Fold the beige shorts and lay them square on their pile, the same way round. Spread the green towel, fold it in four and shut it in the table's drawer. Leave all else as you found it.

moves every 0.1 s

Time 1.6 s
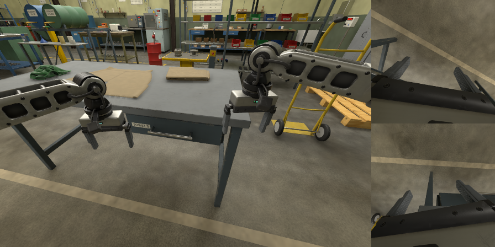C536 R546572339500600500400500493110e600526292 L438589340500600500400500493110e395534282 E496535

hold
R500499500 L500499500
R500495500e500495500 L500495500e500495500
R500490500e500489500 L500489500e500489500
R500485500e500484500 L500485500e500484500
R500481500e500481500 L500481500e500481500
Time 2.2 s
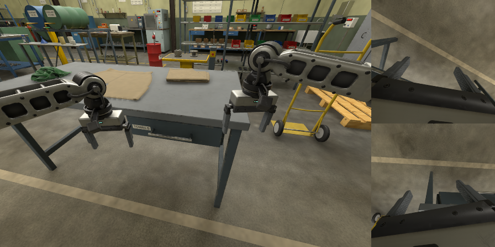C536 R546571339500600500400500493110e600525292 L438588340500600500400500493110e395534282 E496535

R500477500e500479500 L500477500e500479500
R500473500e500476500 L500473500e500476501
R500474500e500476500 L500475500e500476500
R500476500e500477500 L500476500e500477500
R500478500e500478500 L500478500e500478500
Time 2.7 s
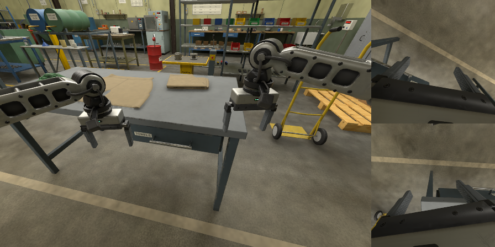C536 R546570339500600500400500493110e600525292 L438587340500600500400500493110e395534282 E496535

R500479500e500479500 L500479500e500478500
R500479500e500479500 L500479500e500479500
R500480500e500479500 L500480500e500480500
R500479500e500479500 L500480500e500479500
R500479500e500479500 L500479500e500479500
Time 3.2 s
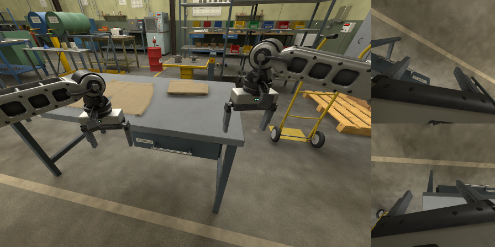C536 R546570339500600500400500493110e600525292 L438587340500600500400500493110e395533282 E496535

R500480500e500480500 L500479500e500479500
R500480500e500480500 L500480500e500480500
R500481500e500480500 L500481500e500481500
R500481500e500480500 L500481500e500480500
R500480500e500480500 L500481500e500480500
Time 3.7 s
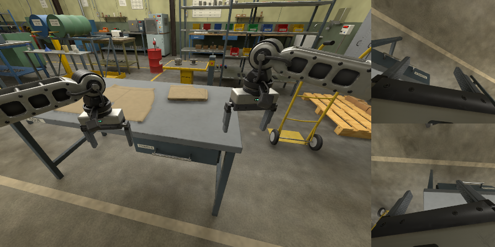C536 R546570339500600500400500493110e600525292 L438587340500600500400500493110e395533282 E496535

R500479500e500480500 L500479500e500480500
R500479500e500480500 L500479500e500480500
R500481500e500480500 L500480500e500480500
R500481500e500480500 L500481500e500480500
R500481500e500480500 L500481500e500480500
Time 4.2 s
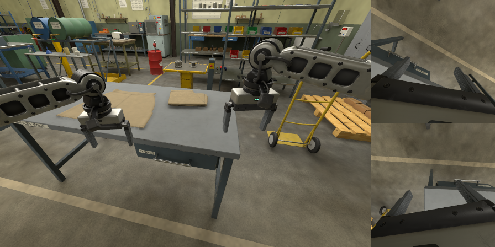C536 R546570339500600500400500493110e600525292 L438587340500600500400500493110e395533282 E496535

R500482500e500481500 L500483500e500481500
R500486500e501483500 L500486500e501484500
R500492500e501490500 L500491500e500489500
R500497500e500495500
hold
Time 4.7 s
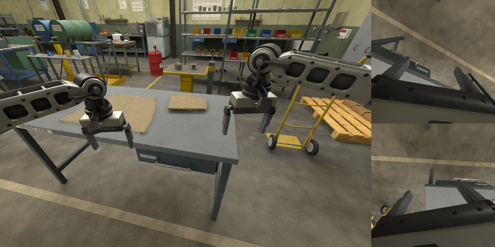C536 R546572339500600500400500493110e600526292 L438589340500600500400500493110e395535282 E496535

hold
hold
hold
E500502
E503519
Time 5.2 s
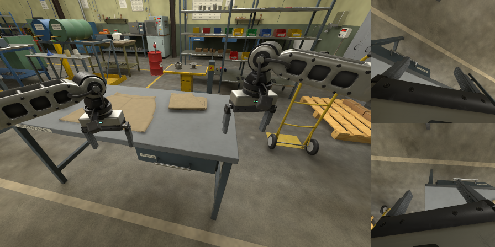C536 R546571339500600500400500493110e600525292 L438588340500600500400500493110e395534282 E496536

E509546
E514572
E515581
E512566
hold
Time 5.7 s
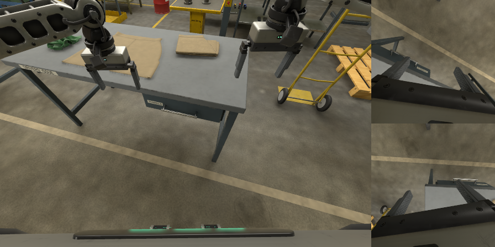C556 R553564340500600500400500500110e604518290 L445581348500600500400500499110e399527292 E500555

hold
hold
hold
hold
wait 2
R501500500500508500500 L499499499500492500500
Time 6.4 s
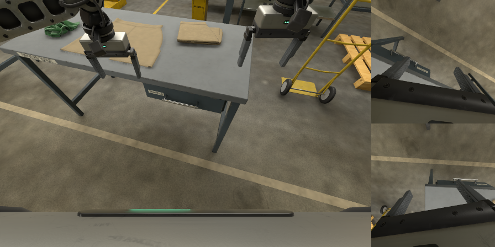C558 R554563341500600500400500501110e604517290 L446580349500600500400500499110e399526293 E500557

R502501500500516500500 L499498499500484500500
R503502500500519500500 L498497499500481500500
R503502500500519500500 L498498498500481500500
R502501500500519500500 L498498498500481500500
R502501499500519500500 L498498498500481500500
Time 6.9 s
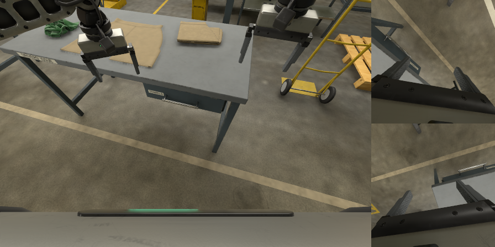C558 R555564341500600500407500536110e605517290 L445579348500600500407500464110e398526293 E500557

R502501499500518500500 L498497498500482500500
R502501500500518500500 L498497498500482500500
R502501500500519500500 L498498498500481500500
R503502500500519500500 L498498499500481500500
R503502500500519500500 L498498499500481500500
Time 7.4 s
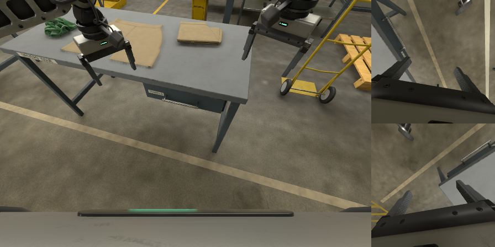C558 R556565341500600500425500567110e606518289 L444578347500600500425500433110e397526292 E500557

R502501500500518500500 L498498498500482500500
R501501499500518500500 L498498498500482500500e497496498
R502501499500519500500 L498498498500481500500
R502501500500519500500 L498498498500481500500
R502502500500518500500 L498498498500482500500
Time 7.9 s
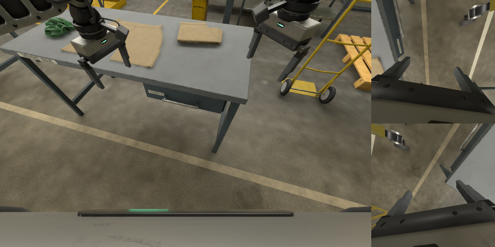C558 R557566340500600500453500588110e606518288 L442577346500600500453500412110e396525291 E500557

R502502500500518500500 L498497498500482500500
R502501499500519500500 L499497498500481500500
R502501500500519500500 L499498498500481500500
R502501500500519500500 L498498499500481500500
R502501500500519500500 L498498499500481500500
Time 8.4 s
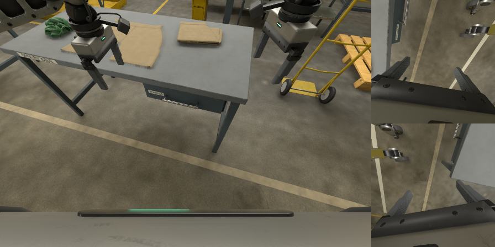C558 R558567340500600500487500599110e607519288 L441576345500600500487500401110e395525290 E500557

R502501499500518500500e502498498 L499498498500482500500
R502501500500518500500 L499498497500482500500
R502501500500519500500 L498498498500481500500
R502502500500519500500 L498498498500481500500
R501502500500518500500 L498498498500481500500
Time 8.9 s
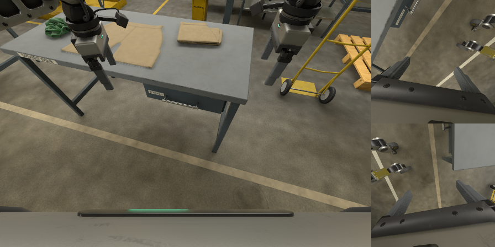C558 R559568340500600500522500597110e608519287 L441575344500600500522500403110e394525289 E500557

R501502499500518500500 L498498498500482500500
R502502499500519500500 L498498498500482500500
R502501500500519500500 L499498498500481500500
R502501500500519500500 L499498498500481500500
R501501500500519500500 L498498498500481500500
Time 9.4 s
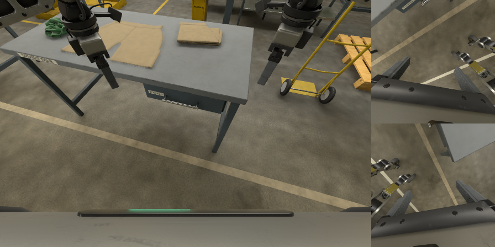C558 R560569340500600500555500583110e608519287 L440574343500600500555500417110e393525288 E500557

R501502500500518500500e501496498 L498498498500482500500
R502502500500518500500e500495499 L499498498500482500500e498496498
R502501500500519500500 L499498498500481500500
R502501500500519500500 L498497498500481500500
R502502499500518500500 L498498498500481500500
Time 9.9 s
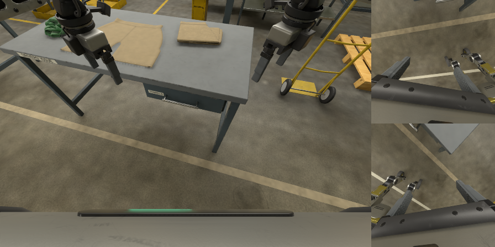C558 R561569340500600500581500559110e609518286 L439572341500600500581500441110e392523287 E500557

R501502499500518500500 L498498498500482500500
R501501500500519500500 L499498498500482500500
R501501500500519500500 L499498498500481500500
R502502500500519500500 L499498498500481500500
R502502499500518500500 L498498498500481500500
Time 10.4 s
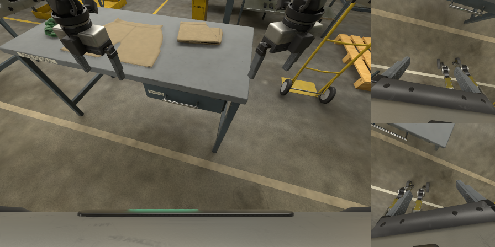C558 R562570340500600500596500527110e609518285 L438571340500600500596500473110e391523286 E500557

R501502499500518500500 L498498498500481500500
R501501500500519500500 L498498497500482500500
R501501500500518500500 L499498497500483500500
R501501500500511500500 L499499499500489500500
L500499500
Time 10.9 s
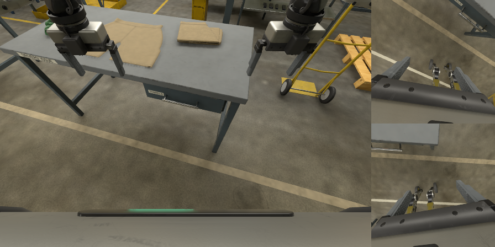C558 R562570339500600500600500500110e610518285 L437570339500600500600500500110e390523285 E500557

L500500500
hold
hold
B501500506
B504500517
R499500500 B507500529
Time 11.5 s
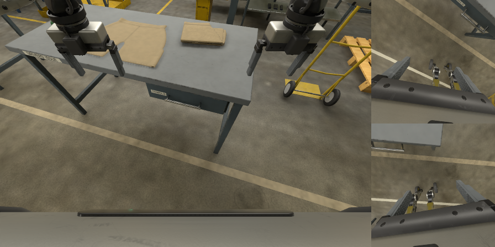C557 R562570340500600500600500500110e610518283 L437570339500600500600500500110e391523286 E500557

R498500501 B510500540
L499500500 B512501551
B514501560
L498500500 B516501567
R499500500 B517501572
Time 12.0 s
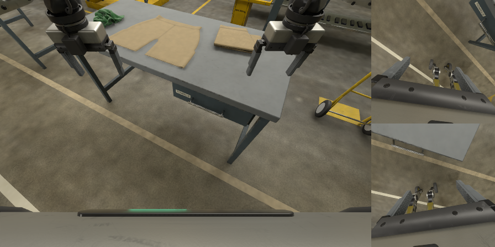C558 R562570340500600500600500500110e611518281 L437570339500600500600500500110e392522287 E500557

B518501575
R499500500 B518501576
L500500499 B518501576
B518501574
B517501570
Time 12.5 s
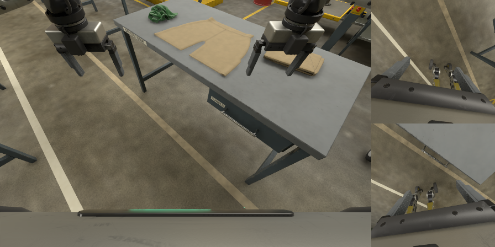C558 R562570340500600500600500500110e611518281 L437570339500600500600500500110e391522287 E500557

B515501564
L500500500 B513501556
B511501546
R501500500 L501500500 B508501535
B505500524
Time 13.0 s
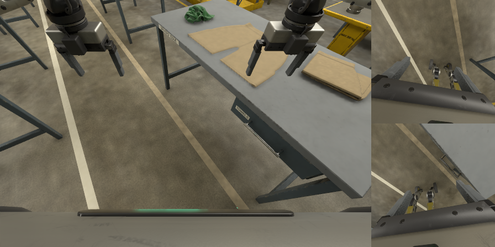C558 R562571340500600500600500500110e610518284 L437570339500600500600500500110e390522286 E500557

R501500499 L501500500 B503500513
R502500498 B503500503
L501500501 B508500499
B516500499
B524500500
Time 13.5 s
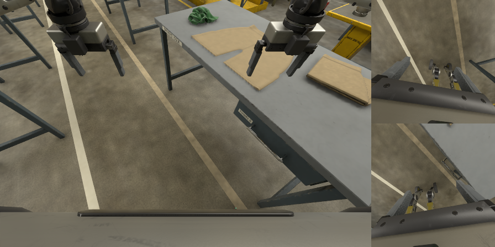C557 R562570339500600500600500500110e610518284 L437570340500600500600500500110e390523284 E500557

L500501501 B532500500
R500500501 B540500500
B546500500
B551500501
B557500501
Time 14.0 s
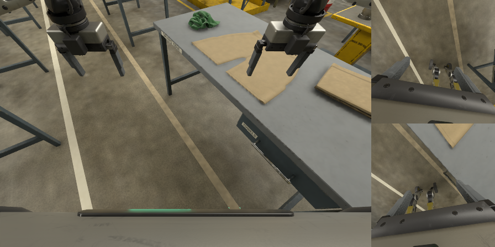C557 R562570339500600500600500500110e610518282 L438570339500600500600500500110e390523282 E500557

B562500500
B565500499
B567500500
B569500500
B571500500
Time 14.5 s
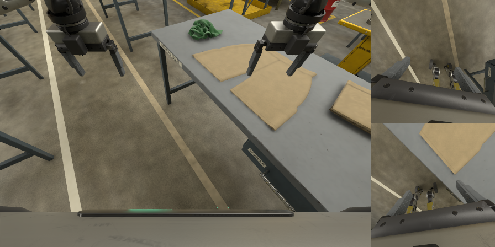C557 R562570339500600500600500500110e610518281 L437570339500600500600500500110e390523282 E500557

B571500500
B570500500
B568500500
B565500500
B562500500
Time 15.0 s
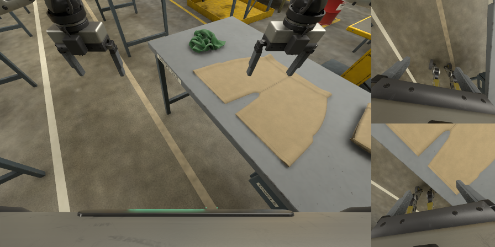C558 R562570339500600500600500500110e610518281 L437570339500600500600500500110e390522282 E500557

B557500500
B552500500
B546500500
B540500500
B533500500
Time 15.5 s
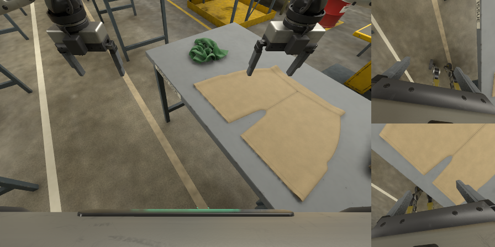C558 R562571339500600500600500500110e610518283 L437571339500600500600500500110e390522283 E500557

B526500500
B518500500
B509500500
hold
hold
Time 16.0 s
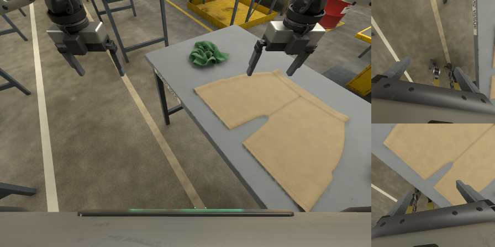C558 R562570339500600500600500500110e610518285 L438570339500600500600500500110e390523285 E500557

hold
hold
E498499
E483495
E455488
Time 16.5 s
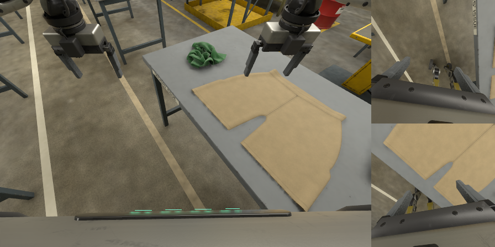C557 R559571341500600500600500504110e608519289 L434571337500600500600500503110e388523281 E498557

E422481
E399475
E393473
E408477
E440485
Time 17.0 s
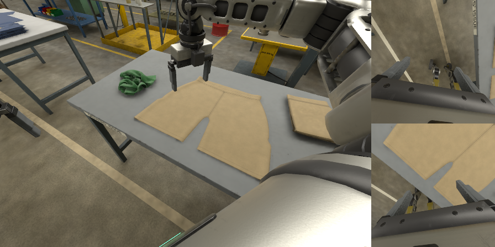C550 R499573354500600500586500551110e568521331 L392573291500600500586500551110e378525220 E469550

hold
hold
hold
hold
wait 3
R500503500e500503500 L500503500e500503500
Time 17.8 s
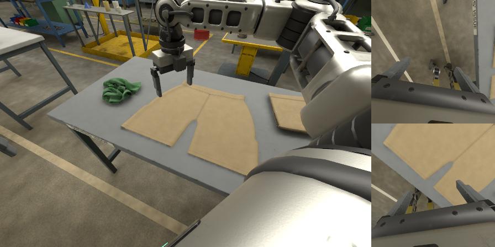C549 R491573354500600500583500556110e561521335 L388573283500600500583500556110e379525212 E466549

R500510500e500510500 L500510500e500510500
R500517500e500517500 L500517500e500517500
R500523500e500521500 L500523500e500521500
R500527500e500524500 L500527500e500524500
R500526500e500524500 L500526500e500524500
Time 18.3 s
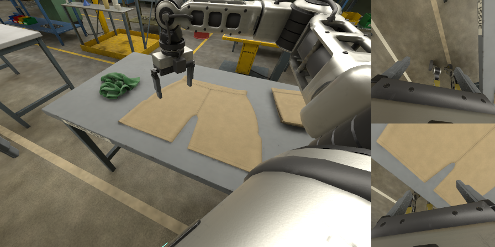C549 R491575354500600500583500556110e561520335 L388575283500600500583500556110e379525212 E466549

R500524500e500523500 L500524500e500523500
R500522500e500523500 L500522500e500522500
R500522500e500523500 L500521500e500522500
R500522500e500522500 L500522500e500523500
R500521500e500522500 L500521500e500522500
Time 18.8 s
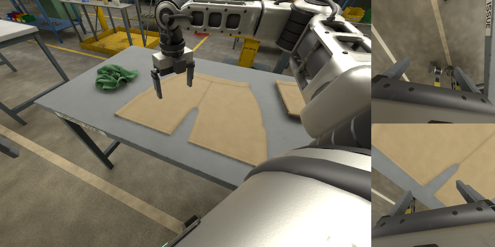C549 R491575354500600500583500556110e561521335 L388575283500600500583500556110e379525212 E466549

R500520500e500521500 L500520500e500521500
R500517500e500519500 L500516500e500519501
R500510500e500514500 L500511500e500514501
hold
hold
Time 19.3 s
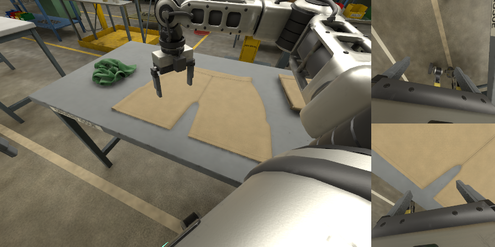C549 R491574354500600500583500556110e561522335 L388574283500600500583500556110e379526212 E466549

hold
hold
R500501500
B507500500
B521500500
B536500500
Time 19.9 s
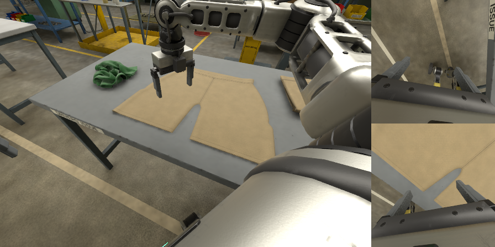C549 R491574354500600500583500556110e562522334 L388574283500600500583500556110e380526210 E466549

B547500500
B551500500
B547500500
B536500500
B520500500
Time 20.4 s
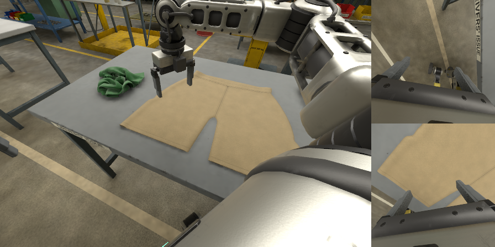C549 R491574353500600499583500556110e562522334 L388574283500600500583500556110e380526210 E466549

hold
hold
hold
hold
hold
hold
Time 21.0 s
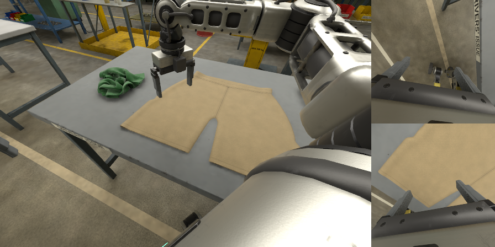C549 R491574353500600500583500556110e561522335 L388574283500600500583500556110e379526212 E466549

R505500515503507500494 L512500510501507500494
R510501530506513500488 L525501520502514500488
R512503536507516501500 L531502525502516500500
R512503535507516501494 L529502525502516500494
R511503534507516501500 L528503525503516500500
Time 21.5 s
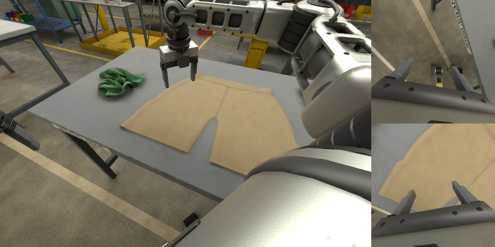C549 R496575367500600509593497537092e562523335 L399575293500600503593499537092e381527222 E466549

R511505533507516500494 L529504526503516500494
R512506533507516500500 L529504526502516500500
R511506532507516501494 L529505526502516500494
R511507531507516501500 L529506526503516500500
R511508531508516500494 L528507526503516500494
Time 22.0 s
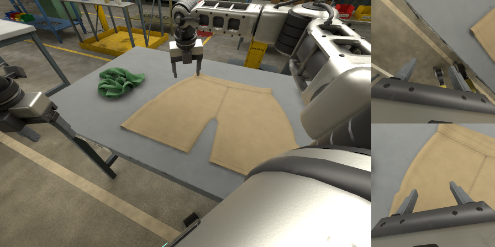C549 R502578385503598521600495507080e561524335 L415577307501600507600498507080e387528236 E466549

R511508531508516500500 L528508527503516500500
R510508530507515501494 L529508527502516500494
R511510529507515501500 L529508527502516500500
R512511529507516500494 L528509527503516500494
R511511529507516500500 L528511527503516500500
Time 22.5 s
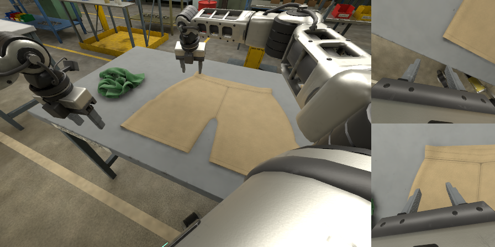C549 R508583402511594532597497476062e556527336 L431582321504599511597499476062e398531251 E466549

R510511528507515500492 L528512528503515500492
R510514528507511500500 L528514528502511501500
R510517527506507500491 L527519528501507501491
R510522526505503499500 L527526529501503500500
R508524524504501498500 L525530527
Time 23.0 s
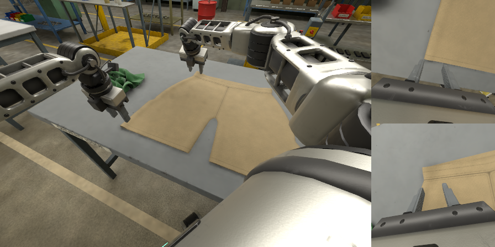C549 R514592417518590539591500459045e546532337 L446591337505599512591500459045e414535264 E466549

R505516514 L516521517
R501505504
R500499500
hold
R500502500 L500501500
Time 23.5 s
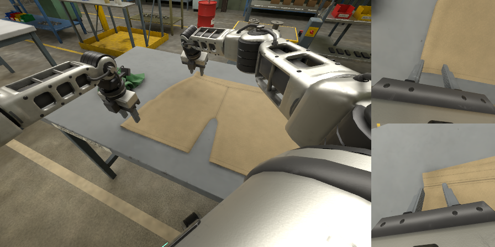C549 R515596420519589541591500459045e542535337 L450597341505599513591500459045e421538267 E466549

R502507499 L500506500
R504512498 L500512500
R504513498 L500513500
R502511499 L500511500
R501508500 L500508500
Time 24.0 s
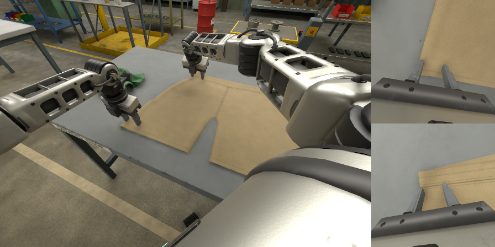C549 R516601420519589541591500459045e543537337 L450602341506599513591500459045e422540267 E466549

R500506500 L500506500
R500504500 L500504500
R500503500 L500503500
L500503500
R500503500 L500503500
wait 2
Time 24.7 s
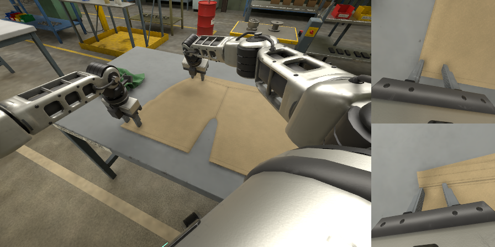C549 R516602420519589541591500459045e542538337 L450603341505599513591500459045e422541267 E466549

R500503500500500500494 L500503500500500500494
hold
hold
hold
R500503500500500500494 L500503500499500500494
hold
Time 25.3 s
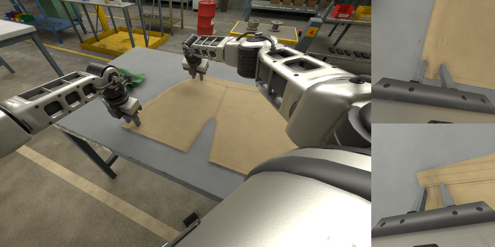C549 R516602420519589542591500459033e543538337 L450603341506599513591500459033e422541267 E466549

hold
L499503500500500500500
R500503500499500500494 L499503500500500500495
hold
L499503500500500500497
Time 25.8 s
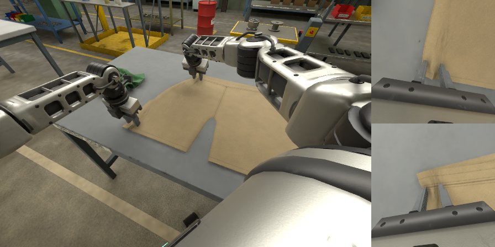C549 R516602420519589541591500459028e542538337 L450603341506599513591500459026e422541267 E466549

hold
R500503500500499500494 L499503500500500500496
hold
hold
hold
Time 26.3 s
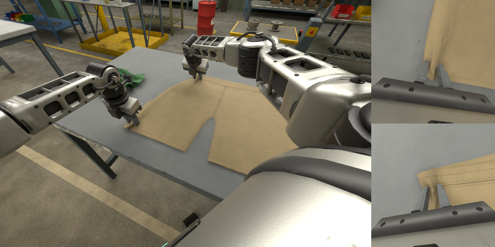C549 R516602420518589542591500459022e543538337 L450603342506599513591500459023e422541267 E466549

R501503500500500500494 L499503500499500500494
hold
hold
hold
R501503501499500500494 L499503500500499501494
hold
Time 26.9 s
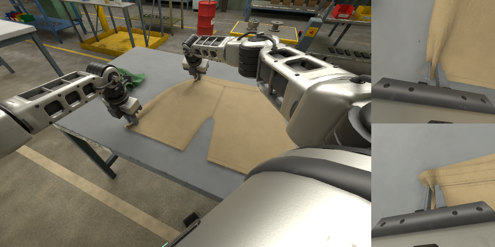C549 R516602420518589542591500459011e543538337 L450603342506599513591500459013e422541267 E466549

hold
hold
R500503500500501500496 L499503499499500500495
hold
hold
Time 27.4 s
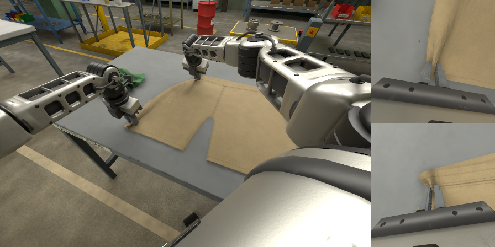C549 R516602420518589542591501459008e543538337 L450603341506599513591500459011e422541267 E466549

hold
L499503500500500500494
hold
L499503500499500500495
L499503500499500500495
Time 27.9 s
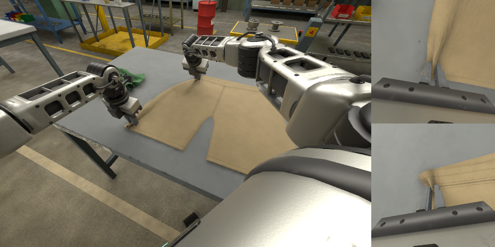C549 R516602420518589542591501459008e543538337 L450603342506599513591500459010e422541267 E466549

L498503500500500500495
hold
hold
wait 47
R503495500500500499500 L501492498
R505487499501500499500 L502481497
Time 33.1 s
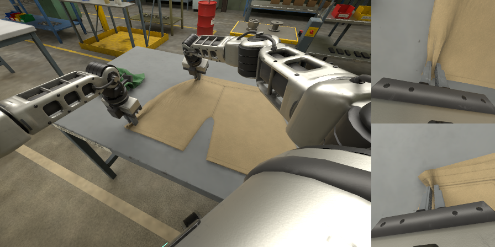C549 R516602419519589541591500459006e544537337 L450602341506599513591500459008e421540267 E466549

R507481498502500499500 L504474497
R508480497503500499500 L506473497
R509480496503500500500 L507474498499500501500
R510481495503500501500e525486497 L508476498498500501500
R512480495504500502500 L510476498498500501500
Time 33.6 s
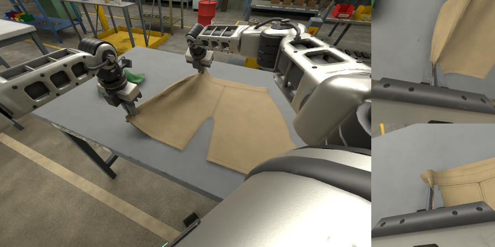C549 R521591417519587546591502459006e555531337 L454588340505599512591500459007e421533268 E466549

R513481494504500502500 L512476497498500501500
R514481492504500502500 L513476497497500501500
R515482491504500502500 L514476497497500501500
R516484491504500502500 L515478497498500501500
R516486491504501502500 L516479497498500501500
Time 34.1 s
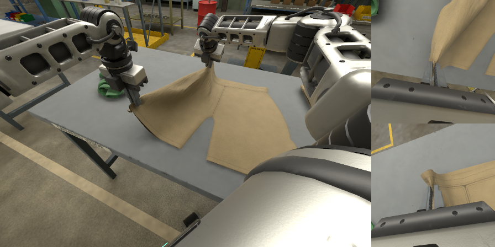C549 R528581413516584553591509459006e570527333 L461575338503600508591500459006e426526270 E466549

R517488491504501502500 L516480497498500501500
R518490490504500502500 L517481497498500501500
R519491489505500501500 L518482496498500501500
R518491489505501502500 L520483495497500501500
R519492488504501502500 L521484495
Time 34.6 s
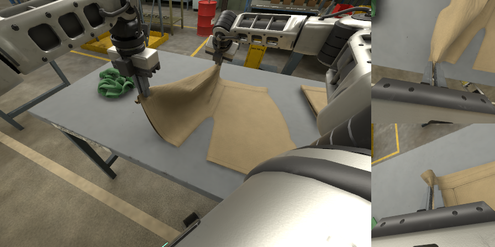C549 R538576407513579560590515459006e584526326 L471565336501600503591500459006e435520272 E466549

R521493488504500502500 L521485496498500501500
R522494487505500501500 L522485496498500501500
R522496487504501501500 L522487495498500501500e520488501
R514498492502501501500 L513492497e512490500
L504497499
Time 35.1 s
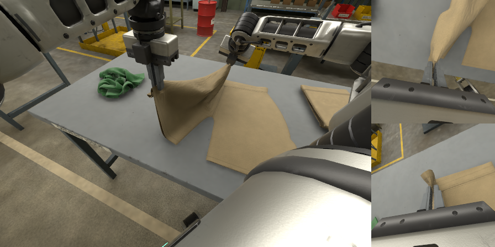C549 R549573401512575565589521460006e595527317 L481558334500600500591501459006e444514273 E466549

R499500500
hold
hold
hold
hold
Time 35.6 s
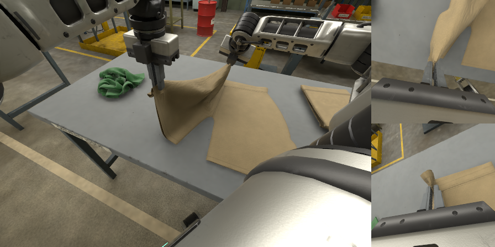C549 R549573401512575565589521460006e596527317 L481558334500600500591500459006e444514273 E466549

hold
hold
hold
hold
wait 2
R499500500 L499500500
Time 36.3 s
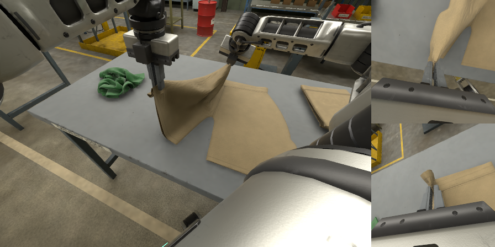C549 R549573401512575565589521460006e596527317 L481558334500600500591500459006e444514273 E466549

R498500501 B499500498
R498500501 L499500500 B499500496
R498500500501499500500 L499500499500499500500 B500500495
R496500501 L497500499 B501500494
R494500502500499500500 L495500499500499500500 B500500492
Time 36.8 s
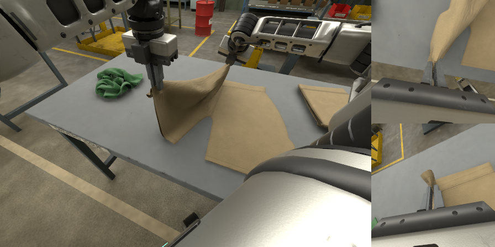C549 R547573401511575565590521461006e595527318 L480558334500600500591500460006e443514273 E466549

R492500502 L495500499500499500500 B500500491
R491499502500499500500 L495499498500498500500 B500500489
R489500503500498500500 L493500498 B500500488
R487500503500497500500 L492500498499498500500 B500500487
R485499502 L491500498500497500500 B500500486
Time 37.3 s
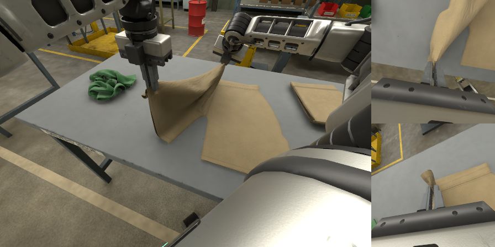C549 R542573403509575566591521463006e592527320 L477558333500600500593500462006e440514272 E466549

R483499503500498500500 L490500498500497500500 B500500484
R482500503500497500500 L488500497500497500500 B500500483
R481500503500496500500e488496508 L488500496500497500500 B500500482
R479500503500496500500 L487500496500497500500 B500500481
R477499503500497500500 L487500496500497500500 B500500480
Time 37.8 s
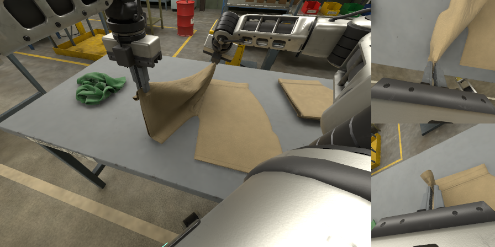C549 R531573404505575566593521469006e586526325 L471558331500600500595500468006e433515271 E466549

R477501503500497500500 L486500495500496500500 B500500479
R476500503500496500500 L485499495500496500500 B500500478
R474500503500496500500 L484499494499496500500 B500500478
R472500502501496500500 L484500493499496500500 B500500477
R471500501501495500500 L483500493500495500500 B500500477
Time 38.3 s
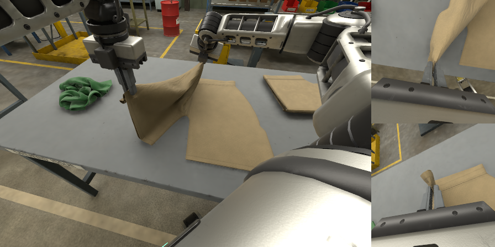C549 R517573406501575566595521475006e577526330 L463558328500600500597500475006e425515268 E466549

R471499501500495500500 L483500493500495500500 B500500476
R470499501500495500500 L483500493500496500500 B500500476
R470500501500495500500e480495507 L484500492500496500500 B500500475
R470500500500495500500e479495507 L483500491500495500500 B500500475
R469499499500495500500 L483499491500495500500 B500500476
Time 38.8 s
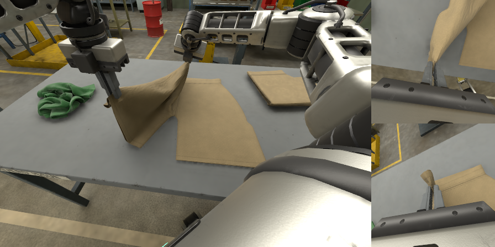C549 R501572406495575566597521484006e566524334 L453558324500600500599500483006e416515264 E466549

R468500498500495500500 L482499491500495500500 B500500476
R468500498500495500500 L482500490499495500500 B500500476
R469500497500495501500 L483500490499495500500 B500500475
R470500497500495501500 L485500490500495500500 B500500476
R470500496500496500500 L485500490500495500500 B500500477
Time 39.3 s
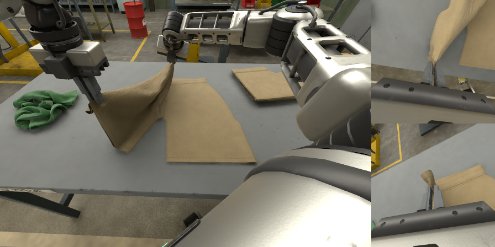C549 R484573405488575565597521493006e555525337 L444558319500600500600500493006e407515258 E466549

R469500496501496500500 L484500489500495500500 B500500477
R470500495501495500500 L484500489500495500500 B500500477
R472500495500495500500 L485500489500496500500 B500500478
R472499494500495500500 L486500489500496500500 B500500479
R472499494500496500500 L486500489500496500500 B500500480
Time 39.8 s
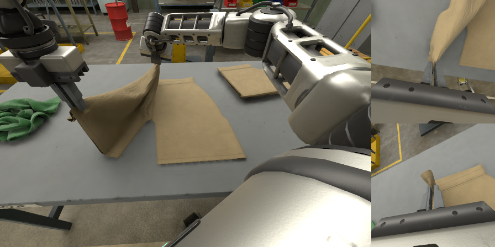C549 R468573402483575564598521502006e543526337 L436558313500600500600500502006e400516251 E466549

R473500494500496500500 L487499490500496500500 B500500481
R475500494500496500500 L487499490500496500500 B500500482
R476500494500496500500 L488500490500496500500 B500500483
R478500494500496500500e482497498 L489500490499496500500 B500500484
R479500494500497500500 L490500491499496500500 B500500486
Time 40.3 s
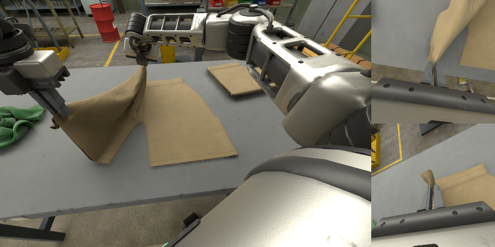C549 R454573399478575562597521509006e533526336 L429558307500600500600500509006e395516245 E466549

R481499494501497500500 L490500492500497500500 B500500487
R482500494500497500500 L491500492500497500500 B500500488
R484499495500497500500 L492500492500497500500 B500500489
R485500495500497500500 L493500493500498500500 B500500490
R487500495 L494500494500498500500 B500500492
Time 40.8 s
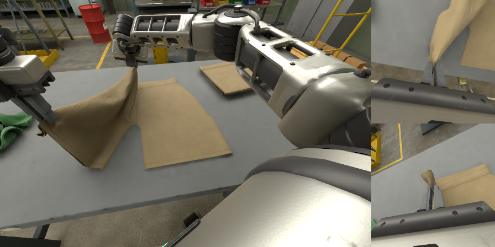C549 R445573396475575561597521515006e525526335 L424558303500600500599500515006e391517241 E466549

R489500496500498501500 L495499495500498500500 B500500494
R490500496 L495499495500498500500 B500500495
R492500497500499500500 L497500496 B500500496
R493500497 L497500497500499500500
R495500498500499500500 L497500497
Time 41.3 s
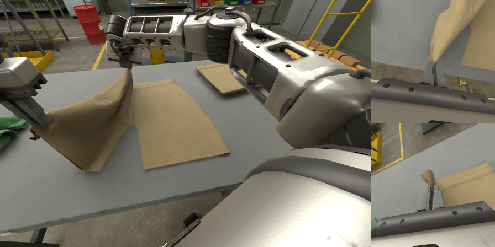C549 R440573394473575560596521516006e521527334 L422558301500600500598500517006e389517238 E466549

R495500498 L498500496500499500500 B500500499
R496499497500499500500 L499500496 B501500496
R497499496 L500500497 B502500494
R497500496500499500500 L500500496500499500500 B503500492
R495500495 L499500494 B504500490
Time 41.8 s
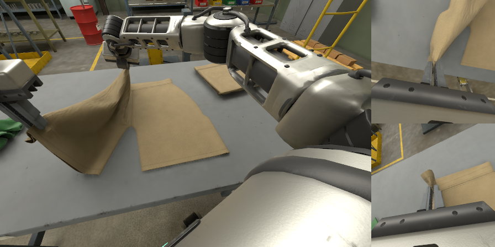C549 R438573392472575560596521518006e520527333 L421558299500600500598500519006e388517236 E466549

R493500493501498500500 L498499492500498500500 B504500489
R491500492500498500500 L497500490 B504500487
R490500490500498500500 L497500489500498500500 B505500485
R489500489500497500500 L497500488500497500500 B506500483
R487500488500497500500 L496500486499497500500 B507500482
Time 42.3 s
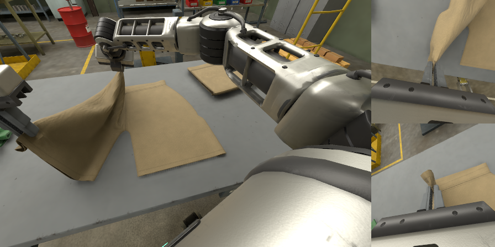C549 R433573387470575559595521522006e518527332 L420558293500600500597500523006e386517231 E466549

R486500486500497500500 L496499484499497500500 B507500481
R484499485500497500500 L495499483500496500500 B507500480
R483500483500496500500 L495500483500496500500 B507500478
R483500483500496500500 L495500482500496500500 B507499477
R482500482500496500500 L496500481500496500500 B508499477
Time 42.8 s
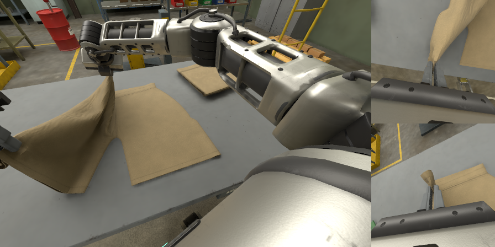C549 R424573379466575557594521529006e513527330 L417558284500600500596500529006e382518223 E466549

R481500481500496500500 L496500479500496500500 B508500477
R479500479500495500500 L495500478500496500500 B508500476
R479500478500495500500 L494500478500495500500 B508500476
R481499478500495500500 L496499479499495500500 B509500476
R481500478500495500500 L496500479499495500500 B509500476
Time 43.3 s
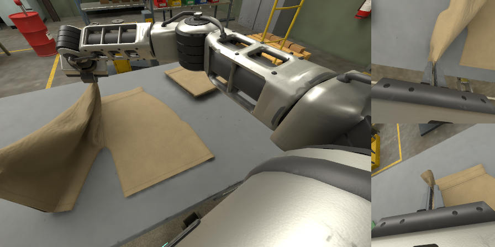C549 R413573367461575553591521537006e506527327 L415558273500600500593500537006e379519212 E466549

R481500478500495500500 L496500478500495500500 B508500477
R481500478500496500500 L497500478500496500500 B507500478
R482499477500496500500 L497499479500496500500 B507500478
R483500478500496500500 L497500480500495499500 B508500479
R484500480500496500500 L498500480499496499500 B507500480
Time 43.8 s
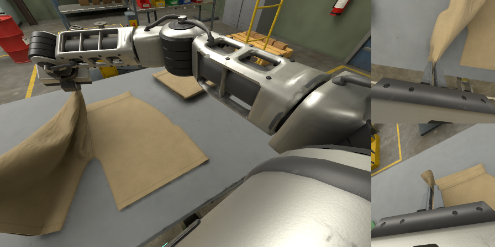C549 R403573355457575550587521544006e499527322 L413558261500600500589500545006e378520200 E466549

R484500480500496500500 L498500481499496500500 B506500481
R486500480500496501500 L499499482500496500500 B506500483
R487500481500496501500 L499500484500496500500 B506499485
R487500483500496500500 L499500485500496500500 B505499486
R489500485500496500500 L499500486500497500500 B504500487
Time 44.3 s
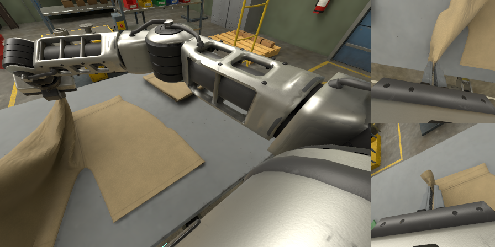C549 R395573345453575546584521550006e493528317 L412558252500600500585500552006e379521190 E466549

R490499486500497500500 L499500487500498500500 B503501490
R490500487500498500500 L498500489500498500500 B503500492
R492500490500498500500 L499499491500498500500 B502500494
R495500493 L500499494500498500500 B502500495
R496500494500499500500 L500500496
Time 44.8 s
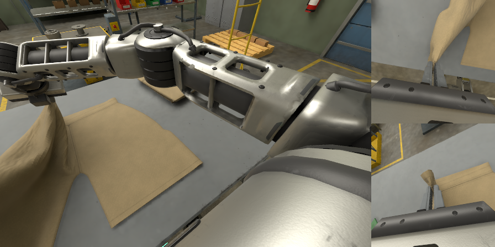C549 R391573339451575544582521554006e490528314 L412558246500600500583500555006e380522184 E466549

R496500495501499500500 L499500497500499500500
R496500497 L499500497
R497500498500499500500 L499500497500499500500
R499500499 L500500499
hold
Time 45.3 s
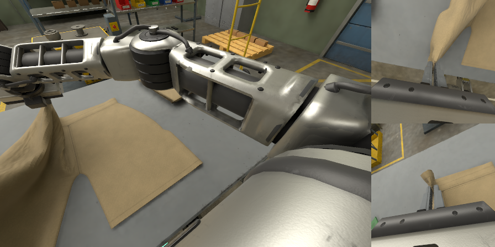C549 R389573337450575544581521555006e489528312 L411558245500600500583500557006e380522182 E466549

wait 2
R500500500
E503500
E521500
E551500
E583500
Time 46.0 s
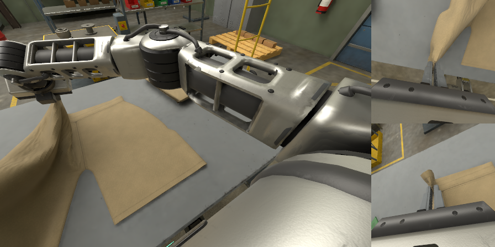C549 R398573345454575548585521549006e495528313 L413558252500600500587500550006e377522192 E470549

E604500
E606500
E587500
E554500
hold
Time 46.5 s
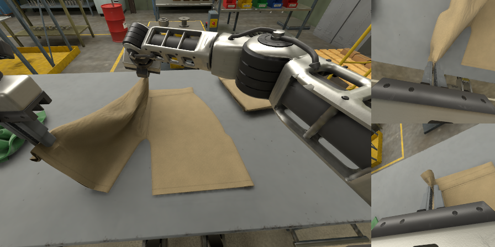C549 R465573380482575564598521503006e535528305 L434558290500600500600500503006e374522254 E498549

hold
hold
hold
hold
hold
R504500501499500501500 L513486500499500500500
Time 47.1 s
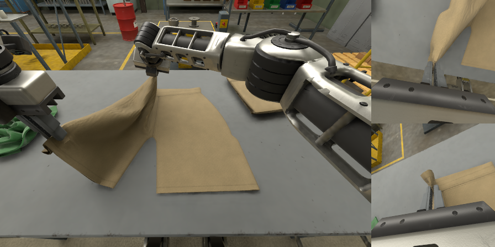C549 R470573381484575564598521500006e538528304 L436558292500600500600500500006e375522258 E500549

R508499503499500502500 L526473499498500500500
R511499504499500503500 L533471499498500500500
R510500503499500503500 L533475499498500500500
R509500503499499503500 L534480499497500500500
R509500504498499503500 L535486500e526477526
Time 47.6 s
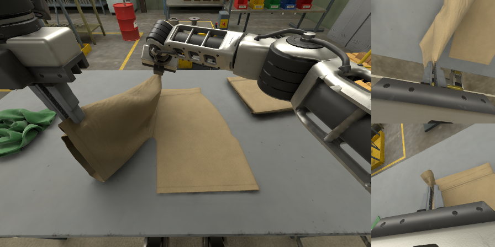C549 R475573383479576562597526500006e544529305 L454544292500600496600500500006e386513276 E500549

R510500503498500503500 L536494500499500500500e527475521
R511501503499500504500 L537498499499500500500e528481522
R511502503499499504500 L540501500e532486524
R511504503498499504500 L542502501
R510505503498500503500 L541503500
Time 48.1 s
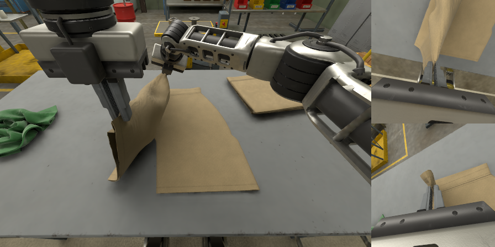C549 R480574384474576559594533500006e551530306 L475544292499600494600501500006e403503289 E500549

R511506503498500503500 L540504500
R511506503498499504500 L539504500
R511506503499499504500 L537505500
R510506503499500503500 L534507499501500500500
R510507502499499503500 L532510499502500500500
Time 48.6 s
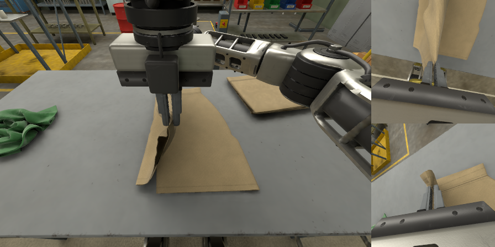C549 R486578386468576557592539500006e557533306 L496547292499600495600501500006e423500298 E500549

R511507502499499503500 L530514499502500501500
R511508502498500503500 L530518499
R510509501498500503500 L529521498501500501500
R510509501499499503500 L527523498502500501500
R510509501499499503500 L526523498
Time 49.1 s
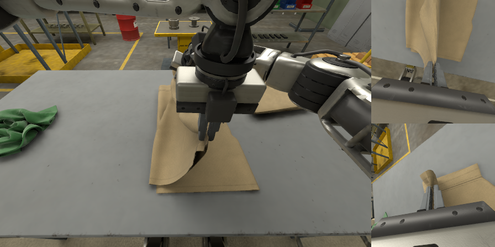C549 R492582386463575554590544500006e563537306 L511558291496600498600504500006e440502302 E500549

R509510501499500503500 L524524499502500500500
R509510501499500503500 L522524499501500501500
R508509501499499503500 L520523499501500501500
R508509501499499503500 L519523499501500501500
R508509502499500503500 L518523499500500501500e521517502
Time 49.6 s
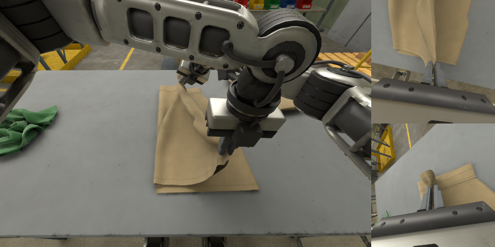C549 R497588387458574552587549500006e567541304 L523571291494600500600506500006e454507303 E500549

R507510502499500503500 L517524498
R507510502499499502500 L516525499500500501500
R507509502499499502500 L515525499
R506509501499500503500 L513524498500500501500
R505509501500500503500 L511522499500500501500
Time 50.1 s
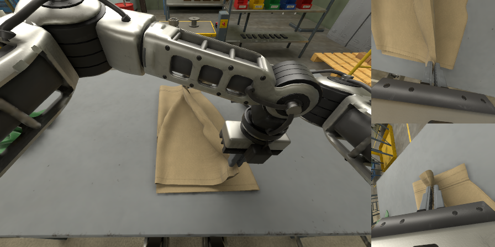C549 R500593387454573550585553500006e569545303 L531584290492600500600508500007e464515303 E500549

R505508501500500503500 L509521499
R505508501 L508520500
R504507501500500501500 L507518500500500500500
R503507501500500502500 L506517499
R504507500 L505516499
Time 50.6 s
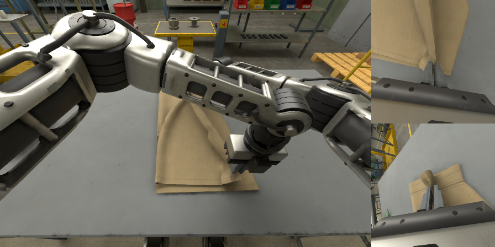C549 R503597388451572550583556500006e571548302 L534595290491600500600509500007e470521302 E500549

R504506500500500501500 L504515500
R502505500500500501500 L503513500
R501503500500500501500 L501508500
hold
hold
hold
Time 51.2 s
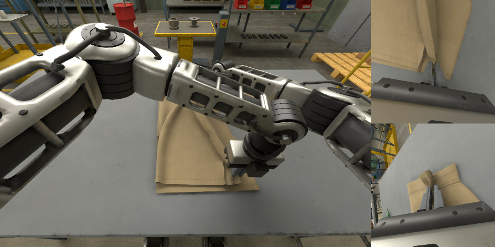C549 R504598388450571550582557500006e572550301 L535599290491600500600509500006e472525301 E500549

hold
R504502499500500497500 L503501496500500497500
R508503498500500495497 L505502492500500495500
R508502498500500493500 L505502492500500494500
R506501499501500493508 L504501495500500495505
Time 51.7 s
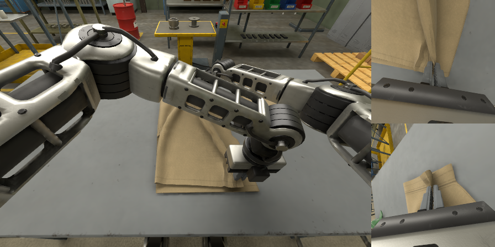C549 R506599387456575550586551500005e573548302 L537600288498600501600502500007e470525302 E500549

R503500501501501492500 L502501498499500497500
R502500501501501491512 L501501499499501499509
R500499500501500491500
R499498500500500491511 L500500500500500500511
R499499500500501490500
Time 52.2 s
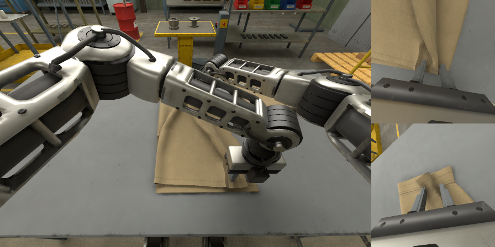C549 R507599387469580551593536500033e569545303 L537600287500600500600500500033e470525302 E500549

R500499500501501490513 L500500500500500500512
R500500499501500491500
R500500500501500491512 L500500501500500500512
R500500500501500491500
R500500500500500491512 L500500500500500500513
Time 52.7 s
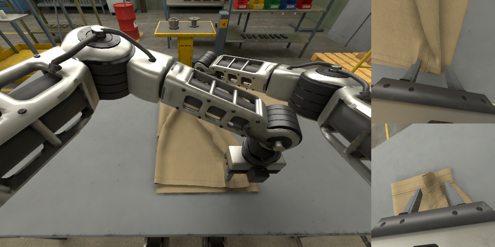C549 R507599387484584553598519500069e564541305 L538600287500600500600500500069e470525302 E500549

R500500500500500490500
R500500500501500491500
R499500500501500495500
R500500500
hold
hold
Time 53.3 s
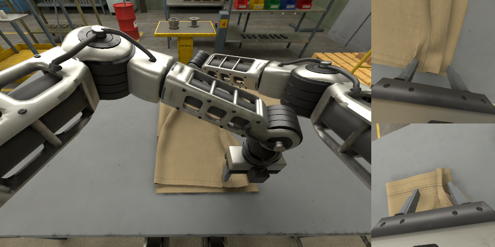C549 R507599387492584553600509500069e559540305 L538600287500600500600500500070e470525302 E500549

hold
R501500500500500499500 L500501500500500499497
R504502500500500495500 L499502501500500497500
R508503500500500492497 L500503502500500495497
R510502500500500493500 L502502501500500495500
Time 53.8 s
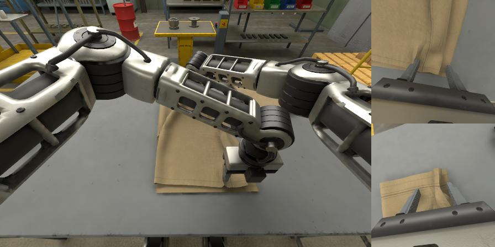C549 R509600387499585553600501500066e558539306 L538601288505600500600495500064e468526303 E500549

R510501500500500496497 L505501500500500497496
R510500500500500498500 L510501500500500498500
R511500500500500498497 L514500499500500498495
R511500500 L515500499500500497500
R511500500500500499496 L514500499500500497495
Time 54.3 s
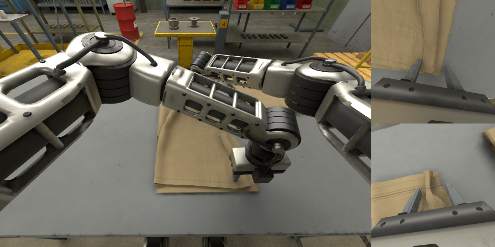C549 R515600387502585553600497500056e561539306 L544601287510600500600490500050e470527302 E500549

R511500500500500498500 L513500499500500498500
R511500500500500498497 L511500499500499498495
R511500500 L510500499500500497500
R512500500500500499497 L510500500500500497495
R512500500500500498500 L509500500500500498500
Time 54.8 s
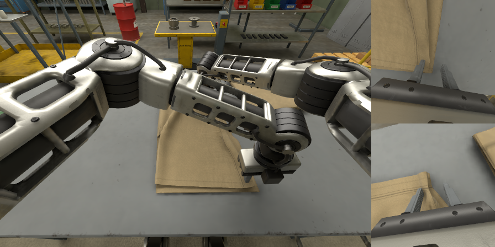C549 R521600387505584553600494500050e565538305 L550601287514599500599486500040e473529301 E500549

R512500500 L508500499500500498500
R507500500 L505500499
hold
hold
hold
R500483495497501501500 L496480504500499501500
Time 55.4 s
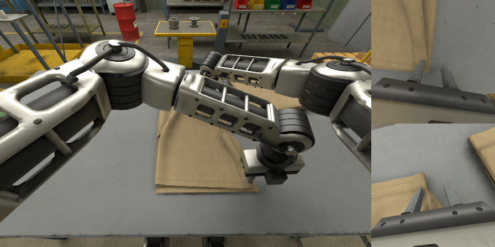C549 R523600387505584553600493500050e568538305 L551601287515599500599485500040e474529300 E500549

R501468489495501503500 L491462508500497502503
R504469487496500503500 L484461510500491503500
R506481487496500502500 L477470512499486504500
R508486488495500501500 L469475515499483504500
R510487488495500501500e515488496 L463477516499483504503
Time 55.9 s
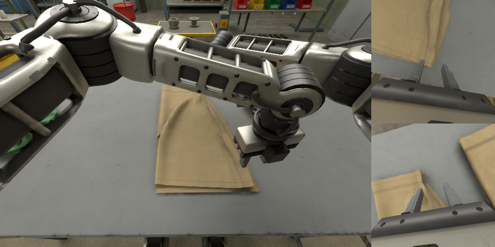C549 R526587380502589546600497500050e575531304 L541583292510599501598490519043e465518303 E500549

R512489488496500501500 L458480516498483504500
R512492488496500501500 L456483517498483504500
R511494488496500501500 L454487518499483504500
R511495488496500501500 L455491517499482505504
R510495488496500501500 L458494517498482504500
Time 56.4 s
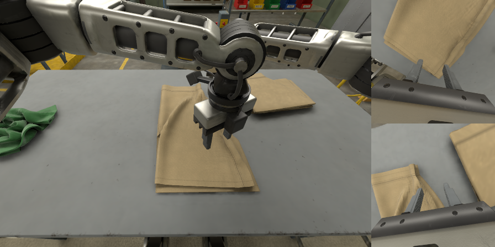C549 R532582374501592540600499500050e583527301 L517574302503600501587497550050e444511305 E500549

R508496487496500501500 L461497517499483503500
R507497487496500500500 L462500517500483501500
R506497488496500500500 L464500517500483501504
R506497488496500500500 L464500517499482501500
R506498488496500500500 L465500517500482500500
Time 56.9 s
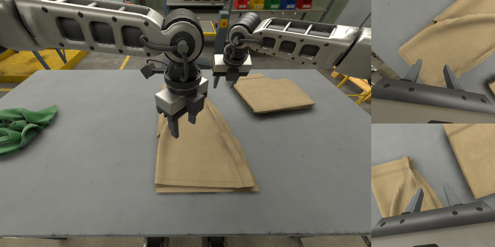C549 R536580367500594533600500500050e588525299 L497573311500600500565500576054e425510302 E500549

R506498488496500500500 L464500517500483500500
R505498488497500500500 L464500518500483500503
R506498487497500500500 L465501518500482501500
R505499487496500500500 L465500518500482501500e475498488
R505499488496500500500 L465500518500483500500
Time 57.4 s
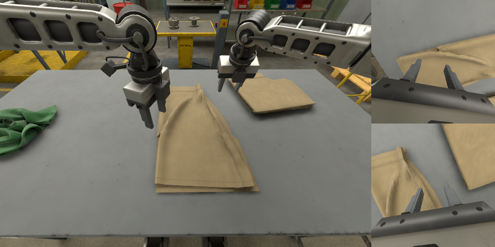C549 R539579360500596527600500500050e592525297 L477574320500600500537500593057e410511296 E500549

R505500488496500499500 L465500518500483500503
R504500488496500500500 L466501518500482500500
R503499489497500500500 L468500518500483501500
R502499493498500500500 L480500511500490501500
hold
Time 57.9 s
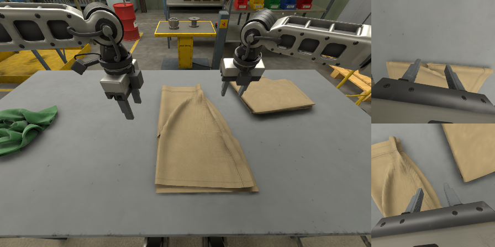C549 R541579354500598521600500500050e595524295 L461574329500600500509500600060e401513290 E500549

hold
hold
hold
hold
R498501500499507501500 L500500500500499500500
R496501501498515501500 L500500501
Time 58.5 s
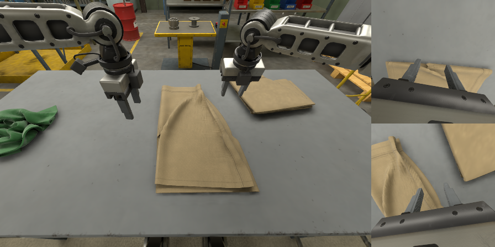C549 R541579354500598520600501496050e595525295 L461574329500600500508500600060e401513290 E500549

R494501501497517501500
R493501500498517502503 L500500501500499500500
R492502499498517502500 L500500501
R491502498498517502500 L500501501500499500500
R489503498498517502500 L500501502500499500500
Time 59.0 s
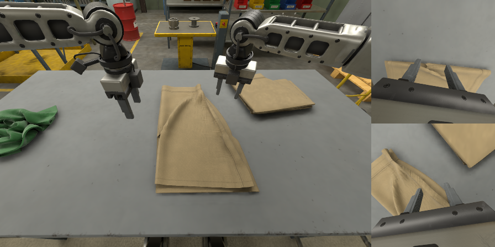C549 R536580354503599515593503465053e589525298 L461574330500600500507500600060e401513291 E500549

R489503498497517502500 L500501502500498500500
R488504497497517502500
R487504496498517501503 L500501501500499500500
R485505496498517501500 L500501502500499500500
R484505496498516502500 L500501502
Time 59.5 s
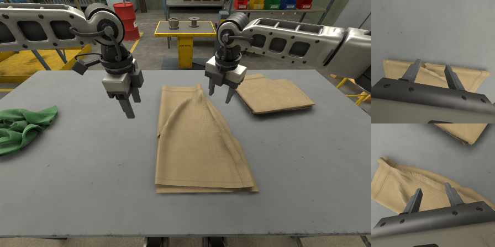C549 R529582352504599510577503436056e583526301 L461575331500600500504500600060e401513291 E500549

R484506496498516502500 L500502502500499500500
R484505495498517502500 L500502502
R483506495497517502500 L500502502500499500500
R483506495497517502503 L500501502500498500500
R482507494498517502500 L500502502
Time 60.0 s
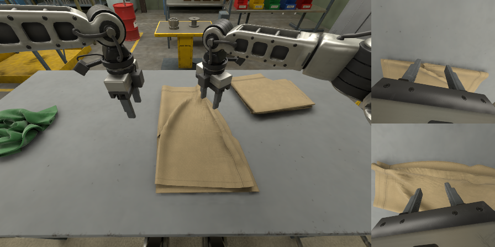C549 R520585350503600504553502415060e576528304 L461576332500600500502500600060e402513291 E500549

R482507494498517502500 L500502502
R481508494498516502500 L500502502500499500500
R480508494498516501500 L500502503
R477511493498517501500 L500503503500499500500
R474515492499517501500 L500504502
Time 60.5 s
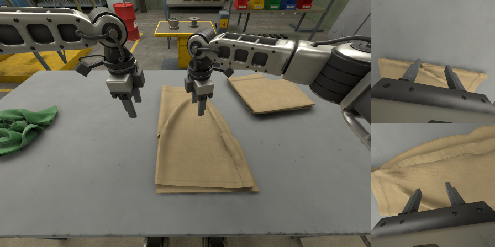C549 R509590346500600500524500403059e568532305 L461577333500600500500500600060e402514292 E500549

R474519491500517500500 L500505502
R476521491500516500500 L500506503
R486519495500511500500 L500506504
R497515498500506500500 L501506503
R504511500 L503506502
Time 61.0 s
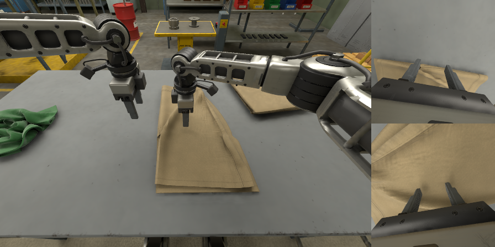C549 R500600343500600499500499400059e561537306 L461580335500600500500500600060e403516293 E500549

R507508500 L504506503
R508505500 L505505503
R509502500 L506505502
R511500499 L508506502
R512499499 L510506502
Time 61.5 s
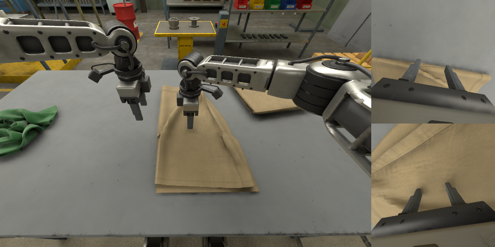C549 R505602343500600500500500400059e565538305 L464583336500600500500500600060e406517295 E500549

R513499499 L511505503
R514500499 L512505503
R515500499 L513506503
R515500498 L513506503
R515500498 L512506502
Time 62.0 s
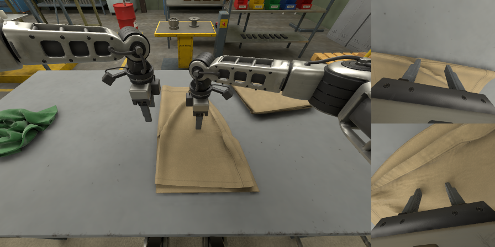C549 R512602342500600500500500400059e573538304 L471586338500600500500500600060e412519298 E500549

R514500498 L511507501
R514500499 L510508501
R514500499 L509508501
R513500498 L510509501
R512500498 L510509500
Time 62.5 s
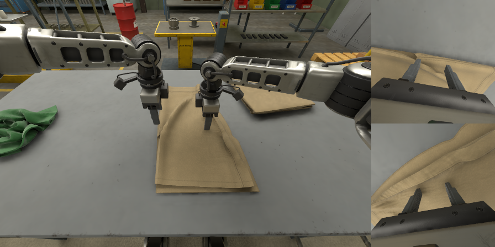C549 R520602341500600500500500400059e580537302 L476591338500600500500500600060e417521301 E500549

R513500498 L509510500
R512500498 L508509500
R508500499 L505506499
hold
hold
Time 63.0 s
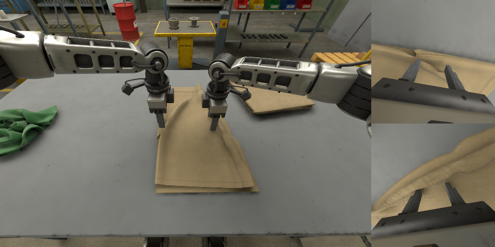C549 R525602340500600500500500400059e584537300 L480594338500600500500500600060e420523302 E500549

hold
R502501500 L501506500e501499500
R505502499e505497498 L501511500
R507502498 L501512501
R507500498 L501511501
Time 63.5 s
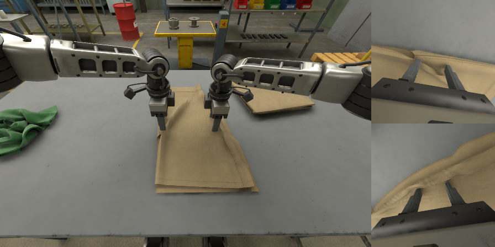C549 R527603340500600500500500400059e585537300 L480599338500600500500500600060e420524303 E500549

R508500498 L501509500
R510500498 L501508499
R507501499 L501507500
R504501500 L500506500
R502502500 L500506500
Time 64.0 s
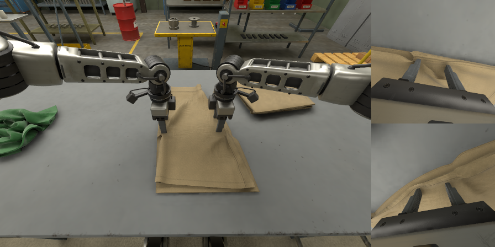C549 R530603339500600500500500400059e588536298 L480602338500600500500500600060e421526303 E500549

R501503499 L500505500
L500504500
R500502500500500500500
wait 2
R500502500
R500503500500500500494 L500504500500500500494
R500504500
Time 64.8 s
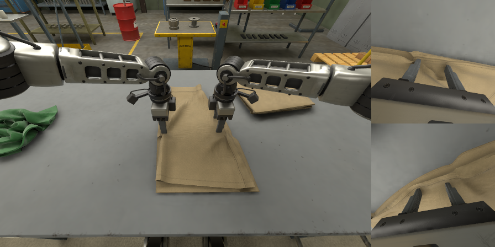C549 R530603339500600500500500400059e588537298 L481603338500600500500500600059e422526303 E500549

hold
L499503500500500500497
hold
hold
R500503500500500500494 L499503501500500500496
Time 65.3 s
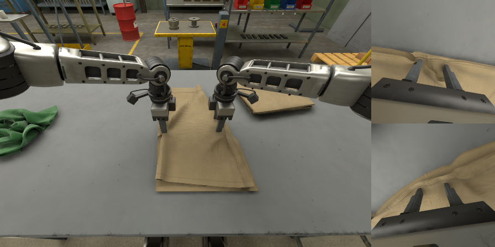C549 R530603340500600500500500400054e588537298 L481603338500600500500500600052e421526303 E500549

hold
hold
R500503500499500500493 L499503500501499500494
hold
L500503501500500500497
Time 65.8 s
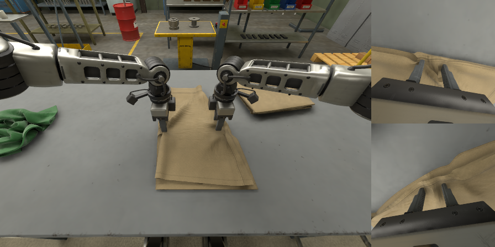C549 R530603340500600500500500400042e588537298 L481603338500600500500500600042e421526303 E500549

R500503500500500499500
R500503500500500499494 L500503501500500500496
hold
hold
L499503500
R501503500500500500494 L499503500500500500493
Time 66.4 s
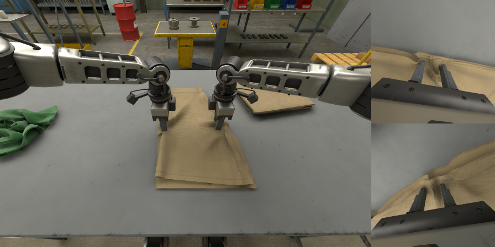C549 R530603340500600500500500400036e588537299 L481603338500600500500500600037e421527303 E500549

hold
hold
hold
R500503500499500500493 L500503501501500501493
hold
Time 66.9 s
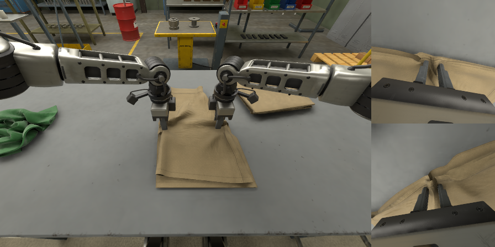C549 R530603340500600500500500400024e588537299 L481603338500600500500500600024e421527303 E500549

L499503501500500500500
hold
R500503500500500500493 L499503500500500500493
hold
hold
hold
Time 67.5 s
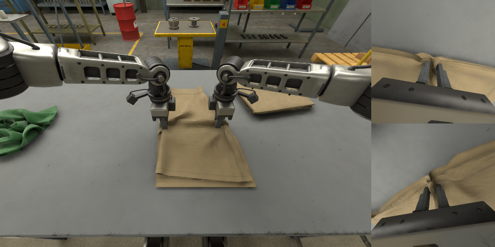C549 R530603340500600500500500400018e588537298 L481603338500600500500500600018e421527303 E500549

R501503499500500500493 L500503501500500500493
hold
R500503500499500499500
L499503500
R500503500499500500495 L499503500500500501495
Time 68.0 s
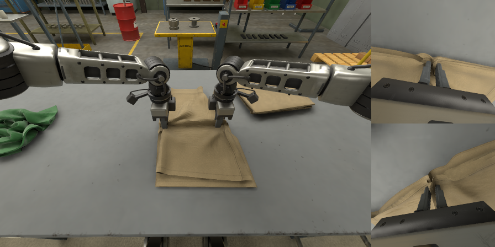C549 R530603340500600500500500400013e588537299 L481603338501600500500500600013e421527303 E500549

R501503500500500500500
hold
hold
R501503500499500500495 L499503500500500500495
L499503500500500500495
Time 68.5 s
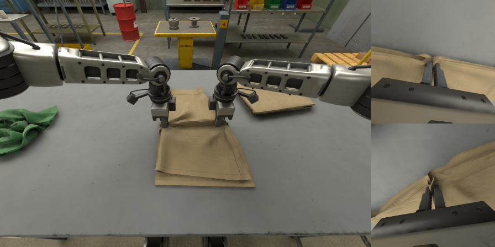C549 R530603339500600500500500400008e589537298 L481603338500600501500499600007e421526303 E500549

L499503500
R501503500500500499500
hold
hold
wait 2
R500494500 L499494500
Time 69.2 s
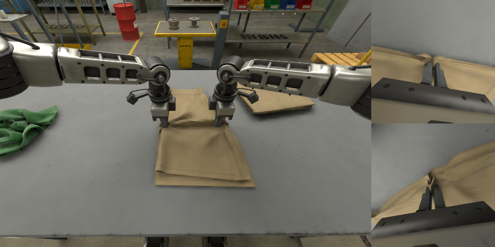C549 R530603339500600500500500400008e589537298 L481603338500600501500499600007e421526303 E500549

R500484500 L499485500
R500478500 L499479500
R501477500 L499478500500500500490
R501477500 L499478500
R500477500 L499478500
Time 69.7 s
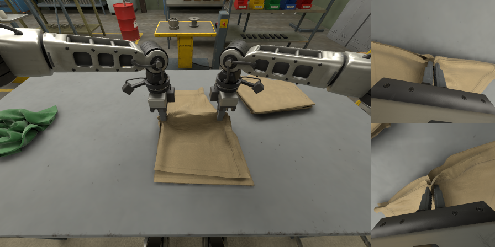C549 R530592339500600500500500400008e589532298 L481592338501600500500500600005e420521302 E500549

R500478500 L499478500
R501479500 L500480500
R501487500 L500487500
hold
hold
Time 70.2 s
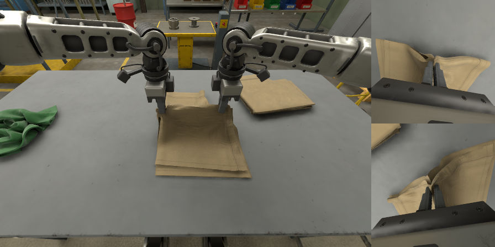C549 R530584339500600500500500400008e590528298 L481584338501600500500500600005e419517301 E500549

hold
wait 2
R500486501501500500500 L500487500501499501500
R501472501503499500500 L500473500502498501500
R501466501504499500500 L500466500503499500500
R501467501503499500500 L500467500503499500500
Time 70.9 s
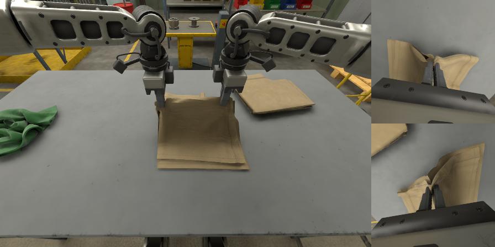C549 R530575340500600504501504400008e590524298 L481575338500600503499497600005e418513300 E500549

R501468502503498500500 L500468500503498501500
R501468502503498500500 L500468500504498501500
R501468502504498500500 L500468500505498501500
R501468503505497500500 L500468500505497500500
R501468505507496500500 L501468500506496501500
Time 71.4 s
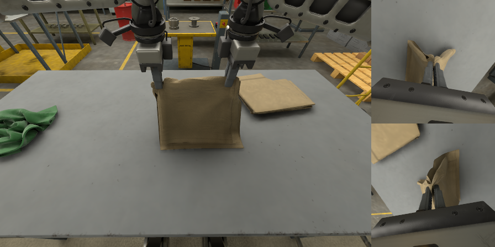C549 R531557341499599511505511401008e591516296 L481557338500599511495489599005e418504297 E500549

R501468507508495500500 L501468501508495501500
R501468509509495501500 L501468500509495501500
R501468511509495501500e501484495 L501469500509495501500e503479491
R501468512509495500500 L502469500509494502500
R500470511508495500500 L502470499508495502500
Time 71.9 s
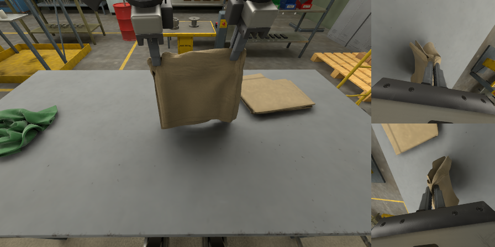C549 R531540346496596526514526405008e591508294 L482540338496596526486473595005e419494293 E500549

R500482507505497500500 L501481499505497501500
R500494503502499500500
hold
hold
hold
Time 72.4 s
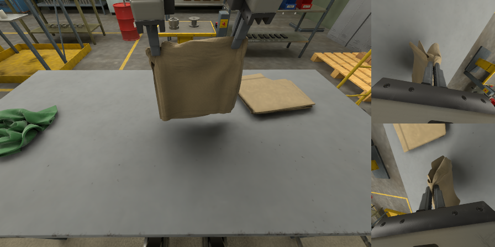C549 R531535348495595530516531406008e591507294 L482535338495595530484469594005e420491292 E500549

hold
hold
hold
hold
hold
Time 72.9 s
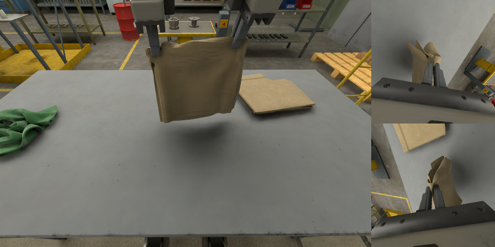C549 R531535348495595530516530406008e591507294 L482536338495595530484469594005e420491292 E500549

hold
hold
hold
hold
B498500500
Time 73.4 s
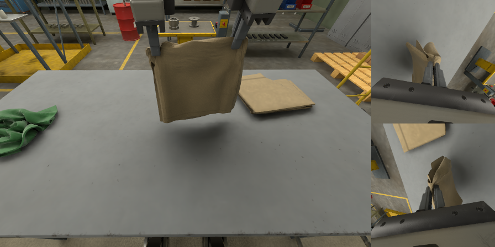C549 R531535348495595530516530406008e591507294 L482536338495595530484469594005e420491292 E500549

B489500500
B474500500
B459500500
B449500500
B444500500
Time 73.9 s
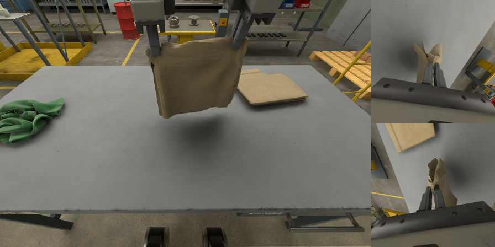C549 R531535348495595530516530406008e591507294 L482536338495595530484469594005e420491292 E500549

B446500500
B453500500
B466500500
B482500500
B496500499
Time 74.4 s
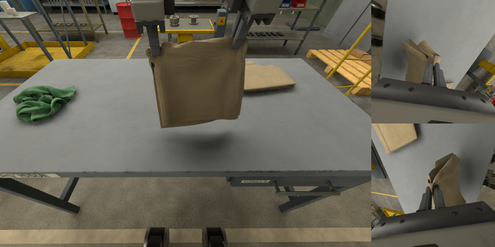C549 R531535348495595530516531406008e591507295 L482535338495595531484469594005e420491293 E500549

B502500494
B502500487
B500500480
B499500474
B499500467
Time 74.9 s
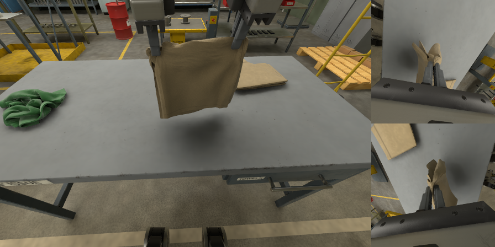C549 R531535348495595530516530406008e591507294 L482536338495595530484469594005e420491292 E500549

R502500500 B500500460
L501499500 B500500454
B500500449
B499500444
B500500439
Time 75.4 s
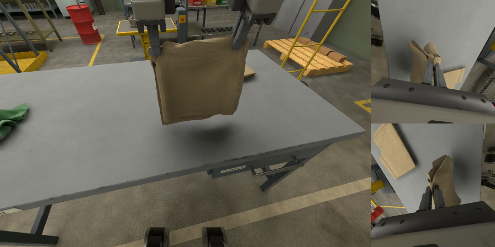C549 R531536348495595530516530406008e591507294 L483535338495595530483469594005e420491292 E500549

R501499499 L500500500 B500500434
B500500430
B500500427
L500499499 B500500424
B500500421
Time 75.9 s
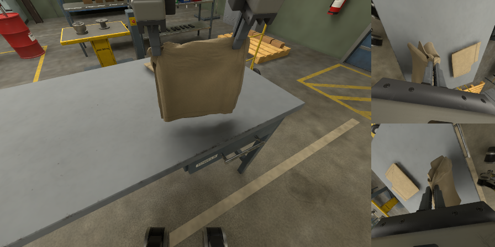C549 R531535348495595530517531406008e591507294 L483536338495595530483469594005e420491292 E500549

B500500418
B500500417
B500500416
B500500416
B500500416
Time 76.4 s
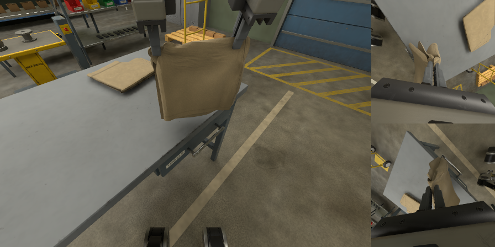C549 R531535348495595530517531406008e591507294 L483536338495595530483469594005e420491292 E500549

B500500416
B500500417
B500500419
B500500422
B500500425
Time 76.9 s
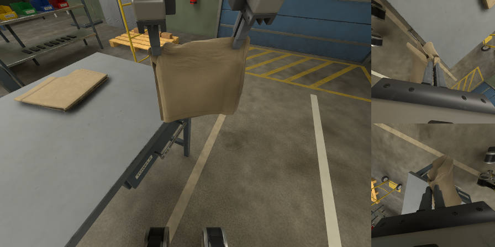C549 R531535348495595530517531406007e591507294 L483536338495595530483469594004e420491292 E500549

B500500428
B500500432
B500500436
B500500441
B500500446
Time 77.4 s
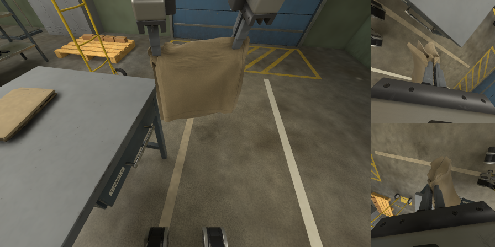C549 R531535348495595530517531406007e591507294 L483536338495595530483469594004e420491292 E500549

B500500451
B500500457
B500500463
R499499500 B500500470
L498500500 B500500476
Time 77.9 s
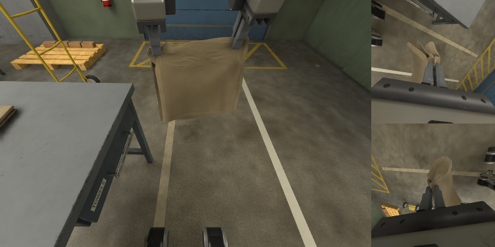C549 R531535348495595530517531406007e591507294 L483536338495595530483469594004e420491292 E500549

B500500483
R499499500 L499499499 B500500490
L499499499 B501500496
B508500500
B519500501
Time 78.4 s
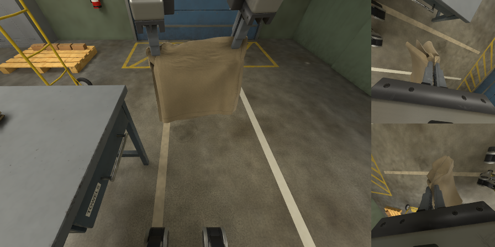C549 R531535348495595530517531406007e591507294 L482535338495595531483469594004e419491292 E500549

B532500500
B543500500
B552500500
B558500500
B563500500
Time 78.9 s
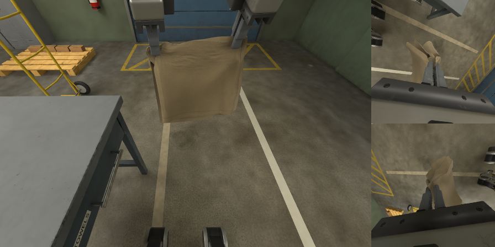C549 R531535348495595530517531406007e591507294 L482535338495595531483469594004e419491292 E500549

B564500500
B563500500
B559500500
B552500500
B544500500
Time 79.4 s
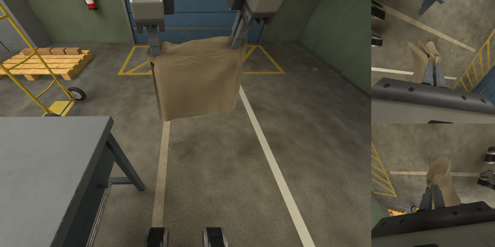C549 R531535348495595530517530406007e591507294 L482536338495595530483469594004e420491291 E500549

B533500500
L500499499 B521500500
B509500500
B502500503
B500500509
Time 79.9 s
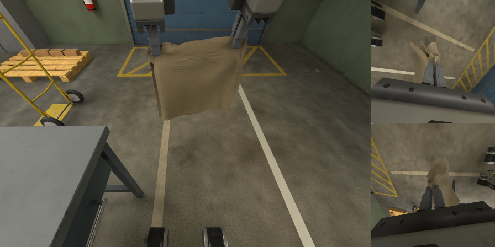C549 R531535348495595530517530406007e591507294 L482536338495595530483469594004e420491292 E500549

B501500516
B503500523
B504500529
R499500500 B504500536
L499499500 B505500542
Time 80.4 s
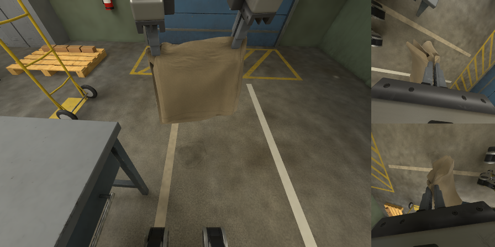C549 R531535348495595530517531406007e591507294 L482535338495595530483469594004e419491292 E500549

B506500548
L499500500 B506500553
B507500559
R500499500 B507501564
B507501568
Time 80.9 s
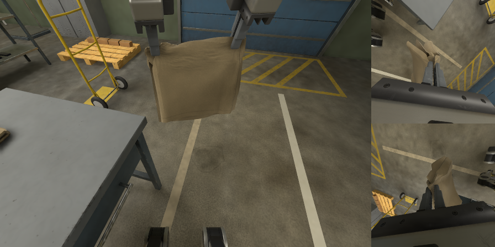C549 R531535348495595530516530406007e590507294 L482535338495595531484469594004e419491292 E500549

R499499500 L499499499500499500500 B508501571
L499499499 B509500575
R500500500 B509500578
R500500500 B509501580
B509501582
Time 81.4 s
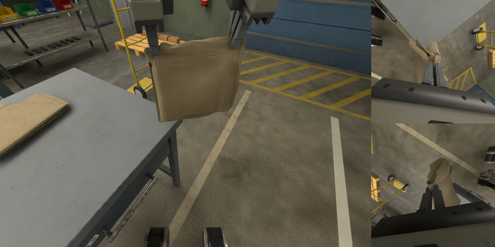C549 R530535348495595530516530406007e590507294 L482535338495595530483469594004e419491292 E500549

B509501584
B509501584
B509501584
B509500584
B509500583
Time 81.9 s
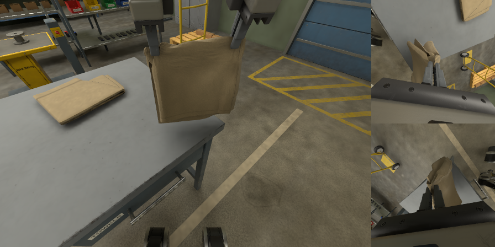C549 R530535348495595530516530406007e590507294 L482535338495595530483469594004e419491292 E500549

B509501581
B509501579
B509501576
B508500573
B507500569
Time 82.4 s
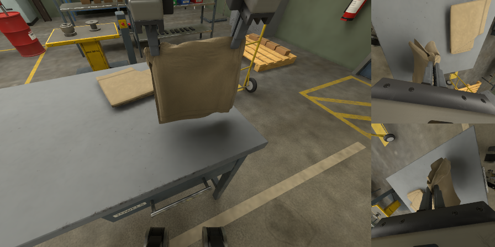C549 R530535348495595530516530406007e590507294 L482535338495595530483469594004e419491292 E500549

B507500565
B507501560
B506501556
B506500550
R501499499 B505500544
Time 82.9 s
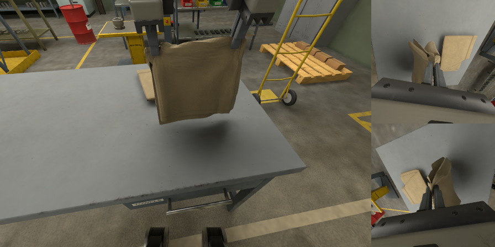C549 R530535348495595530516530406007e591507294 L482535338495595530483469594004e419491292 E500549

B504500538
B503500532
B503500525
L501500500 B502500519
R501500500 B501500512
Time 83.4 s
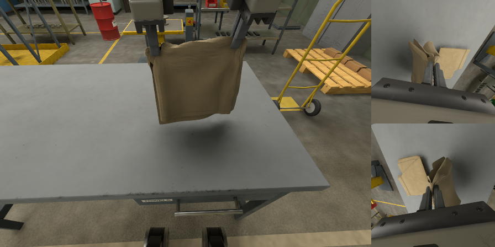C549 R531535348495595530516530406007e591507294 L482535338495595530483469594004e419491292 E500549

R502499499 L501499500
hold
R501500500
hold
hold
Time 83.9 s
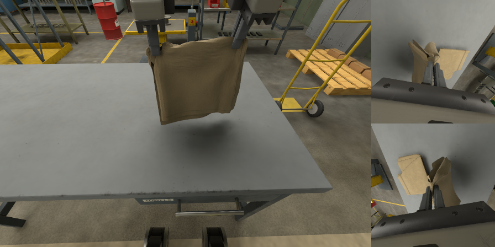C549 R531535348495595530516531406007e591507294 L482535338495595530483469594004e420491292 E500549

hold
hold
hold
hold
hold
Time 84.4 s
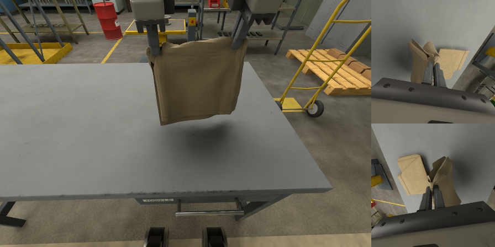C549 R531535348495595530516531406007e591507294 L482535338495595530483469594004e420491292 E500549

hold
hold
hold
hold
hold
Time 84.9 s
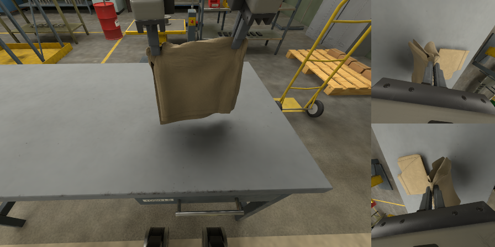C549 R531535348495595530516531406007e591507294 L482535338495595530483469594004e420491292 E500549

hold
hold
hold
hold
hold
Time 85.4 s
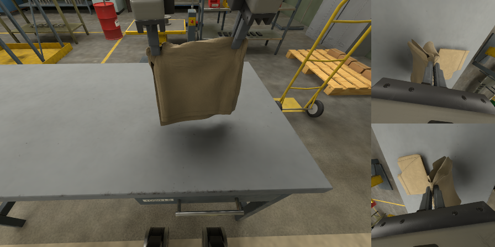C549 R531535348495595530516531406007e591507294 L482535338495595530483469594004e420491292 E500549

hold
hold
hold
hold
hold
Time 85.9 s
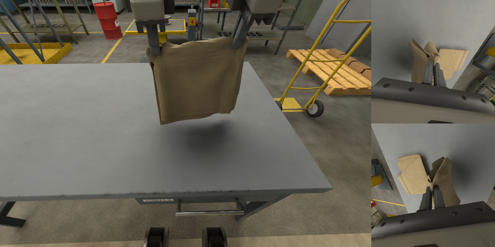C549 R531535348495595530516531406007e591507294 L482535338495595530483469594004e420491292 E500549

hold
hold
hold
hold
hold
hold
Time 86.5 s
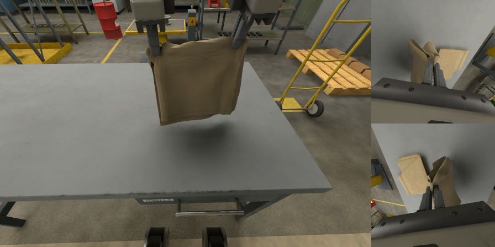C549 R531535348495595530516531406007e591507294 L482535338495595530483469594004e420491292 E500549

hold
B502500500
B504500501
B506500502
L500500500 B508500502
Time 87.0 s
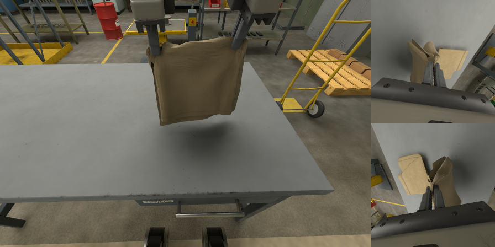C549 R531535348495595530516531406007e591507294 L482535338495595530483469594004e420491292 E500549

B509500502
B509500502
B508500502
B506500501
B504500500
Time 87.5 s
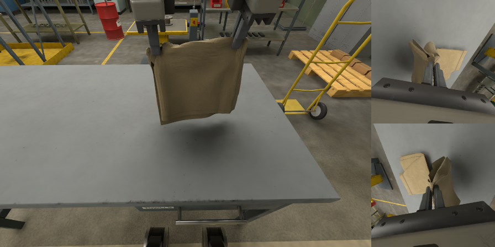C549 R531535348495595530516530406007e591507294 L482535338495595530483469594004e420491292 E500549

hold
hold
hold
B501500501
B502500501
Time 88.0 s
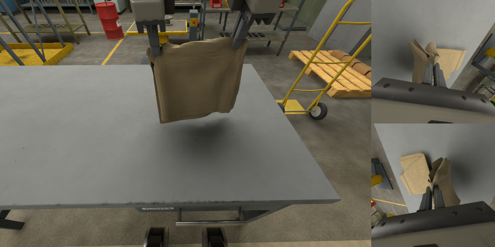C549 R531535348495595530516531406007e591507294 L482535338495595530483469594004e420491292 E500549

B503500501
B503500500
B503500500
B504500501
B504500501
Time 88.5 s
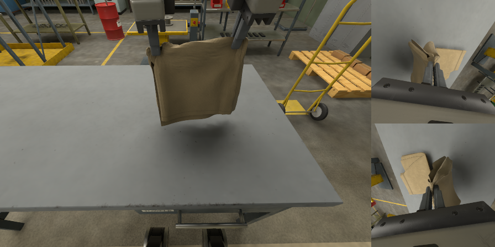C549 R531535348495595530516531406007e591507294 L482535338495595530483469594004e420491292 E500549

B504500501
B504500501
B505500501
B505500501
B505500501
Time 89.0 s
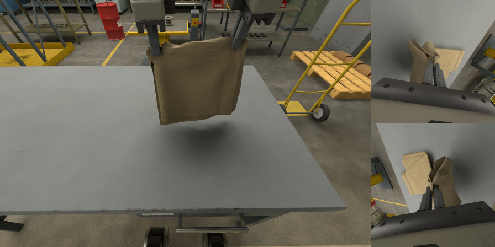C549 R531535348495595530516530406007e591507294 L482535338495595530483469594004e420491292 E500549

B505500501
B506500501
B495500499
B489500498
B488500498
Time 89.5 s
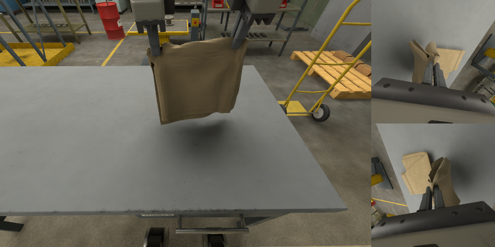C549 R531536348495595530516530406007e591507293 L482536338495595530483470594004e420491291 E500549

hold
hold
hold
hold
hold
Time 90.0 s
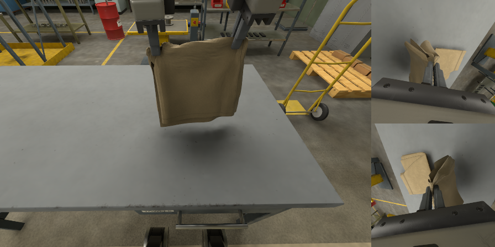C549 R531535348495595530516531406007e591507294 L482535338495595530483469594004e420491292 E500549

hold
hold
hold
hold
hold
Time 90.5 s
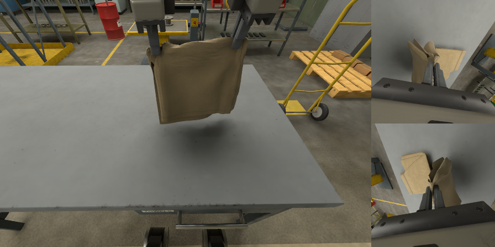C549 R531535348495595530516531406007e591507294 L482535338495595530483469594004e420491292 E500549

hold
hold
hold
hold
hold
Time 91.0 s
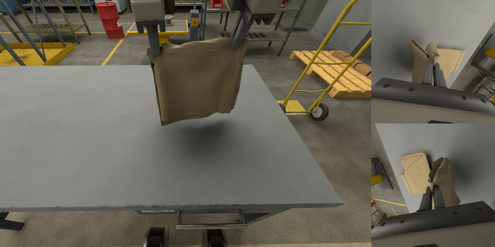C549 R531535348495595530516530406007e591507294 L482535338495595530483469594004e420491292 E500549

hold
hold
hold
hold
hold
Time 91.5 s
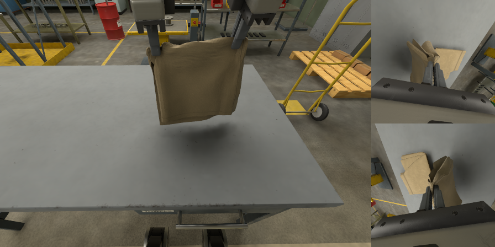C549 R531535348495595530516530406007e591507294 L482535338495595530483469594004e420491292 E500549

hold
hold
hold
hold
hold
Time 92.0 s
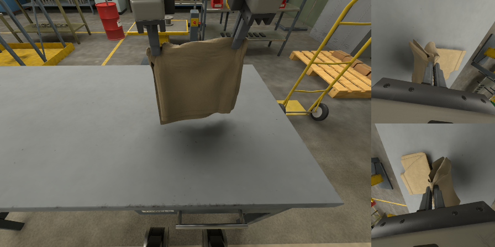C549 R531535348495595530516530406007e591507294 L482535338495595530483469594004e420491292 E500549

hold
hold
hold
hold
hold
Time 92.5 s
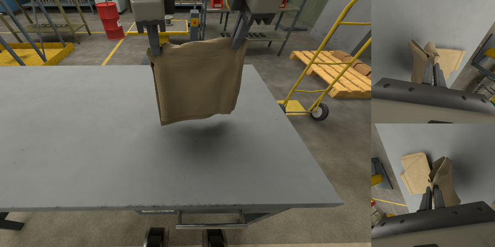C549 R531535348495595530516530406007e591507294 L482535338495595530483469594004e420491292 E500549

hold
hold
hold
hold
hold
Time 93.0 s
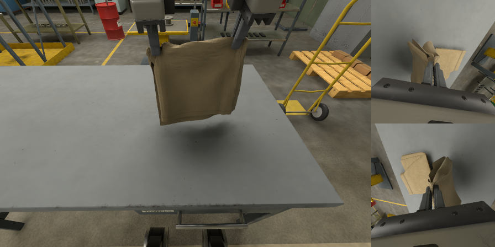C549 R531535348495595530516530406007e591507294 L482535338495595530483469594004e420491292 E500549

hold
hold
hold
hold
hold
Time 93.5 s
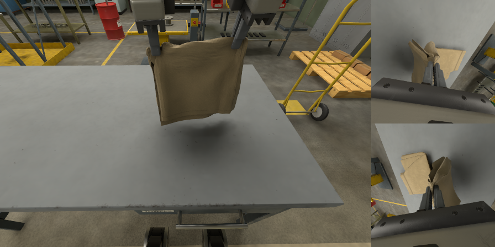C549 R531535348495595530516530406007e591507294 L482535338495595530483469594004e420491292 E500549

hold
hold
hold
hold
hold
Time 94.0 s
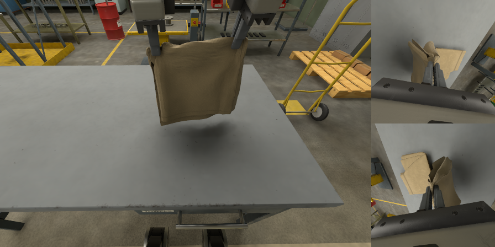C549 R531535348495595530516530406007e591507294 L482535338495595530483469594004e420491292 E500549

hold
hold
R506499514503499500500 L506500513503499501500
R511499528507499501500 L511499527506499502500
R513501534508499502500 L513500532508499502500
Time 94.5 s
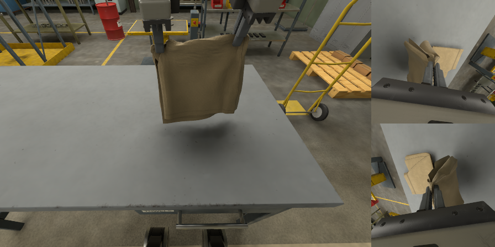C549 R533535354494594534517535408007e591508294 L485535344493594534483465592004e424491294 E500549

R511500532508498502500 L510500532509499502500
R508499531508498501500 L507500531509499501500
R505499531509498501500 L504500530508498501500
R501500530510499502500 L501500530509499502500
R498499529510499502500 L498499529510499503500
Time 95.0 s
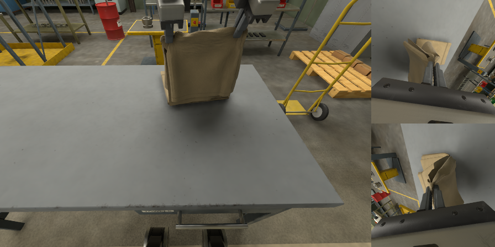C549 R537536371490587548518549415007e590511295 L488536360490587548482451585004e432493297 E500549

R496499529511500502500 L495499528511499503500
R495499529512500502500 L494500529512500502500
R494499528512500502500 L493500529512500502500
R494499528512500503500 L493499529512500503500
R494499529512500503500 L493499529512500503500
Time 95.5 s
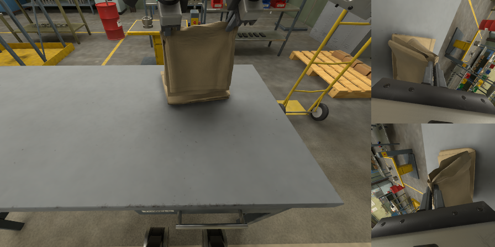C549 R534536387486575565516566427007e587514298 L485535376486575565484434573004e435496298 E500549

R493499527511500502500 L493500526512500502500
R495500516507500501500 L495500516508500502500
hold
hold
hold
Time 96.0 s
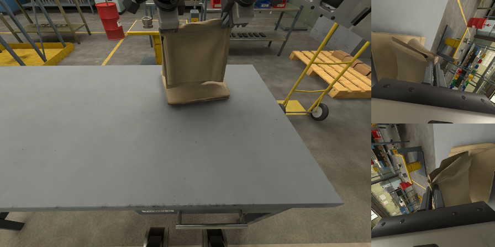C549 R532536394484568572515574434006e584516300 L484536383484567573486426566004e435497299 E500549

hold
R501499500 L499499500
R501498500
Re499501499 Le501501498
R500499500501500500500e498505499 L500499500e502505497
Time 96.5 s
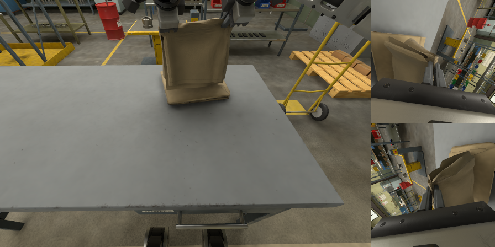C549 R532535394484568572515574434006e584516300 L483535384484567573486426566004e435497299 E500549

Re497508499 Le503509497
Re496508500 Le503511496
Re495509500 Le503512496
Re495509500 Le503512497
Re495508500 Le502511497
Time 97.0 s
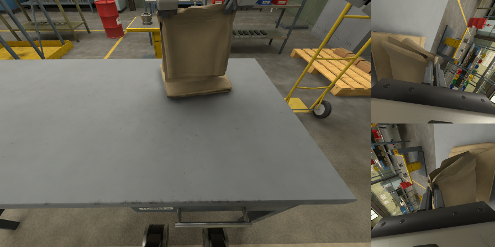C549 R532525394484567572515574434006e582511299 L484525384484567573486426566004e437493297 E500549

Re496507500 L499500500e502509498
R500500500e497505500 Le502507498
Re498503500
hold
hold
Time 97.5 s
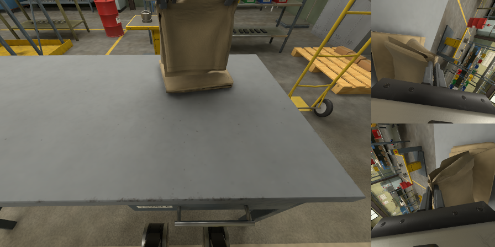C549 R532520394484567572515574434006e580509299 L483520384484567572486426566004e438492297 E500549

hold
hold
hold
hold
hold
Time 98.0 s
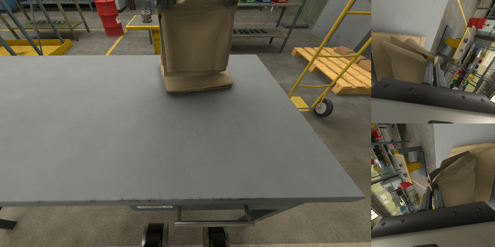C549 R532521394484567572515574434006e580509299 L483521384484567573486426566004e438492297 E500549

hold
hold
hold
hold
hold
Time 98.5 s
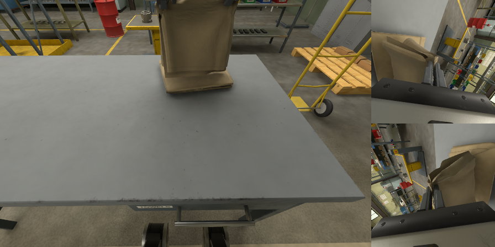C549 R532521394484567572515574434006e580509299 L483521384484567572486426566004e438492297 E500549

hold
hold
hold
hold
hold
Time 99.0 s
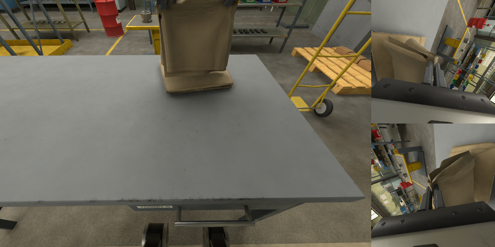C549 R532521394484567572515574434006e580509299 L483521384484567573486426566004e438492297 E500549

hold
hold
hold
hold
hold
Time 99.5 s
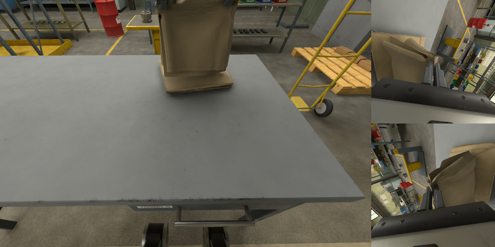C549 R532521394484567572515574434006e580509299 L483521384484567573486426566004e438492297 E500549

hold
hold
hold
hold
hold
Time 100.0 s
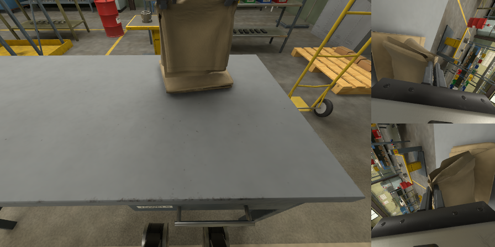C549 R532521394484567572515574434006e580509299 L483521384484567573486426566004e438492297 E500549

hold
hold
hold
hold
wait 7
B507500502
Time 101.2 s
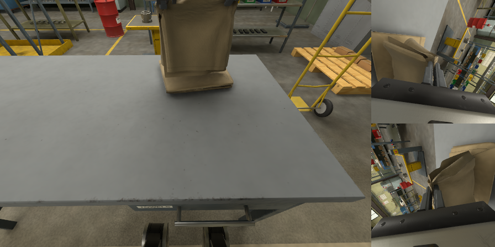C549 R532520394484567572515574435006e580509299 L483520384484567573486426566004e438492297 E500549

B518500505
B525500506
B520500505
L500499499
hold
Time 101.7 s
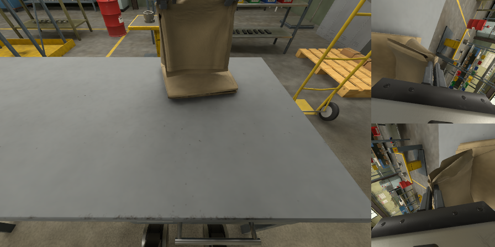C549 R532521394484567572515574434006e580509299 L483521384484567572486426566004e438492297 E500549

hold
R501500500
hold
hold
hold
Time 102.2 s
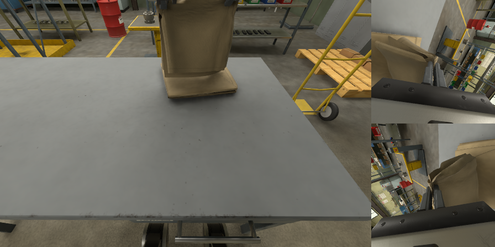C549 R532521394484567572515574435006e581509299 L483521384484567573486426566004e438492297 E500549

hold
hold
hold
hold
hold
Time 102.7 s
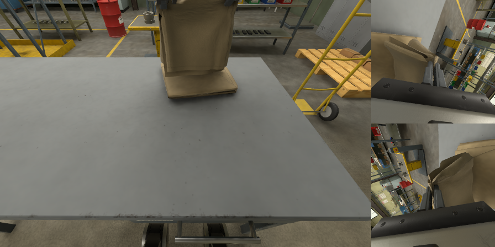C549 R532521394484567572515574434006e581509299 L483521384484567573486426566004e438492297 E500549

hold
hold
hold
hold
hold
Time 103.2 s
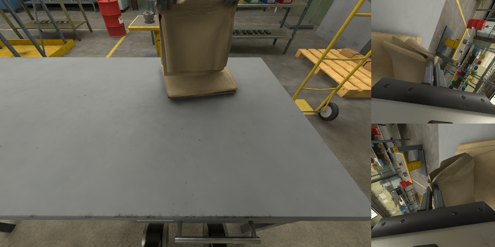C549 R532521394484567572515574434006e581509299 L483521384484567573486426566004e438492297 E500549

hold
hold
hold
hold
hold
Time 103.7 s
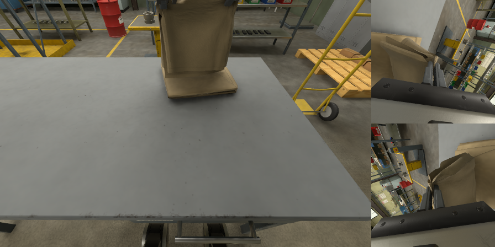C549 R532521394484567572515574434006e581509299 L483521384484567573486426566004e438492297 E500549

hold
hold
hold
hold
hold
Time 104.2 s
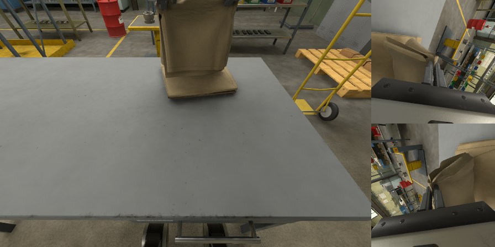C549 R532521394484567572515574434006e581509299 L483521384484567573486426566004e438492297 E500549

hold
hold
hold
hold
hold
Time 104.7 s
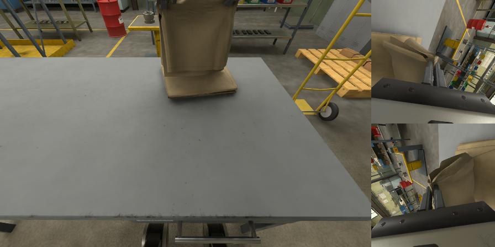C549 R532521394484567572515574434006e581509299 L483521384484567573486426566004e438492297 E500549

hold
hold
hold
hold
hold
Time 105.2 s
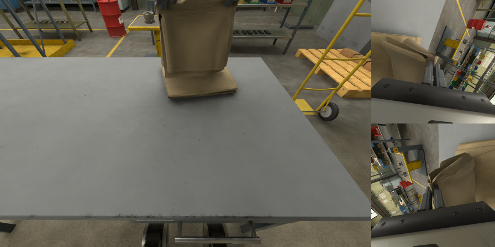C549 R532521394484567572515574434006e581509299 L483521384484567573486426566004e438492297 E500549

hold
hold
hold
hold
hold
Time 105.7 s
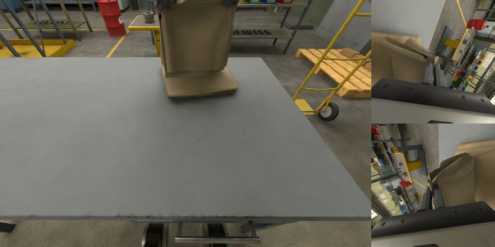C549 R532521394484567572515574434006e581509299 L483521384484567573486426566004e438492297 E500549

hold
hold
hold
hold
hold
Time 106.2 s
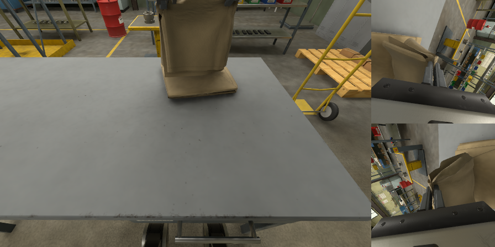C549 R532521394484567572515574434006e581509299 L483521384484567573486426566004e438492297 E500549

hold
hold
hold
hold
hold
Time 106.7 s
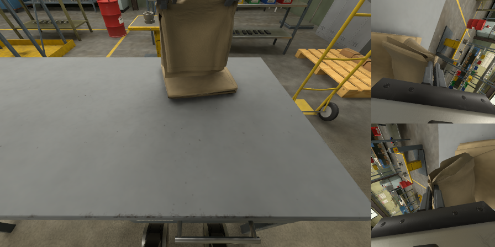C549 R532521394484567572515574434006e581509299 L483521384484567573486426566004e438492297 E500549

hold
hold
hold
hold
hold
hold
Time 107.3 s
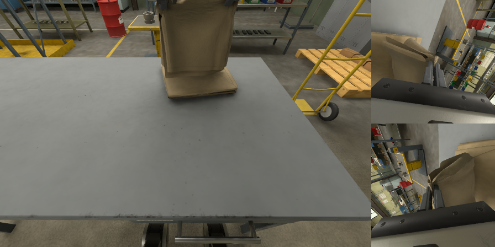C549 R532521394484567572515574434006e581509299 L483521384484567573486426566004e438492297 E500549

R498500509504500501500 L498500509504500501500
R497500518508501502500 L497501519508500502500
R496502522510501502500 L496502523510500502500
R497501521511501502500 L496501522511501502500
R497500520511501502500 L496500521511501502500
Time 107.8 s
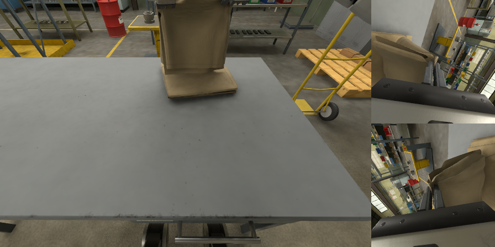C549 R530521402483556581512583445006e578512301 L482521392483556581489417555004e439495298 E500549

R497501520510501502500 L496501521510500502500
R497502519510500502500 L496502520510500502500
R497501518511500502500 L496502519511500502500
R496501517511500502500 L496501517511500502500
R496501517510500502500 L496501517510500503500
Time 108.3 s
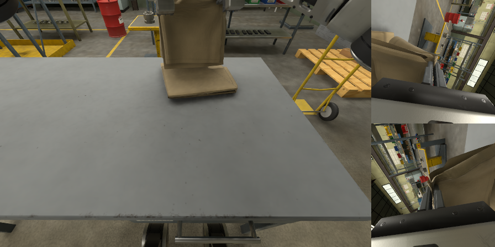C549 R528522413482539590508592461006e575517303 L480522403482540590492408539004e441499301 E500549

R497502517510500502500 L496501517510500503500e502518507
R497502518511501502500 L497502517511500502500e499527509
R497503519511501502500 L496503519511500501500e500531509
R496503520510500502500 L495503520511500502500e505530508
R496504521509500502500 L495503520510500502500e509527506
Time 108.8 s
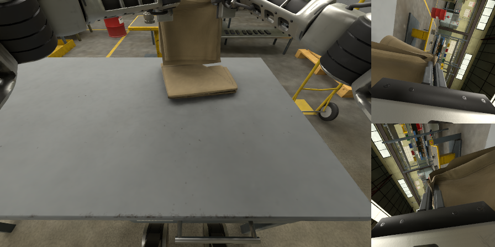C549 R526524423481521596504598479006e567522305 L478524413481521596496402521004e442513305 E500549

R496504521508500502500 L496503520508500502500e515523504
R497502517507500501500 L496503517507500502500e516518503
L498502509e509510501
R501499502 Le501505500
hold
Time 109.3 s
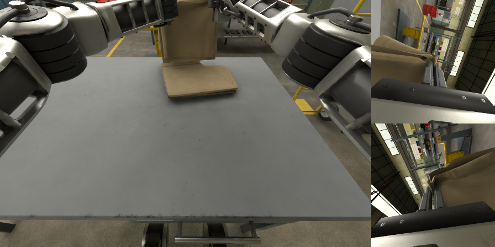C549 R525525430480512597503599488006e553524306 L477525420481512597498401512004e448521306 E500549

L499500499500499500500
L499500500
hold
hold
hold
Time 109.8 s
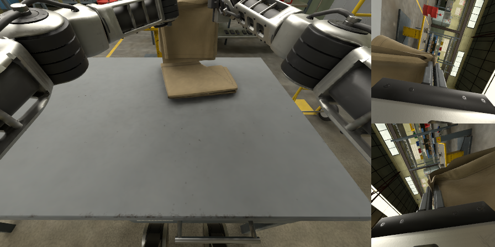C549 R525525430480512597503599488006e553524306 L477525420481513597498401512004e448521306 E500549

hold
hold
hold
hold
hold
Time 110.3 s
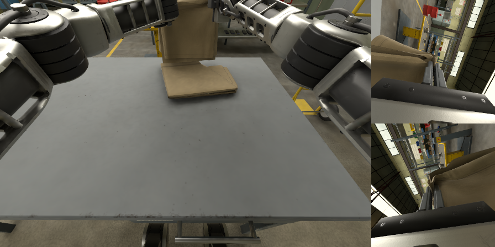C549 R525525430480512597503599488006e553524306 L477525420481513597498401512004e448521306 E500549

hold
hold
hold
hold
hold
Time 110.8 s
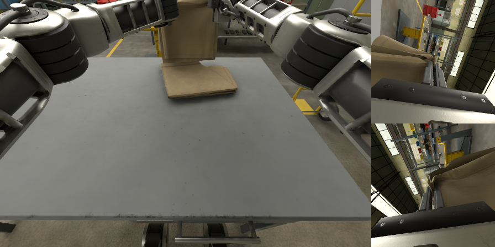C549 R525525430480512597503599488006e553524306 L477525420481513597498401512004e448521306 E500549

hold
hold
hold
hold
hold
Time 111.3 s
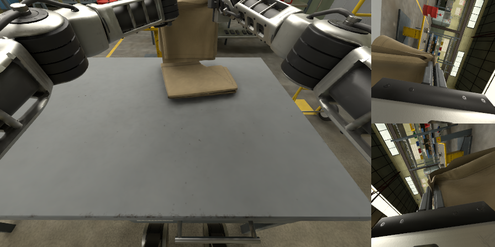C549 R525525430480512597503599488006e553524306 L477525420481513597498401512004e448521306 E500549

hold
hold
hold
hold
hold
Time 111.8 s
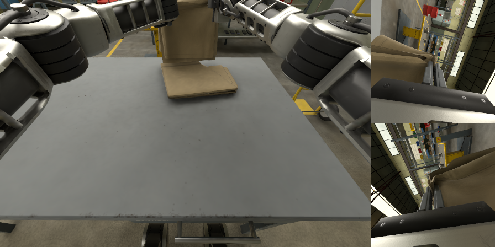C549 R525525430480512597503599488006e553524306 L477525420481513597498401512004e448521306 E500549

hold
hold
R501508498498500500500 L500508497499500500500
R502517495496500500500 L501517494496500499500
R503519490495501499500 L502519489495500499500
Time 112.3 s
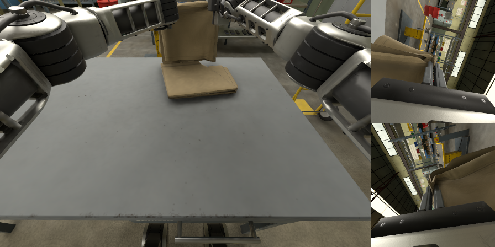C549 R525529429480515597503599485006e557525306 L477529419481515597497401515004e446522306 E500549

R504515485495501499500 L503514485495500499500
R504512482494500499500 L503512482494499499500
R504513481493500498500 L503512482493499499500
R504512481493500498500 L503511482493500499500
R504510481493500499500 L503510481492500498500
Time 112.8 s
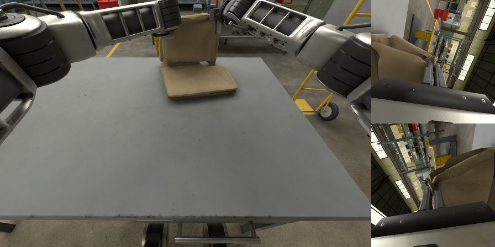C549 R527536419482527595505596474006e572528304 L479536410481527594495404527004e439522306 E500549

R504508480492500499500e519493495 L504508480492500498500e489494498
R504507479491500498500 L504506479492500499500
R504506479491499498500 L503506479492499499500
R504507480492499498500 L504507480492499499500
R505508481492500498500 L504508481492500498500
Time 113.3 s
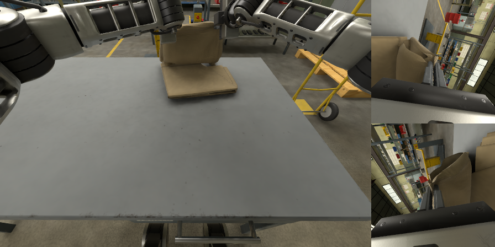C549 R529540408482541589508591459006e582525302 L481540399482541589492409541004e434520305 E500549

R504510481492501498500 L503510481492500498500
R503512481492500499500 L503513481492500499500
R504513483493500499500 L503513483493500499500
R502508490496500499500 L502508490
L500503497498499500500
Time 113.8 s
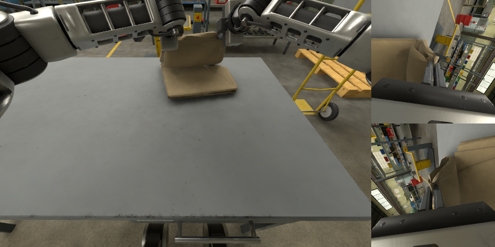C549 R531546400483552584510585449006e587525299 L482546390484552584490415551004e431521305 E500549

R500500500
hold
hold
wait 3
L500500499500500500500
hold
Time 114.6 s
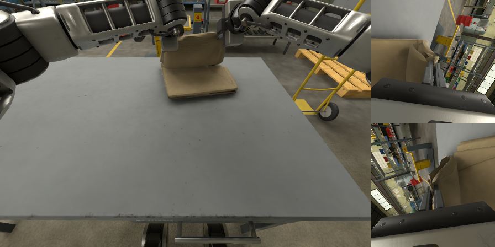C549 R531546400483553583510585448006e587525299 L483546390483553583490415552004e431521305 E500549

hold
hold
hold
R502507491497500500500 L501507491497500499500
R504515481494500499500 L503514482495500499500
R505518478494500498490e513499493 L504517478494500499500
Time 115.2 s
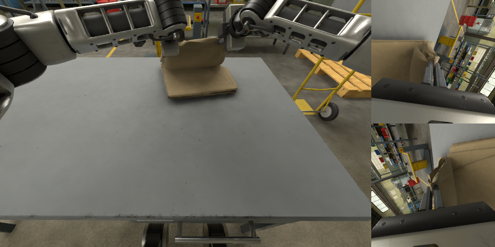C549 R532550395484557580511582444006e589526298 L484550385484557581489418556004e430522305 E500549

R505518480494500498500 L504518479493500499500e495503499
R504519481494500499500 L504519481494499499500e498504500
R504520481494500499500 L504520481495499499500e497510500
R504522482494500499500 L504522481494500499500e497517500
R503521483495500499500 L503521483494500499500
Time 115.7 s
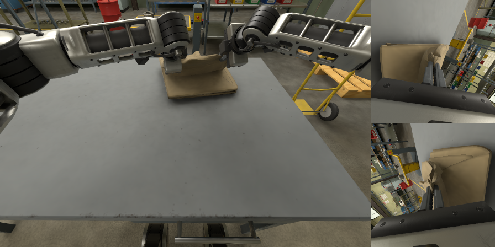C549 R534561384485566574513575436005e595526295 L486561375486566574487425564004e428527305 E500549

R503521484496500499500 L503521485495500500500e499522499
R503520486496500499500 L502520486496500500500e500524499
R503520487 L502520487497500499500e499522498
R502520488497500500500 L502519488498499499500e500519498
R502517491 L501517491498499500500e499518497
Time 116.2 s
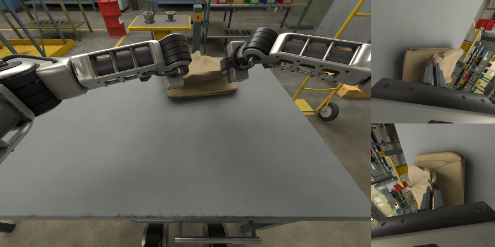C549 R536572377486570570514571431005e599530293 L487572368486570570486428568004e427538304 E500549

R501516494 L501516493e500517497
R501513496499500499500 L501514496499500500500e501512498
R501511497 L501512497e500510498
R500507498 L500507498
hold
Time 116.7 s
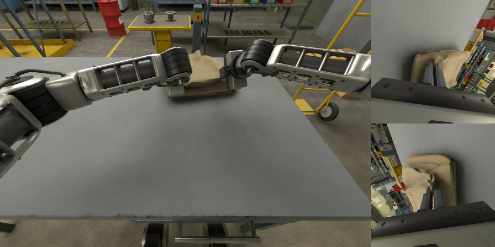C549 R536577376486570570514571431005e599533292 L487577366486570570486429569004e427544303 E500549

hold
hold
R501501500500500500510 L500501500499500500510
R501500501500500500503 L500500501499500500504
R500498502500500500497 L500499501
R499495502 L500496502500500500505
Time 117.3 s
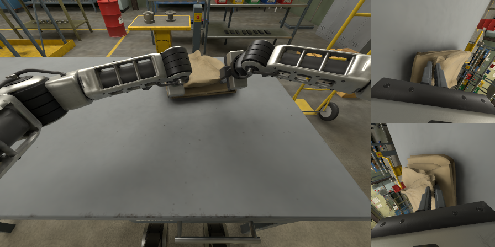C549 R536577376486570570514571431013e599533292 L487577366486571569486429570008e427544303 E500549

R499496502500500500507 L499496502500500500512
R499496502 L500496502
R499496502500500501509 L500496502500500500509
R499496502 L500496503
R499496502500500500507 L499496503500500500507
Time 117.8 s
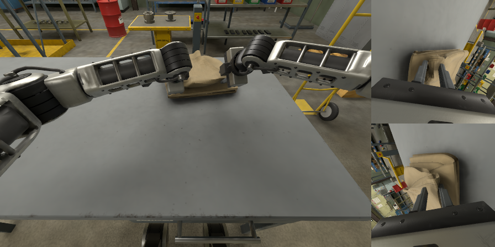C549 R536575377486570570514571431029e599532292 L487575367486571569486429570029e428543303 E500549

R499496502 L499496502
R500497501 L500497501
R501498498499500500500 L501498498
R502499494 L501499494499500500500
R502499490499500500500 L502499489
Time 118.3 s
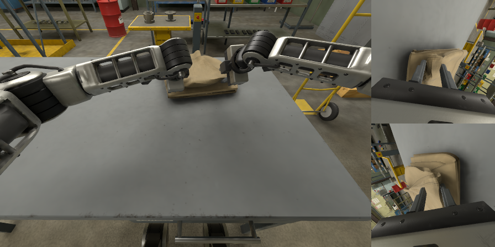C549 R536574376486571569514570430036e599531292 L487574367486571569486430570036e428542303 E500549

R502500487499500500503 L503500486499500499503
R503500485499500499500 L503500484
R504500483498500499504 L503500484498500500500e500508498
R504499482497500500500 L503499483497500500500e502511498
R504498483496500500500 L504499482496500500504e504508499
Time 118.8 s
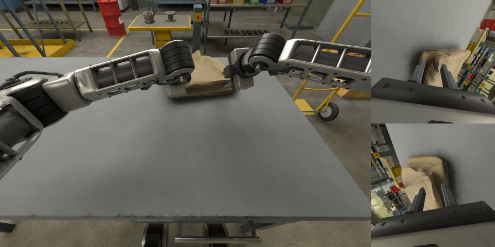C549 R538573368486573567514568428040e604531289 L489573358487573567486432572039e427546302 E500549

R503495482493500498500 L504496480493500499500
R503492480490500498505 L505492479490500498500
R503490479488500498500 L505488478489500497500
R504488478488500497500 L504487479488500498503
R505488478489499497500 L501489482489503499500
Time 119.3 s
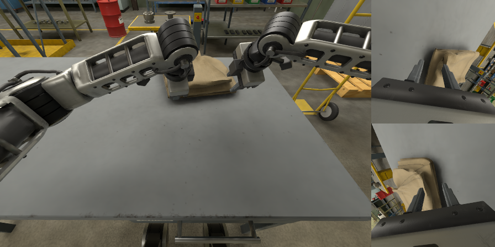C549 R539569357489584553517554417045e605526288 L491569347490584553484446583046e430545303 E500549

R507490479490497497500 L499490485490506499500
R509491479491496497500 L494491485490507500500
R509492479492496498503 L489491484491508501500
R510492479492496498500 L485492483492509501500e482492497
R513492479491495497500 L481492482492509500503e474486495
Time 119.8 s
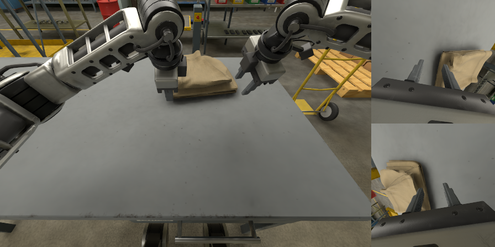C549 R544564345491592537525539411048e608522284 L487564338496592538496462592046e425542303 E500549

R514492479491495497500 L475492482491508500500e470480493
R515492479492496497500 L471492481491509500500e466480489
R517492478492496497500 L467492481491509500500e464478485
R519492478492496497500 L464493481491509501500e461477481
R520494479492495497500e509495487 L460494481491509501500e458475476
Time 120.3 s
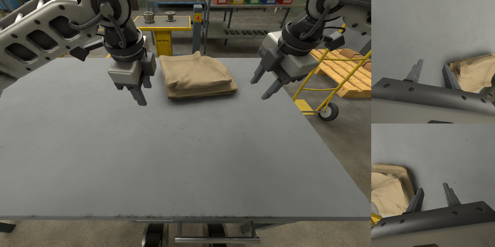C549 R553559333493597522534523409048e613520278 L471559328501597523512477597049e405531296 E500549

R521494479491495497503e509495487 L457494481491509500500e459477470
R522493478491496497500 L453493481491508500500e462486467
R521495480492496498500 L454495482491508500500e469497469
R513497488 L471497489
R505499496498499499500
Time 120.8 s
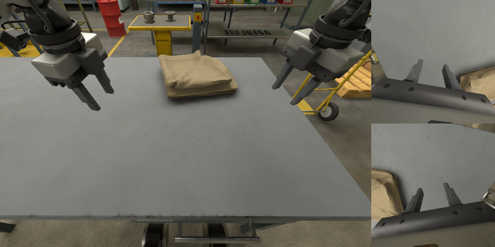C549 R563556323496600509542510410051e618519272 L449556319503600509526491596049e388525280 E500549

R501501500 L499500500500500501500
L500500501
hold
R500500500
B496500500
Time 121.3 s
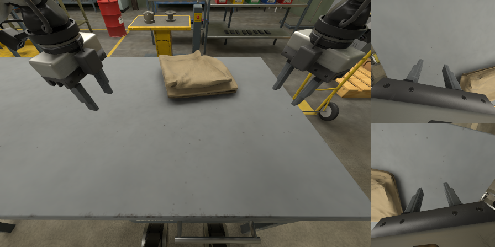C549 R563557323496600508542509410051e618518272 L448556319502600509526491596049e387525280 E500549

B484500500
B469500500
L500499498500500500500 B455500500
B447500500
B446500500
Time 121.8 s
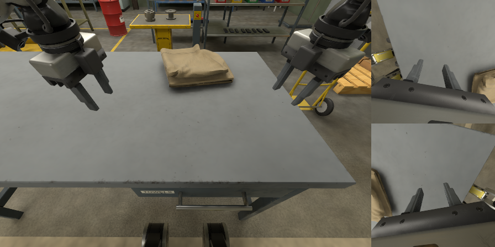C549 R563556323496600508542509410051e618519275 L448556319502600508526491596049e388525283 E500549

B453500500
B464500500
B479500500
B493500498
B497500491
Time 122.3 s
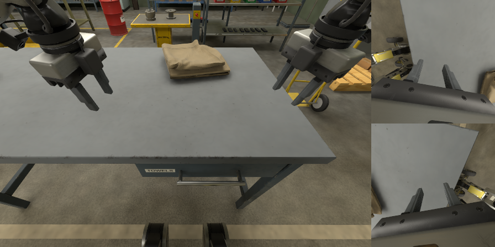C549 R563556323496600508542509410051e618519272 L448556319503600509526491596049e387525280 E500549

B493500479
B486500467
R501499498 L501499499 B481501456
R501500499 B476501446
B472502438
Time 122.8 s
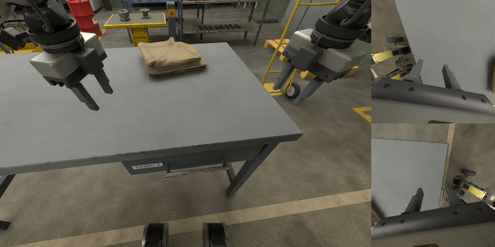C549 R564556323496600508542508410051e617518276 L449557319503600508526491596049e386525279 E500549

L501499499 B469502432
R500500500500501500500 B468502427
R500500500 L501500500 B467502424
R501500500 B466502423
B466502423
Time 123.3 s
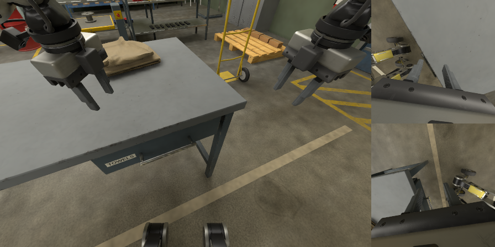C549 R564556323496600508541509409051e616519277 L449556319502600508526491596049e386525279 E500549

B468503425
B470503430
R499500500 B472502437
L499500500 B476501445
B480501453
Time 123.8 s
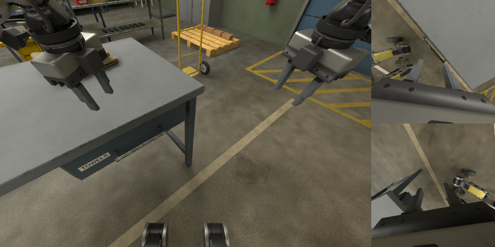C549 R564556323496600508541509409051e617519275 L449556319502600508526491596049e387525280 E500549

R499500501 B484500463
R499500501 B489500475
L499500500 B495500487
R498501501500499500500 B498500499
B495500511
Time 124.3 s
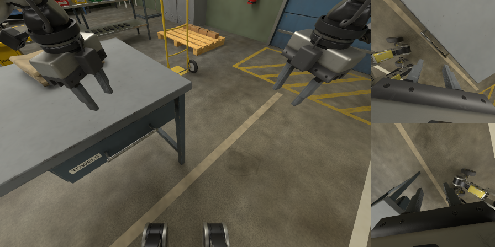C549 R563557323496600508542509410051e618519271 L449556319502600508526491596049e388525281 E500549

R500500500 B490500523
R500499500 L499500498 B484500535
R499499500 L499500499 B479499546
B475498555
B472498562
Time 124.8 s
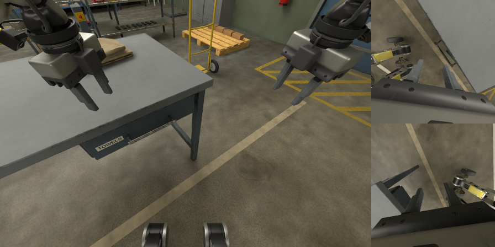C549 R563556323496600508542509410051e619519271 L448556319502600508526491596049e389525284 E500549

R500500500 L499500500 B469498569
B467498574
B466498577
R500500500 B466498577
B466497576
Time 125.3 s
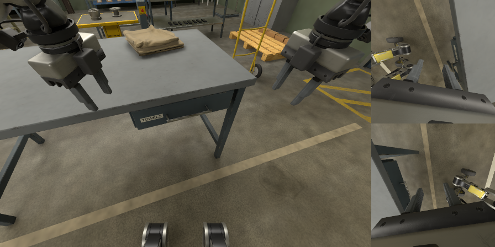C549 R563556323496600508542509410051e619519271 L448556319503600509526491596049e389525285 E500549

B467497573
B470498569
B473499562
B476499554
L501500500 B480499544
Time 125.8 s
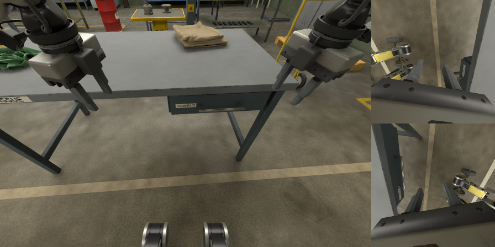C549 R563556323496600508542509410051e618519271 L448556319503600509526491596049e388525283 E500549

R501500500 B486499533
B491500522
L501500501 B496500510
R501500500
hold
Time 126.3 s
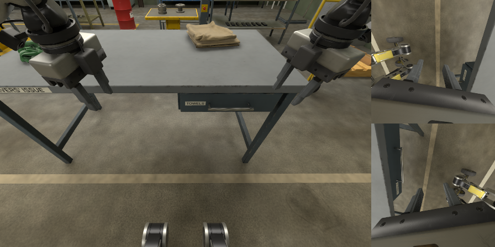C549 R563556323496600508542509410051e617519272 L448556319503600509526491596049e387525280 E500549

hold
hold
hold
R500515504504504504500
R501530509509507507500
R501535511511509508500
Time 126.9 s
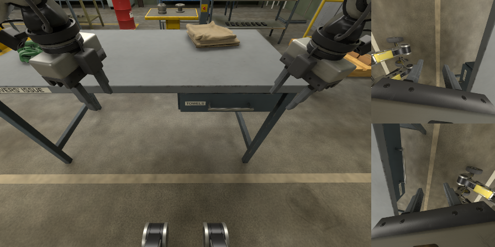C549 R564563325492599515536517408051e620522269 L448556319502600508526491596049e388525280 E500549

R500533512511509509500
R499532513511509509500
R500531515511509509500
R499529516511509509500
R499528516510509509500
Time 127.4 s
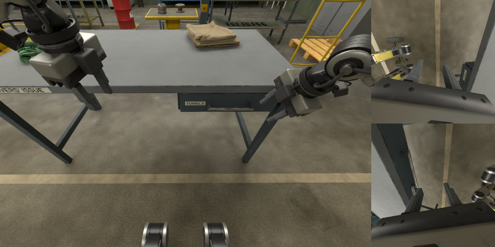C549 R563580333480591536516540410051e624529261 L448556319502600509526491596049e388525280 E500549

R499526516510509508500
R499525517511508508497
R498524519513504507500
R499523520515499505500
R498522521515497504500
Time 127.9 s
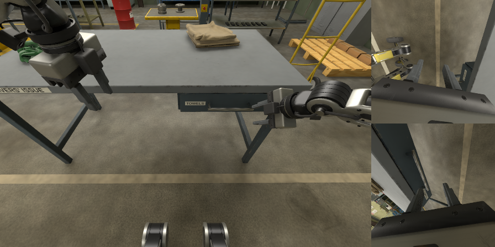C549 R563594343473577558501560420048e625536259 L448556319502600509526491596049e388525280 E500549

R496520523516496504500e496511506
R495519524516496503500e494516508
R495518525516496503497e493526505
R495517527516496504497e491534502
R495516528516496504500e487540501
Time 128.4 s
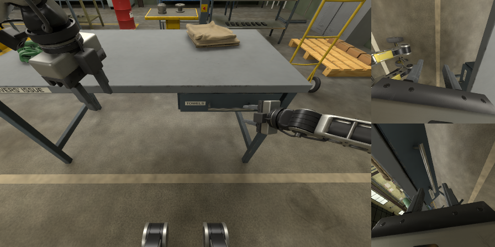C549 R560604356463555575501581441045e621547262 L448556319502600508526491596049e388525280 E500549

R495515528515496503500e482546500
R496513527514497503500
R498508517509499502500
R500502506504500500500
hold
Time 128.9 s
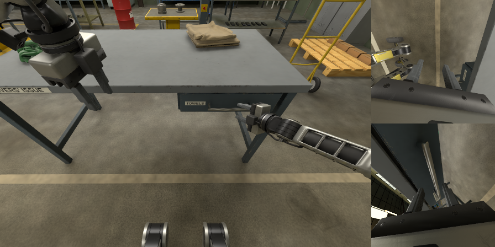C549 R558610366457539582500591457045e614564261 L448556319502600508526491596049e388525280 E500549

hold
R495505507500500500497
R490510513500500500495
R489511515
R490509513
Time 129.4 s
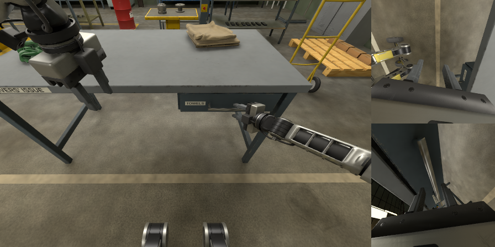C549 R555613370457538582500591458040e610566265 L448556319502600508526491596049e388525280 E500549

R492507512
R493506511500500500496e488508508
R494506511e489507508
R494505510e490503509
R496503509
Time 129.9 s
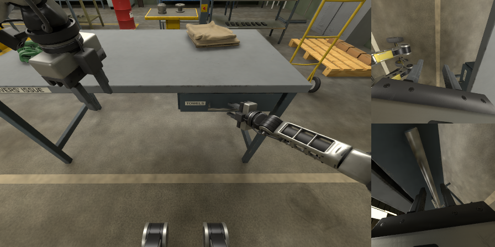C549 R551617376457538582500591458036e604569271 L448556319502600508526491596049e388525280 E500549

R497502508
R498502505
R499501502500500500497
R501500500500500500497
R500500500500500500467
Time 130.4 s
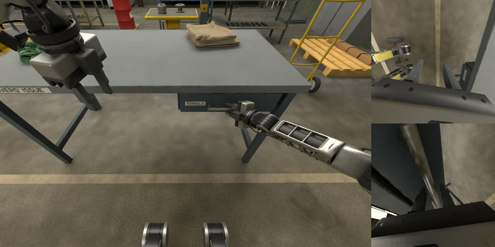C549 R550618379457538582500591458033e602569273 L448557319502600508526491596049e388525280 E500549

hold
hold
hold
R500498500
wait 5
R500497500
hold
hold
R499497495
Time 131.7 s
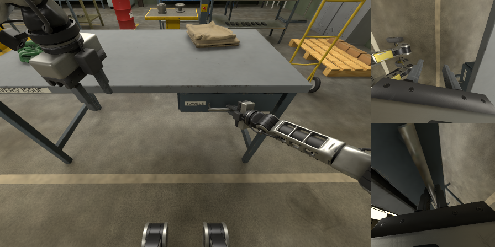C549 R550618378457539582500590457014e602569273 L448557319502600508526491596049e387525280 E500549

R500498490
R499498485
R499498481
R500498479
R500498479e505513477
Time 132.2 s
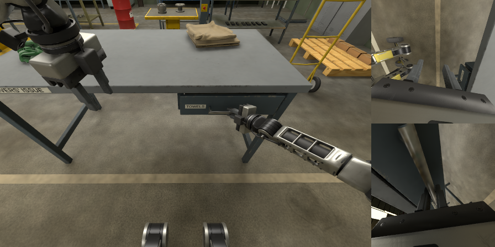C549 R550618372458539582500590457014e604573266 L448557319502600508526491596049e387525280 E500549

R499499475e504515473
R499499471e504514469
R499499469
R499499469
R499499469e502511468
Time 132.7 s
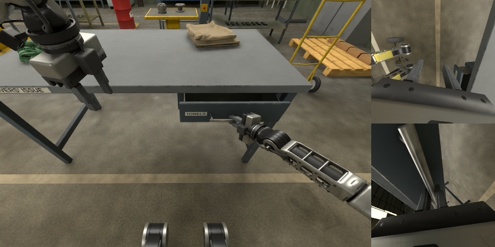C549 R550618359458539582500591458014e605579252 L448557319502600508526491596049e387525280 E500549

R499498468e501511467
R499498468e500508467
R499498469e499506468
R499498469e499505468
R499498469e499504468
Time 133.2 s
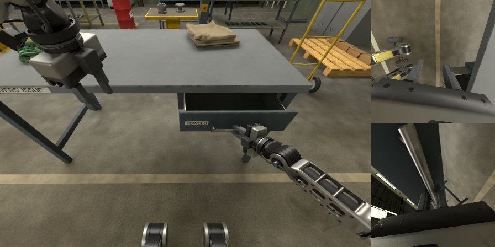C549 R550618344458539582500591457014e605584236 L448556318502600508526491596049e387525280 E500549

R499498469e498502468
R499498469e497501468
R499498469e496500468
R499498469
R499498468
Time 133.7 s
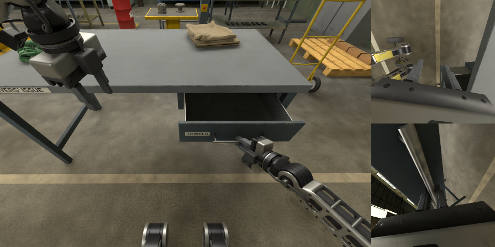C549 R550618330458539582500591458014e602585221 L448556319502600508526491596049e387525280 E500549

R499498470
R499498480
hold
R499498495
hold
R499498494
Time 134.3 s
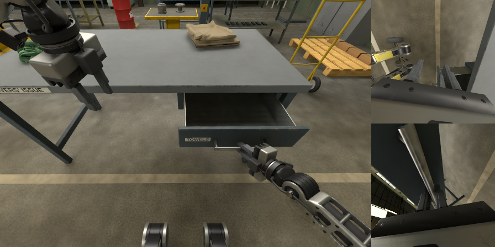C549 R550618324458538582500591458014e602583214 L448556319502600508526491596049e387525280 E500549

R499498489
R499498482e496497482
R499498478e494496477
R499498478e497493479
R499498478e500491481
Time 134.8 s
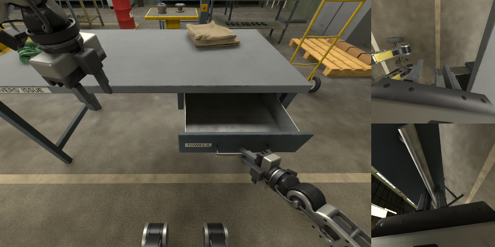C549 R551618317458538582500591458014e600582207 L448557319502600508526491596049e387525280 E500549

R499498478e501490482
R499498479e502489483
R499498479e501489483
R499498478
R499498478
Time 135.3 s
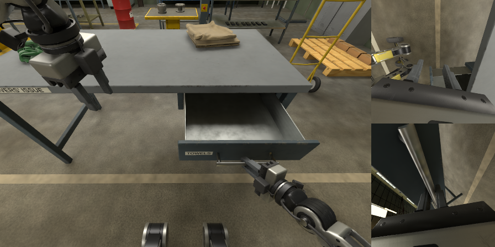C549 R551618308458538582500591458014e601578200 L448557319502600508526491596049e387525280 E500549

R499498478
R499498479
R499498479
R499498480
R499498485
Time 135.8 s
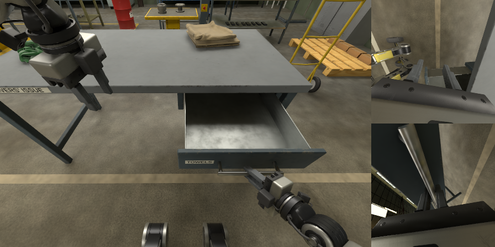C549 R551618300458538582500591458014e601573193 L448557319502600508526491596049e387525280 E500549

hold
hold
hold
R499498496500500500510
R499498498500500500528
hold
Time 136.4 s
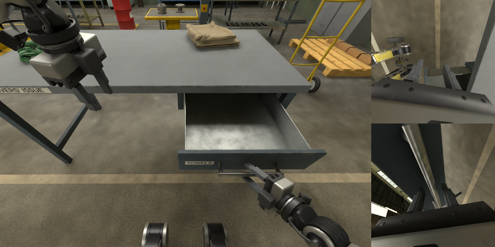C549 R550617300458538582500591458042e601572192 L448556319502600509526491596049e388525280 E500549

hold
hold
R501501498499500500504
R503498493
R506494488500500500504
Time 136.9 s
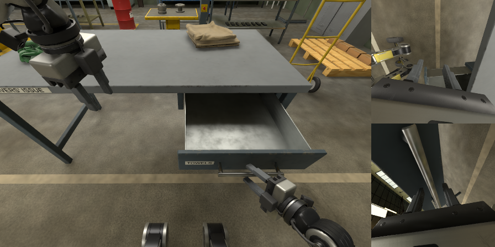C549 R551617298458539582500590457050e602570191 L448557319502600508526491596049e388525280 E500549

R511491480
R512489476
R508492484
hold
hold
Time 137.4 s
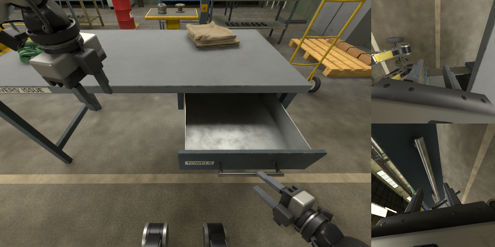C549 R555613290458538582500591458050e607559187 L448557319502600508526491596049e388525280 E500549

hold
hold
hold
R500501500
R500502500
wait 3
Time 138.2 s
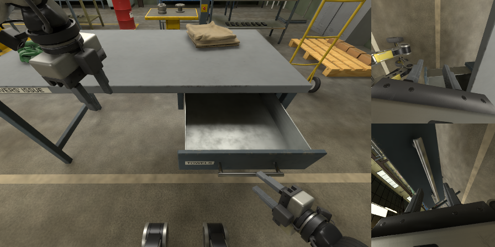C549 R555614290458538582500591458050e607559188 L448557319502600509526491596049e388525280 E500549

R500498500 L500498500
R500494500e500494500 L500494500e500494500
R500488500e500487501 L500488500e500488500
R500482500e501481501 L500482500e500481500
R500477500e500478500 L500478500e500478500
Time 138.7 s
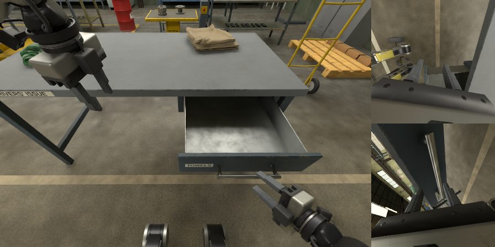C549 R555613290458538582500591458050e607560188 L448556319502600509526491596049e388526280 E500549

R500472500e500476498 L500473500e501476501
R500473500e500477498 L500473500e501477501
R500479500e500480500 L500479500e500479500
R500482500e500481501 L500481500e500480500
R500481500e500480500 L500480500e500480500
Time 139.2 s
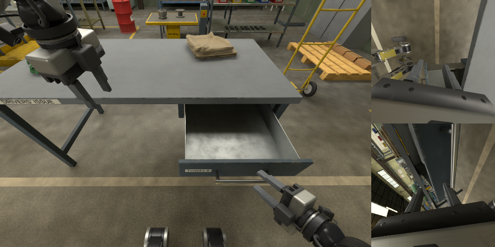C549 R555612290458538582500591458050e607560187 L448555319502600509526491596049e388525280 E500549

R500479500e500479500 L500479500e500479500
R500479500e500479500 L500480500e500479500
R500480500e500479500 L500480500e500479500
R500480500e500479500 L500480500e500479500
R500478500e500478500 L500478500e500479500
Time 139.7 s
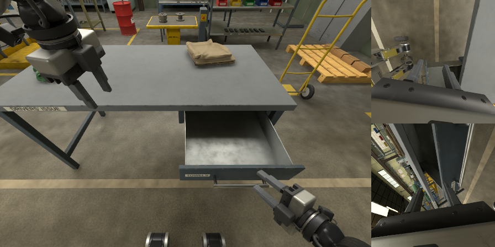C549 R555612290458538582500591458050e607560187 L448555319502600508526491596049e388525280 E500549

R500478500e500478500 L500478500e500478500
R500479500e500478500 L500478500e500478500
R500482500e501480502 L500482500e499479499
R500488500e501484502 L500488500e499484499
R500494500e500492502 L500495500
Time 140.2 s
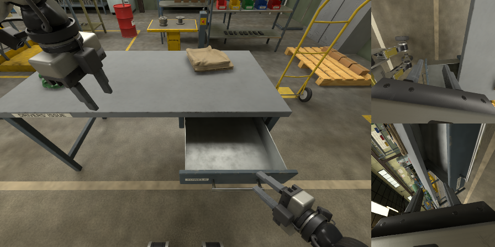C549 R555614290458539582500591458050e607560188 L448556319503600508526491596049e388525280 E500549

Re500498500
hold
hold
hold
R504495522496502499500e489520503 L498500501500504500500
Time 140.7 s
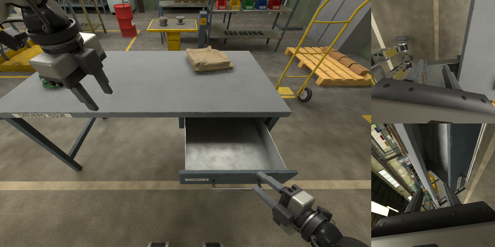C549 R555614291458539582500590457050e607559188 L448557319503600508527491596049e387525280 E500549

R508490543493504497500e479541511 L496502502500508500500
R510488550491505497500e478549524 L495503503499509501500
R510488547491505497500e484545535 L496503503499509501500
R509488542491505496500e491537542 L497503503500509501500
R509488536490505496500e497527545 L496503503500509500500
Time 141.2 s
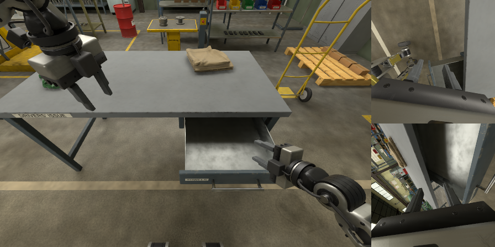C549 R560607316468554578501582443050e598581202 L446558320503600507543492590049e387526279 E500549

R508488529490505496500e502517543 L495502503500509500500
R508488522491503496500e508508540 L495502503500509500500
R507488515491498494500 L496503502499509501500
R506487511490493493500 L496503502499509501500
R506486509490491492500 L496503503500509501500
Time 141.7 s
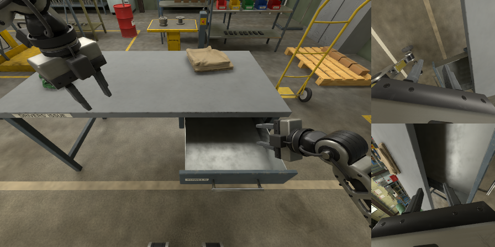C549 R564600326473570566511570429050e604584224 L444560322503600506558494581049e386527279 E500549

R506486507490491492500 L495503503500509500500
R506486506490491492500 L495503503500509500500
R506486506490491492500 L496502503500508501500
R505486505490491492500 L496502503499509501500
R505485504489492492500 L496503502499509500500
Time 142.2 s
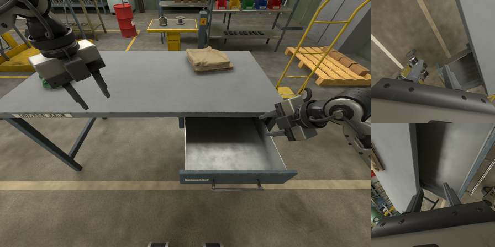C549 R568592329476585546533552421050e612575244 L441561323503600504571495570049e386527278 E500549

R505485504490492492500 L495503502500509500500
R504486503490491493500 L495503503500509501500
R503487501490491493500 L496503503500509501500
R502488501490491492500e500483527 L496503503500509500500
R501488500492490493500e502479523 L495503503499509500500
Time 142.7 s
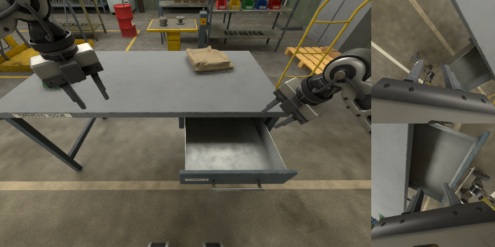C549 R569585330483595526553531421050e613567260 L439563325503600504582495557049e385528277 E500549

R502488500493489494500e503479518 L495503502499509501500
R501490500495487495500e503481514 L496503502500509501500
R500490501497486496500e504482511 L496503503500508500500
R500490501498485496500e504483509 L495503503500508500500
R500490501499485496500e503483508 L495503503500509501500
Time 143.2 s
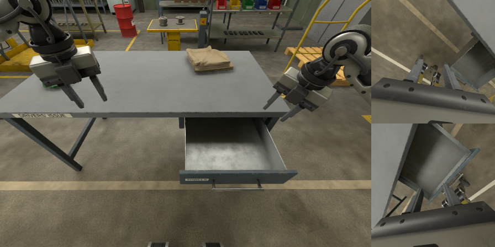C549 R570579331487598515574520435050e614556268 L436565326502600503590497543049e385529277 E500549

R500490500499485496500e502484508 L496503503500509501500
R500491500498485496500e501483509 L496503502499509501500
R500491500498486497500e500486508 L495503502499509500500
R500491500498486497500e500486507 L495503503500509500500
R500492500498485496500e500485507 L496502503500509501500
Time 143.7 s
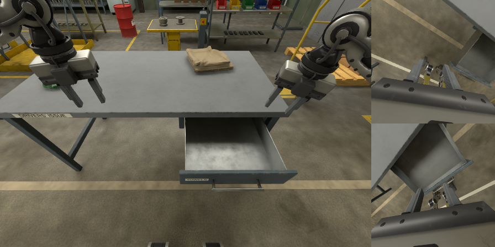C549 R570575331490599508590512458050e615548272 L434566328502600502596498527049e384530276 E500549

R500492500498485496500e500484507 L496502503500509501500
R500492500498485496500e499486507 L496503503500509500500
R500493500498485497500e499486506 L495503502499509500500
R499493500498485497500e499486506 L495503503499509501500
R500494500498486496500e499487505 L496503503500509501500
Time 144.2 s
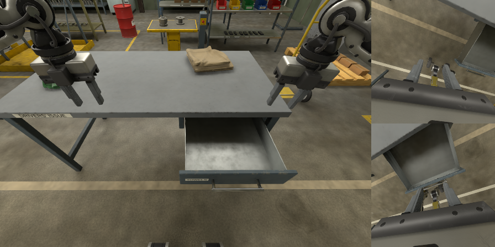C549 R570570331496600502599504484050e615540276 L431568329500600500600500510049e385530277 E500549

R500494499498485496500e498486506 L496503503500509501500
R500495499498486497500e499487504 L495502502500508500500
R500497500499492498500 L497501501500505500500
L499500501
hold
hold
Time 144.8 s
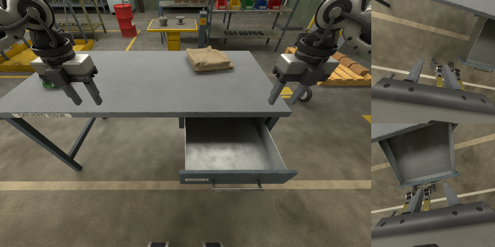C549 R570569330500600500600500500050e614535278 L430568330500600500600500500049e384530276 E500549

hold
B500500504
B500500511
B500500519
B500500527
R499500500 L499500499 B500500535
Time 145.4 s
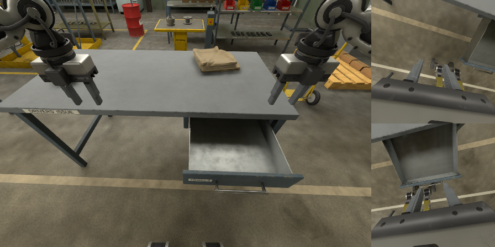C549 R570569330500600500600500500050e614535278 L430568330500600500600500500049e384530276 E500549

B500500542
B500500548
B500500554
B500500561
R499500501500499500500 B500500566
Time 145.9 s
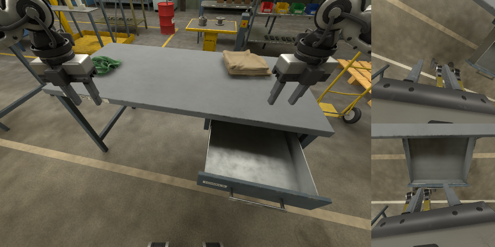C549 R570569330500600500600500500050e614535278 L430568330500600500600500500049e384530276 E500549

L499500500 B500500570
B500500574
B500500578
B500500580
B500500582
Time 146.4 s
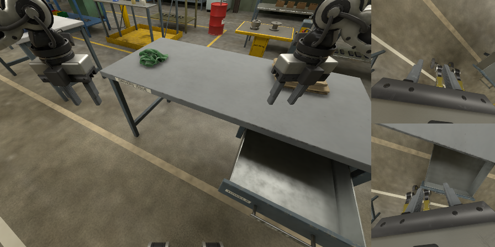C549 R569569331500600500600500501050e614535278 L429568330500600500600500500049e384530276 E500549

B500500583
B500500583
B500500582
B500500581
B500500579
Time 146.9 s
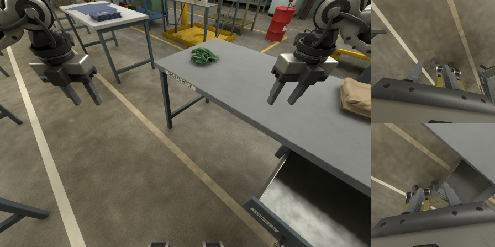C549 R569569331500600500600500501050e614535278 L429568330500600500600500500049e384530276 E500549

B500500576
B500500572
B500500568
B500500563
B500500557
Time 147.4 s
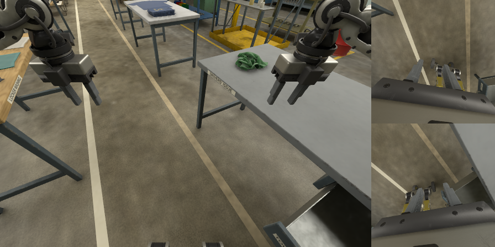C549 R569569331500600500600500501050e614535278 L430568330500600500600500500049e384530276 E500549

B500500551
R501500499 B500500545
B500500538
L501500500 B500500531
B500500523
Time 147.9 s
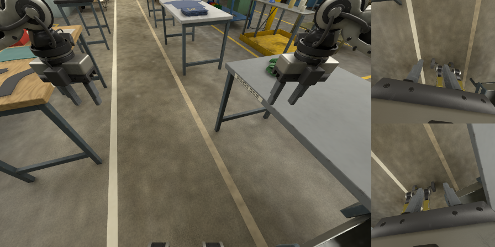C549 R570569330500600500600500501050e614535278 L430568330500600500600500500049e384530276 E500549

B500500515
R501500500 L501500501 B500500507
B503500502
B509500500
R500500501500501500500 B517500500
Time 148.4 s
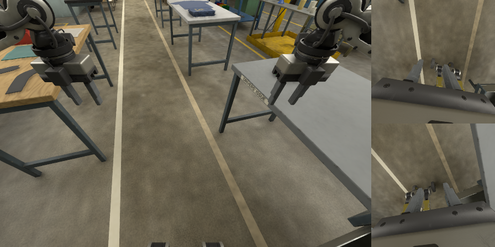C549 R570569331500600500600500501050e614535278 L430568330500600500600500500049e384530277 E500549

R500501501 B525500500
R500501501500500500500 B532500500
B540500500
B546500500
B552500500
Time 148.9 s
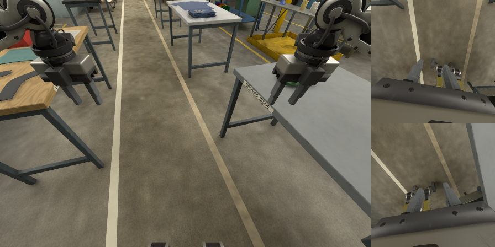C549 R570569330500600500600500500050e614535278 L430568330500600500600500500049e384530277 E500549

B557500500
R500500500 B562500501
B565500501
B568500500
B570500500
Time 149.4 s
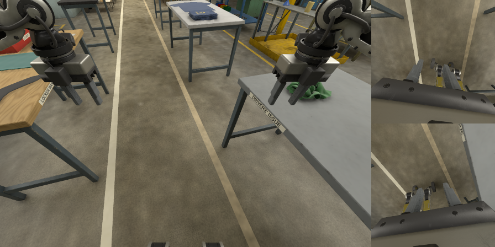C549 R570569330500600500600500500050e614535278 L430568330500600500600500500049e384530276 E500549

B571500500
B571500500
B570500500
B568500501
B565500501
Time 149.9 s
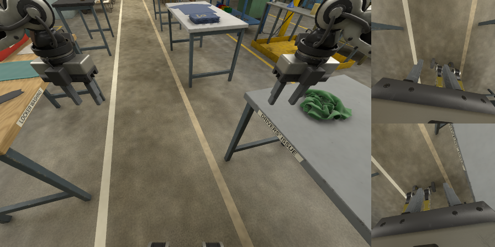C549 R570569330500600500600500500050e614535277 L430568330500600500600500500049e384530276 E500549

B561500500
B557500500
B552500500
B546500500
B540500500
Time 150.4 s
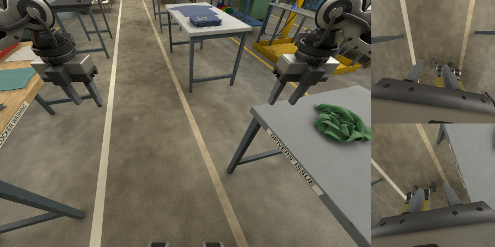C549 R570569330500600500600500500050e614535277 L430569330500600500600500500049e384530276 E500549

B533500500
B526500500
B518500500
B509500500
B503500499
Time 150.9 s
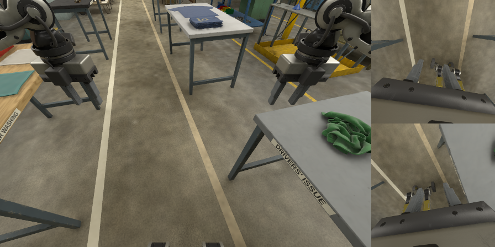C549 R570569330500600500600500500050e614535277 L430569330500600500600500500049e384530276 E500549

B503500494
B506500486
B510500478
B514500470
R501500500 L501500500 B518499463
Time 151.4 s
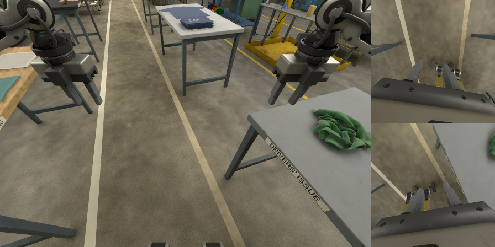C549 R570569330500600500600500500050e614535278 L430568330500600500600500500049e384530277 E500549

B521499456
B523499449
B526499443
R501500499 B528498438
L501500501 B531498433
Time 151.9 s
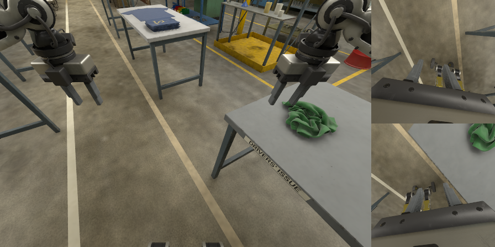C549 R570569330500600500600500500050e615535277 L430568330500600500600500500049e385530277 E500549

B533498428
B534498424
B535497421
B536497419
B537497418
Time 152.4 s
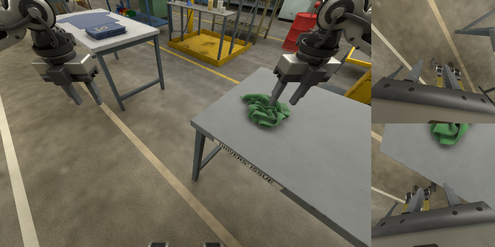C549 R570569330500600500600500500050e614535277 L430568330500600500600500500049e385530277 E500549

B538497418
B538497417
B537497418
L501500500 B536497419
B536498422
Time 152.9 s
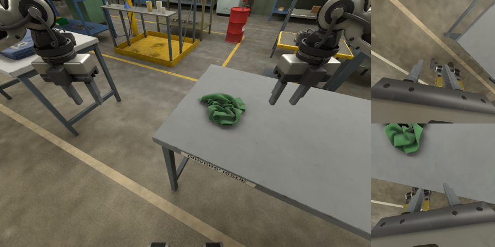C549 R570569330500600500600500500050e614535277 L430568330500600500600500500049e385530277 E500549

L500500500 B534498425
B533498428
B531498432
B528498438
B525498444
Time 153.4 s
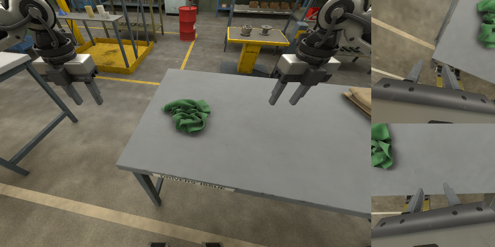C549 R570569330500600500600500500050e614535277 L430569330500600500600500500049e385530276 E500549

B523499449
B520500456
R499500500 L499500500 B517500463
L499500499 B513499470
B510499478
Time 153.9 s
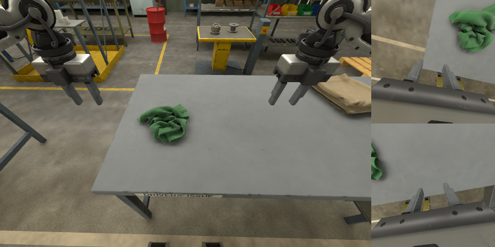C549 R570569330500600500600500500050e614535277 L430569330500600500600500500049e385530276 E500549

R500500500 L500500499 B506500486
R499499501 L498500499 B503501494
hold
hold
hold
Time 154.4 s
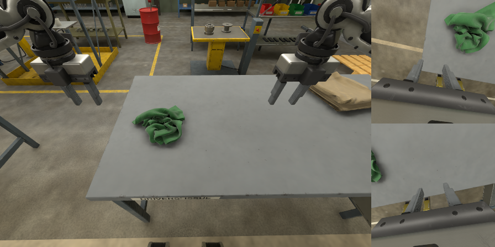C549 R570568330500600500600500500050e614535278 L430569330500600500600500500049e384530276 E500549

R500501500
hold
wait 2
R500501500 L500501500
R500507500e500507500 L500507500e500507500
R500515500e500515500 L500515500e500515500
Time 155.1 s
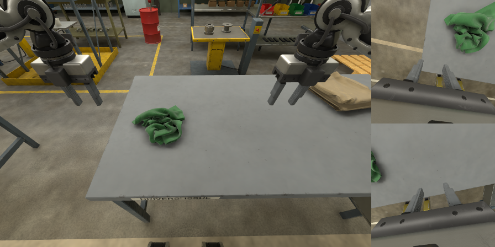C549 R570569330500600500600500500050e614535278 L430569330500600500600500500049e384530276 E500549

R500522500e500521500 L500522500e500521500
R500525500e500523499 L500526500e499524500
R500524500e500522499 L500524500e499522500
R500521500e500519500 L500520500e500519500
R500519500e500519500 L500519500e500519500
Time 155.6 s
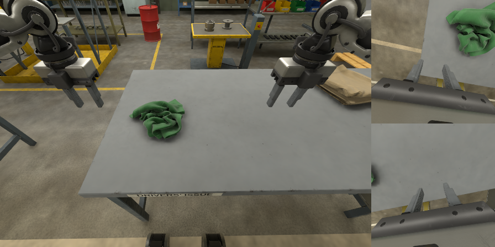C549 R570571330500600500600500500050e614536277 L430570330500600500600500500049e384531276 E500549

R500519500e500520500 L500519500e500519500
R500515500e500518501 L500515500e500518500
R500508500e499512501 L500508500e499512502
hold
L500499500
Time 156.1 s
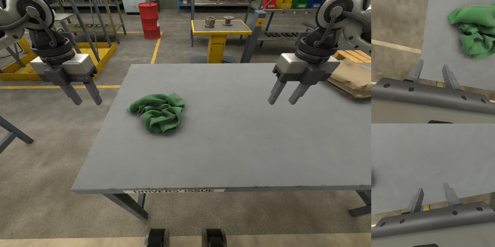C549 R570568330500600500600500500050e614535278 L430568330500600500600500500049e384530276 E500549

hold
hold
hold
B507500501
B521500502
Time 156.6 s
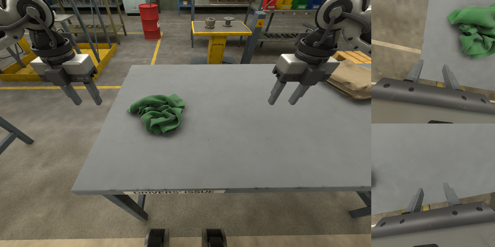C549 R570568331500600500600500500050e614535277 L430568330500600501600500500049e384530276 E500549

B537500503
B547500504
B548500505
B539500504
B524500502
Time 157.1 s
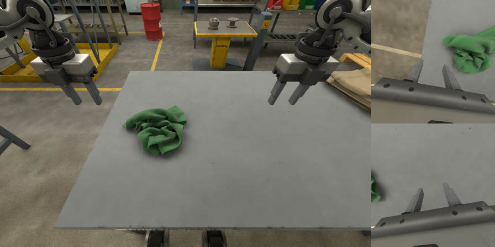C549 R570569330500600500600500500050e614535275 L430569330500600500600500500049e384530274 E500549

hold
L500499498
hold
hold
hold
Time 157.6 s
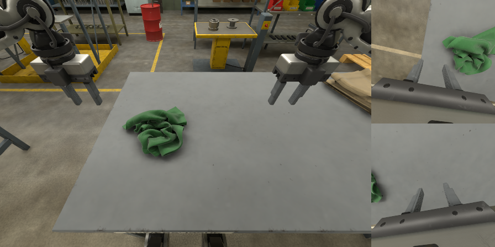C549 R570569330500600500600500500050e614535277 L430568330500600500600500500049e384530276 E500549

hold
R482503507502500500500e492496510 L502503503
R465507515503500500500e483494521 L503507507
R457508519504500500500e476500526 L503509509
R458507518504500500500e474504525 L504508508
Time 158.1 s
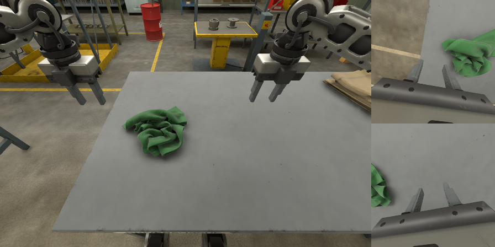C549 R555571336500600504600500500050e608534285 L431571333500600500600500500049e386531278 E500549

R458507518504500500500 L505507508
R458508518504500500497 L504509507
R458508518504500500500 L504508508
R458508518504500501500 L504507508
R458508518504500501500 L503507508
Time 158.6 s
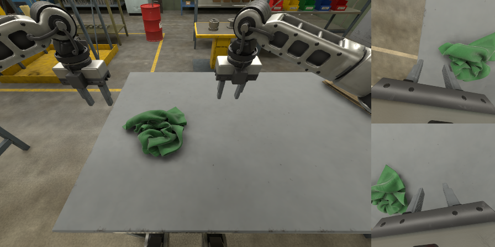C549 R533576346500599511600500500047e591536297 L433575337500600500600500500049e388532281 E500549

R458507518505500500500 L504508508500500500497
R458507517505500500500 L504508508
R458507518504500500500 L504508508
R459507518504500500500 L504508508
R459508518504500500500 L504508508
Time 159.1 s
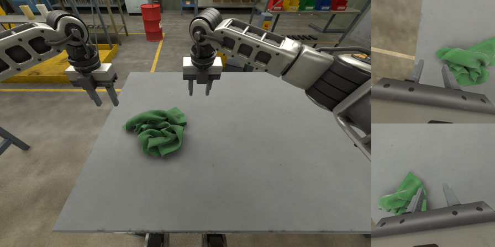C549 R510580356500598518600500500047e570536305 L435580341500600500600500500046e392534284 E500549

R458508517504500501500 L504507508
R458507518505500501497 L504507508
R458507518505500500500 L504508508
R461507516504500500500 L504507507
R476504510 L502504505
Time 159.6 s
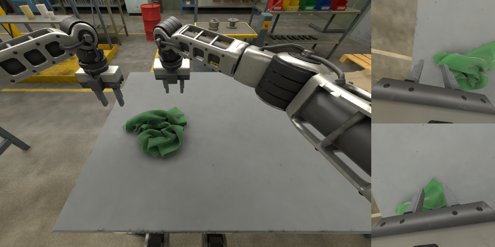C549 R488584365500597525600500500044e545535305 L438583345500600500600500500046e395535287 E500549

R492501504
hold
hold
hold
hold
hold
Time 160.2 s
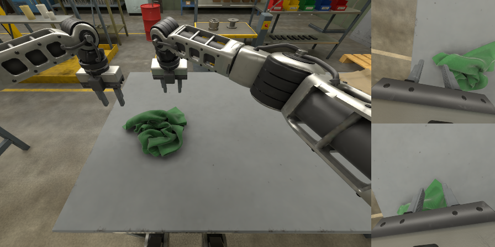C549 R487584366500597526600500500044e543535305 L438584346500600500600500500046e395536288 E500549

R501501500498507502500
R502501499497513504500
R501501498496516505500
R501501498495516505500
R501501499495516505500
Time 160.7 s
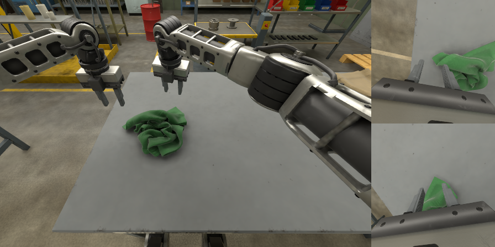C549 R488584365498598519597507475044e542535305 L438584346500600500600500500046e395536288 E500549

R501502499496516505500
R501502498496516505500
R501503498495516505497
R501503499495516505497
R500503499496516505500
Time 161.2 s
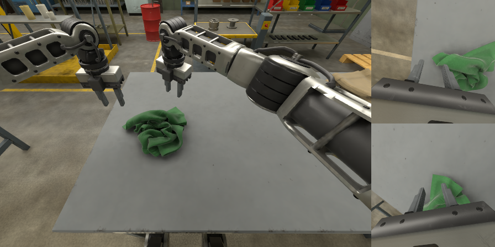C549 R489585364493599512583512446041e541536305 L438584346500600500600500500046e395536288 E500549

R500503499496516505500
R501504499495516505500
R500504499495516505500
R500504498496515505500
R500505499496516505500
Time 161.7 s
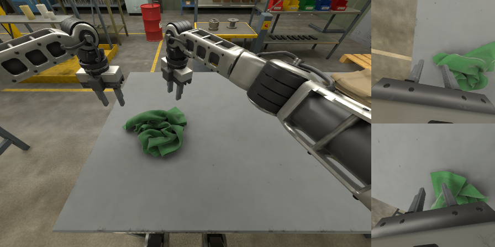C549 R489587363487599507562514423041e542538305 L438584346500600500600500500046e395536288 E500549

R500505499496516505500
R500505499496516505500
R500505499496516505500
R500506499495516505500
R500506499495515505497
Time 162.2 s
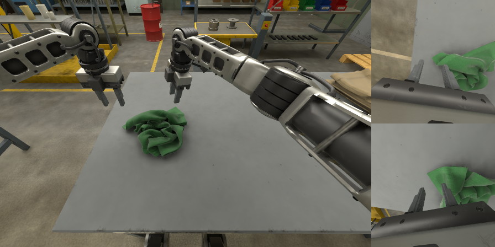C549 R489590363479598504535511407040e545541305 L438584346500600500600500500046e395536288 E500549

R500506499496515505500
R499506499496516505500
R499506499495516505500
R499506500495516505500
R499507499496516506500
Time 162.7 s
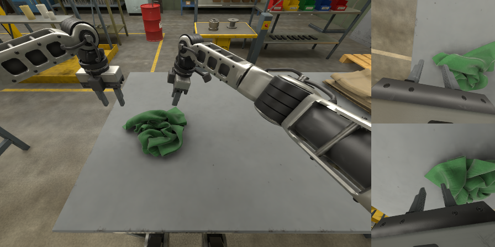C549 R488594363471596503504505400038e548545304 L438584346500600500600500500046e395536288 E500549

R499508499496515505500
R500508499497512504500
R500510500498508503500
R500514499499504501500
R500518499499502500497
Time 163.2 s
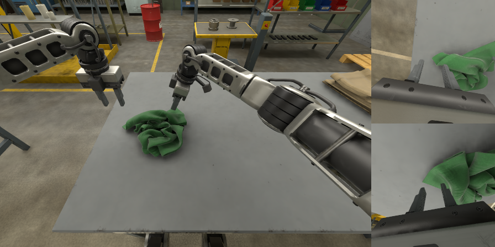C549 R488600362466594504488500401038e551550303 L438584346500600500600500500046e395536288 E500549

R500518499500500500497
R500516499
R500512499
R500509500
R499507500
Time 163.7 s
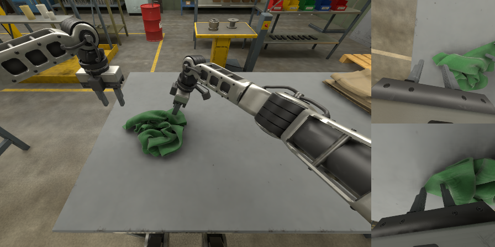C549 R488607362466594505488500401035e551553302 L438584346500600500600500500046e395536288 E500549

R499505500
hold
L500501500
hold
R501503500
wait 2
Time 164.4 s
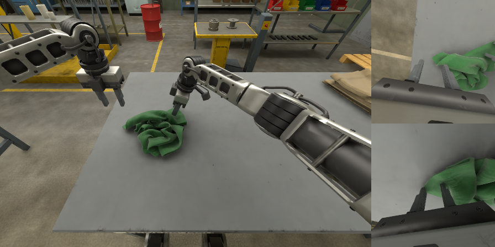C549 R488607362466594505488501401035e550553302 L438584346500600500600500500046e395536288 E500549

R500504500499500500496
hold
R501503500
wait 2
R501503500500500500495
hold
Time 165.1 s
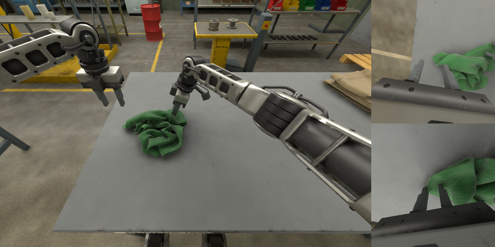C549 R488607362466594504488500401026e550553302 L438584346500600500600500500046e395536288 E500549

hold
R501503500500500499494
hold
hold
R501503500500500500495
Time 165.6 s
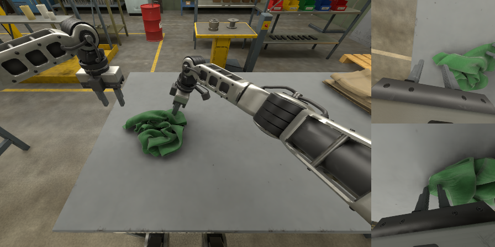C549 R488607362466594504488500401020e550553302 L438584346500600500600500500046e395536288 E500549

hold
hold
R501503499499501500495
hold
R501503500500500499497
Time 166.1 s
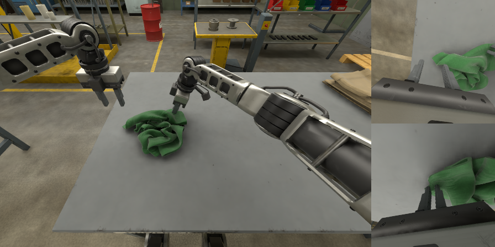C549 R488607362465594504487500401011e550553302 L438584346500600500600500500046e395536288 E500549

hold
R501503500500500500497
hold
R501503500499500500508
hold
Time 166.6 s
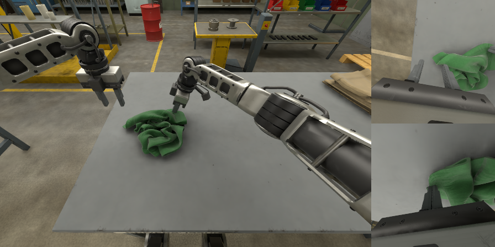C549 R488607362465594505488500401006e550553302 L438584346500600500600500500046e395536288 E500549

hold
R501503500500500499497
hold
hold
R501503500500500500508
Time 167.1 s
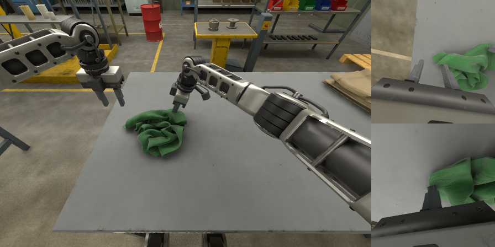C549 R488607362466594505488500401000e550553302 L438584346500600500600500500046e395536288 E500549

hold
hold
R501503499499500500497
hold
R501503500500500500505
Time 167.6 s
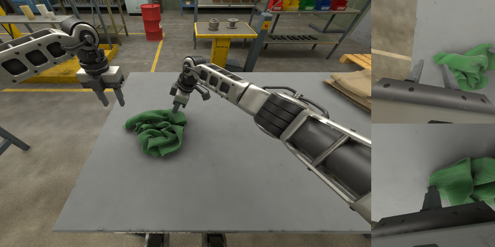C549 R488607362465594504488500401000e550553302 L438584346500600500600500500046e395536288 E500549

hold
hold
hold
R501503499499500499495
hold
hold
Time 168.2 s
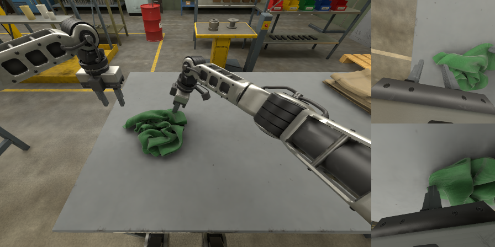C549 R488607362466594504488500401000e550553302 L438584346500600500600500500046e395536288 E500549

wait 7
R501500500
R501497500500500500510
R500494500500500500507
R500492500500500499515
R500490499
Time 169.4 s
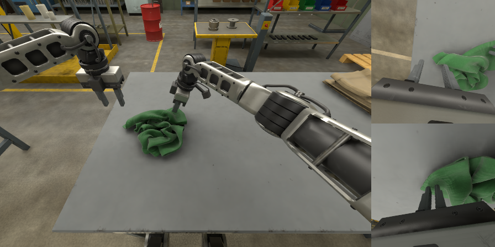C549 R488605362466594504488500401010e550552302 L438584346500600500600500500046e395536288 E500549

R500490499500500498532
R500490499
R499489498499500498532
R500489497499500498500
R500489497500500498500
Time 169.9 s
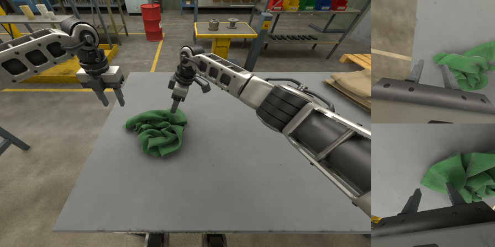C549 R488599361470595504488500401062e551549303 L438584346500600500600500500046e395536288 E500549

R501493499
R500498500500500499500
hold
hold
R500498501502493498500
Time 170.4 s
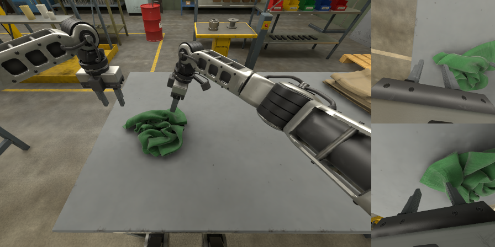C549 R488597361471596504488500401062e551548304 L438584346500600500600500500046e395536288 E500549

R499496502504486496500
R499496503505483495500
R499497503506482495497
R499497503506482495500
R499497503506483495500
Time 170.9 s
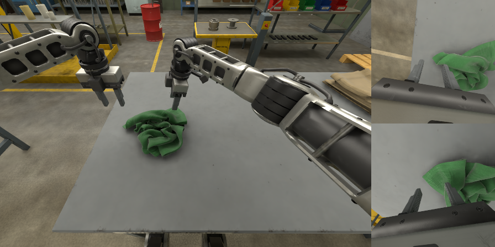C549 R487595362478597505519510402059e546544304 L438584346500600500600500500046e395536288 E500549

R499497502505483495500
R499498502505483495500
R499498503506483495500
R499498503506483495497
R499498502505483495500
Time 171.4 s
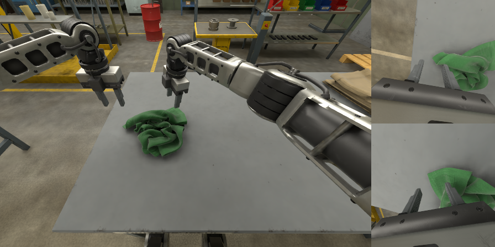C549 R487594363485598510550516415055e543542304 L438584346500600500600500500046e395536288 E500549

R499498502505483495500
R499499502506483495500
R499499501506483496500
R499499501505483496500
R500500501505483495500
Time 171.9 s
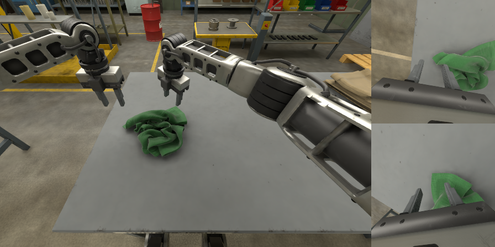C549 R486594364490598515576518437056e543541304 L438584346500600500600500500046e395536288 E500549

R498500500504482496500
R498500500503482497497
R498501500502482497500
R499501500502482497500
R498501499502482497500
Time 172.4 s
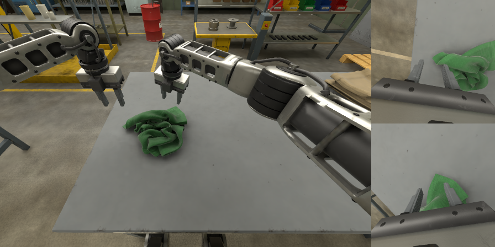C549 R486594364491598518593515468053e543540304 L438584346500600500600500500046e395536288 E500549

R498501499502482497500
R497502499502481497500
R498502499502481496500
R498502500502482496500
R498502500502482497500
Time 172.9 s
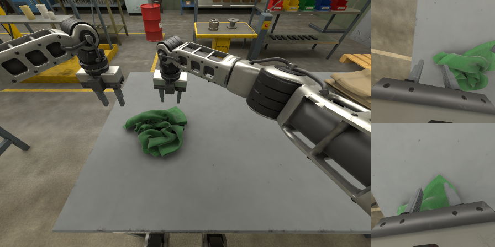C549 R484595364491598518600509503053e542540304 L438584346500600500600500500046e395536288 E500549

R498503500502482497500
R499504500502482497497
R499504499502482497500
R499504499501482497500
R499504500501484497500
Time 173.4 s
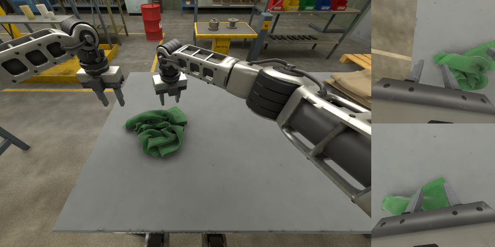C549 R484597364490598518593503536050e542540304 L438584346500600500600500500046e395536288 E500549

R499505500502486498500
R500510499501492499500
R501516498
R501518498500500500500
R500516499
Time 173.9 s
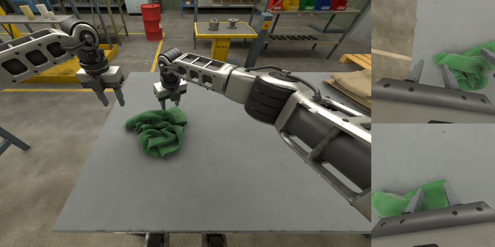C549 R484603363490598518588500548050e542543304 L438584346500600500600500500046e395536288 E500549

R500513499
R500510500
R500507500
R500505500
hold
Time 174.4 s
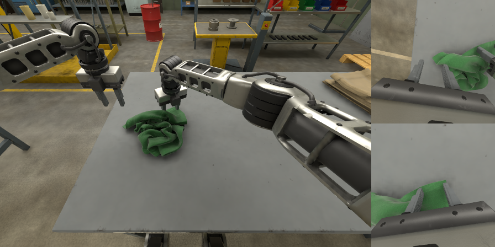C549 R484607363490598519588500548050e541545303 L438584346500600500600500500046e395536288 E500549

hold
hold
R500503500500500500494
hold
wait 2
R501503500499500500495
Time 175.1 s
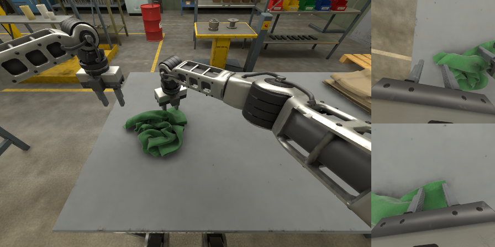C549 R484607363490598519588500548044e541545303 L438584346500600500600500500046e395536288 E500549

hold
hold
hold
R500503500500500500494
hold
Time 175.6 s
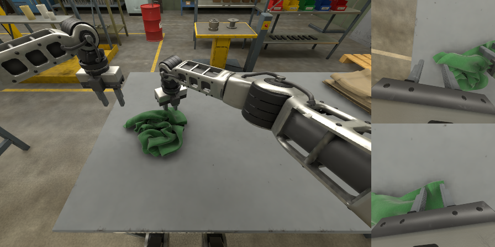C549 R484607363490598518587500549033e541545303 L438584346500600500600500500046e395536288 E500549

hold
hold
R500503499500500500494
hold
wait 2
R501503500499500500495
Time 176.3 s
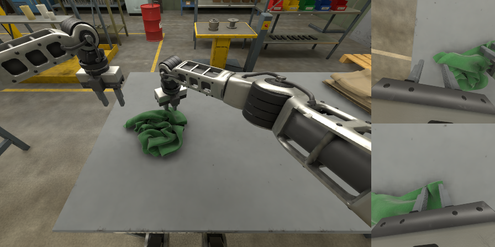C549 R484607363490598519587500549027e541545303 L438584346500600500600500500046e395536288 E500549

hold
hold
hold
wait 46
R501503500500501500494
hold
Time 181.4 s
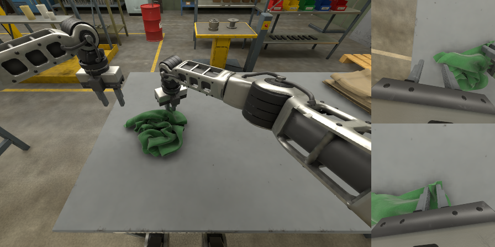C549 R484607363490598519588500548017e541545303 L438584346500600500600500500046e395536288 E500549

hold
hold
R500503499500500500494
hold
hold
hold
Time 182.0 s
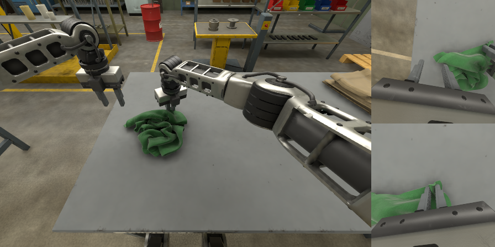C549 R484607363489598519588500548012e541546303 L438584346500600500600500500046e395536288 E500549

R501503500499500499495
hold
hold
R501503500500500500500
R501503500500500500495
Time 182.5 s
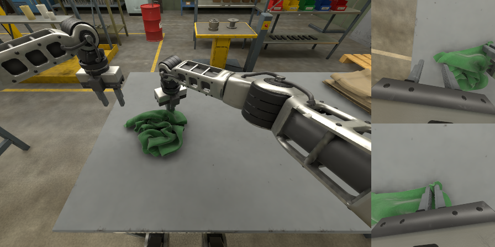C549 R483607363490598519587500548007e541545303 L438584346500600500600500500046e395536288 E500549

R501503500500500500495
hold
hold
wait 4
R501494500501501501500e506502501
R502486501502502501500
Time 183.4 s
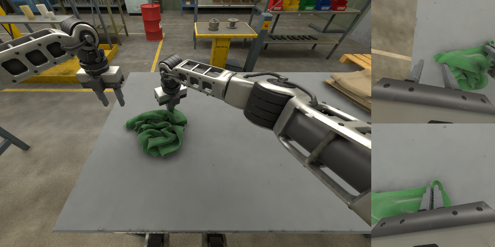C549 R484606363489597520588500548005e542546303 L438584346500600500600500500046e395536288 E500549

R502480501503502502500
R502477501504501502500
R503476501504501502500
R503475501504502502500
R504473501506503503500
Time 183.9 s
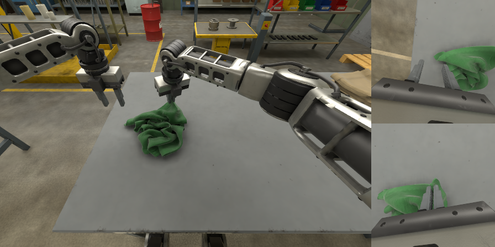C549 R485593363486595528589500545005e550542305 L438584346500600500600500500046e395536288 E500549

R506470501509505504500
R509468500510505504500
R511467500511505504500
R512465499511505505500
R512463498511505505500
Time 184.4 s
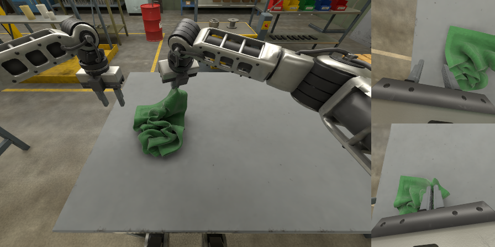C549 R491574363482586548593499536005e563536306 L438584346500600500600500500046e395536288 E500549

R512462497510505504500
R511463497510505504500
R510463497510505504500
R508462496511505503500
R507462496511505502500
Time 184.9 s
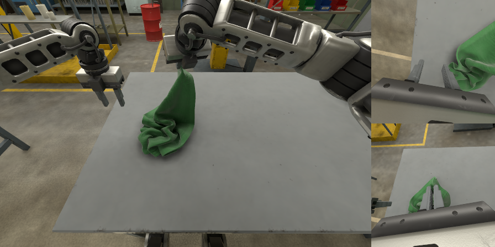C549 R496554361482573565596500528005e573530304 L438584346500600500600500500046e395536288 E500549

R507462496510506502500
R507462495510506502500
R507462494510505502500
R507461494510505502500
R507461494510505502500
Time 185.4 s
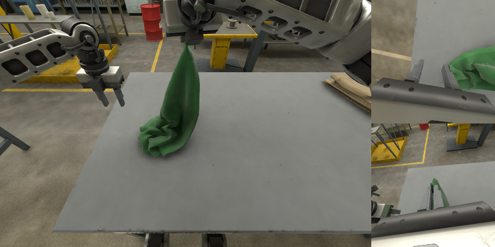C549 R500533358486559580598499518005e576522303 L438584346500600500600500500046e395536288 E500549

R506460494510505502500
R505460493510505502500
R505459492511505502500
R504462492510505501500
R503476496506503501500
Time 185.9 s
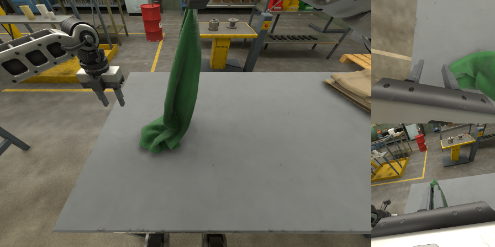C549 R502512354492543590600500509005e575512302 L438584346500600500600500500046e395536288 E500549

R501492499
hold
hold
hold
hold
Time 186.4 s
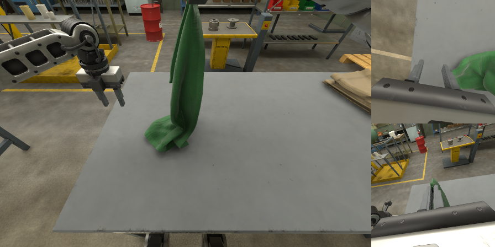C549 R503511354492542590600500509005e575512302 L438584346500600500600500500046e395536288 E500549

R500500500500501500500
hold
hold
hold
hold
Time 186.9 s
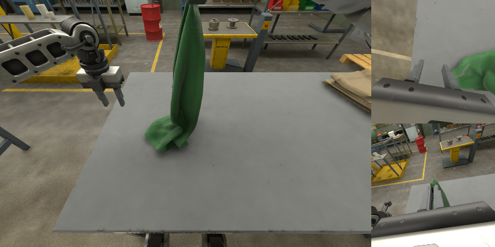C549 R503511354492542590600500508005e575512302 L438584346500600500600500500046e395536288 E500549

hold
hold
hold
hold
hold
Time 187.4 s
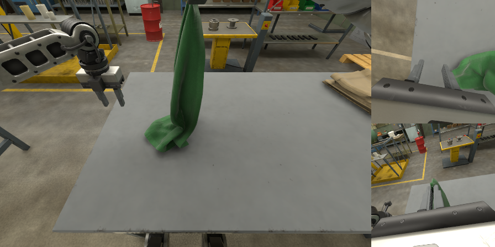C549 R503511354492542590600500508005e575512302 L438584346500600500600500500046e395536288 E500549

L502498502504506497500
L504496504508511493503
L504495504509512491500
L505495504509512491500
L505496503509512492500
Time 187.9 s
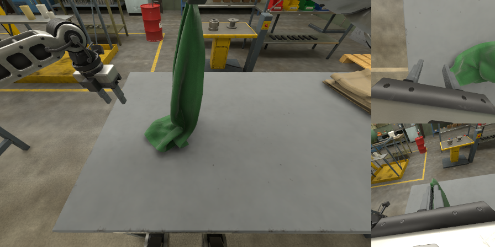C549 R503511354492542590600500508005e575512302 L440582347514598513597488480049e391537283 E500549

L505495503509512492503
L505495503509512492500
L505495504509512492500
L505495504509512492500
L506494503509512491504
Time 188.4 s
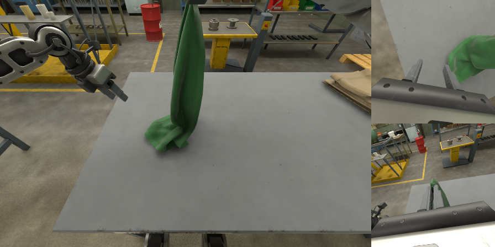C549 R503511354492542590600500508005e575512302 L443579349533591524588480456056e386538277 E500549

L505494502509512491500
L505495502509512492500
L505494503509512492500
L506494503509512492503
L505494502509512492500
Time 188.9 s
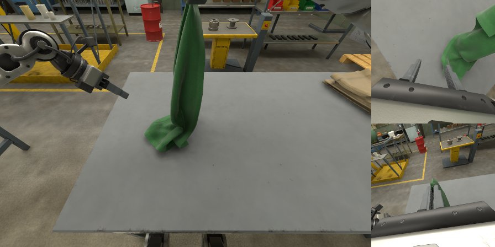C549 R503511354492542590600500508005e575512302 L446576351552580529571477434059e383541272 E500549

L505494502509512492500
L505494502509512491500
L505494502509513491504
L505494501509513492500
L506494501509512492500
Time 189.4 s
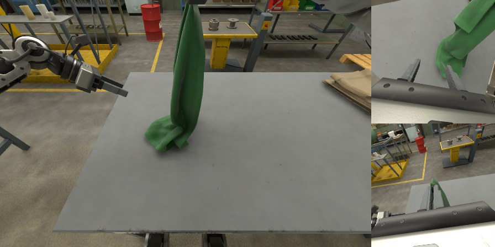C549 R503511354492542590600500508005e575512302 L448572351571566526550480416063e383544270 E500549

L505494501509512492500
L504494501509512492504
L505494500509512492500
L505494500509512492500
L504494501509512492500
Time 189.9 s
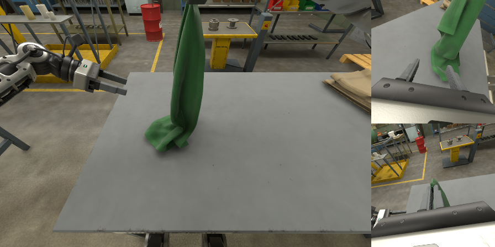C549 R503511354492542590600500508005e575512302 L451569352585550519527490404067e385549272 E500549

L504493500509513491503
L505493500509513491500
L504494500508511493500
L503497500505507496500
L501499500
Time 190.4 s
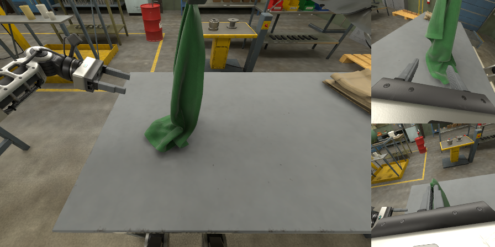C549 R503511354492542590600500508005e575512302 L453566352592537508508500400070e390553277 E500549

hold
hold
L502504499499492502500
L506508498498485503497
L507509496498482504500
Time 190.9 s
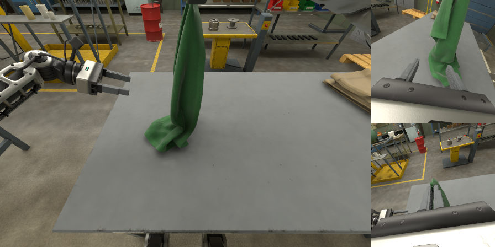C549 R503511354492542590600500508005e575512302 L454568351589541520523499403067e387553272 E500549

L508508498498482504500
L508508499499482504500
L508508500499482504500
L507508501498482504500
L507507502498482503497
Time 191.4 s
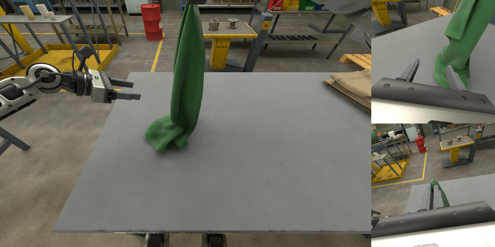C549 R503511354492542590600500508005e575512302 L458573351574548547554499416066e380550264 E500549

L508506503499482503500
L508505505499482502500e499491504
L509505506499482501500
L509505506499482500500
L510505507500481500500
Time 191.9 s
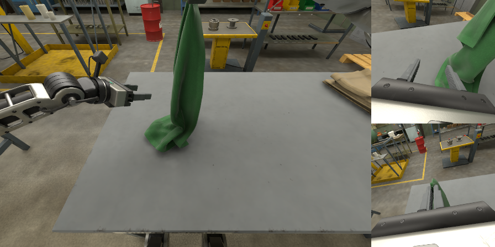C549 R503511354492542590600500508005e575511302 L463576354554551568578500438064e381548266 E500549

L510504508500481500497
L511503508500481500500
L511503508501481500500
L511502507501481500500
L511501506500482500500e526515520
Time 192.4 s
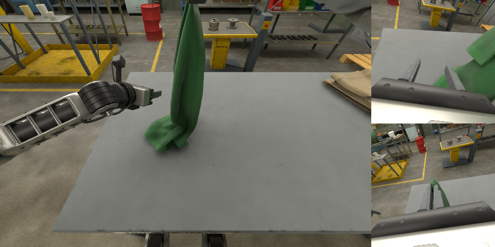C549 R503511354492542590600500508005e575511302 L470577357527550582595500469061e393561274 E500549

L513500505500487500500e517492525
L514500504500492500500e507465529
L513500503500496500500e505462525
L513500503e508476518
L515501501e511488514
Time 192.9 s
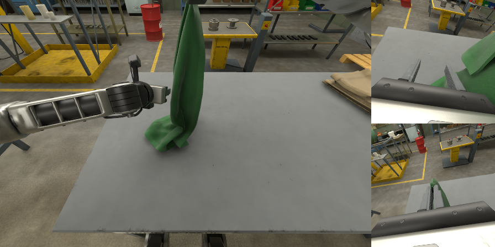C549 R503511354492542590600500508005e575511302 L477577359518550585598500479061e399550287 E500549

L517500500e511492512
L517499500e513493512
L518499499e515494512
L518499499e516496511
L518499499e514499509
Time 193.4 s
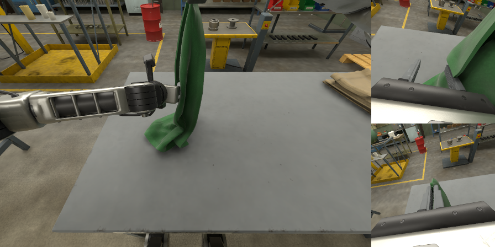C549 R503511354492542590600500508005e575511302 L487577359518550585598500479061e406547293 E500549

L512499499e510500506
hold
hold
hold
hold
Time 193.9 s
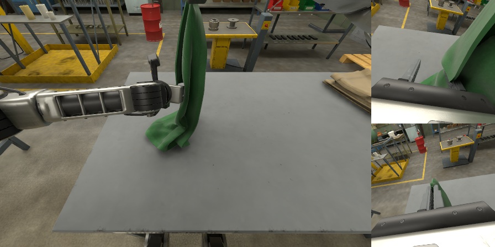C549 R503511354492542590600500508005e575511302 L489577359518550585598500479061e409546295 E500549

hold
hold
hold
hold
hold
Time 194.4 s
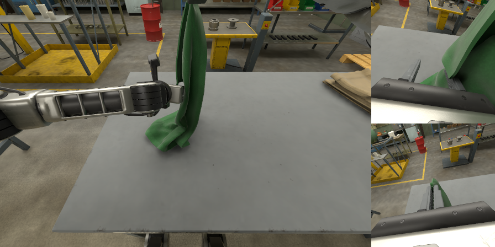C549 R503511354492542590600500508005e575511302 L489577359518550585598500479061e409546295 E500549

hold
hold
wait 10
L506500499
L511499498
L509497499
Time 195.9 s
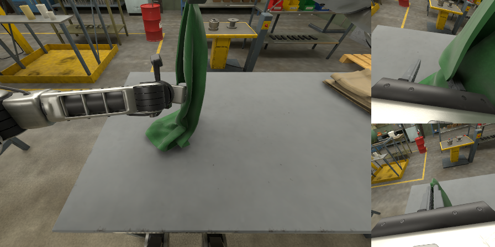C549 R503511354492542590600500508005e575511302 L491577358518550585598500479061e411547296 E500549

L504495500
L501492500
L501490500
L501488500
L500486500
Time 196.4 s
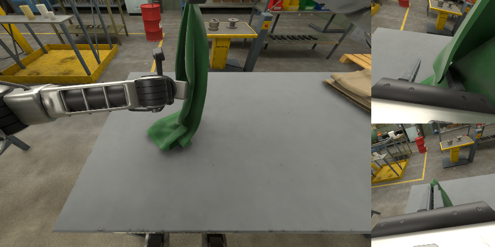C549 R503511354492542590600500508005e575511302 L493572358518550585598500479061e412545297 E500549

L500483500
L500482500e501487503
L500489500
hold
L499500500
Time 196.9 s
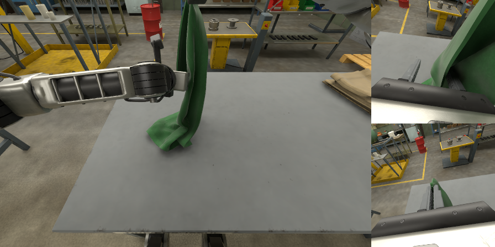C549 R503511354492542590600500508005e575511302 L493566358518550585598500479061e412541298 E500549

hold
hold
hold
hold
hold
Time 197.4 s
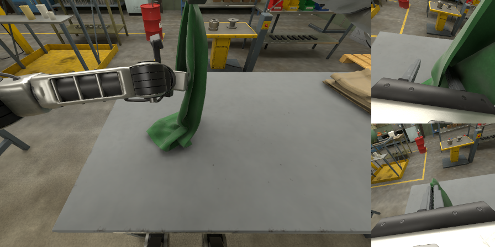C549 R503511354492542590600500508005e575511302 L492566358518550585598500479061e412541298 E500549

hold
hold
hold
hold
L500499500500500500484
L500497497
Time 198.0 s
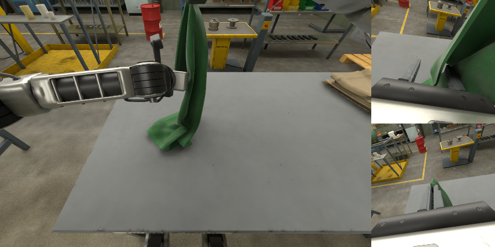C549 R503511354492542590600500508005e575511302 L492566358518550585598500479050e412541298 E500549

L500495495500500500475
L499496495
L499497496
L500498497
hold
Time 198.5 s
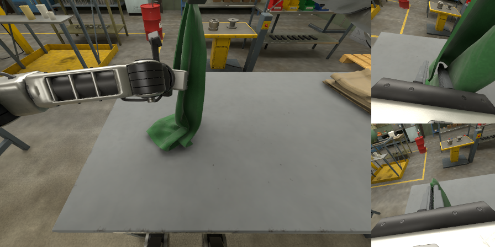C549 R503511354492542590600500508005e575511302 L492564356518550585598500479025e411540298 E500549

hold
L500500500500500500475
hold
hold
hold
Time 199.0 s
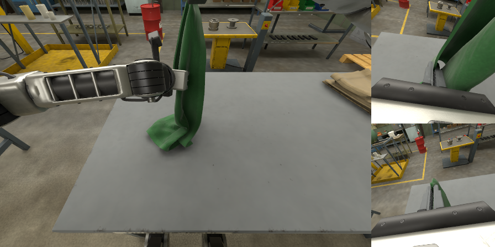C549 R503511354492542590600500508005e575511302 L492564356518550585598500479003e411540298 E500549

hold
hold
hold
hold
hold
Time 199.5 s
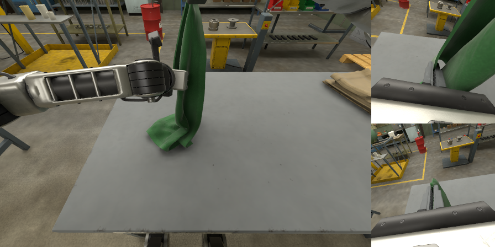C549 R503511354492542590600500508005e575511302 L492564356518550585598500479003e411540298 E500549

hold
hold
hold
hold
hold
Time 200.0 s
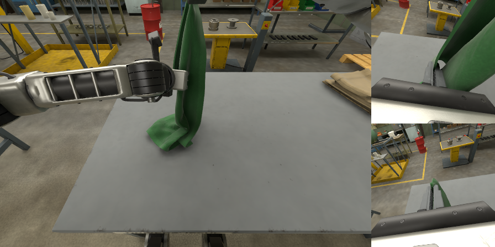C549 R503511354492542590600500508005e575511302 L492564356518550585598500479003e411540298 E500549

hold
hold
R503498500 L491490503499506501500
R507495499501500500500 L483479505498511501500
R508493499 L479473504497514501500
R508494499 L480474504497514501500
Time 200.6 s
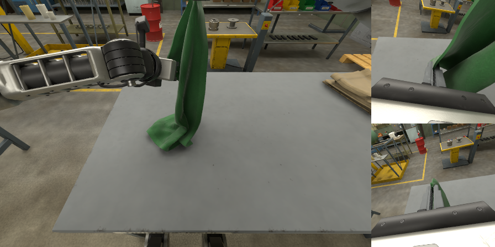C549 R505509354492541591600500509005e577511301 L486557357528553580594501466003e402535293 E500549

R508494500 L482475504497514501500
R507494500501500500500 L484477504497514501500
R507494501 L489478503498514502500
R506494501 L493479503499513502500
R506494502 L496480503502511505500
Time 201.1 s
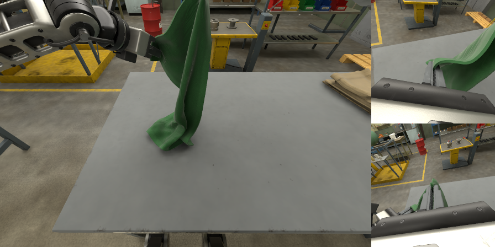C549 R509506354492541591600500509005e580510300 L479544359546557568583501444003e393527286 E500549

R506493502501500500500 L497481503505510508500e500487499
R505493502501499500500 L497483502507509509500e499487498
R505494502501499500500 L497484502507508509500
R504494502501499500500 L497485503507508509500
R504494502501499500500 L498486503507508510500
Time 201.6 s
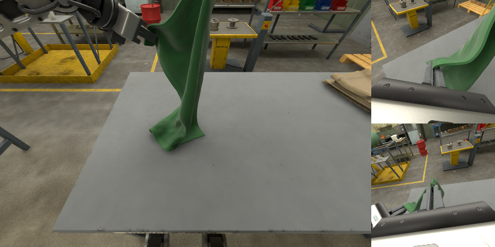C549 R511503355491539591599500510005e583510299 L477534361548557567570520432003e393521285 E500549

R504493502501499500500 L498487502507508510500
R504494502501499501500 L498487502507508509500
R504494503 L499487502507508509500
R504494503501499500500 L499487502507508509500
R504493503 L499487501507509509500
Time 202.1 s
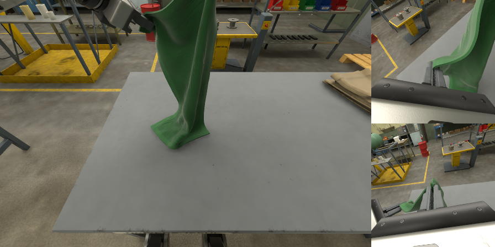C549 R514499357488538592599500512005e585509298 L476527362548556567554541427003e394518286 E500549

R503493503501499500500 L499487501507509509500
R503493503501499500500 L498487502507508509500
R504493503501499500500 L498487502507508509500
R504493503501499500500 L499487501507508509500
R504493503501499500500 L499486501507508509500
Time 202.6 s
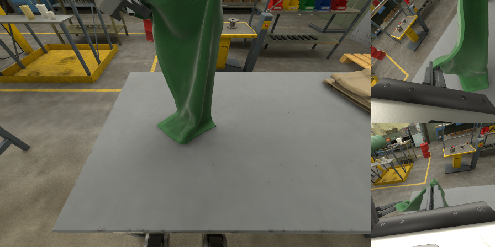C549 R515496358487536592599500514005e586509297 L476520363549556567534558426003e394515286 E500549

R505492503 L499485502507508509500
R505492504501499500500 L500484502507508509500
R505492504 L500483502507508509500
R506491504501499501500 L499483501507508509500
R506490504501499501500 L499482502507508509500
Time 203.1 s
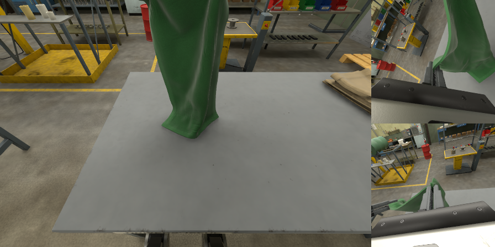C549 R518491360485535592599500516005e588508296 L475511364550556567512572431003e396511287 E500549

R507490505501499500500 L500480502507508509500
R508489505502498500500 L501478503508504507500
R509488506502498500500 L501476504508500504500
R510487507502498501500 L503473505509497503500
R511485508503498501500 L506471507509497502500
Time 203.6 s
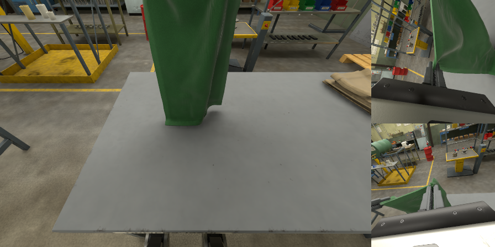C549 R523485364482532593598500519005e590508295 L476499366547551572500581442003e400506288 E500549

R513484509e507496495 L509469507509497502500e513482502
R514483509502498500500 L510466508509497502500
R514483509503498500500 L512465507509496501500
R515482510503498501500 L513465508509496501500
R516481511502498501500 L513463508509497502500
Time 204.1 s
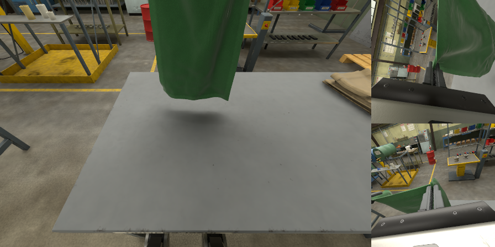C549 R530476369478528594597500522005e593506293 L482481370541540582501590456003e409497290 E500549

R515482510502498500500 L512465507508497502500
R509489506502499500500 L507478504505498501500
L502493502
R500500501
hold
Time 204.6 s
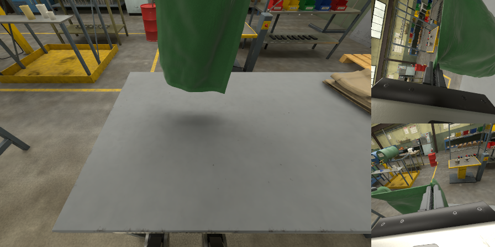C549 R534471372477526594597500524005e593505292 L485471372538535586500593462003e415492290 E500549

hold
hold
hold
hold
hold
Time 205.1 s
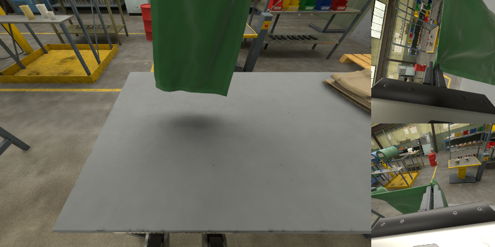C549 R534471372477526594597500524005e593505292 L485471372538535586500593462003e415492290 E500549

hold
hold
hold
hold
hold
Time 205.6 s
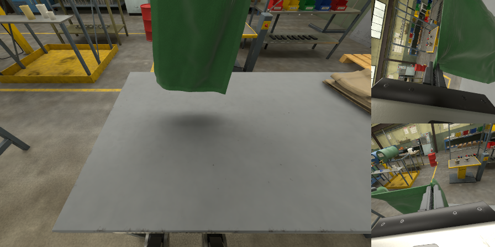C549 R534471372477526594597500524005e593505292 L485471372538535586500593462003e415492290 E500549

hold
hold
hold
hold
hold
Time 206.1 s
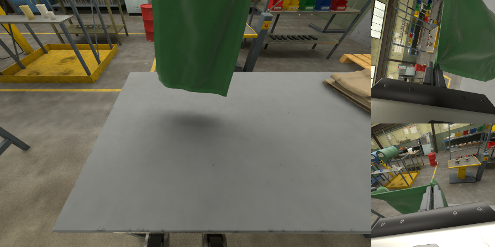C549 R534471372477526594597500524005e593505292 L485471372538535586500593462003e415492290 E500549

hold
hold
hold
hold
hold
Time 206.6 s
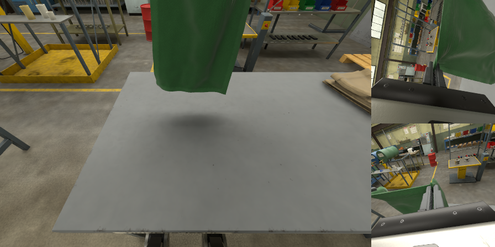C549 R534471372477526594597500524005e593505292 L485471372538535586500593462003e415492290 E500549

hold
hold
hold
hold
hold
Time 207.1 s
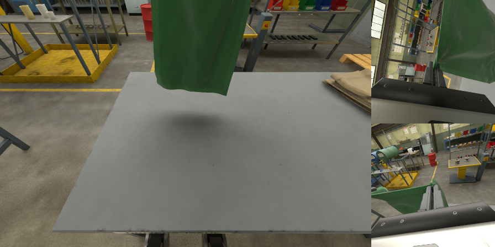C549 R534471372477526594597500524005e593505292 L485471372538535586500593462003e415492290 E500549

hold
hold
hold
hold
hold
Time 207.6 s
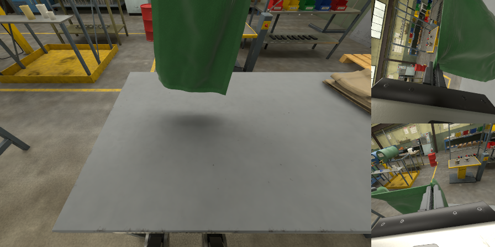C549 R534471372477526594597500524005e593505292 L485471372538535586500593462003e415492290 E500549

hold
hold
hold
hold
hold
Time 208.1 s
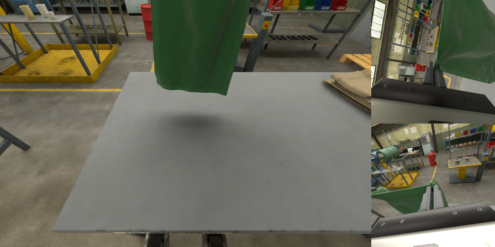C549 R534471372477526594597500524005e593505292 L485471372538535586500593462003e415492290 E500549

hold
hold
hold
hold
hold
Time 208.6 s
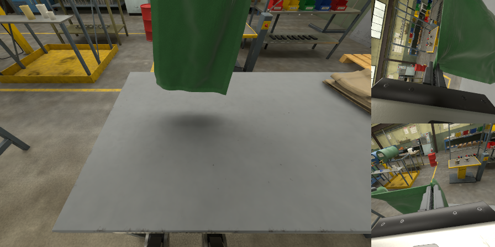C549 R534471372477526594597500524005e593505292 L485471372538535586500593462003e415492290 E500549

hold
hold
hold
hold
hold
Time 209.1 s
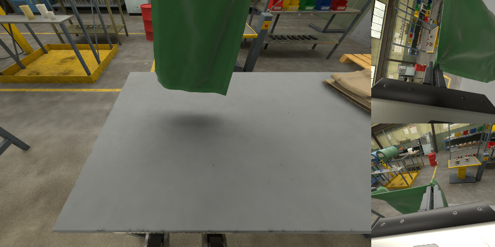C549 R534471372477526594597500524005e593505292 L485471372538535586500593462003e415492290 E500549

hold
hold
R500502512501500500500 L500502512503500500500
R500504524503501501500 L500504524505500500500
R500508530503502501500 L500507530505500500500
R500507528503502501500 L500507528505500500500
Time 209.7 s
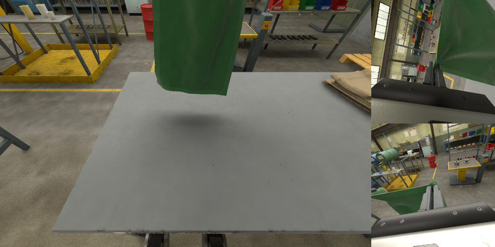C549 R534473380478523595597500523005e590507294 L485473380538531587500594467003e417494293 E500549

R500506525504501501500 L500506525505500500500
R500507525504501501500 L499506525505500500500
R500507525503501500500 L500507525505500500500
R500508524503501500500 L500508524504500500500
R500508524503500501500 L500508524504500500500
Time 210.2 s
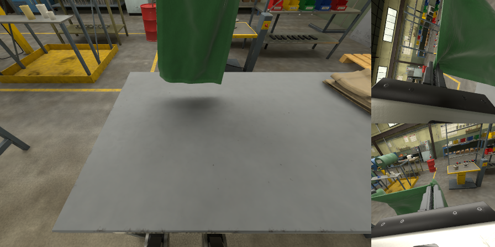C549 R534477394480517596598500521005e585510298 L485477394538524589500597474003e423499297 E500549

R500508524503500501500 L500508525503500500500
R501509524503500501500 L500509524503500500500
R500509523503500500500 L500509522503500499500
R500509520503500501500 L499509520504500499500
R500510515503500501500 L499510516504500500500
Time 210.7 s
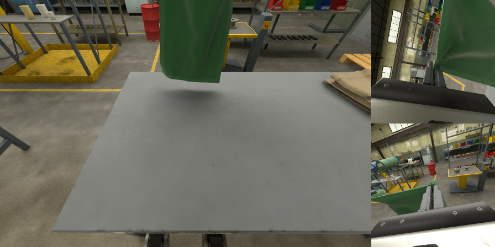C549 R534482406479512597598500521005e579513301 L485482407538519591500598480003e431503301 E500549

R500512509 L500511510
R500512504502500500500 L500512504502499500500
R500514500 L500513500
R500515498500500500500 L500515498
R501516497499500500500 L500517497
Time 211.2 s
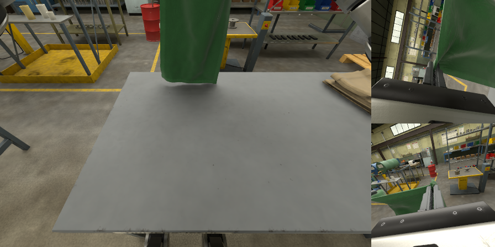C549 R534489409479509597598500521005e580518301 L485489409537516591500599483003e429507302 E500549

R501517496498500500500 L499517496
R500517493498500500500 L500516493499501500500
R500515490498500500500 L500516489497501500500
R500515486497500499500e514506494 L500515485497500500500
R500516483497500499500e515504494 L500515482498500500500
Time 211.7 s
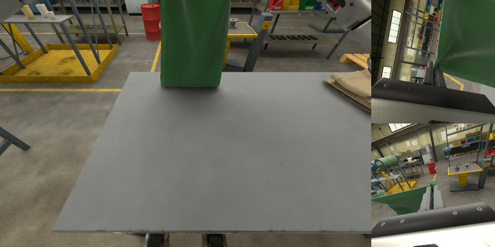C549 R534498404479513597598500521005e586523300 L485498404538519591500598480003e422511301 E500549

R500518481497500499500 L500517481497500500500
R500519481496500499500 L500519481496500500500
R500521480495500499500 L500521480496500500500
R500522478495500499500 L500523478496500500500
R500525477495500499500 L500524477496500500500e482506492
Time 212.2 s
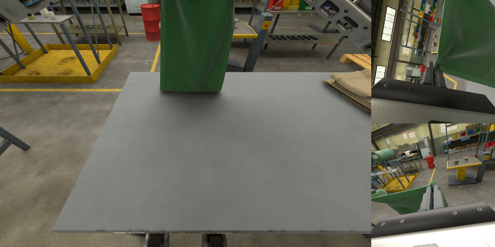C549 R534509393480520596598500521005e594527296 L485509393538524589500596474003e412515298 E500549

R500525477495500499500 L500525477496500500500
R500526476494500499500 L500526476496500500500
R500526476494500499500 L500526476496500500500
R500525477494500499500 L500525476495500500500
R500525477494500498500 L500526477495500500500
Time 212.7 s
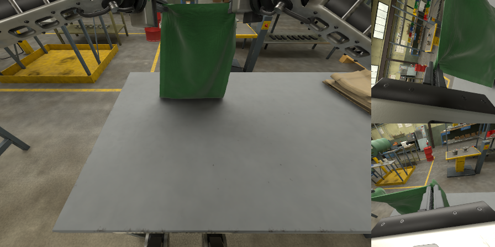C549 R534523380480530593598500521005e601533291 L485523380537531587500594467003e404520295 E500549

R500526477493500498500 L500525477495500500500
R500526477493500499500 L500525477494500500500
R500525478493500499500 L500525477494501500500
R500525478493500498500e508501493 L500526478495500500500
R500525478493500498500 L500526478495500500500
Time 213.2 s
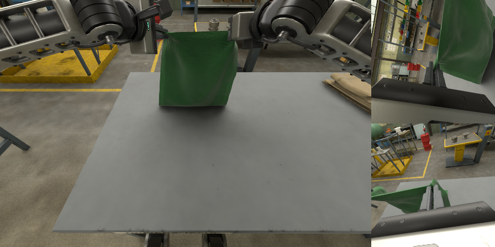C549 R534536367481542589598500521005e606535287 L485536368538539584500591458003e399526291 E500549

R500525477493500498500 L500526477494500500500e494503495
R500526477492500499500 L500525477494500500500e493504495
R500524480493500499500 L500523479495500501500
R500515488496500499500 L500515487
hold
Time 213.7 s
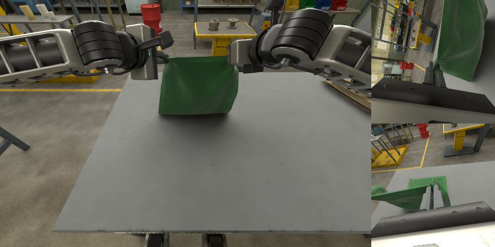C549 R534548357482552583598500521005e608538284 L485548357537546581500587451003e396529289 E500549

L500501500499500500500
hold
hold
hold
hold
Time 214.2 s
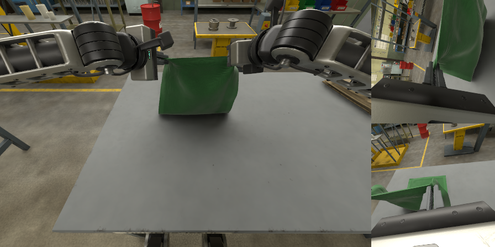C549 R534549357482553583598500521005e608538284 L485549357537546580500587450003e396529289 E500549

hold
hold
hold
hold
hold
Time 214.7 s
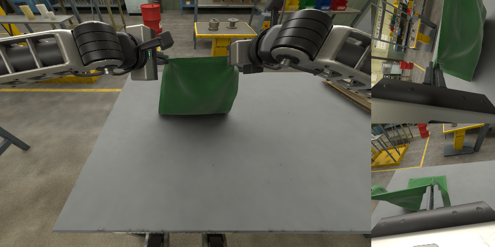C549 R534549357482553583598500521005e608538284 L485549357537546580500587450003e396529289 E500549

hold
hold
hold
hold
hold
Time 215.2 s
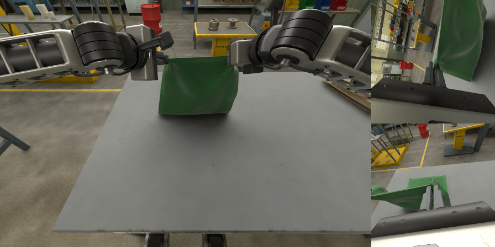C549 R534549357482553583598500521005e608538284 L485549357537546580500587450003e397529289 E500549

hold
hold
hold
hold
B493500500
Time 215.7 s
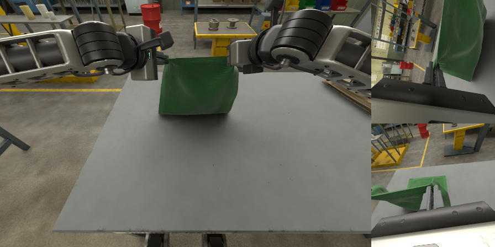C549 R534549357482553583598500521005e608538284 L485549357537546580500587450003e397529289 E500549

B480500500
B464500500
R500498497 B454500500
B451500500
B456500499
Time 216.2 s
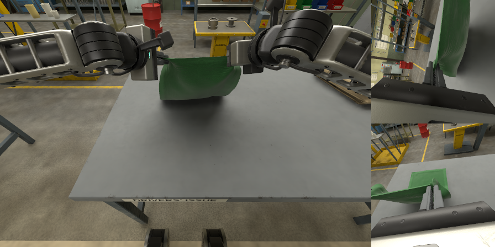C549 R534548357482552583598500521005e608538286 L485549357537546581500587450003e397529292 E500549

B467500499
B484500500
hold
hold
hold
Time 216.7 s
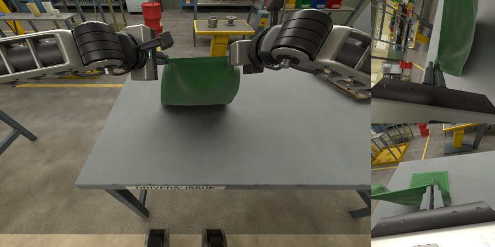C549 R534549357482553583598500521005e608538283 L485549357537546580500587450003e396529289 E500549

hold
hold
hold
hold
hold
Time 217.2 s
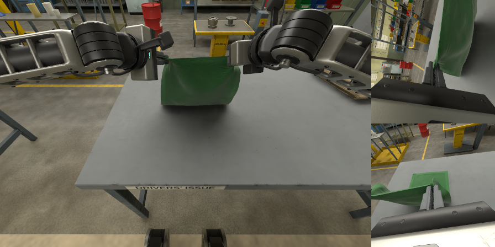C549 R534549357482553583598500521005e608538284 L485549357537546580500587450003e397529289 E500549

hold
hold
hold
hold
hold
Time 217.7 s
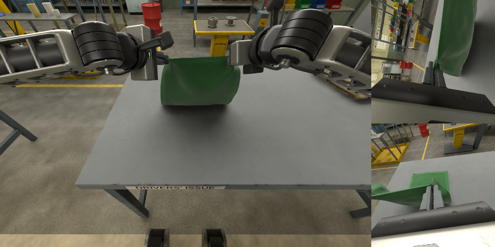C549 R534549357482553583598500521005e608538284 L485549357537546580500587450003e397529289 E500549

hold
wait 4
R500510493496500499500 L500510493497500500500
R500520485491500498500 L500520485494500500500
R500524482490500498500 L500524482493500500500
R500524482490500498500 L499524483493500500500
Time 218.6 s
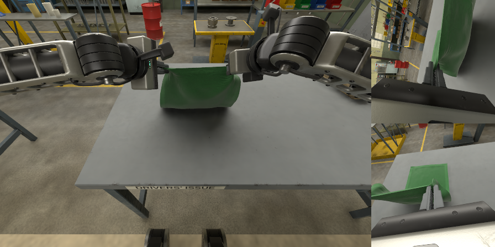C549 R534555352483561578598500521005e609539283 L485555352537551577500583445003e396531288 E500549

R500524483490500498500 L499524483493500500500
R500524483489500497500 L500523483494500500500
R500524483489500497500 L500524482494500500500
R500523483490500498500 L500524482494500500500
R500523482490500498500 L500524483494500500500
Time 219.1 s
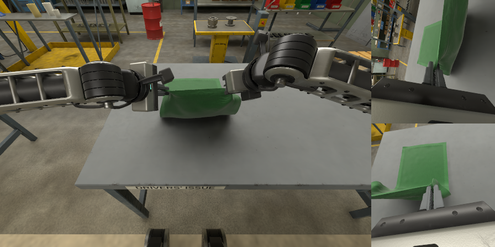C549 R534568342486575565598500521005e608541283 L485568342537560571500576436003e394536287 E500549

R500524482489500497500 L500523482495500500500e498506497
R500524482489500497500 L500523482495500500500
R500523482489500498500 L500524482495500500500
R500523482489500498500 L500523482495500500500
R500523483489500498500e498504501 L500523482496500500500
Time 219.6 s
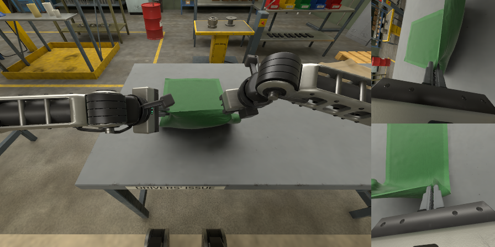C549 R534581332490587548598500521005e607544283 L485581333537566565500570429003e393541285 E500549

R500522483489500498500e499503501 L500522483496500500500
R500521484490500498500e496504502 L500521484496500500500
R500520484490500497500 L500521484496500500500
R500520485490500498500 L500521484496500500500
R500520485490500498500 L500519485496500500500
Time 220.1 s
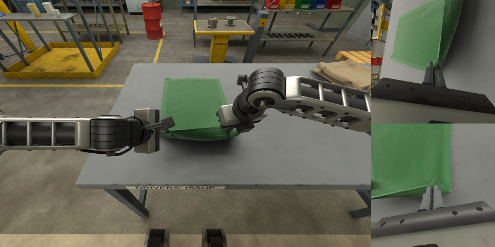C549 R534593324494595530598500521005e606547284 L485593324537570561500565424003e393547283 E500549

R500519486491500498500 L500518486496501500500
R500516487491500498500 L500516487497501500500
R500514488492500498500 L500514488498500500500
R500512488493500498500 L499512488
R500510489494500499500 L500511488499500500500e500504498
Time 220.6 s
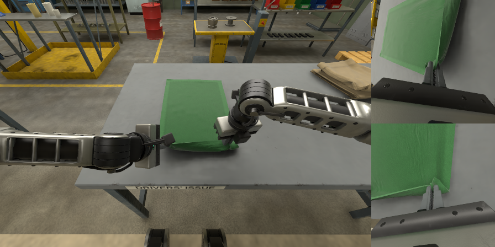C549 R534601317497599515598500521005e604550284 L485601317538573557500562421003e393552280 E500549

R500508490495500499500 L500509490e500504498
R501507491495500499500 L500506491
R501504494 L500504494
R500501498
hold
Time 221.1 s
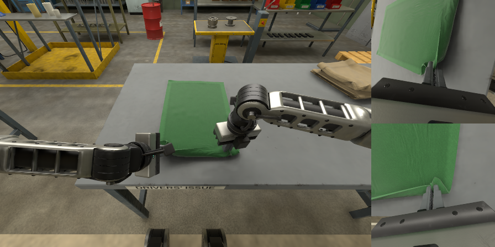C549 R534604313498600508598500520005e603551284 L485604313538573557500562421003e393554279 E500549

hold
hold
R500495497506500501500 L499498497498500499500
R499491495512501502500 L499495493496501499500
R499490493515502503500 L499494492495501499500
R499492494515502503510 L499496493495501499510
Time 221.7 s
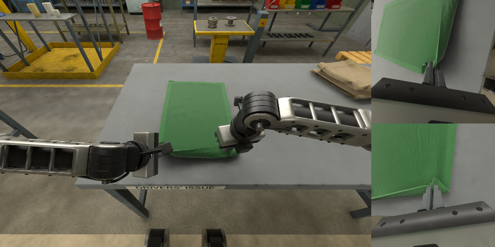C549 R534601311496597523598500519005e606551282 L485603311539575553500558419003e392552279 E500549

R499493495513502503505 L499497493496501499506
R499495494511501502518 L499497493496501499521
R500497494507500501500 L499498494
R500498494504500501530 L499498494498500500529
R500498493 L499498494497500500500
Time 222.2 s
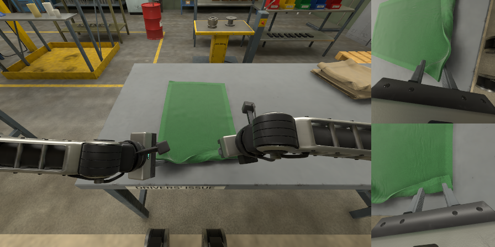C549 R534599308493591540598500517054e609552278 L484601307540578548500553415041e390551278 E500549

R500498492500500500506 L498497495497500500506
R502495492497502499500 L494493496495499501500
R504489492494503499500 L487488497494499502500
R506480492492504499500 L479481498493499503500
R508475493492505499500e501483506 L473477498492498503503
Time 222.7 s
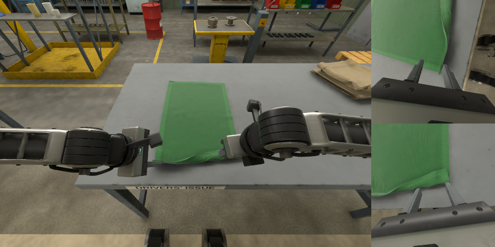C549 R535593304495594533599500513060e609550279 L478596305538583541500544410047e386544276 E500549

R508479496492505499500 L474480500492496503500
R508486499493505499500 L478485501492493503500
R508492500494506500500 L481490503492490503500
R508494501496506500497 L483492504493487502500
R508495502497505500500 L485494504494486501500
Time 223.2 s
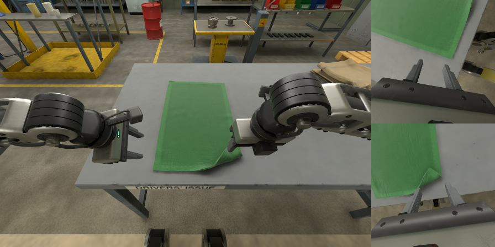C549 R540586303499597523600501503057e611544279 L466588306528590533512531406050e381536270 E500549

R509495503497505500500 L485494504494486501500
R509496503497505501500 L485494505493486502500
R509496503497506501500 L485495505493487502500
R510497504497506500500 L486496505493487502500e501492502
R510497505496505500497 L486495506494486502500
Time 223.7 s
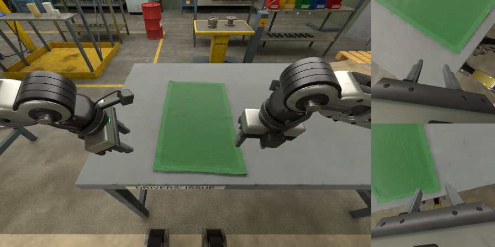C549 R544584304500599517600501493057e613542277 L458585308518594528535520409050e380533270 E500549

R511497506496505500500 L488495506494486501500
R511497506497505500500 L488496506493486501500
R511497506497506500500 L488497506493487502500
R511498507497506501500 L489497506494487502500
R512498508497505501500 L490497507494486502500
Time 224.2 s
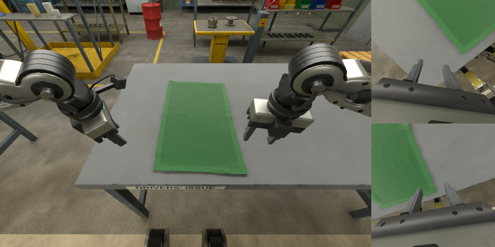C549 R550582308500599510598501482054e616541274 L452583312509598519558511419050e381531271 E500549

R512498509497505500497 L490497507493486502500
R512499511497505500500 L491498508493487501500
R513499512497506500500 L491498508494487501500
R514499513497506500500 L492498508494486502500
R514499513497505501500 L493499509493486502500
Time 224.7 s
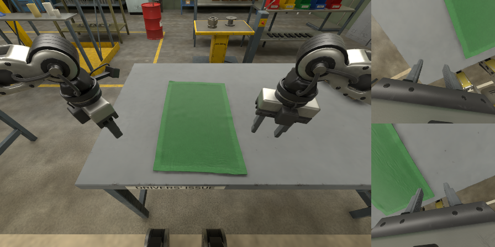C549 R557581314501600504596501472051e617540273 L447581316503600508577503436050e383530275 E500549

R513500515496505501500 L494500510493486502500
R512500515497505500500 L495500509494487501500
R508499509 L497500506496492501500
R503499503500501500500
hold
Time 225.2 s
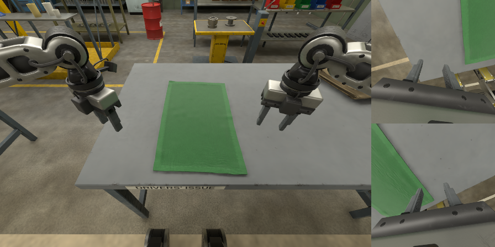C549 R563581319500600500594500466051e617540273 L445581319500600499587500450050e386530278 E500549

hold
hold
hold
R495501507500507500500 L508501507500506500500
R491501514500514500500 L515501515500512500500
R490502517500517500500 L518502518500515500500
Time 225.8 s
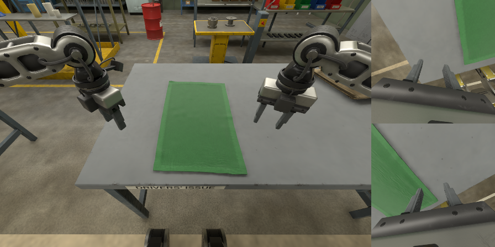C549 R560581322500600500590500456051e614540276 L448581323500600499582500443050e389531282 E500549

R490502516500517500500 L518501517500515500500
R489501516500517500500 L518501517501515500500e516496516
R489501516500517500500e487500514 L517501518501515500500e516497516
R490501516500517500500 L517501518500514499500
R490501516500517500500 L518501517500514499500
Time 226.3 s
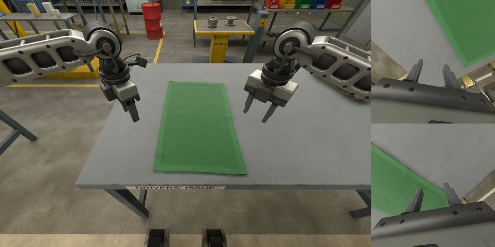C549 R555582331500600500571500430051e608541284 L458582332500600500563500422050e399530291 E500549

R490501516500516500500 L518501517500514500500
R489501516500516500500 L518501518500514500500
R489501516500517500500 L517501518500515500500
R490501516501517500500 L517501517501515500500
R490501516501516500500 L518501517501514500500
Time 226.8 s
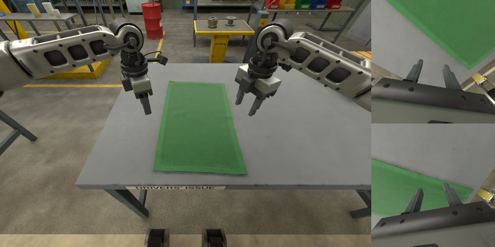C549 R549583340500600500546500411051e600542290 L467583341500600499539500408050e410530298 E500549

R490501516500516500500 L518501517500514500500
R490501517500517500500 L517501518500514500500
R490501516500517500500 L517501518501514499500
R489501516500517500500 L518501517501515499500
R489501516500516500500 L518501517500515500500
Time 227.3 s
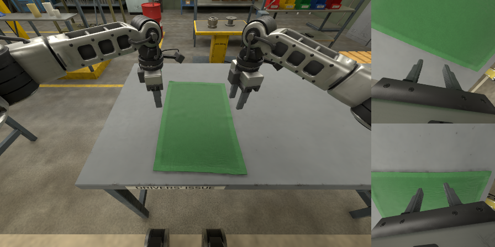C549 R544583349500600499516499401051e591542296 L477583351500600500513500401050e423531303 E500549

R490502516501516500500 L517501518500514500500
R490501515501516500500 L516501516500513500500
R494500509500510500500 L510501510501508500500
R498500503 L503500503501503500500
L500500500
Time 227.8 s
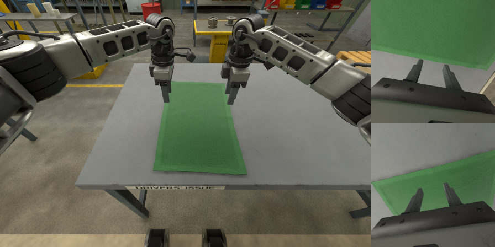C549 R540584354500600499494499400051e584541299 L483584357500600500494500400050e433530306 E500549

hold
hold
L500500500
L500500501
hold
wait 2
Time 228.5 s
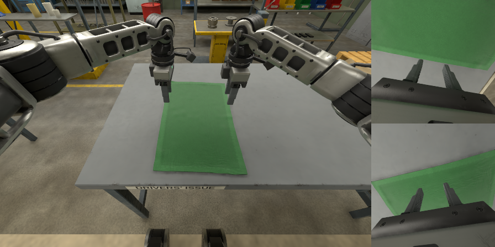C549 R540584354500600500495500400051e584542299 L483584358500600500495500400050e433530306 E500549

R500519500 L500518501
R500537499 L500537501
R500541498 L501542500
R499534499 L501535500
R499528499 L500527500
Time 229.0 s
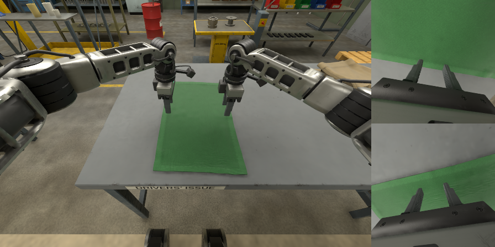C549 R540599354500600500495500400051e584548298 L483600358500600500495500400050e435538305 E500549

R500522499 L500522500
R500516500 L500516500
R500511500 L500511500
R500507500 L500508500
R500505500 L500506500
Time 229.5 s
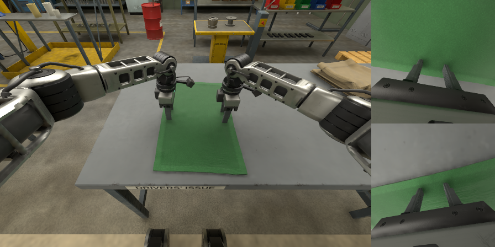C549 R540608354500600500495500400051e584552297 L483608358500600500495500400050e436542305 E500549

R500503500500500500497
hold
R500502500500500500490
hold
R500503500500500500510
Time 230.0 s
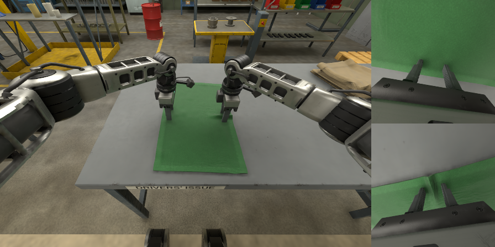C549 R539608354500600500495500400040e584552297 L483608358500600500495500400050e436542305 E500549

hold
hold
hold
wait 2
R500503500500500500495 L500504500500500500495
hold
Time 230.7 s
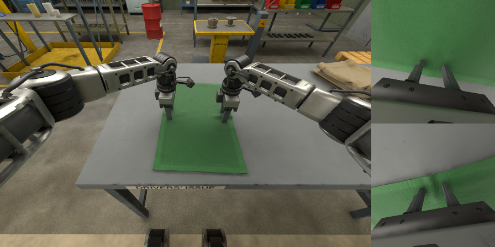C549 R539608354500600501495501400045e584552297 L484608358500600501494501400045e436542305 E500549

hold
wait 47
R501503500499500499495 L500504500499500500495
hold
R501503500500500500495
hold
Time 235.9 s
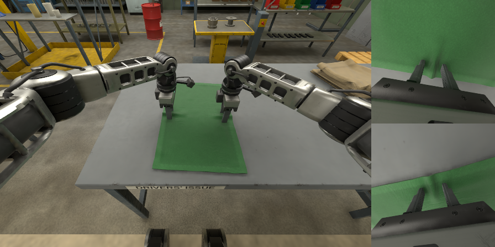C549 R539608354500600500495500400045e584552297 L484608358500600500494500400040e436542305 E500549

hold
hold
R500503500499500500497
R500503500499500500490
hold
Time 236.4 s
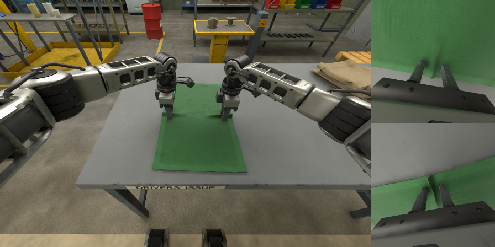C549 R539608354500600500495500400031e583552297 L484608358500600500494500400040e436542305 E500549

R501503500500500500509
hold
hold
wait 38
R500503500500500499495 L499503500500500500494
hold
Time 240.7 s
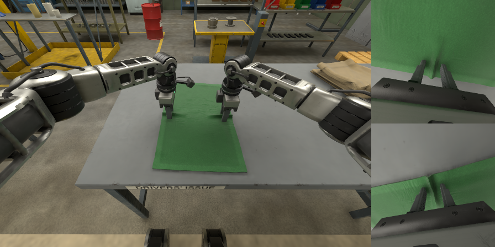C549 R539608354500600500495500400035e584552297 L484608358500600500494500400035e436542305 E500549

hold
hold
R501503499499500500495 L500504500499500500495
hold
R500503500
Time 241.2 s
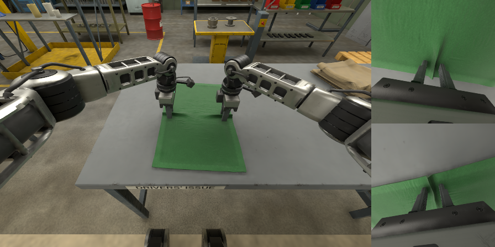C549 R539608354500600500495500400030e584552297 L484608358500600500494500400030e436542305 E500549

R500503500500500500495 L499503500500500500495
hold
hold
R501503500499500500495 L500503500500499500495
hold
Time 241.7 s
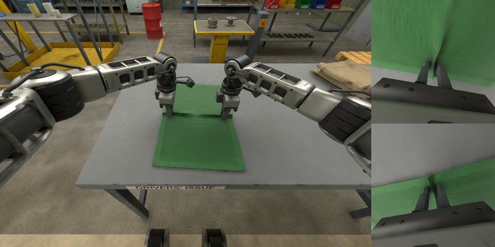C549 R539608354500600500495500400020e584552297 L484608358500600500495500400020e436542305 E500549

L499503499499500500497
R500503500500501500494 L499503499499500500494
hold
hold
R500503499500500500495 L500503500500500500495
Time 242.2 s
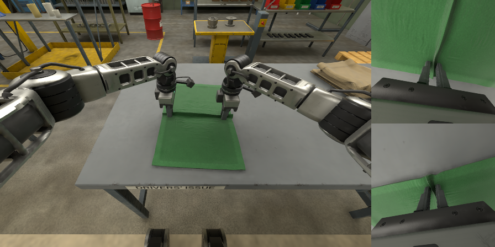C549 R539608354500600500494500400010e584552297 L484608358500600500495500400011e436542305 E500549

hold
hold
R501503500499500500497 L499503500499500500496
hold
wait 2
R501502500500500499500
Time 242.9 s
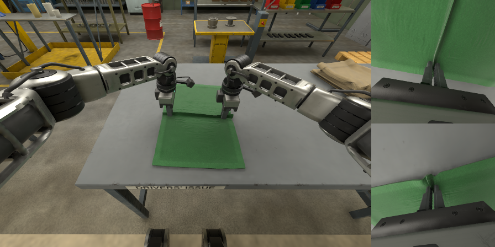C549 R539608354499600500494500400006e584552297 L484608358500600500495500400006e436542305 E500549

hold
hold
hold
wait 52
R500488500 L499488500
R500474500 L499474500
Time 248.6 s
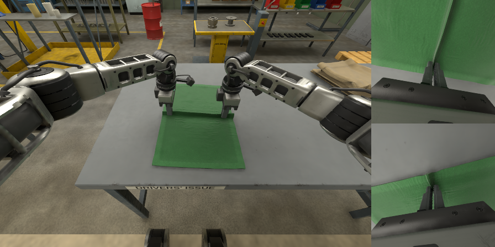C549 R539604354500600500494500400006e584551297 L483604358500600500495500400006e436541305 E500549

R500466500500501500495 L499466501500501500500
R500465500 L500466500
R500466501 L500466500
R500467501 L499466501
R499467501501500500500 L498467501501500500500
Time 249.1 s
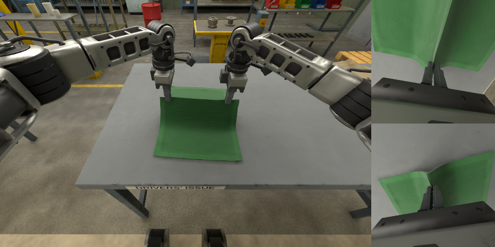C549 R539586354500600500493500400004e585543299 L483586358500600500494500400006e434532306 E500549

R499467502502500500500 L498467502502500500500
R497466504502500500500 L496466504503500500500
R495466506503500500500 L495466505503500501500
R494466508503500499500e493476505 L493467506503500500500
R493468509503499499500e492473505 L492467507503499500500
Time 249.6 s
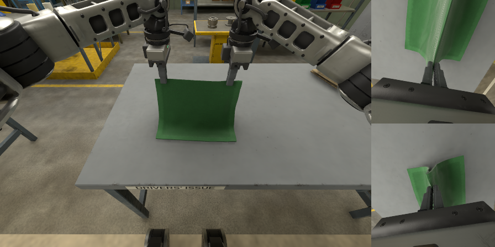C549 R537568357500600505494505400004e582534301 L481568361501600505494505400006e432523305 E500549

R492470510504499500500 L491470509503499500500
R492473512504499500500 L491473510503499500495
R491475515505499500500 L491475513505499500500
R490477519507498499500 L489477516507498500500
R489479523508498499500 L487480520508498500500
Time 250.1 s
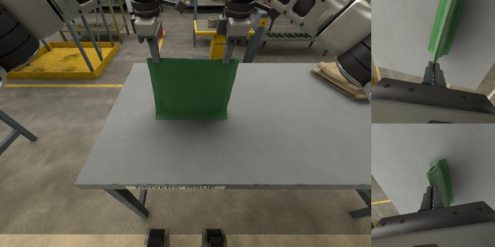C549 R532553365500599514497514401004e575523304 L475553368501599514496515401004e432515304 E500549

R487481527508498500500 L486481523508498500500
R486483531509498500500 L486483525508498500500
R487486530508498499500 L486486525508497500500
R492491519505499499500 L491492516
R497497507 L496497506
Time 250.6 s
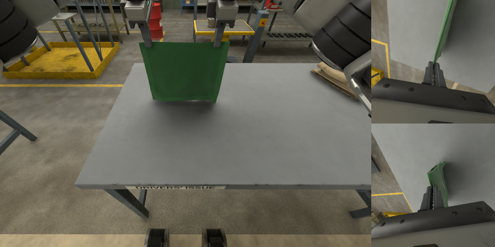C549 R526546378500597525500525403004e561516305 L469546378500597525500525403004e434512304 E500549

L500499501
hold
hold
hold
hold
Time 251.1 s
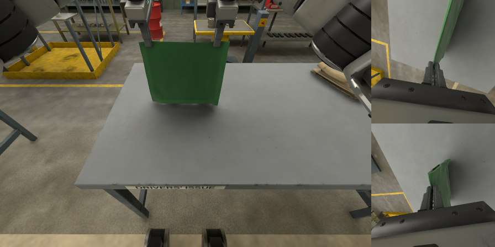C549 R526546378500597525499525403004e561516305 L469546378500597525500525403004e434511304 E500549

hold
hold
hold
hold
hold
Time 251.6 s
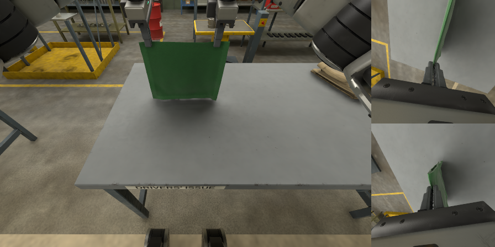C549 R526546378500597525499525403004e561516305 L469546378500597525500525403004e434512304 E500549

hold
hold
hold
hold
hold
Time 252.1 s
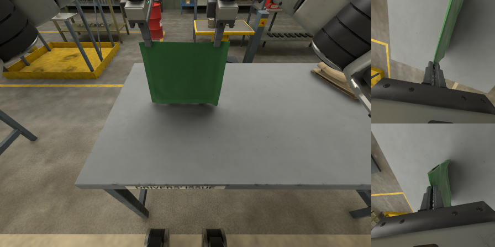C549 R526546378500597525499525403004e561516305 L469546378500597525500525403004e434512304 E500549

hold
hold
hold
hold
hold
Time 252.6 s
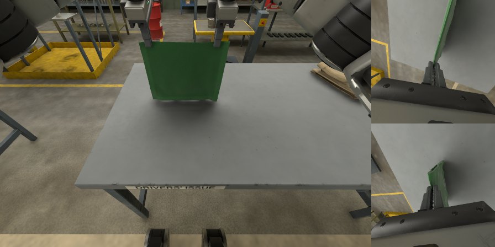C549 R526546378500597525499525403004e561516305 L469546378500597525500525403004e434512304 E500549

hold
hold
hold
hold
hold
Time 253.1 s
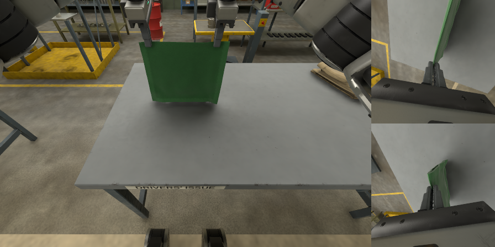C549 R526546378500597525499525403004e561516305 L469546378500597525500525403004e434512304 E500549

hold
hold
hold
hold
hold
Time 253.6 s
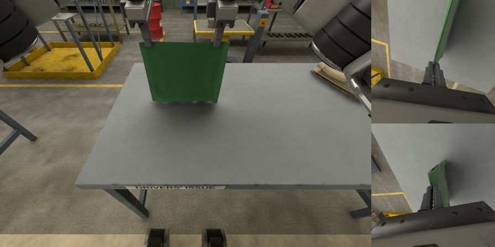C549 R526546378500597525499525403004e561516305 L469546378500597525500525403004e434512304 E500549

hold
hold
hold
hold
hold
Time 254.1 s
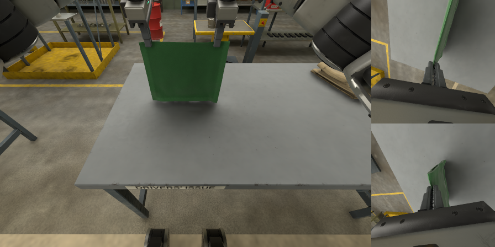C549 R526546378500597525499525403004e561516305 L469546378500597525500525403004e434512304 E500549

hold
hold
hold
hold
hold
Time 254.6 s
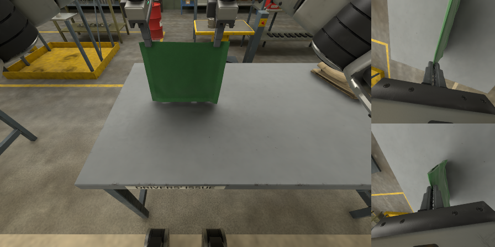C549 R526546378500597525499525403004e561516305 L469546378500597525500525403004e434512304 E500549

hold
hold
hold
hold
hold
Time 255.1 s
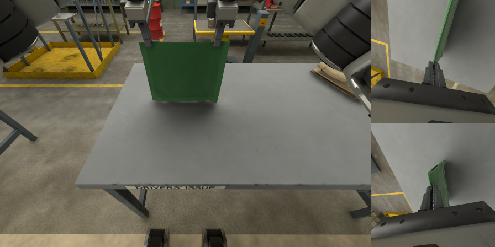C549 R526546378500597525499525403004e561516305 L469546378500597525500525403004e434512304 E500549

hold
R500509494502499500500 L500509493502500500500
R500518486504499500500 L500518486503500500500
R501522482504500500500 L499522482504500500500
R500520481503500500500 L499520481503500500500
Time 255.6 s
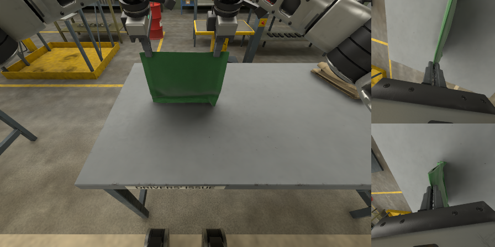C549 R526553372500595530500530405004e570522305 L469553372500595530500530405004e425515303 E500549

R500520480503500500500 L499519480503500500500
R500519479503500500500 L500519479503500500500
R501519478502500500500 L500519478503500500500
R500519478502500500500 L500518479503500500500
R500519479503500500500 L499518479503500500500
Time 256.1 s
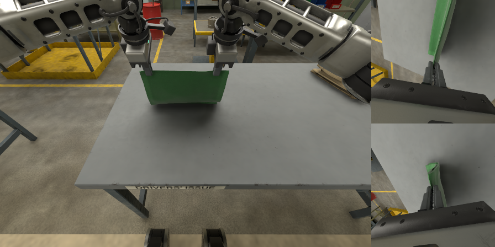C549 R526564361500594535500535406004e582530302 L469563361500594535500535406004e413520299 E500549

R500518480504500500500 L499518479503500500500
R500518480503500500500 L500519479503500501500
R501518479503500500500 L500518480503500501500
R501518479504500500500 L500518480504500500500
R500518480504500500500 L499518479504500500500
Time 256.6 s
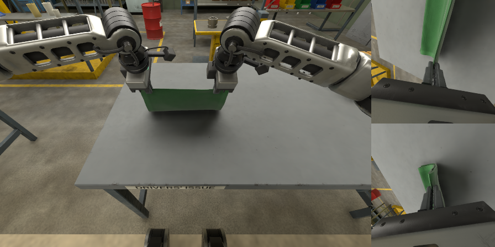C549 R526573349500591542500542409004e590536298 L469573350500591541500541409004e405525295 E500549

R500518480503500500500 L499518479504500500500
R500518479503500500500 L500518480503500500500
R500518480504500499500 L500518480503500500500e492505495
R501518480504500499500 L500518480504500500500
R501518479504500500500 L499518480504500500500
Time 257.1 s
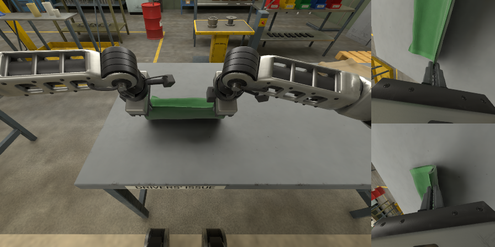C549 R526583338500588548500548412004e594542294 L469583339501588548500548412004e400529292 E500549

R500518480504500500500 L500518479503500500500
R500519480503500500500 L500518480504499500500
R500519480503500500500e503521490 L499519480504499501500
R501519480504500500500e502530486 L499519480504500501500
R501519480504500499500e500533485 L500519480503500500500
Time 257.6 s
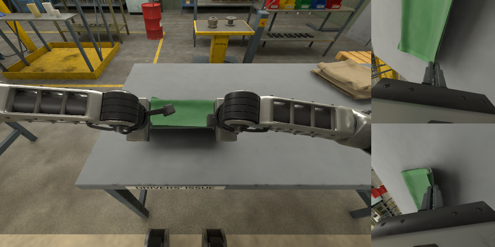C549 R526594327500585553500553415004e597553289 L469594328500585553500553415004e398535290 E500549

R500519481504501499500e500533484 L500519480503500500500
R500518481504501500500e499529483 L499519480504500500500
R500518480504500500500e500526481 L499519480504500500500
R500518481503500500500e501523482 L500517482503500500500
R501511489502500500500e500514488 L500510489502500501500
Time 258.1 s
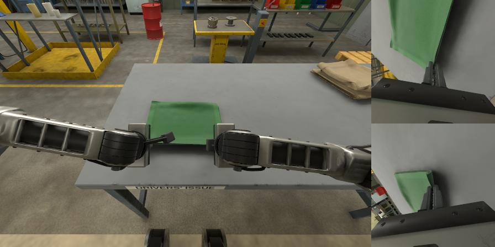C549 R525604317500581558500558419004e597568279 L469603317500581558500558419004e398543289 E500549

R501504496
hold
hold
L500500500
R500500499 L500501498500500500500
R500500494498500499500 L499501494498500500500
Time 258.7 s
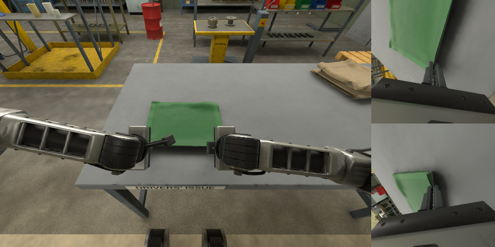C549 R526604316500581558500558419004e597570278 L469604316500581558500558419004e399544289 E500549

R500501489497500499500 L499501490497500500500
R500502488497500500500 L500501488497500500500
R501502489497500500500 L500502488497500500500
R501501494e499504496
R500500498 L499500498
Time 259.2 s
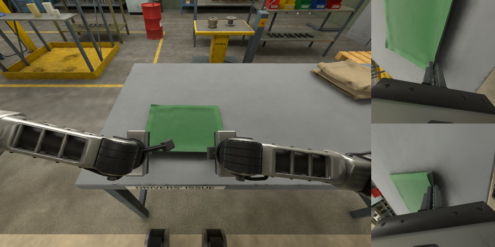C549 R526605311500584554500554416004e597571277 L469605312501584554500554416004e398545288 E500549

hold
hold
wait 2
R501499500500500500510 L500499500500500500510
R501498499500500500520 L500498500500500500520
R500496498499500500500 L500496498499500500500
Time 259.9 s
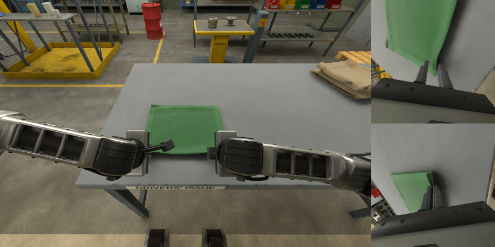C549 R526604311500584554500554416004e597572276 L469604311500584554500554416024e398545288 E500549

R499493496498500500529 L500493496497500500509
R500487493496500500500 L500487493495500500500
R500482491493500500537 L500482491494500500508
R500479493490500500500 L500479493491500501500
R499478497488500500509 L500478497487500501509
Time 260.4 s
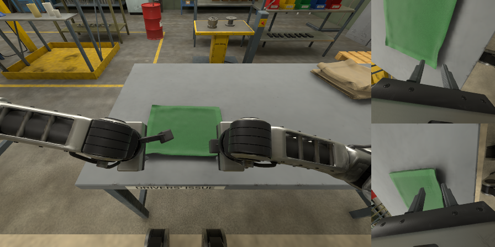C549 R526595308500590543500543410050e594570280 L469595308500590543499543410050e398539289 E500549

R500477502486500500500 L500477502485499500500
R500477505486500500500e491484518 L500477504486500500500
R500485504491500500500e496486513 L501485503491500500500
R500494501496500500500 L501495501
hold
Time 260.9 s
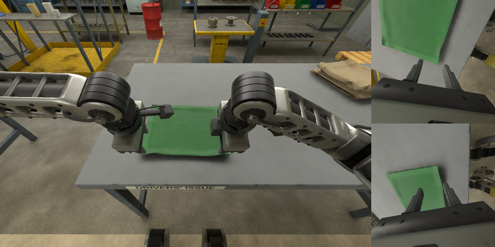C549 R526587309500596527500527404050e591564287 L469587309500596528500528404050e397533290 E500549

hold
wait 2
R499499500499494498500e502492504 L497498511498494497500
R499498500497487496503e504482508 L494496523496488495503
R499497501496485495500e504477510 L494495528496485495500
R499497502495485495500e503478510 L496495527496485495500
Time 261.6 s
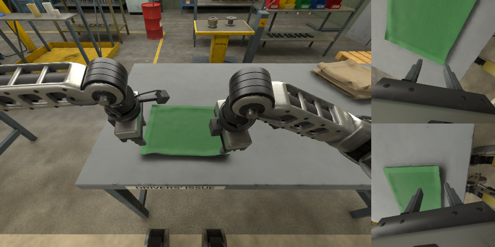C549 R525587309501597524516523404053e592558289 L467586317501597523515523404053e396532289 E500549

R499497502496485495500e502478509 L498496526497485494500
R498497502496485495503e501478509 L499497525497485494503
R498498502496485495500e499480508 L500497524496485495500
R498499502495485495500e498481508 L501498523496485495500
R497499502495485496500e496479508 L503498522496485495500
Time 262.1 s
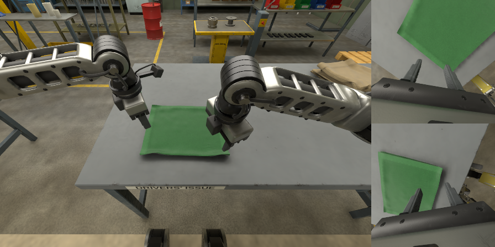C549 R524586310505599516544513411056e592547294 L467584330506598517544513411056e398533291 E500549

R497498503496485496503e496480507 L504498521497485495503
R497498503496485495500e495481507 L504499520497485494500
R496500502496485495500e494482507 L505500519496485494500
R496500503496485496500e495489505 L506500518497485496500
R496500504497484498500e496495503 L507499517498484497500
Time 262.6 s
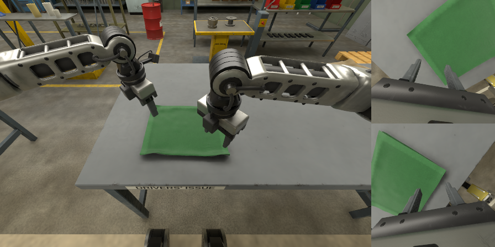C549 R523585312509599510568502427059e589538298 L470584341511599512568502427059e404534294 E500549

R494500504498484499500 L509500517498484499500
R492500504499484500500 L511501517498484500500
R491501504499484500500 L514501518498484501500
R489501504499484501500 L516501518499484501500
R487501504499484501500 L519502518499484501500
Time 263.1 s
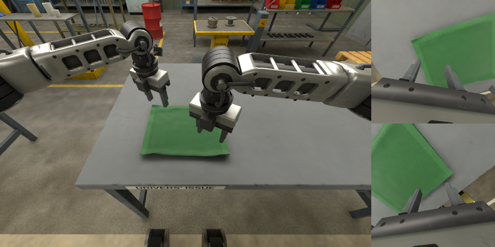C549 R518586314506599510587499451059e586537299 L476585351508599511587499451059e415534300 E500549

R486501504499484501500 L521503518498484501500
R484502504499484501500 L523504517498484501500
R483503503499484501500 L524504516499484501500
R481504503499484500500 L524505513499484501500
R479505503499484500500 L525507511499484501500
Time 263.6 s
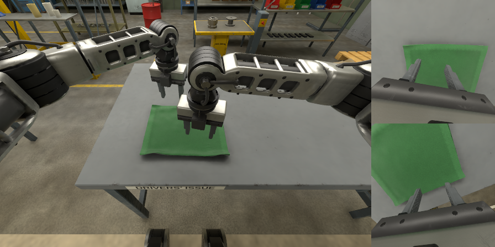C549 R509587316502600509598499480059e579537302 L489587359502600509598499480059e434534306 E500549

R474512502500484501500 L527514507499484501500
R471519501500485501500 L526519503500485500500
R480514500500491500500 L517514501500491500500
hold
hold
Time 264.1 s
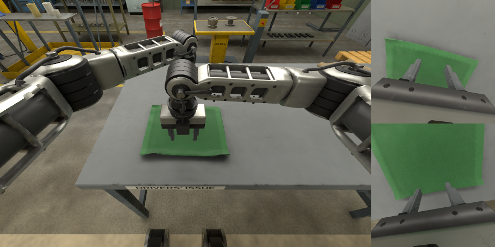C549 R499593316501600509600499500059e570540304 L499593361500600508600500500059e448536306 E500549

hold
hold
hold
R501515499 L501515499
R502529499 L502529497
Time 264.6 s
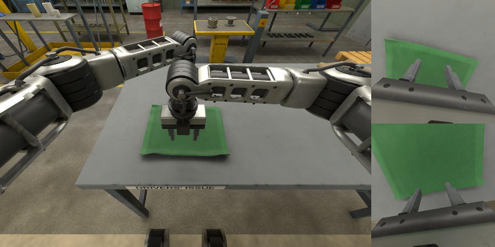C549 R499595316500600509600500500059e570541304 L499595361500600509600500500059e448537306 E500549

R502530499 L502530497
R501522499 L501521499
R500516499 L500515499
R500511500 L500512500
R500507500 L500508500
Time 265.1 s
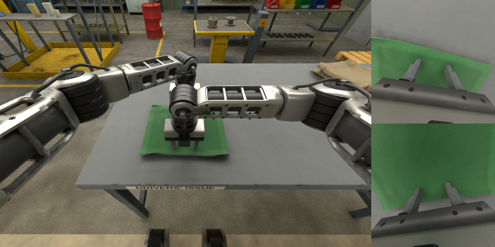C549 R499606316500600509600500500059e571547302 L499607360500600508600500500059e449543305 E500549

R500505500 L500505500
hold
hold
R500503500 L500504500
R500504500499500500495 L500504500500500500495
hold
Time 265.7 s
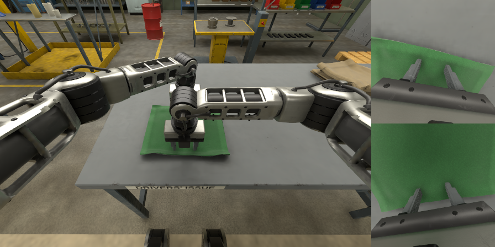C549 R499607316500600509600500500054e571548303 L499607361500600509600500500054e449543305 E500549

hold
R501503500500500500500
R501503500500500500493 L499504500500500500493
hold
hold
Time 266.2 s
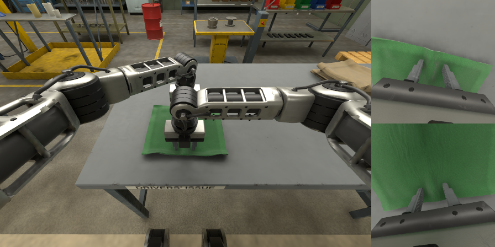C549 R499607316500600509600500500047e571548303 L499607361500600509600500500047e449543305 E500549

R500503500500500500494 L499504500499500500494
hold
hold
hold
R500503500499500500494 L500504500500500500494
hold
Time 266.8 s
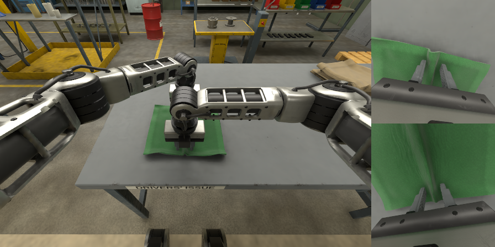C549 R499607316500600509600500500036e571548303 L499607361500600509600500500036e449543305 E500549

hold
hold
R500503500500500500494 L499503500500500500494
hold
hold
hold
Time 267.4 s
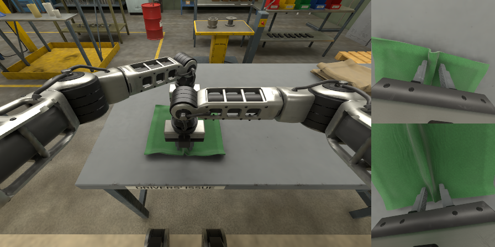C549 R499607316500600509600500500030e571548302 L499607361501600509600500500030e449543305 E500549

R501503500500500500493 L499504500499500501493
hold
hold
hold
R501503500499500499494 L500503500500500500494
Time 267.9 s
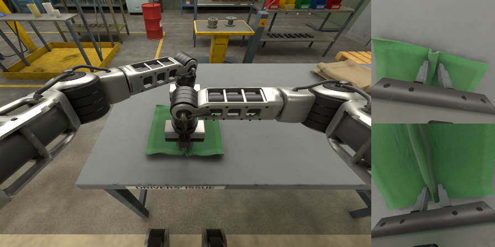C549 R499607316499600509600501500024e571548302 L499607361500600509600500500024e449543305 E500549

hold
hold
hold
R500504500500500500492 L500503500500500500492
hold
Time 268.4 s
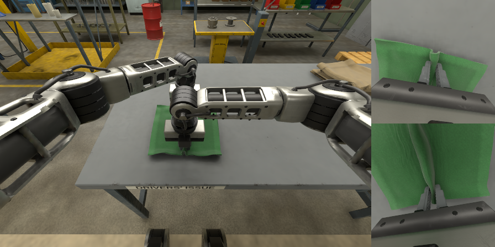C549 R499607316500600509600500500013e571548303 L499607361500600509600500500015e449543305 E500549

hold
hold
R500504499499500500495 L500504500499500500492
hold
hold
hold
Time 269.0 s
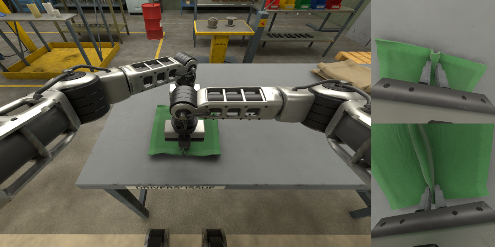C549 R499607316500600509600500500011e571548303 L499607361500600508600500500012e449543305 E500549

R500504499500500500495 L500504500500500500494
hold
R501504500499500500495
R501504500499500500495
R500504499499500500495 L500503500
hold
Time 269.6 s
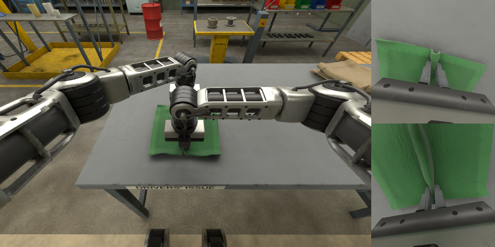C549 R499607316500600509600500499009e571548303 L499607361500600509600500500012e449543305 E500549

hold
hold
R501496499 L500496500
R501489499 L500489500
R500483500 L500484500
R499479499 L500480500
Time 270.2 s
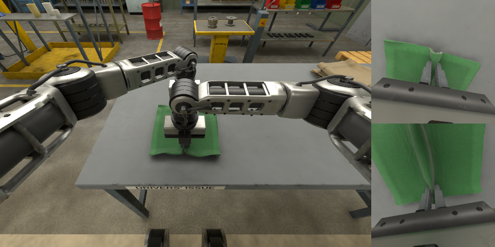C549 R499602316500600509600500499009e571545303 L499602360500600508600500499011e448541305 E500549

R500478499 L500478500
R500478499 L500477500
R500477499 L500477500
R499476499 L500476500
R498474498 L499474499501500500500
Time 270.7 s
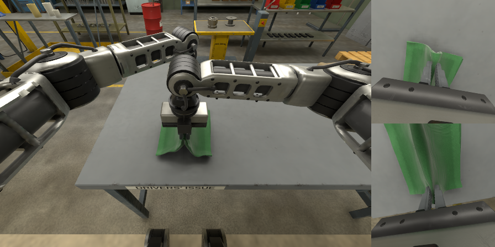C549 R499589315500600509600500499009e571539304 L499589360500600508600500500011e447535306 E500549

R497472498501500500500 L497472499
R496471497 L496471498
R496470497 L495469498
R495468497 L495468497501500500500
R494469497501499500500e493475502 L494469497e494491500
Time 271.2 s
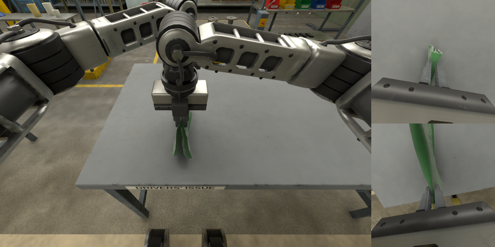C549 R497572314500600510600500500009e568531305 L497572359500599510600500500011e443527307 E500549

R496480498e497478501 L496480498e496491499
R499493499500500500500e499492500 Le498492499
R500500500 L500500501
hold
hold
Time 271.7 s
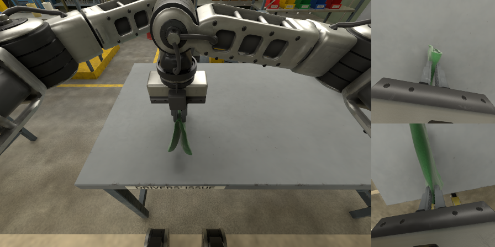C549 R496569314500599510600500500009e567525305 L496569358500600510600500500011e442524306 E500549

hold
hold
hold
hold
hold
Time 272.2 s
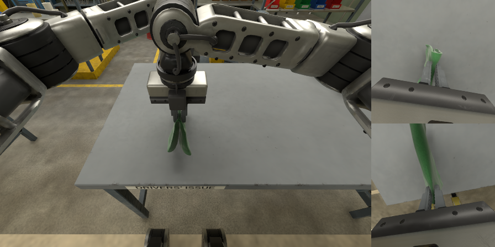C549 R496569314500599510600500500009e567526305 L496569358500600510600500500011e442524306 E500549

hold
hold
hold
hold
hold
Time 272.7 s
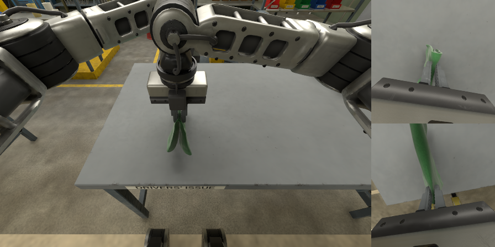C549 R496569314500599510600500500009e567526305 L496569358500600510600500500011e442524306 E500549

hold
hold
hold
hold
hold
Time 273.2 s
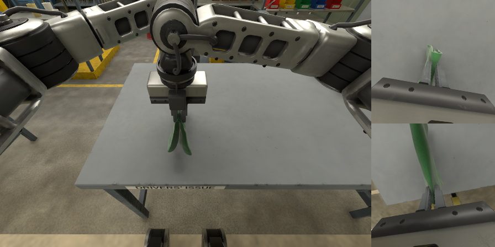C549 R496569314500599510600500500009e567526305 L496569358500600510600500500011e442524306 E500549

hold
hold
hold
hold
B501500497
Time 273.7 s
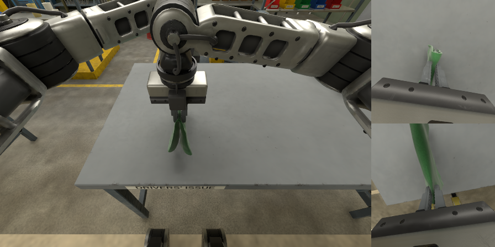C549 R496569314500599510600500500009e567526306 L496569358500600510600500500011e442524306 E500549

B501500490
B501500483
B501500477
L501500500 B502500470
R501500500 B502500463
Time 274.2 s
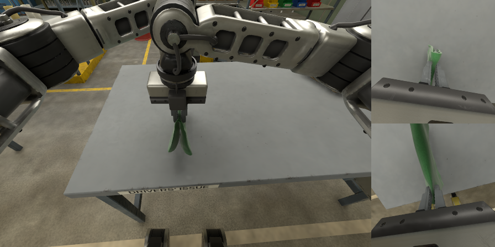C549 R496569314500599510600500500009e566526306 L496569358500600510600500500011e441524305 E500549

B502500457
L501500500 B503500452
R500500499500501500500 B503500446
R500500500 B503500441
B504500436
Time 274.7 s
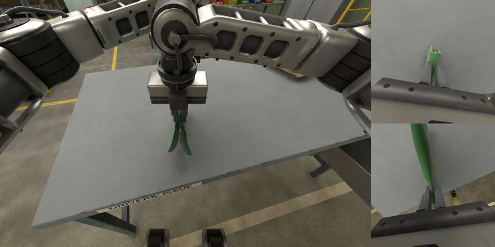C549 R496569314500599510600500500009e565526307 L497569358500600510600500500010e440524305 E500549

L501499500 B504499432
B504499428
B504500425
B504500422
R500500500 B504500419
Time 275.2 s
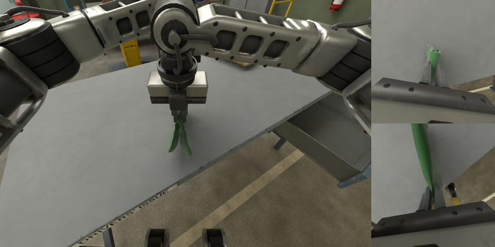C549 R496569314500599510600500500009e565526307 L497569358500600510600500500010e440524304 E500549

B505500417
B505500416
B505499416
B505499416
B505500417
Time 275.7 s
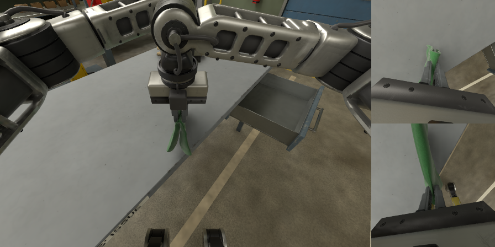C549 R496569314500599510600500500009e565526307 L497569358500600510600500500010e440524304 E500549

B504500418
B504500419
B504499421
B505499424
B504500427
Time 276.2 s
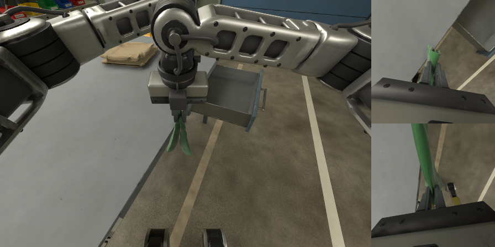C549 R496569314500599510600500500009e565526307 L497569358500600510600500500010e440524304 E500549

B504500431
B503500436
B503500440
B503500445
L499500500 B503500451
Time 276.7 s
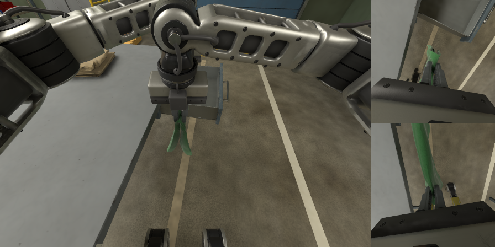C549 R496569314500599510600500500009e566526307 L497569358500600510600500500009e441524305 E500549

B503500456
L499500500501500500495 B502500462
L500500500501500500495 B502500469
B501500476
L499500501 B501500482
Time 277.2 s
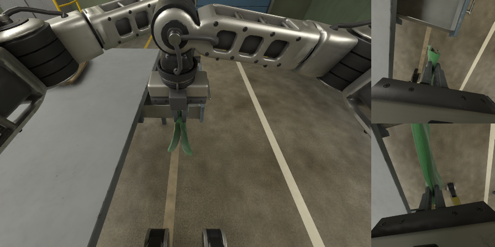C549 R496569314500599510600500500009e567526306 L496569358500599511600500500008e441524306 E500549

R499500499 B501500489
L499499500
R499500500 B505500499
B514500500
R500500501 B525500500
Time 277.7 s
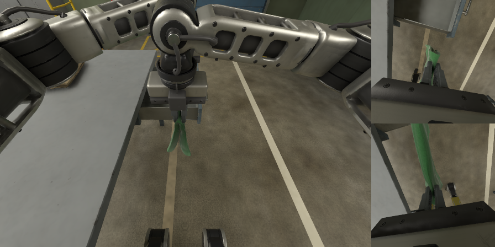C549 R496569314500599511600500500009e567526305 L496568358500599511600500500008e442524305 E500549

L500502502 B535500500
B544500500
B551500500
B557500500
B562500500
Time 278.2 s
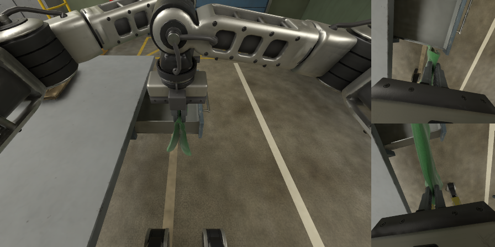C549 R496569314500599511600500500009e567526302 L496569358500599511600500500008e442524303 E500549

B566500500
B567500500
B567500500
B566500500
B564500499
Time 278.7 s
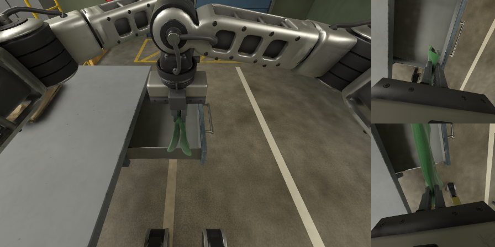C549 R496569314500599510600500500009e567525302 L496569358500599511600500500008e442524303 E500549

B559500499
B553500500
B545500500
B537500500
B528500500
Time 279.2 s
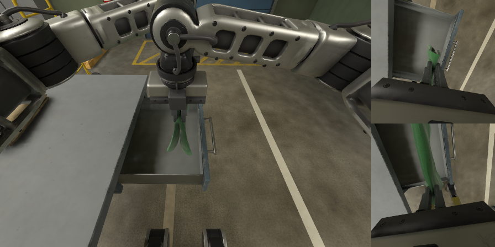C549 R496569314500599510600500500009e567525304 L496569358500599510600500500008e442524305 E500549

B519500500
B508500500
hold
hold
hold
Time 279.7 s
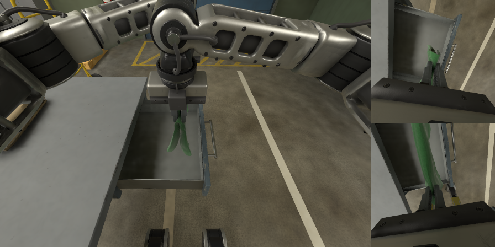C549 R496569314500599511600500500009e567526306 L496569358500599511600500500008e442524307 E500549

hold
hold
hold
L500500500
hold
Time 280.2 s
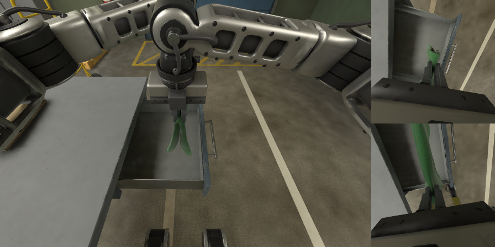C549 R496569314500599510600500500009e567526305 L496569358500599511600500500008e442524306 E500549

hold
hold
hold
hold
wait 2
R493512499500500502500 L494512499500501502500
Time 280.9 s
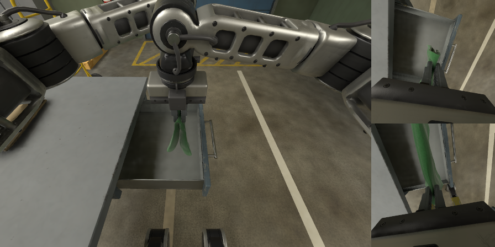C549 R496569314500599511600500500009e567526306 L496569358500599511600500500008e441524306 E500549

R487524497500501504500 L487524498501501504500
R483528497501501505500 L483529498501501505500
R482527498501501505500 L483526498501501505500
R481526498500501505500 L483525498500501505500
R480524498500501506500 L481524498500501505500
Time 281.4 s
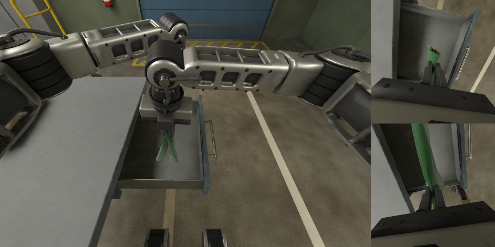C549 R486584312491599511600509499009e563534306 L487584357491599512600509499008e436530306 E500549

R480523498501501506500 L480523498501500505500
R479522498501501506500 L479522498501500506500
R478520498501500506500 L478521499500501506500
R476519499500500507500 L477520499500501507500
R473517499500500508500 L474517500501500508500
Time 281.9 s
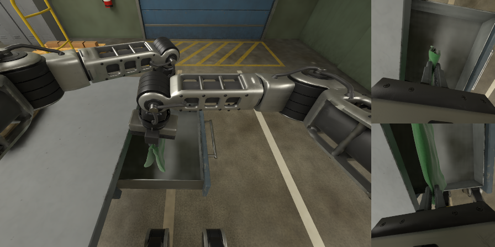C549 R474595312480597512598520498009e558542305 L475595356480597513598520498008e430534305 E500549

R472516500500500509500 L471515500501500510500
R471515500500500510500 L470514501500500510500
R471515501501500511500 L471515501500500510500
R474516501501500511500 L474517501500500510500
R478519500500500510500 L478520501500500510500
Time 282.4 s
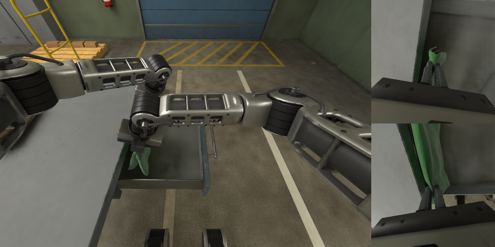C549 R459604312463592513593537498009e552551303 L460604357463592513593537498008e426537304 E500549

R482524500500500509500 L483524501501500509500
R486525500500500508500 L487525501501500508500
R492516500 L492515500
R498505500500500502500 L498505500
hold
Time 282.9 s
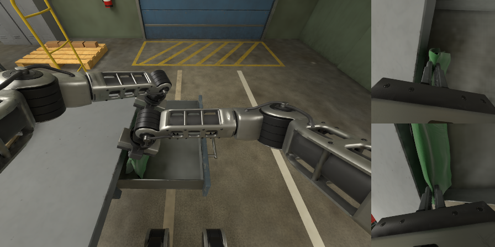C549 R454612312456589513589545498009e550559300 L455612357456589514589545498008e428541304 E500549

hold
hold
hold
hold
R500499499 L500499499
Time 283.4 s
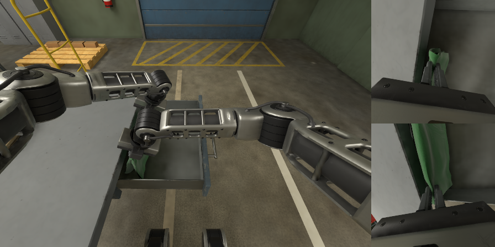C549 R454612312456589513589545498009e550559300 L455612357456589514589545498008e428541304 E500549

hold
L500500500500500501500
hold
L500500500
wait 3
R500500500500500501500
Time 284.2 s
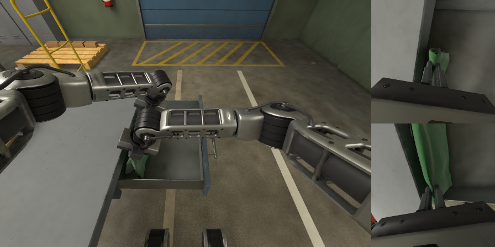C549 R454612312456589513589545498009e551558300 L455612356455588513589545498008e428541304 E500549

hold
hold
R501501500 L501500500
R506503500500500502500 L505503501500500502500
R511506501500500503500 L511506502500500503500
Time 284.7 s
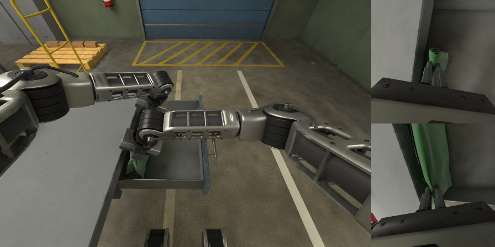C549 R456613312454588513588547498009e552559300 L457613357454588513589547498008e430542304 E500549

R514506502500500503500 L514506502500500503500
R514505501500500503500 L515505501500500503500
R515504500 L515504500
R516503500 L516503500
R516503499500500501500 L516503500500500501500
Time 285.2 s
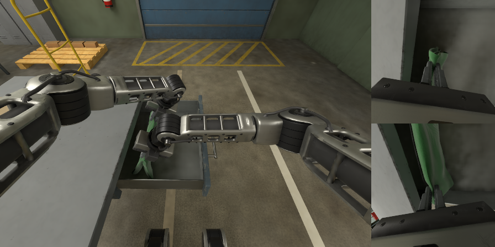C549 R464615313451586513587549498009e562561298 L465615357451586513587549498008e440544305 E500549

R516504499e516499499 L516504500
R515505499 L515505500
R514505500 L514506500501500501500
R515507500 L515507500
R514507499 L514507500
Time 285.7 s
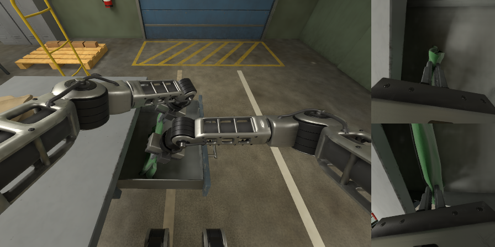C549 R472618312451586513587550498009e570561297 L473618357451586513587550499008e449547304 E500549

R508505499 L508504500
hold
L500500500
hold
hold
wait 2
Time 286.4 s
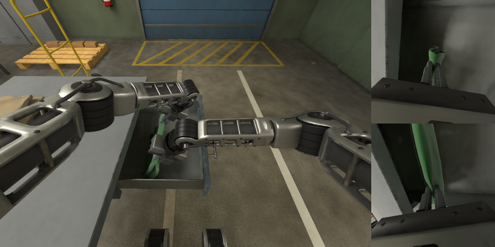C549 R474619312451586513587550498009e572562296 L475619357451586513587550499008e452548304 E500549

R506502500 L506502500500500500500
R513505500 L513505500
R516507499500500500500 L516507500500500500500
R515507499500500499500 L515507500500501499500
R515508500500500498500 L514508500500501498500
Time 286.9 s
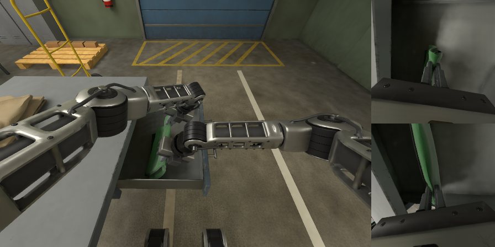C549 R480622312452587513587549498009e577562295 L481622357452587513587549498008e459550302 E500549

R515508500500500497500 L515508500500500497500
R516509499499500496500 L516509500500500496500
R515510499499500495500 L516510499500500495500
R513512500500500492500e498496503 L513511500500500493500
R511513500500500490500 L511512500500500490500
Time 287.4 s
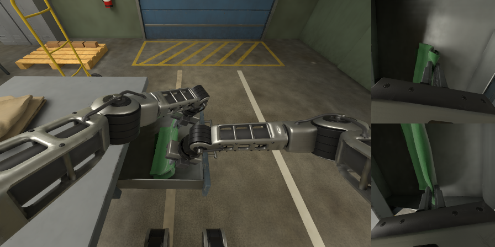C549 R488628312461591513592539498009e579562294 L489628357461591513592540498008e466552299 E500549

R509514500500500488500 L508515500500500488500
R507515500500500488500 L507516500500500487500
R504510500500500492500 L504510501500500491500
L502503501
L501500500
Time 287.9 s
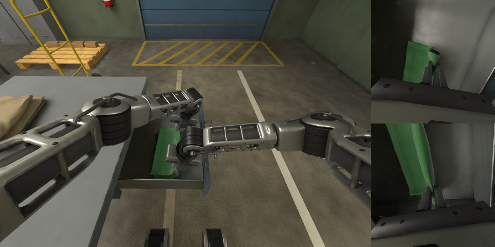C549 R491633312474596513596527498008e574562296 L492633357474596513597526498008e460555300 E500549

hold
R500500500500500499500
R500500500
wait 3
L500501500
hold
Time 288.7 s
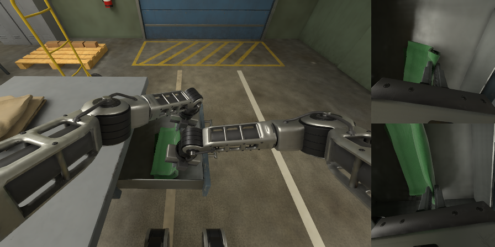C549 R491633312474596513597526498008e574562296 L491633357474596513596526498008e460555300 E500549

L500501500
hold
hold
R505501499500500495504 L506501500500500495505
R510502499500500493510 L510502500500500493510
R509501500499500495508 L508501500500500495500
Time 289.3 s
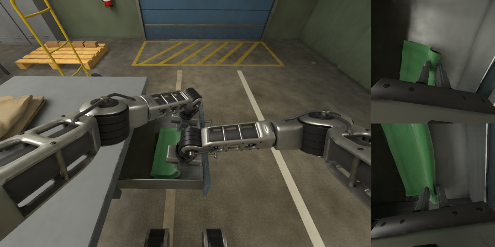C549 R493633312480597513598520498019e573561296 L494634357480597513598520498018e459555300 E500549

R507499501499500498512 L506499500500500498513
R504497501500500499500 L504497500
R503496500501500500508 L504496500500500500506
R503494500 L504494500
R505492500 L504492500
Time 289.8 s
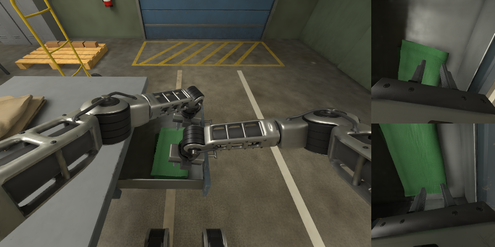C549 R495631312481597513598520498036e575560296 L496631357481597513598519498037e460554300 E500549

R505488500 L505487500500500501500
R505483500499500501504 L505483500500500501503
R504479500 L505479499
R503476500500500501500 L502477500500500501500
R502471499e504482505 L501471500
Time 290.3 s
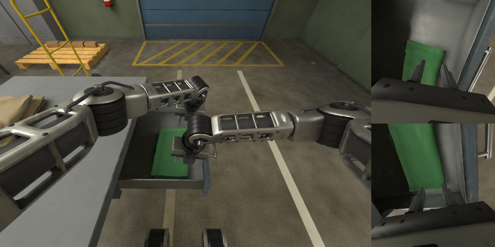C549 R498620312479597513598521498040e579555297 L498621356479597513598521498040e459549302 E500549

R501466500 L501466500
R501461500 L500460500
R500460500 L500459500
R500473500 L501473500
L500491500
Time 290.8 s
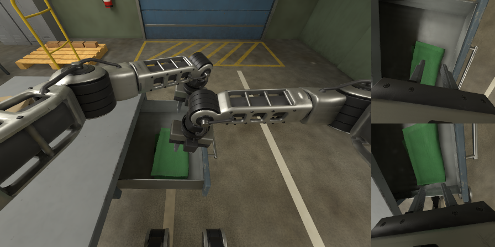C549 R498603312479597513598521498040e581546300 L499603357480597513598521498040e454540305 E500549

hold
hold
hold
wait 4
R519501506500500507493 L485489498500500498504
R538502512500500514486 L469477495500500496507
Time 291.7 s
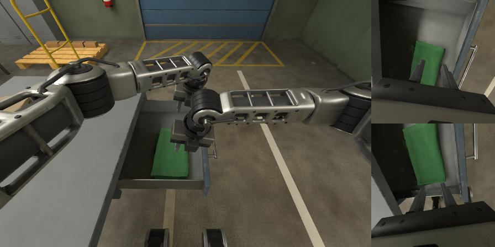C549 R501604313476596512597525498033e586546298 L497602356481597513598520498044e451539305 E500549

R544503513501500517500 L463472494500500495500
R539503512501500517493 L464474493500500495504
R532505511500500516500 L464477492499500495500
R526506510500500514495 L465478490499500495500
R522508511500500511500 L466481487499500496500
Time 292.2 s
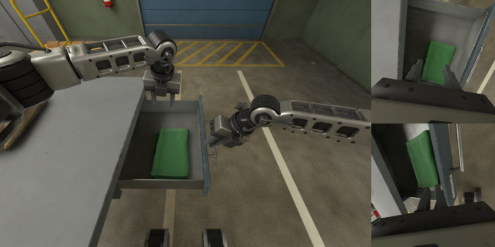C549 R520606319448585513585552498014e611548277 L477589352490599513599510498051e423533303 E500549

R519510515500500509495 L467482485500499496505
R516513518500500509500 L468484482500499496500
R513514520501500508500 L469485480499500497500
R509515520501500508500 L471486478499500497500
R505516519500500508492 L472487478499500497505
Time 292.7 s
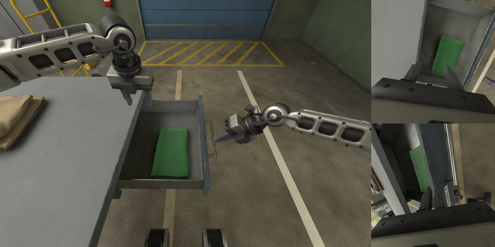C549 R528613329435575513575566498008e613552272 L460580342497599513600503498056e402530294 E500549

R502516517500500507500 L474489478499500497500
R499515514501499506500 L476490479500500498503
R498514512501500505500 L478491479500500499500
R497513511500500504500 L479491480500500500503
R496513509500500503500 L481492480
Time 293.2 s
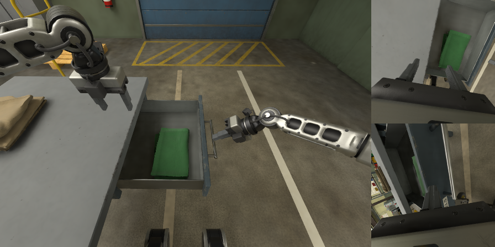C549 R528621336427567513567574499000e608560274 L447574330500599513600500498067e389529281 E500549

R495514508500500502500 L482493480499500500503
R495514508500500502500 L484494480
R494512507500500503500 L487496481
R496507504 L492498488
R499503501
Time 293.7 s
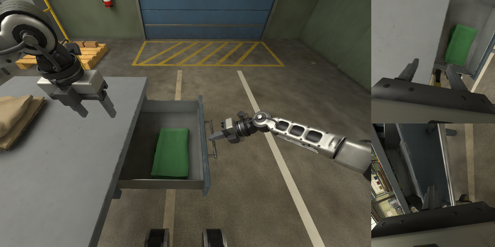C549 R526627340424564513564577499000e603565276 L439571320500599513600500498070e381528272 E500549

hold
hold
R497500500
R495500500
R491499500
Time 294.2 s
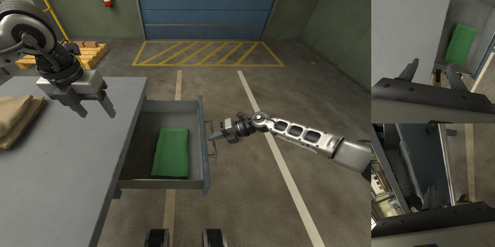C549 R524627340424564513564577499000e602565276 L439571320500599512600500498070e381528272 E500549

R489499500
R488500500
R483500501e493499508 L500500500
R476500501
R473500501
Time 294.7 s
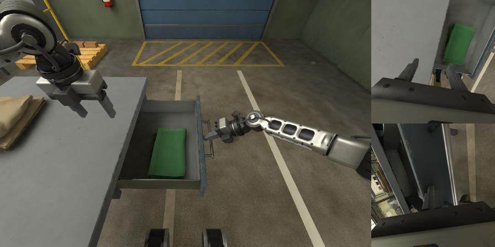C549 R519627340425564513565576499000e600565279 L439571320500599512600500498070e381528272 E500549

R471500501
R469500501
R466500501
R464500501
R462500501
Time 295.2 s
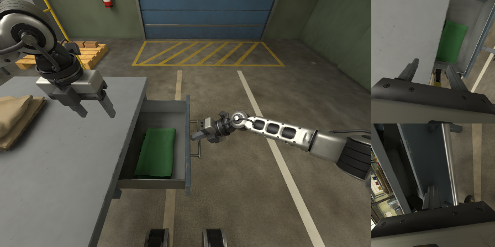C549 R505627340425564513565576499000e593566284 L439571320500599512600500498070e381528272 E500549

R461500501
R459500502
R458501502
R458500502
R459500502
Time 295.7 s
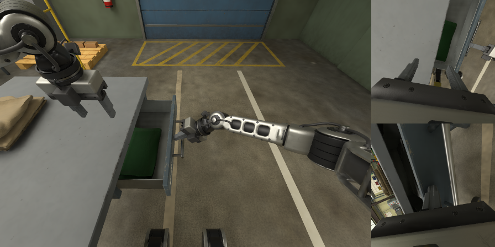C549 R486627341424564513565576499000e580567291 L439571320500599512600500498070e381528272 E500549

R459500502
R460500502
R462501502
R464501502
R468500502
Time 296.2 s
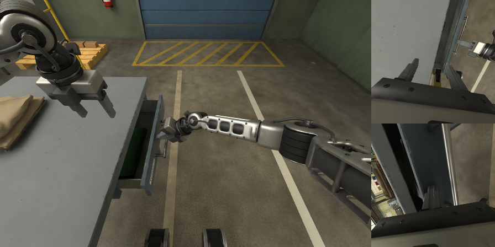C549 R468627341424564512565576499000e565567295 L439571320500599512600500498070e381528272 E500549

R471500502
R474500502
R476500502
R479500502
R480500502
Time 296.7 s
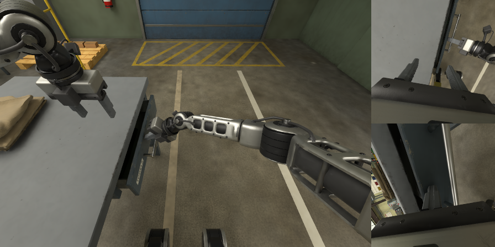C549 R457627341424564512565576499000e554567296 L439571320500599512600500498070e381528272 E500549

R481500502
R482500502
R484500502
R486500502
hold
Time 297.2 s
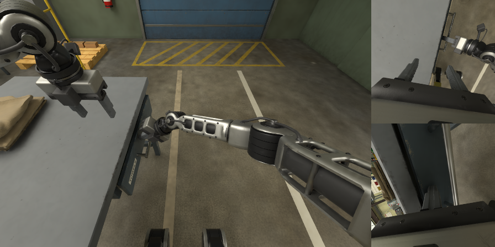C549 R450627341424564512565576499000e547567295 L439571320500599512600500498070e381528272 E500549

hold
hold
R494500502
R491500502
R490500502
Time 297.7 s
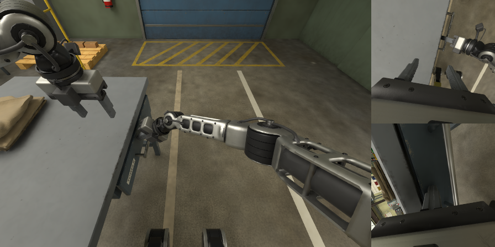C549 R448627341424564512565576499000e545567295 L439571320500599512600500498070e381528272 E500549

R490500502
R491500502
R491500502
hold
hold
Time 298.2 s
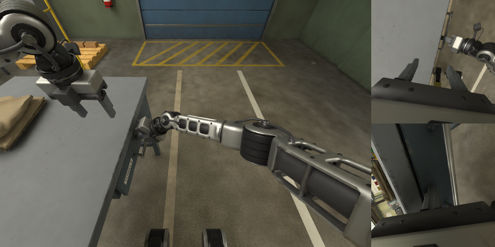C549 R446627341424564512565576499000e543567294 L439571320500599512600500498070e381528272 E500549

hold
hold
R494501502
R492502502
R492502502
R493503502
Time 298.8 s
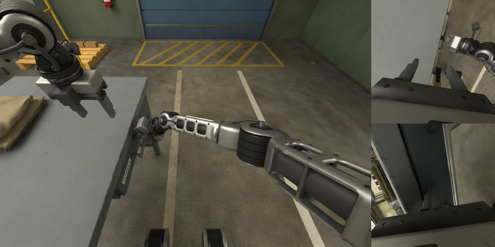C549 R444627341424564512564577499000e540567294 L439571320500599512600500498070e381528272 E500549

R493504502
R492504502
R492504502
hold
hold
R498503502
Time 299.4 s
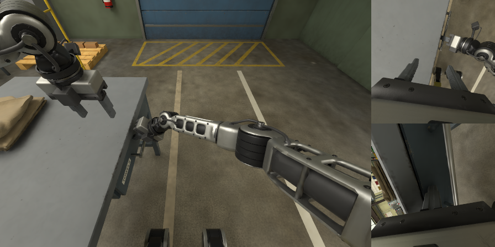C549 R444627341424564512564577499000e539567294 L439571320500599512600500498070e381528272 E500549

R504501503
R512497502
R519492500501501499510
R525489498500501498508
R528487496500500496511
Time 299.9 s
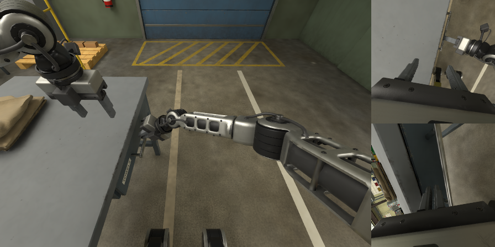C549 R453624341426565514566575499006e550565297 L439571320500599512600500498070e381528272 E500549

R532483493500500494500
R536479491500500493509
R538477490499500493500
R538476488499500492512
R538477487499499490500
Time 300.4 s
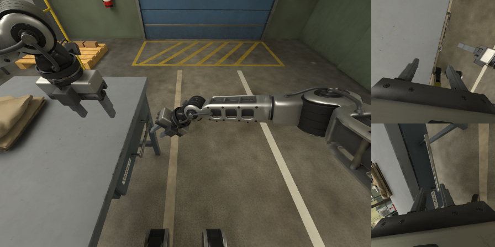C549 R473612336435575514575566498033e571550301 L439571320500599512600500498070e381528272 E500549

R538477487499499488512
R539477486500500488500e526467499
R539477485500500487513
R539477484499499487500
R540476483499499487512
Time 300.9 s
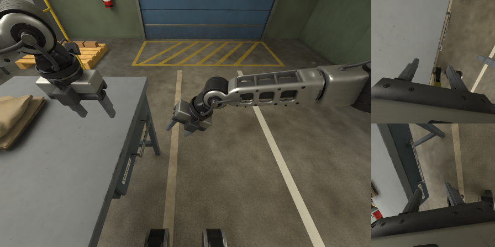C549 R494599328453588513588547498069e585534300 L439571320500599512600500498070e381528272 E500549

R540475482499500487500
R537476482499500488500
R523485488499499492500
R509495496
hold
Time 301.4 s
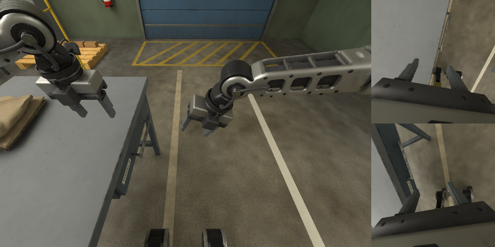C549 R507591322466593513594534499070e594524296 L439571320500599512600500498070e381528272 E500549

R499500500500500500500
R499500500
hold
E502499
E516496
E544489
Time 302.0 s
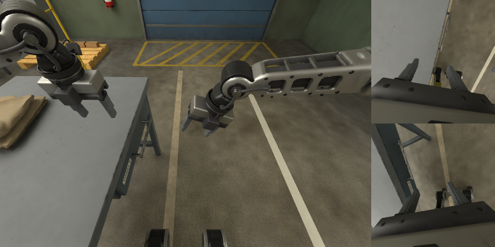C549 R508591321466593513594534497070e594524294 L441571321500599512600500497070e382528274 E501548

E578481
E609473
E630467
E638465
E631467
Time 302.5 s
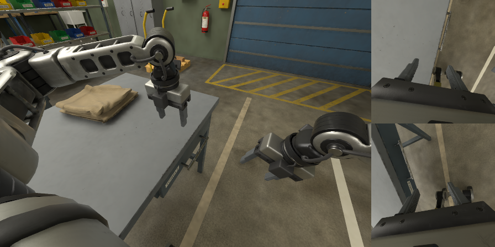C541 R556594301478593529578534448070e615527233 L498574337507599510583500444070e424531328 E533540

E611472
E580480
hold
hold
hold
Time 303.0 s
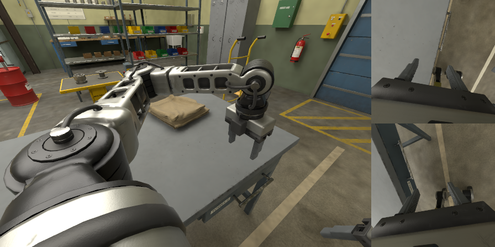C535 R581597271492593535550534421070e607530185 L543576327510599507553500415070e471534349 E557534

hold
hold
hold
hold
hold
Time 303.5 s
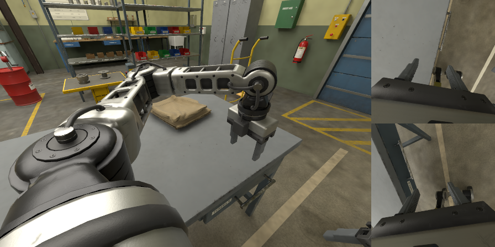C535 R581597271492593535549534420070e606530184 L544577327510599506552500415070e472534349 E557534

hold
hold
hold
hold
hold
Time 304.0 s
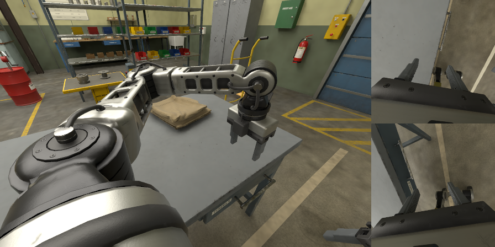C535 R581597271492593535549534420070e606530184 L544577327510599506552500415070e472534349 E557534

done
